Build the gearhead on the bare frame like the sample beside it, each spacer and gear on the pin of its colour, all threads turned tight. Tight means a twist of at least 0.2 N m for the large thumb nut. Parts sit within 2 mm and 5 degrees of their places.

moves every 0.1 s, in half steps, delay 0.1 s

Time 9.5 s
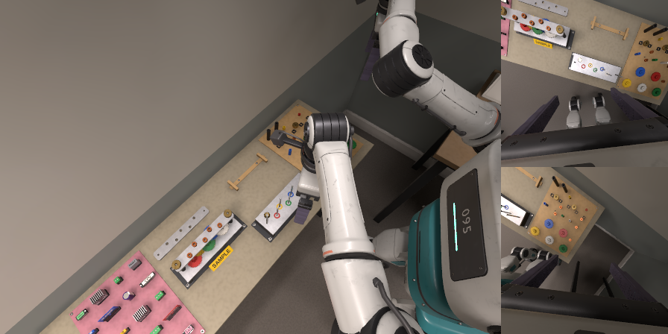C561 R587651425500600500530500595128e570595353 L528659314500600500530500596128e534596239

hold
B505500494
B517500480
R499502501 B532499463
L496504504 B544498449
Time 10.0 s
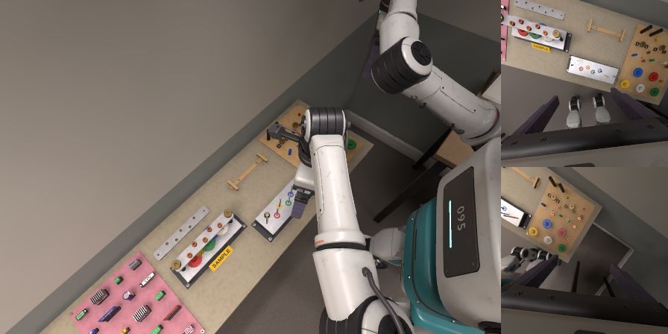C561 R589651428500600501534500594128e569595355 L526659320500600500534500594128e530596243

R499504504 L497502506 B551497441
B552497440
B546498446
L501500498 B535499458
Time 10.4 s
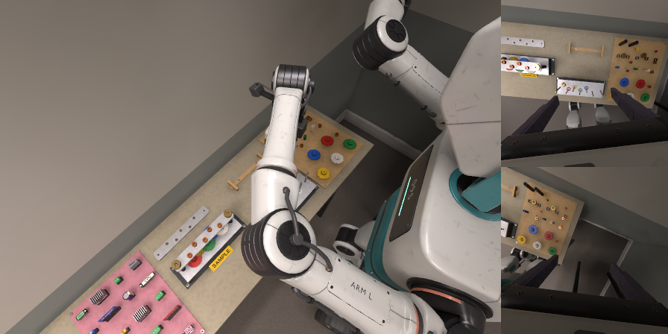C561 R596651443500600500550500587128e564594373 L514659347500600500550500587128e506596269

B521499475
R502496497
R499496497 L500498496
R499498497 L500498496
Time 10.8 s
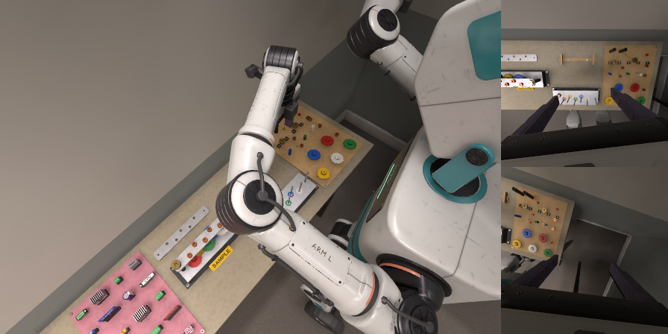C561 R599651447500600500555500583128e563594382 L512660357500600500555500583128e496596284

hold
hold
hold
hold
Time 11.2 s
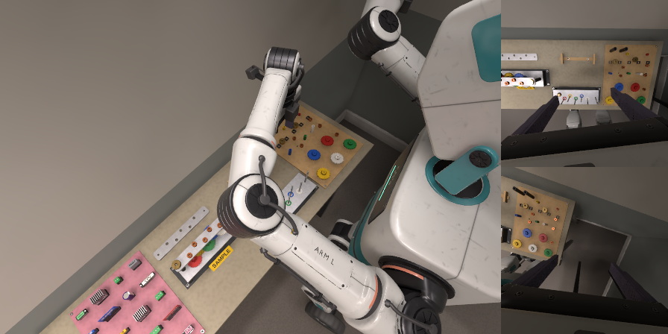C561 R599651447500600500555500583128e563595382 L512659356500600500555500584128e496596283

hold
Re493518508
Re490532513
R504500498499500497460e491530511 L496500495
R515496486498498492460e490520501 L480500479500498500500
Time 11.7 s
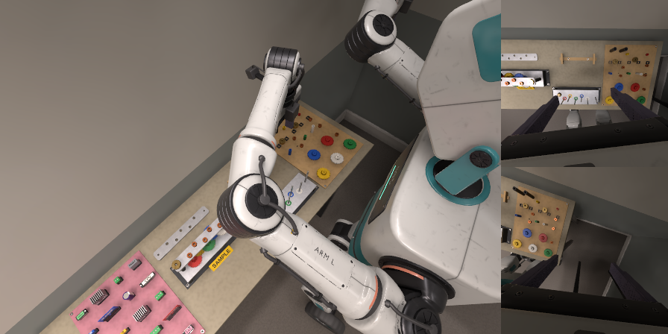C561 R599651447500600500555500583128e562598383 L512659356500600500555500584128e496596283

R532488470495496485460 L463500460500496500500
R547480451493496477460 L452500444500496500500
R558472437490496469460 L444500437500496500500
R563464424488496465460 L441500435500494500500
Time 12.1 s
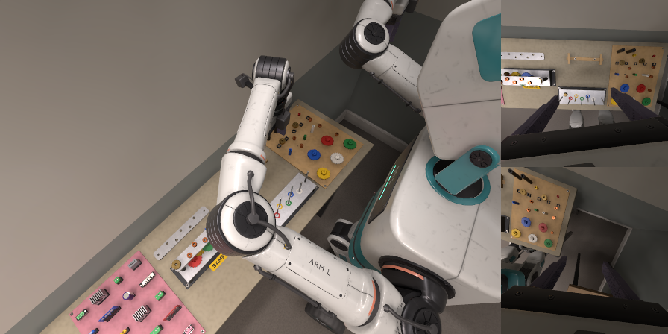C561 R606649440511599497553497585088e559602381 L505659348500600500553500585128e492596274

R564458415484496465460 L441500435498494499500
R560454410481498466460 L442500436498494499500e485504435
R555452410480500467472 L442500436499494502500
R549450408479502472500 L442498436499494502500
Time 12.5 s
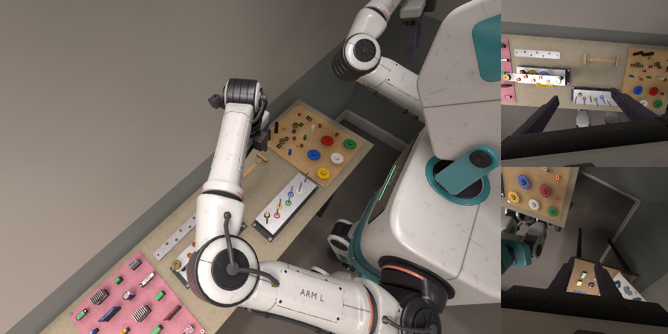C561 R619640422536592487549493587048e554605374 L491660334501600500549499587128e487598259

R546448406478504473500e486528485 L442500436
R541448406476506474500e486542496 L442500436498496499500
R537450410473508475500e491550511 L441500438500494500500
R531448412472510477500e496558526 L440500437499494502500
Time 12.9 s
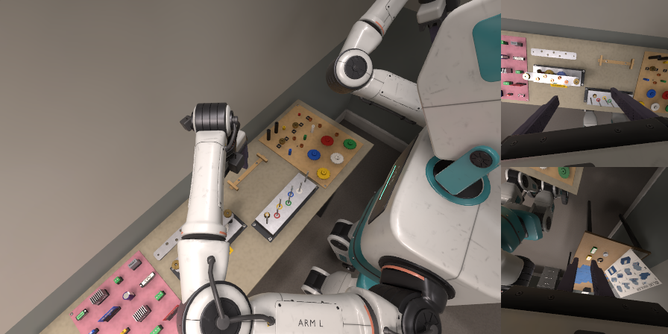C561 R629629402553580473550496587030e551611370 L478659320500600500546500589128e484600245

R524446412474514478500e500566535 L442500436499494502500
R513444415473516479500e506562538 L442500436500494500500
R499444418473518479500e509558536 L441500435500494500500
R486446422474522480500e509552528 L442500436499494502500
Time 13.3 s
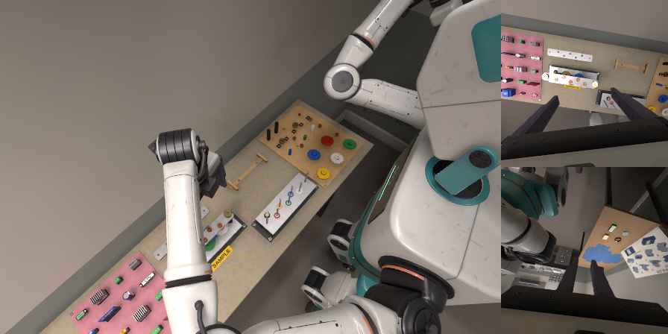C561 R634617382562564454557504582030e551623376 L465659305500600501542499591128e485604233

R472450425475524483500e512550528 L441500438499494502500
R455456430478524487500e509544517 L441500438498494499500
R442466433481524489500e511546516 L441500435
R430478441486524492500e513552517 L441500435499496502500
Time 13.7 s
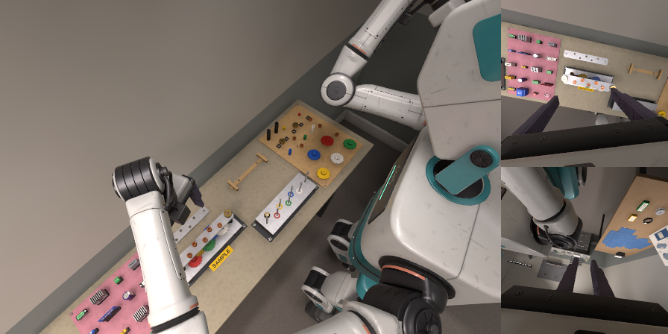C561 R628606366559546434571510570030e553634380 L452659291501600500538499593128e486606225

R422490447490524494500e516552516 L444500437499494502500
R417504456494524499500e519552518 L451498446499494502500
R415516464497524501500e530554532 L460500458499496502500
R420526474502520504500e567564576 L476500477
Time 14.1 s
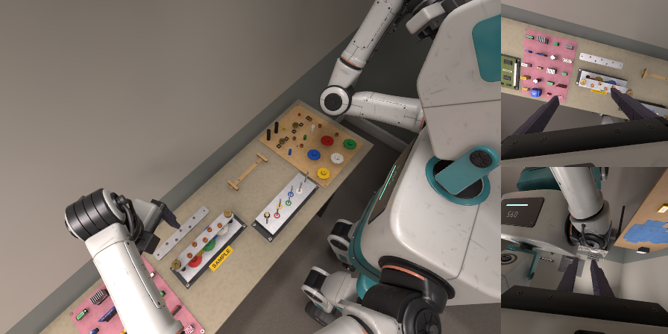C561 R611604354549539422582511556030e556645383 L440659277500600500534499594128e487608221

R425532482505516507500e598556606
R427542490508516510500e618534611
R422554494511516513500e622512600
R421562500516514516500e614488586
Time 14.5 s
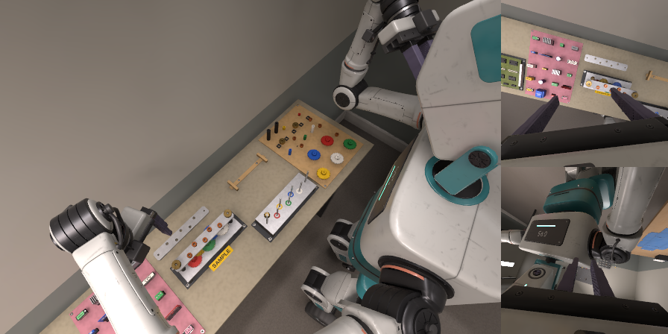C561 R594611349537544418588513546030e574656402 L437659275500600500534500594128e487609221

R422568510520510517500e597468568
R427570522521508519500e579460551
R432572529523506520500e564460537
R432572537524504519500e553462529
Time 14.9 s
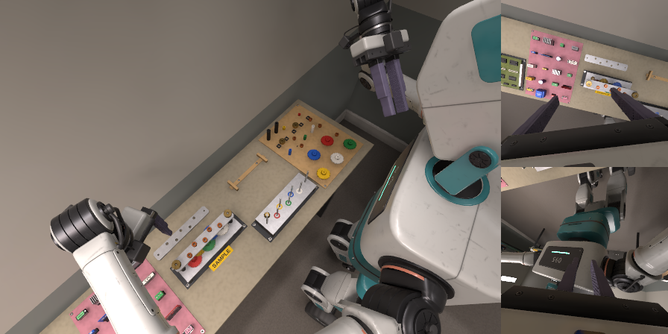C561 R578626351525559423589518543030e595651417 L437659274500600500534500594128e487609221

R434572542524504519500e537464520
R433572547527502518500e524466514
R434570549527500518500e516474509
R433570551527498518500e502478504 L500500500
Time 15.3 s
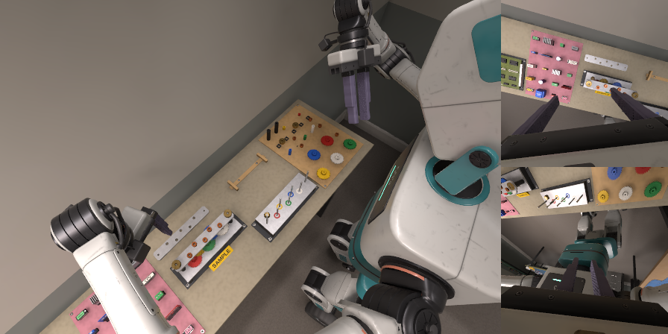C561 R563642360516574435587521545030e603644421 L437659275500600500534500594128e487609221

R433572551528496516500e504478505
R432572553527496513500e500466504
R433572556528494512500e500460504
R432574557530492513500e495464501
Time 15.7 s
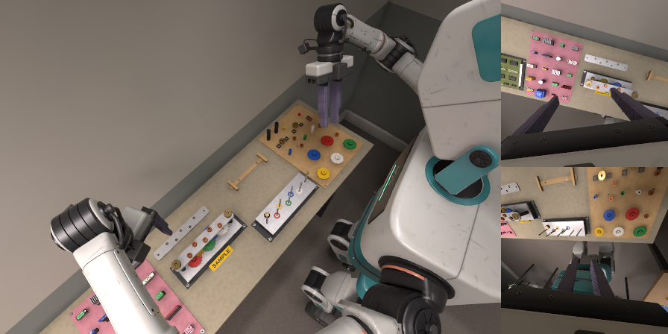C561 R548658371510587452583520553030e603639422 L437659275500600500534500594128e487609221

R432574557530492513500e485466498
R434572561532490512500e478482494
R434568565534488513500
R440560562532486512500
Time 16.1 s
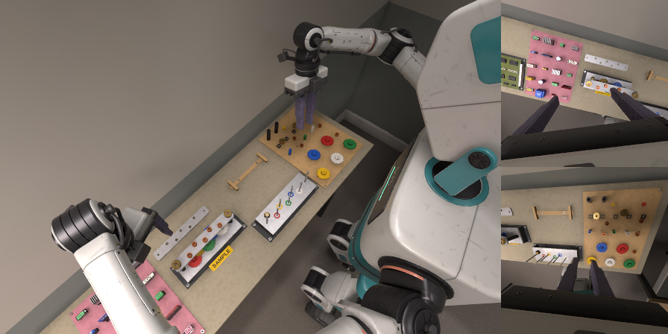C561 R534675384506596473577513563030e599633422 L437660274500600500534500594128e487609221

R450550557530486508500
R461536547524488507500
R472524537519492507500
R482512522511496504500
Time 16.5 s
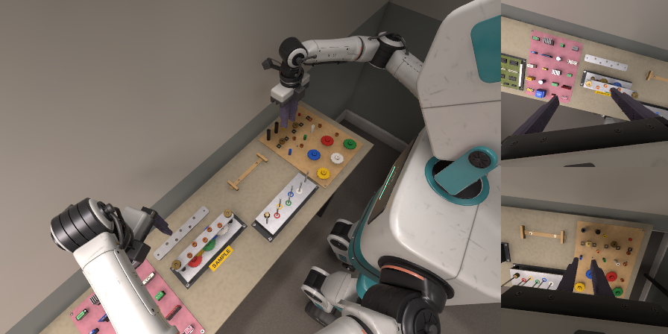C561 R523686396502600494569503572030e593634419 L437659275500600500534500594128e487609221

R493504508
R499500502502500501500
R500500500
hold
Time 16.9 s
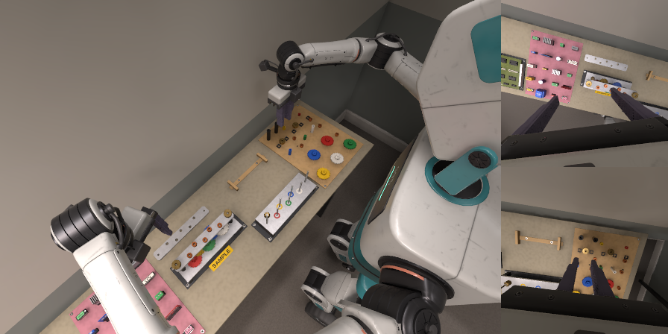C561 R521688399500600500567500574030e592634419 L437659275500600500534500594128e487609221

R483518506
R456548516
R441570521
R440576523500498500500
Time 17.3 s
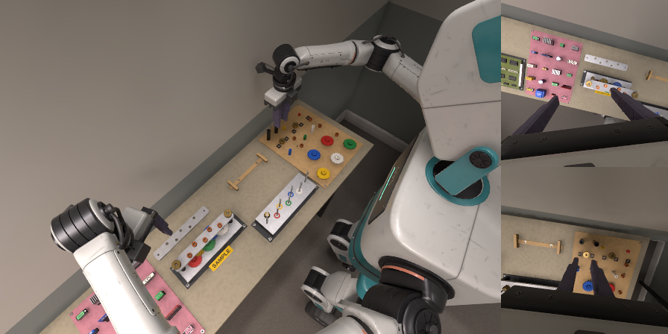C561 R516693401500600500568500574030e589636417 L437659275500600500534500594128e487609221

R458554517502498501500
R483524506
hold
hold
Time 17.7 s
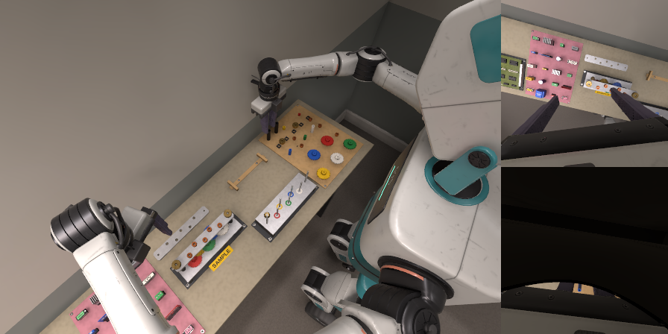C561 R508704404500600500567500574030e582640413 L437659275500600500534500594128e487609221

R500502500
R502516501
R502530501
R502536501
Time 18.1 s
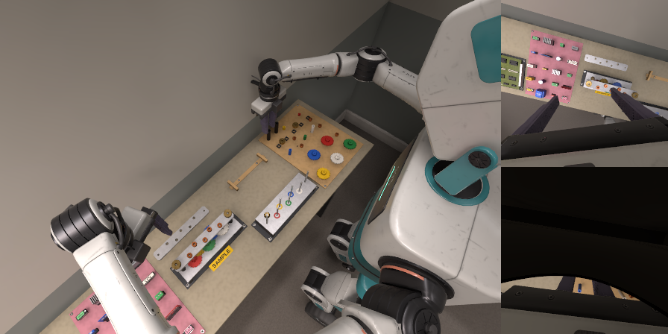C561 R508706404500600500567500574030e582641413 L437659275500600500534500594128e487609221

R500532500
R500520500
hold
hold
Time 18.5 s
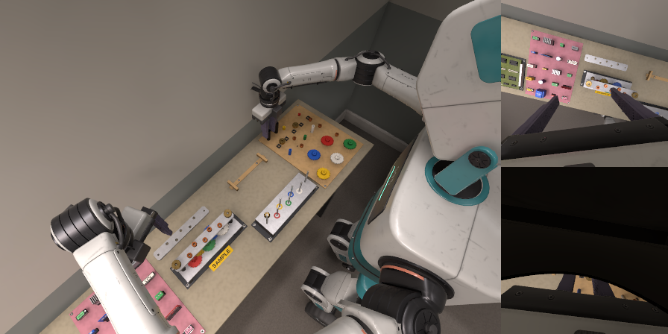C561 R508712404500600500567500574030e583644413 L437659275500600500534500594128e487609221

R500500500500500500470
hold
hold
hold
hold
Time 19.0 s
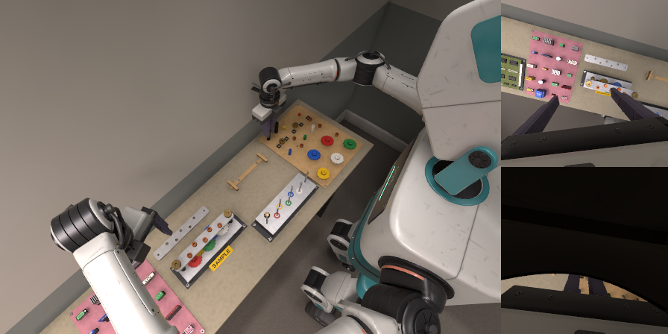C561 R508712405500600500567500574015e583644413 L437659275500600500534500594128e487609221

hold
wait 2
R500468500
R500436496
R500430472
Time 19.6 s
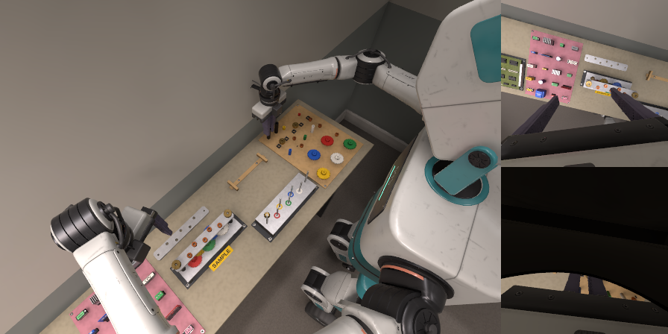C561 R508708404500600500567500574015e583642413 L437659275500600500534500594128e487609221

R498440443
R495450421
R497458410
R496462405
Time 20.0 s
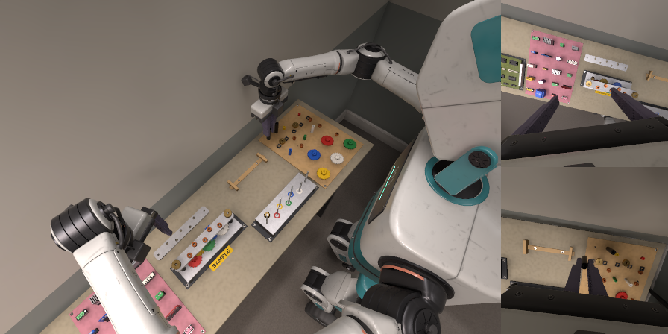C561 R507695391500600501567500574015e580637412 L437659275500600500534500594128e487609221

R495466402
R498470401
R496474400
R496476400
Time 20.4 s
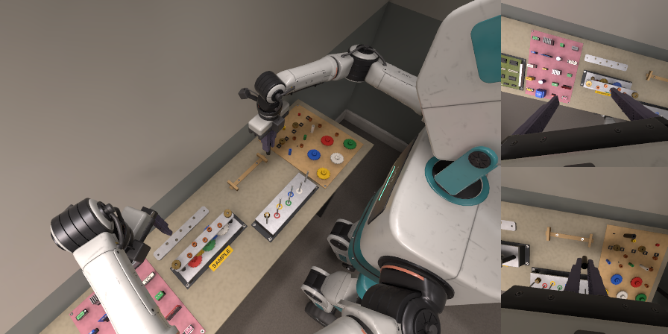C561 R506688369500600501567500574015e572634406 L437659275500600500534500594128e487609221

R496476400e460466458 Le500498500
R496478400e460460453
R496482400
R496484400
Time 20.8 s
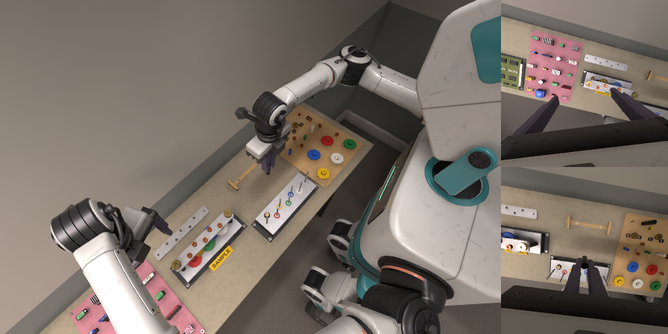C561 R506683347500600501567499574015e563628396 L437660274500600500534500594128e487609221

R497486398
R495492397
R495498402
R497510422
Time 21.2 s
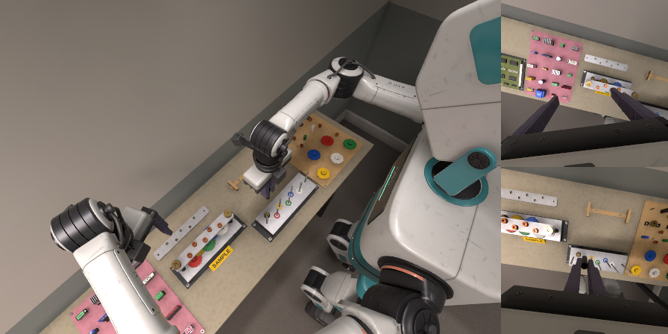C561 R505680324500600501567499574015e553625382 L437659275500600500534500594128e487609221

R499520446
R499516474
hold
hold
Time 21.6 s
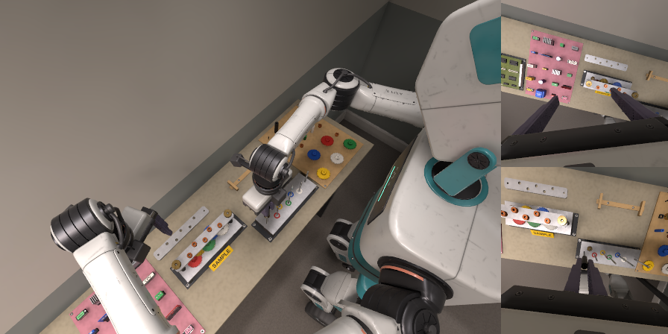C561 R504683314500600501567500574015e550626373 L437659275500600500534500594128e487609221

R500500500
hold
R500506500
R500512500
R500514500
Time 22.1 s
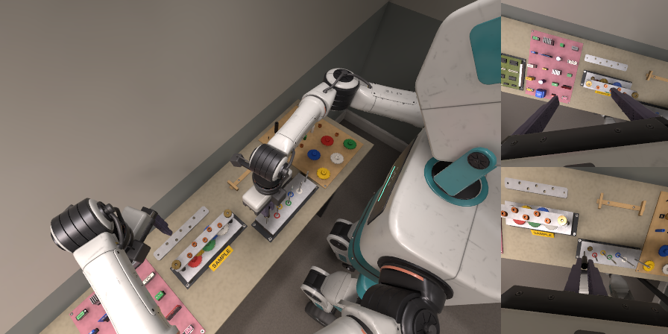C561 R504684314500600500567500574015e550626373 L437659275500600500534500594128e487609221

R500514500
R500510500
hold
hold
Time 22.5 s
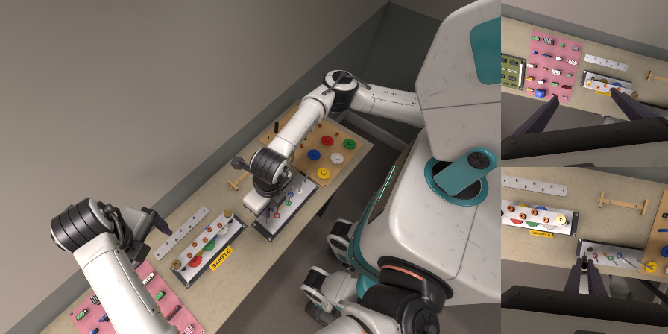C561 R504686314500600500567500574015e550628373 L437659275500600500534500594128e487609221

hold
R500532500
R500564500
R500574500
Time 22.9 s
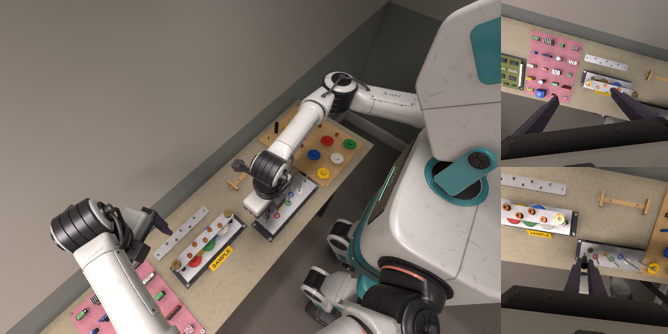C561 R504691314500600500567500574015e550629373 L437659275500600500534500594128e487609221

R500568500
R500546500
R500522500
hold
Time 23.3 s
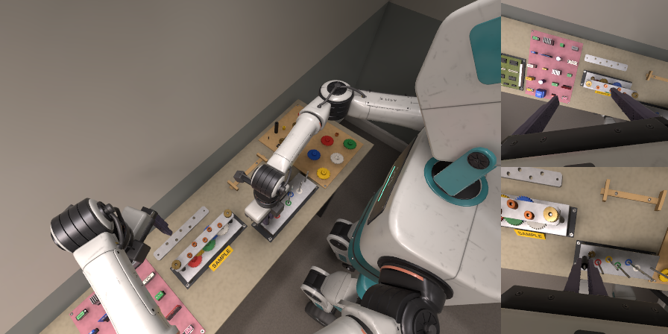C561 R504704314500600500567500574015e550636373 L437659275500600500534500594128e487609221

hold
hold
R500502500500500500510
R500502500500500500508
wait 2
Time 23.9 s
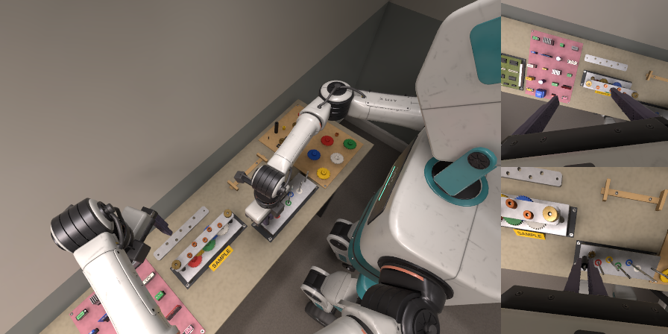C561 R504704314500600500567500574021e550636373 L437659275500600500534500594128e487609221

hold
hold
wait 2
R500454500
R499412506500500500507
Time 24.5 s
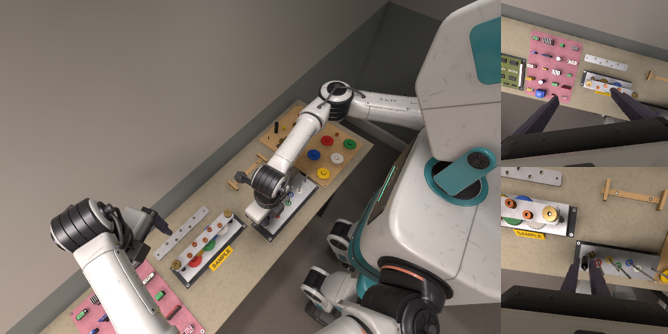C561 R504703314500600500567500574023e550637373 L437659275500600500534500594128e487609221

R504422537
R509454572
R511478597
R513492608
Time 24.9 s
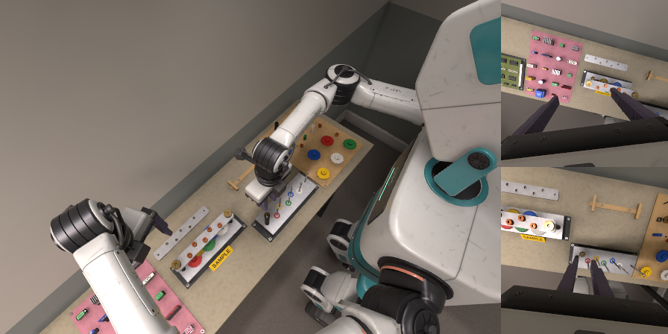C561 R505688325500600500567500574030e552629380 L437659275500600500534500594128e487609221

R513500608
R513504608
R512508609
R512510609
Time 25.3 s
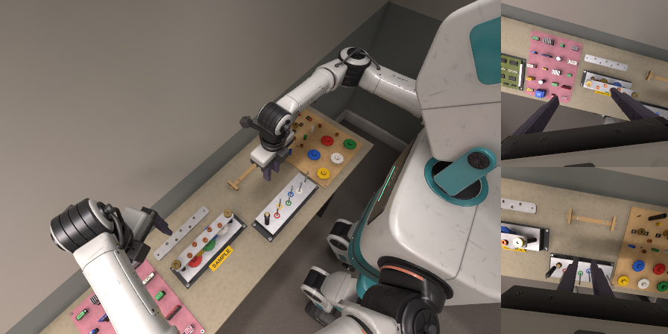C561 R508689349500600500567500574030e563629397 L437659275500600500534500594128e487609221

R512512609
R512514609
R513516608
R513518608
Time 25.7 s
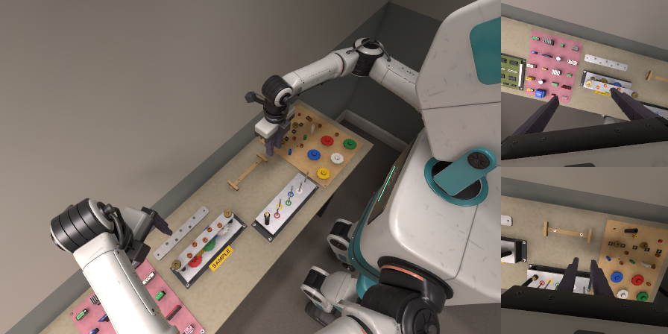C561 R511691373500600500567500574030e575631409 L437659275500600500534500594128e487609221

R512520607
R512524607
R513528605
R511532599
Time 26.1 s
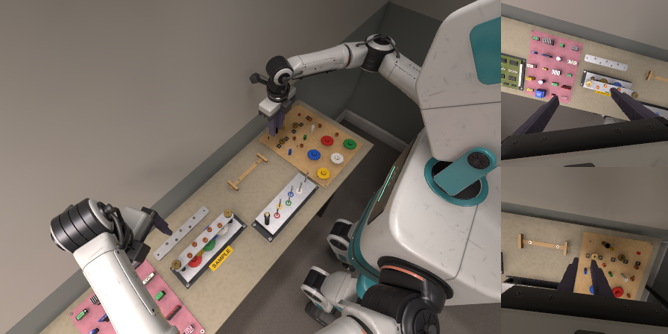C561 R514696397500600500567500574030e586633416 L437659275500600500534500594128e487609221

R509538579
R507538555
R503524527
R499508509
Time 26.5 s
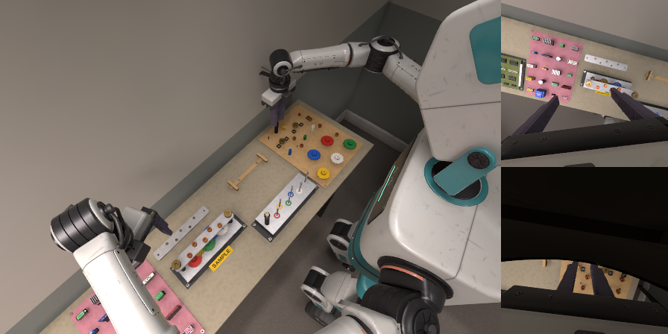C561 R516704413500600500567500574030e591636418 L437659275500600500534500594128e487609221

hold
hold
R500514500
R500530500
R500536500
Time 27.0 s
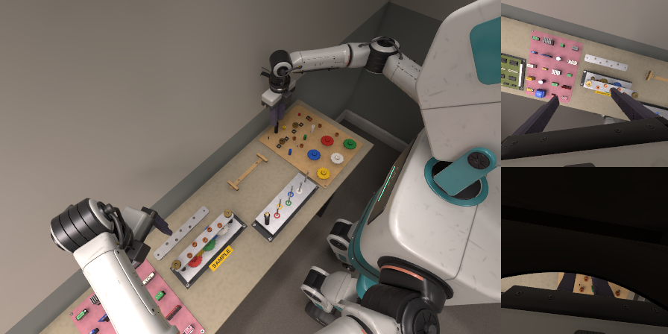C561 R516706413500600500567500574030e591637418 L437659275500600500534500594128e487609221

R498532499
R500520500
R500506500
R500500500
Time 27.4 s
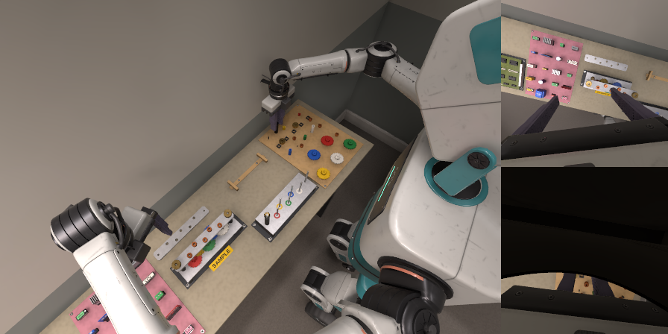C561 R516712413500600500567500574030e591640418 L437659275500600500534500594128e487609221

R500500500500502500470
hold
hold
hold
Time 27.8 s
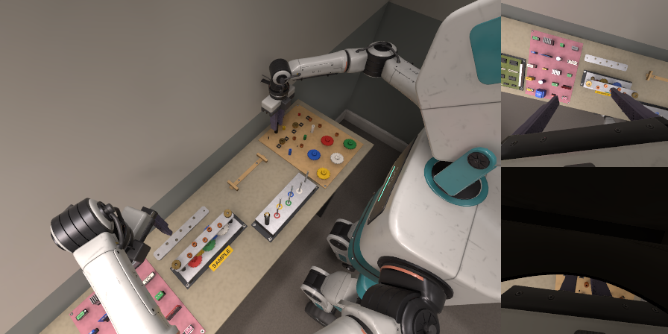C561 R516712413500600500567500574016e591640418 L437659275500600500534500594128e487609221

hold
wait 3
R500468500
R502436497
R510428476
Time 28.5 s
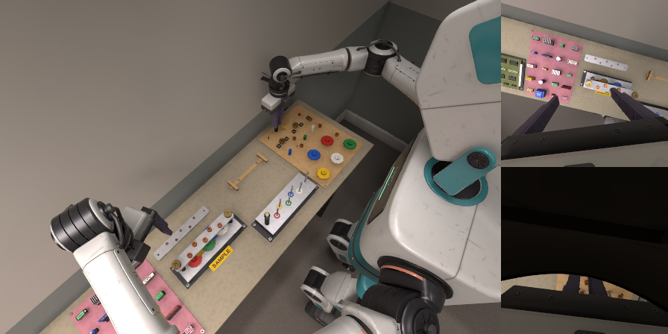C561 R516707413500600500567500574015e591639418 L437659275500600500534500594128e487609221

R518438450
R525448434
R529454422
R531458416
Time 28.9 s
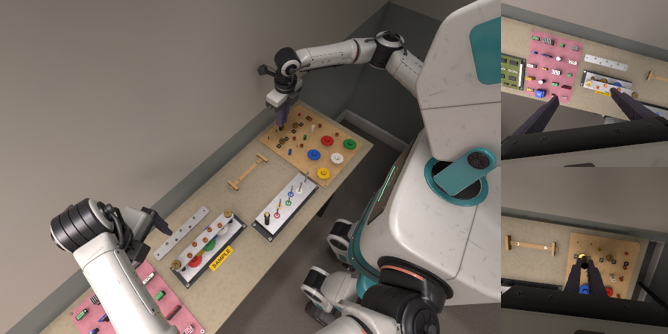C561 R520694402500600501568500574015e593633419 L437659275500600500534500594128e487609221

R532462414
R532466414
R531468412
R531472412
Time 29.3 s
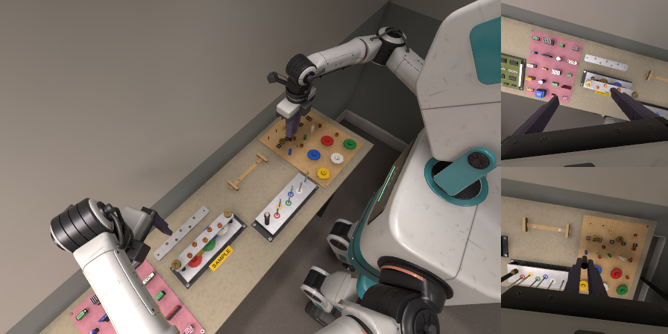C561 R527686383499600501568500574015e593630419 L437659275500600500534500594128e487609221

R534474411
R534478411
R531484412
R528498421
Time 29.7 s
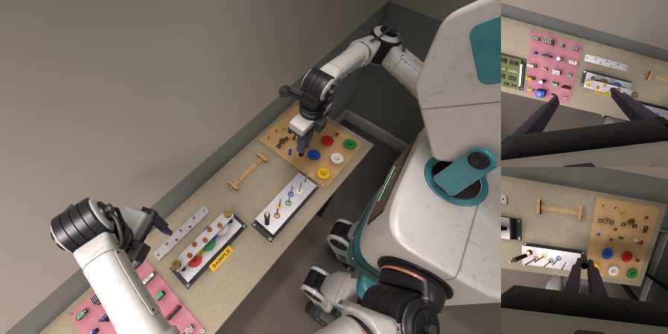C561 R535681363500600501568500574015e587627416 L437659275500600500534500594128e487609221

R524512435
R514520464
R504522489
R501522498
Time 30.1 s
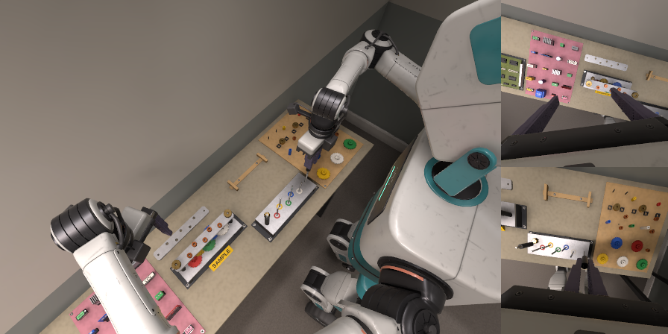C561 R539683351500600501568500574015e580627412 L437659274500600500534500594128e487609221

R499518502
R499510502
hold
hold
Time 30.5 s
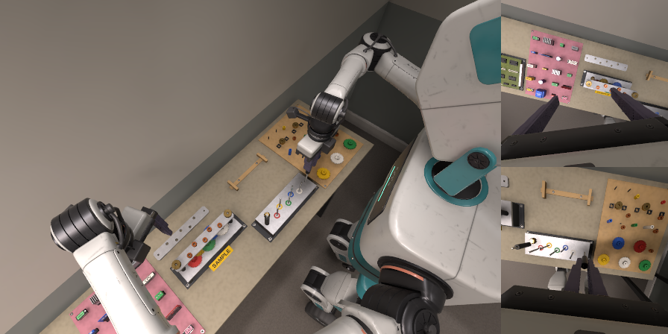C561 R539686351500600500567500574015e580630413 L437659275500600500534500594128e487609221

hold
R500532500
R500564500
R500574500
R500566500
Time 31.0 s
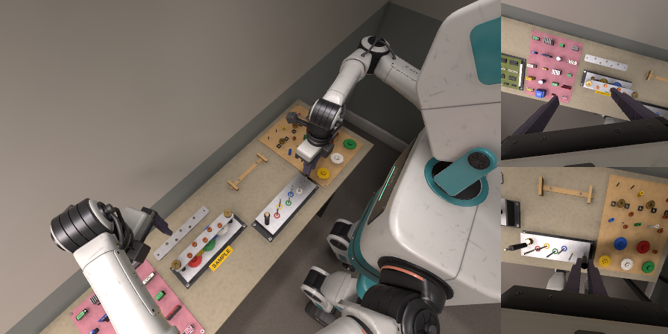C561 R539693351500600500568500574015e581633413 L437659275500600500534500594128e487609221

R500544500
R500522500
R499508502
hold
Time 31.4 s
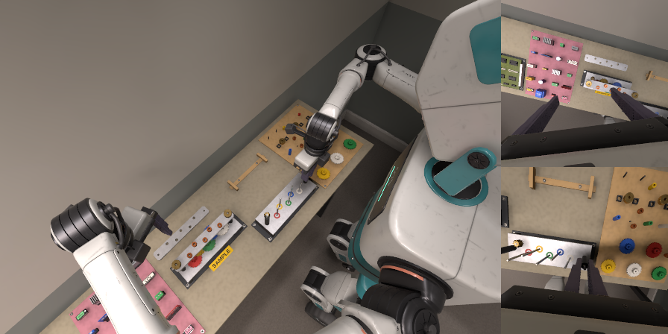C561 R539704351500600500567500574015e581639413 L437659275500600500534500594128e487609221

hold
R498500499500500500510
R498500499500500500508
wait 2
R500500500
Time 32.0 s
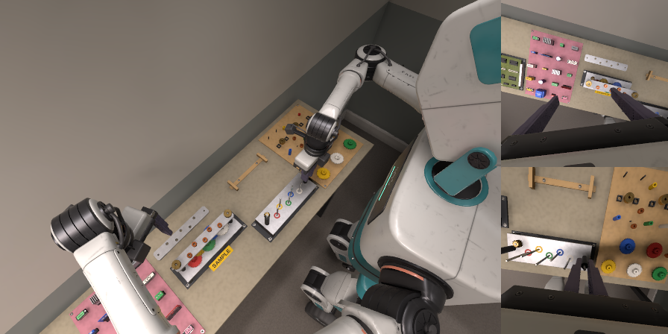C561 R539704351500600500568500574023e581639413 L437659275500600500534500594128e487609221

hold
hold
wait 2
R500456500
R501418505500500500503e501448505
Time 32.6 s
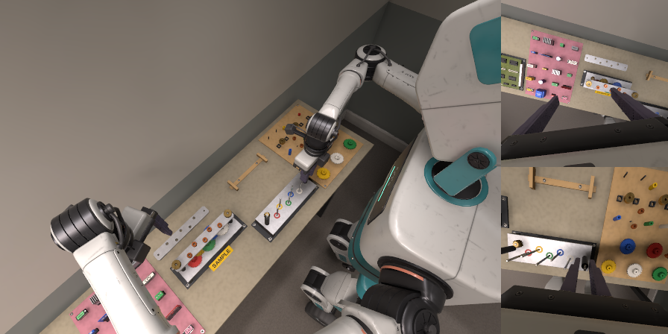C561 R539704351500600500567500574023e581639413 L437659275500600500534500594128e487609221

R508432530500504500500e523456516
R515466562500510500500
R519492583500514500500
R520508588500516500500
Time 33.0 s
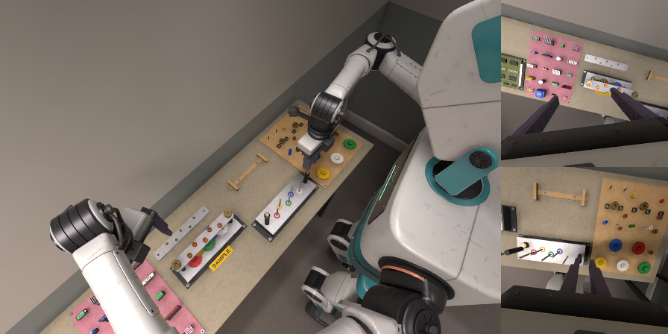C561 R540690358499600500570500571023e587631417 L437659274500600500534500594128e487608221

R519516590501516498500
R521518591501516498500
R521522591500516500500
R520526588500516500500
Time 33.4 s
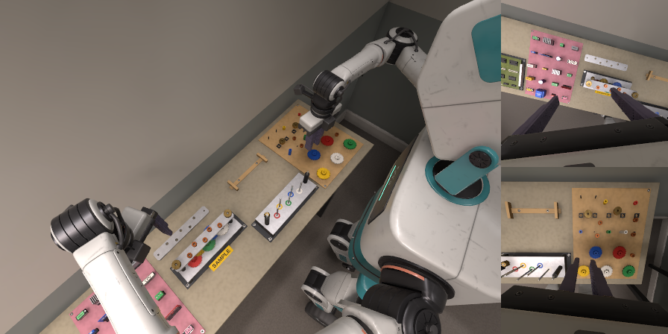C561 R545693378500600500578500562026e605633423 L437659275500600500534500594128e487608221

R520528588503516499500
R518532587503516499500
R518536585500516500500
R518540580500514500500
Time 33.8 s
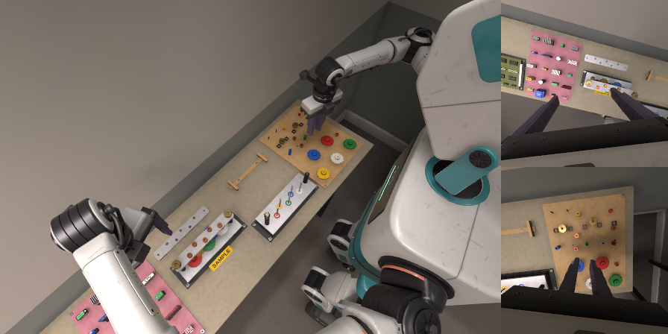C561 R549700398500600500585500552026e619635425 L437659275500600500534500594128e487608221

R515540562502510501500
R509536540502506501500
R503520518
hold
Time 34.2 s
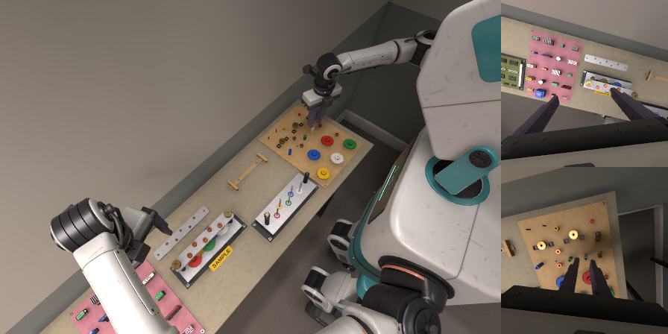C561 R552708412500600500589500545026e626638425 L437659275500600500534500594128e487608221

hold
hold
hold
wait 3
R498514499
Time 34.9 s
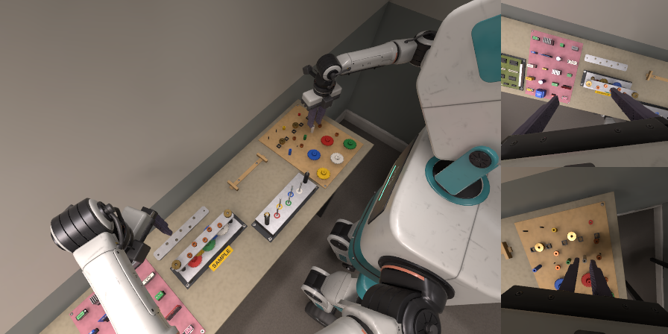C561 R552709412500600500589500545026e627638425 L437659275500600500534500594128e487608221

R498526499
R501532498
R503530499e500500500
R500518500e496500500
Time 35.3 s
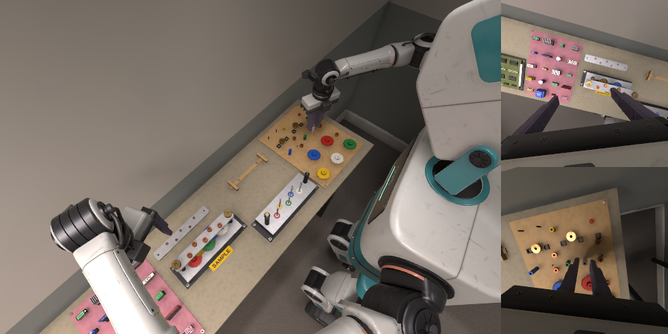C561 R552714412500600500589500545026e626639425 L437659275500600500534500594128e487608221

Re500500500
hold
R500500500500500500474
hold
hold
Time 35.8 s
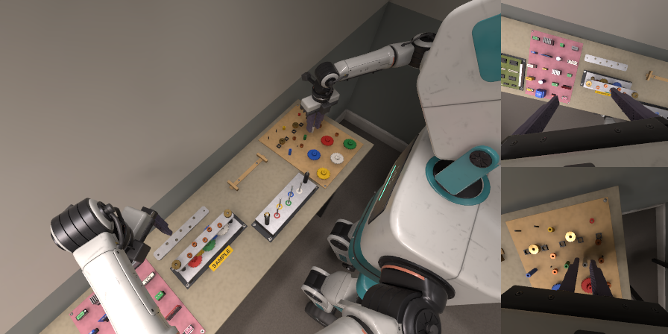C561 R552716412500600500589500545026e626639425 L437659275500600500534500594128e487608221

hold
hold
hold
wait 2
R500474500
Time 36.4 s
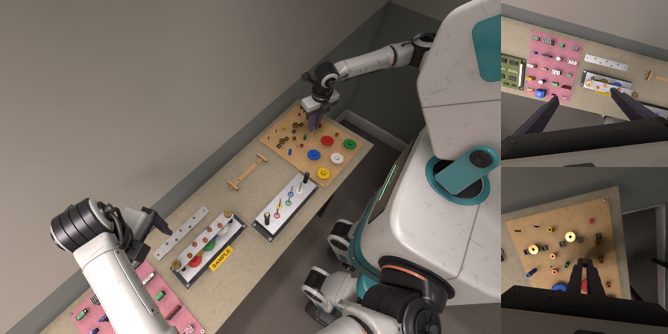C561 R552716412500600500589500545010e626639425 L437659275500600500534500594128e487608221

R499446495
R493434473
R486434445
R480440423
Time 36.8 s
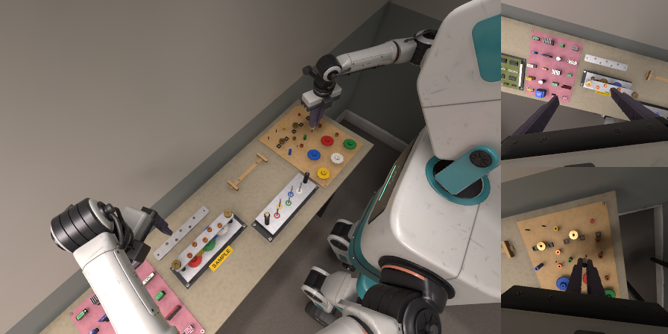C561 R552706410499600500589500545010e625636425 L437659275500600500534500594128e487608221

R475448411
R474454406
R473458403e423480489
R473464400
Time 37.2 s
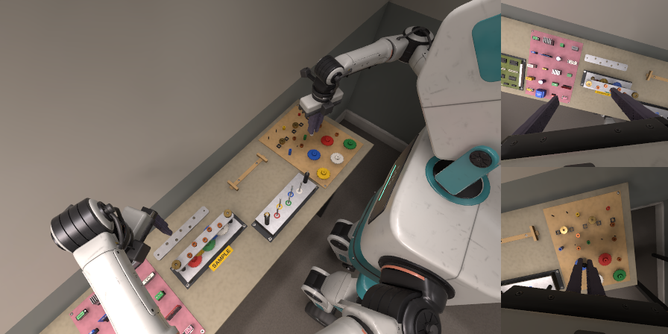C561 R546694391500600501589500545010e613634425 L437659275500600500534500594128e487608221

R473466400
R473468400
R471472399
R472480398
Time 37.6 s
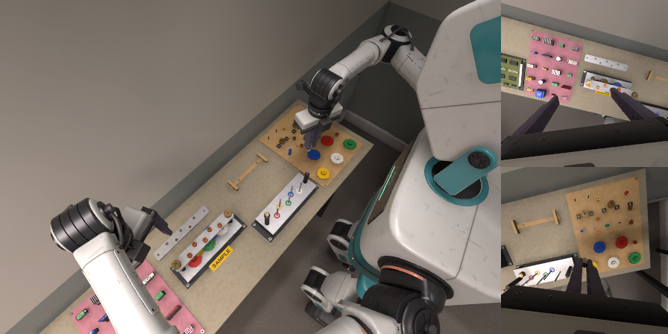C561 R540686369500600501589500545010e594629420 L437659275500600500534500594128e487609221

R474488399
R475508411
R479526432
R489530463
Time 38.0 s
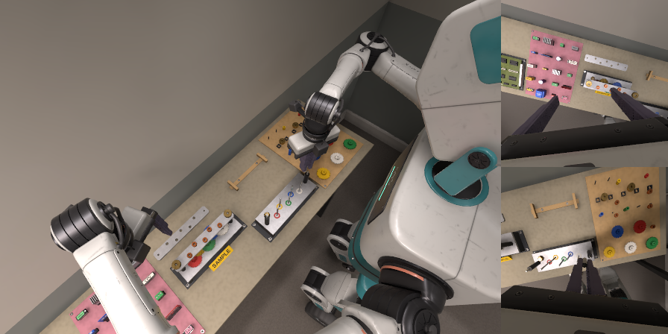C561 R534684347500600501589499545010e575627409 L437659274500600500534500594128e487609221

R497526489
R500520500
R500518500
hold
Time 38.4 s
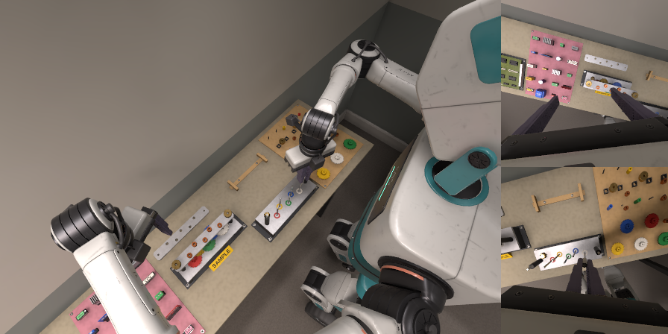C561 R533690342500600500589500545010e572630406 L437659275500600500534500594128e487609221

hold
hold
R500534500
R500564500
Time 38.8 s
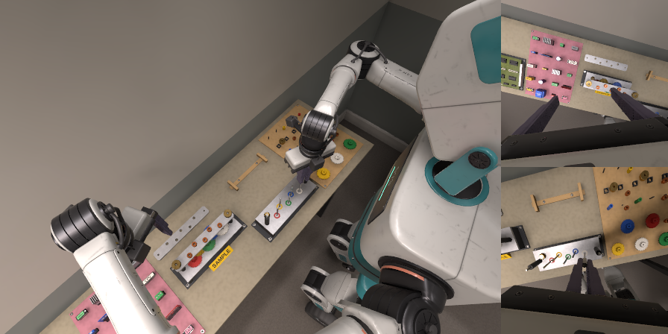C561 R533691342500600500589500545010e572631406 L437659275500600500534500594128e487609221

R497570501
R498560499
R498542499
R498522499
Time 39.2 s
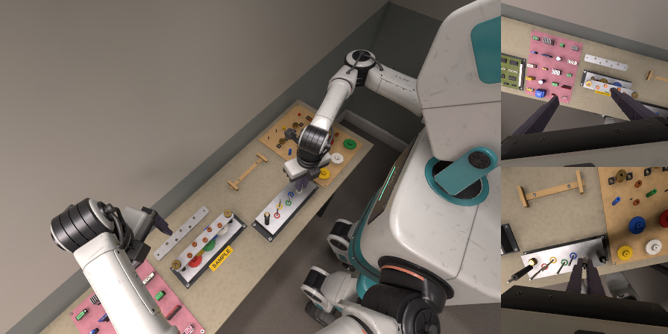C561 R533706342500600500589500545010e572638406 L437659275500600500534500594128e487609221

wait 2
R498500499
hold
R498500499500500500510
R498500499500500500509
hold
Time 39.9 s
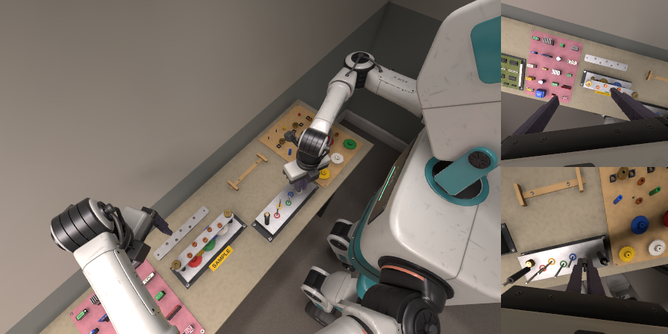C561 R533707342500600500589500545010e573640406 L437659275500600500534500594128e487609221

hold
hold
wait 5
R502500501
hold
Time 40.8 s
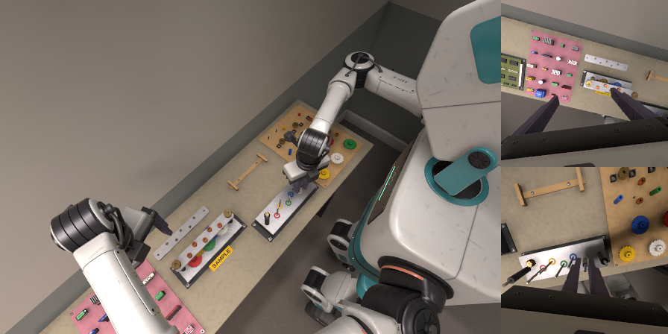C561 R533707342500600500589500545019e572640406 L437659275500600500534500594128e487609221

hold
hold
R500478500
R500456500
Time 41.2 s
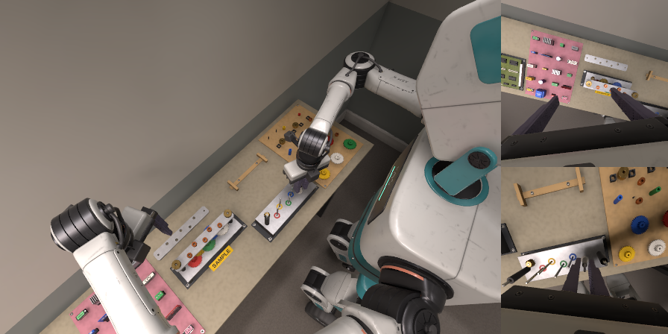C561 R533707342500600500589500545019e573640406 L437659275500600500534500594128e487609221

R500440500
R500434504500500500507
R496440530
R493456563
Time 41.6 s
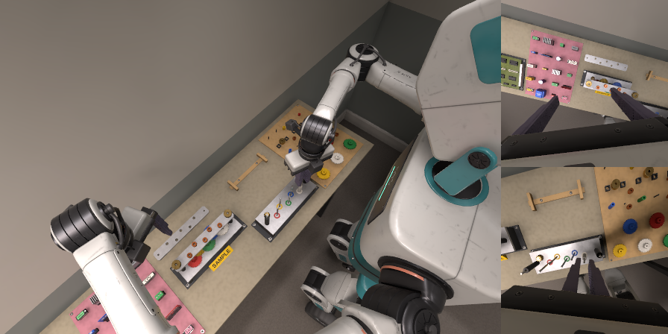C561 R533694343500600500589500545021e572633407 L437659274500600500534500594128e487609221

R491488587
R489518598e558502539
R488538600
R487546597
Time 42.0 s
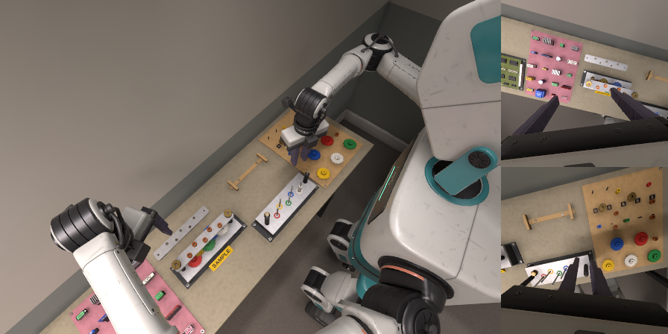C561 R531693363500600500589500545026e583631414 L437659275500600500534500594128e487609221

R490556592
R492560585
R493560563
R496554539
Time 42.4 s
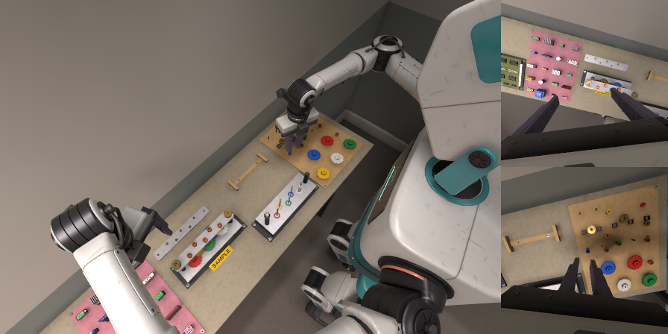C561 R529705383500600499589500545026e593636419 L437659275500600500534500594128e487609221

R496532519
hold
hold
R501498498
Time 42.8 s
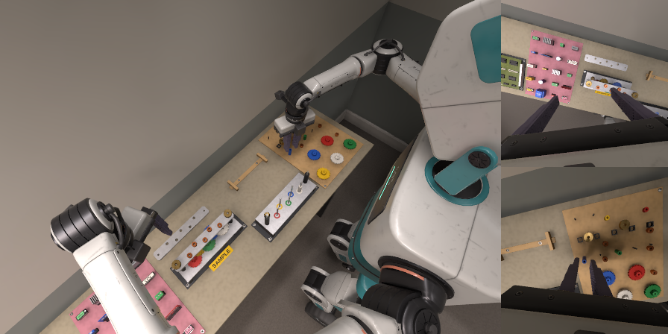C561 R528711386500600500589500545026e595640420 L437659275500600500534500594128e487609221

R501502498
R500514500
R499526497
R499530497
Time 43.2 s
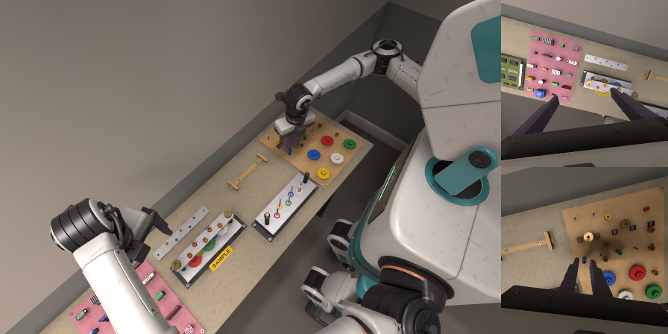C561 R528713386500600500589500545026e595640420 L437659275500600500534500594128e487609221

R500528500
R500518500
R500506500
hold
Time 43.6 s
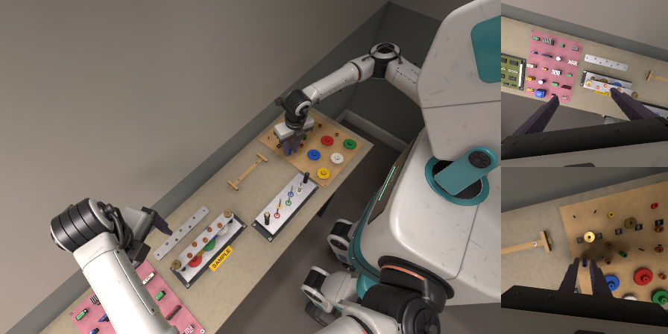C561 R528718386500600500589500545026e595643419 L437659275500600500534500594128e487609221

R500498500500502500474
hold
hold
hold
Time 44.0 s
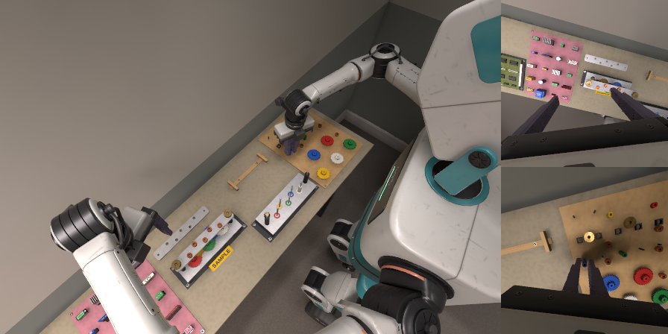C561 R528718386500600500590500544011e595643419 L437659275500600500534500594128e487609221

hold
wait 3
R500474500
R500446496
R499436474
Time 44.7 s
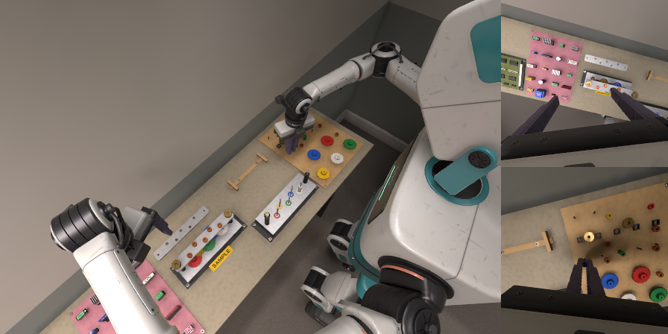C561 R528714386500600500590500544010e595642419 L437659275500600500534500594128e487609221

R496438447
R495442425
R495446414
R495452409
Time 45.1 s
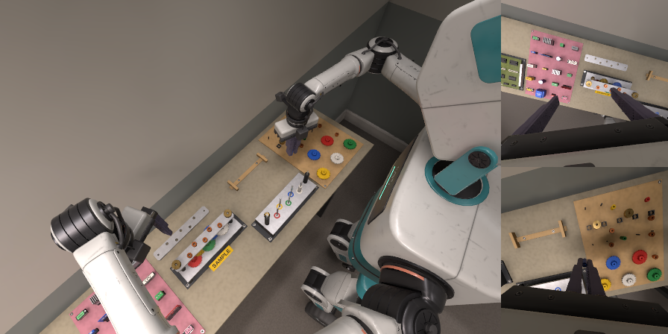C561 R527700373500600500590500544010e590636418 L437659275500600500534500594128e487609221

R495456406
R496458405
R495464406
R495480414e447482455
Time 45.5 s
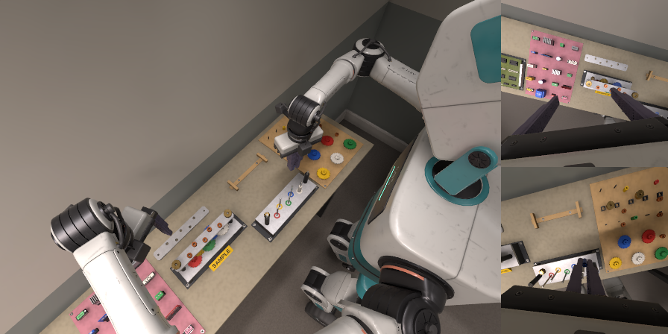C561 R526690352500600500590500544010e576632410 L437659275500600500534500594128e487609221

R497494426
R498508457
R499520486
R500522500
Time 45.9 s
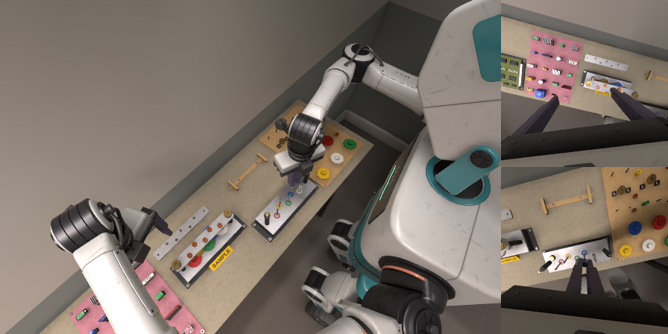C561 R525690339500600500590500544010e567629401 L437659274500600500534500594128e487608221

R499518502
R499510502
hold
hold
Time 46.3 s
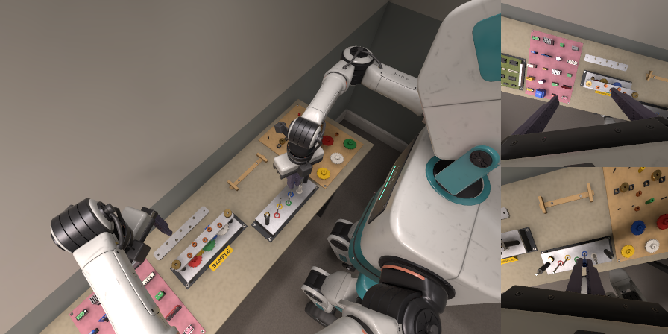C561 R525693339500600500590500544010e567632401 L437659275500600500534500594128e487608221

R500528500
R500558500
R500568500
R500562500
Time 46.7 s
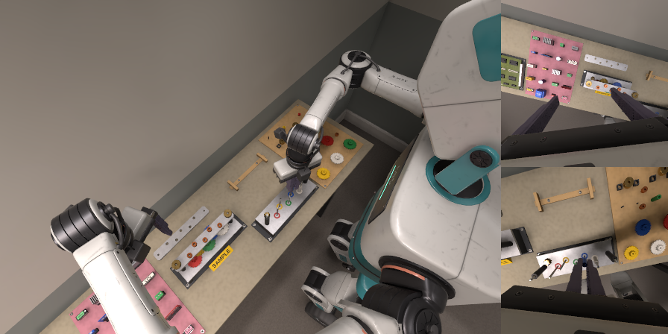C561 R525702339500600500590500544010e567635401 L437659275500600500534500594128e487608221

R500542500
R500520500
R500506500
hold
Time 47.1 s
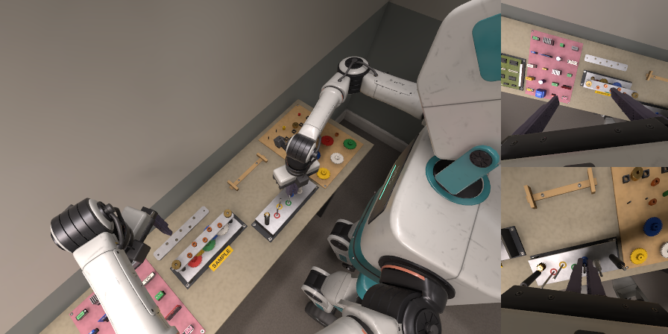C561 R525709339500600500590500544010e568640401 L437659275500600500534500594128e487608221

hold
R500500500500500500510
R500500500500500500509
hold
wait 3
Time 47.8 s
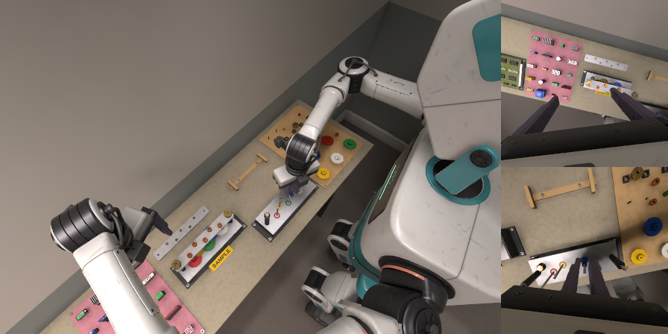C561 R525709339500600500590500544019e568640401 L437659275500600500534500594128e487608221

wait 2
R500476500
R500450500
R500432500
R501428505500500500507
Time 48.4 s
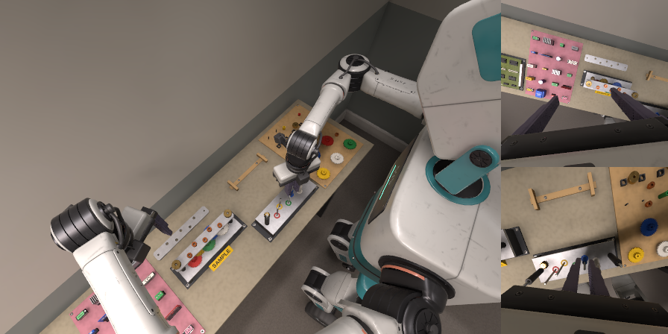C561 R525704339500600500590500544019e568637402 L437659275500600500534500594128e487608221

R510446534
R520470565
R524494586
R529510593
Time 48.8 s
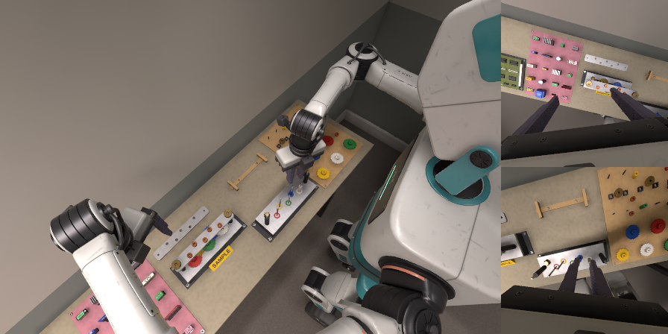C561 R527692346499600500590501544026e573631407 L437659274500600500534500594128e487608221

R529518596
R528522595
R526526594
R526530594
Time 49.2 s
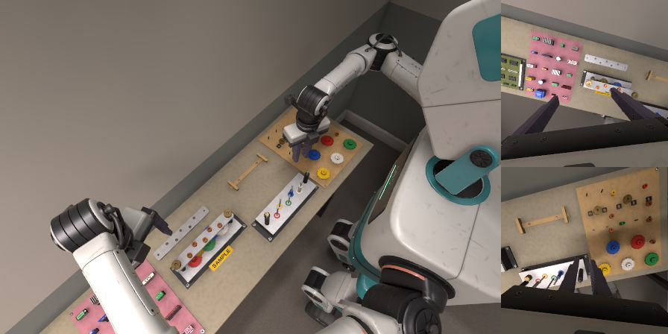C561 R534695368500600499590501544026e590633418 L437659275500600500534500594128e487608221

R527532592
R528536591
R526540590
R525544584
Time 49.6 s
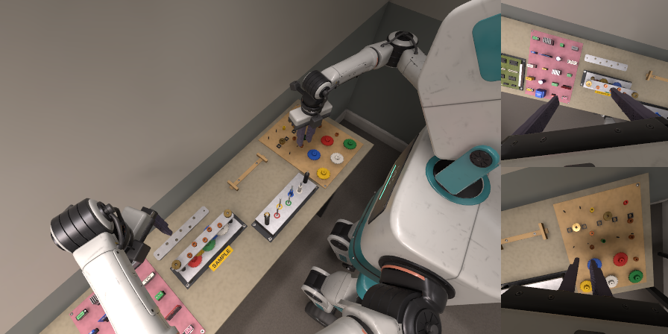C561 R540703388500600499590500544026e607636423 L437659275500600500534500594128e487608221

R518544564
R511540544
R506524522
hold
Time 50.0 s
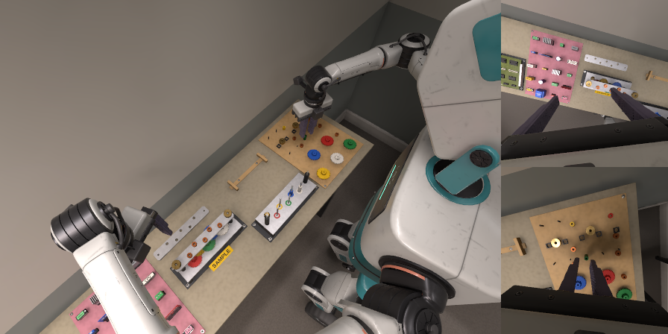C561 R544712403500600499590500544026e616639424 L437659275500600500534500594128e487608221

hold
hold
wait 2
R498500499
hold
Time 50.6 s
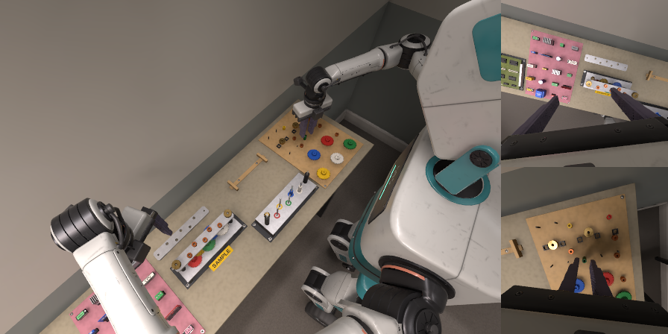C561 R544713404500600500590500544026e617639424 L437659275500600500534500594128e487608221

hold
hold
R500512500
R500526500
R498532499
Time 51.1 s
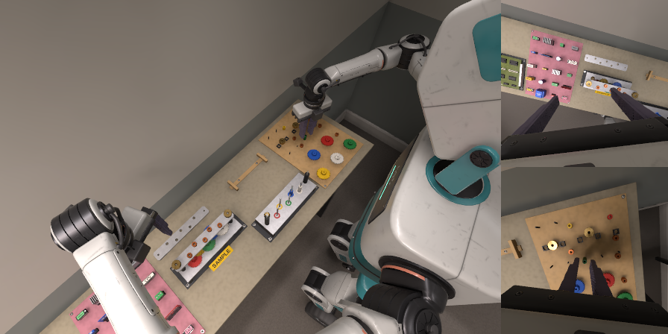C561 R544715404500600500590500544026e616640424 L437659275500600500534500594128e487608221

R500530500
R500518500
hold
hold
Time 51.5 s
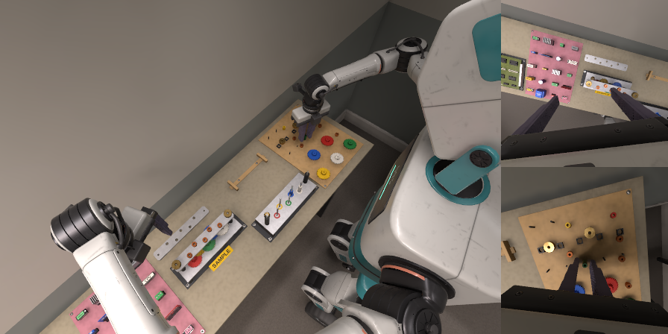C561 R544720403500600500590500544026e616642424 L437659275500600500534500594128e487608221

R501500498500500500474
hold
hold
hold
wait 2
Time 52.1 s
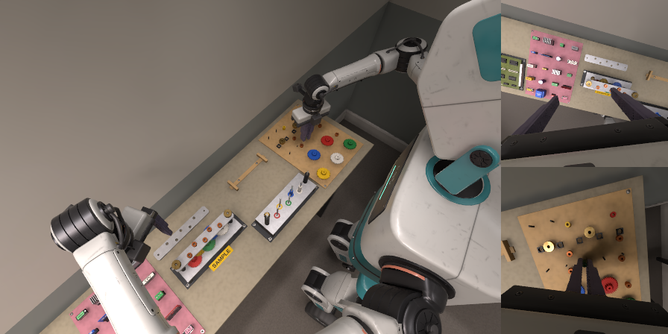C561 R544720403500600500590500544011e616642424 L437659275500600500534500594128e487608221

hold
hold
R500474500e501484503
R498446496e498474503
R491434472e487476502
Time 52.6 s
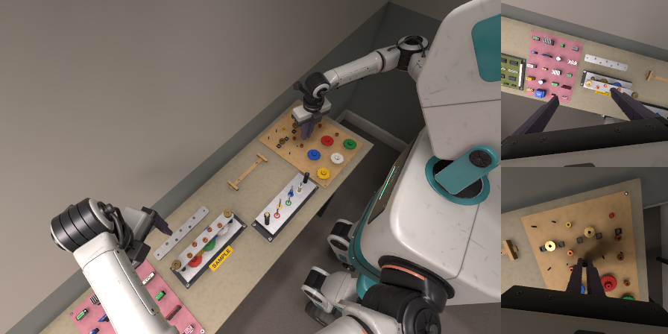C561 R544716403500600500590500544010e616641424 L437660275500600500534500594128e487608221

R483436442e464480498
R477442421e444480493
R472450409
R472458402
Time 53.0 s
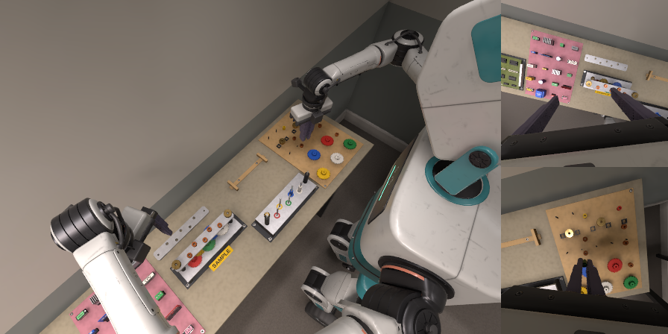C561 R540702389500600500590500544010e609636424 L437659275500600500534500594128e487608221

R473462400
R471466399
R469468398
R469472398
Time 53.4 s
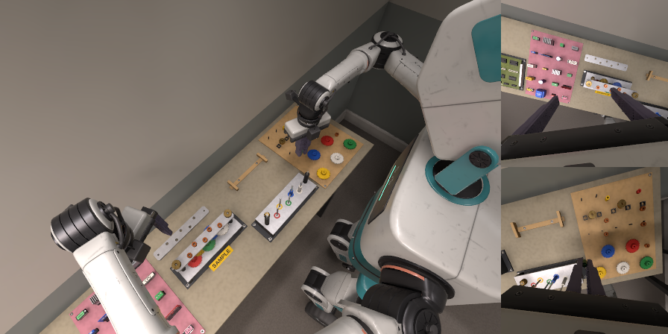C561 R534694367500600500590500544010e591633419 L437659275500600500534500594128e487608221

R470474397
R468480396
R469486398
R473502408
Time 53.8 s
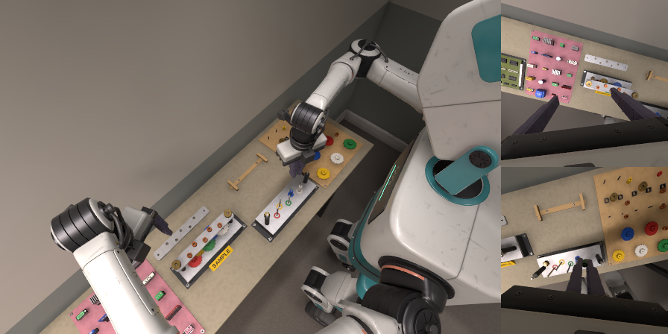C561 R527689344500600500590499544010e572630406 L437659275500600500534500594128e487608221

R479518425
R488524458
R495522488
R500520500
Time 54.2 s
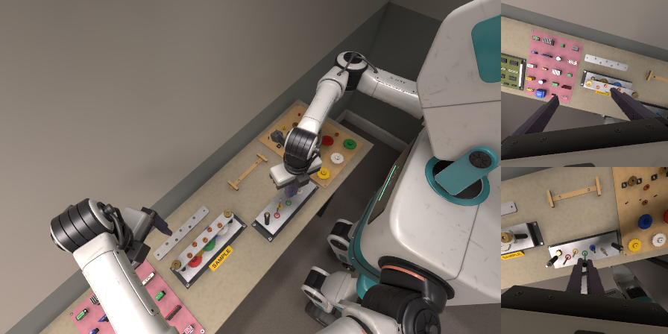C561 R523692331500600500590500544010e561631395 L437659274500600500534500594128e487608221

R502518501
R500510500
hold
R498506499
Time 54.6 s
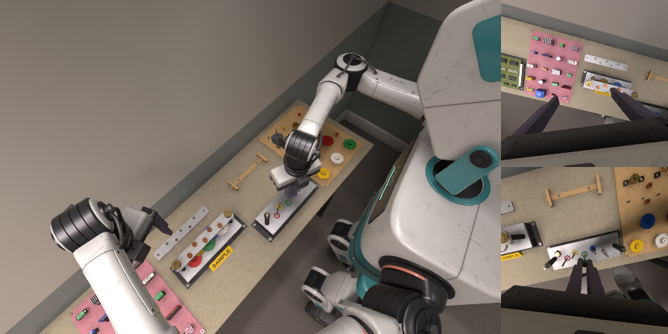C561 R523695331500600500590500544010e562632395 L437659275500600500534500594128e487608221

hold
R498504499
R498528499
R498556499
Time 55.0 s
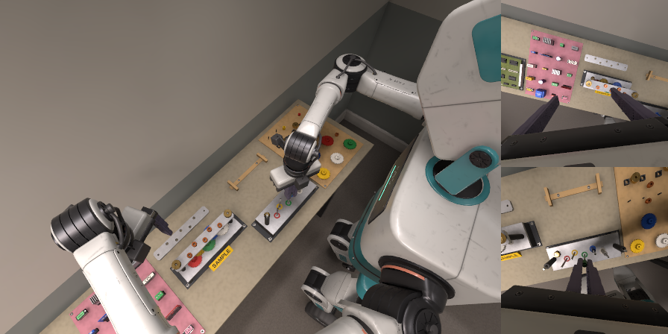C561 R523696331500600500590500544010e562633395 L437659275500600500534500594128e487608221

R498566499
R498562499
R498542499
R498522499
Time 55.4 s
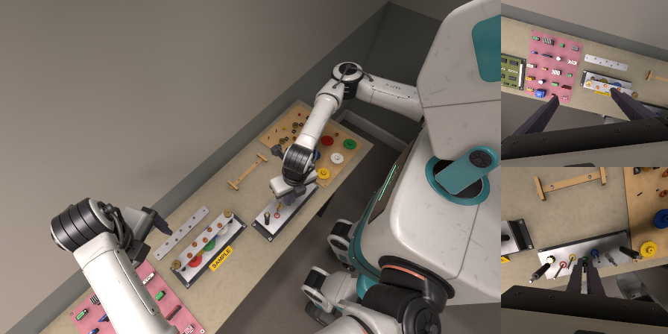C561 R523710331500600500590500544010e562640395 L437659275500600500534500594128e487608221

hold
hold
hold
R500500500
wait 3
R500500500500500500510
R500500500500500500509
hold
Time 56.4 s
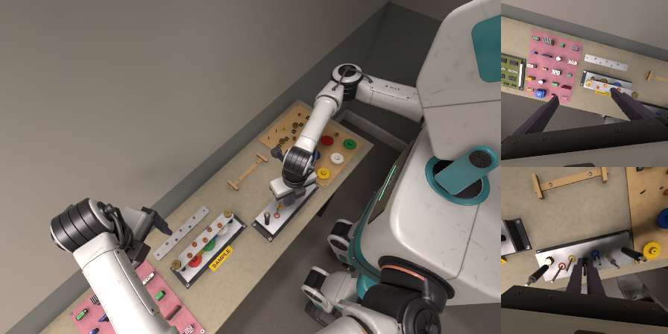C561 R523711331500600500590500544010e562641395 L437659275500600500534500594128e487608221

hold
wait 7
R499500502
hold
hold
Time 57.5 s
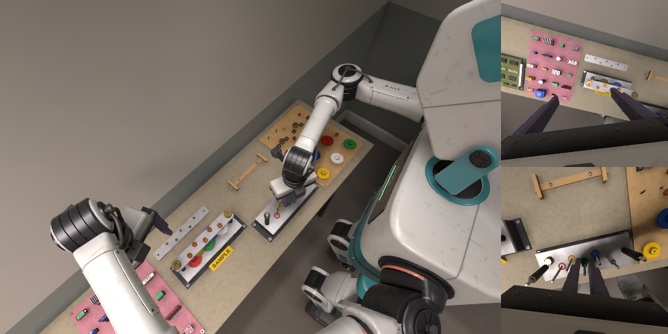C561 R523711331500600500590500544019e562641395 L437659275500600500534500594128e487608221

R500472500
R501442498
R501424498
R500420504500498500507
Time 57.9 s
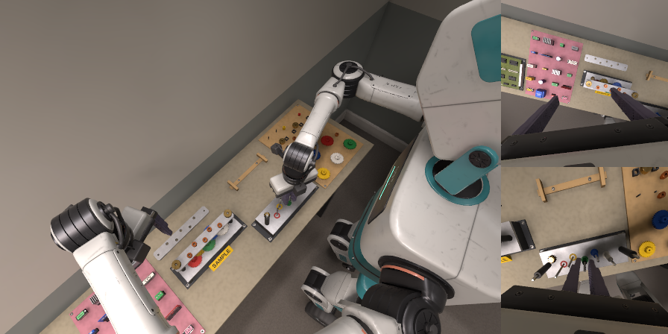C561 R523705331500600500590500544019e562638395 L437659275500600500534500594128e487608221

R500436535
R501462570
R501486593
R502504603
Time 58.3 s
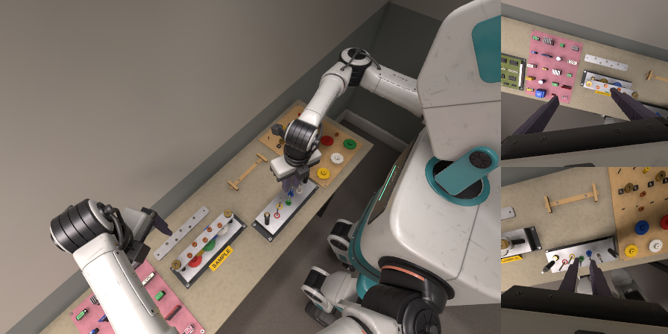C561 R523691339499600500589501545026e566631401 L437659274500600500534500594128e487608221

R501514605
R501516605
R501520605
R501522605
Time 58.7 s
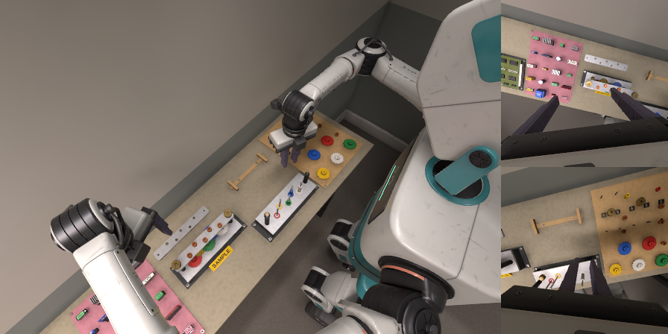C561 R523693362500600499589501545026e580632412 L437659275500600500534500594128e487608221

R502524603
R501528600
R501532600
R500532602
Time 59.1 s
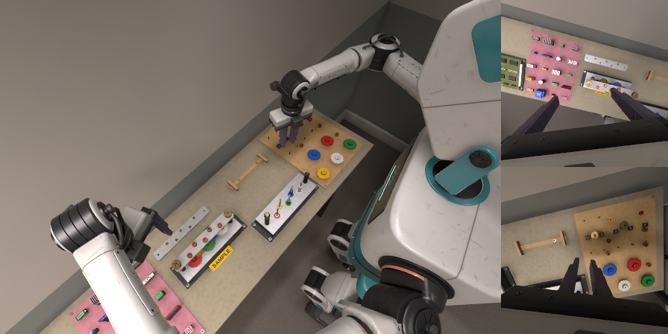C561 R524699385500600499589500545026e591635418 L437659275500600500534500594128e487608221

R501536600
R500540595
R500548583
R500554567
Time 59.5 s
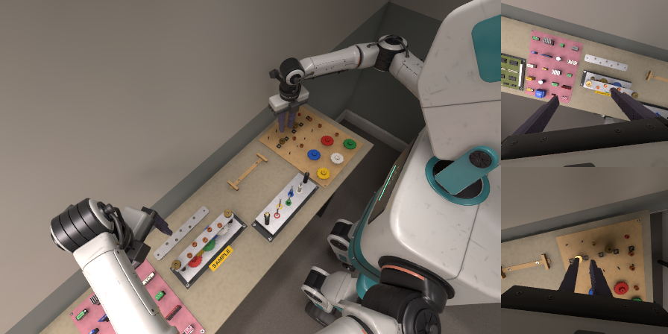C561 R524707407500600499589500545026e598638421 L437659275500600500534500594128e487608221

R501538538
R500516512
hold
hold
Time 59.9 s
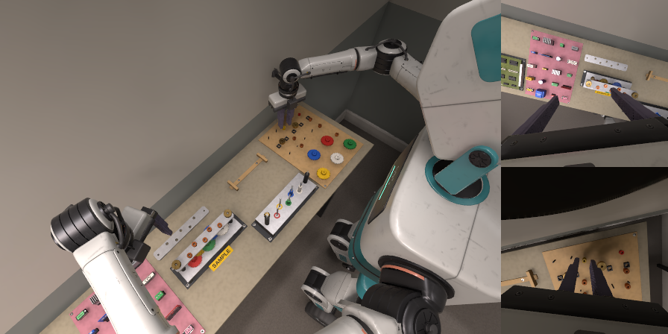C561 R524715417500600499589500545026e599641421 L437659275500600500534500594128e487608221

hold
hold
R500512500
R500524500
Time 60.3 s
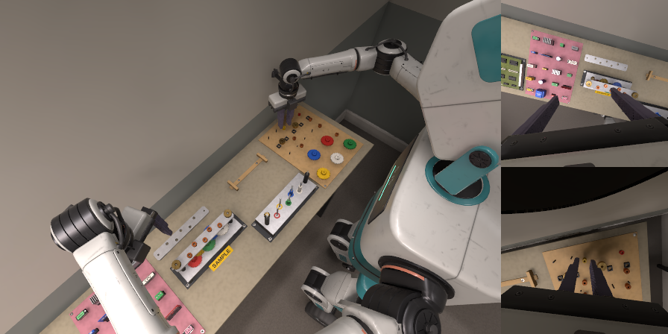C561 R524715417500600500589500545026e599641421 L437659275500600500534500594128e487608221

R500528500
R500524500
R500514500
hold
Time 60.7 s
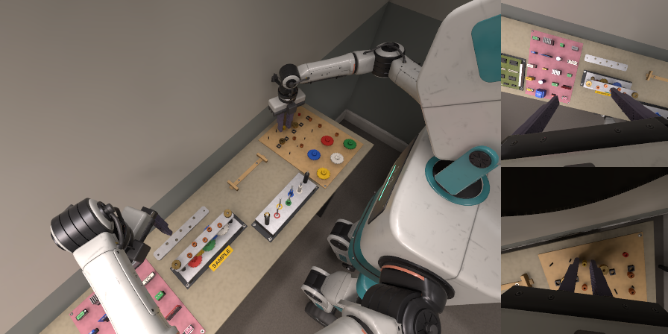C561 R524721417500600500589500545026e599643420 L437659275500600500534500594128e487608221

R500500500
R500500500500500500474
hold
hold
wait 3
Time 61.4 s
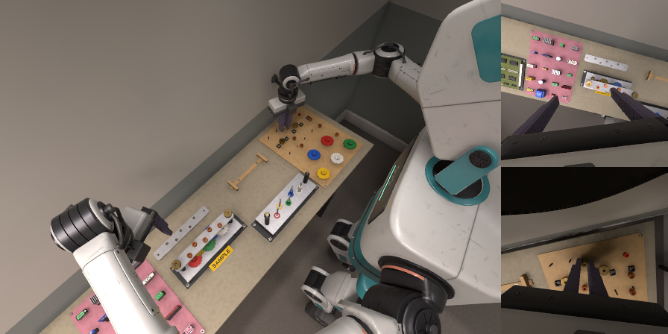C561 R524721417500600500589500545011e599643420 L437659275500600500534500594128e487608221

hold
hold
R500476500
R499452495
R497440473
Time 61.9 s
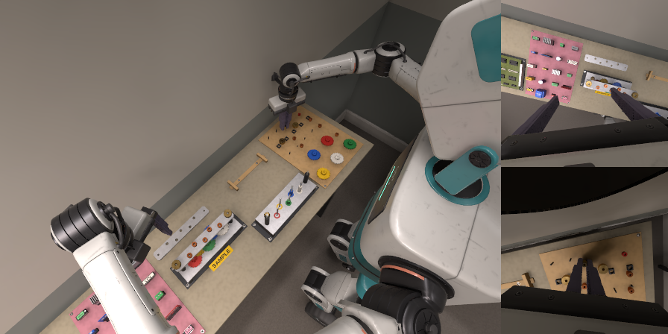C561 R524717417500600500590500545010e599642420 L437659275500600500534500594128e487608221

R496442447
R492448426
R491456413
R491462409e465478489
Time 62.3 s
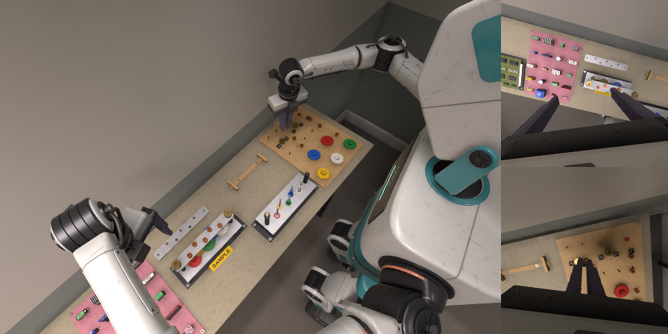C561 R523705404499600500589500545010e597638421 L437659275500600500534500594128e487608221

R492468407e464484486
R490470406e460492481
R490472406e457488479
R490476406
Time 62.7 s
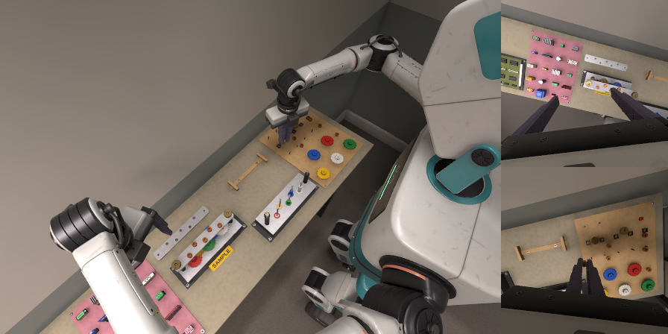C561 R521698383500600500589500545010e589634417 L437659275500600500534500594128e487608221

R491476404
R491474404
R491478404
R489482403
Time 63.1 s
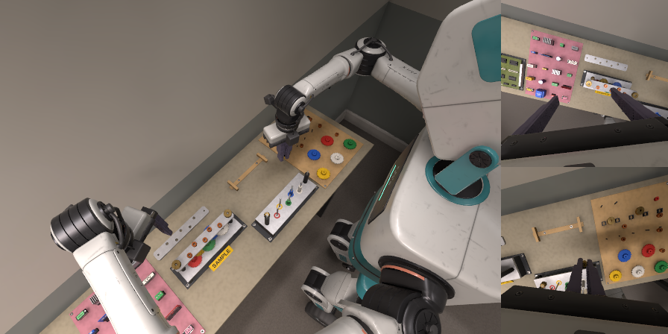C561 R519692362500600500589500545010e578632411 L437659275500600500534500594128e487608221

R489484403
R490488402
R491494404
R491508416
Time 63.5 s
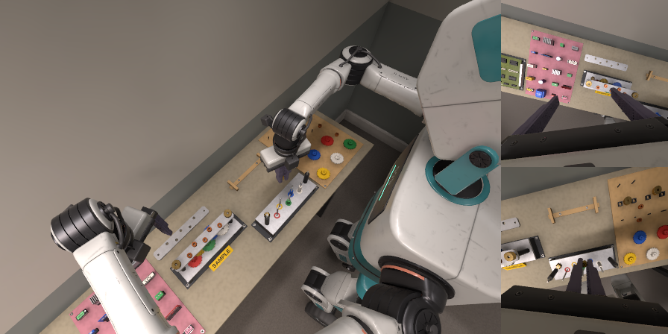C561 R516689340500600500589500545010e565630399 L437659275500600500534500594128e487608221

R493522433
R496526463
R499524490
R500520500
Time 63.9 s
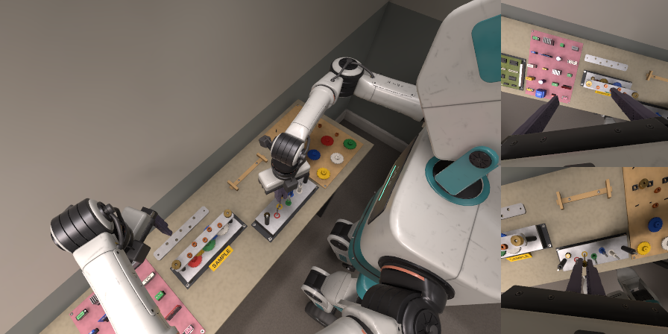C561 R515694328500600500589500545010e558631390 L437659274500600500534500594128e487608221

R500518500
hold
hold
hold
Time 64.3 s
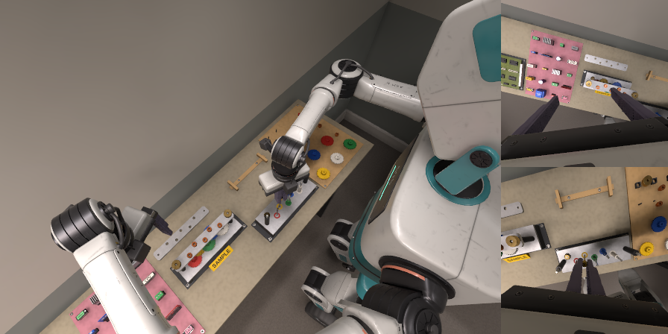C561 R515697328500600500589500545010e558633390 L437659275500600500534500594128e487608221

R500500500
R500504500
R500528500
R500556500
R498566499
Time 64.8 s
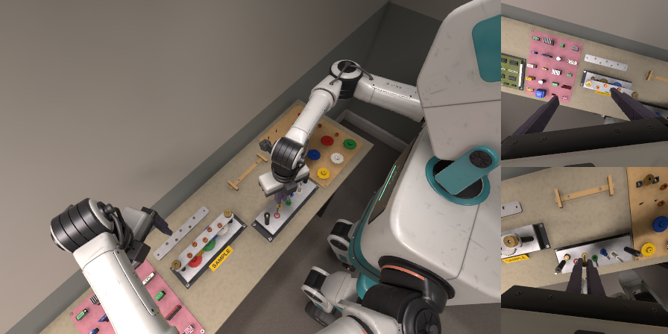C561 R515699328500600500589500545010e558635390 L437659275500600500534500594128e487608221

R500562500
R500542500
R500520500
R500508500
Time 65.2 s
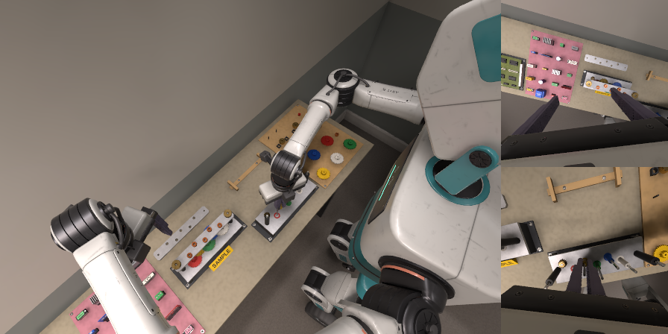C561 R515712328500600500589500545010e559641390 L437659275500600500534500594128e487608221

hold
hold
R500500500
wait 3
R500500500500500500510
R500500500500500500509
hold
hold
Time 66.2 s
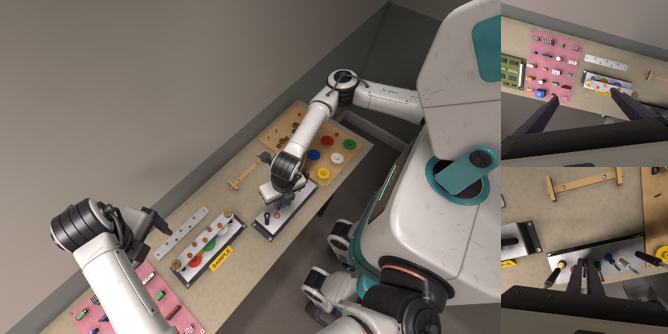C561 R515713328500600500589500545010e559641390 L437659275500600500534500594128e487608221

hold
hold
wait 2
R500470500
R500438500
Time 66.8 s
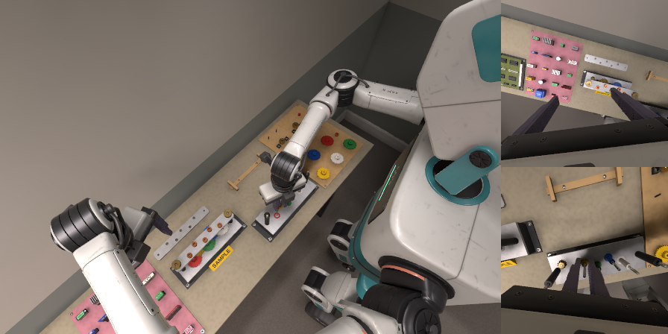C561 R515713328500600500589500545019e559641390 L437659275500600500534500594128e487608221

R500418500
R501414505501502498507
R509436533501514498500
R515464565500526500500
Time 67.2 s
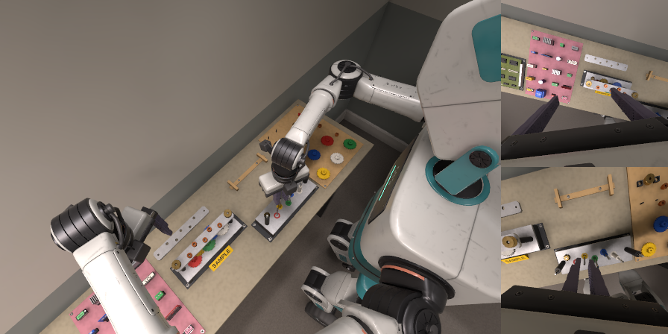C561 R515696329500600500590500544019e558633390 L437659275500600500534500594128e487608221

R519486586500532500500
R522500592500534500500
R522508592500536500500
R521512594501536498500
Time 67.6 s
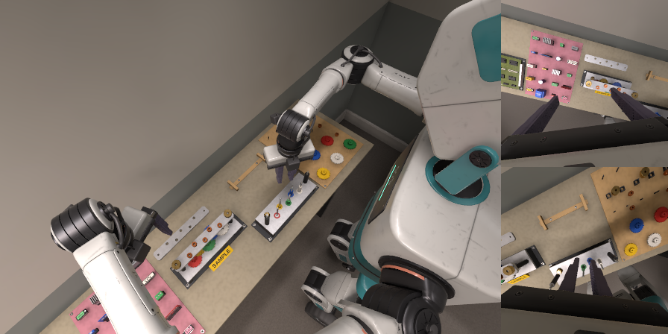C561 R519692346499600500597501523026e568631403 L437659275500600500534500594128e487608221

R521514594501536498500
R524516593500534500500
R524516593500534500500
R521516594501536498500
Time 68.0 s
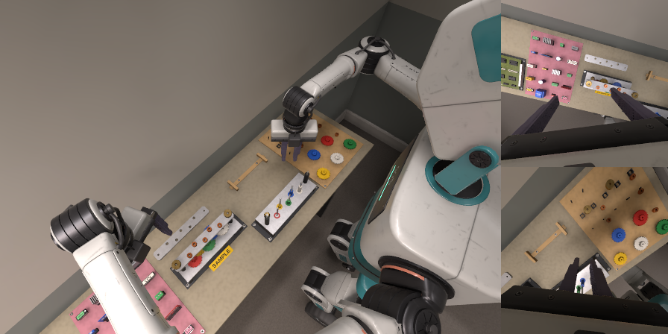C561 R525694366499600500600501495026e583633414 L437659275500600500534500594128e487608221

R521518594501536498500
R521522594500536500500
R523522595500536500500
R521522594501536498500
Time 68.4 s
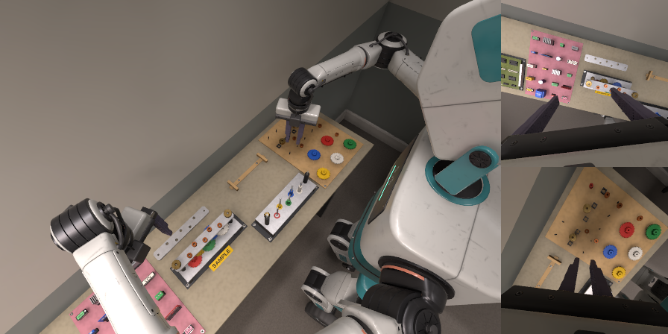C561 R530699387500600499595500468026e597635421 L437659275500600500534500594128e487608221

R521524594503536499500
R523526592502534501500
R522528592500534500500
R521530594500536500500
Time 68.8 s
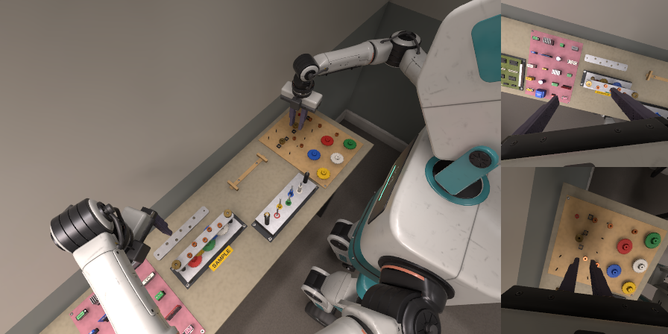C561 R535704408500600500582500443026e608637424 L437659275500600500534500594128e487608221

R521534594502536501500
R522540589502534501500
R517542570502526501500
R511538548503518499500
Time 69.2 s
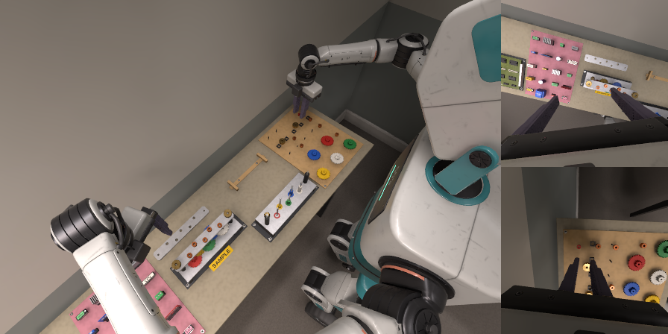C561 R540712429500600499564500423026e615639424 L437659275500600500534500594128e487608221

R505522524
R501508505500502500500
hold
hold
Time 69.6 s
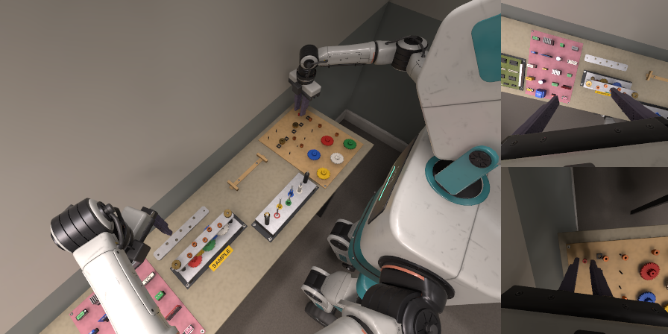C561 R541717436500600500557500418026e615641424 L437659275500600500534500594128e487608221

R498508499
R498516499
R500520500
R500520500
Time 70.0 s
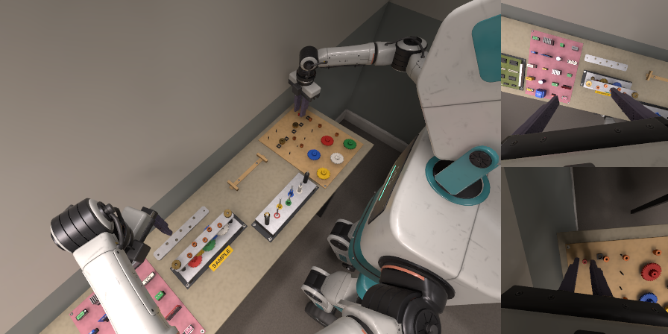C561 R541719435500600500557500418026e615642424 L437659275500600500534500594128e487608221

R501512498
hold
hold
R500500500500500500474
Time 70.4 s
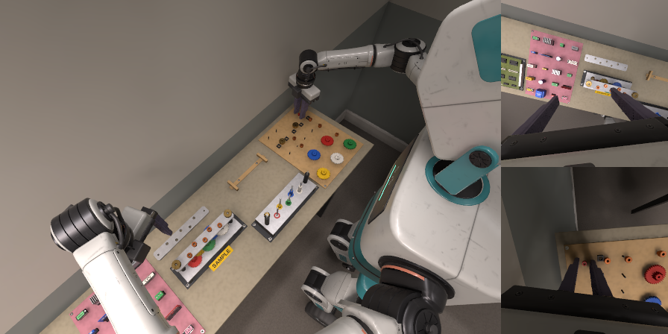C561 R541722435500600500557500418026e615643424 L437659275500600500534500594128e487608221

hold
hold
hold
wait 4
R500484500
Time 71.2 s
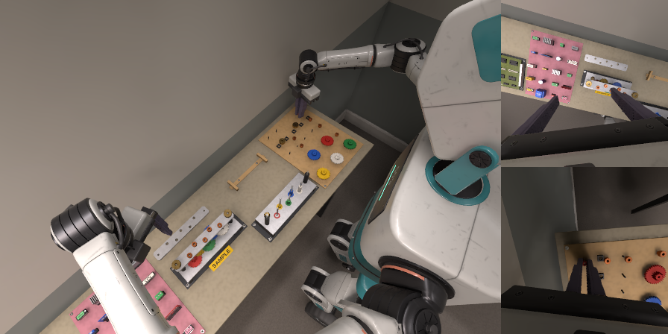C561 R541722435500600500557500418011e615643424 L437659275500600500534500594128e487608221

R498466496e501482503
R492452470e501476503
R486448441
R481454422
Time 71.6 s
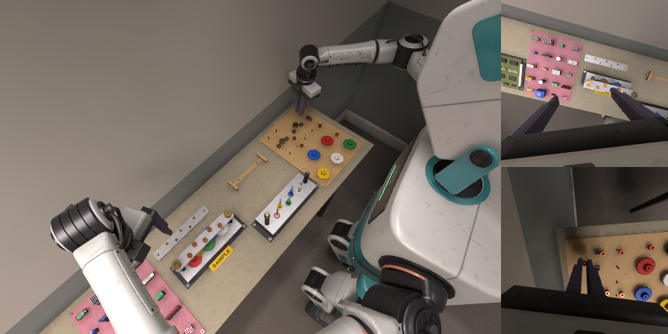C561 R540714431500600500557500418011e615639424 L437659275500600500534500594128e487608221

R477460408
R475466404
R476470402
R476472402
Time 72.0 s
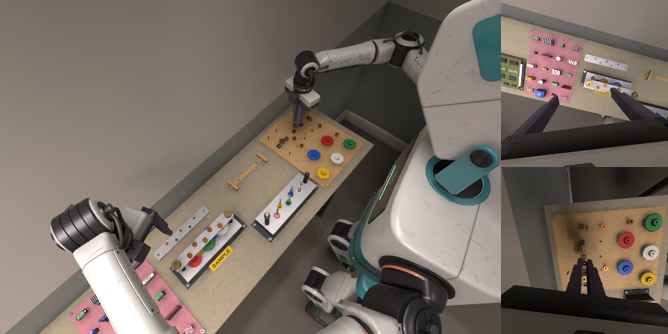C561 R535705411500600500557500418011e610637424 L437659275500600500534500594128e487608221

R476472402
R476474402
R475476400e439488481
R477478401
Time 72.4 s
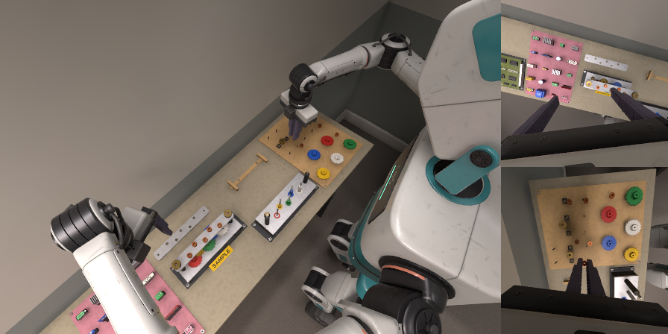C561 R530699389500600500557500418011e599636421 L437659275500600500534500594128e487608221

R476480402
R474480401
R475480400
R475482400
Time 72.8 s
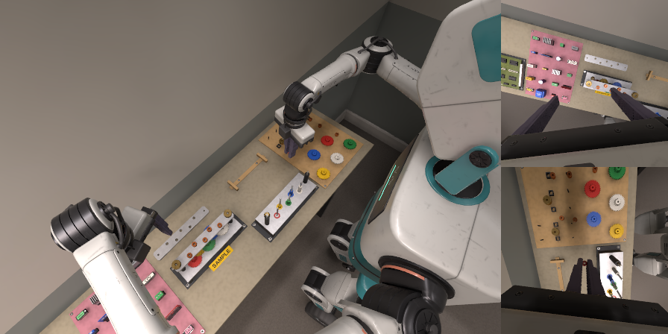C561 R524694366500600500557500418011e584634415 L437659275500600500534500594128e487608221

R475484400
R475486400
R475488400
R475492400
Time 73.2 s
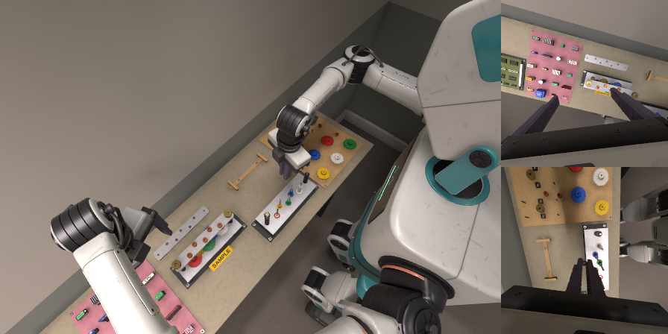C561 R519691344500600500557500418011e568632403 L437659275500600500534500594128e487608221

R474498401
R477510412
R481520429
R489524459
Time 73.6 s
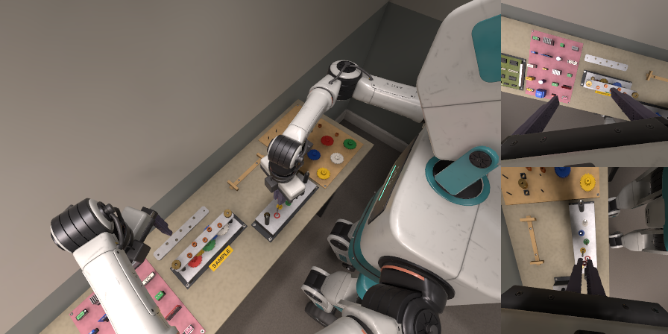C561 R513692323501600500557500418011e556631387 L437659274500600500534500594128e487608221

R497522489
R502520501
R500518500
hold
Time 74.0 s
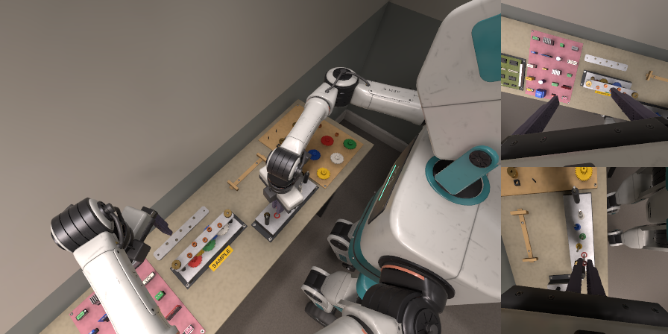C561 R513696320500600500557500418011e554634383 L437659275500600500534500594128e487608221

R500504500
hold
hold
R500530500
R500558500
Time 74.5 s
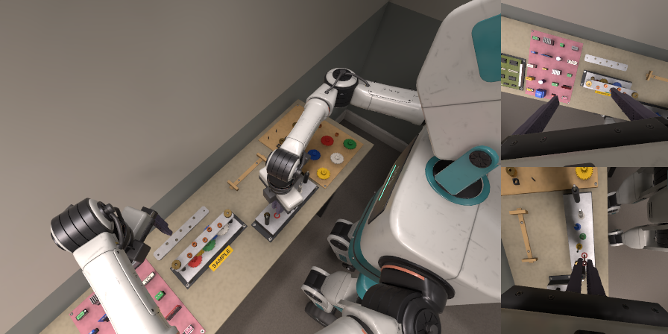C561 R512698320500600500557500418011e554634383 L437659275500600500534500594128e487608221

R500568500
R500562500
R500542500
R500520500
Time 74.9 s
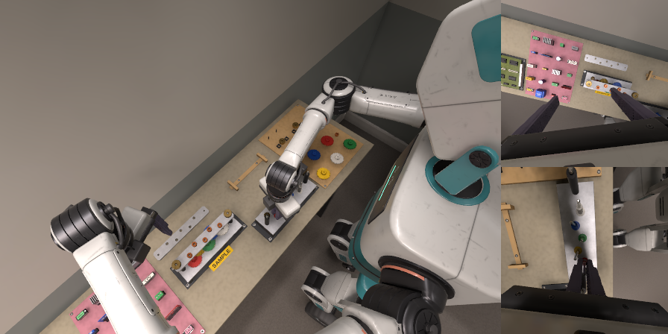C561 R513712320500600500557500418010e554641383 L437659275500600500534500594128e487608221

R500508500
hold
hold
R500500500
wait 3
R500500500500500500510
R500500500500500500509
hold
hold
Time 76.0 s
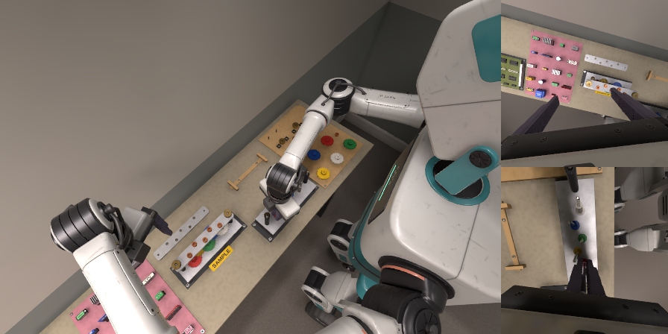C561 R513713320500600500557500418010e555642382 L437659275500600500534500594128e487608221

hold
hold
hold
hold
R500466500
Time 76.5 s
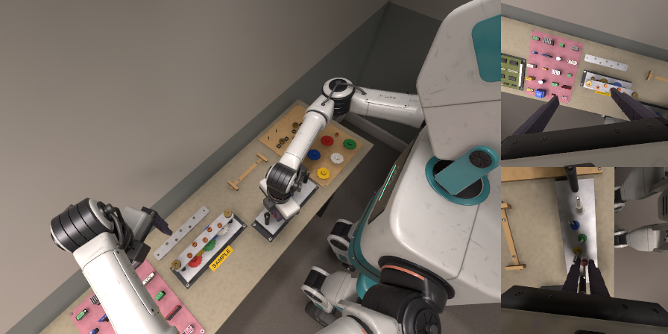C561 R513713320500600500557500418019e555642382 L437659275500600500534500594128e487608221

R500430500
R500410500
R502406504500500500540
R517424526500500500540
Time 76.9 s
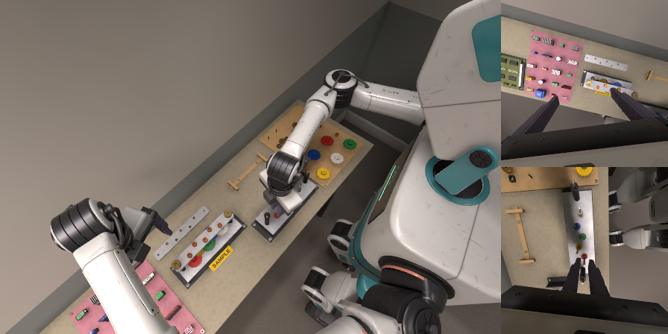C561 R513698320500600500557500418019e554636383 L437659275500600500534500594128e487608221

R536450554501500498540
R548474572501500498540
R553488580500500500528
R555496584
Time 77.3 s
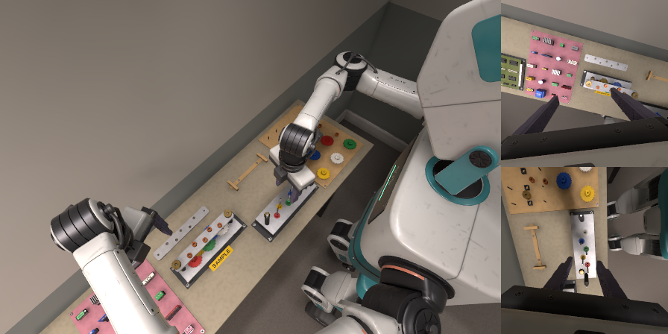C561 R521688333499600500557500418059e560630393 L437659275500600500534500594128e487608221

R557502585
R557506585
R555508584
R555510581
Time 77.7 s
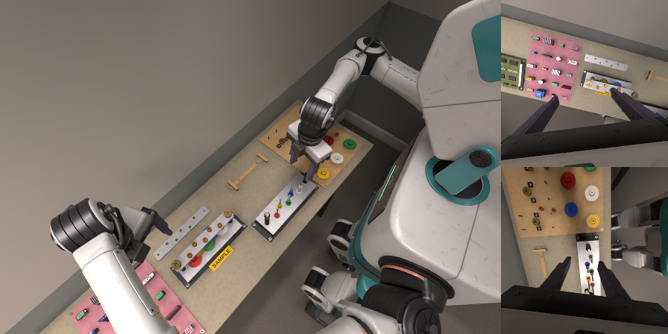C561 R533688351499600500557500418066e576631410 L437659275500600500534500594128e487608221

R555514581
R555518584
R555520584
R555524581
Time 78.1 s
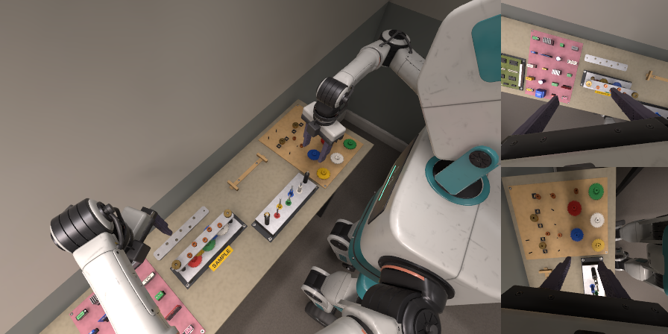C561 R546691370499600500557500418066e597633421 L437659275500600500534500594128e487608221

R553528580
R552534577
R549540575
R546552569
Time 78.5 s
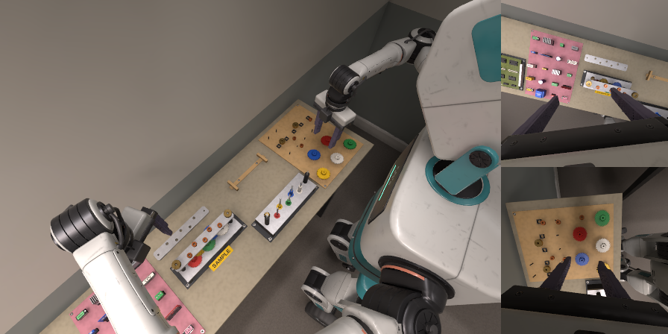C561 R558698387499600500557500418066e620636425 L437659275500600500534500594128e487608221

R541560561
R529560542
R515552522
R506532510
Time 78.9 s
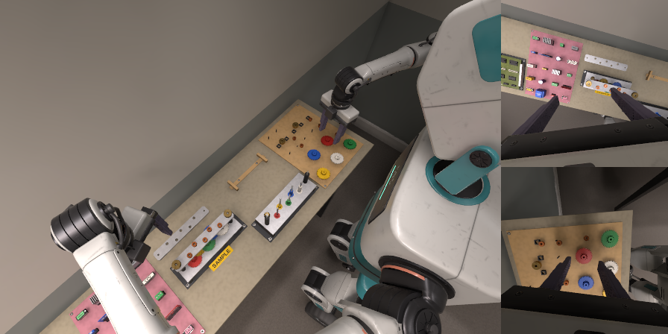C561 R566711399500600500557500418066e636638424 L437659275500600500534500594128e487608221

hold
hold
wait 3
R498500499
hold
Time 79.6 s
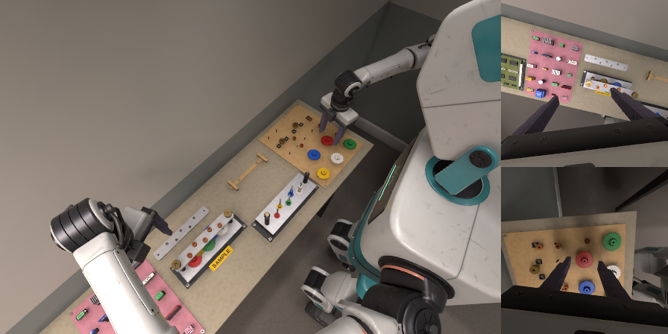C561 R566714399500600500557500418066e637639424 L437659275500600500534500594128e487608221

hold
hold
R500512500
R500524500
R500530500
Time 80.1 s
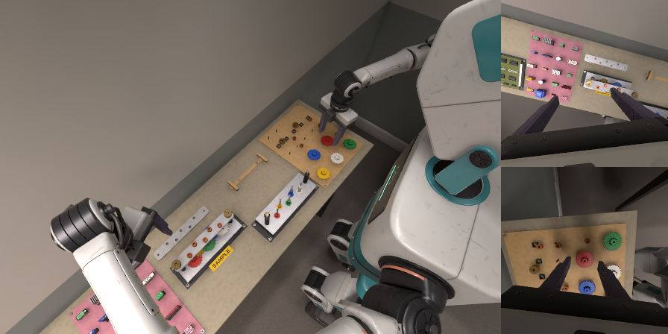C561 R566715399500600500557500418066e637639424 L437659275500600500534500594128e487608221

R500528500
R500516500
hold
hold
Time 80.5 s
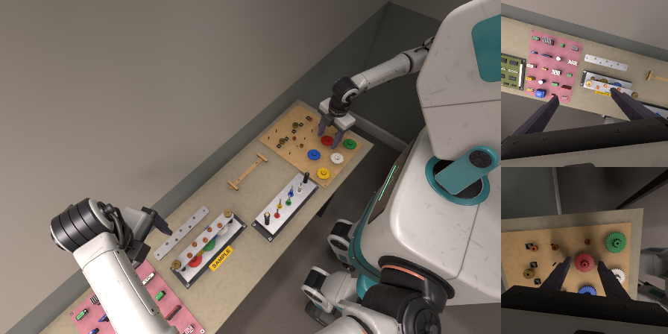C561 R566720399500600500557500418066e636641423 L437659275500600500534500594128e487608221

R500500500500500500460
R500500500500500500460
R500500500500500500460
hold
R500500500500500500460
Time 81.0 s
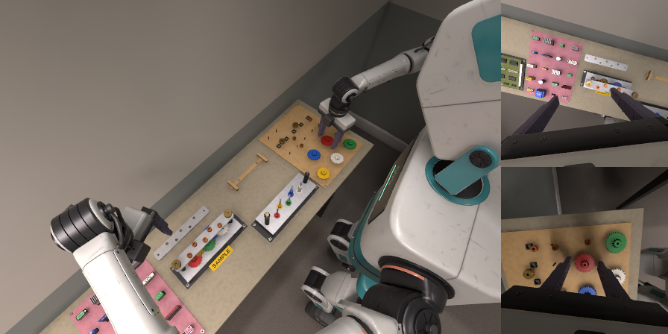C561 R566720399500600500557500418054e636641423 L437659275500600500534500594128e487608221

R500500500500500500490
R500500500500500500490
R500500500500500500490
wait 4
R500484500
R499464497e499484502
R491444483e488480505
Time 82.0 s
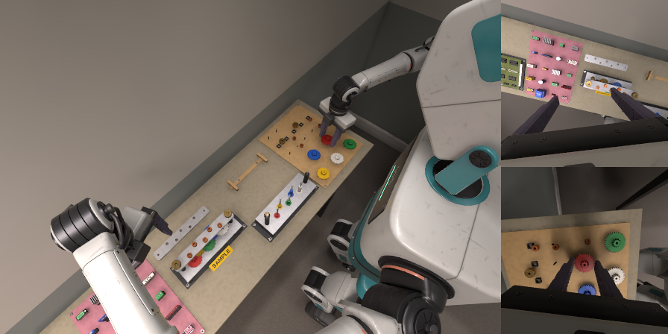C561 R566718399500600500557500418050e636641423 L437659275500600500534500594128e487608221

R478432466e468484507
R465434449
R457444435
R452452428
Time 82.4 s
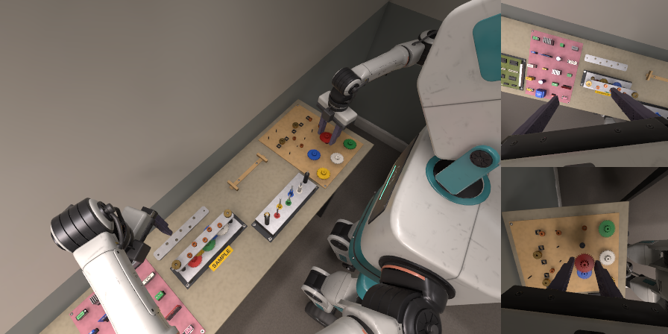C561 R560704391500600500557500418050e629637425 L437659275500600500534500594128e487608221

R450458424
R448462423
R448466423e398484477
R447470420e401480472
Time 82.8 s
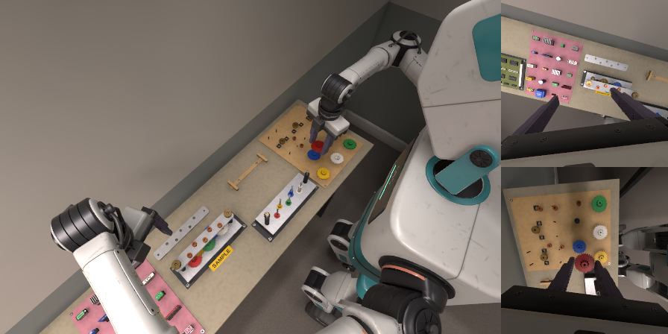C561 R548694374500600500557500418050e607636423 L437659275500600500534500594128e487608221

R447474420
R447476420
R445476419
R444480418
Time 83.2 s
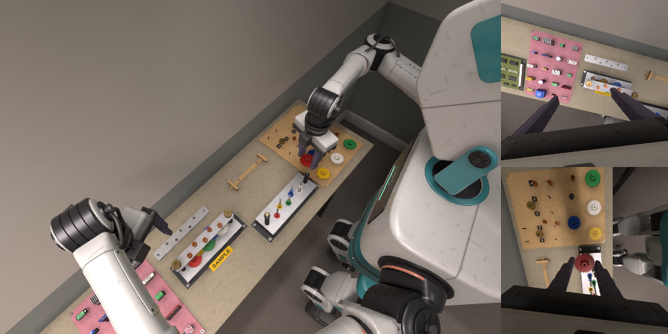C561 R537688356500600500557500418050e585632415 L437659275500600500534500594128e487609221

R444486418
R446490418
R445494416
R444504418
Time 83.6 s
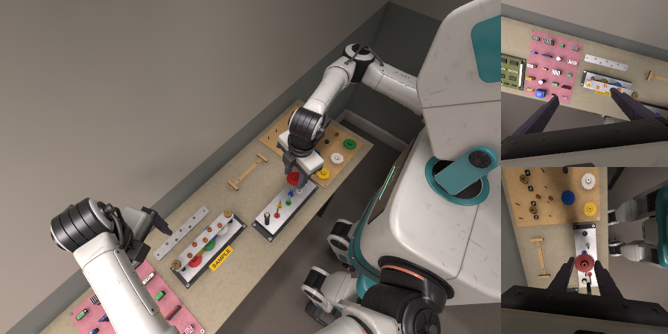C561 R524685337501600500557500418050e567630401 L437659275500600500534500594128e487608221

R446514422
R456532437
R471546455
R485542478
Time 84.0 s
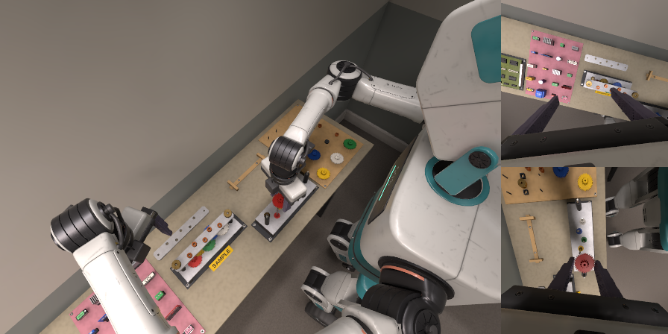C561 R513690322501600501557500418050e555630385 L437659274500600500534500594128e487608221

R494530494
R500522500
R502516501
R499510502
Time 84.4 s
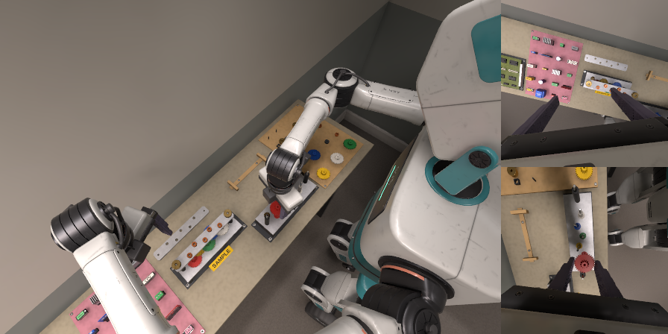C561 R512696320500600500557500418050e554634382 L437659275500600500534500594128e487608221

hold
hold
R498530499
R498548499
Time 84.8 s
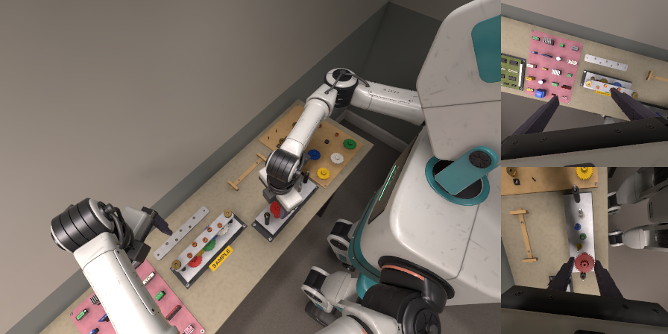C561 R512698320500600500557500418050e554634382 L437659275500600500534500594128e487609221

R498556499
R498552499
R498538499
R498524499
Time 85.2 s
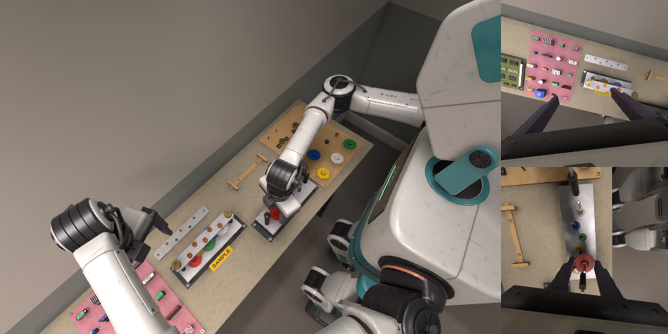C561 R512710320500600500557500418050e554640382 L437659275500600500534500594128e487609221

hold
hold
R498502499
hold
R500500500
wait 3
R500500500500500500512
hold
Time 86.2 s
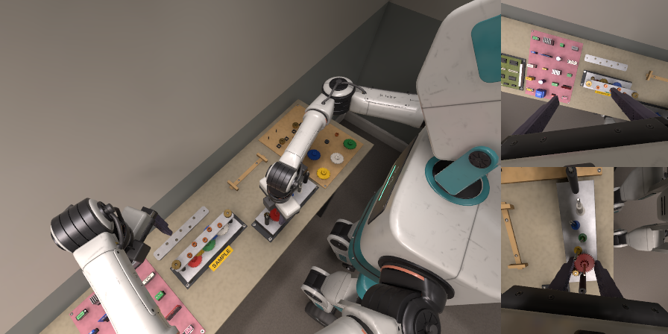C561 R512711320500600500557500418050e554641382 L437659275500600500534500594128e487609221

hold
hold
hold
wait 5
R500470500
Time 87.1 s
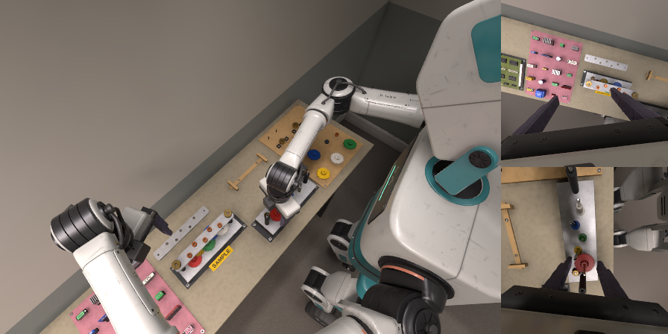C561 R512711320500600500557500418062e554641382 L437659275500600500534500594128e487608221

R500438500
R500418500
R503410502500500500504
R519420518
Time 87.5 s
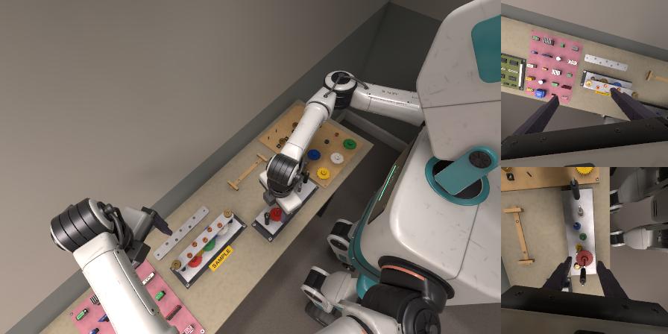C561 R512700320500600500557500418062e554635383 L437659275500600500534500594128e487608221

R537438536501498498500
R554456550
R566470562501496498500
R570484567
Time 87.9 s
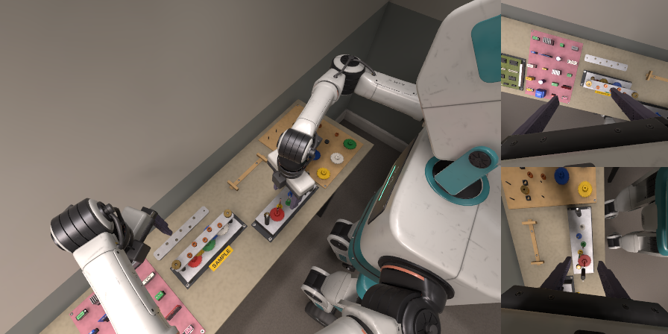C561 R520685327500600500558500418066e559628391 L437659275500600500534500594128e487609221

R572496568500496500500
R572506568
R572516568499498497500
R569528564500496496500
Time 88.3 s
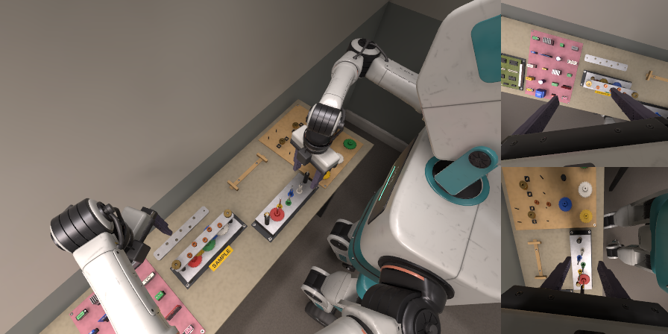C561 R536683342498600500560501420066e573629407 L437659275500600500534500594128e487609221

R566540562
R560554556501498498500
R552566549501498498500
R540578538
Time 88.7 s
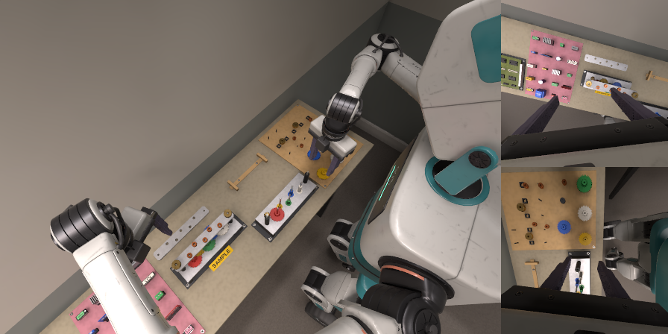C561 R550692356500600500562500421066e591635418 L437659275500600500534500594128e487609221

R530586527500498500500
R516576516
R507560509
R503534502
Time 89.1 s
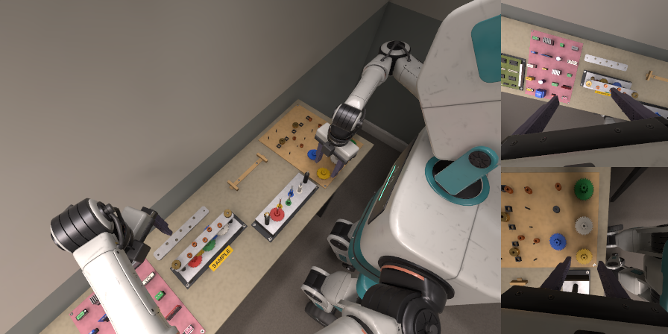C561 R557709362500600500563500422066e603644422 L437659275500600500534500594128e487609221

R500510500
hold
hold
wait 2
R500512500
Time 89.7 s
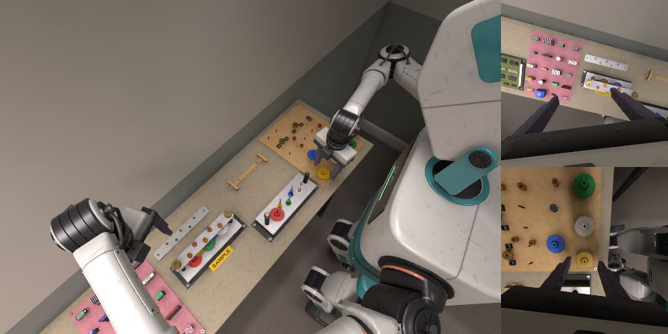C561 R557714362500600500563500422066e604646421 L437659275500600500534500594128e487608221

R500524500
R500530500
R500528500
R500516500
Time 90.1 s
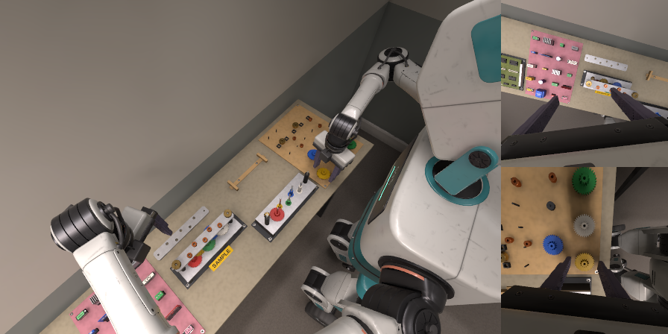C561 R557719363500600500563500422066e605648421 L437659275500600500534500594128e487608221

hold
R500500500
R500500500500500500460
R500500500500500500460
R500500500500500500460
hold
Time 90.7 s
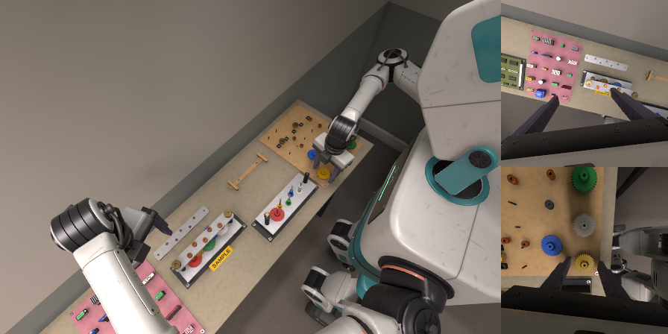C561 R557720362500600500563500422066e605649421 L437659275500600500534500594128e487608221

R500500500500500500460
R500500500500500500490
R500500500500500500490
R500500500500500500490
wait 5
R500484500
R498464499
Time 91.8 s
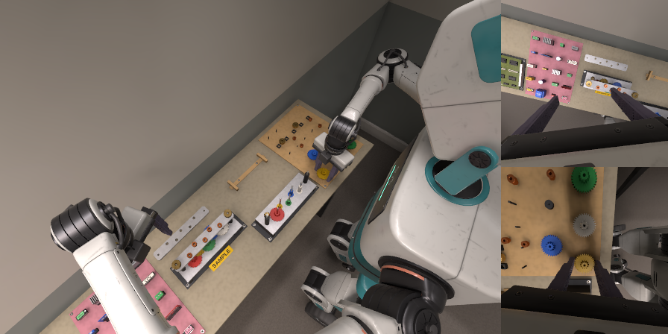C561 R557720362500600500563500422050e605649421 L437659275500600500534500594128e487608221

R495438497
R491416492501498498500
R479408481e455450497
R466410471500498500500
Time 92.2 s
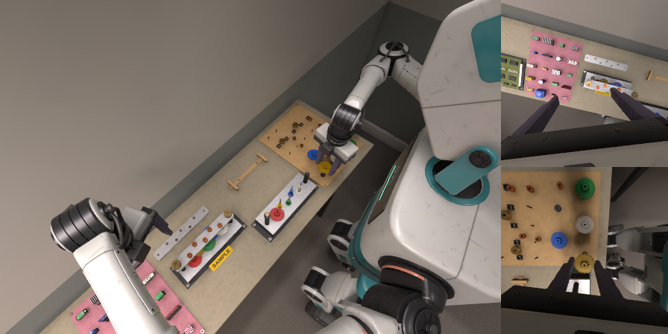C561 R556704361500600500563500423050e602643421 L437659275500600500534500594128e487608221

R453418461500496500500
R441432454500496500500
R432448446500496500500
R426460440500494500500
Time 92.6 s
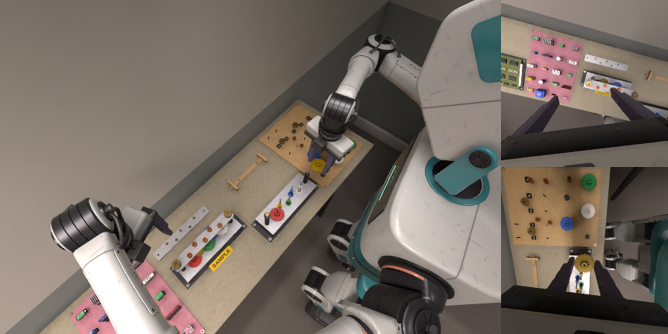C561 R544688352500600500565500424050e586633416 L437659275500600500534500594128e487609221

R422474436500494500500
R420490435499494502500
R420508435499494502500
R424526439499496502500
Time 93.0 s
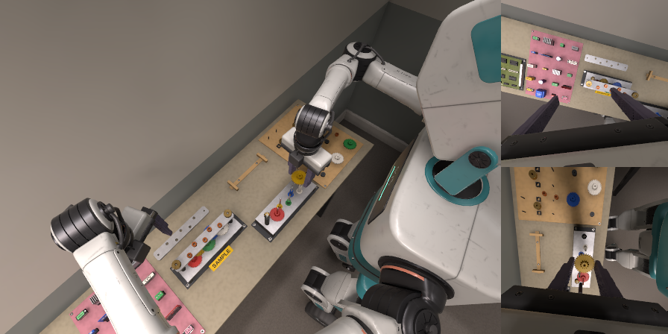C561 R527683338501600500569499427050e567629402 L437659275500600500534500594128e487608221

R440546453499496502500
R458560469500496504500
R479550485
R495534497
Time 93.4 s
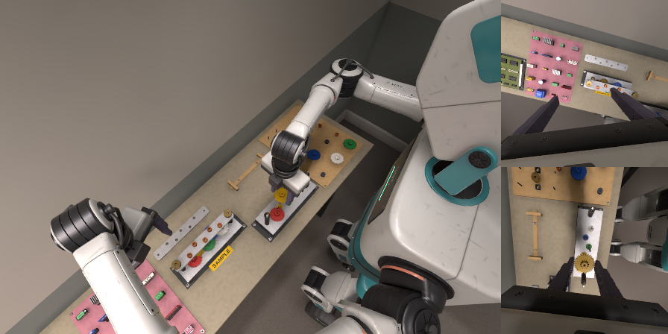C561 R515693328501600501571500429050e558632390 L437659275500600500534500594128e487609221

R499522502
R501518503
hold
R500506500
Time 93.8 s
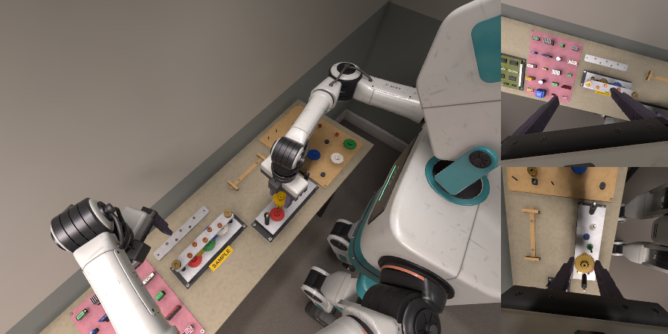C561 R515697328500600500571501429050e558635390 L437659275500600500534500594128e487608221

hold
hold
R500520500
R500540500
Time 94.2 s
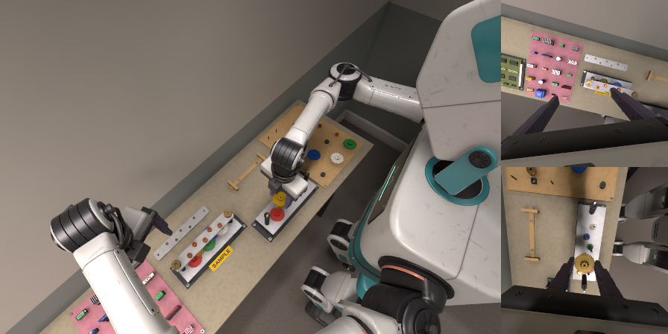C561 R515698328500600500571500429050e558635390 L437659275500600500534500594128e487609221

R500546500
R500542500
R500532500
R500522500
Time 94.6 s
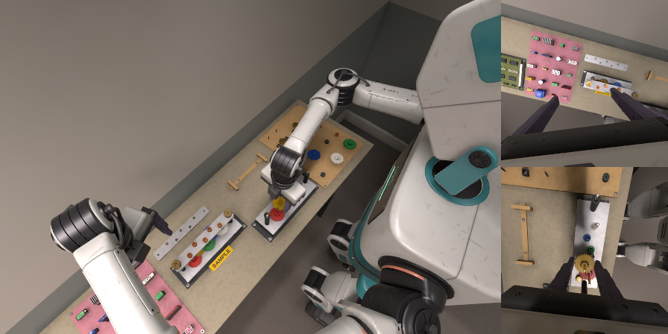C561 R515708328500600500571500429050e558640390 L437659275500600500534500594128e487609221

R500510500
hold
hold
R500502500500500500512
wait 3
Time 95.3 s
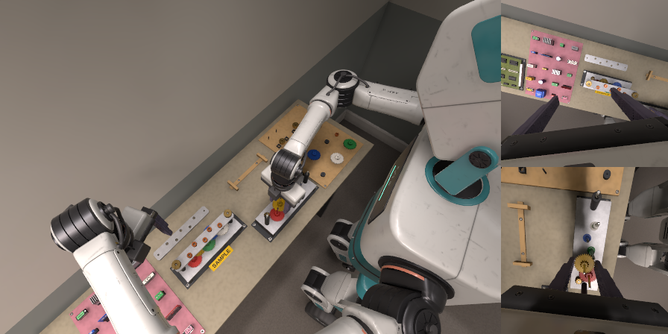C561 R515710328500600500571501429050e558641389 L437659275500600500534500594128e487609221

hold
hold
hold
hold
R500476500
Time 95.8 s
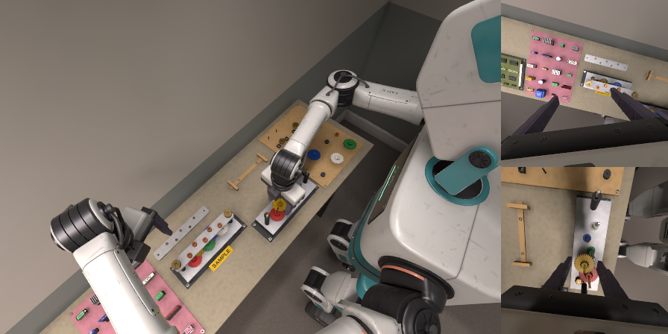C561 R515710328500600500571500429062e558642389 L437659275500600500534500594128e487609221

R500448500
R500430500
R505424503500500500504
R523434520
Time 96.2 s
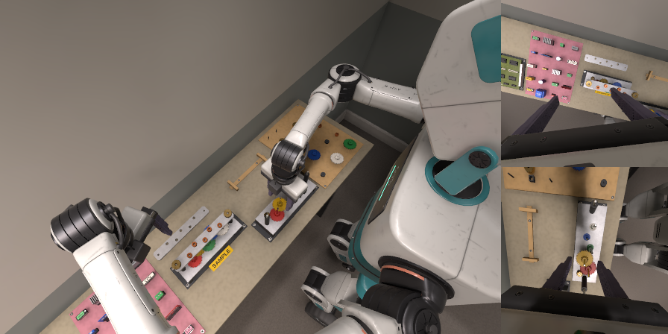C561 R515698328499600500571501429062e558637390 L437659275500600500534500594128e487609221

R543450541
R561470559
R570486567499498497500
R574496567
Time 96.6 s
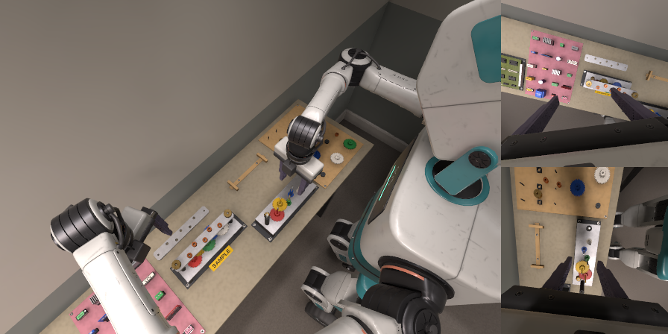C561 R526688338499600500571501429062e565631399 L437659275500600500534500594128e487609221

R576504568
R575510570501498498500
R575512570
R575514570
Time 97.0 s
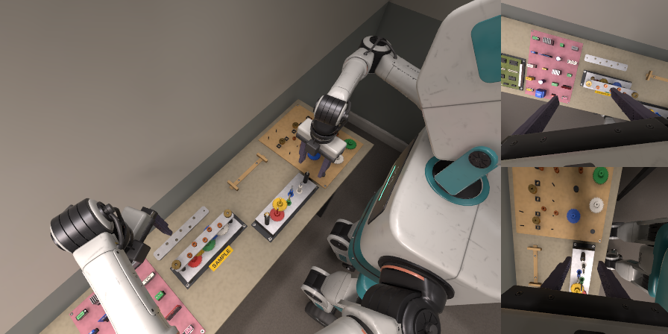C561 R542689354499600500572501431066e582633414 L437659275500600500534500594128e487609221

R573516569
R573520569501498498500
R572522568
R572526568
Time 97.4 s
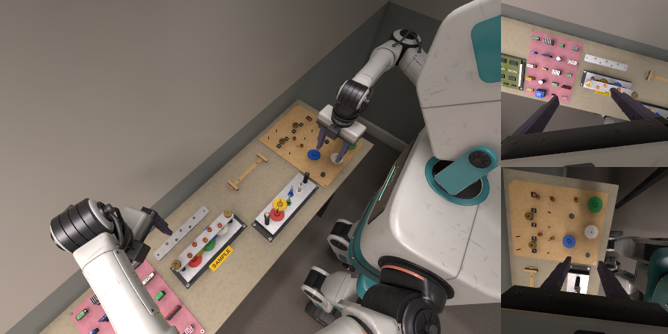C561 R559693369499600500573501431066e606635423 L437659275500600500534500594128e487609221

R572528568501498498500
R571532565
R569536564
R566546562
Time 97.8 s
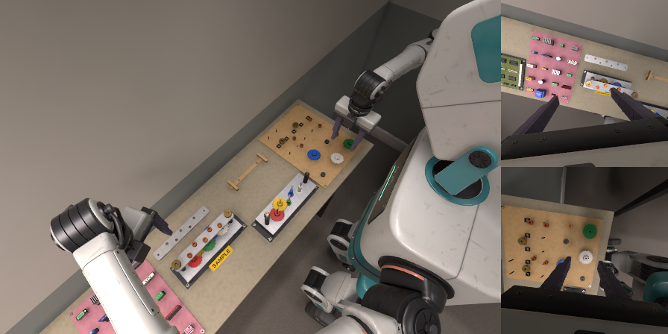C561 R575700383499600500573500432066e635636424 L437659275500600500534500594128e487609221

R560552556
R544554540501498498500
R525548524
R511530513
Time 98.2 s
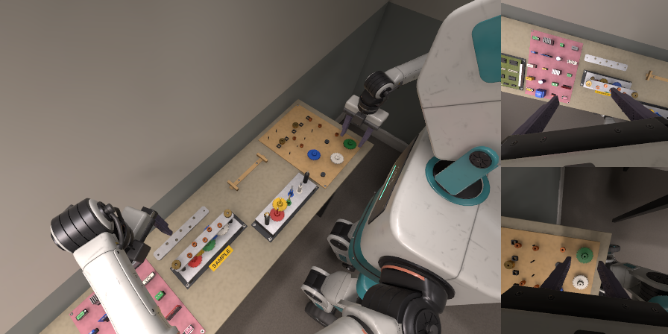C561 R586711394500600500574500433066e656634418 L437659275500600500534500594128e487609221

hold
hold
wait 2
R498512499
R498524499
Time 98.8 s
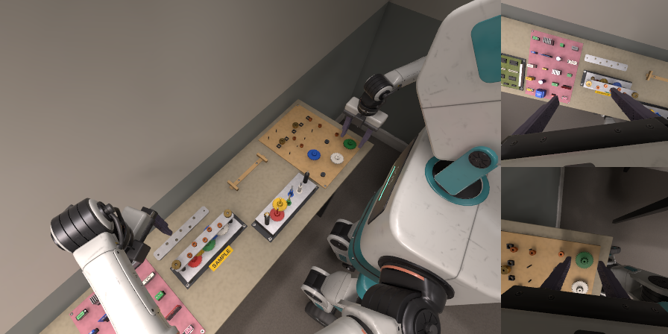C561 R587714395500600500574500433066e658634417 L437659275500600500534500594128e487609221

R500530500
R500528500
R501516498
hold
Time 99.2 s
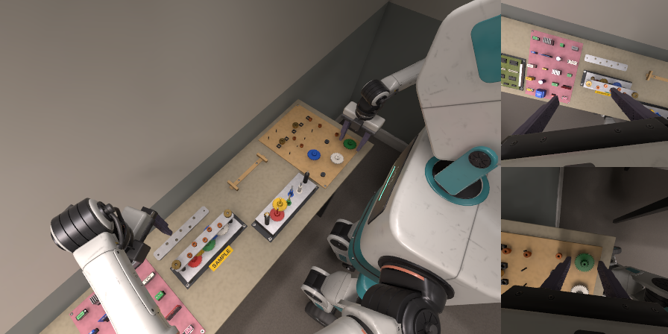C561 R587720395500600500574500433066e656635418 L437659275500600500534500594128e487609221

R500500500
R500500500500500500460
R500500500500500500460
R500500500500500500460
hold
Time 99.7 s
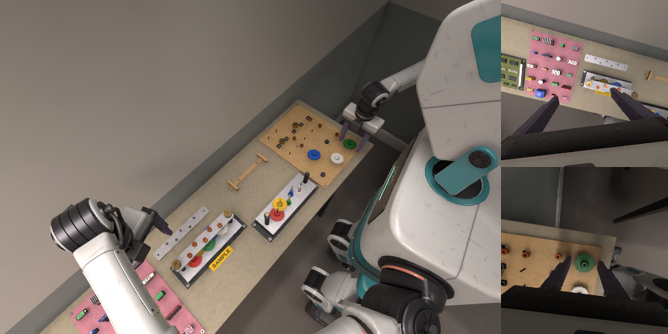C561 R587720395500600501574500433066e656635418 L437659275500600500534500594128e487609221

hold
R500500500500500500460
R500500500500500500490
R500500500500500500490
R500500500500500500490
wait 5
R500484500
R498464496
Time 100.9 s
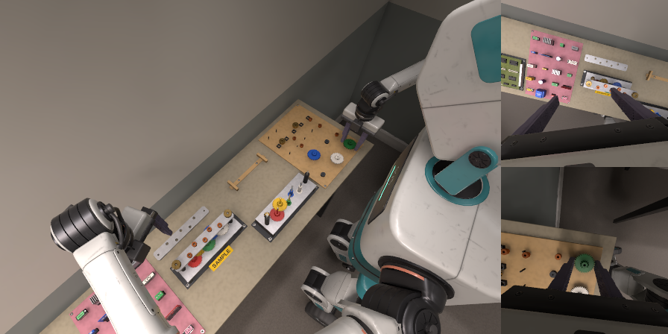C561 R587720395500600501574500433050e656635418 L437659275500600500534500594128e487609221

R481448482
R461442463
R445444447500498500500e415508531
R437450437
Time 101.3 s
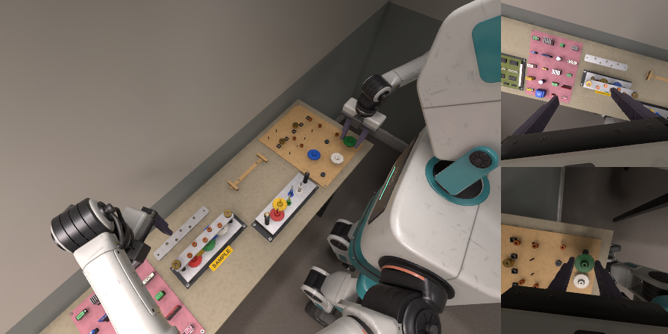C561 R583710391500600501574500433050e651636420 L437659275500600500534500594128e487609221

R435454434498498499500
R433460433
R431464432
R431464432499498502500e371492487
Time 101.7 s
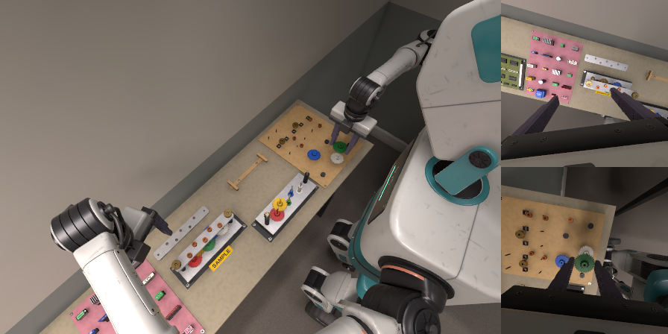C561 R568699376501600500575500434050e625637425 L437659275500600500534500594128e487608221

R429466431e379486480
R430470429499498502500e384488469
R429474428e388486458
R429476428500498500500
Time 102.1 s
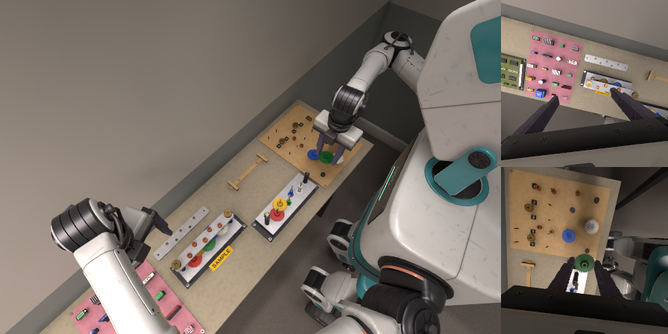C561 R553692361500600500576500434050e597635421 L437659275500600500534500594128e487609221

R428480430
R426484429499498502500
R427492427498496503500
R429504431
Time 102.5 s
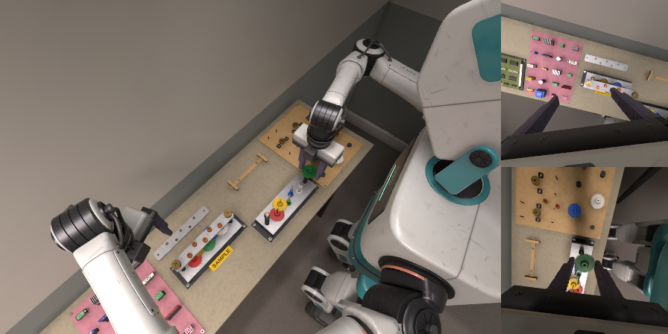C561 R536687345501600501576499435050e574632408 L437659275500600500534500594128e487608221

R441524442
R457542459
R475540479
R492528493
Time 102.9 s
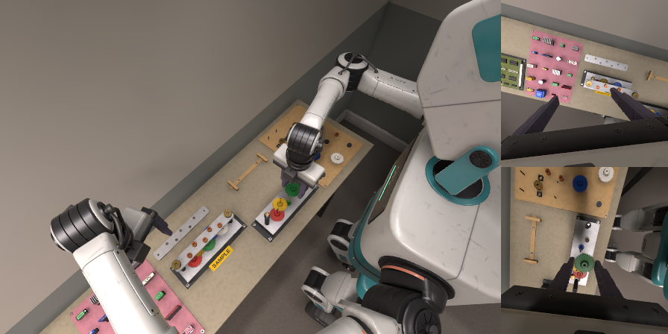C561 R524692332501600500577500436050e562633396 L437659274500600500534500594128e487608221

R500522500
R501518503
R501510503
R500506500
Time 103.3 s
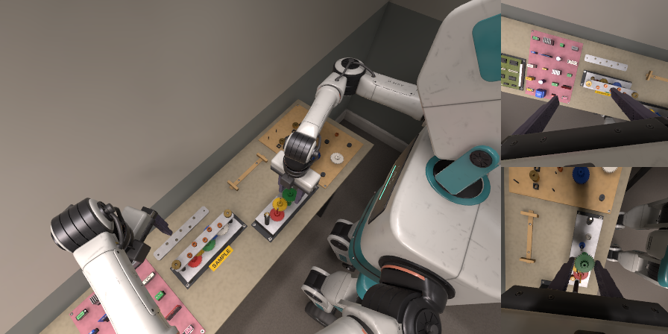C561 R523697331500600500577500436050e562636395 L437659275500600500534500594128e487608221

hold
hold
R500530500
R500558500
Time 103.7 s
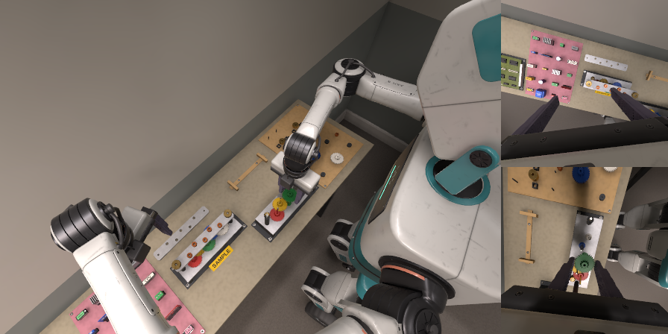C561 R523698331500600500577500436050e562636395 L437659275500600500534500594128e487608221

R500550500
R500528500
R500512500
hold
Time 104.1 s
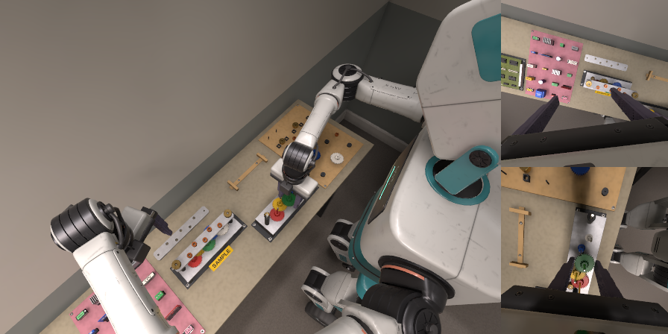C561 R523707331500600500577500436050e563641395 L437659275500600500534500594128e487608221

hold
R500502500500500500512
hold
hold
hold
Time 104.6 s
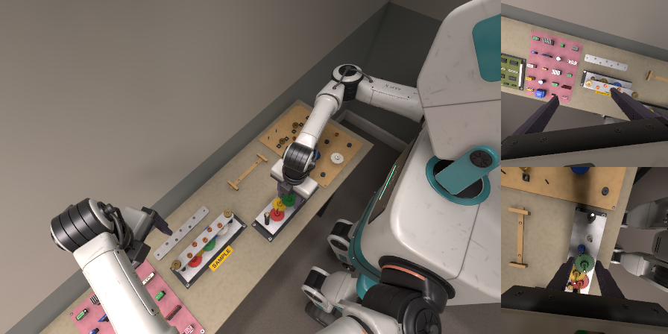C561 R523708331500600500577500436062e563641395 L437659275500600500534500594128e487608221

hold
hold
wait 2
R500478500
R500456500
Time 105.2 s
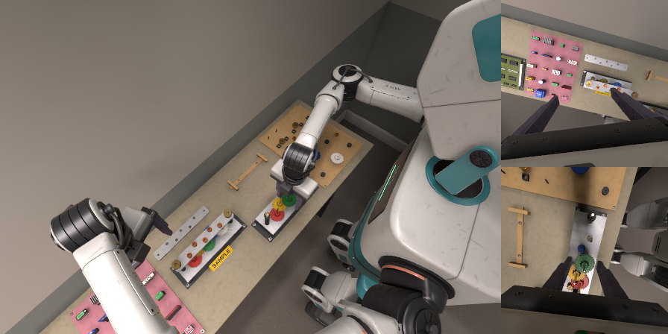C561 R523707331500600500577500436062e563642395 L437659275500600500534500594128e487608221

R500440500
R502434504500500500504
R513436526
R528446551
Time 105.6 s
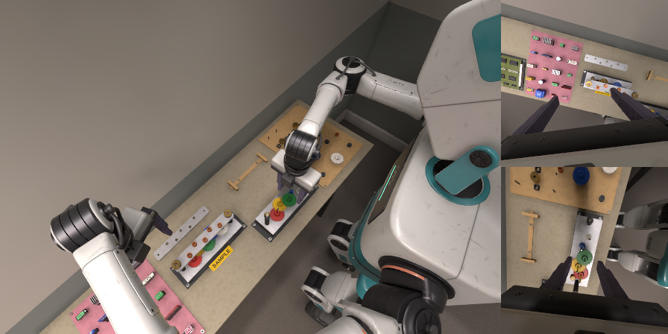C561 R523694332500600500577500436062e562635396 L437659274500600500534500594128e487608221

R541466573501502498500
R547484586
R549498591501502498500
R549508591501504498500
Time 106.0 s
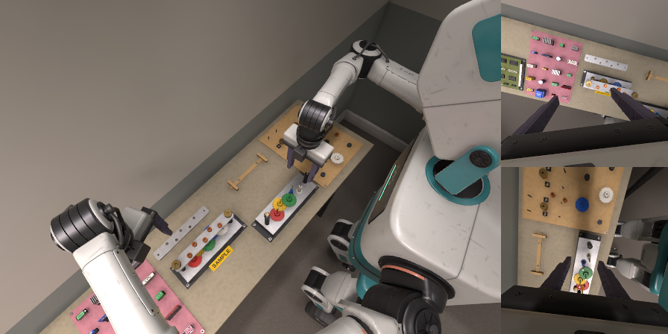C561 R532687349499600500576501436066e574632408 L437659275500600500534500594128e487608221

R548518588
R547528586500502500500
R545540582500502500500
R541552577501502498500
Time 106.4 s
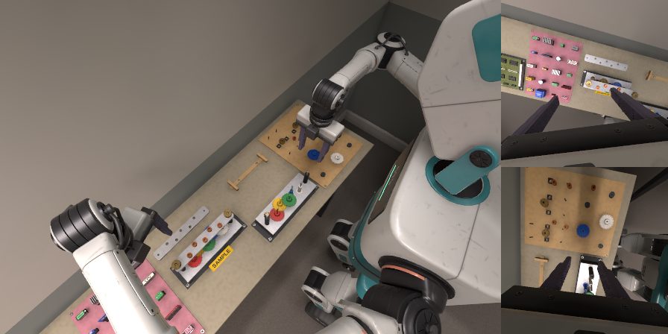C561 R543692369499600500575501434066e594634420 L437659275500600500534500594128e487608221

R536568565501502498500
R528576551
R517574533
R509560517
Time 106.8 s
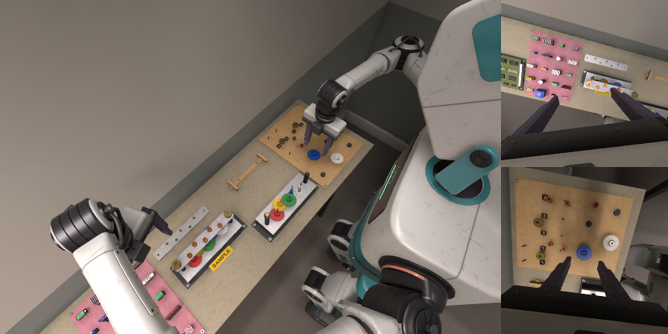C561 R550707382500600500574500433066e612640424 L437659275500600500534500594128e487608221

R503534506
R500510500500502500500
hold
hold
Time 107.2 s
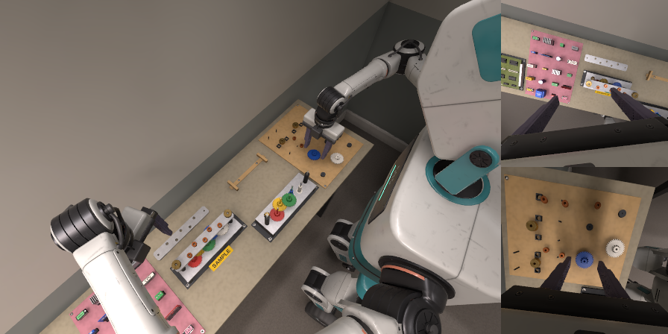C561 R551714383500600500574500432066e614644424 L437659275500600500534500594128e487608221

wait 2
R499512502
R499526502
R500530500
R500526500
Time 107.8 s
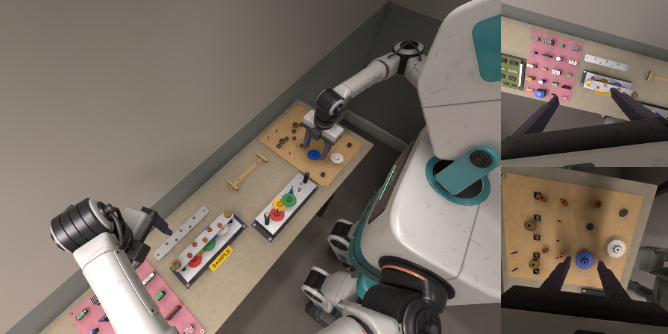C561 R551716383500600500574500432066e614645423 L437659275500600500534500594128e487608221

R500516500
hold
R500500500
R500500500500500500460
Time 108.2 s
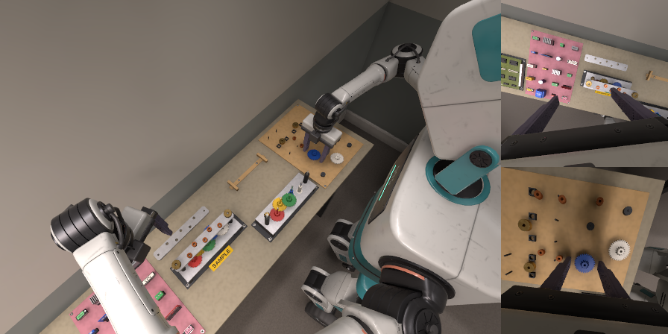C561 R551720383500600500574500432066e614646423 L437659275500600500534500594128e487608221

R500500500500500500460
R500500500500500500460
hold
hold
R500500500500500500460
R500500500500500500490
R500500500500500500490
R500500500500500500490
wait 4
R500484500
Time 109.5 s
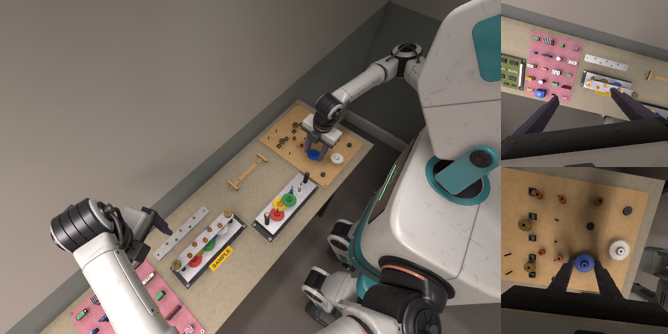C561 R551720383500600500574500432050e614646423 L437659275500600500534500594128e487608221

R498462499
R495436493e488468505
R491418481
R480414463501496498500
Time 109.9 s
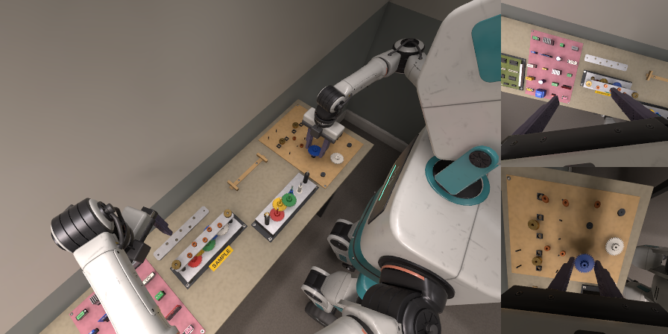C561 R550710382500600500574500432050e614643424 L437659275500600500534500594128e487608221

R469420447
R461434433500496500500
R455446423500496500500
R452460416500496500500
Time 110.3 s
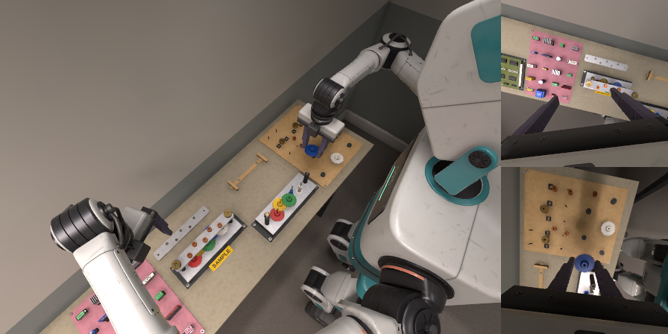C561 R543693369500600501576500435050e599636421 L437659275500600500534500594128e487609221

R449472412500496500500
R446486410499494502500
R448500411497494501500
R457520424499496502500
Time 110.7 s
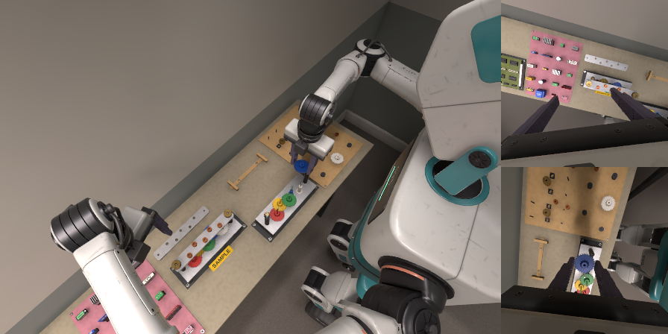C561 R531688350501600501578500438050e577633410 L437659275500600500534500594128e487608221

R467536441499496502500
R482536468
R493526491
R499520502
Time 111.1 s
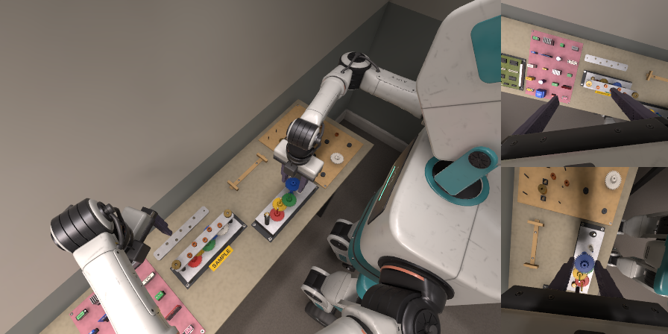C561 R525694339501600500579500439050e567635401 L437659275500600500534500594128e487609221

R501518503
hold
R500504500
hold
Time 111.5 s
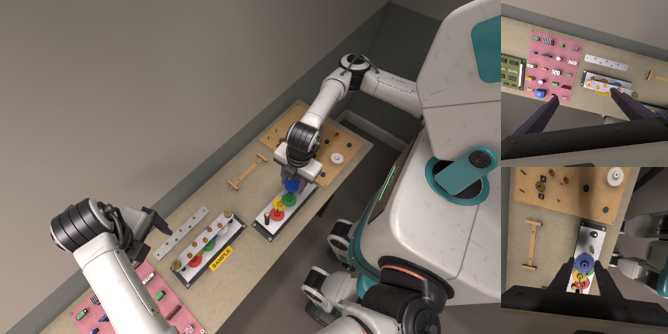C561 R525697339500600500579500439050e567637401 L437659275500600500534500594128e487609221

hold
R500522500
R500542500
R500540500500498500500
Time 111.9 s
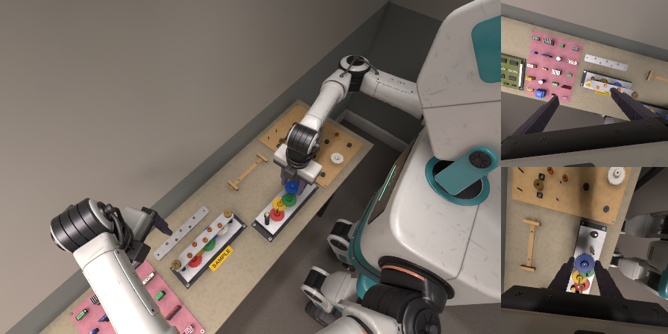C561 R525701339500600500579500439050e567639401 L437659275500600500534500594128e487609221

R500526500
hold
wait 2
R500502500500500500512
hold
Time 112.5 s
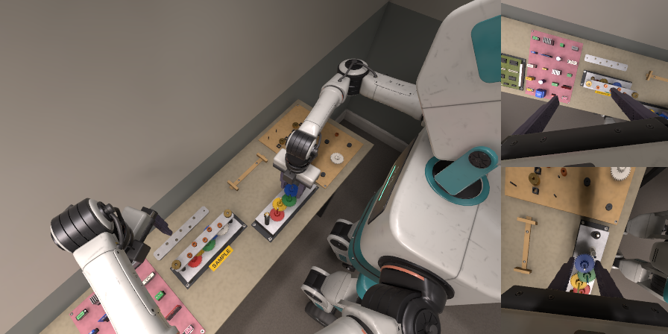C561 R525705339500600500580500440050e568642401 L437659275500600500534500594128e487609221

hold
hold
hold
hold
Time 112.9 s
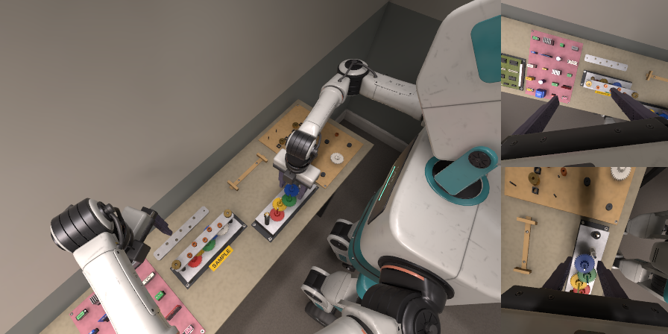C561 R525706339500600500580500440062e568642401 L437659275500600500534500594128e487609221

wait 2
R500454500
R502414504500500500504
R524420519
R547446539
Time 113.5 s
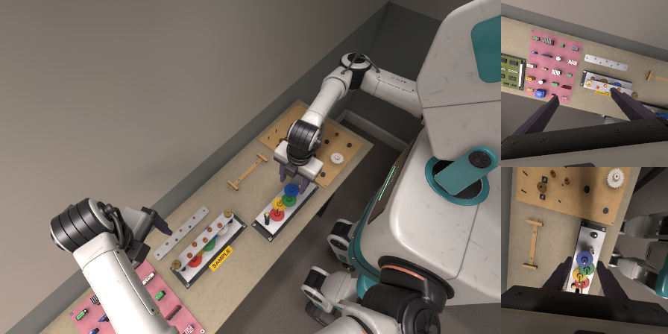C561 R526694340500600500580500440062e567637401 L437659274500600500534500594128e487609221

R564472556500502500500
R575492562
R578506564
R577514566
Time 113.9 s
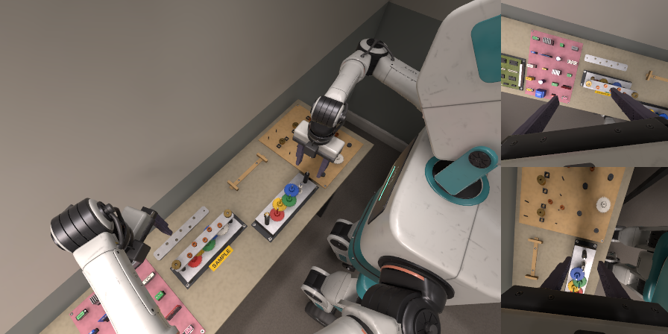C561 R541689352499600500579501439066e580634412 L437659275500600500534500594128e487609221

R577522566
R576530563501502498500e609506539
R573538561
R568544558
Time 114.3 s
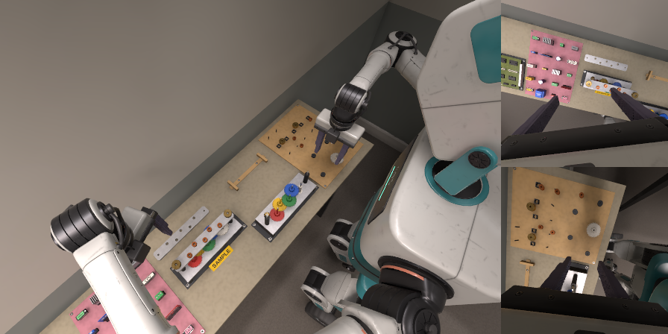C561 R558694367499600500579501439066e604636423 L437659275500600500534500594128e487609221

R564558554
R554568546
R536566530
R519556516
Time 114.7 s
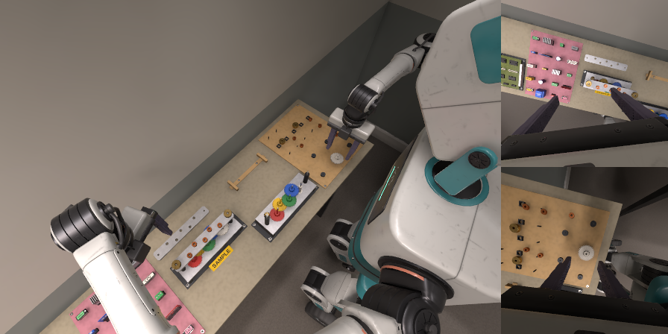C561 R571708378500600500579500439066e628640425 L437659275500600500534500594128e487609221

R506532506
R502510501
hold
hold
R500512500
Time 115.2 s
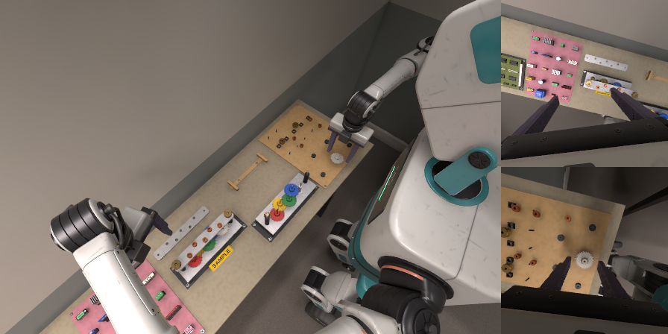C561 R572714379500600500579500439066e632642424 L437659275500600500534500594128e487609221

R498524499
R498530499
R500528500
R500516500
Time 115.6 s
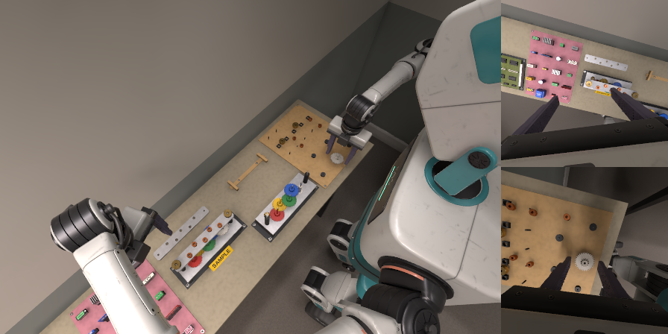C561 R572718379500600500579500439066e632644424 L437659275500600500534500594128e487609221

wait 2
R501500498500500500460
R500500500500500500460
R500500500500500500460
hold
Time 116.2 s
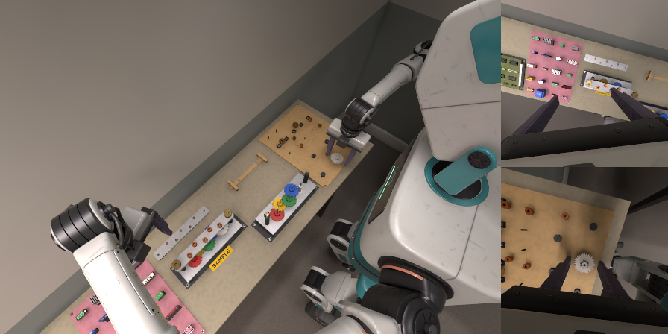C561 R572720379500600500579500439066e632645424 L437659275500600500534500594128e487609221

R500498500500500500460
R500500500500500500490
R500500500500500500490
R500500500500500500490
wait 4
R500484500
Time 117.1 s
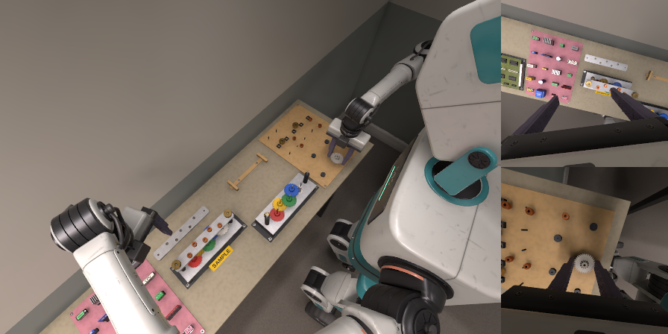C561 R572720379500600500579500439050e632645424 L437659275500600500534500594128e487609221

R499462497
R490438489e481478505
R479422481e455470506
R462422466
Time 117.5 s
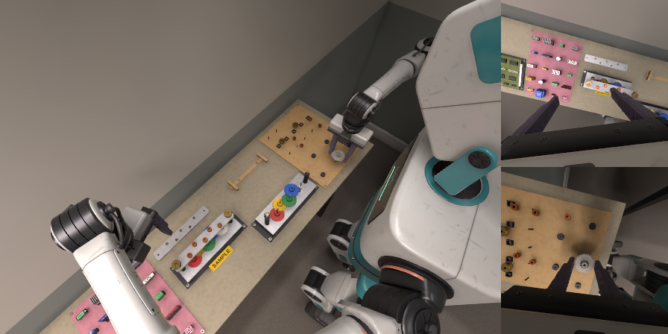C561 R571712378499600500579501439050e630642424 L437659275500600500534500594128e487609221

R448430451498498499500
R437442442498496499500
R431452436500496500500
R427460434500496500500
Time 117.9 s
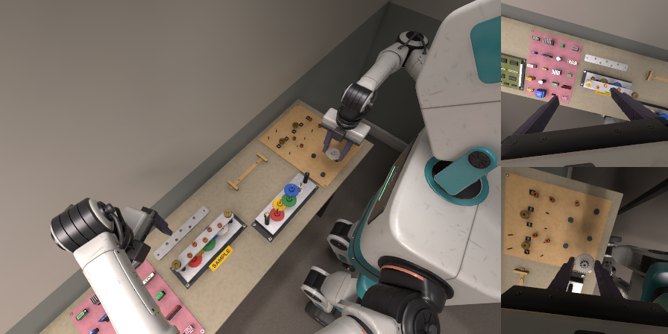C561 R560696368500600500580500440050e609637424 L437659275500600500534500594128e487609221

R427470431
R425480430499496502500
R425490430
R433512440499496502500
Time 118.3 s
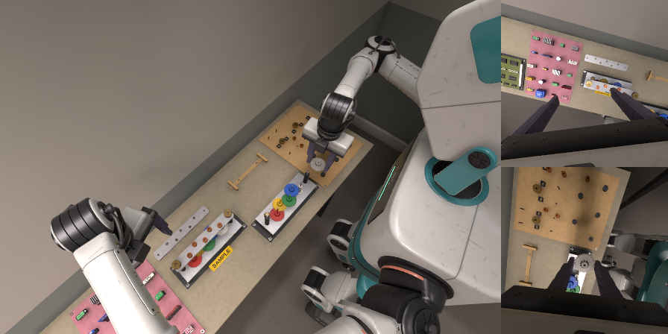C561 R544689353501600500581500442050e584634415 L437659275500600500534500594128e487609221

R448530454
R473532475
R492526493
R499522502
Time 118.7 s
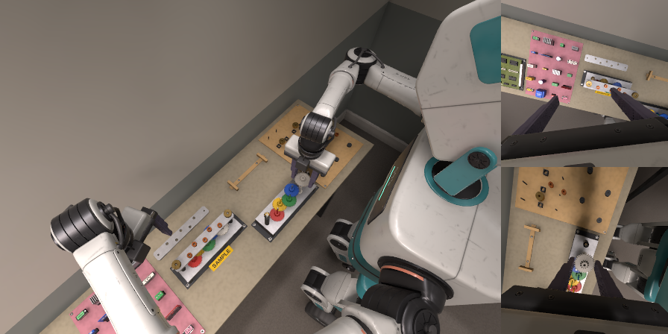C561 R533694342501600500582500443050e571636406 L437659274500600500534500594128e487609221

R500518500
R500512500
hold
hold
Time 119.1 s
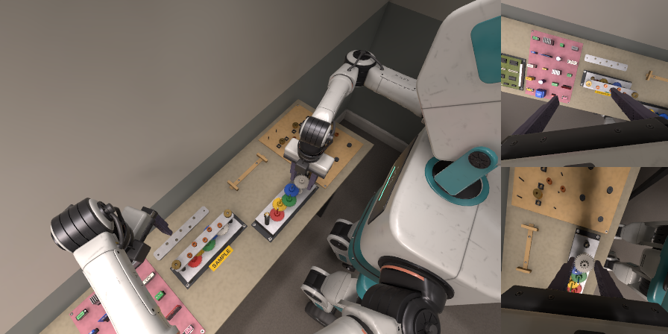C561 R533697342500600500582500443050e572638406 L437659275500600500534500594128e487609221

hold
R500514500
R500528500
R500530500
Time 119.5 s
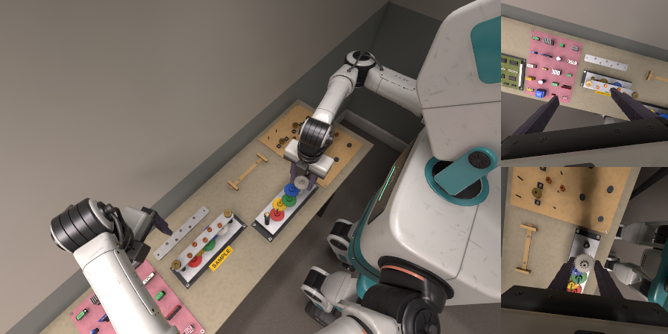C561 R533699342500600500582500443050e572639406 L437659275500600500534500594128e487609221

R500522500
R500510500
hold
R500500500
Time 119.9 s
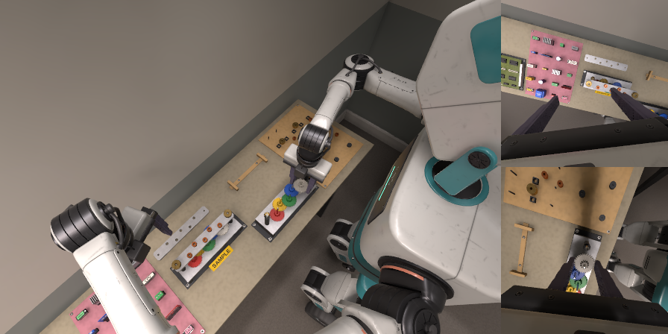C561 R533703342500600500582500443050e573641406 L437659275500600500534500594128e487609221

hold
R500500500500500500512
hold
hold
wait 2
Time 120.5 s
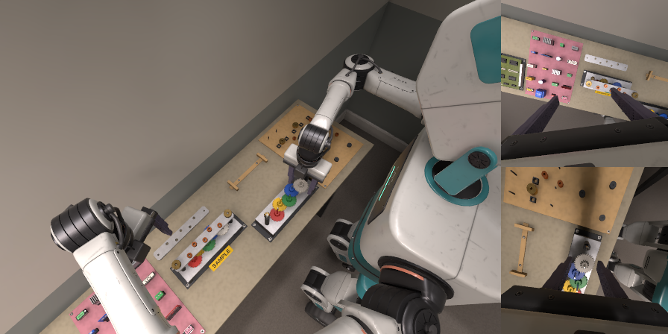C561 R533704342500600500582500443062e573641406 L437659275500600500534500594128e487609221

hold
R500458500 L500504504500474500460
R501420505500500500467 L499508509500446500460
R510424531 L498512515500426500460
R521450563 L498516520500414500460
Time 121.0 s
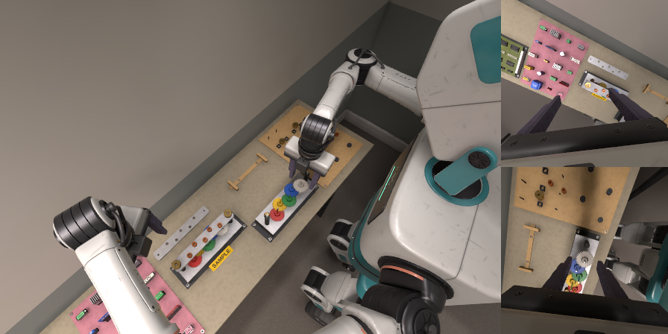C561 R533693344500600500583500443062e572637406 L437661276500600500507500600107e486609221

R528470586 L497516521500410500460e496494514
R530484594 L498516520500408500462e497492512
R531492597 L498516520502408501500e498494511
R533496598 L496518519502408501500e495502513
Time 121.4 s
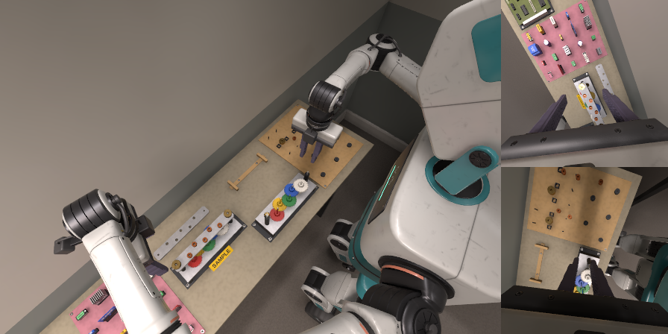C561 R539686363500600500582500443029e587633416 L436664280500600499441500581088e485608225

R533500598 L496516519500408500500e495502516
R533504598 L497516521500408500500e497496517
R532508600 L497516521500408500500
R532510600 L498518520500408500500
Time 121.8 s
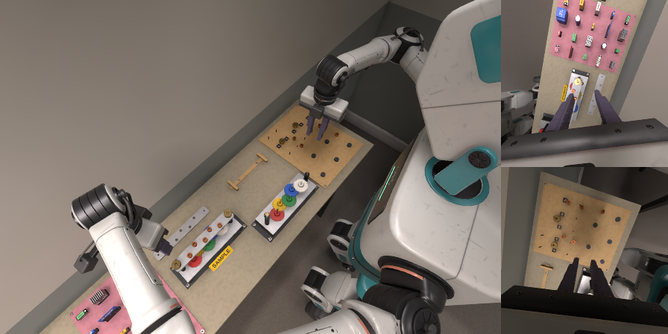C561 R547687385500600499583500444029e607633424 L435668285500600500403500523050e484608228

R531516597 L495520520502408501500
R530522592 L495518520502406501500
R523530571 L497518521500406500500
R515534550 L496518523500408500500
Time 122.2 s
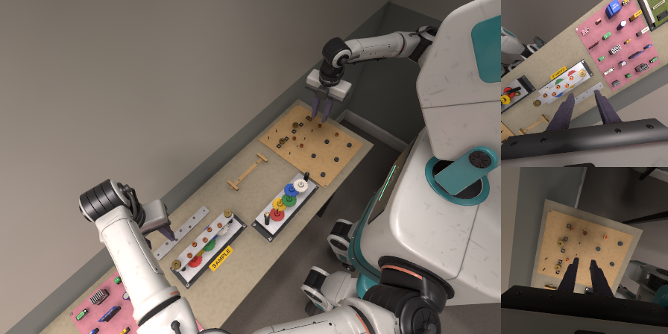C561 R554691405500600499582500443029e624635425 L435672289500600500412500453050e483608232

R508520526 L496520523500408500500e498492522
R503506506 L496522523500408500500e499494522
L496520523499408502500
L496522523499408502500
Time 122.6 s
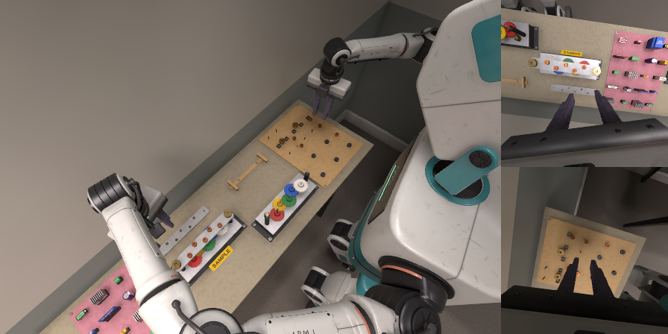C561 R555695410500600500583500443029e628636425 L434677295501600500463500407050e483608237

L496522526500408500500
L496524526502408501500
L494528529502408501500
L495534532500410500500
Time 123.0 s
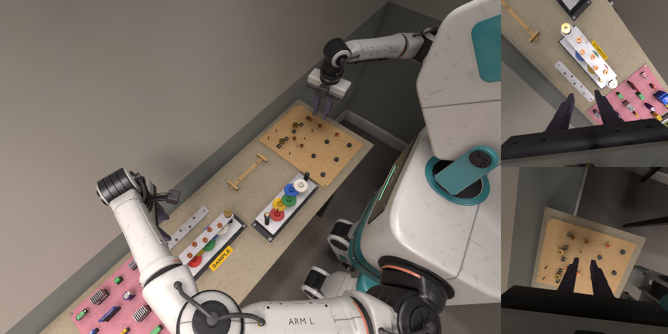C561 R555695410500600500582500443029e628636425 L433682300500600500533500406050e482609243

L493546540500428500500
L494560543500450500500
L495572527500474500500
L498580508e495530516
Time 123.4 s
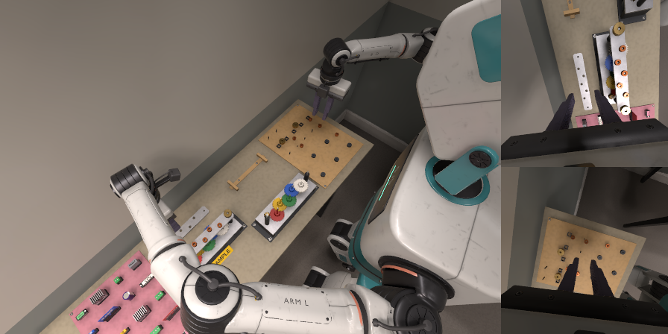C561 R555695410500600500582500443029e628636425 L432693309501600500573499432050e481614252

L498588499
L500590500
L500578500
L500558500
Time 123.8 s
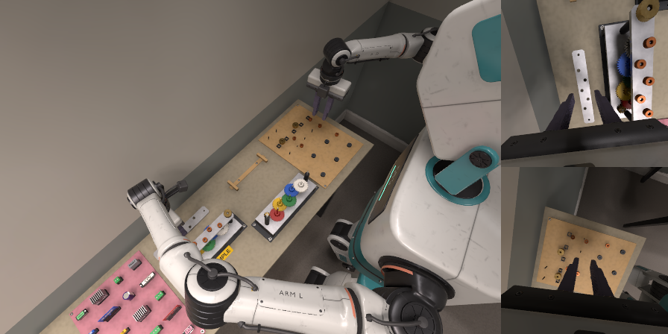C561 R555695410500600500582500443029e628636425 L432713309501600500574499433050e479622256

L500530500
L500508500
hold
hold
L500508500500498500500
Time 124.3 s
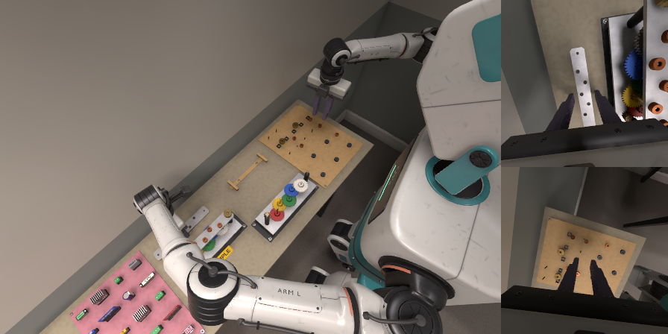C561 R555695410500600500582500443029e628636425 L432719309500600500574500432050e479626257

L502518501
L502522501
L499520502
L500512500
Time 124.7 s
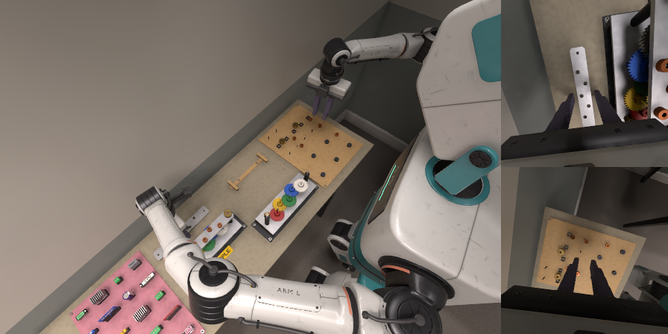C561 R555695410500600500582500443029e628636425 L432722309500600500574500433050e479628257

hold
hold
L500500500499500502460
L500500500499500502460
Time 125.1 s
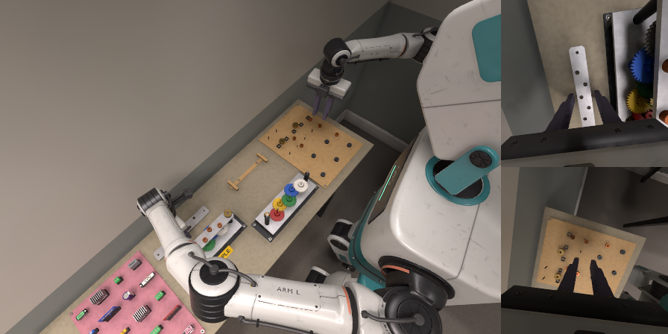C561 R555695410500600500582500443029e628636425 L432723309500600500574500433050e479629258

L499500502502500501460
hold
L500500500
L500500500498500499467
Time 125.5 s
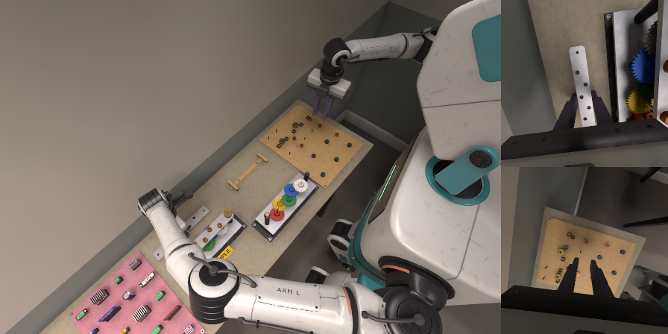C561 R555695410500600500582500443029e628636425 L432723309499600500574501433034e479629257

hold
L500500500500500500500
hold
hold
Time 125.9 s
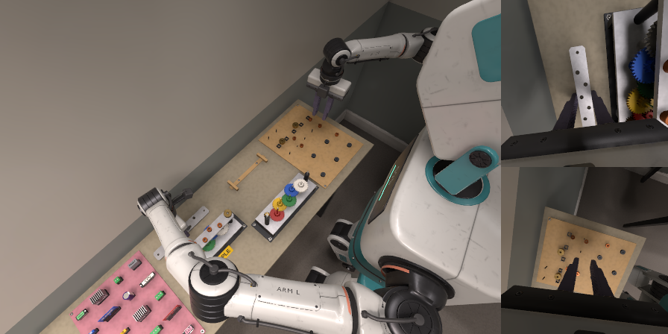C561 R555695410500600500582500443029e628636425 L432723309500600500574500433033e479629258

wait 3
L500468500
L500432500
L500406500
L501396498
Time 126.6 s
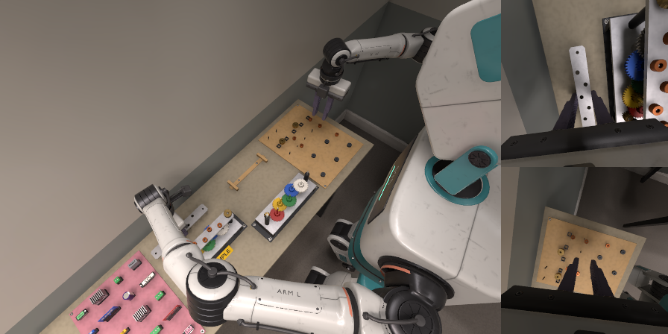C561 R555695410500600500582500443029e628636425 L432716309500600500574500433033e479625256

L501394498
L504402500500504500500
L520426509500522500500
L538452518498542499500
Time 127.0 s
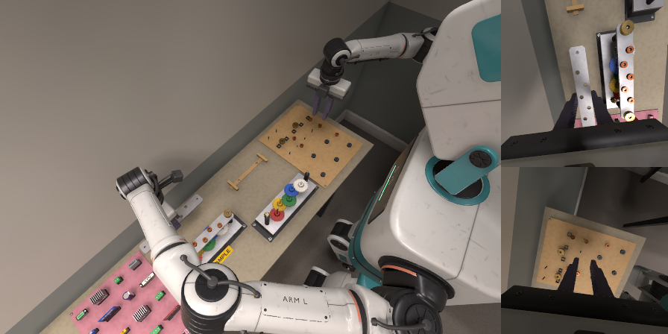C561 R555695410500600500582500443029e628636425 L432693309499600500574501432033e481614252

L548470521498554499500e507474495
L550480522500558500500
L551486523501560498500
L551490523501560498500
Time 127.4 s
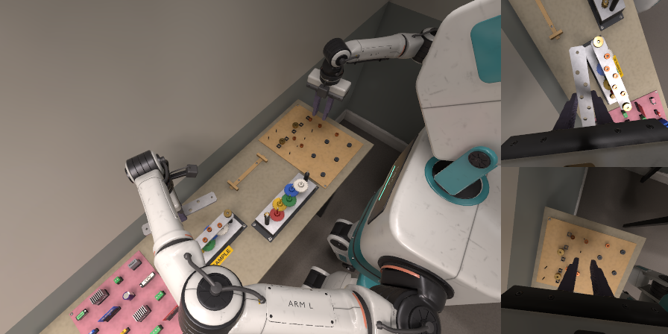C561 R555695410500600500582500443029e628636425 L442685313499600500543500410033e482608251

L553492524500560500500
L551494523500560500500
L551494523499560497500
L552494521498560499500
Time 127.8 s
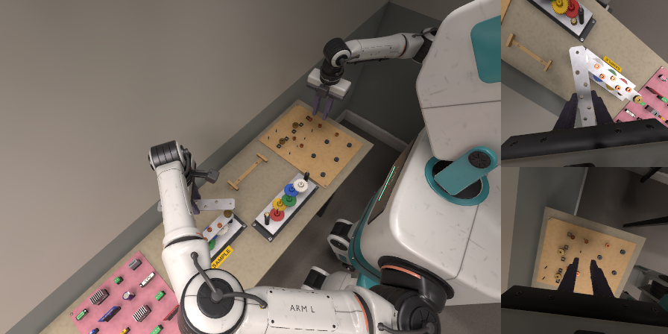C561 R555695410500600500582500443029e628636425 L453684319499600500497500400033e482607250

L553496524500560500500
R500500500 L553496524501560498500e502492508
L553498524501560498500
L551498523500558500500
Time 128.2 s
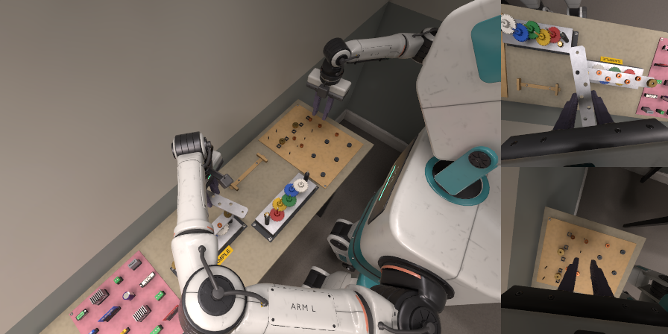C561 R555694410500600500582500443029e628636425 L465683324500600500452500412033e483606251

L552500521500558500500
L552500521501560498500
L551500523499560497500
L551500523500560500500
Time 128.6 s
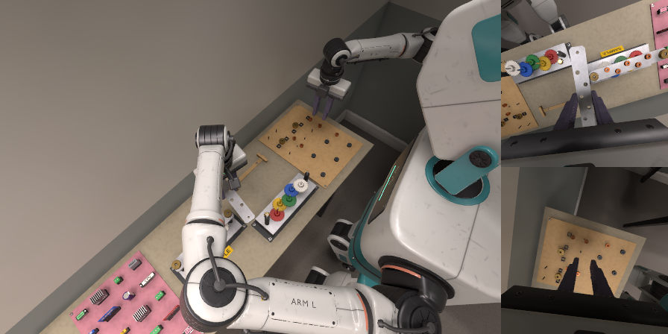C561 R555695410500600500582500443029e628636425 L477683329500600500418500443033e483606254

L551502523500560500500
L551504523500560500500
L551504523500560500500e505498526
L551506523501560498500e507498527
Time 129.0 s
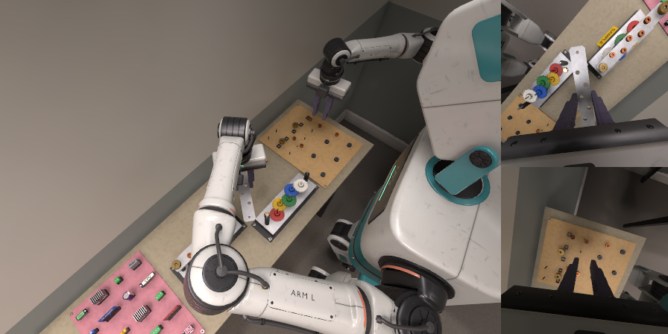C561 R555695410500600500582500443029e628636425 L488683334500600500401500487033e483607260

Re500496500 L551506523501560498500
L552508521500560500500
L553512524500560500500
L551518523500558500500
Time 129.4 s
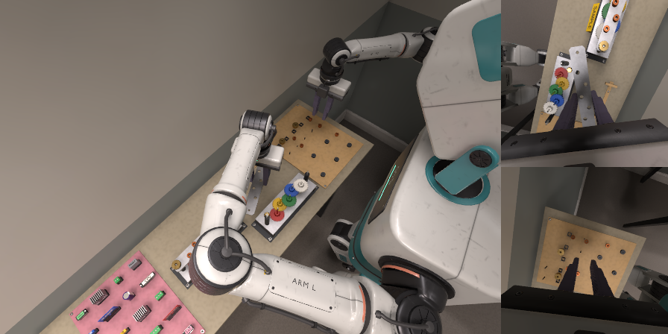C561 R555694410500600500582500443029e628635425 L500685339500600500406500533033e485606266

L541524517500548500500
L530526513501534498500
L517516507501518498500
hold
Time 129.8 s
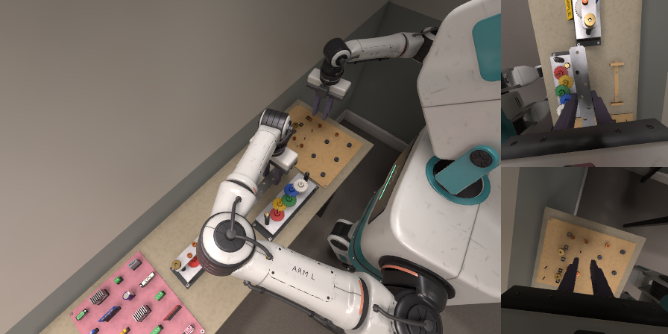C561 R555695410500600500582500443029e628635425 L509690343500600500424500565033e486610273

hold
hold
L513498489
L528496477
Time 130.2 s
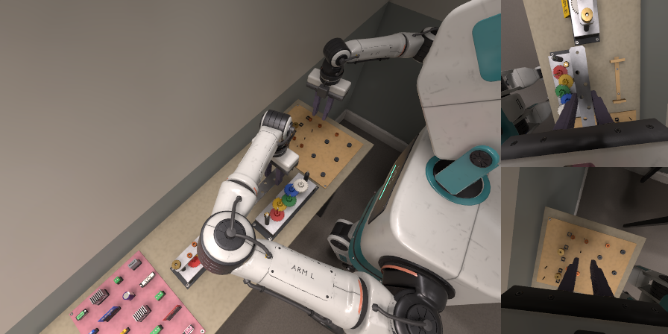C561 R555695410500600500582500443029e628635425 L510690343500600500426500567033e486610273

L535498467499502502500
L538502462
L537508464
L533512471
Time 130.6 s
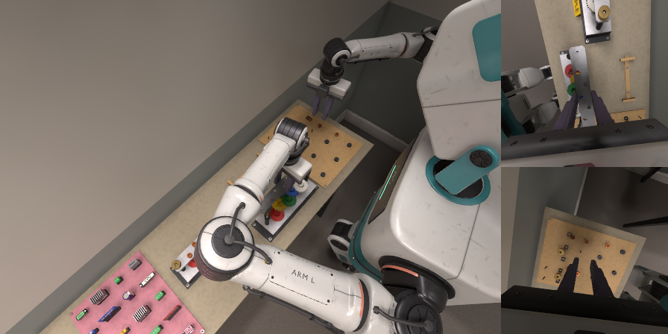C561 R555695410500600500582500443029e628635425 L518691336499600500426499568033e485609270

L519514483
L506516494
L500516500
L500516500
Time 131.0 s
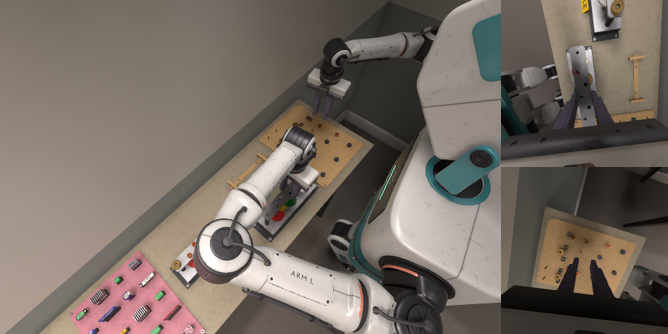C561 R555695410500600500582500443029e628635425 L521694333500600500426500568033e485610270

hold
L500502500
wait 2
L500508500
L500514500
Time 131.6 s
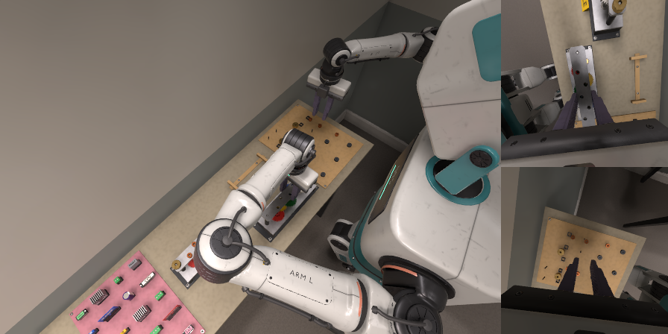C561 R555695410500600500582500443029e628635425 L521696333500600500426500568033e484611270

L500514500
L500510500
L500506500
L500502500
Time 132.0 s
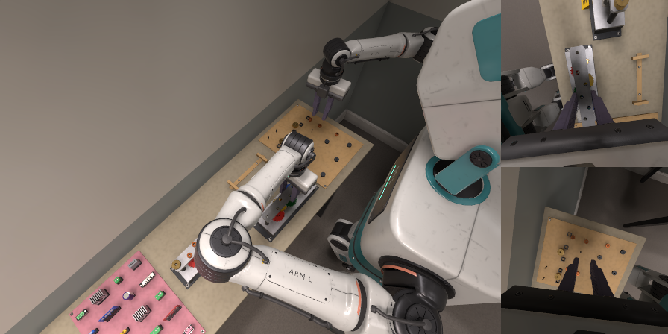C561 R555695410500600500582500443029e628635425 L521699333500600500426500568033e484612270

hold
hold
L500502500500500500513
hold
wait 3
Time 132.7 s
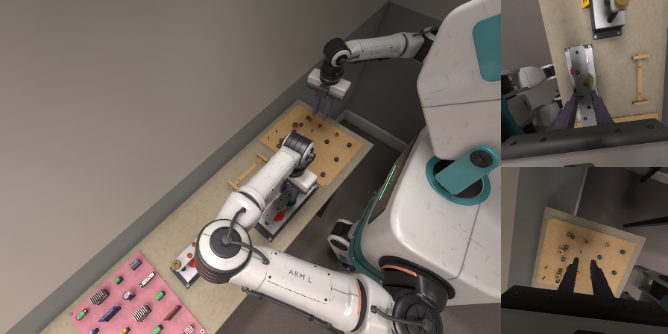C561 R555695410500600500582500443029e628635425 L521699333500600500426500568039e484613270

hold
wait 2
R482514494 L500480500
R465530489 L495460497
R449544484 L476450481500504500500
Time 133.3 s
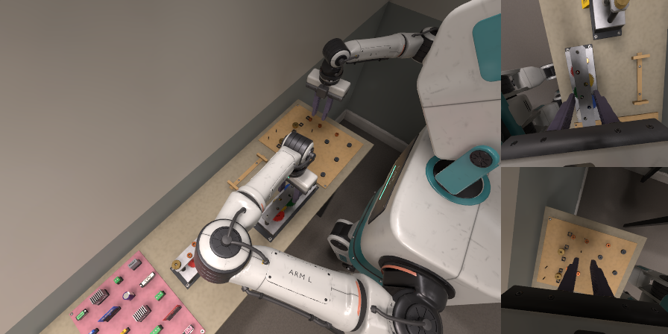C561 R554696410500600500582500443029e627636425 L522697333500600500426500568046e484612270

R439554481500498500500 L456448465500510500500e495474441
R436558479 L440452448500512500500
R440558479e443522490 L432460442500514500500
R454550484 L427466439497516501500
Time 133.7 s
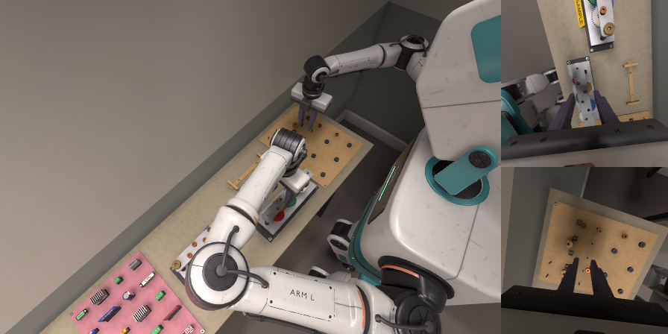C561 R541707406501600500583499444029e613641424 L513686326500600501430499572046e483607257

R468538491 L424470439497516501500
R484522495 L424472439500516500500
L425472438500516500500
L425474438499516502500
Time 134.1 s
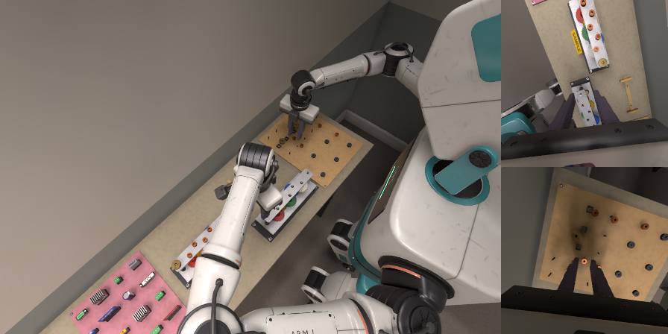C561 R534716403501600500583499444029e606644422 L496679312500600501440499580046e482609238

L424478439497516501500e514504441
L423480438497516501500
L424480437499516502500
L424482437499516502500
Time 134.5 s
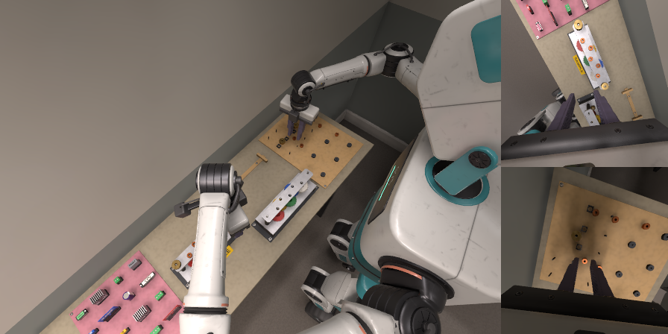C561 R534716403500600500583500444029e606645422 L479674298500600500450500587046e485611223

L423484438499516502500
L423486438499516502500
L422488436499516502500e510506476
L422494436499516502500e508502482
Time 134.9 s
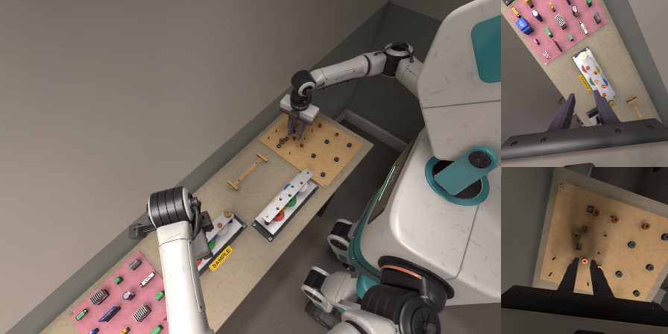C561 R534716403500600500583500444029e606645422 L462670284500600501461499592046e488614214

L424500439499516502500
L439510450499514502500
L457520466499510502500
L480516483
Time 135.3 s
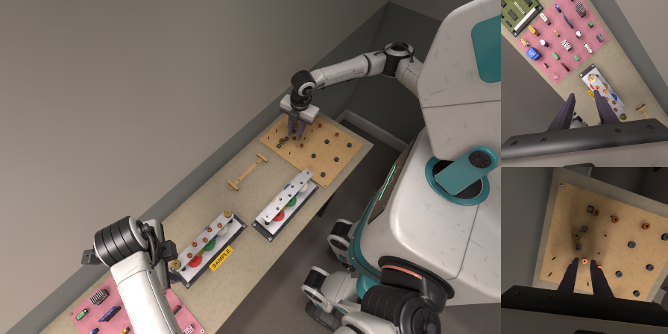C561 R534716403500600500583500444029e606645422 L446670271500600501472499596046e489616211

L494506494
hold
hold
hold
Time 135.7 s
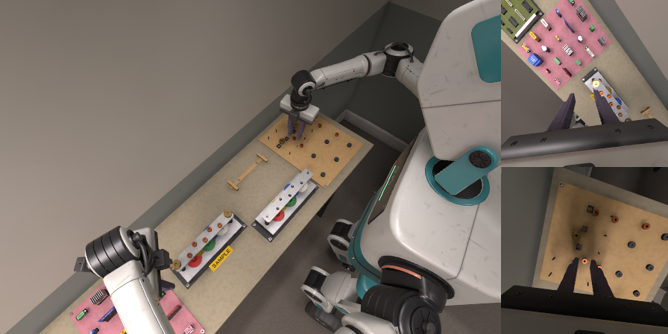C561 R534716403500600500583500444029e606645422 L443672269500600500474500597046e489617210

hold
L501498503
hold
hold
hold
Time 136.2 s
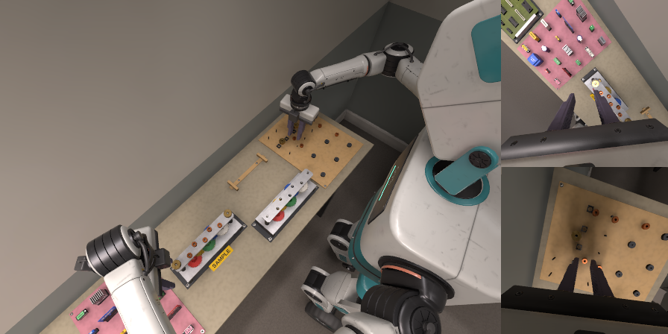C561 R534716403500600500583500444029e606645422 L443672269499600500474499597046e489616210

R500508500
R502518501
R502522501
R500518500
R500510500
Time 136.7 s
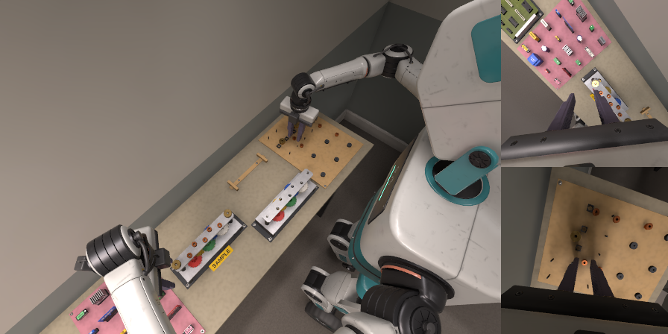C561 R534719403500600500583500444029e606646422 L443672269499600500474499597046e489616210

R500504500
hold
R500500500500500500471
hold
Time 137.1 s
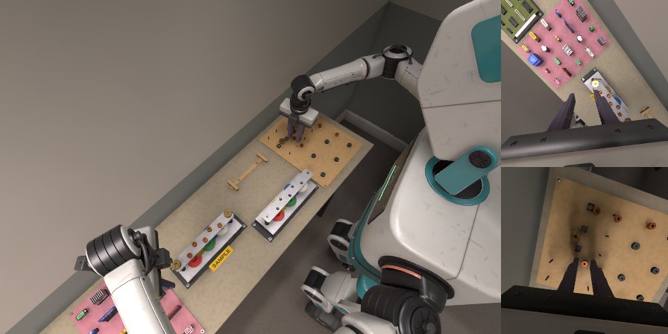C561 R534720403500600500583500444029e606646422 L443672269499600500474499597046e489616210

hold
hold
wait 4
R500484500
R499466497
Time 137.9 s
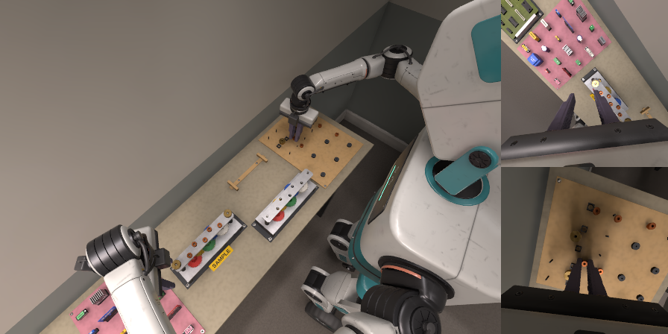C561 R534720403500600500583500444014e606646422 L443672269499600500474499597046e489616210

R499450481
R499440458
R497438438
R500444426
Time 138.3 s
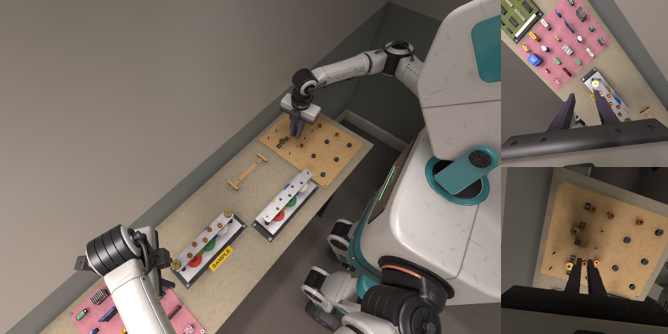C561 R534710399500600500583500444014e605643422 L443672269499600500474500597046e489616210

R499450418
R499454416
R500458414
R501462412
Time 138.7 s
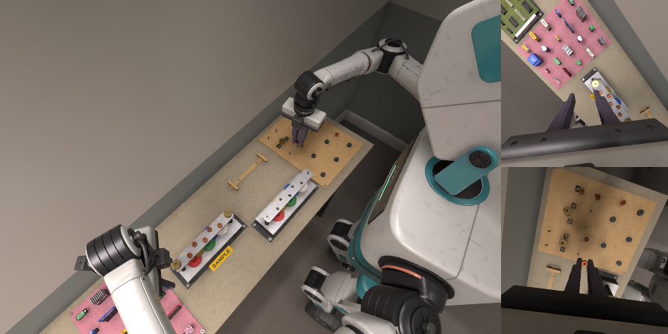C561 R533698381500600500583500444014e597639420 L443672269499600500474500597046e489616210

R500466409e444478477
R498470408e438482468
R499476407e436482463
R498484408e442468464
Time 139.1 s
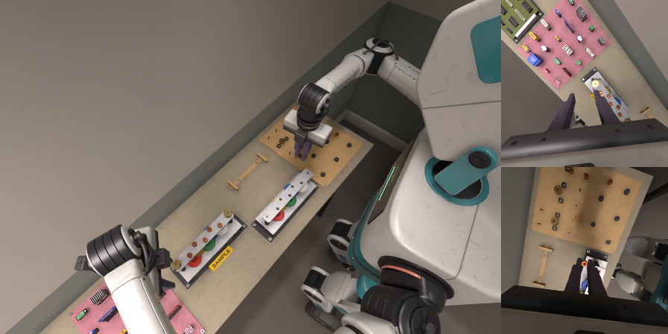C561 R533690361500600501583500444014e584636415 L443672269499600500474500597046e489617210

R500502421e450474463
R500520437
R499528467
R499524490
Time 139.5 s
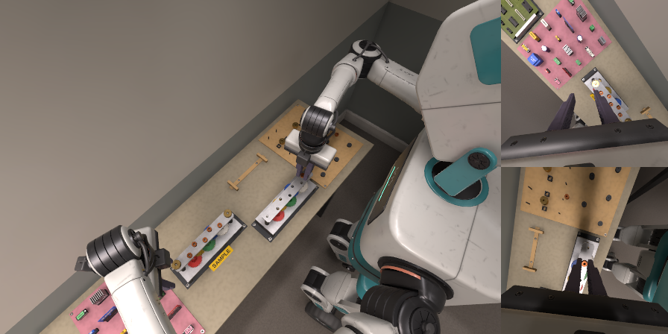C561 R533690344500600501583500444014e572632407 L443672269499600500474500597046e489617210

R500524500
R499524502
R500516500
R500506500
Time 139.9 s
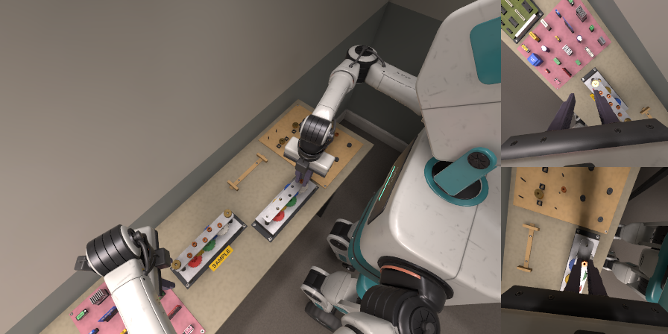C561 R533696342500600500583500444014e572635406 L443672269499600500474499597046e489617211

hold
hold
R500500500
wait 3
R500500500500500500510
R500500500500500500508
hold
hold
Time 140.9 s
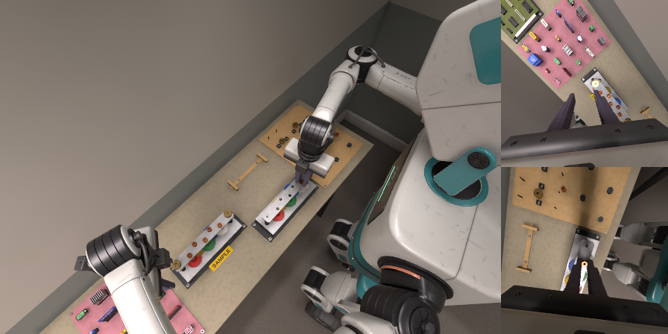C561 R533696342500600500583500444014e572635406 L443672269499600500474499597046e489617210

hold
hold
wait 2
R500488500
R501476505500500500507
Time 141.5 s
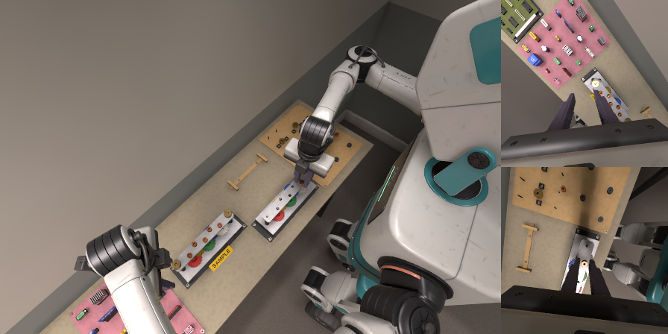C561 R533696342500600500583500444022e572635406 L443672269499600500474499597046e489617210

R518470529
R538472557
R551488574
R556504582
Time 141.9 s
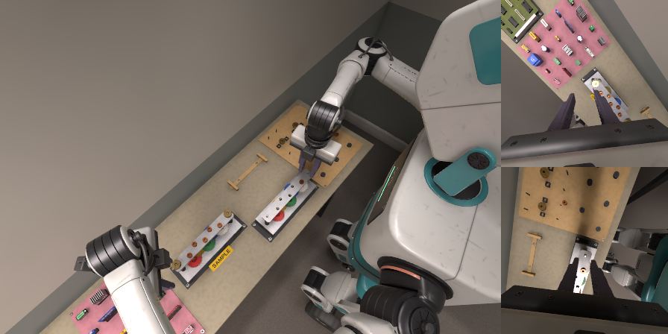C561 R538690351500600500583500444029e578632411 L443672269500600500474499597046e489617210

R557514585
R557518585
R555522584
R555526584
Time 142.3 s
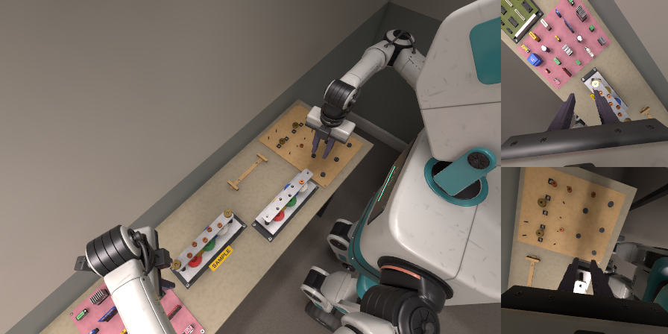C561 R551693370500600500583500444029e601634422 L443672269500600501474499597046e489617210

R555528584
R555532581
R553536580
R553538580
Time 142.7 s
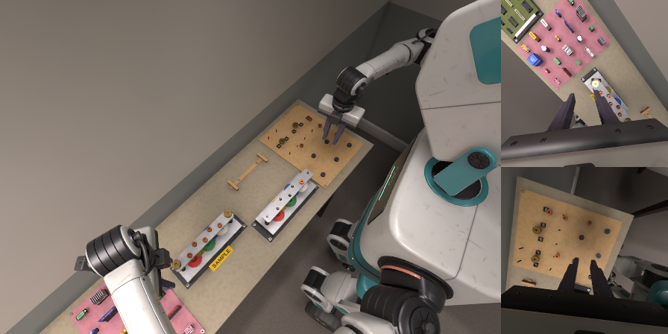C561 R564700388500600499583500444029e626636425 L443672269500600501474499597046e489617210

R552546577
R547552570
R534552552
R520546533
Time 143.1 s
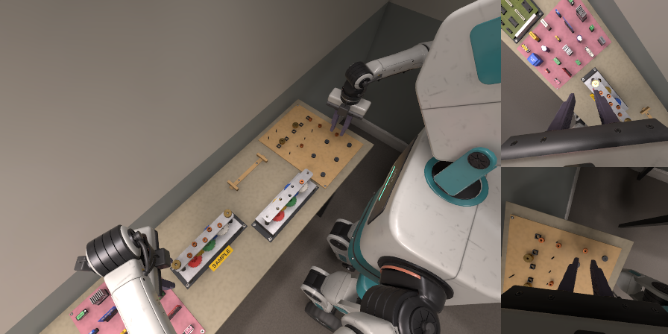C561 R575711404500600500583500444029e646636422 L443672269499600500474499597046e489617210

R510528515
hold
R500500500
hold
hold
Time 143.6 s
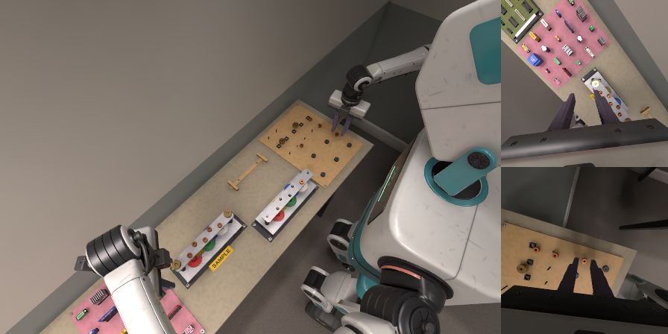C561 R577716407500600500583500444029e649637420 L443672269499600500474499597046e489617210

R500508500
R500516500
R498520499
R500518500
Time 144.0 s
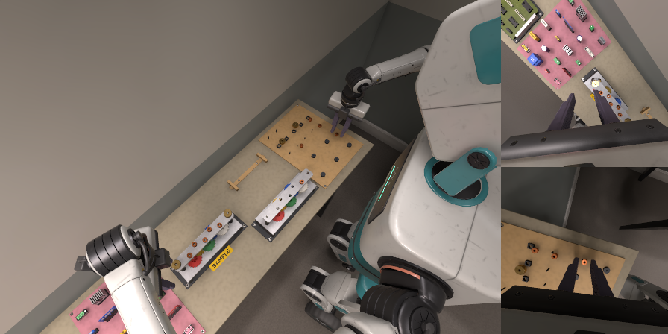C561 R576718407500600500583500444029e649637421 L443672269499600500474499597046e489617210

R500510500
hold
hold
R500500500500498500471
hold
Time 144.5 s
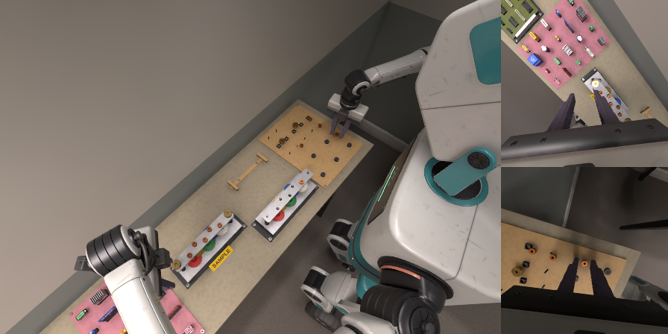C561 R576720407500600500583500444029e649638421 L443672269499600500474499597046e489617210

hold
hold
hold
hold
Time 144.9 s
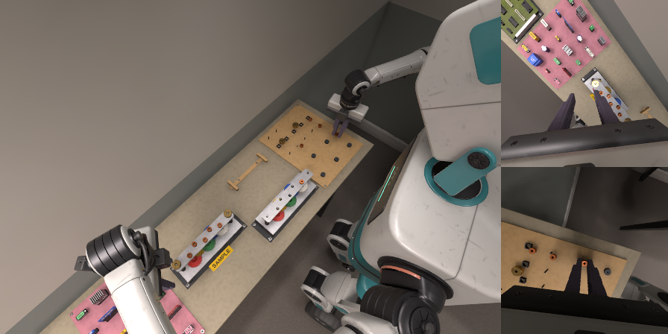C561 R576720407500600500583500445013e649638421 L443672269499600500474499597046e489617210

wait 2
R500492500
R497478498
R487456483
R475442464e472488512
R460440449
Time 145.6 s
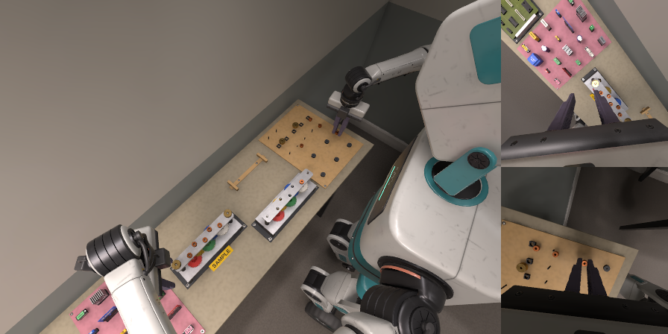C561 R575715405500600500583500445013e648637421 L443672269499600500474499597046e489617210

R453446438
R448454430
R448458427
R446460426
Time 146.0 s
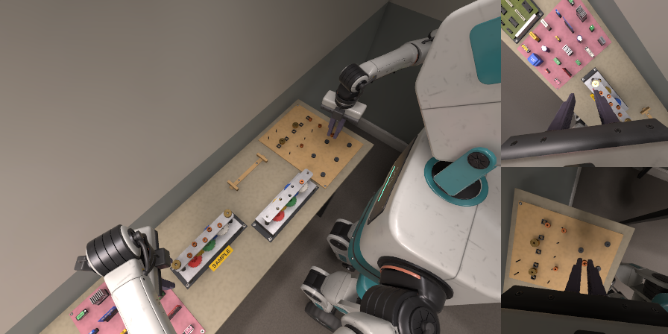C561 R565703392500600500583500445013e633636425 L443672269499600500474500597046e489617211

R443464427
R444468425e398488491
R444470425
R442472424
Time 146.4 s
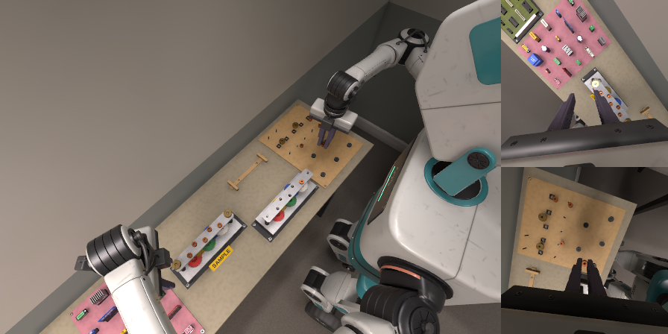C561 R553694376501600500583500445013e609635424 L443672269499600500474500597046e489617211

R442474424
R443478423
R442482422
R442488422
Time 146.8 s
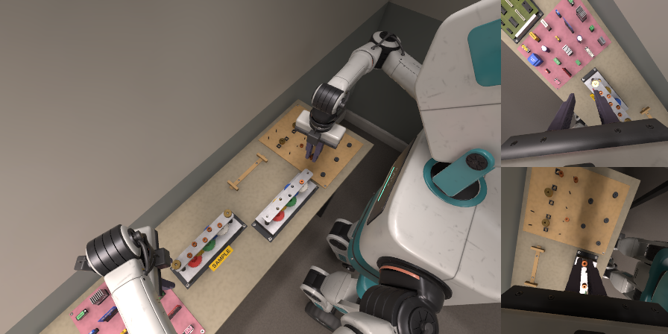C561 R540689359501600500583499445013e587632416 L443672269499600500474500597046e489617211

R442496424
R450514436
R462530450
R481532473
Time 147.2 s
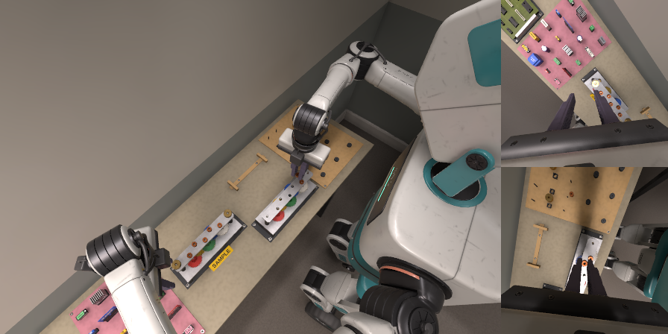C561 R528688343501600500583499445013e569631404 L443672269499600500474500597046e489617211

R495526493
R499526502
R499524502
R500514500
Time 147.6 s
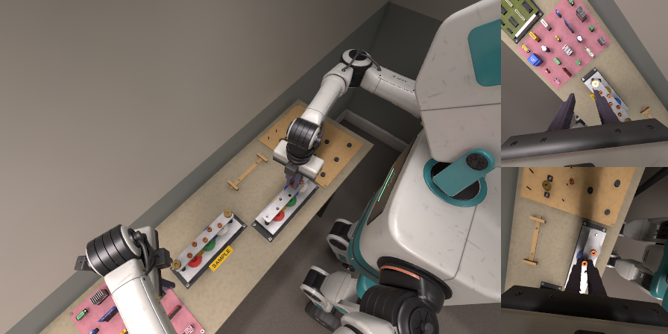C561 R525695339500600500583500445013e567634401 L443672269499600500474499597046e489618211

hold
hold
R500500500
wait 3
R500500500500500500510
R500500500500500500509
hold
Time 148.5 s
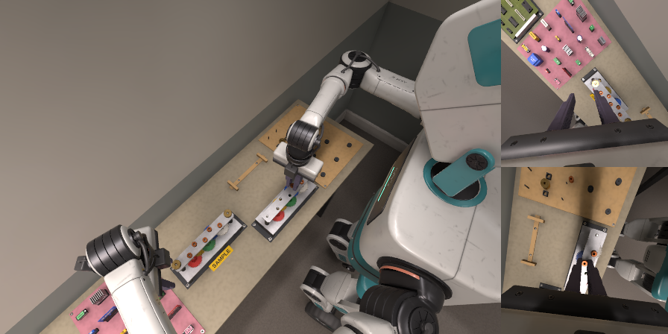C561 R525696339500600500583500445013e567635401 L443672269499600500474499597046e489618211

hold
hold
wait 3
R500488500 Le500488500
R501478505500502500507
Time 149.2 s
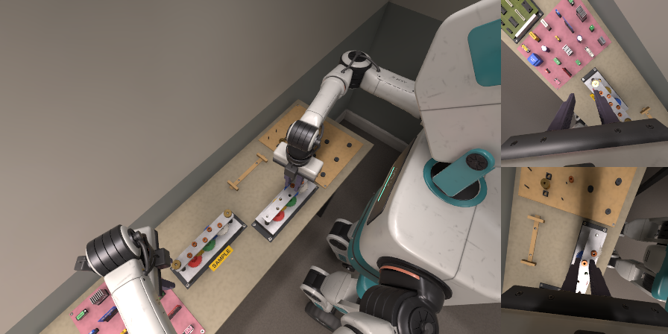C561 R525696339500600500583500445022e567635401 L443672269500600500474500597046e489618211

R510474534
R521476568500500500500
R527488588
R529502596
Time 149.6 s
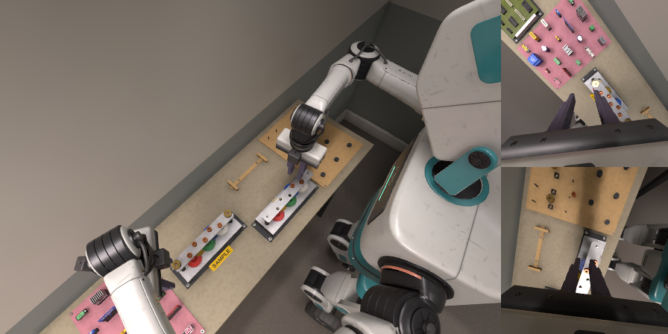C561 R528690349500600500583500444026e572632406 L443672269500600500474499597046e489616210

R530512599
R530516599
R529520596
R529522596
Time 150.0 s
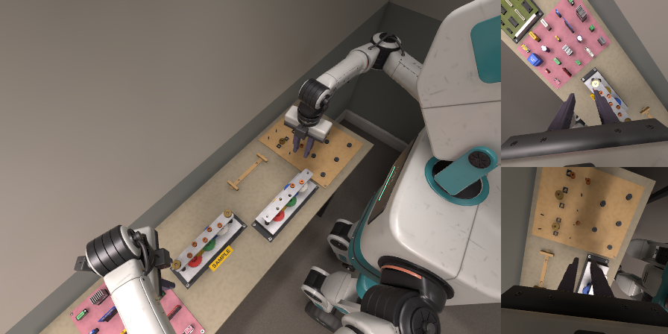C561 R535693371500600500583500444029e590633418 L443672269500600500474499597046e489616210

R529524596
R529524596
R529528596
R529530596e562500509
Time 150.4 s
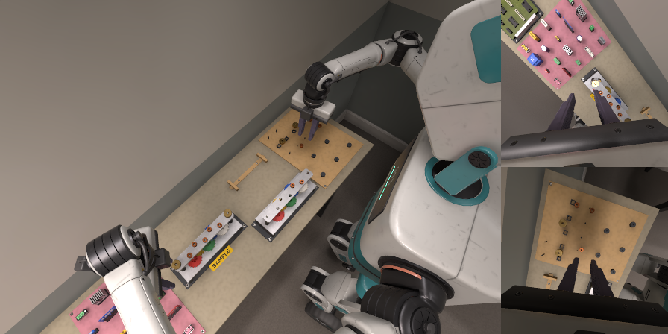C561 R542699393500600499583500444029e608636424 L443672269500600501474499597046e489616210

R528532595
R527534592
R528540591
R527544588
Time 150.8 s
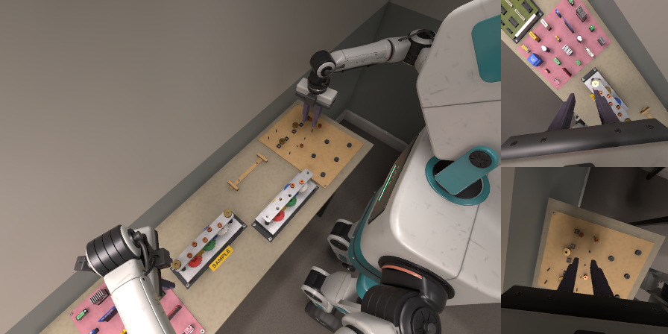C561 R548706414500600499583500444029e621637425 L443672269499600500474499597046e489616210

R521544568
R513542545
R506524522
R501508505
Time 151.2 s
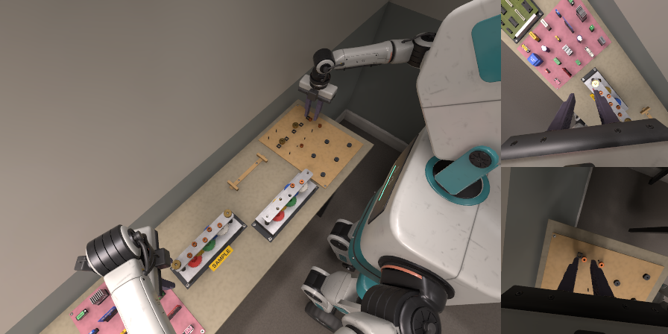C561 R552716427500600500583499444029e627639425 L443672269499600500474499597046e489616210

hold
hold
hold
hold
R500506500
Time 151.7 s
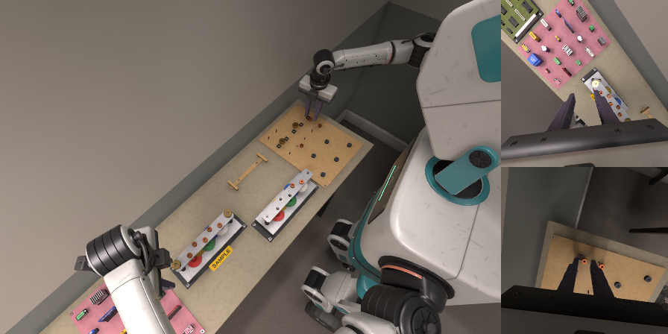C561 R552716427500600500583500444029e627639425 L443672269499600500474499597046e489616210

R500516500
R500520500
R500518500
R500510500
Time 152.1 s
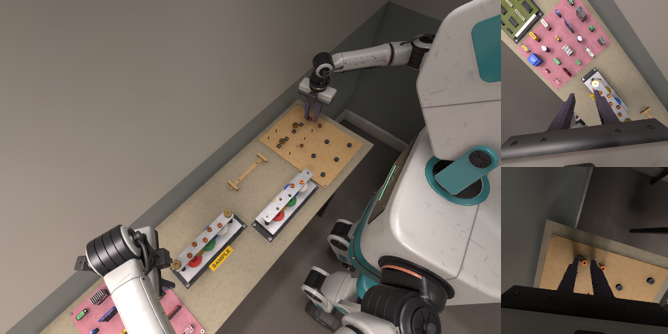C561 R552719427500600500583500444029e626640425 L443672269499600500474499597046e489616210

hold
hold
R500500500500500500471
hold
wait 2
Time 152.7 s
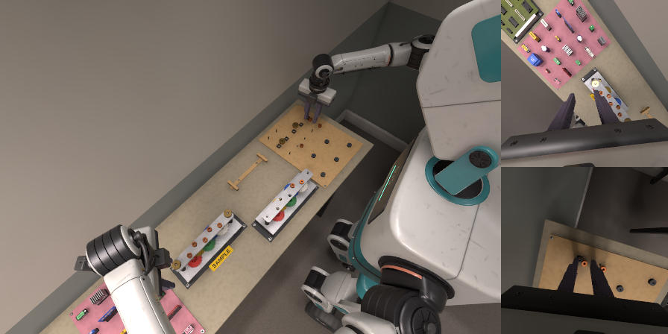C561 R552720427500600500583500444026e626641425 L443672269499600500474499597046e489616210

hold
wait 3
R499484502
R498466496
R490452469
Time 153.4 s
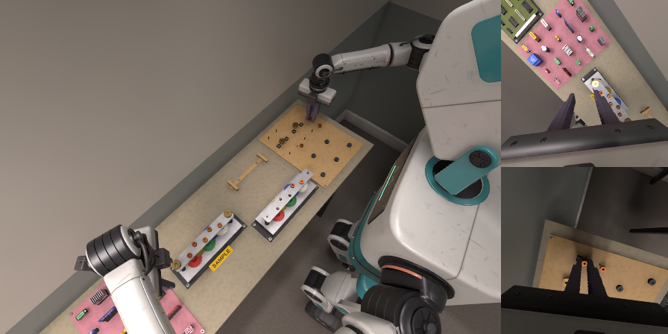C561 R552719427500600500583500444014e626640425 L443672269499600500474499597046e489616210

R483444439
R476446419e473480503
R471454407
R470462401
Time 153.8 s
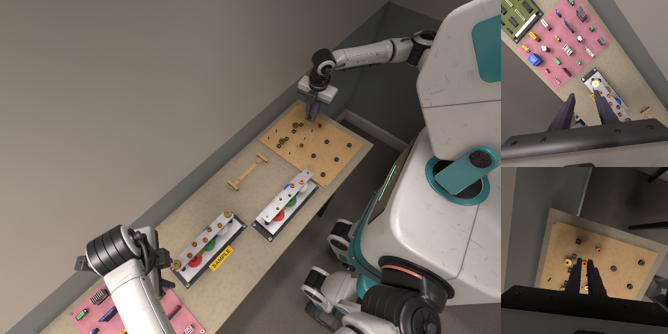C561 R548707415500600500583500444014e623637425 L443672269499600500474500597046e489616210

R471466399
R470468401
R469468398
R467470397
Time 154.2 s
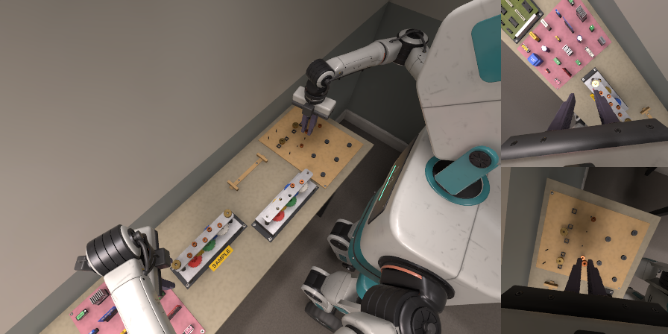C561 R542699393500600501583500444014e610635424 L443672269499600500474500597046e489616210

R467474397
R470476397
R469476398
R469480398e419486457
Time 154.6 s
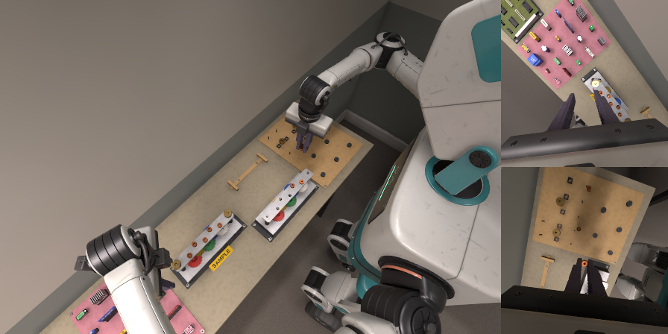C561 R535693370500600501583500444014e591634418 L443672269499600500474500597046e489616210

R468484396e416482446
R466486396
R469492398
R473506408
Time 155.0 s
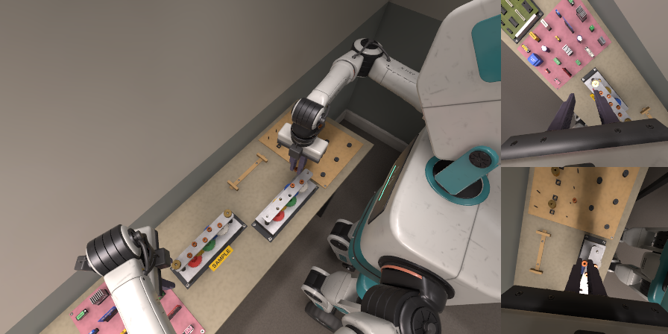C561 R527689347501600501583500444014e572630406 L443672269499600500474500597046e489616210

R477518424
R488524458
R495524488
R500524500
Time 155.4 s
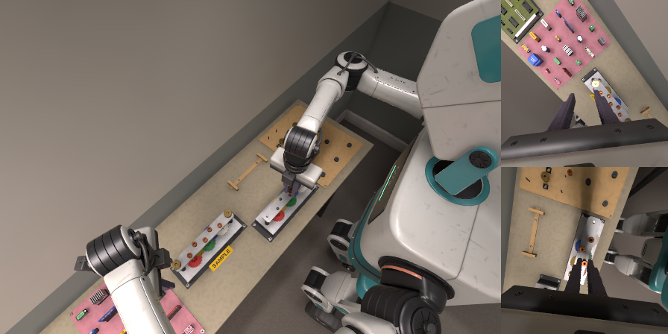C561 R523692331501600501583500444014e561631395 L443672269499600500474500597046e489616210

R501524503
R499514502
hold
hold
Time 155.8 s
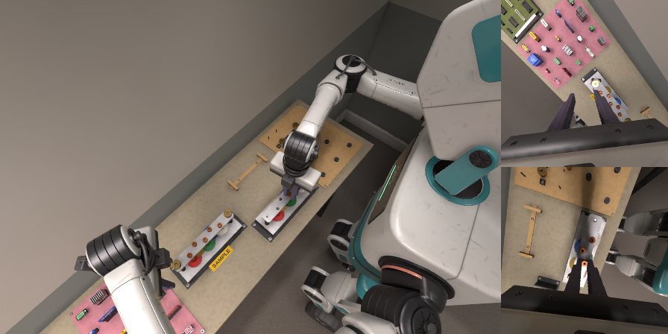C561 R523696331500600500583500444014e562634395 L443672269499600500474499597046e489616210

R500500500
hold
hold
hold
R500500500500500500510
R500500500500500500508
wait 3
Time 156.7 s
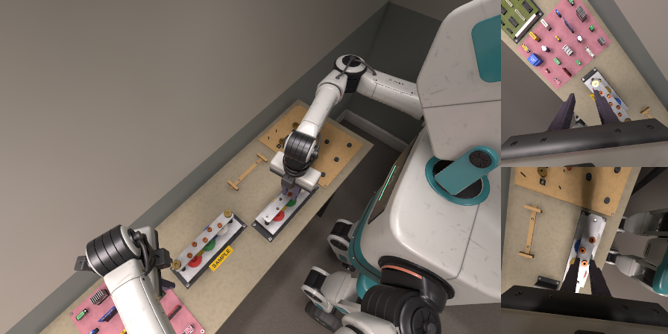C561 R523696331500600500583500444024e562634395 L443672269499600500474499597046e489616210

hold
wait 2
R500488500
R500476504500502500507
R506464525500512500500
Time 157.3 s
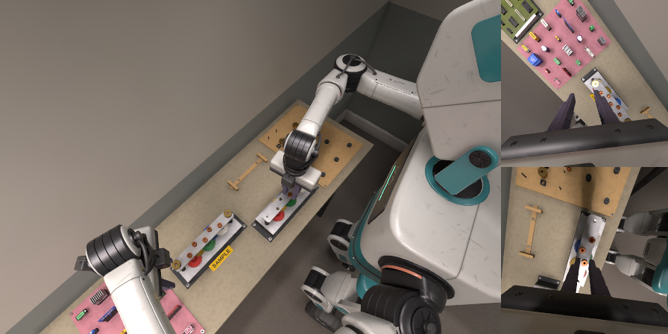C561 R523694331500600500583500444022e562633395 L443672269499600500474499597046e489616210

R513460549500524500500
R519478567500530500500
R521500575500534500500
R522514578500538500500
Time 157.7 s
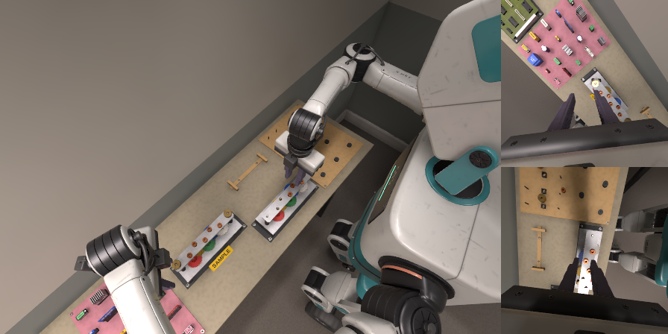C561 R526688343500600500571500430029e568630402 L443672269499600500474499597046e489616210

R522522578501538498500
R522528578501536498500
R522530578500538500500
R522532578500538500500
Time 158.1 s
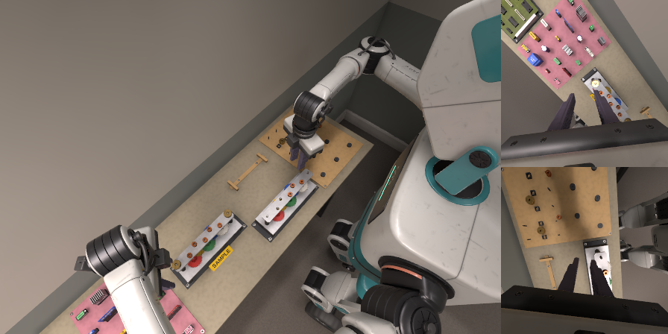C561 R531694360500600500548500412029e581633413 L443672269500600501474499597046e489616210

R522536578503536499500
R522540578503536499500
R522544578500538500500
R522550578500538500500
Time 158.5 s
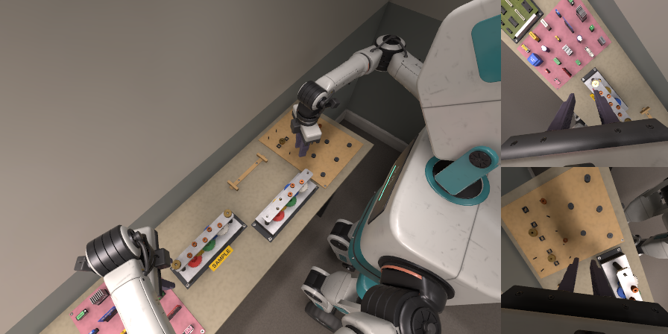C561 R536702378500600500520500402029e596637420 L443672269500600501474499597046e489616210

R520554577500536500500
R516552560502528501500
R512546542502520501500
R506528522
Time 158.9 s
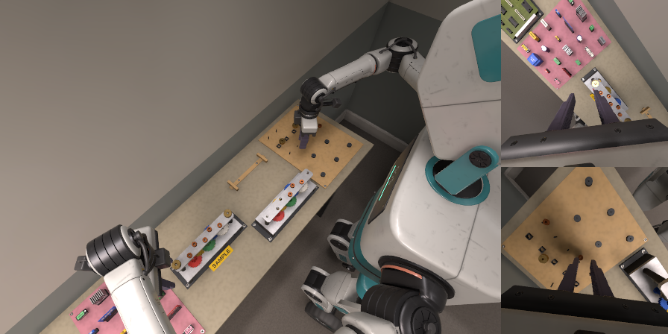C561 R540714393500600500496500400029e608641423 L443672269499600500474499597046e489616210

R500510507500502500500
hold
hold
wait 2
R500508500
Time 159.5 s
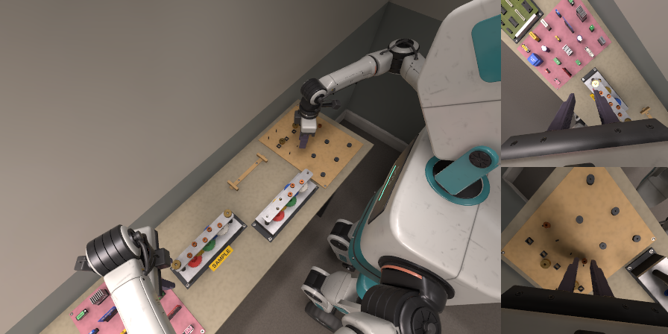C561 R540716395500600500493500400029e610642423 L443672269499600500474499597046e489616210

R500516500
R501520498
R499518497
R498510499
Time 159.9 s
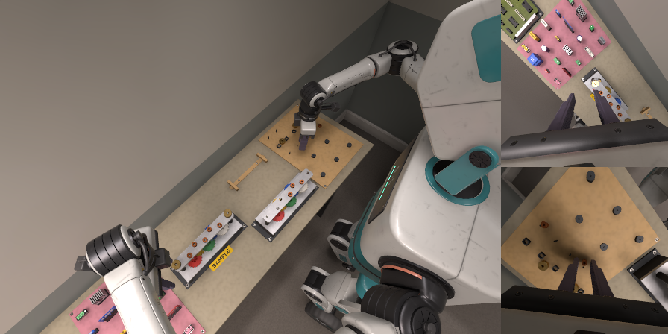C561 R540719394500600500493500400029e610644423 L443672269499600500474499597046e489616210

hold
R500500500
R500500500500500500472
hold
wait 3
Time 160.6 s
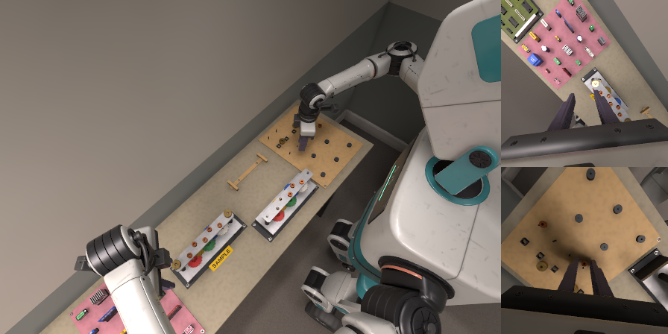C561 R540720394500600500493500400025e609644423 L443672269499600500474499597046e489616210

hold
hold
hold
R500478500
R499454497
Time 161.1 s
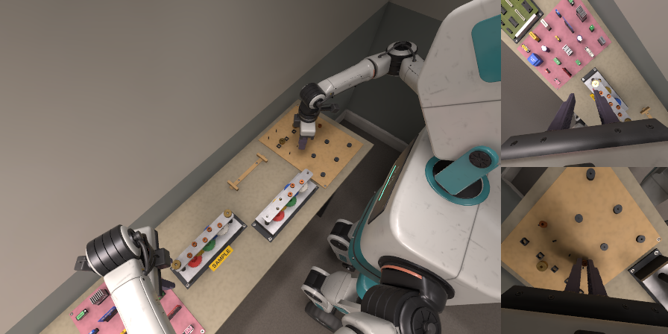C561 R540720394500600500493500400014e609644423 L443672269499600500474499597046e489616210

R493436480e487472502 L500500500
R487428460e467468497
R476430437
R469440422
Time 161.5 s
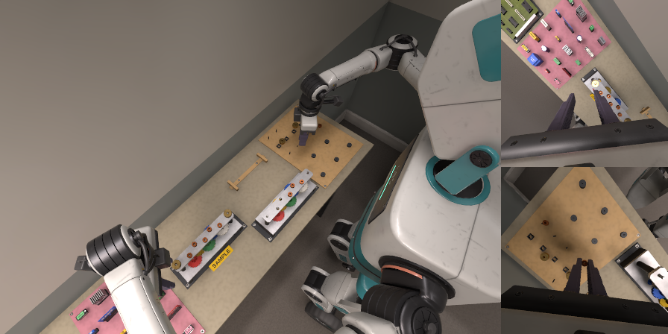C561 R538705388500600500493500400014e606639423 L443672269499600500474499597046e489616210

R467452411
R464460407
R463464404
R463470404
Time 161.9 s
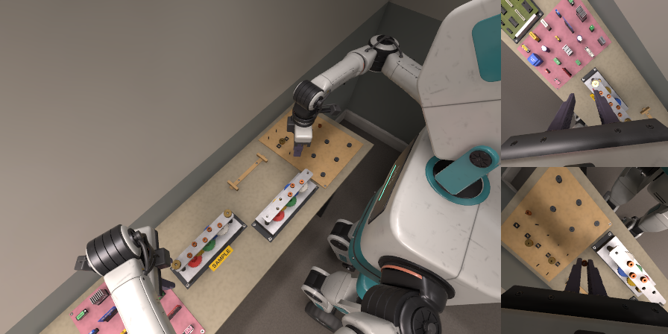C561 R530694368500600500493500400014e589635418 L443672269499600500474500597046e489616210

R463474402
R463478402
R461484401
R463492402
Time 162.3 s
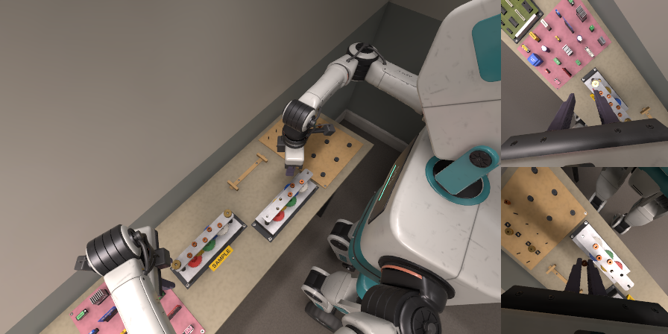C561 R522689346500600500493500400014e571632405 L443672269499600500474500597046e489616210

R468508412
R474522429
R484526460
R494524490
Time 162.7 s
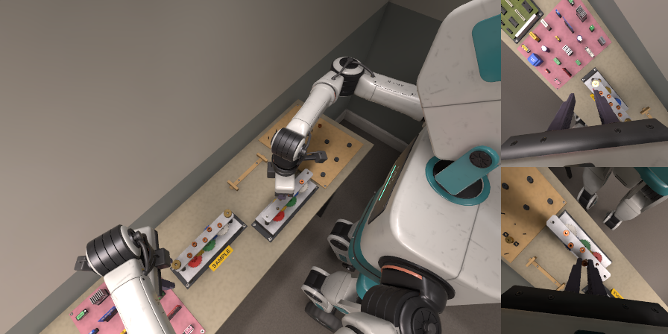C561 R515691329500600500493500400014e558632391 L443672269499600500474500597046e489616210

R500524500
R501524503
R502516501
R500506500
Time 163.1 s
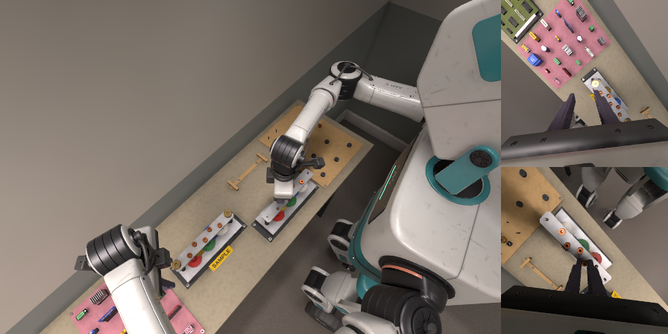C561 R515696328500600500493500400014e558634390 L443672269499600500474499597046e489616210

hold
hold
R500500500
hold
hold
hold
R500500500500500500510
R500500500500500500508
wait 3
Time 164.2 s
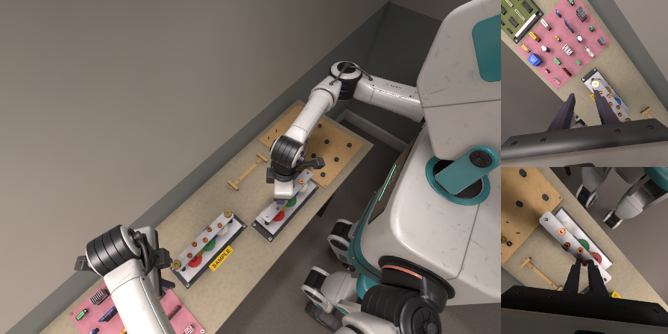C561 R515696328500600500493500400022e558635390 L443672269499600500474499597046e489616210

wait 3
R500488500
R502476504500498500507
R513472526500484500500
R526476550500470500500
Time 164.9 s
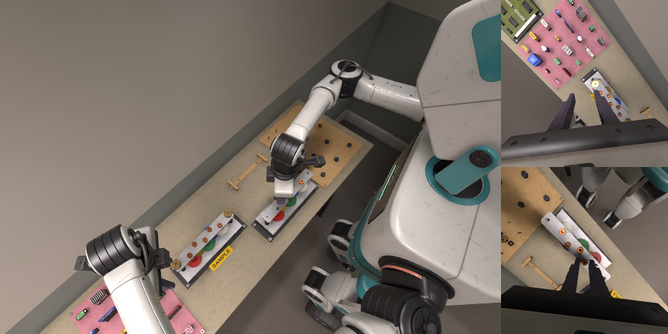C561 R515694329500600500494500400022e558633390 L443672269499600500474499597046e489616210

R533486566500462500500
R536498570501460498500
R536506570501458498500
R536508570501458498500
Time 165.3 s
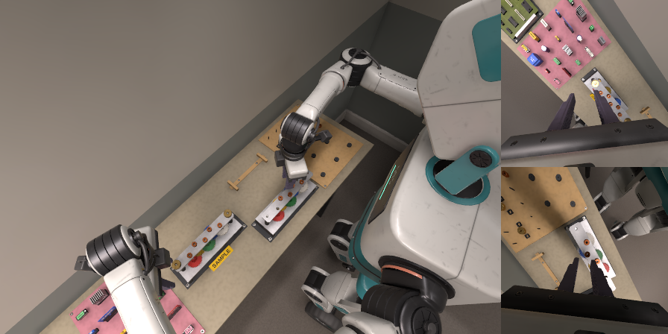C561 R522690342500600500521500402029e567632401 L443672269499600500474499597046e489616210

R536510572500458500500
R536512572500458500500
R536514572501456498500
R536514570501456498500
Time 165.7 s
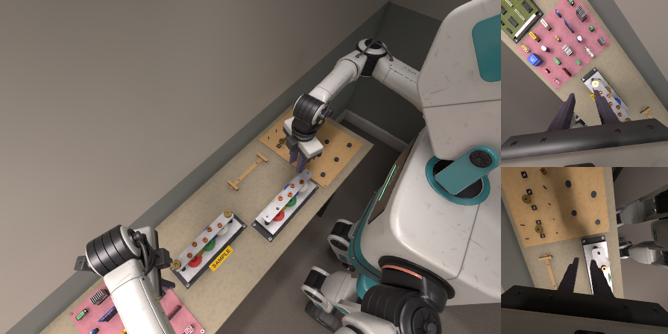C561 R530693358499600500551500414029e581634413 L443672269500600500474499597046e489616210

R536516570501458498500
R535516571501458498500
R537518571500458500500
R537520571500458500500
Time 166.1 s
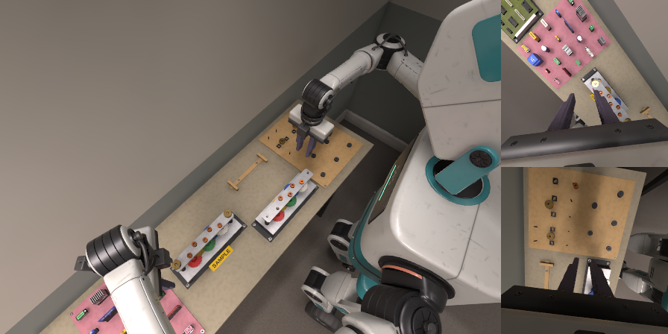C561 R538696374500600500576500435029e596635420 L443672269500600500474499597046e489616210

R535520571501456498500
R535520571501456498500
R536522570500458500500
R537524571500458500500
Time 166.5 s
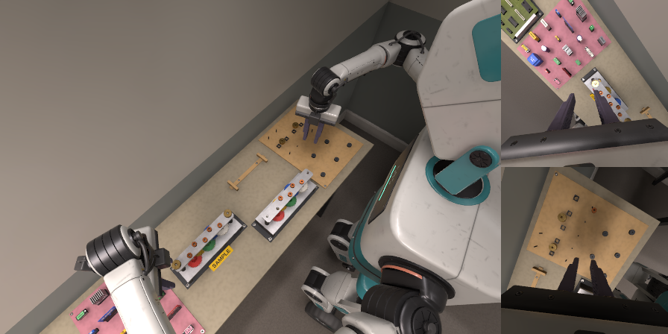C561 R546701389500600500593500464029e613637424 L443672269500600501474499597046e489616210

R536526572503458499500
R535528571503456499500
R536532570500456500500
R534536569500458500500
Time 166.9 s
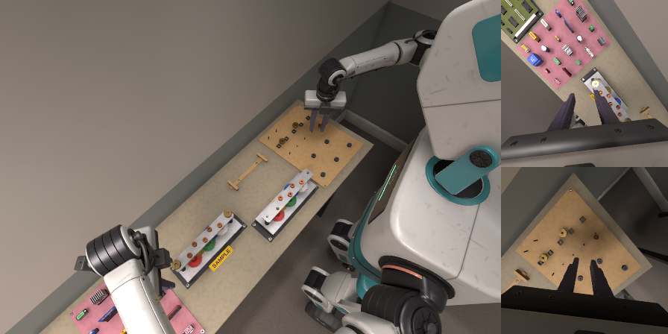C561 R554706405500600500600500496029e627637425 L443672269500600500474499597046e489616210

R528538558500466500500
R521538540500476500500
R511524520502488501500
R503508506503496499500
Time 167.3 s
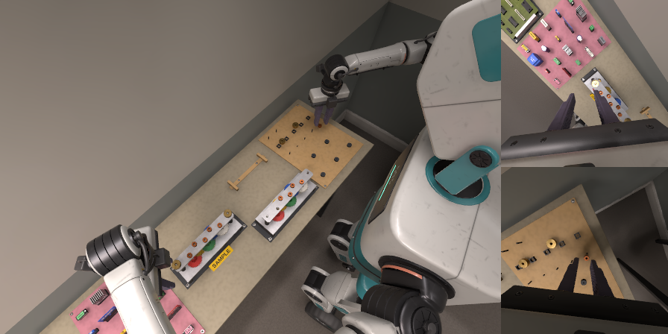C561 R561715418500600499598500521029e635638424 L443672269499600500474499597046e489616210

hold
R498500499500500500500
hold
hold
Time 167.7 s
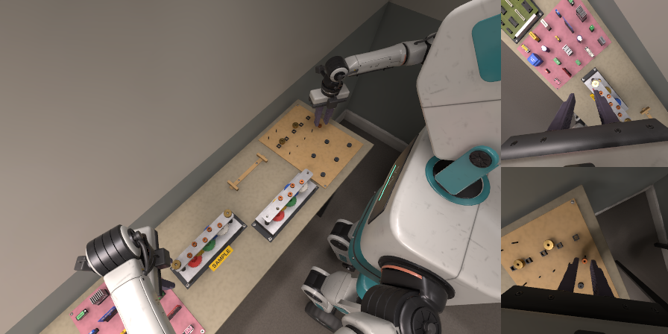C561 R561716419500600500597500523029e635638424 L443672269499600500474499597046e489616210

R500508500
R500516500
R500520500
R498518499e495496501
R498510499e497498501
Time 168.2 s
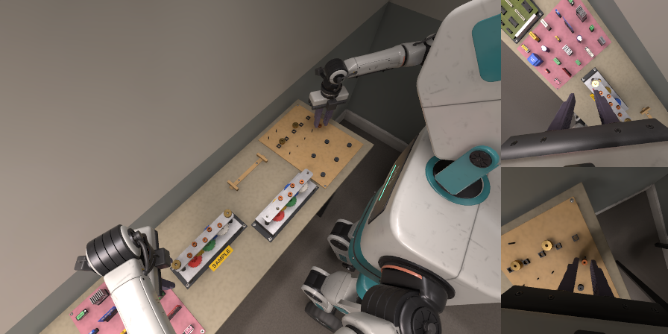C561 R561719419500600500597500523029e635639424 L443672269499600500474499597046e489616210

hold
hold
R502500501500500500471
hold
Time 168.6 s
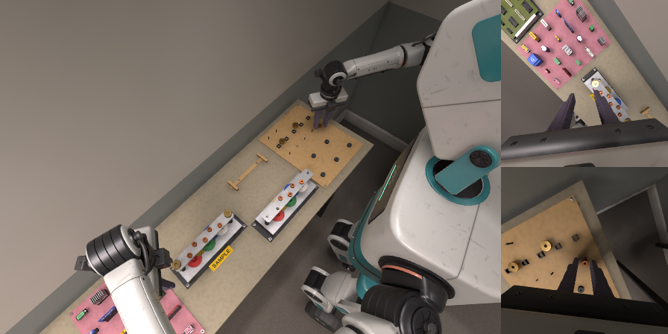C561 R561720418500600500597500523029e635639424 L443672269499600500474499597046e489616210

R500500500
hold
hold
hold
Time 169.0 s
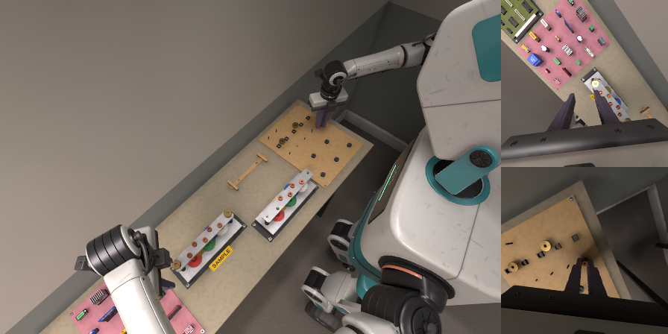C561 R561720418500600500597500523013e635639424 L443672269499600500474499597046e489616210

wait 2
R500478500
R498456496
R487442474
R475440448
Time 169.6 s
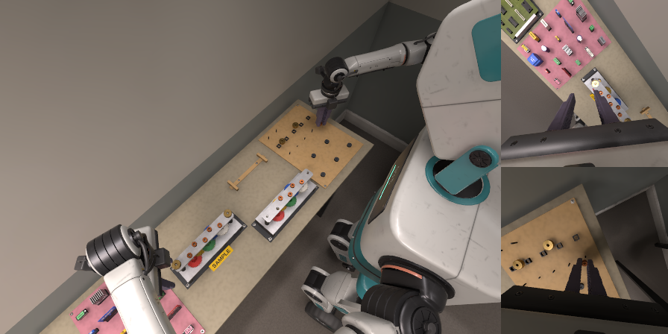C561 R561715418500600500597500523013e635638424 L443672269499600500474499597046e489616210

R464444428
R459454416e437492505
R458462410e429490502
R456468409e420492497
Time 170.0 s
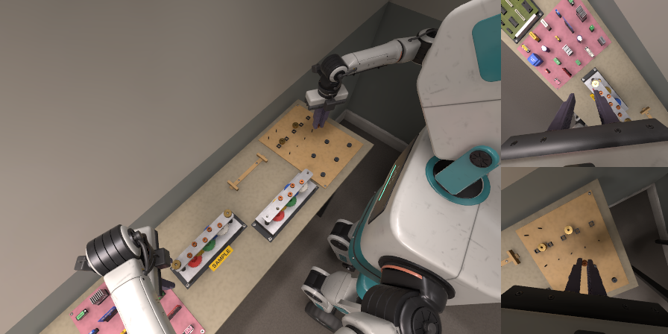C561 R553703403500600500597500523013e625636425 L443672269499600500474500597046e489616210

R454472408e416496493
R453474405e407492485
R453476405
R453476405
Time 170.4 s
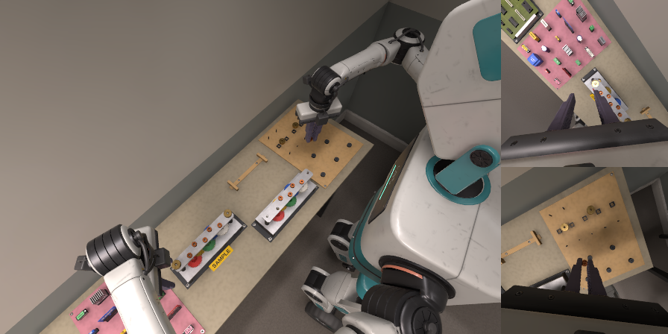C561 R543696383500600501597500523013e606634423 L443672269499600500474500597046e489616210

R453478405
R453480405
R453482405
R453486405
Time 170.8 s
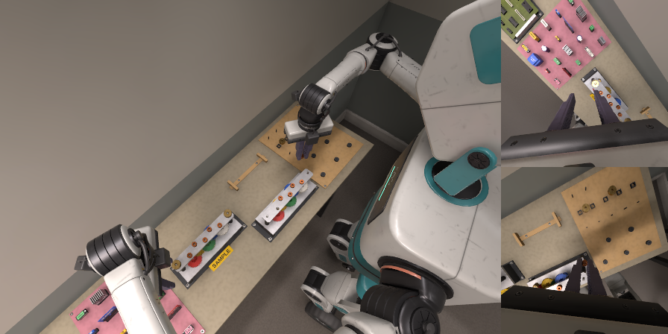C561 R533691362500600500597499523013e584632415 L443672269499600500474500597046e489616211

R454488404
R453488403
R452492404
R453500405
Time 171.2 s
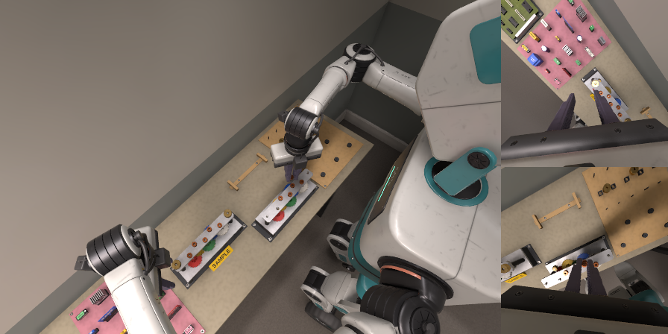C561 R522688340501600500597499523013e566630400 L443672269499600500474500597046e489616211

R459512416
R467524434
R480526463
R493524489
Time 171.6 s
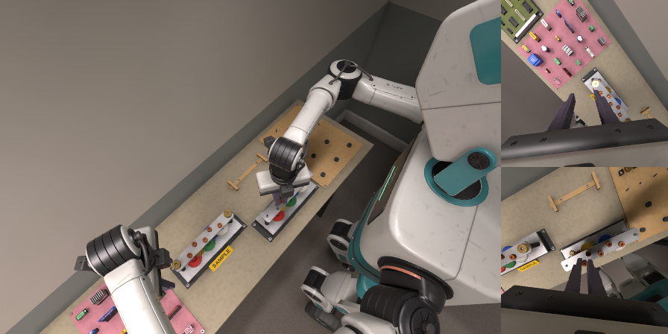C561 R513691322501600501597499523013e554630384 L443672269499600500474500597046e489616211

R500524500
R502524501
R499516502
hold
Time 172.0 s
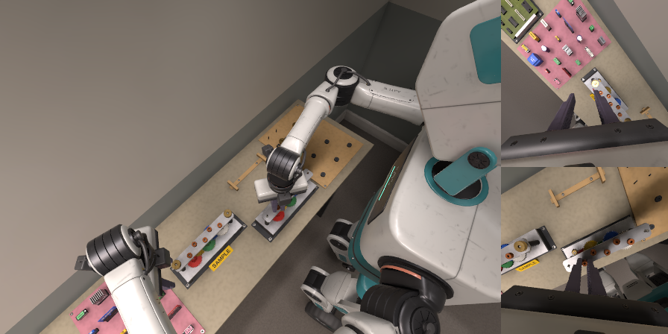C561 R513696320500600500597500523013e554633383 L443672269499600500474499597046e489616211

hold
hold
R500500500
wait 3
R500500500500500500510
R500500500500500500509
hold
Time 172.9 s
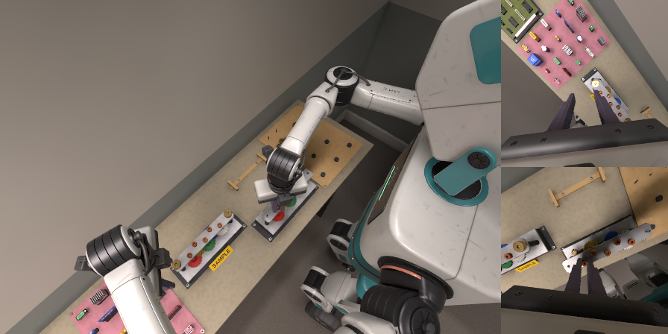C561 R513696320500600500597500523013e554633383 L443672269499600500474499597046e489616211

hold
hold
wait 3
R499488502
R499478502500500500478
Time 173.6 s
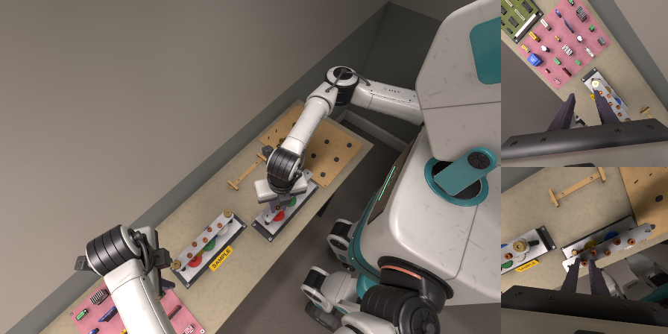C561 R513696320500600500597500523022e554633383 L443672269499600500474499597046e489616211

R500484500
hold
hold
hold
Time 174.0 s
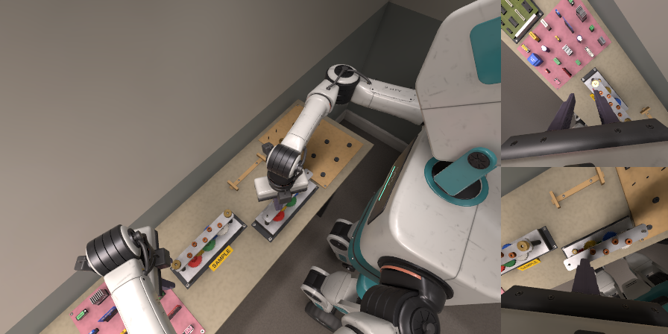C561 R513693320500600500597500523000e554631383 L443672269499600500474499597046e489616211

R500510500
R499520502
R499524502
R499526502
R499532502
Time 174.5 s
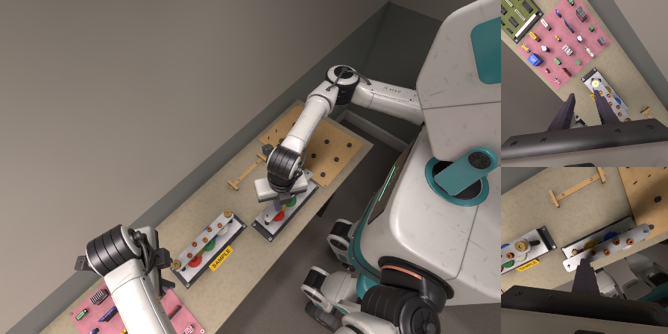C561 R513695320500600500597500523000e554632383 L443672269499600500474499597046e489616211

R499540502
R499538502
hold
hold
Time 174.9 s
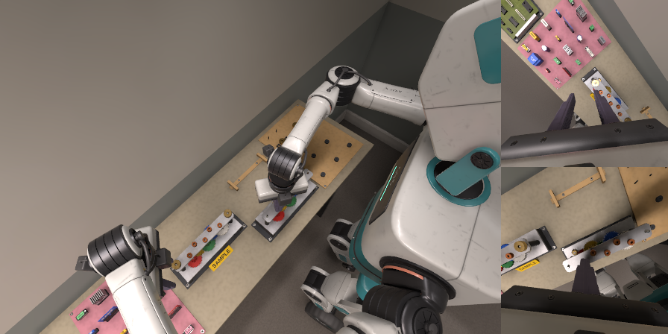C561 R513696320499600500597501523000e554633383 L444672269499600500474499597046e489616211

hold
hold
R499540502
R499542502
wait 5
R499516502
R499492502
R500482504
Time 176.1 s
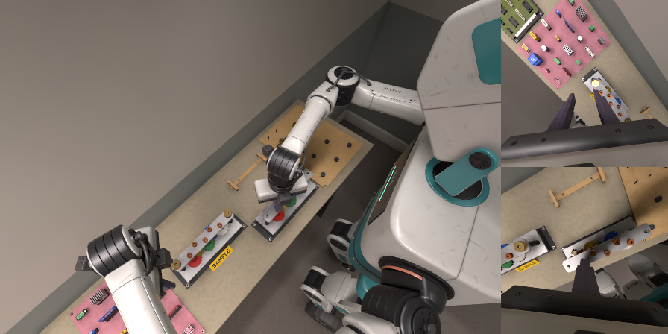C561 R513696320500600500597500523000e554633383 L443672269499600500474499597046e489616210

R505478512
R511488532
R514500548
R510514534
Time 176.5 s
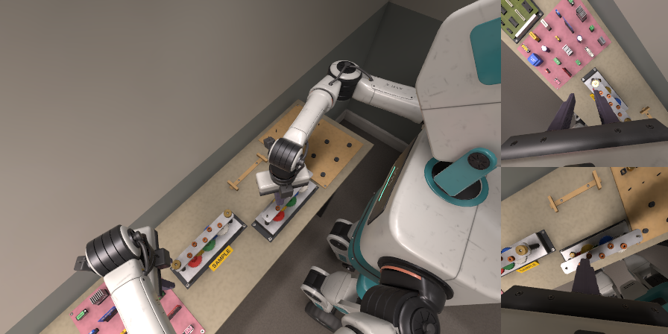C561 R514692325500600500597500523000e555631386 L443672269499600500474499597046e489616211

R505526512
R500528500
R499528497
R498538499
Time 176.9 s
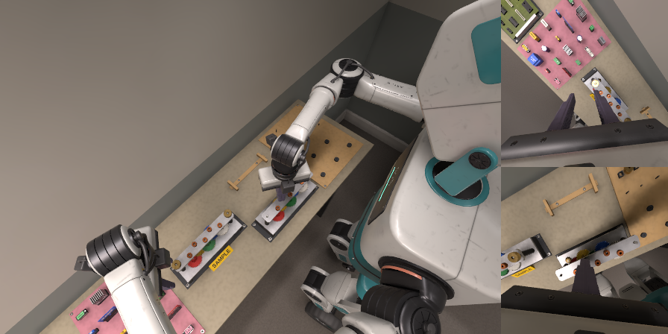C561 R515695328500600500597500523000e558632390 L443672269499600500474499597046e489616211

R498546499
R498544499
hold
hold
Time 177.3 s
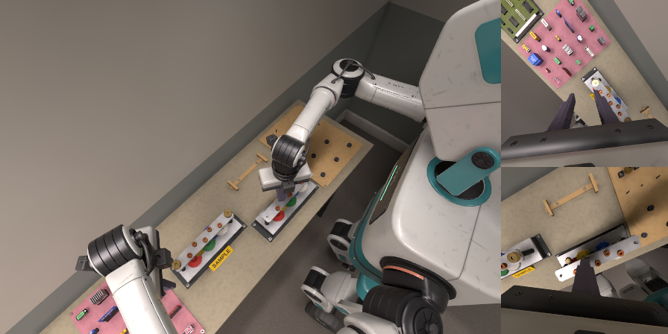C561 R515696328499600500597501523000e558633390 L444672269499600500474499597046e489616211

hold
hold
R498516499
R499492497
R503482499
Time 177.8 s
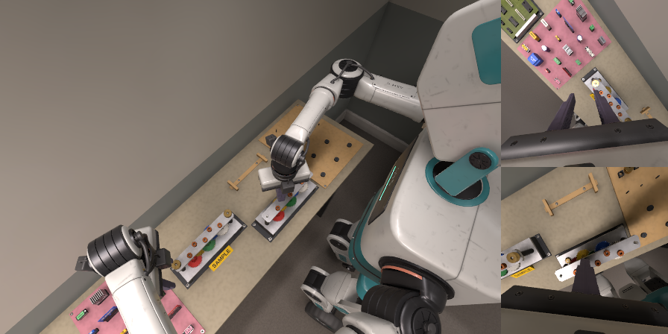C561 R515696328501600500597499523000e558633390 L443672269499600500474500597046e489617210

R511478504
R531488514
R544500519
R531514514
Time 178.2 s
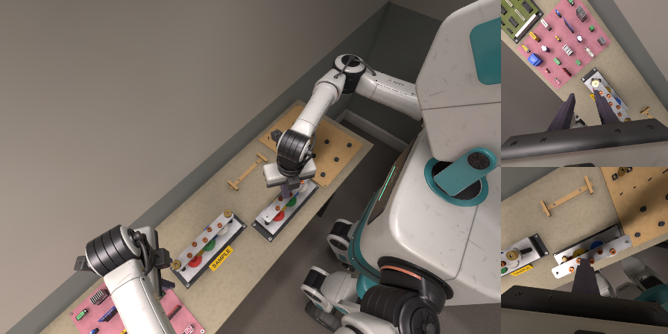C561 R520692330500600500597500523000e559631392 L443672269499600500474499597046e489616211

R511524504
R502528501
R500528500
R500538500
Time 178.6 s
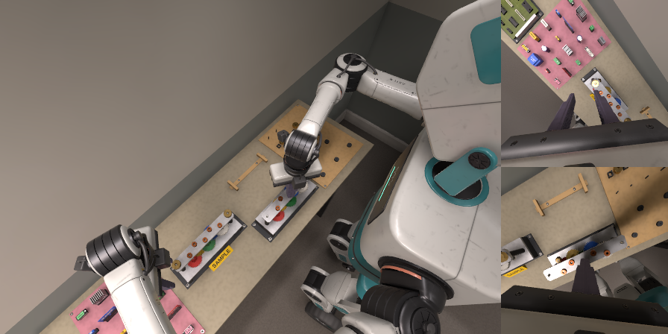C561 R523695331499600500597501523000e562633396 L443672269499600500474499597046e489616211

R500544500
R500546500
hold
hold
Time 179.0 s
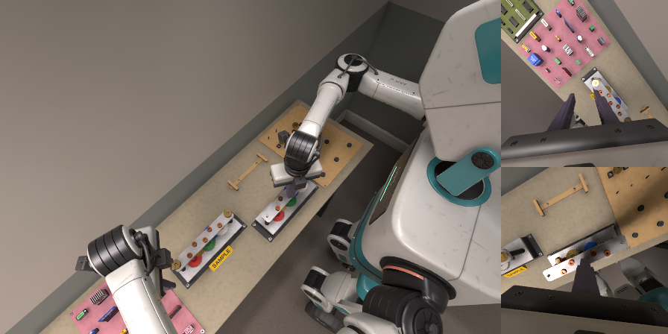C561 R523696331499600500597501523000e562633395 L444672269499600500474499597046e489616211

hold
hold
R500518500
R500492500
R501480505
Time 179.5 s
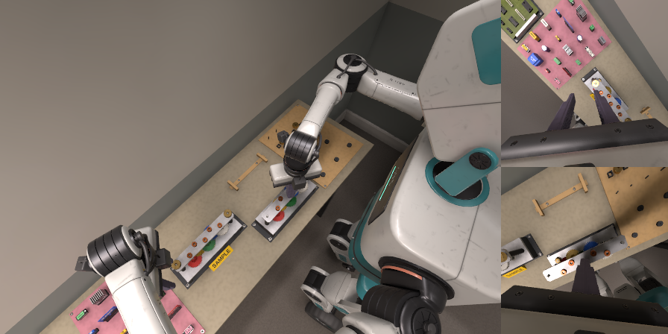C561 R523696331500600500597500523000e562633395 L443672269499600500474500597046e489617210

R505478512
R510490531
R514500548
R510514534
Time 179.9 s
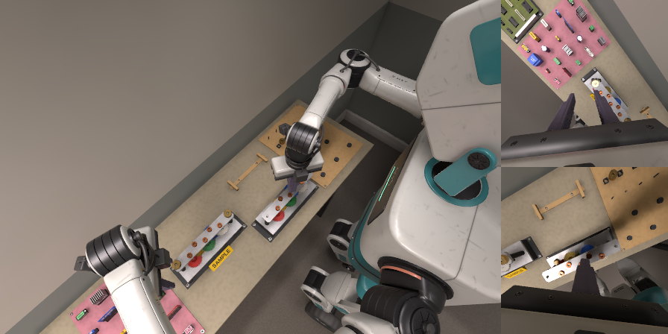C561 R524692336500600500597500523000e564631398 L443672269499600501474499597046e489616211

R503524511
R500528500
R498528499
R498536499
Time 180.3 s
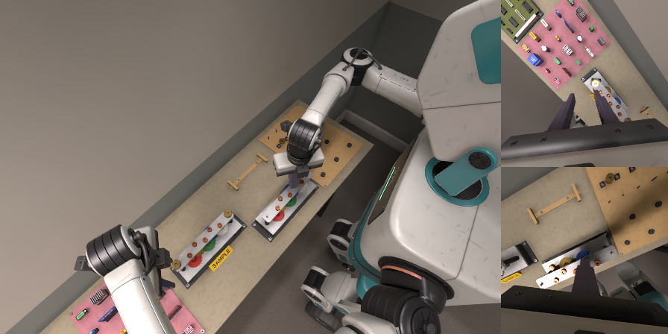C561 R525695339500600500597500523000e567633402 L443672269499600500474499597046e489616211

R498542499
R498544499
hold
hold
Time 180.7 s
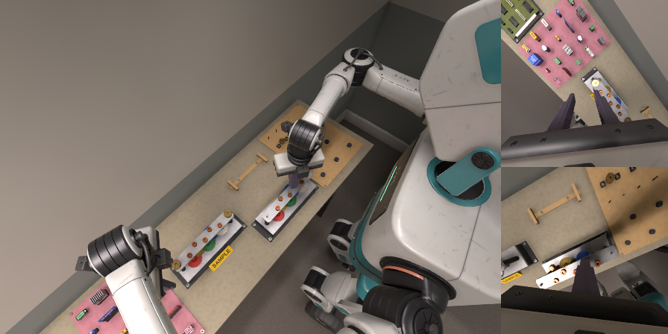C561 R525696339499600500597501523000e567633402 L444672269499600501474499597046e489616211

hold
hold
R498516499
R500492500
R503480499
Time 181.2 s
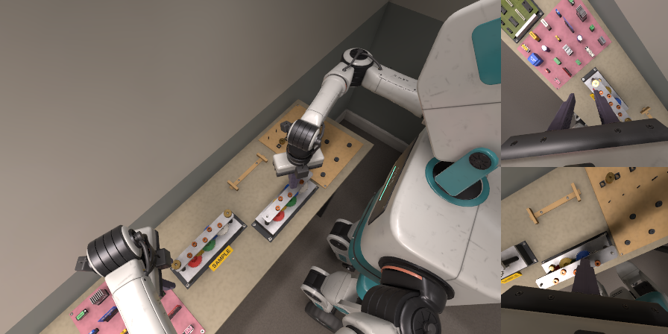C561 R525696339501600500597499523000e567633401 L443672269499600500474500597046e489617210

R512478503
R532490512
R544500519
R531514514
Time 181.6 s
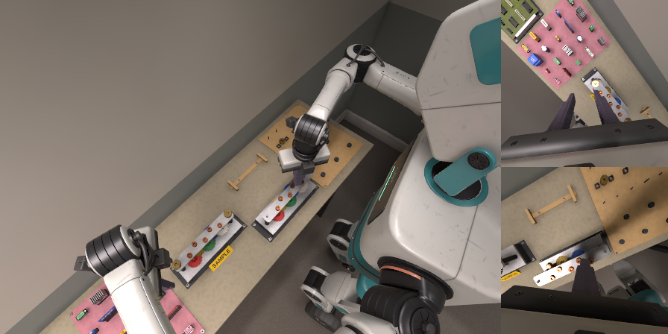C561 R530692341500600500597500523000e569632404 L443672269499600500474499597046e489616211

R510524506
R500528500
R499528497
R498536499
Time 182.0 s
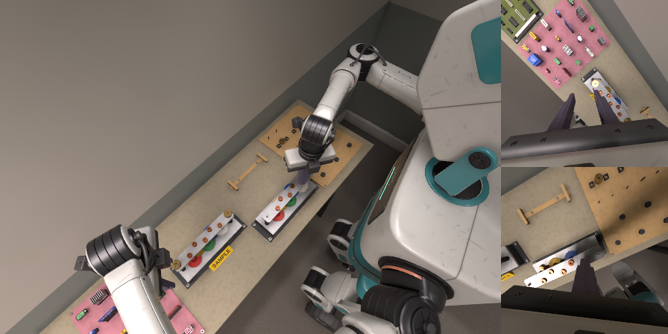C561 R533695343500600500597500523000e572633406 L443672269499600500474499597046e489616211

R498544499
R498544499
hold
hold
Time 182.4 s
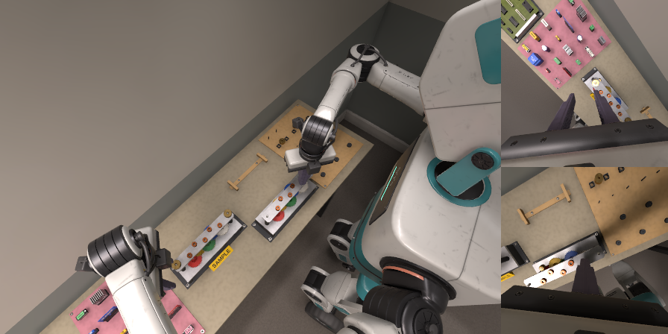C561 R533696343499600501597501523000e572634406 L444672269499600501474499597046e489616211

hold
hold
R498512499
R498482503499498497540
R493466528500490500500
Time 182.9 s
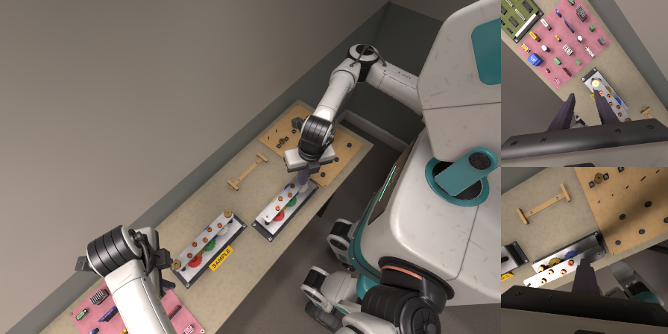C561 R533695343500600500597499523000e572634406 L443672269500600500474500597046e489617210

R488466556499484502500
R485488577499478502500
R481510588500474500500
R480524590501472498500
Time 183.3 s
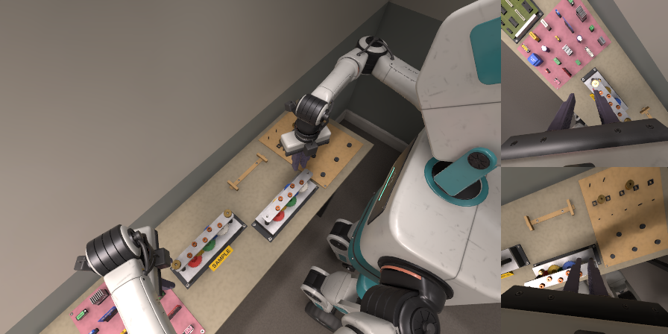C561 R530691356500600500593500537028e578631411 L443672269499600500474499597046e489616211

R482530589500472500500
R483534588502474501500
R482538587502474501500
R481542584500474500500
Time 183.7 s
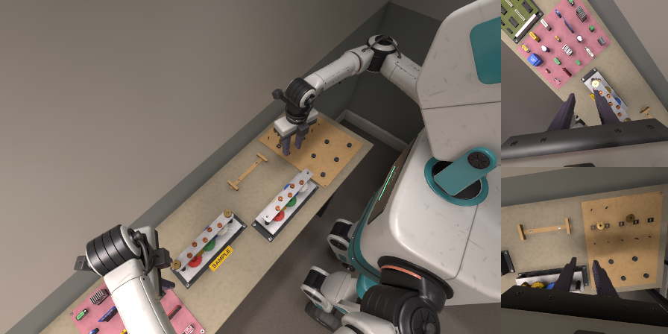C561 R526697376500600500584500555040e588634417 L443672269499600500474499597046e489616211

R484546583500474500500
R484552579502476501500
R486554571502478501500
R490552552502484501500
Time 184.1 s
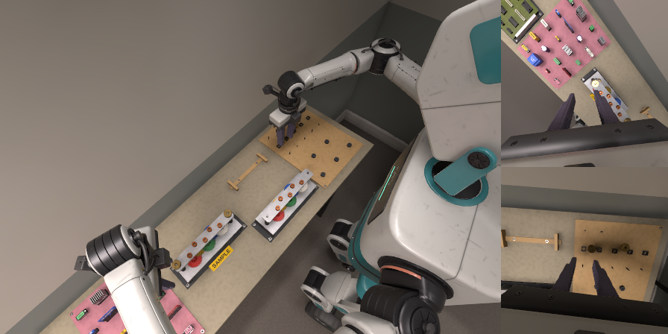C561 R522708394500600499572500570040e593639419 L443672269499600500474499597046e489616211

R493546531502490501500
R496526514
R498508503
hold
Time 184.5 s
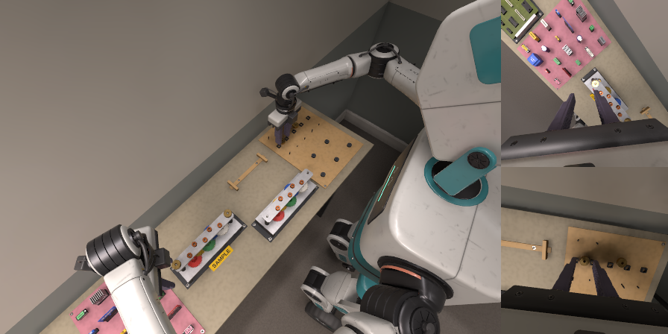C561 R521716400500600500567500574040e594642419 L443672269499600500474499597046e489616211

hold
R500508500
R500516500
R501520498
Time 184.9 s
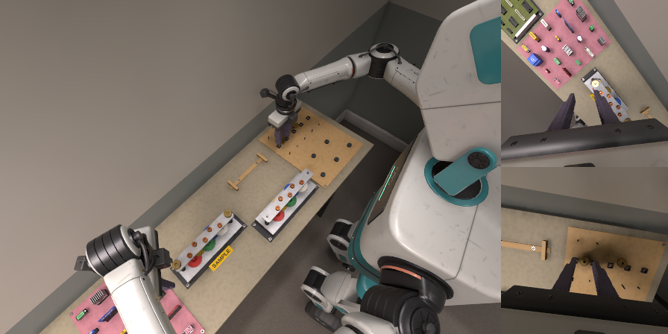C561 R521717400500600500567500574040e594642419 L443672269499600500474499597046e489616211

R501518498
R500512500
hold
hold
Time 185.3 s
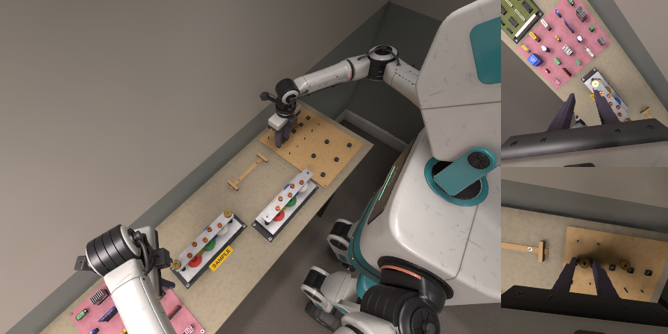C561 R521720400500600500567500574040e594644418 L443672269499600500474499597046e489616211

R500500500500500500460
hold
hold
hold
hold
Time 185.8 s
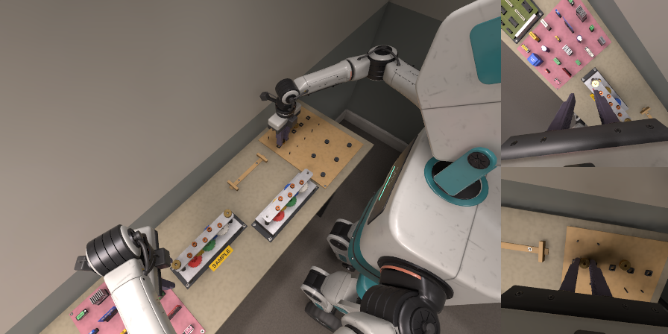C561 R521720400500600500567500574025e594644418 L443672269499600500474499597046e489616211

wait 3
R500484500
R499468495
R495452474
R490444450
R486446429
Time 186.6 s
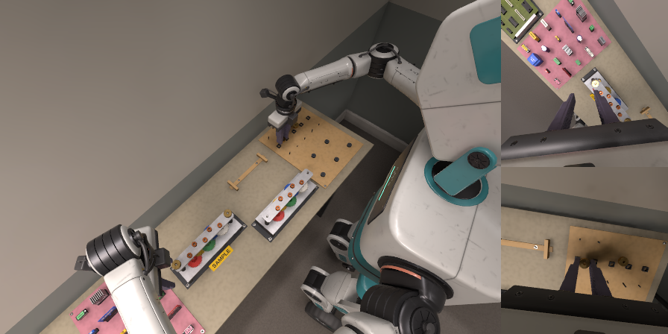C561 R521714398500600500567500574025e593641418 L443672269499600500474500597046e489616211

R484454416
R482458413
R484462409
R482466408
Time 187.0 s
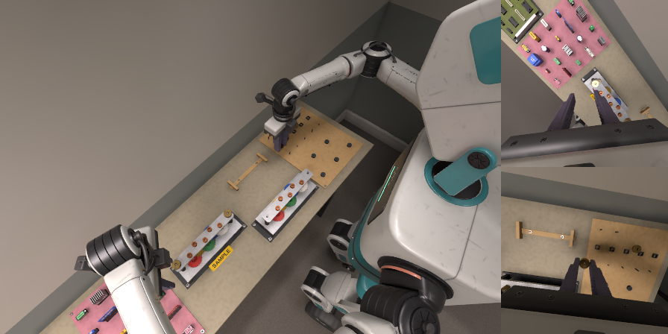C561 R517703380500600501567499574025e584638414 L443672269499600500474500597046e489616211

R482468408
R482470408
R482472408
R480472407
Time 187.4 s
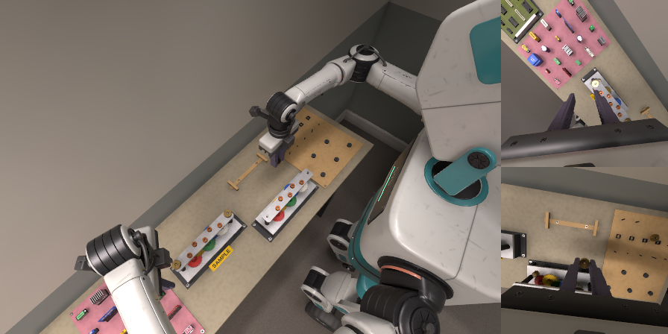C561 R513696360500600501567499574025e572634406 L443672269499600500474500597046e489616211

R481474406
R481478406
R481480406
R481484406
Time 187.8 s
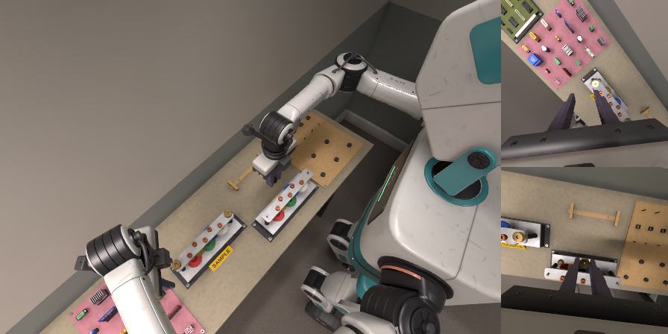C561 R509690339501600501567499574025e560631393 L443672269499600500474500597046e489616211

R483490407
R484504416
R486518434
R492524463
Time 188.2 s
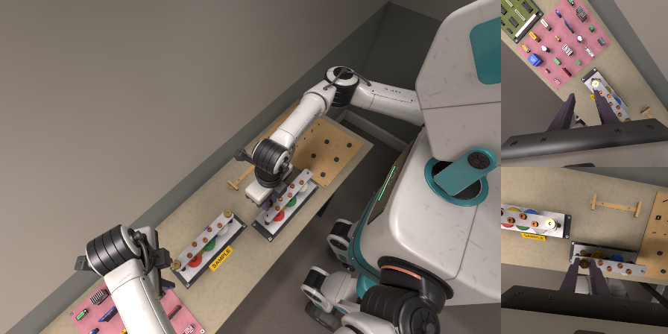C561 R505688319501600501567499574025e551629377 L443672269499600500474500597046e489616211

R497524489
R500524500
R502522501
R500514500
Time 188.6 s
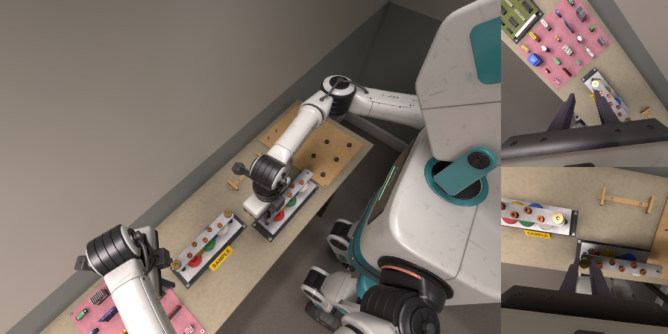C561 R504694314500600500567500574025e550632373 L443672269499600500474500597046e489616211

hold
hold
R498504499500548500500
R498504499500594500500
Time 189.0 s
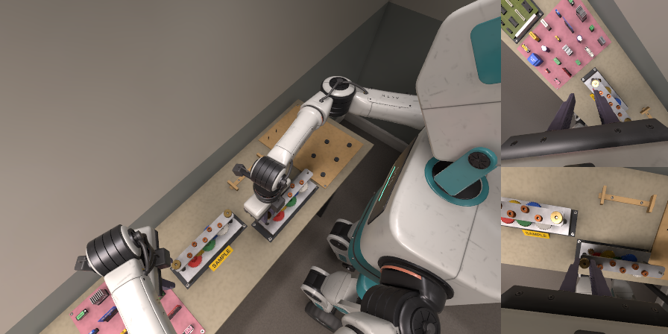C561 R504695314500600500571500571025e550633373 L443672269499600500474499597046e489616211

R500504500500610500500
R500504500500612500500
R500504500500612500500
R500504500500612500500
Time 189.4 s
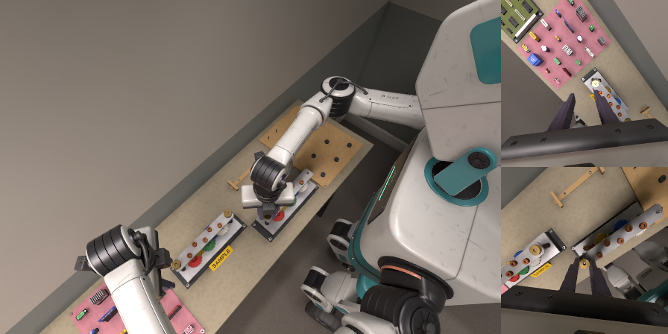C561 R504695314500600500600500495025e550633373 L443672269499600500474499597046e489616211

R500504500500614500500
R500504500500614500500
R500504500500612500500
R500504500500612500500
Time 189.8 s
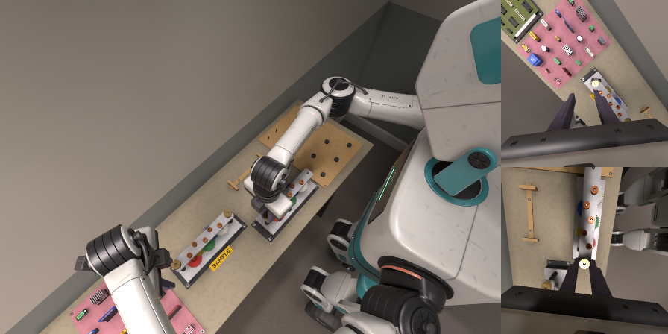C561 R504695314500600500562500421025e550633373 L443672269499600500474499597046e489616211

R500504500502612501500
R500504500502612501500
R500504500500612500500
R500504500500612500500e499514497
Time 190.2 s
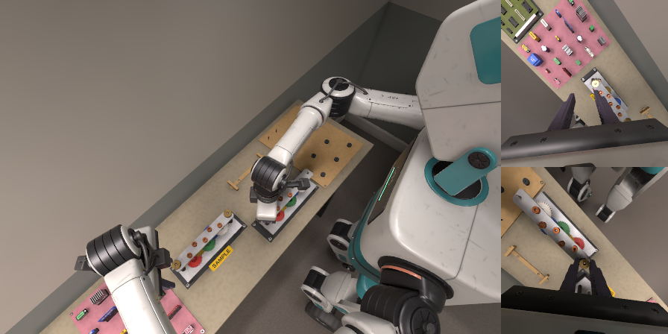C561 R504695314500600500481500402025e550633373 L443672269499600500474499597046e489616211

R500504500500614500500
R500504500500614500500
R498504499500612500500
R498504499500612500500
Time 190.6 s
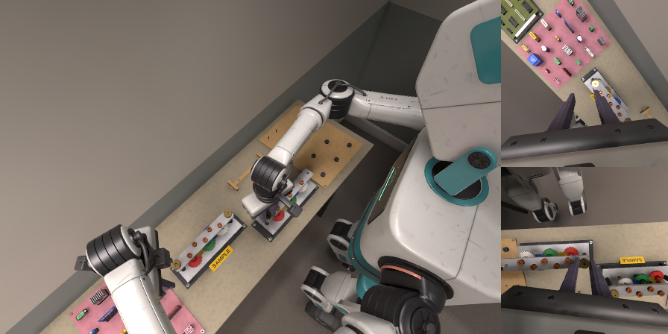C561 R504695314500600500414500450025e550635373 L443672269499600500474499597046e489616211

R498504499500612500500
R498504499500604500500
R500504500500566500500
R498504499500524500500
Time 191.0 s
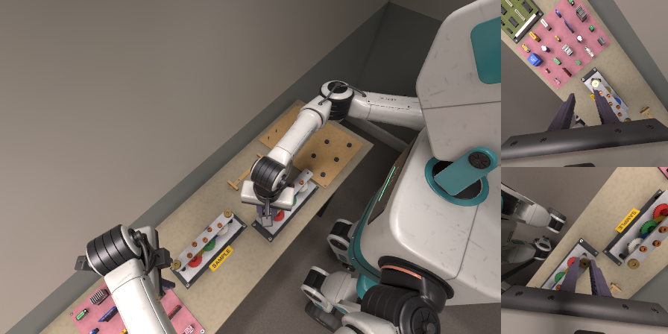C561 R504695314500600500403500525025e550636373 L443672269499600500474499597046e489616211

hold
hold
R500500500
hold
hold
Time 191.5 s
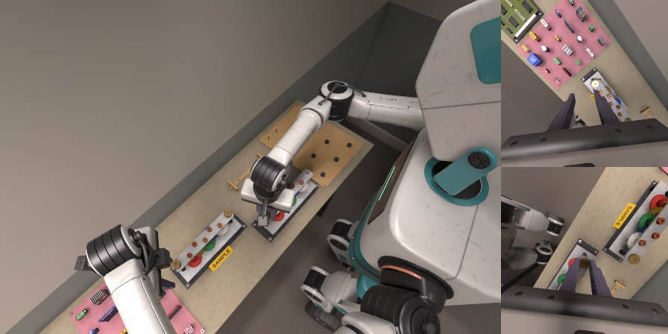C561 R504695314500600500404500529025e550636373 L443672269499600500474499597046e489616211

hold
R500500500500500500510
R500500500500500500508
hold
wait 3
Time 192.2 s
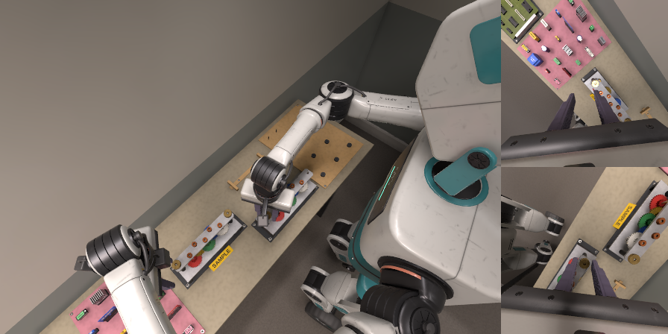C561 R504695314500600500404500529033e550636373 L443672269499600500474499597046e489616211

R500502500500482500500
R498502499500440500500
R500502500500404500500
R500502500500390500500
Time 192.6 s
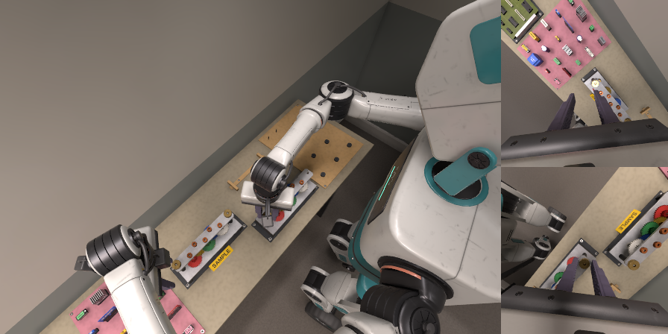C561 R504695314500600500400500509033e550636373 L443672269499600500474499597046e489616211

R500500500500388500500
R500500500500390500500
R500500500500390500500
R500500500500390500500
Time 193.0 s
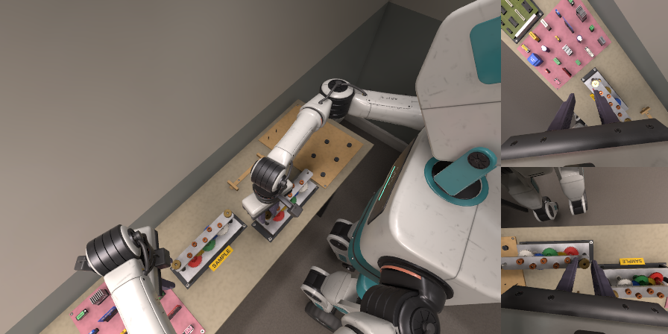C561 R504695314500600500427500431033e550634373 L443672269499600500474499597046e489616211

R500500500500390500500
R500500500498388499500
R500500500498388499500
R498500499500390500500
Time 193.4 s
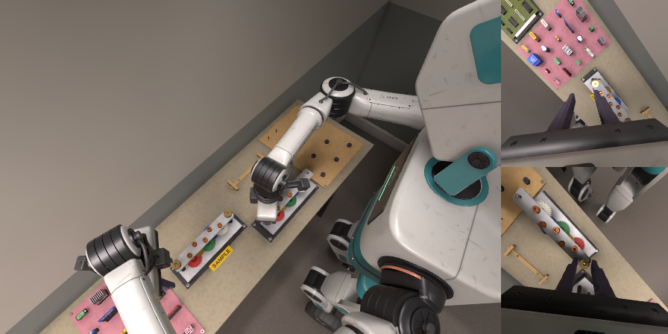C561 R504695314500600500504500400033e550633373 L443672269499600500474499597046e489616211

R500500500500390500500
R500500500500390500500
R500500500500390500500
R500500500500388500500
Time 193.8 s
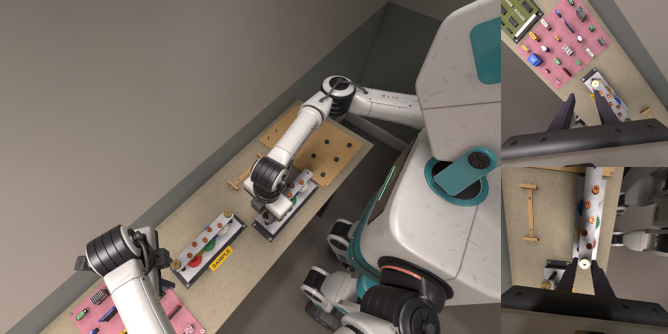C561 R504695314500600500577500437033e550632373 L443672269499600500474499597046e489616211

R500500500500388500500e500504500
R500500500500390500500
R500500500500390500500
R500500500500390500500
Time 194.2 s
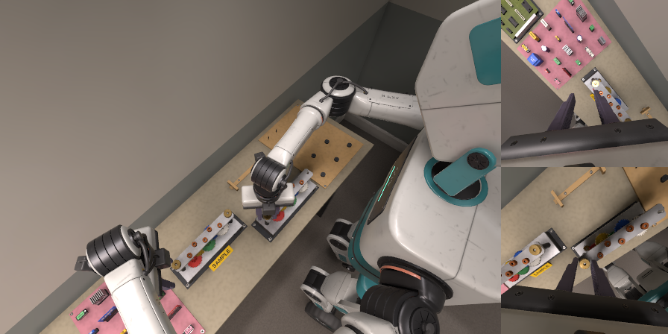C561 R504696314500600500599500517033e550632373 L443672269500600500474500597046e489617211

R500500500501390498500
R500500500500388500500
R500500500500388500500
R499500502500390500500
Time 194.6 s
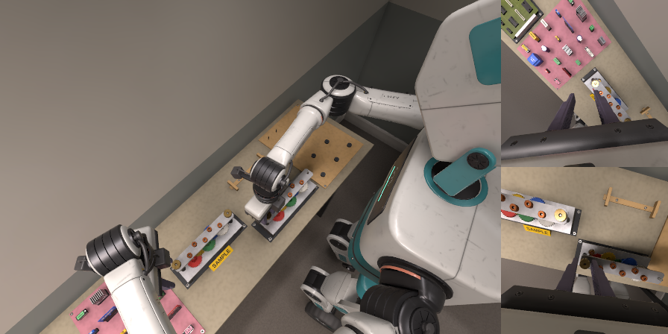C561 R504695314500600500552500585033e550632373 L443672269499600500474499597046e489617211

R500500500500390500500
R500500500500390500500
R500500500500406500468
R500500500500450500500
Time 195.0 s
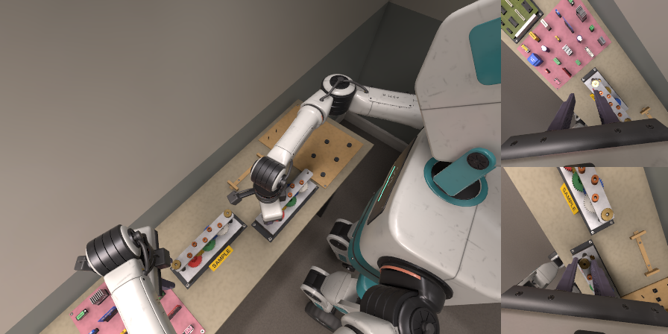C561 R504695314500600500471500596033e550631374 L443672269499600500474499597046e489617211

hold
hold
R500500500500500500500
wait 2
R500500500500548500500
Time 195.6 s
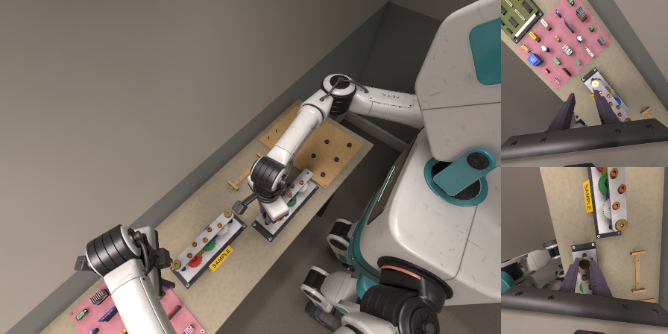C561 R504695314500600500450500587025e550631374 L443672269499600500474499597046e489617211

R500500500500594500500
R500500500500610500500
R500500500500610500500e499508497 Le500498500
R500500500500610500500
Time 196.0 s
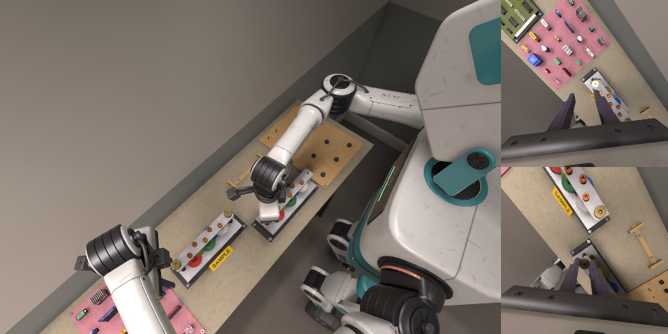C561 R504696314500600500505500600025e550631374 L443672269499600500474499597046e489617211

R500500500500612500500
R500500500500612500500
R500500500500610500500
R500500500500610500500
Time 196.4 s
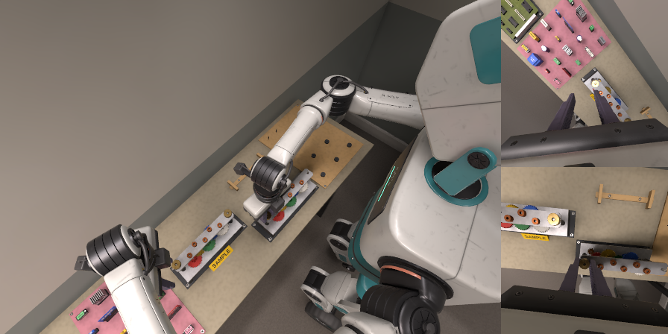C561 R504696314500600500578500562025e550632374 L443672269499600500474499597046e489616211

R500500500500612500500
R498500499500612500500
R498500499500610500500
R498500499500610500500e499510497
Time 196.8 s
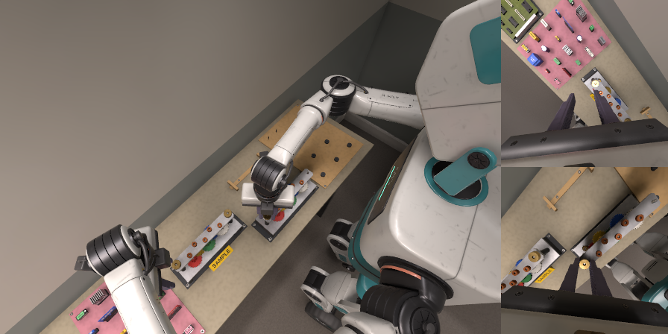C561 R504696314500600500598500482025e550632374 L443672269499600500474499597046e489616211

R498500499500612500500
R498500499500612500500
R498500499500610500500
R498500499500610500500
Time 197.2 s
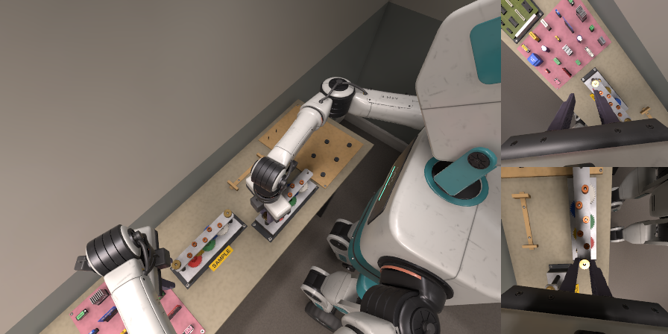C561 R504696314500600500552500414025e550633373 L443672269499600500474499597046e489616211

R498500499500610500500
R498500499500612500500
R498500499502612501500
R498500499502610501500
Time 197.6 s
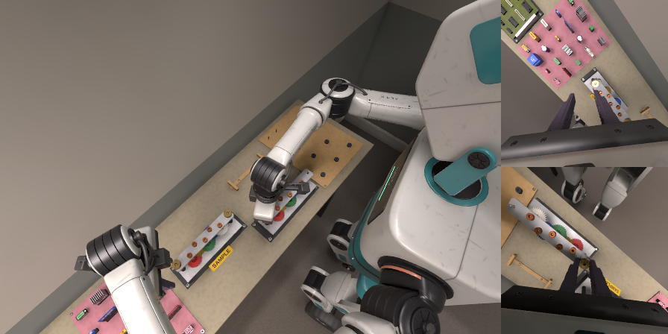C561 R504696314501600500470500405025e550634373 L443672269499600500474499597046e489616211

R498500499500610500500
R498500499500612500500
R498500499502612501500e501512498
R500500500502610501500
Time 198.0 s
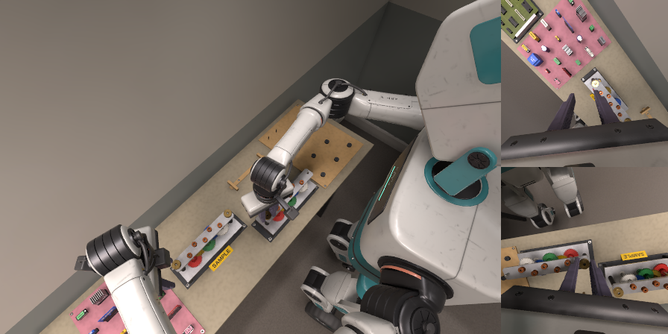C561 R504696314500600500408500460025e550634373 L443672269499600500474499597046e489616211

R500500500500602500500
R500500500500564500500
R500500500500522500500
hold
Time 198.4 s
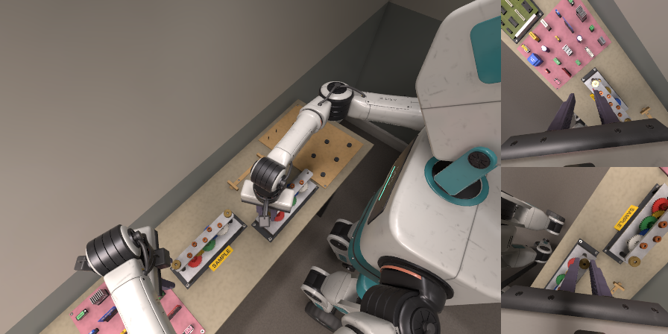C561 R504696314500600500404500528025e550636373 L443672269499600500474499597046e489616210

hold
R500500500500500500510
R500500500500500500507
hold
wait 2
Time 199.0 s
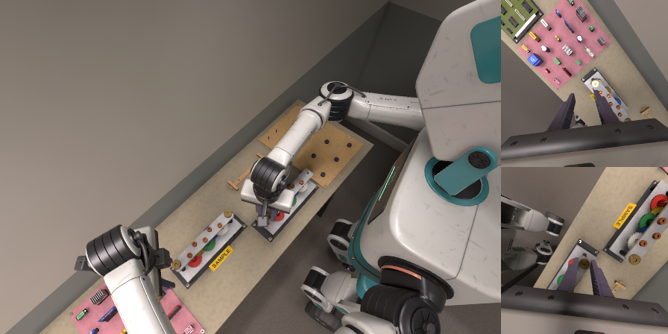C561 R504696314500600500404500529032e550636373 L443672269499600500474499597046e489616210

hold
R500500500500474500500
R500500500500430500500
R500500500500400500500
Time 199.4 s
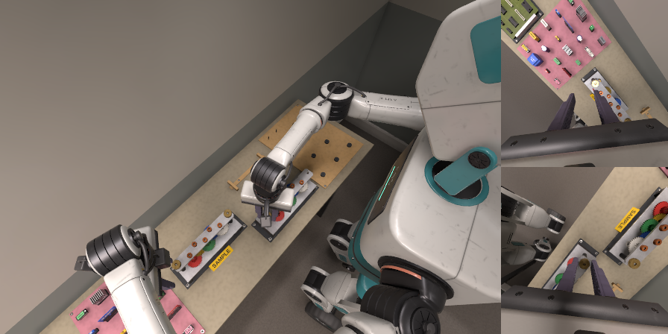C561 R504696314500600500401500514032e550636373 L443672269499600500474499597046e489616210

R500500500500390500500
R500500500500388500500
R500500500500390500500
R500500500500390500500
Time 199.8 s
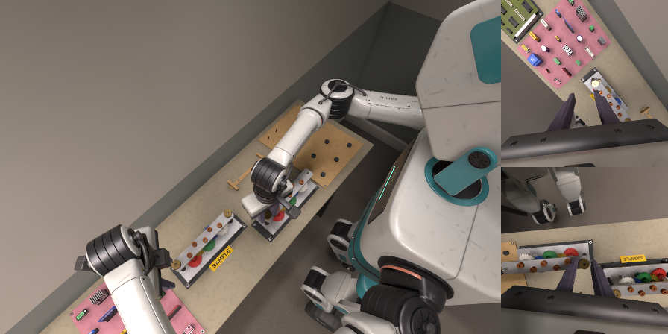C561 R504696314500600500423500436032e550635373 L443672269499600500474499597046e489616210

R500500500500390500500
R500500500500390500500
R500500500498388499500
R500500500498388499500
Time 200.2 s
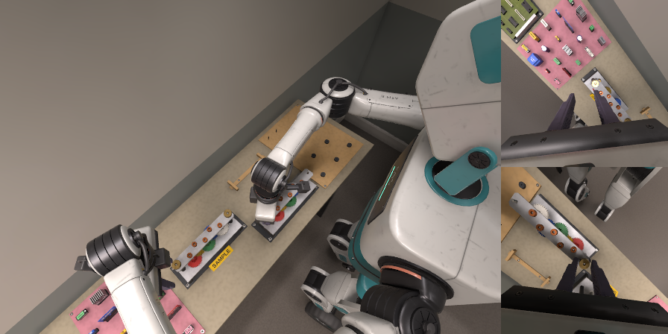C561 R504696314500600500497500400032e550633373 L443672269499600500474499597046e489616210

R497500501500390500500
R500500500500390500500
R500500500500390500500
R500500500500388500500
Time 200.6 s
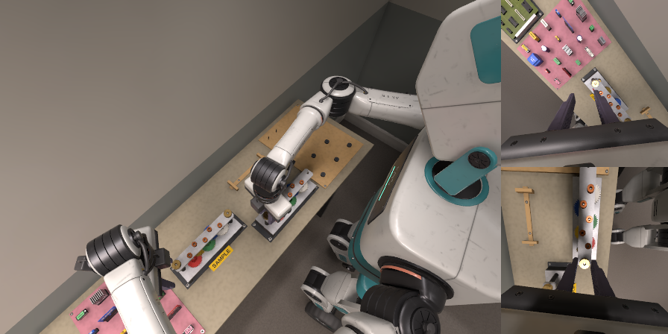C561 R504696314500600500573500432032e550632373 L443672269499600500474499597046e489616210

R500500500500388500500e500502500
R500500500500390500500
R500500500500390500500
R500500500500390500500
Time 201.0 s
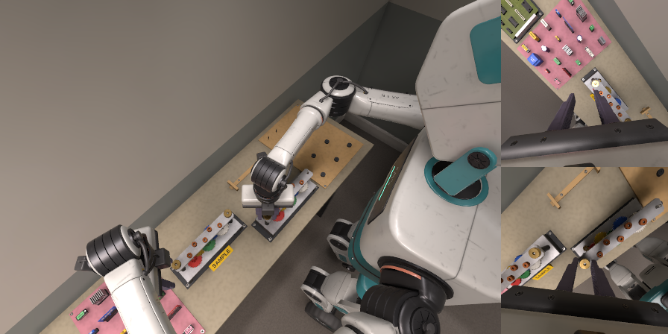C561 R504696314500600500599500510032e550632373 L443672269500600500474499597046e489616210

R500500500500390500500
R500500500501388498500
R500500500501388498500
R500500500500390500500
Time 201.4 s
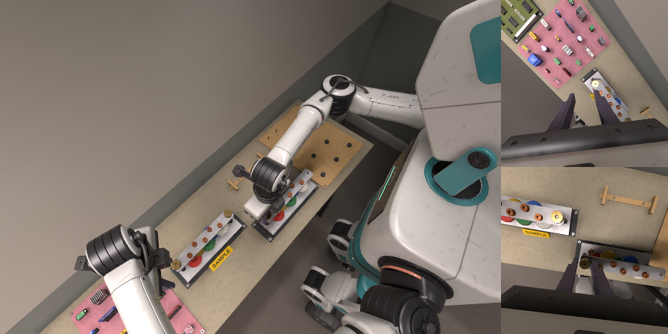C561 R504696314500600500557500582032e550632373 L443672269499600500474499597046e489616211

R500500500500390500500
R500500500500390500500
R500500500500390500500
R500500500500414500468
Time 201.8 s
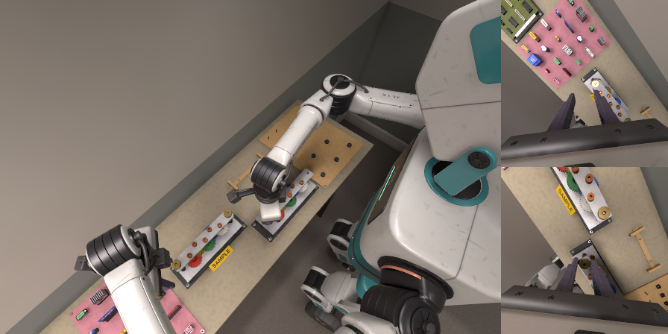C561 R504696314500600500477500597032e550631373 L443672269499600500474499597046e489616211

R500500500500458500500
hold
hold
hold
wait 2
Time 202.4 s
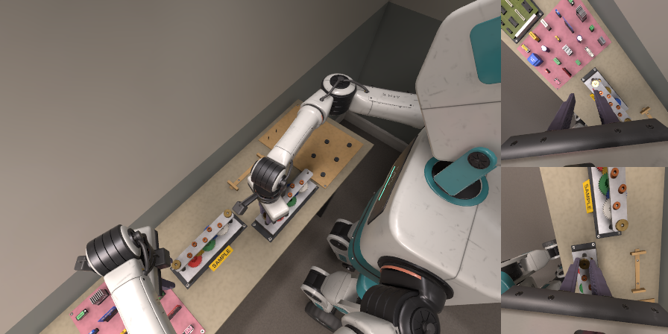C561 R504696314500600500450500587024e550631373 L443672269499600500474499597046e489616211

hold
R500500500500548500500e502508501
R500500500500596500500
R500500500500610500500
R500500500500610500500
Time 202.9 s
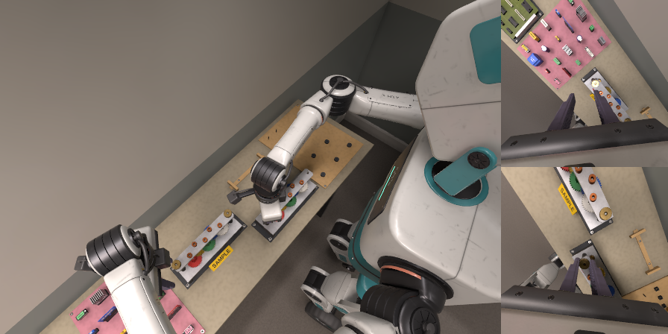C561 R504696314500600500494500600024e550632373 L443672269499600500474499597046e489616211

R500500500500610500500
R500500500500610500500
R500500500500610500500
R500500500500612500500
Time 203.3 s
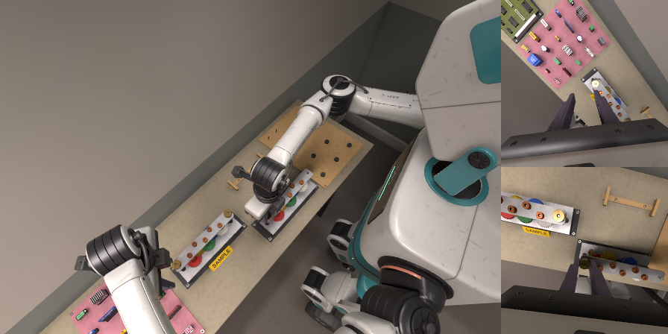C561 R504696314500600500571500571024e550632373 L443672269499600500474499597046e489616211

R500500500500612500500
R498500499500610500500
R498500499500610500500e499510497
R498500499500612500500
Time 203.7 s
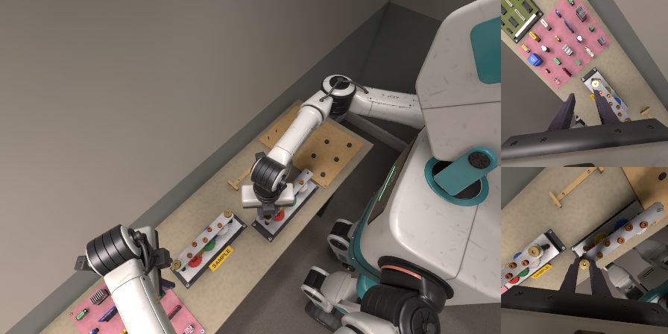C561 R504696314500600500600500493024e550632374 L443672269499600500474499597046e489616211

R498500499500612500500
R498500499500610500500
R498500499500610500500
R498500499500612500500
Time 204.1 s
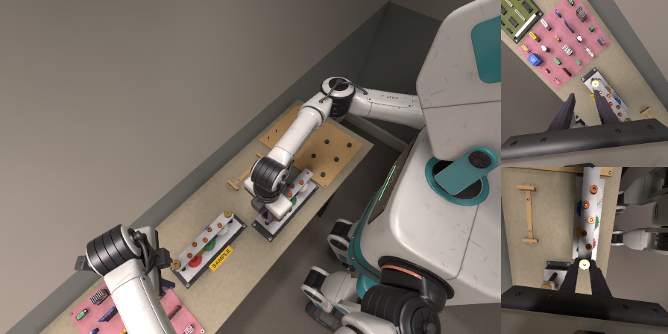C561 R504696314500600500561500421024e550633373 L443672269499600500474499597046e489616210

R498500499500612500500
R498500499502610501500
R498500499502610501500
R498500499500612500500
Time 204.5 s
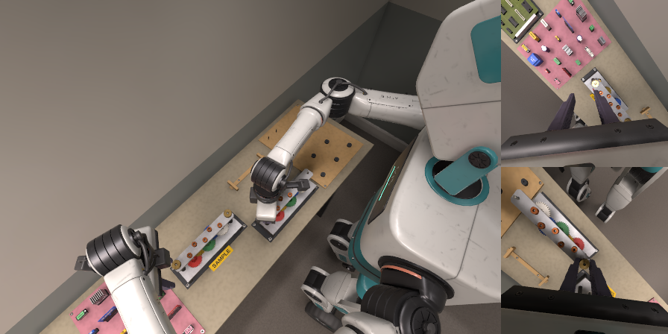C561 R504696314500600500480500402024e550634373 L443672269499600500474499597046e489616210

R498500499500612500500
R498500499502610501500e501512498
R498500499500610500500
R498500499500610500500
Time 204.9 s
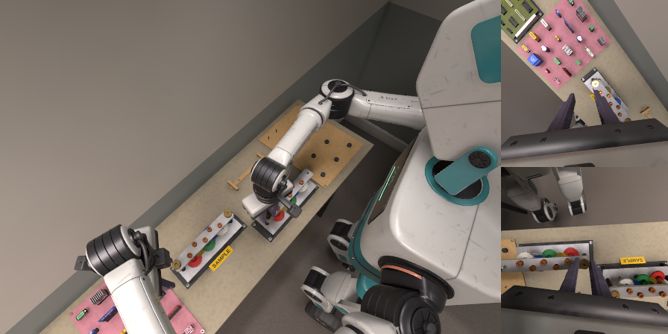C561 R504696314500600500413500450024e550635373 L443672269499600500474499597046e489616210

R500500500500612500500
R500500500500604500500
R500500500500564500500
hold
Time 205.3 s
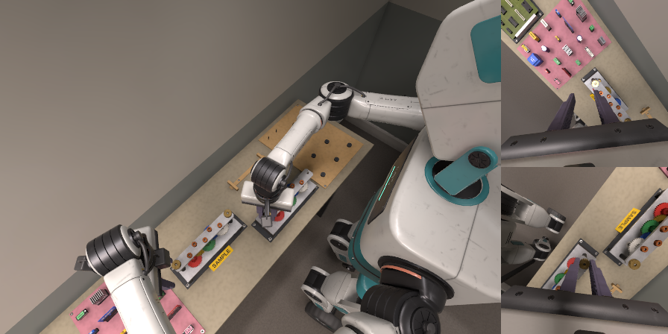C561 R504696314500600500403500526024e550636373 L443672269499600500474499597046e489616210

hold
R500500500500500500500
R500500500500500500510
R500500500500500500508
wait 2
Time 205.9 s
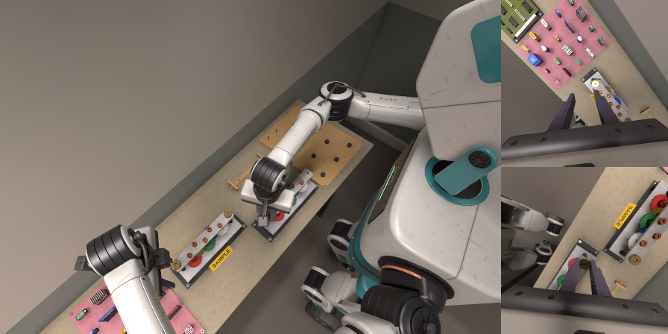C561 R504696314500600500404500529026e550637373 L443672269499600500474499597046e489616210

R500500500500492500500
R500500500500452500500
R500500500500412500500
R500500500500394500500
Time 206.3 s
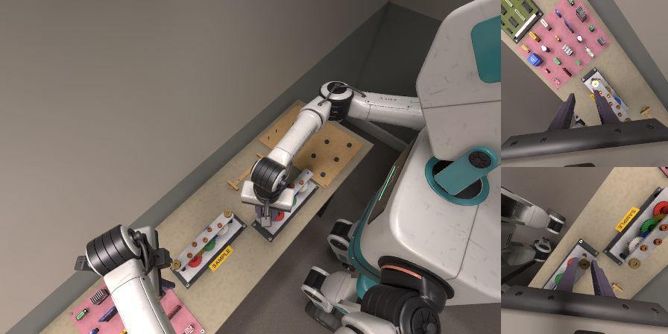C561 R504696314500600500401500514032e550636373 L443672269499600500474499597046e489616210

R500498500500390500500
R500498500500388500500
R499500502500388500500
R500502500500390500500
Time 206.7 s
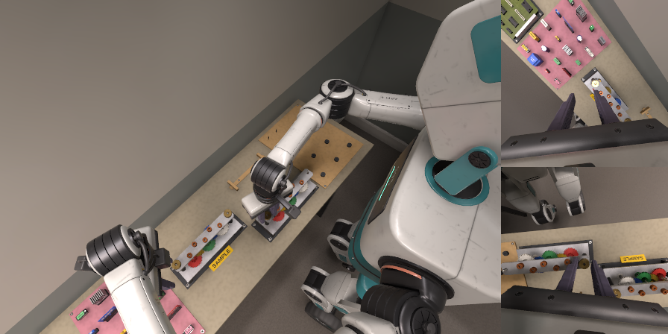C561 R504696314500600500423500436032e550634373 L443672269499600500474499597046e489616210

R500500500500390500500
R500500500500390500500
R500500500500390500500
R500500500500388500500
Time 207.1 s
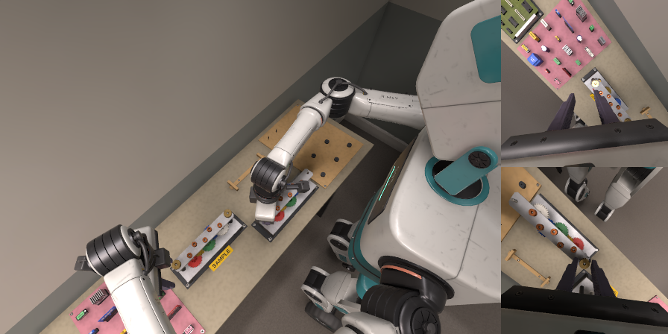C561 R504696314500600500497500400032e550633373 L443672269499600500474499597046e489616210

R500500500500388500500
R500500500500390500500e500506500
R500500500500390500500
R500500500498390499500
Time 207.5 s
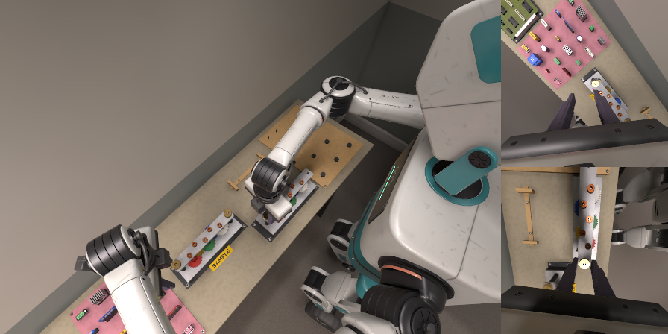C561 R504696314500600500573501432032e550633373 L443672269499600500474499597046e489616210

R500498500500390500500
R499500502500388500500
R500500500501388498500
R500500500501390498500
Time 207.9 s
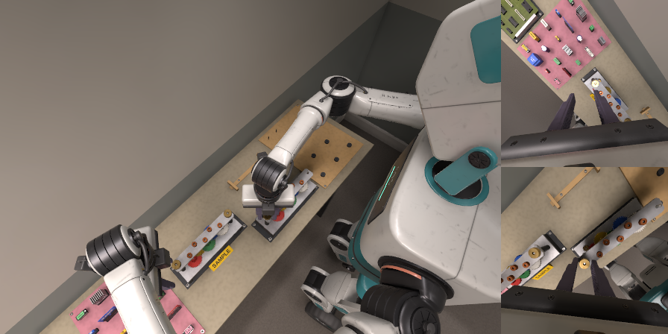C561 R504696314500600500599500511032e550632374 L443672269499600500474499597046e489616210

R500500500500390500500
R500500500500390500500
R500500500500390500500
R501500498500388500500
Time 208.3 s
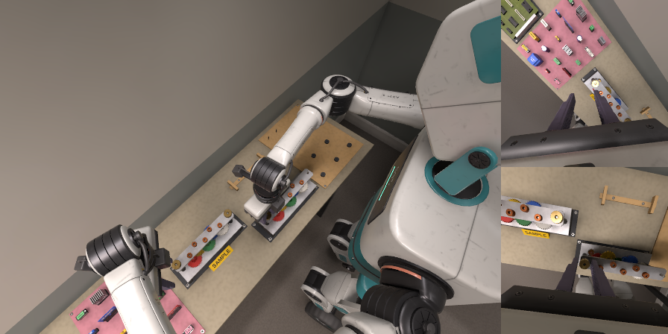C561 R504696314500600500558500582032e550632373 L443672269499600500474499597046e489616210

R500500500500388500500
R500500500500390500500
R500500500500398500468
R500500500500436500500
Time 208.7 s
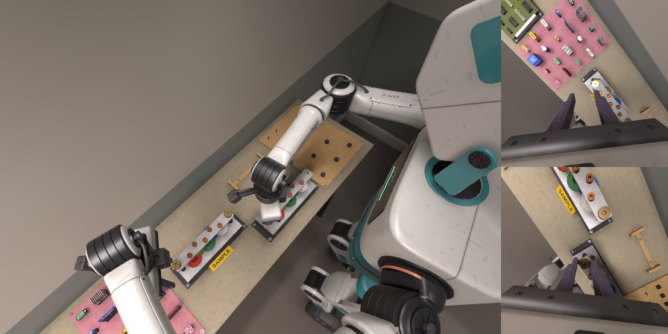C561 R504696314500600500477500597032e550631374 L443672269499600500474499597046e489616210

R499500502500478500500
hold
R500500500
hold
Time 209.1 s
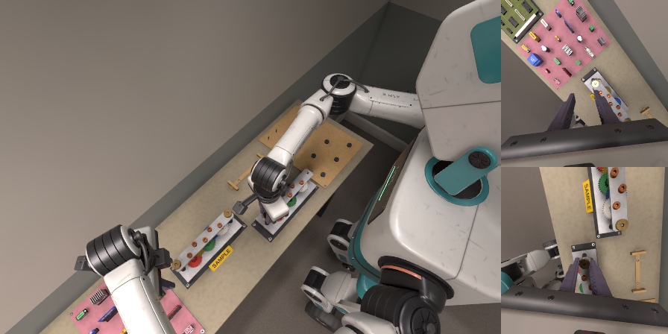C561 R504696314500600500450500587025e550631374 L443672269499600500474499597046e489616210

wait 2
R500500500500548500500
R500500500500594500500e498506496
R500500500500608500500
R500500500500610500500
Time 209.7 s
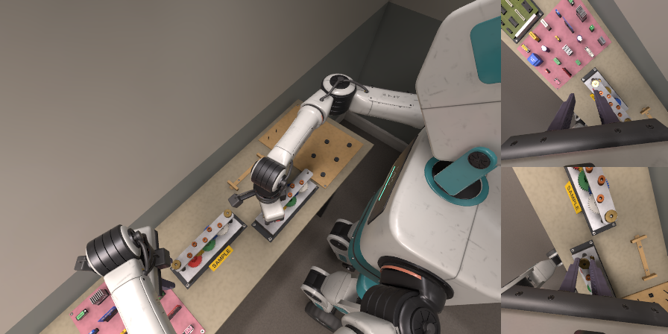C561 R504696314500600500483500599025e550631374 L443672269499600500474500597046e489616211

R500500500500612500500
R500500500500612500500
R500500500500610500500
R500500500500610500500
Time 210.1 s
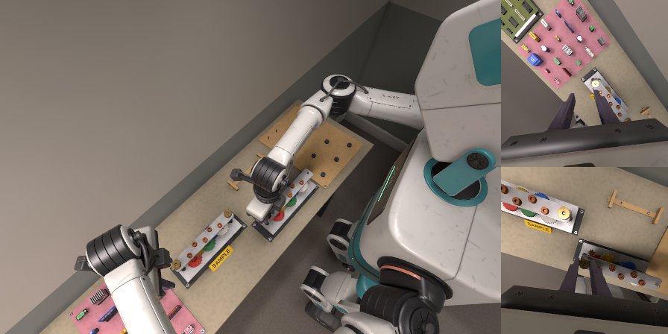C561 R504696314500600500563500577025e550632374 L443672269499600500474499597046e489617211

R500500500500612500500e499508497
R498500499500612500500
R498500499500610500500
R498500499500610500500
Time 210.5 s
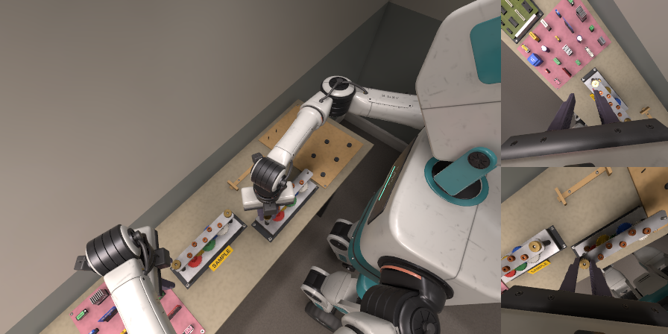C561 R504696314500600500600500503025e550633373 L443672269499600500474499597046e489616211

R500500500500612500500
R498500499500612500500
R498500499500610500500
R498500499500610500500
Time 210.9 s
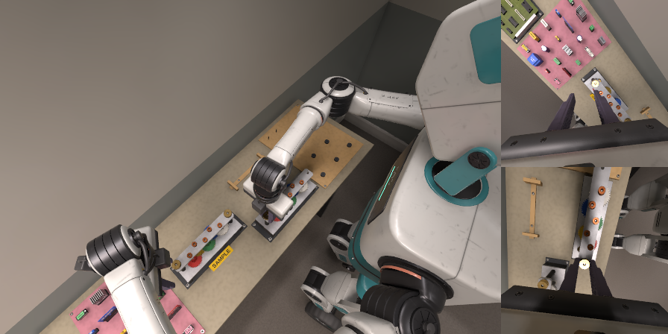C561 R504696314500600500568500427025e550633373 L443672269499600500474500597046e489616211

R498500499500612500500e502510501
R498500499502612501500
R498500499502610501500
R498500499502610501500
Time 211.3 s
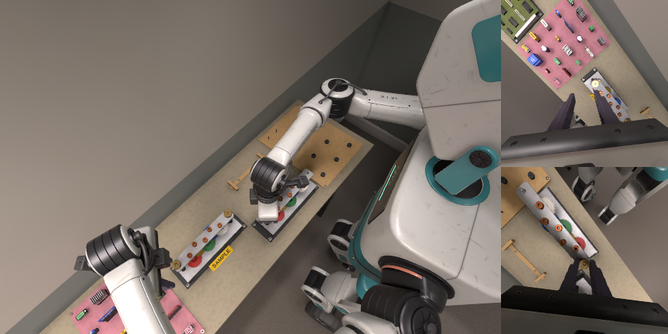C561 R504696314501600500490500400025e550634373 L443672269499600500474499597046e489616210

R498500499502610501500
R498500499500610500500
R498500499500612500500
R500500500502612501500
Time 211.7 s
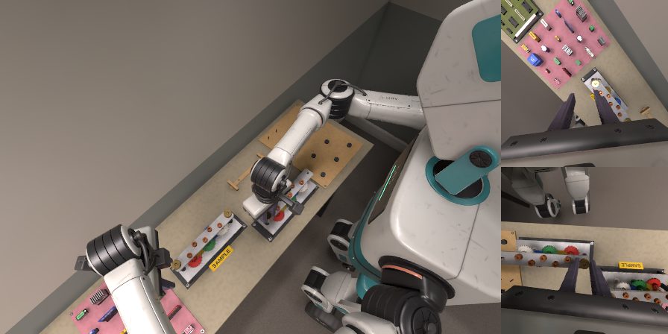C561 R504696314500600500419500441025e550635373 L443672269499600500474499597046e489616210

R500500500502610501500
R500500500500602500500
R498500499500564500500
R498500499500522500500
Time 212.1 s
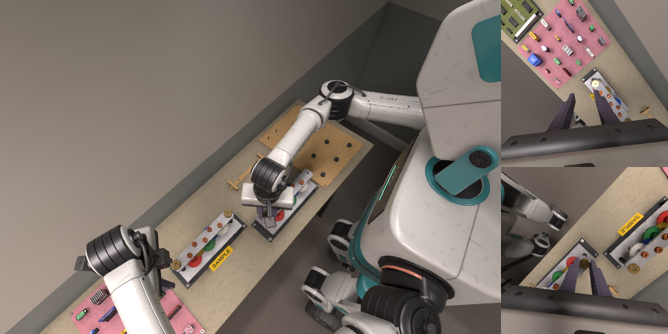C561 R504696314500600500402500520025e550636373 L443672269499600500474499597046e489616210

hold
hold
R500500500500500500510
R500500500500500500507
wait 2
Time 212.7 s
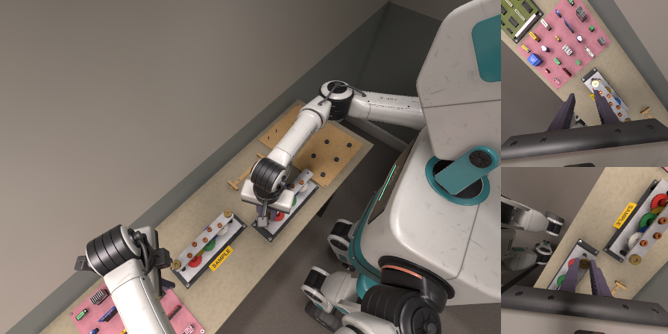C561 R504696314500600500404500530025e550636373 L443672269499600500474499597046e489616210

hold
hold
R500500500500474500500
R500500500500430500500
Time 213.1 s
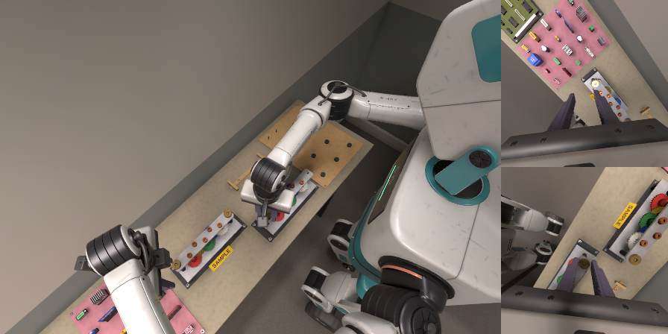C561 R504696314500600500404500530032e550636373 L443672269499600500474499597046e489616210

R500500500500400500500
R500500500500390500500
R500500500500388500500
R500500500500388500500e500504500
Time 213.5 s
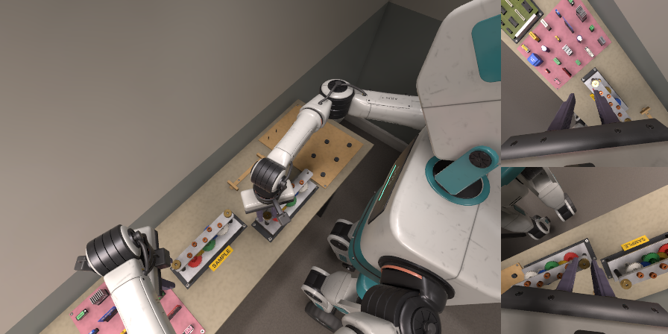C561 R504696314500600500407500464032e550634373 L443672269499600500474499597046e489616210

R500500500500390500500
R500500500500390500500
R500500500500390500500
R500500500500390500500
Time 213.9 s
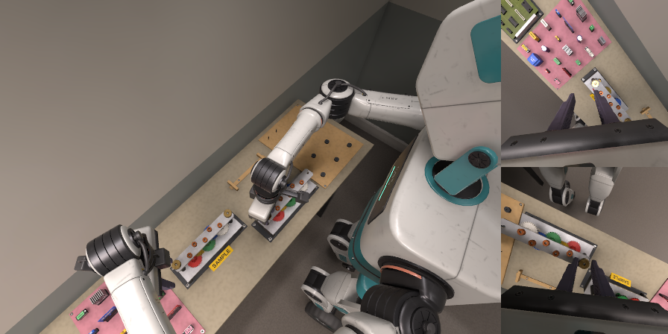C561 R504696314500600500466500406032e550634373 L443672269500600500474500597046e489616210

R500500500500388500500
R500500500500388500500
R500500500500390500500
R500500500500390500500
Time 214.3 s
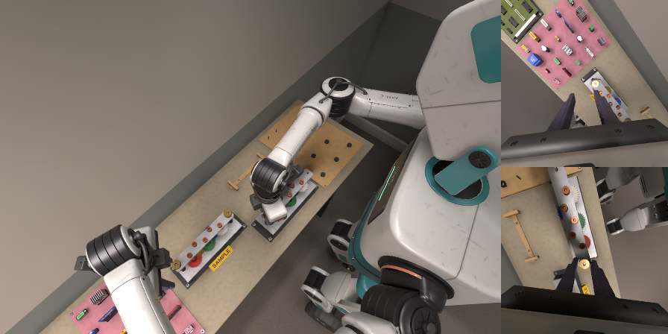C561 R504696314500600500549500413032e550633373 L443672269499600500474499597046e489616210

R499500502501390498500
R499500502501390498500
R500500500500388500500
R501500498498388499500
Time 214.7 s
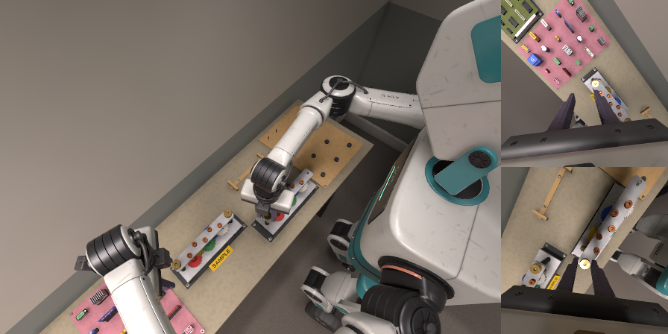C561 R504696314500600501598500478032e550632373 L443672269499600500474499597046e489616210

R501500498500390500500
R500500500500390500500e500504500
R500500500500390500500
R500500500500390500500
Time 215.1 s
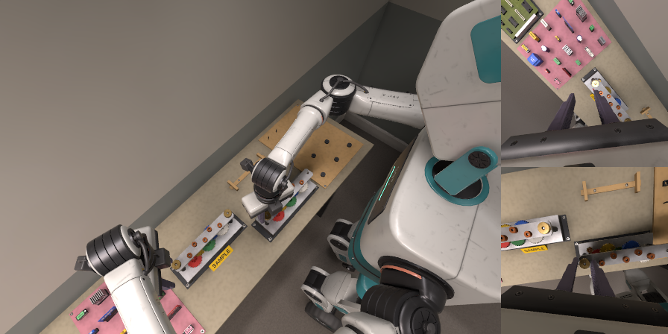C561 R504696314500600500580500560032e550632374 L443672269499600500474500597046e489616210

R500500500500388500500
R500500500501388498500
R499500502500390500500
R500500500500390500500
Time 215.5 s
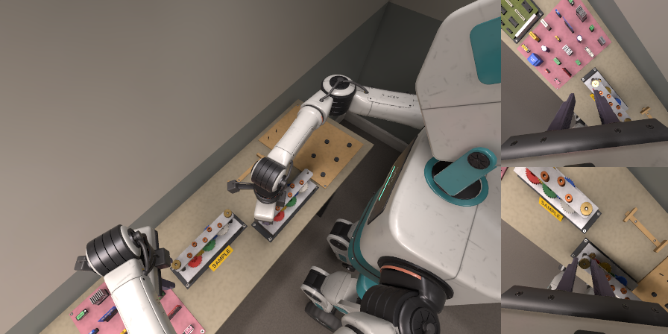C561 R504696314500600500508500600032e550632373 L443672269499600500474499597046e489616211

R500500500500414500468
R500500500500460500500
hold
hold
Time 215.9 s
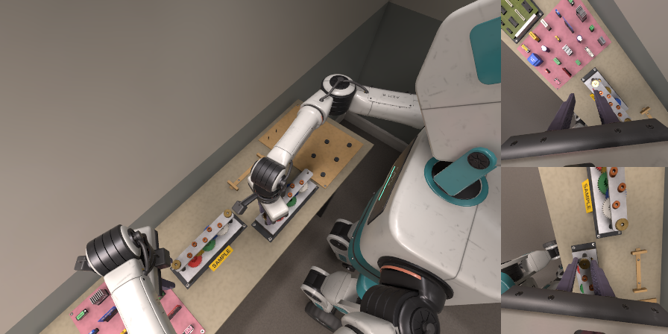C561 R504696314500600500450500587032e550631374 L443672269499600500474499597046e489616211

hold
hold
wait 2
R500500500500542500500
R500500500500586500500
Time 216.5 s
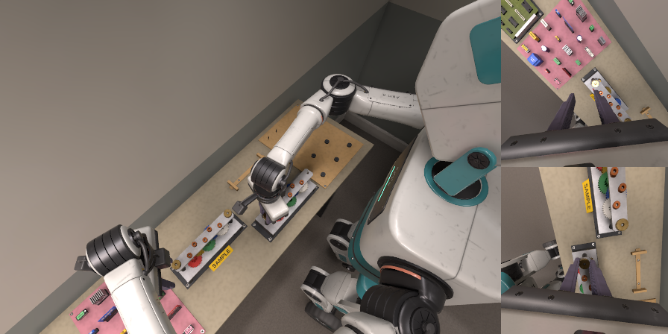C561 R504696314500600500454500589025e550631374 L443672269499600500474499597046e489616211

R500500500500602500500
R500500500500602500500
R500500500500602500500e498504496
R500500500500602500500
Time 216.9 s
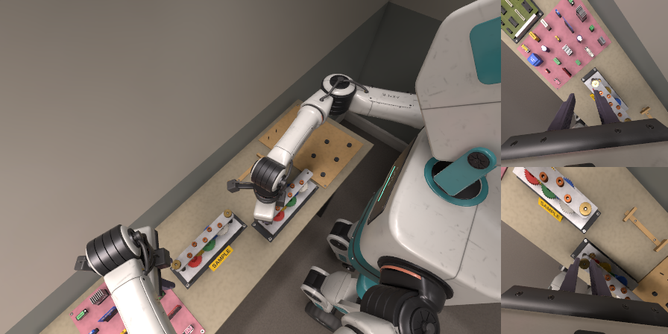C561 R504696314500600500529500596025e550631374 L443672269499600500474499597046e489616211

R500498500500602500500
R500498500500602500500
R500498500500602500500
R500498500500602500500e499508497
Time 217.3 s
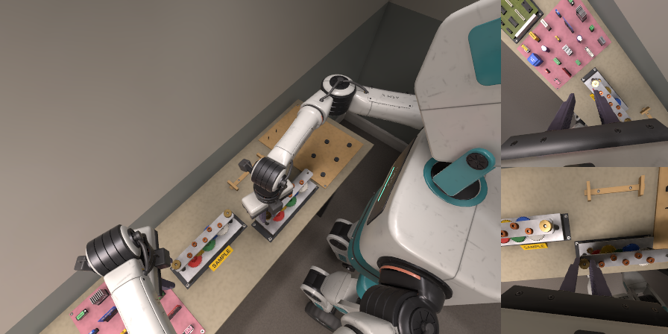C561 R504696314500600500588500547025e550632374 L443672269500600500474499597046e489617211

R498498499500602500500
R498498499500602500500
R498498499500602500500
R498498499500602500500
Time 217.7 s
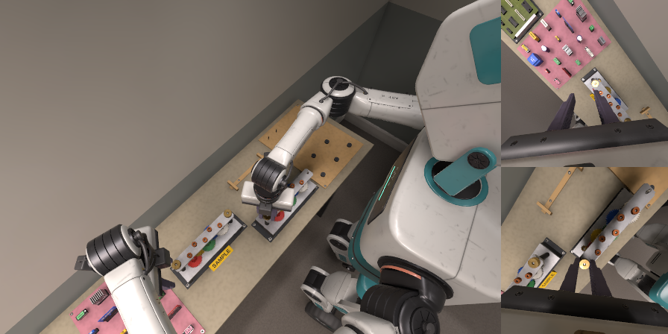C561 R504696314500600500596500471025e550633374 L443672269499600500474499597046e489616211

R498498499500604500500
R498498499500604500500
R498498499500602500500
R498498499500598500500
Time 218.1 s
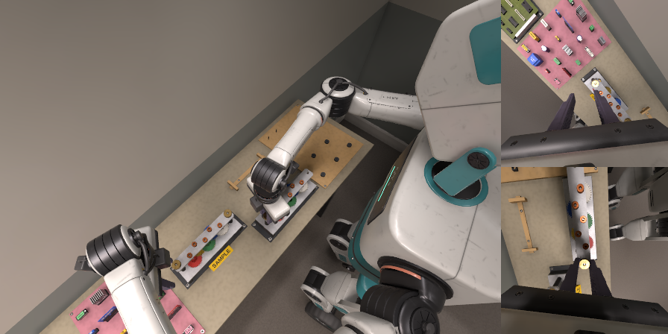C561 R504696314500600500547500412025e550633373 L443672269499600500474499597046e489616211

R498498499500578500500
R498498499499558502500
R498498499499550502500
R498498499500548500500
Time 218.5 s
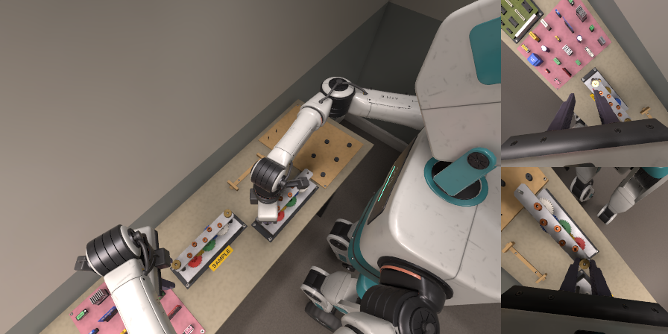C561 R504696314500600500493500400025e550633373 L443672269499600500474499597046e489616211

R498498499500546500500e499508497
R498498499500544500500
R500498500500534500500
R500498500500524500500
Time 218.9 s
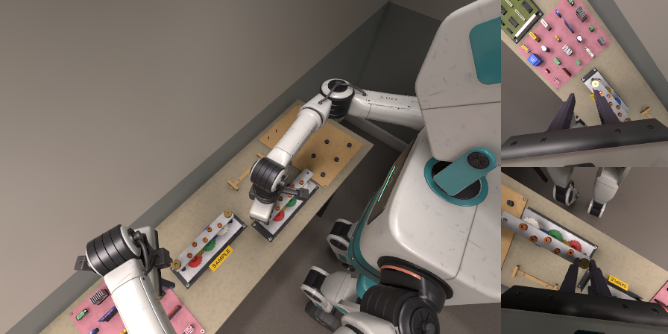C561 R504696314500600500461500408025e550635373 L443672269499600500474499597046e489616211

R500500500500496500500
hold
hold
hold
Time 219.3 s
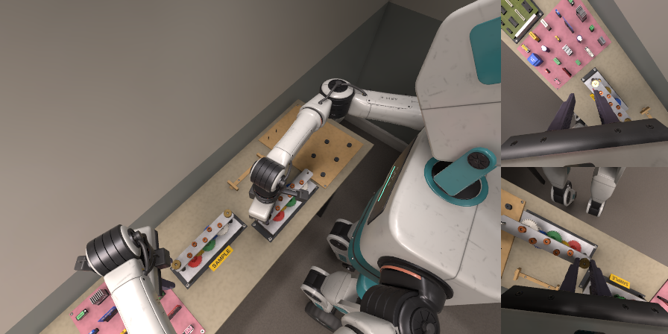C561 R504696314500600500460500409024e550635373 L443672269499600500474499597046e489616211

hold
R501500498500522500500
R501500498500548500500
R500500500500560500500
R500500500500562500500
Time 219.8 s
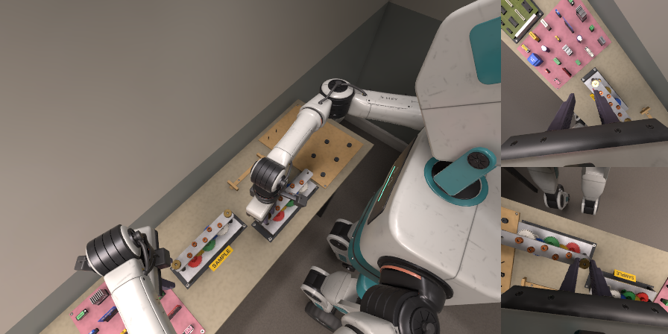C561 R504696314500600500441500420025e550635373 L443672269499600500474499597046e489616211

R500500500500562500500
R500500500500560500500
R500500500500560500500
R498500499500556500500
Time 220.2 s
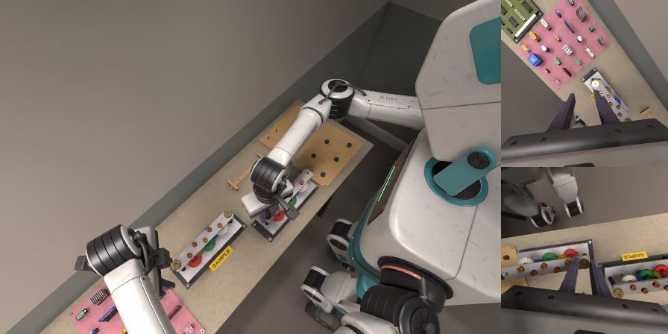C561 R504696314500600500411500454025e550635373 L443672269499600500474499597046e489616211

R498500499500536500500
hold
hold
R500500500500502500510
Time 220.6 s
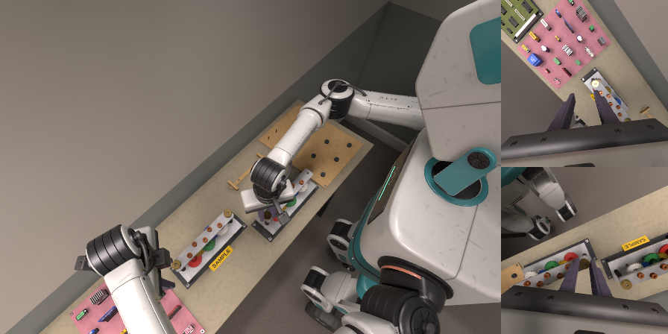C561 R504696314500600500404500473025e550635373 L443672269499600500474499597046e489616211

R500500500500502500508
hold
hold
hold
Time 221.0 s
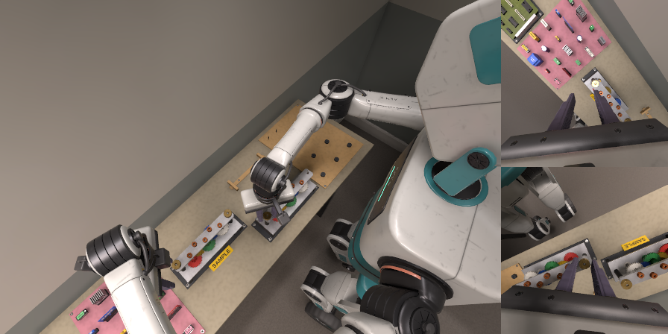C561 R504696314500600500403500474033e550635373 L443672269499600500474499597046e489616211

hold
R500484500
R500468504500494500507
R507466527500472500500
R517474554500446500500
R520486572500430500500
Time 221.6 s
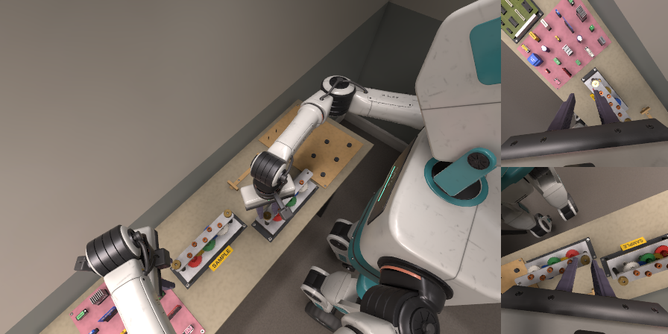C561 R505691316500600500406500465039e550632375 L443672269499600500474499597046e489616211

R523496576500424500500
R523504576500422500500
R522508578500422500500
R522510578501422498500
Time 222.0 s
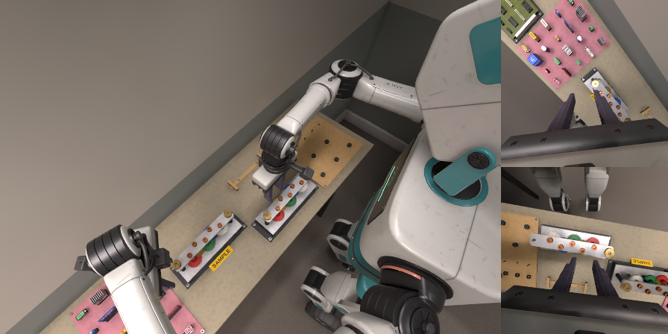C561 R510690333500600500440500420040e558632390 L443672269500600500474499597046e489616211

R523512576501422498500
R524514577501422498500
R523514579500422500500
R522514578500422500500
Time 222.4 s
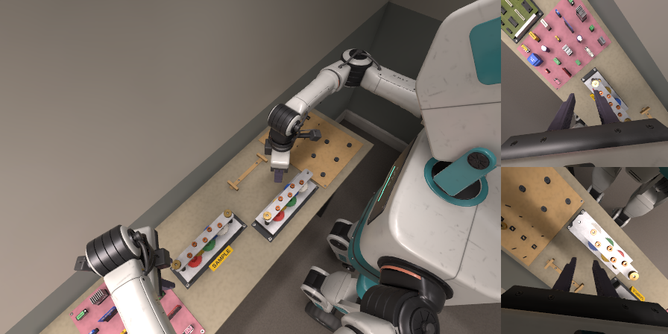C561 R515692350500600500495500400040e568634403 L443672269500600501474499597046e489616211

R523514576501422498500
R523516576501422498500
R522518578500422500500
R522520578500422500500
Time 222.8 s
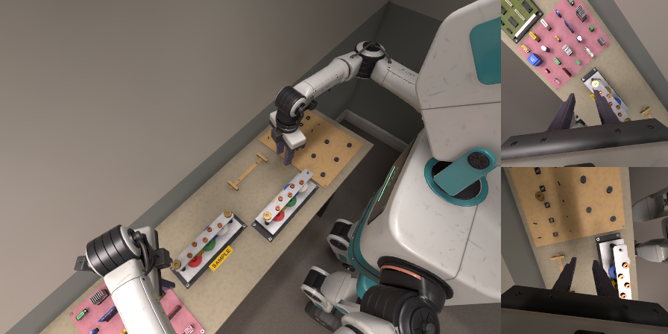C561 R520695367500600500552500415040e580635412 L443672269500600501474499597046e489616211

R523518576502422501500
R523520576502422501500
R523522576500422500500
R522522578501422498500
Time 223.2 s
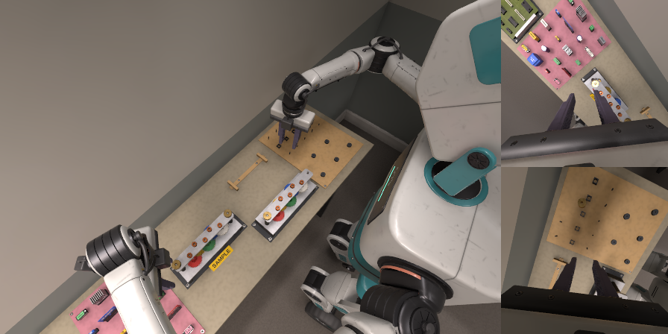C561 R525700384499600500591501459040e592637419 L443672269500600501474499597046e489616211

R522522578501420498500
R522524578500420500500
R523528576500422500500
R523532576502422501500
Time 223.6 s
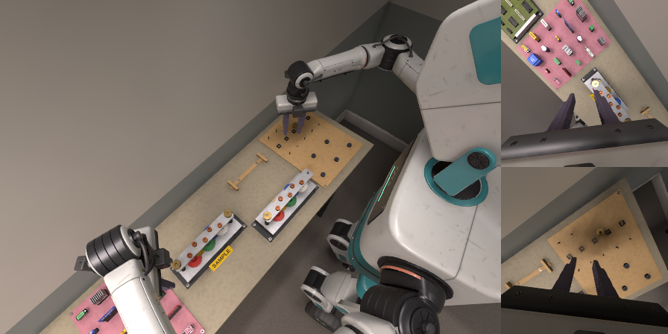C561 R530705402500600499598500518040e603638422 L443672269500600500474499597046e489616211

R523534576502424501500
R517538561500438500500
R512538542501454498500
R507522523503474499500
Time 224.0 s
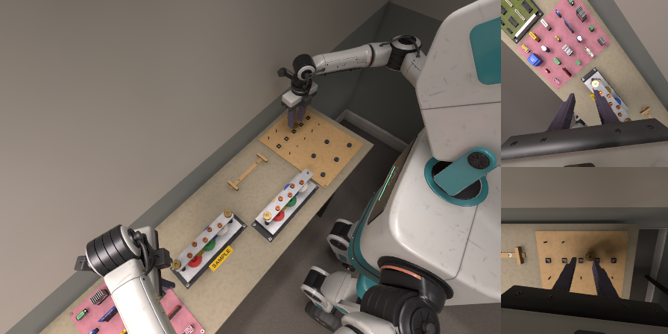C561 R535713417500600499575501566040e610640424 L443672269499600500474499597046e489616211

R502506508502492501500
R500500500
hold
hold
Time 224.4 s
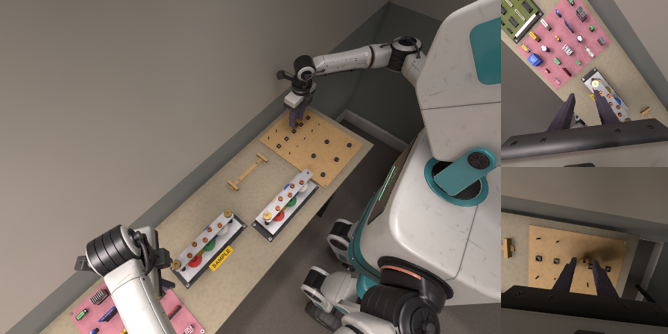C561 R536716421500600500567500575040e611641424 L443672269499600500474499597046e489616211

hold
R501508498
R501516498
R501520498
R500518500
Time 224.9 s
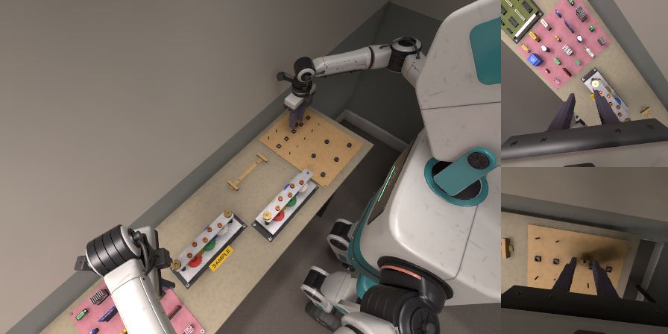C561 R536718420500600500567500574040e611642424 L443672269499600500474499597046e489616211

R500512500
hold
hold
R500500500500500500460
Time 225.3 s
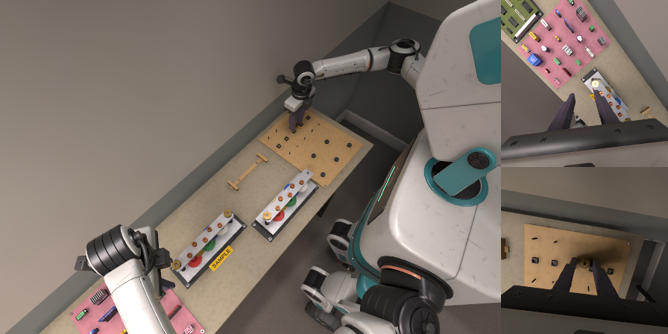C561 R536720420500600500567500574040e611643423 L443672269499600500474499597046e489616211

hold
hold
hold
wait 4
R500484500
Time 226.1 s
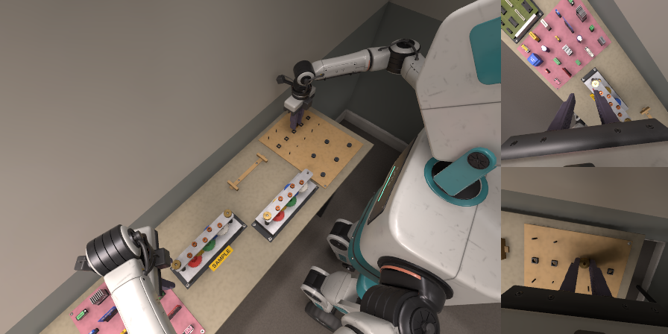C561 R536720420500600500567500574025e611643423 L443672269499600500474499597046e489616211

R500466496
R500450472
R502442445
R503442428
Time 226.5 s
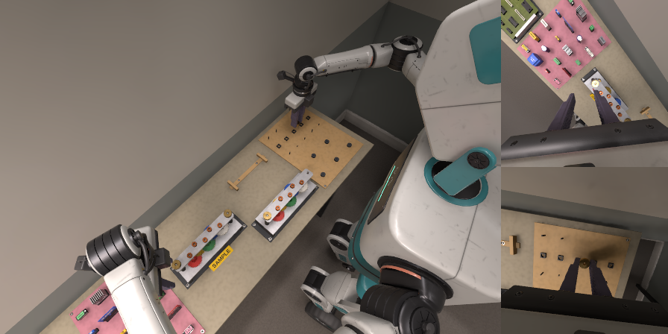C561 R536712416500600500567500574025e611640424 L443672269499600500474500597046e489616211

R503446416
R504452407
R503456404e468480495
R505460405
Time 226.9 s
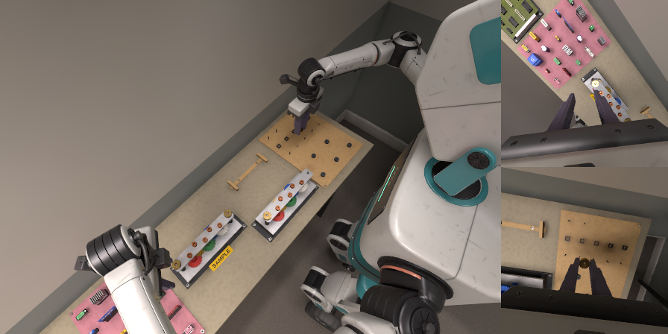C561 R537700397500600501567500574025e608637424 L443672269499600500474500597046e489616211

R505462405
R504464403
R505468401
R505472401
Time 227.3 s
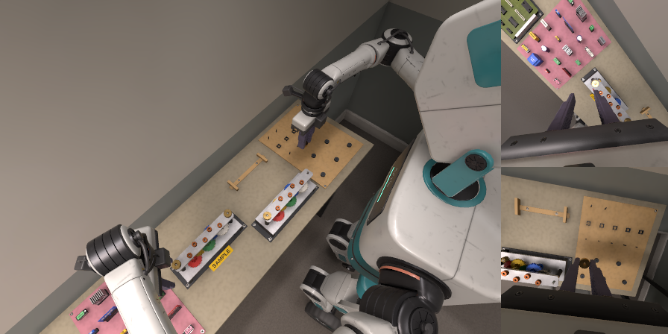C561 R538692375500600501567500574025e598633421 L443672269499600500474499597046e489617211

R504478403
R503494411
R501510427
R501518459
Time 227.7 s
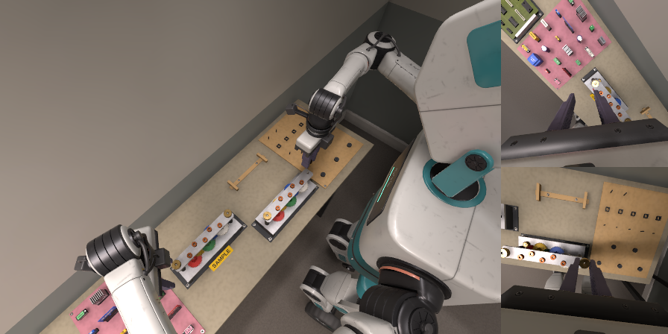C561 R539689355500600501567499574025e584631415 L443672269499600500474500597046e489617211

R501522487
R501524498
R499522502
R499514502
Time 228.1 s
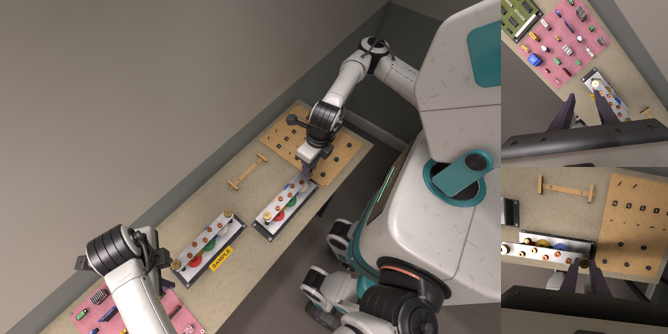C561 R539694351500600500567500574025e581633413 L443672269499600500474500597046e489617211

hold
hold
R498502499500548500500
R498502499500596500500
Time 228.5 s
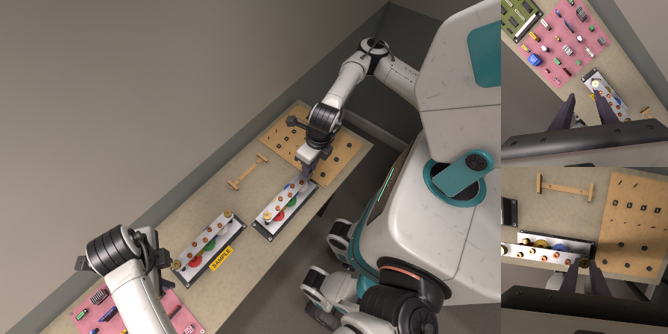C561 R539695351500600500570500571024e581634413 L443672269499600500474499597046e489617211

R498502499499610502500
R498502499499612502500
R498502499500614500500
R498502499500612500500
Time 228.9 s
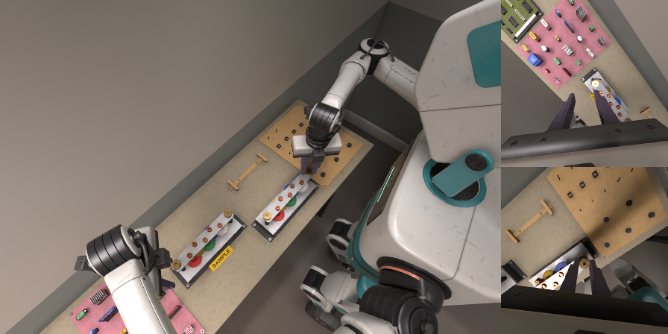C561 R539695351500600500600500495024e581634413 L443672269499600500474499597046e489617211

R498502499499612502500
R500502500499614502500e503492502
R500502500500614500500
R500502500500612500500
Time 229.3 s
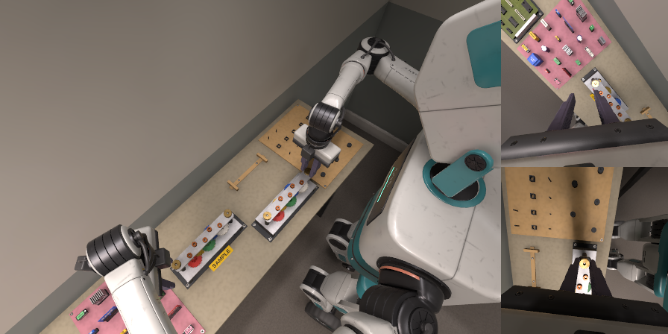C561 R539695351500600500562500421024e581633413 L443672269499600500474499597046e489617211

R500502500500612500500
R500502500500612500500
R500502500500612500500
R500502500500612500500
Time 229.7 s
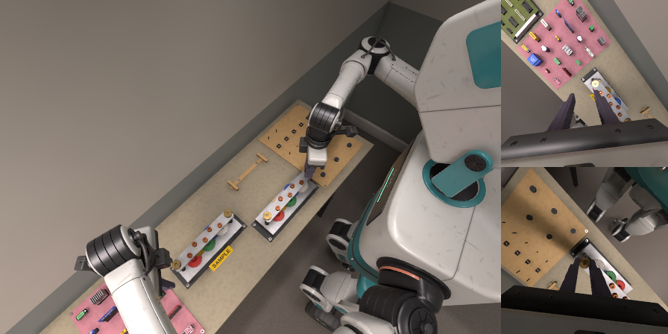C561 R539695351500600500481500402024e581633413 L443672269499600500474499597046e489617211

R500502500500612500500
R500502500500612500500
R500502500500612500500
R500502500500612500500
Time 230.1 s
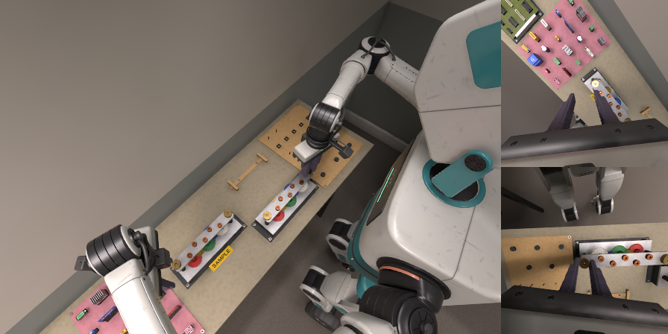C561 R539695351500600500414500449024e581633413 L443672269499600500474499597046e489617211

R500502500500614500500e498494499
R498502499500606500500
R498502499500564500500
R498502499498522499500
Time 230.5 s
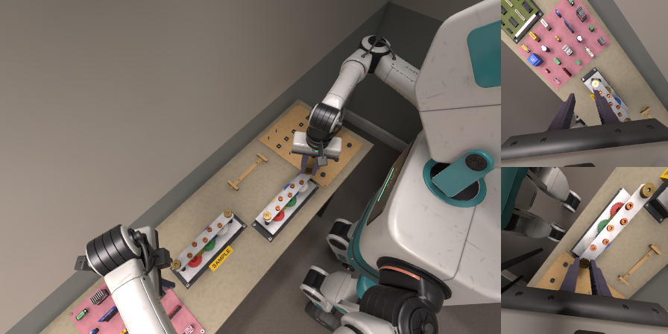C561 R539695351500600500403500525024e581632413 L443672269499600500474499597046e489617211

hold
hold
R500500500500500500500
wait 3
R500500500500498500510
R500500500500500500508
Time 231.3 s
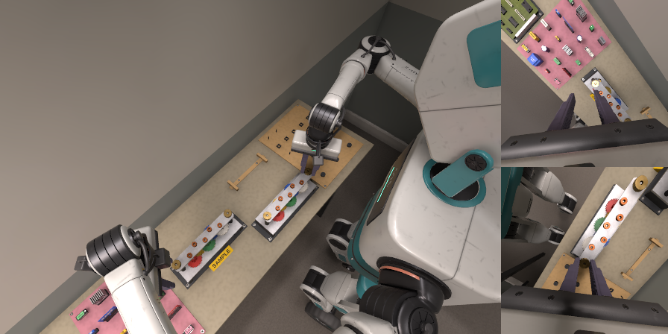C561 R539695351500600500405500530024e581632413 L443672269499600500474499597046e489617211

R500500500500500500500
hold
hold
hold
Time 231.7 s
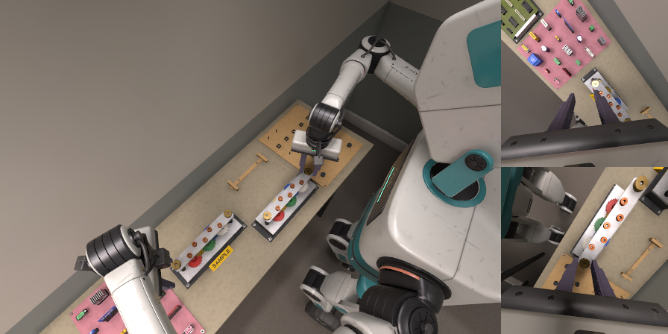C561 R539695351500600500404500530032e581632413 L443672269499600500474499597046e489617211

R500500500500482500500
R498500499500438500500
R498502499500402500500
R500502500500392500500
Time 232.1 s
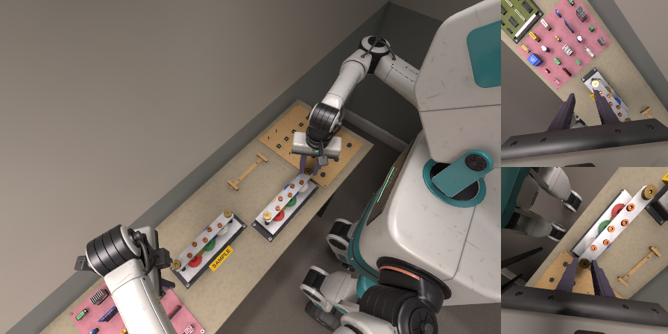C561 R539695351500600500400500508032e581633413 L443672269499600500474499597046e489617211

R500500500500390500500
R500500500500388500500
R500500500500388500500
R500500500500390500500
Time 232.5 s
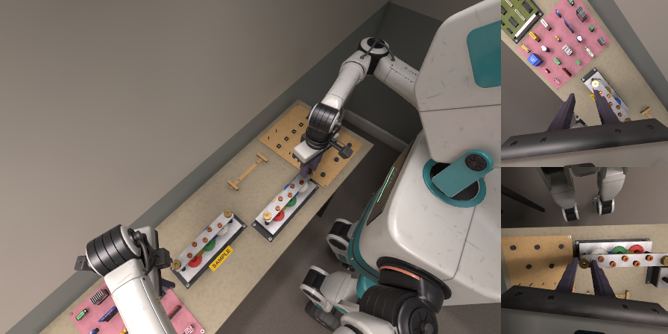C561 R539695351500600500428500431032e581634413 L443672269499600500474499597046e489617211

R500500500500390500500
R500500500500390500500e500496500
R500500500500390500500
R500500500500388500500
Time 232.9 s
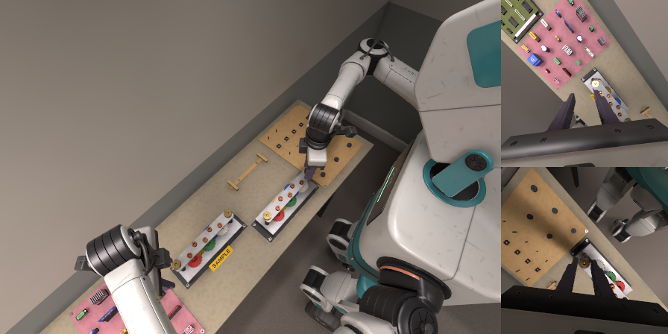C561 R539695351500600500504500400032e581634413 L443672269499600500474499597046e489617211

R500500500498388499500
R500500500498390499500
R500500500500390500500
R500500500499390502500
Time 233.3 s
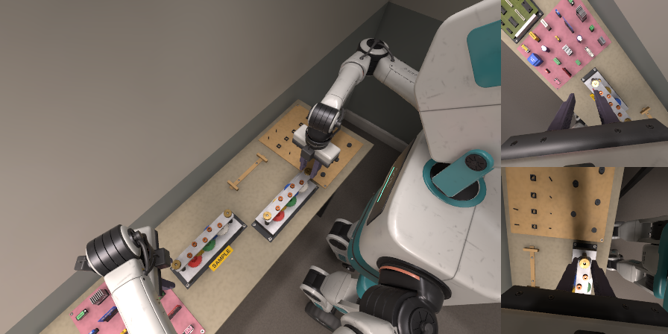C561 R539695351500600500578499437032e581634413 L443672269499600500474499597046e489617211

R500500500499390502500
R499500502500388500500
R500500500500388500500e500496500
R500500500500390500500
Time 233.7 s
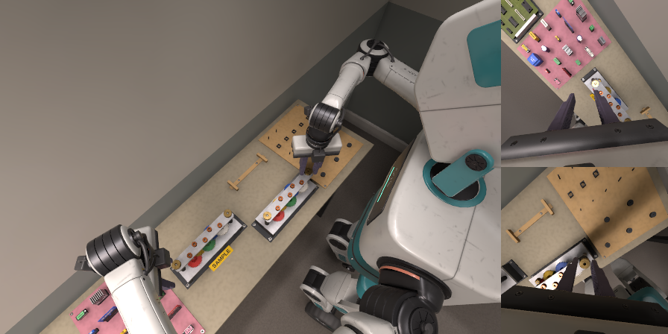C561 R539695351500600500599500517032e581635413 L443672269499600500474499597046e489617211

R500500500502390501500
R500500500500390500500
R500500500500390500500
R500500500500390500500
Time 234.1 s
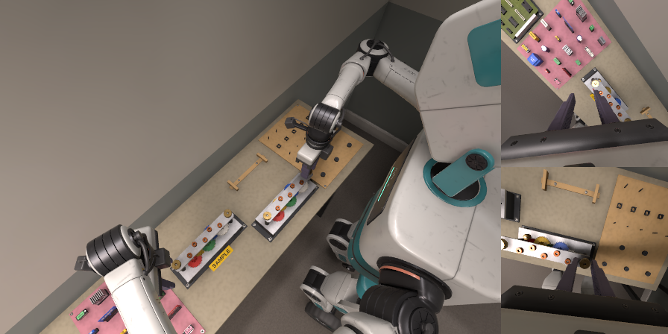C561 R539695351500600500552500585032e581635413 L443672269499600500474499597046e489617211

R500500500500388500500
R500500500500388500500
R500500500502406501468
R500500500502450501500
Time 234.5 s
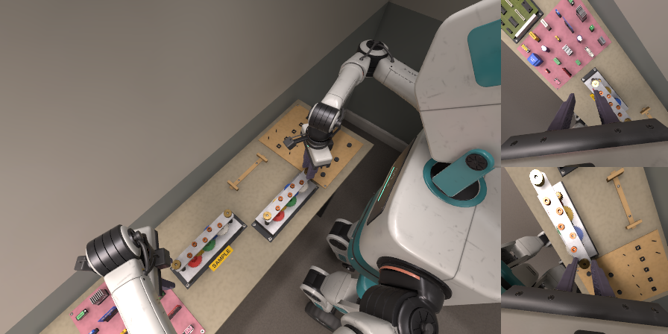C561 R539695351500600499470501595032e581635413 L443672269499600500474499597046e489617211

hold
hold
hold
hold
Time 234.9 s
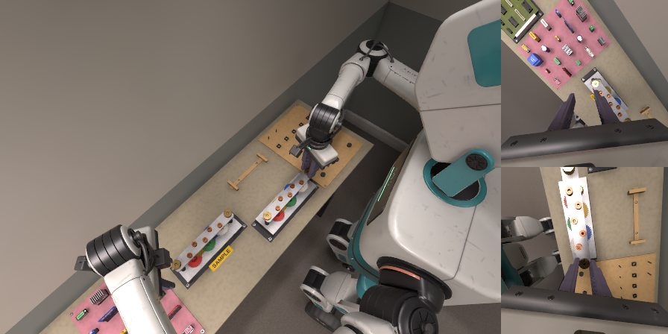C561 R539695351500600500450500587025e581635413 L443672269499600500474499597046e489617211

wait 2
R500500500500548500500
R500500500500594500500e502494504
R500500500498608499500
R500500500498610499500
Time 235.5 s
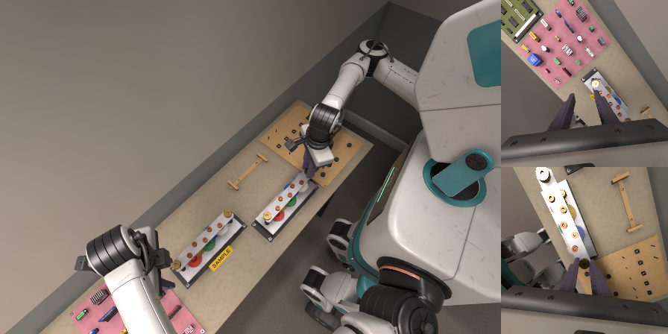C561 R539695351500600500483500599025e581635413 L443672269499600500474499597046e489617211

R500500500500612500500
R500500500500612500500
R501500498500610500500
R501500498500610500500
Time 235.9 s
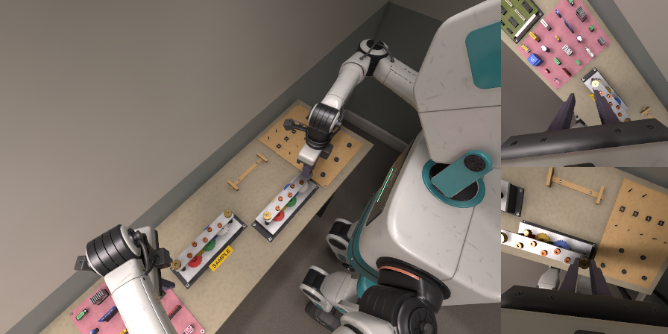C561 R539695352500600500563500578025e581635413 L443672269499600500474499597046e489618211

R501500498500612500500
R499500497500612500500
R499500497499610502500e502494501
R499500497499610502500
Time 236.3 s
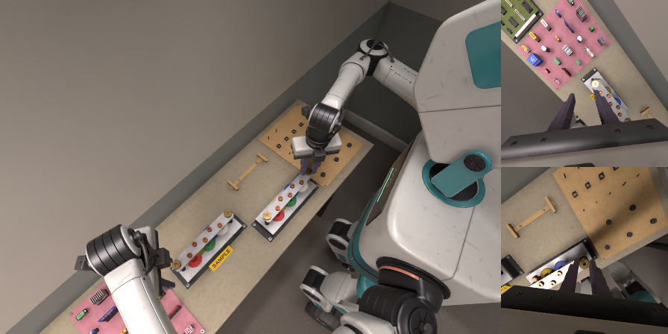C561 R539695352500600500600500504025e581635413 L443672269499600500474499597046e489618211

R498500499500610500500
R498500499500610500500
R498500499499612502500
R498500499499612502500
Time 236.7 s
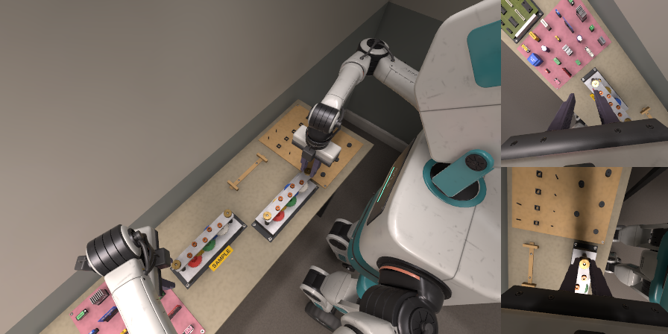C561 R539695352501600500569500428025e581634413 L443672269499600500474500597046e489617211

R498500499500610500500
R498500499500610500500e500496500
R498500499500612500500
R497500501502612501500
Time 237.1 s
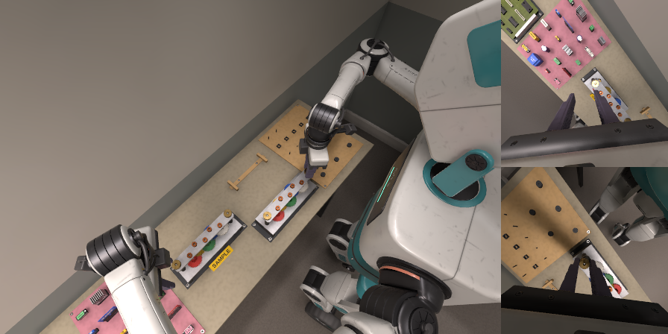C561 R539695351501600500491500400025e581634413 L443672269499600500474499597046e489617211

R497500501502610501500
R497500501500610500500
R497500501500612500500e500494500
R497500501502612501500
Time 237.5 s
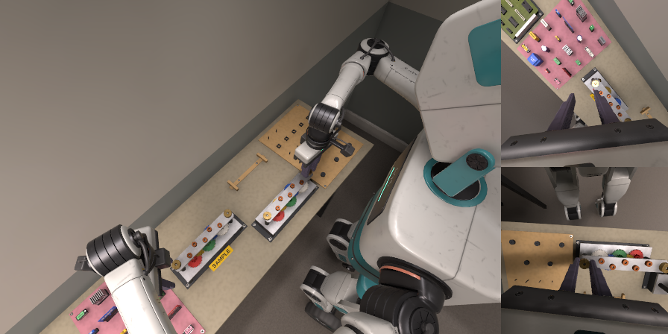C561 R539695351500600499419500441025e581634413 L443672269499600500474499597046e489617211

R497500501502612501500
R499500502500604500500
R499500502500564500500
hold
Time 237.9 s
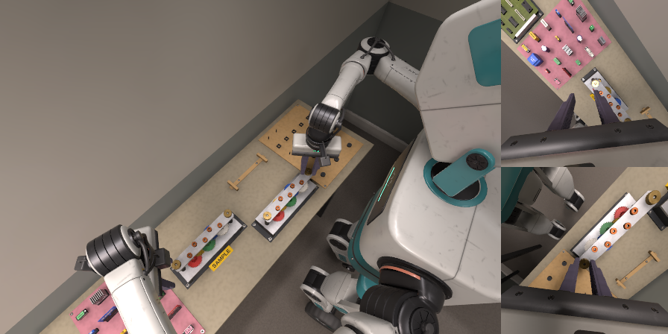C561 R539695351500600500402500520025e581633413 L443672269499600500474499597046e489617211

hold
hold
R499500502500500500510
R499500502500500500507
hold
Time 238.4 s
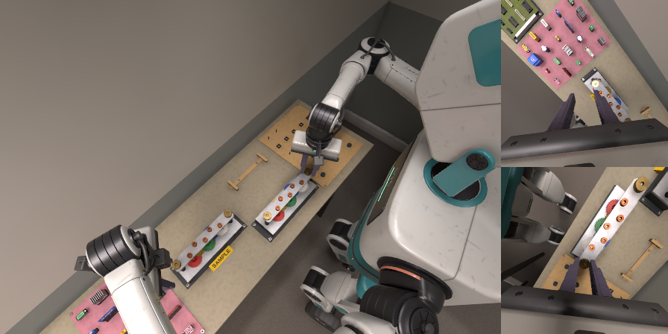C561 R539695351500600500404500529025e581634413 L443672269499600500474499597046e489617211

hold
R501500498500474500500
R501500498500430500500
R500502500500400500500
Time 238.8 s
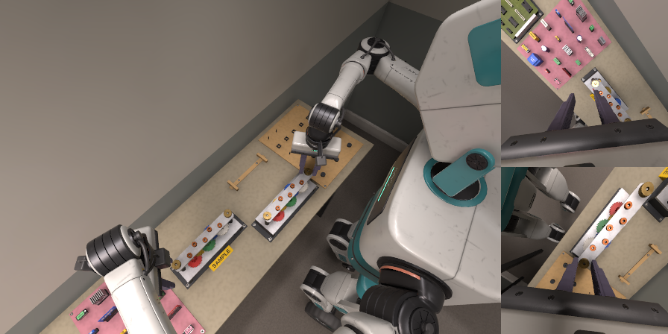C561 R539695351500600500401500514032e581634413 L443672269499600500474499597046e489617211

R500502500500390500500
R500500500500388500500
R500498500500390500500e498492499
R500500500500390500500
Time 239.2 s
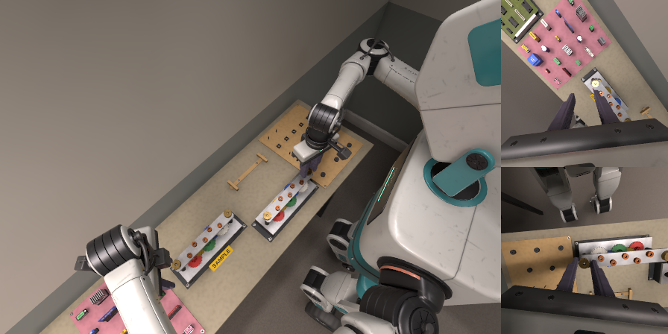C561 R539695351500600500423500436032e581634413 L443672269499600500474499597046e489617211

R500500500500388500500
R500500500499388502500
R500500500499390502500
R500500500500390500500
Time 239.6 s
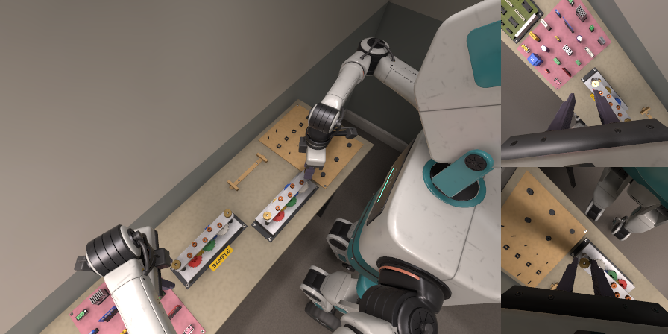C561 R539695351500600500498500400032e581634413 L443672269499600500474499597046e489617211

R500500500500390500500
R500500500500390500500
R500500500500388500500
R500500500500388500500
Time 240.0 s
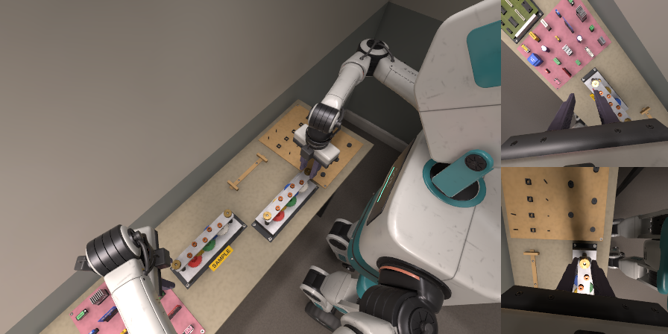C561 R539695351500600500574500432032e581635413 L443672269499600500474499597046e489617211

R500500500500390500500e500496500
R500500500500390500500
R500500500500390500500
R500500500500390500500
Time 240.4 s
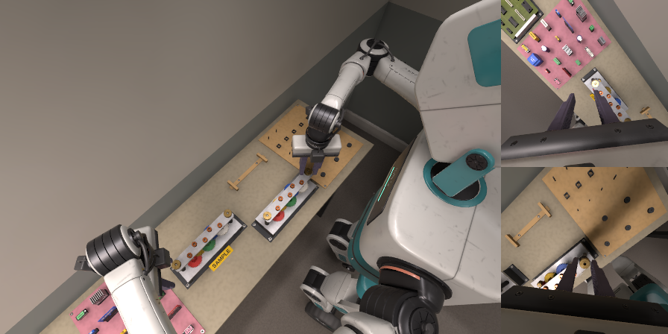C561 R539695351500600500599500511032e581634413 L443672269499600500474499597046e489617211

R500500500500388500500
R500500500500388500500
R500500500500390500500
R500500500500390500500
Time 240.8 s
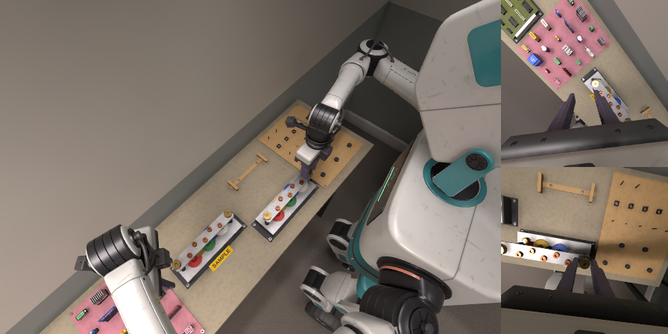C561 R539695351500600500557500582032e581635413 L443672269499600500474499597046e489617211

R500500500500390500500
R500500500500390500500
R500500500500388500500
R500500500500414500468
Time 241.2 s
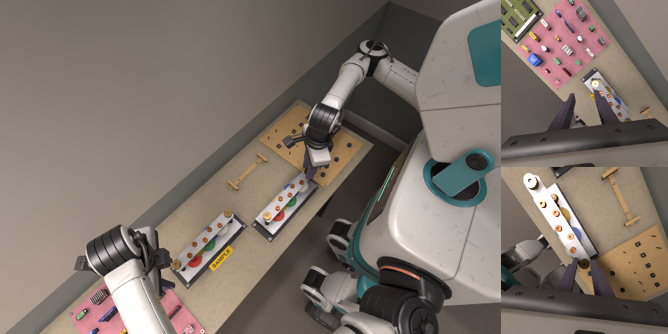C561 R539695351500600500476500597032e581635413 L443672269499600500474499597046e489617211

R500500500500460500500
hold
hold
hold
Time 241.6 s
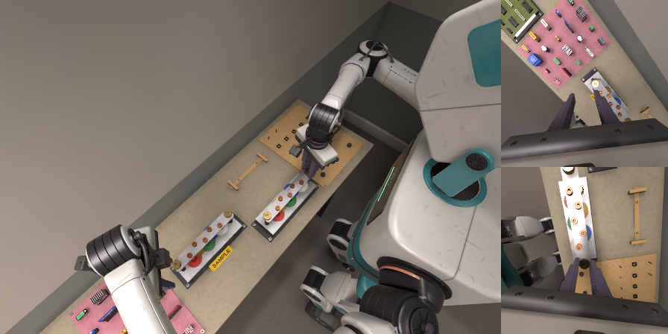C561 R539695351500600500450500586025e581636413 L443672269499600500474499597046e489617211

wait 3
R500500500500548500500e500494500
R500500500500594500500
R500500500500608500500
R500500500500610500500
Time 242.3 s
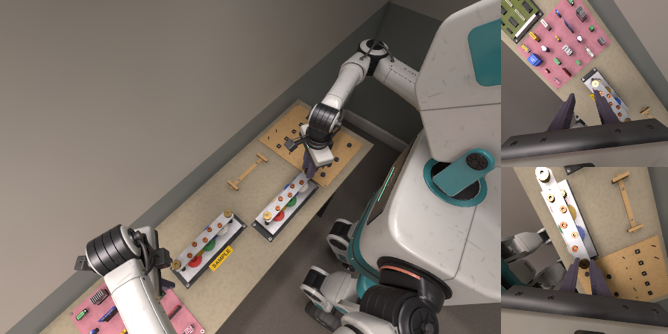C561 R539695351500600500483500599024e581635413 L443672269499600500474499597046e489617211

R500500500500612500500
R500500500500612500500e500496500
R501500498500610500500
R501500498500610500500
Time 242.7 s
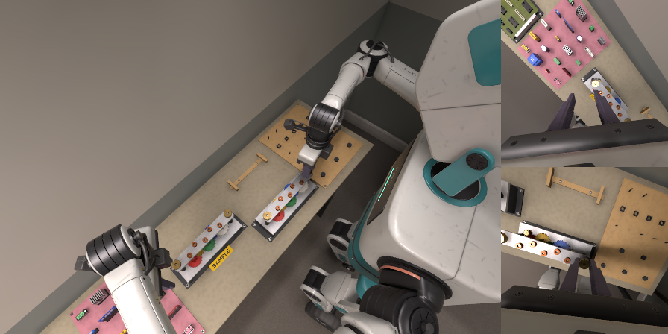C561 R539695352500600500563500578024e581635413 L443672269499600500474499597046e489617211

R501500498500610500500
R499500497500610500500e501496503
R499500497500612500500
R499500497498612499500
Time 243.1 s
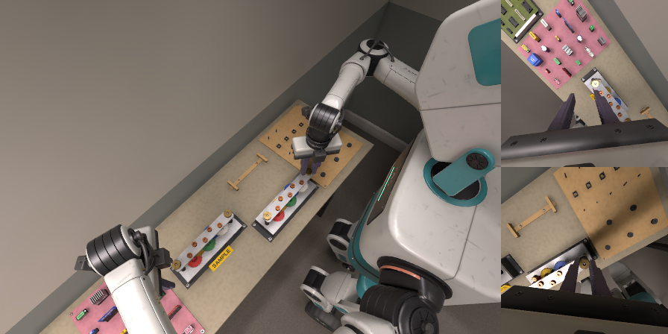C561 R539695352500600500600500504024e581634413 L443672269499600500474500597046e489617211

R499500497498610499500
R498500499500610500500
R498500499500612500500
R498500499500612500500
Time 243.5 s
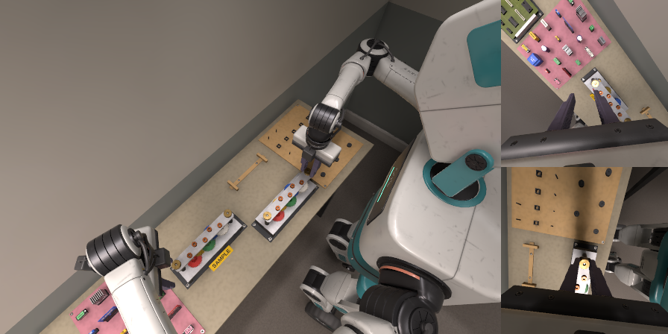C561 R539696352500600500569500428024e581635413 L443672269499600500474499597046e489617211

R498500499499610502500e502492501
R498500499499610502500
R498500499500612500500
R497500501500612500500
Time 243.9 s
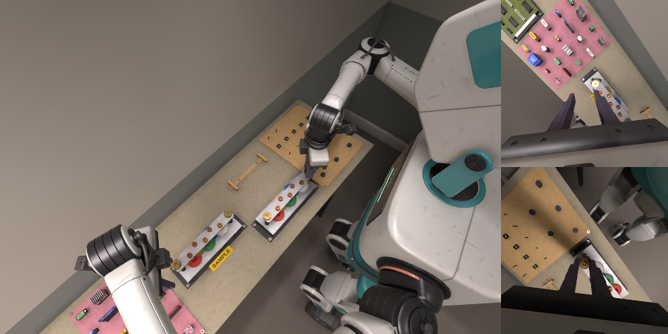C561 R539696351500600500491500400024e581634413 L443672269499600500474499597046e489617211

R497500501500610500500
R497500501500610500500
R497500501500612500500
R497500501500612500500
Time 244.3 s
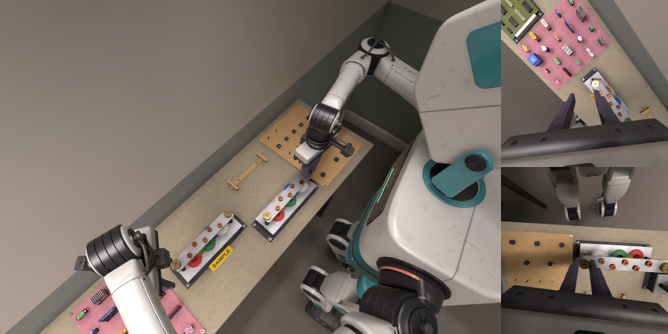C561 R539696351500600500419500441024e581634413 L443672269499600500474499597046e489617211

R497500501500612500500
R499500502500604500500
R499500502500564500500
hold
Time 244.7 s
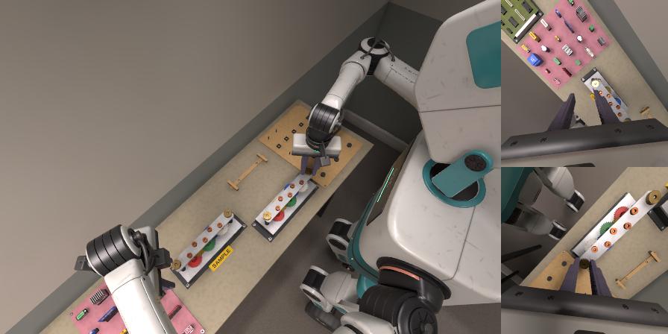C561 R539696351500600499402500520024e581634413 L443672269499600500474499597046e489617211

hold
hold
R499500502500500500510
R499500502500500500508
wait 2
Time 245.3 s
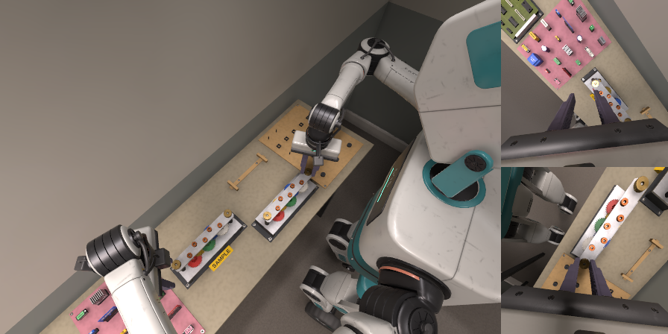C561 R539696351500600499404500529024e581634413 L443672269499600500474499597046e489617211

hold
hold
R501500498500474500500
R501500498500430500500
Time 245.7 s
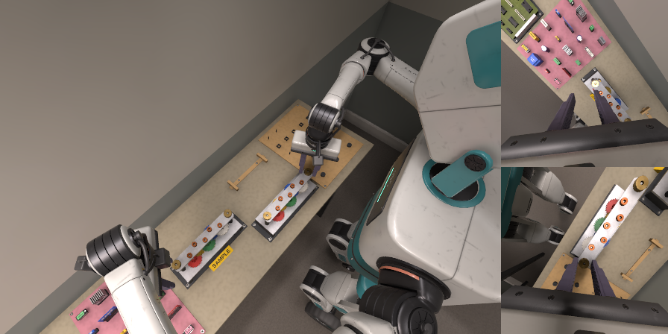C561 R539696352500600499404500529032e581634413 L443672269499600500474499597046e489617211

R500500500500400500500e500494500
R500500500502390501500
R500500500502390501500
R500502500500390500500
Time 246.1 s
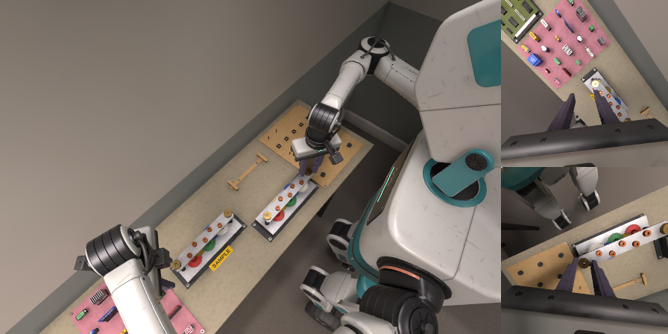C561 R539696351500600500407500463032e581633413 L443672269499600500474499597046e489617211

R500500500500388500500
R500500500500388500500
R500500500500390500500
R500500500500390500500
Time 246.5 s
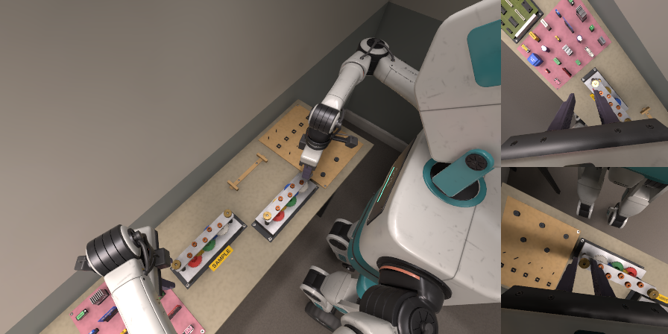C561 R539696351500600500467500406032e581634413 L443672269499600500474500597046e489617211

R500500500500390500500
R500500500500388500500
R500500500500388500500
R500500500500390500500
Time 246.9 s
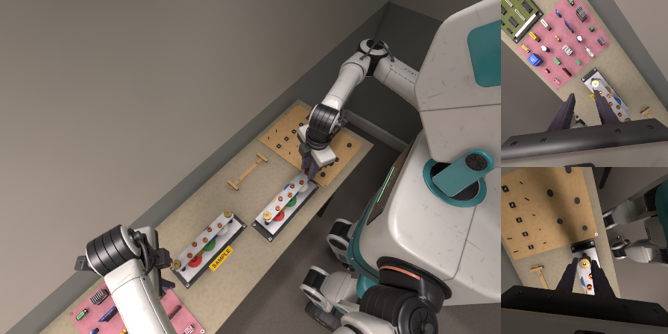C561 R539696351500600500549500413032e581635413 L443672269499600500474499597046e489617211

R500500500500390500500
R500500500500390500500
R500500500500390500500e500492500
R500500500500388500500
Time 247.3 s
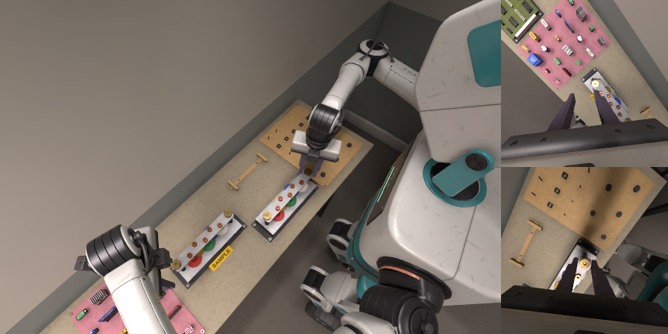C561 R539696351500600500598500479032e581635413 L443672269499600500474499597046e489617211

R500498500500388500500
R500500500500390500500
R500500500500390500500
R500500500500390500500
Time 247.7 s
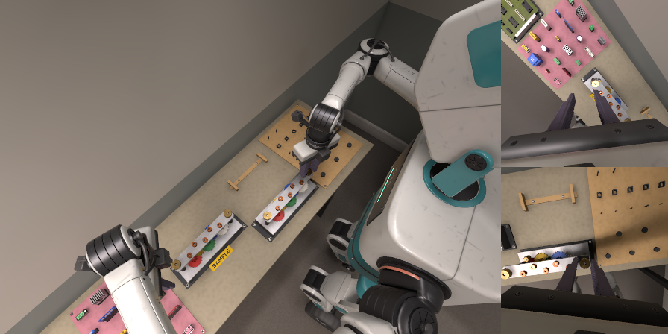C561 R539696351500600500580500560032e581635413 L443672269499600500474499597046e489617211

R500500500500390500500
R499500502500388500500
R499500502502388501500
R500500500502390501500
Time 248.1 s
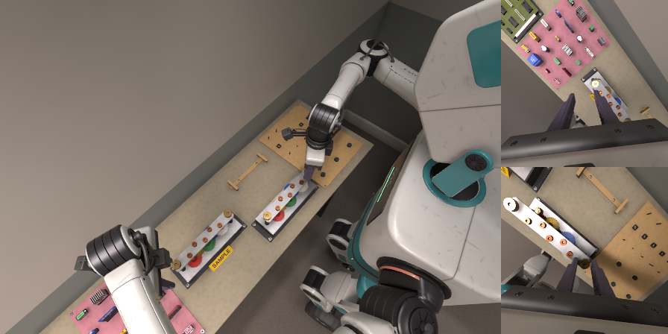C561 R539696351500600499508501600032e581635413 L443672269499600500474499597046e489617211

R501500498500416500468
R500500500500460500500
hold
hold
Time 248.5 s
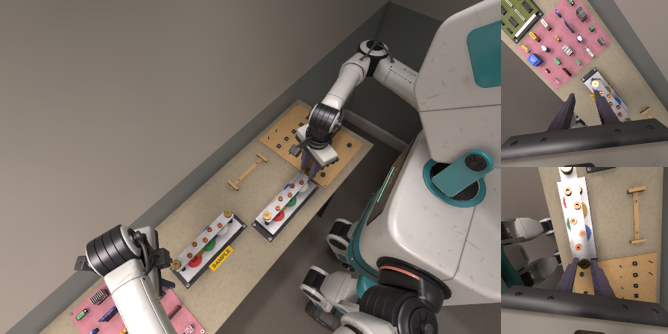C561 R539696351500600500450500587032e581636413 L443672269499600500474499597046e489617211

hold
hold
R500500500
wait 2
R500500500500546500500
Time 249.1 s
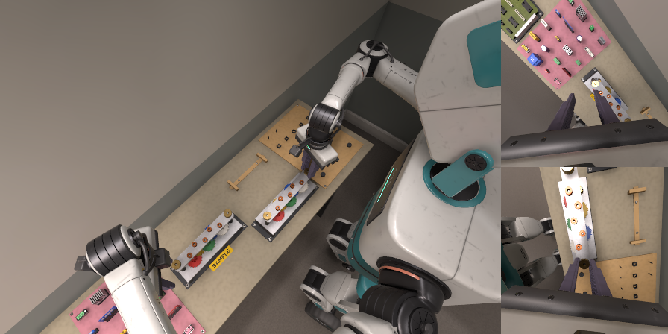C561 R539696351500600500450500587025e581636413 L443672269499600500474499597046e489617211

R500500500500594500500e500494500
R500500500501610498500
R500500500501610498500
R500500500500610500500
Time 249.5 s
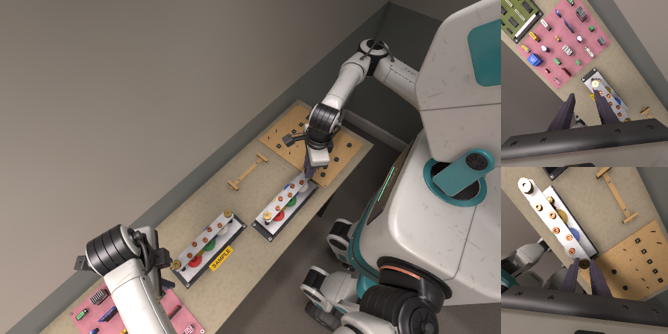C561 R539696351500600500504500600025e581635413 L443672269499600500474499597046e489617211

R500500500500610500500
R501500498500612500500
R501500498500612500500e498492499
R501500498500610500500
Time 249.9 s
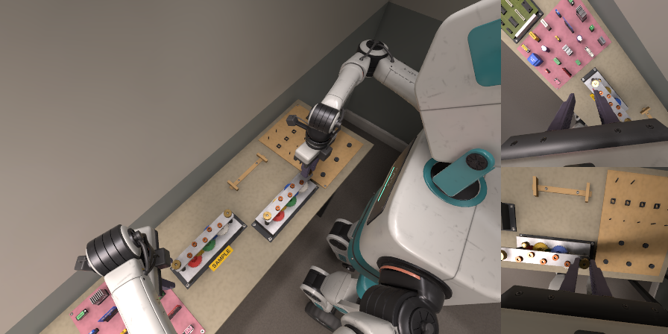C561 R539696352500600500578500563025e581635413 L443672269499600500474500597046e489617211

R499500497500610500500
R499500497500612500500
R499500497500612500500
R499500497499610502500
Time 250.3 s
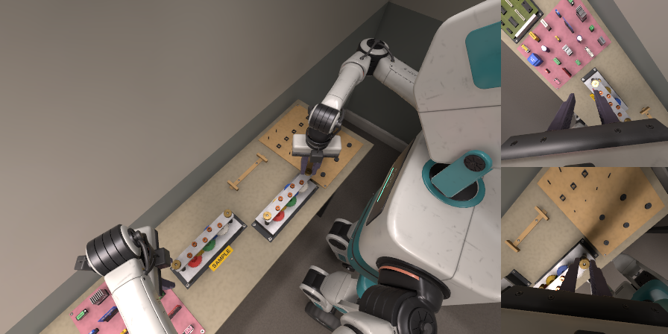C561 R539696352500600500598500482025e581634413 L443672269499600500474499597046e489618211

R498500499499610502500
R498500499499610502500
R498500499499612502500
R497500498500612500500
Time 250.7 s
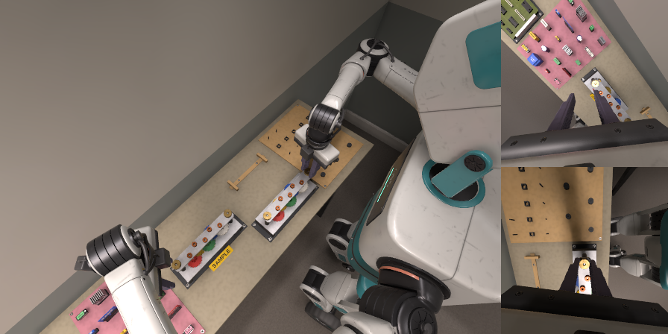C561 R539696352500600500552500415025e581635413 L443672269499600500474499597046e489618211

R497500498500610500500
R498500499499610502500e503496502
R497500501499612502500
R497500501500612500500
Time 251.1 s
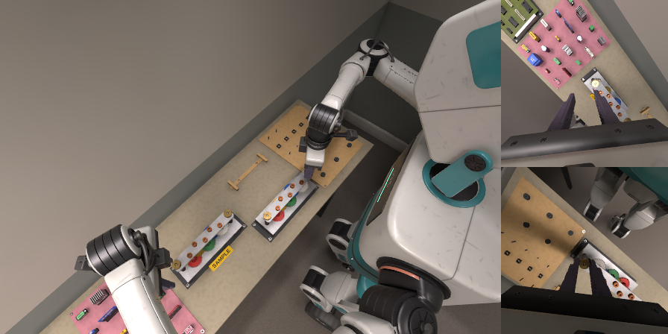C561 R539696351500600500470500405025e581634413 L443672269499600500474499597046e489617211

R497500501500612500500
R497500501500610500500
R497500501502610501500
R497500501502612501500e501492503
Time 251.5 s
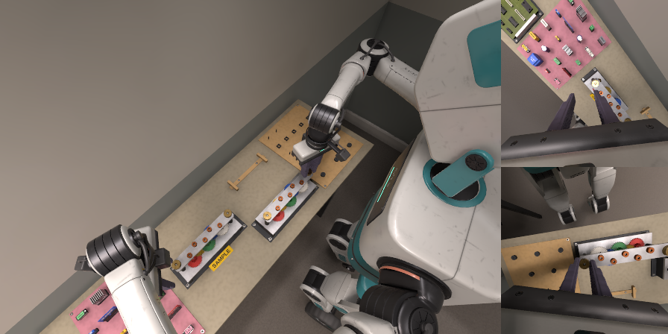C561 R539696351500600499409500459025e581634413 L443672269499600500474499597046e489617211

R499500502500604500500
R499500502500564500500
R499500502500522500500
hold
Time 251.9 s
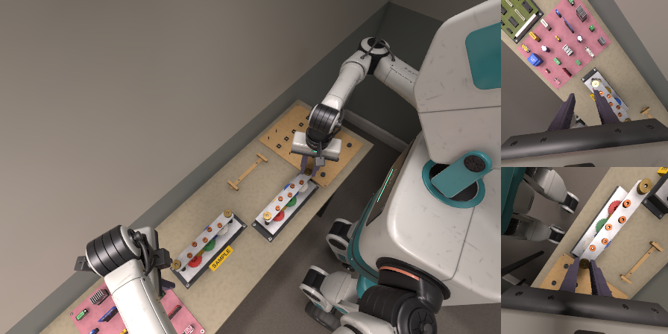C561 R539696351500600500404500528025e581634413 L443672269499600500474499597046e489618211

hold
R499500502500500500510
R499500502500500500507
hold
hold
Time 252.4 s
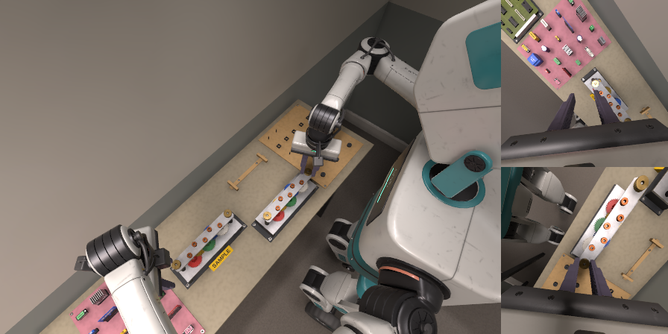C561 R539696351500600500405500530027e581634413 L443672269499600500474499597046e489618211

hold
hold
R501500498500474500500
R500500500500428500500
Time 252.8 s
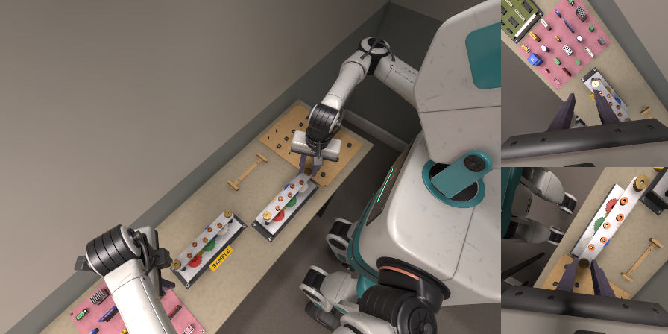C561 R539696351500600500404500527032e581634413 L443672269499600500474499597046e489618211

R500500500500398500500
R500500500500390500500
R500500500500390500500
R500502500500390500500
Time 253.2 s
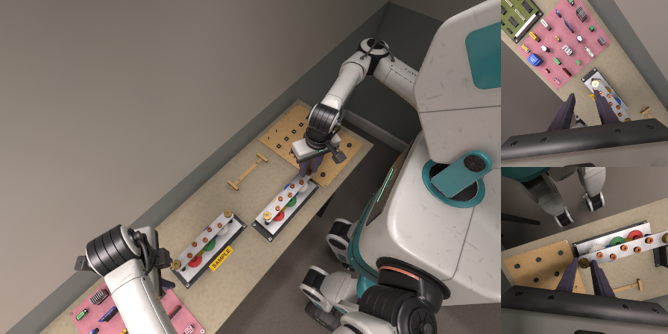C561 R539696351500600500412500453032e581634413 L443672269499600500474499597046e489618211

R500502500500390500500e500496500
R500500500500388500500
R500500500500388500500
R500500500499390502500
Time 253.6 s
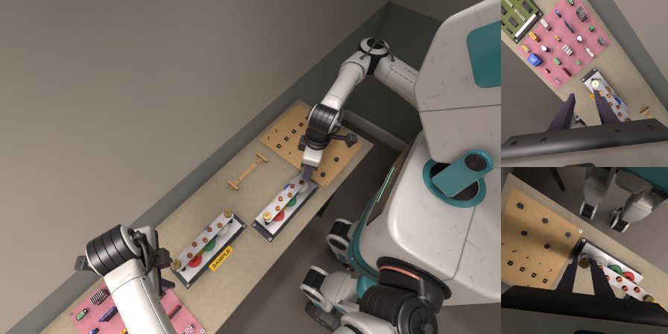C561 R539696351500600500477500403032e581634413 L443672269499600500474499597046e489617211

R500500500499390502500
R500500500500390500500
R500500500500390500500
R500500500500388500500
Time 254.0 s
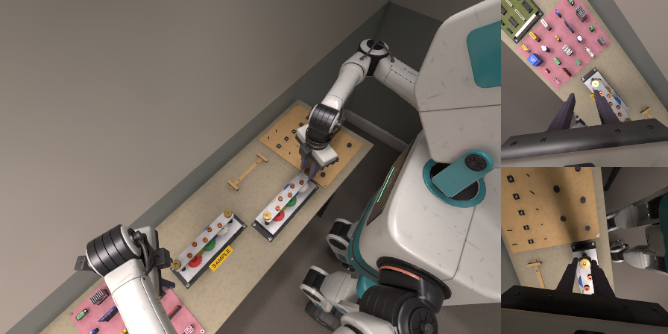C561 R539696351500600500557500418032e581635413 L443672269499600500474499597046e489617211

R500500500500388500500
R500500500500390500500e500496500
R500500500500390500500
R500498500500390500500
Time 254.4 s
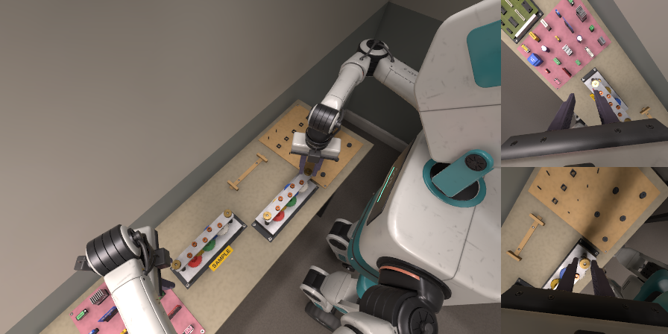C561 R539696351500600500599500489032e581635413 L443672269499600500474499597046e489617211

R500500500500390500500
R500500500500388500500
R500500500500388500500
R500500500500390500500
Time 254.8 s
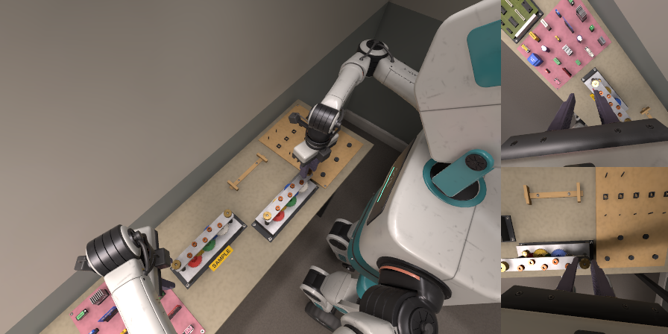C561 R539696351500600500573500568032e581635413 L443672269499600500474499597046e489617211

R500500500500390500500
R500500500500390500500
R500500500500390500500e500494500
R500500500500388500500
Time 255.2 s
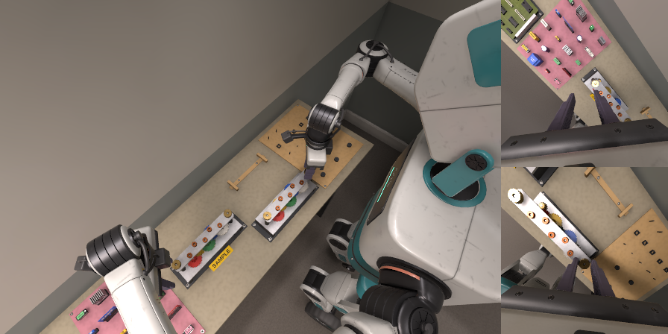C561 R539696351500600500498500600032e581636413 L443672269499600500474499597046e489617211

R500500500500414500468
R500500500500460500500
R500500500
hold
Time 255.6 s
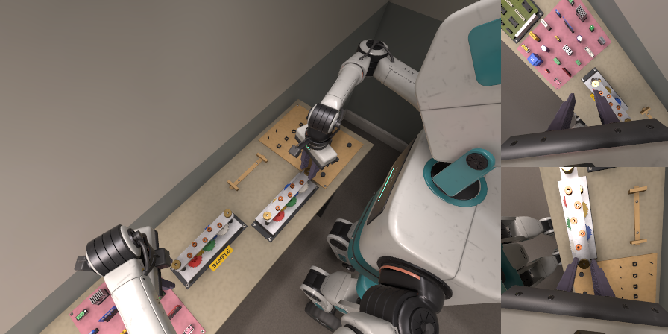C561 R539696351500600500450501587031e581635413 L443672269499600500474500597046e489617211

hold
hold
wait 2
R500500500502544501500
R500500500502586501500
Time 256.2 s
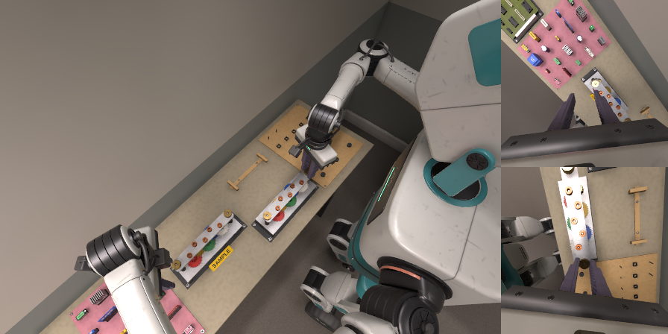C561 R539696351500600500454501589025e581635413 L443672269499600500474499597046e489617211

R500500500500600500500
R500500500500598500500
R500500500500574500500
R500500500500546500500
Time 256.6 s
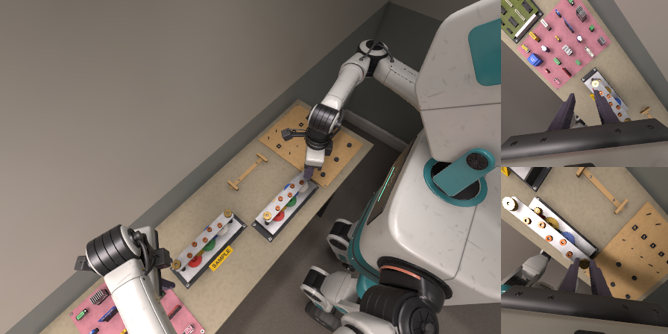C561 R539696351500600500525500597025e581635413 L443672269499600500474499597046e489617211

R501500498500536500500
R501500498500534500500
R501500498500532500500e498490499
R501500498500532500500
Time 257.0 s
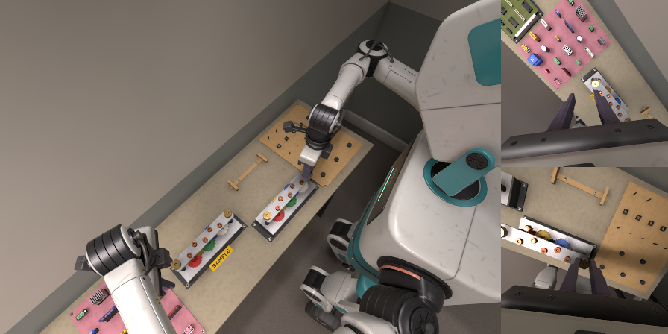C561 R539696352500600500551500586025e581636413 L443672269499600500474500597046e489617211

R501500498500534500500
R501500498500534500500
R501500498500534500500
R501500498500534500500
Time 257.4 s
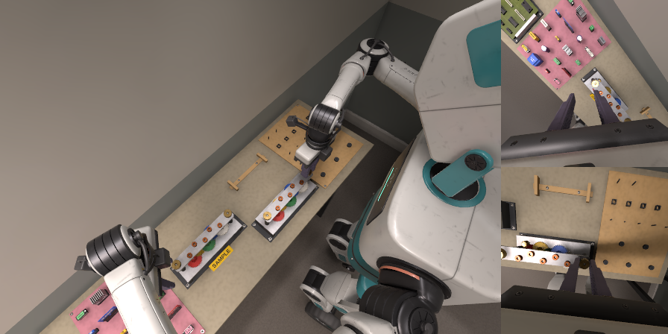C561 R539696352500600500572500570025e581634413 L443672269499600500474499597046e489617211

R501500498498532499500
R501500498498538499500
R499500497500562500500
R499500497500588500500
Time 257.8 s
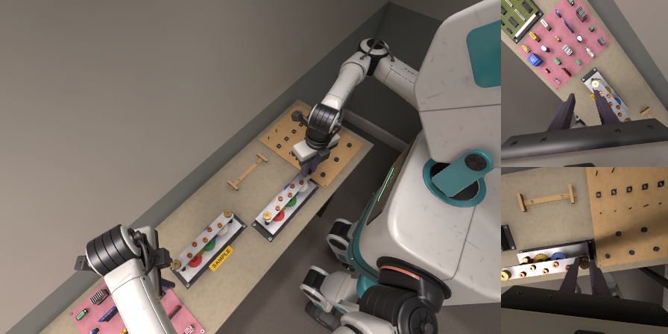C561 R539696352500600500589500545025e581634413 L443672269499600500474499597046e489617211

R499500497500600500500
R499500497500602500500
R499500497500602500500
R499500497499596502500
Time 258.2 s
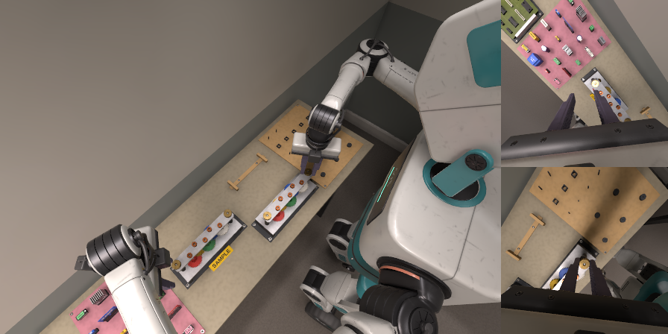C561 R539696352500600501596500471025e581635413 L443672269499600500474500597046e489617211

R498500499499572502500
R498500499499548502500
R498500499499536502500
R497500498499534502500
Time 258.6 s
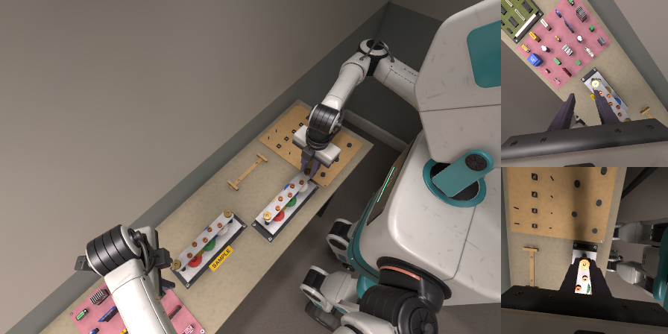C561 R539696352500600500570500429025e581635413 L443672269499600500474499597046e489617211

R497500498500534500500
R497500498500538500500
R498500499499562502500e502490501
R498500499499584502500
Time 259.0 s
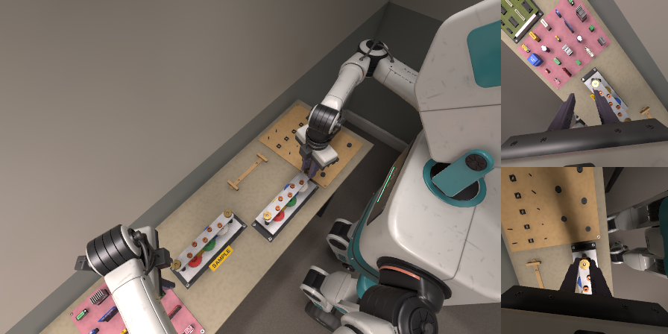C561 R539696352501600500545500411025e581635413 L443672269499600500474499597046e489617211

R498500499500576500500
R498500499500558500500
R497500501500550500500
R497500501499546502500
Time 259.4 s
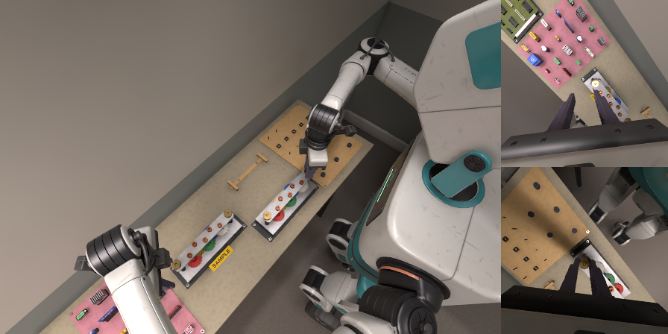C561 R539696351501600500494500400025e581634413 L443672269499600500474499597046e489618211

R497500501499534502500
R497500501500522500500
R500500500500494500500
hold
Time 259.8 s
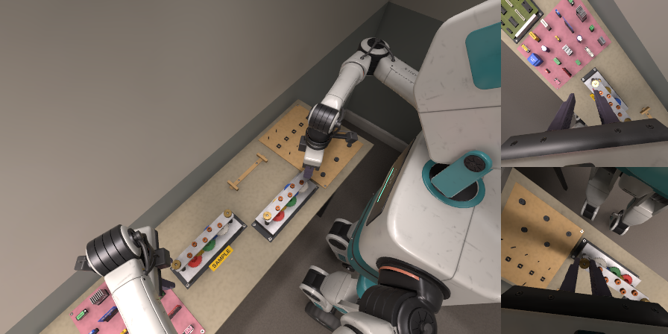C561 R539696351500600500473500404025e581634413 L443672269499600500474499597046e489618211

hold
hold
R500500500500498500500
R500500500500510500500
R500500500500538500500
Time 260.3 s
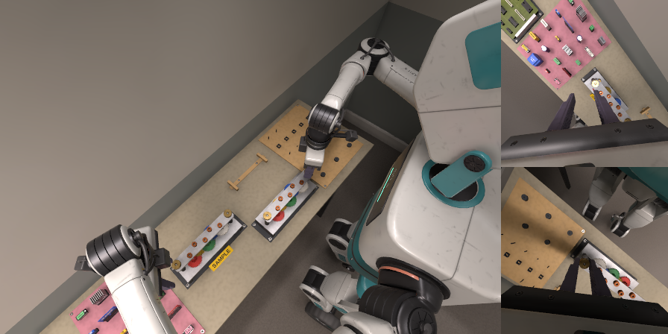C561 R539696351500600500477500403024e581634413 L443672269499600500474499597046e489618211

R500500500500562500500
R500500500500572500500
R500500500500572500500
R500500500500574500500
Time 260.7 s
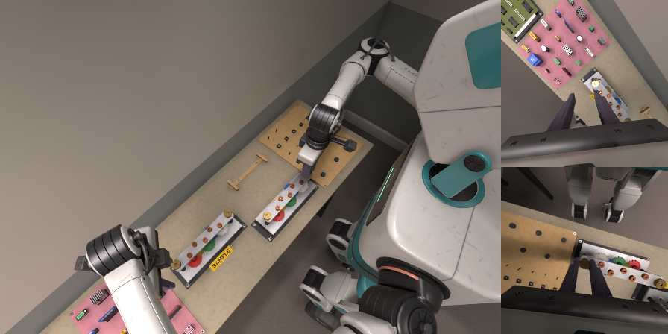C561 R539696351500600499437500422025e582634413 L443672269499600500474499597046e489618211

R500500500500574500500
R500500500500572500500
R500500500500560500500
R500500500500534500500
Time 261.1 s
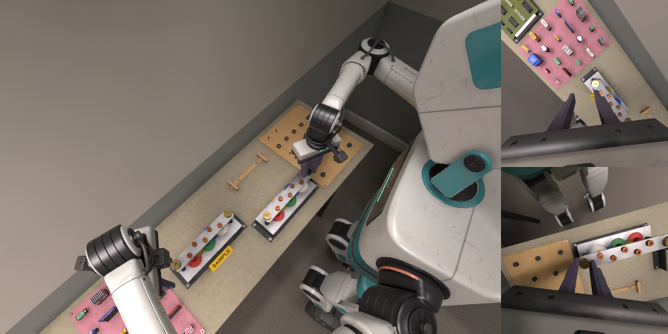C561 R539696351500600499406499465025e582634413 L443672269499600500474499597046e489618211

hold
hold
R500500500500502500510
R500500500500502500508
hold
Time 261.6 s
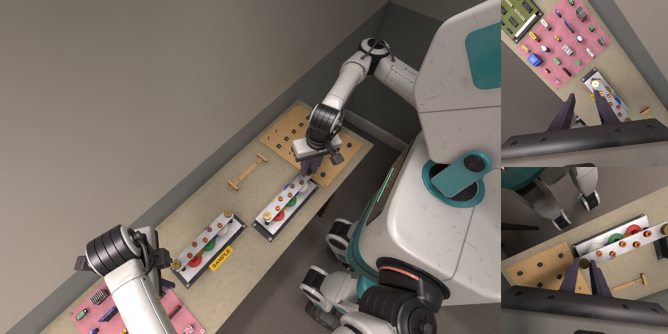C561 R539696351499600500404499473025e582634413 L443672269499600500474499597046e489618211

hold
hold
hold
hold
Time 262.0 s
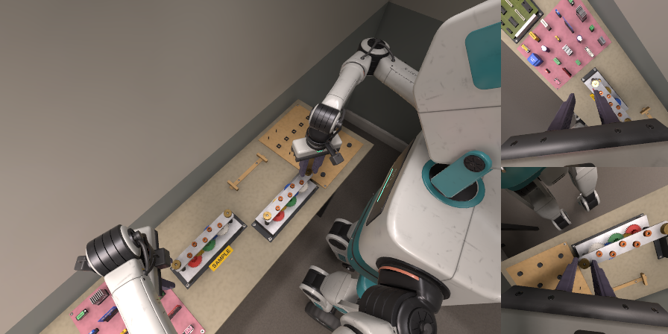C561 R539696351499600500403499474033e582634413 L443672269499600500474499597046e489618211

hold
R500486500 Le498492499
R503468502500500500537
R518450513
R537438524
R549430531501502498500
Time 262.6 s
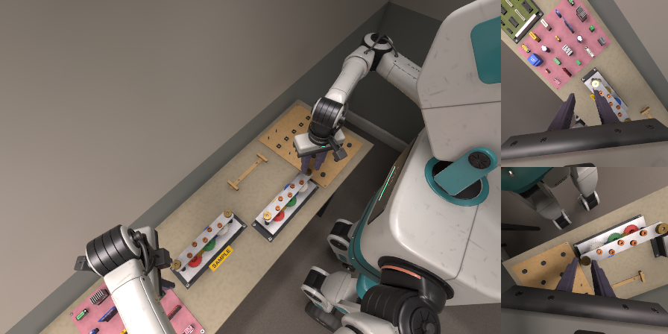C561 R541689352499600500403499474033e583630414 L443672269500600500474500597046e489617211

R555434532
R550448529
R539466525
R521484515
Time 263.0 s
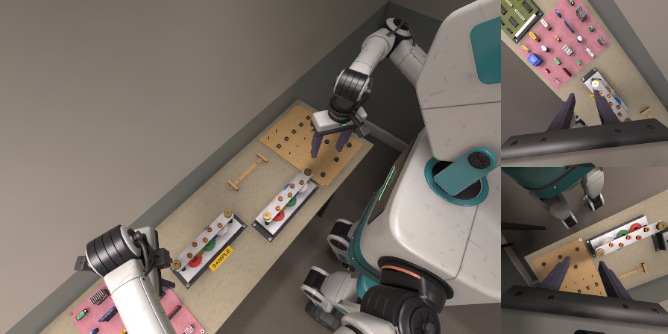C561 R552675359499600500403499475070e594623419 L443672269500600500474499597046e489617211

hold
hold
hold
hold
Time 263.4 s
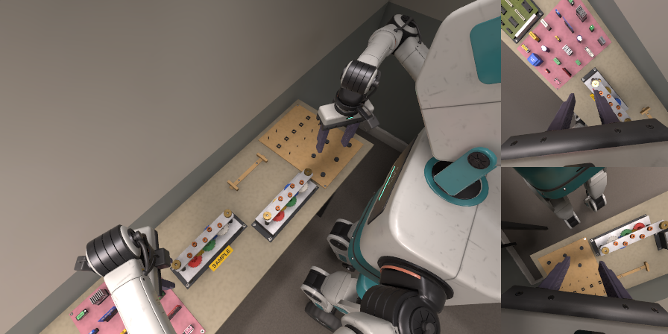C561 R554673361500600500403500475070e597622421 L443672269500600500474499597046e489617211

hold
hold
hold
hold
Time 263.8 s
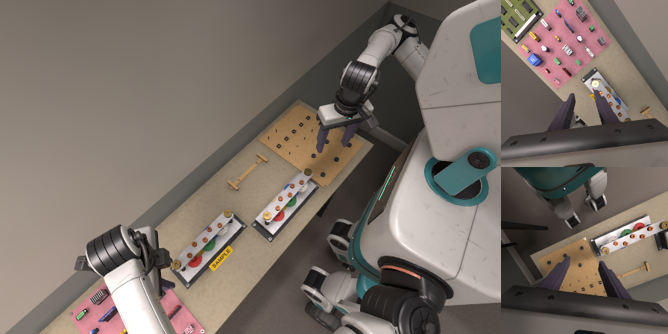C561 R554673361500600500403500475070e597622420 L443672269499600500474499597046e489617211

hold
hold
hold
hold
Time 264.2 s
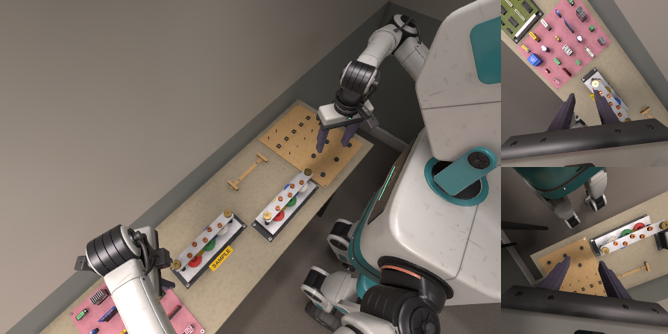C561 R554673361500600500403500475070e597622420 L443672269499600500474499597046e489617211

done
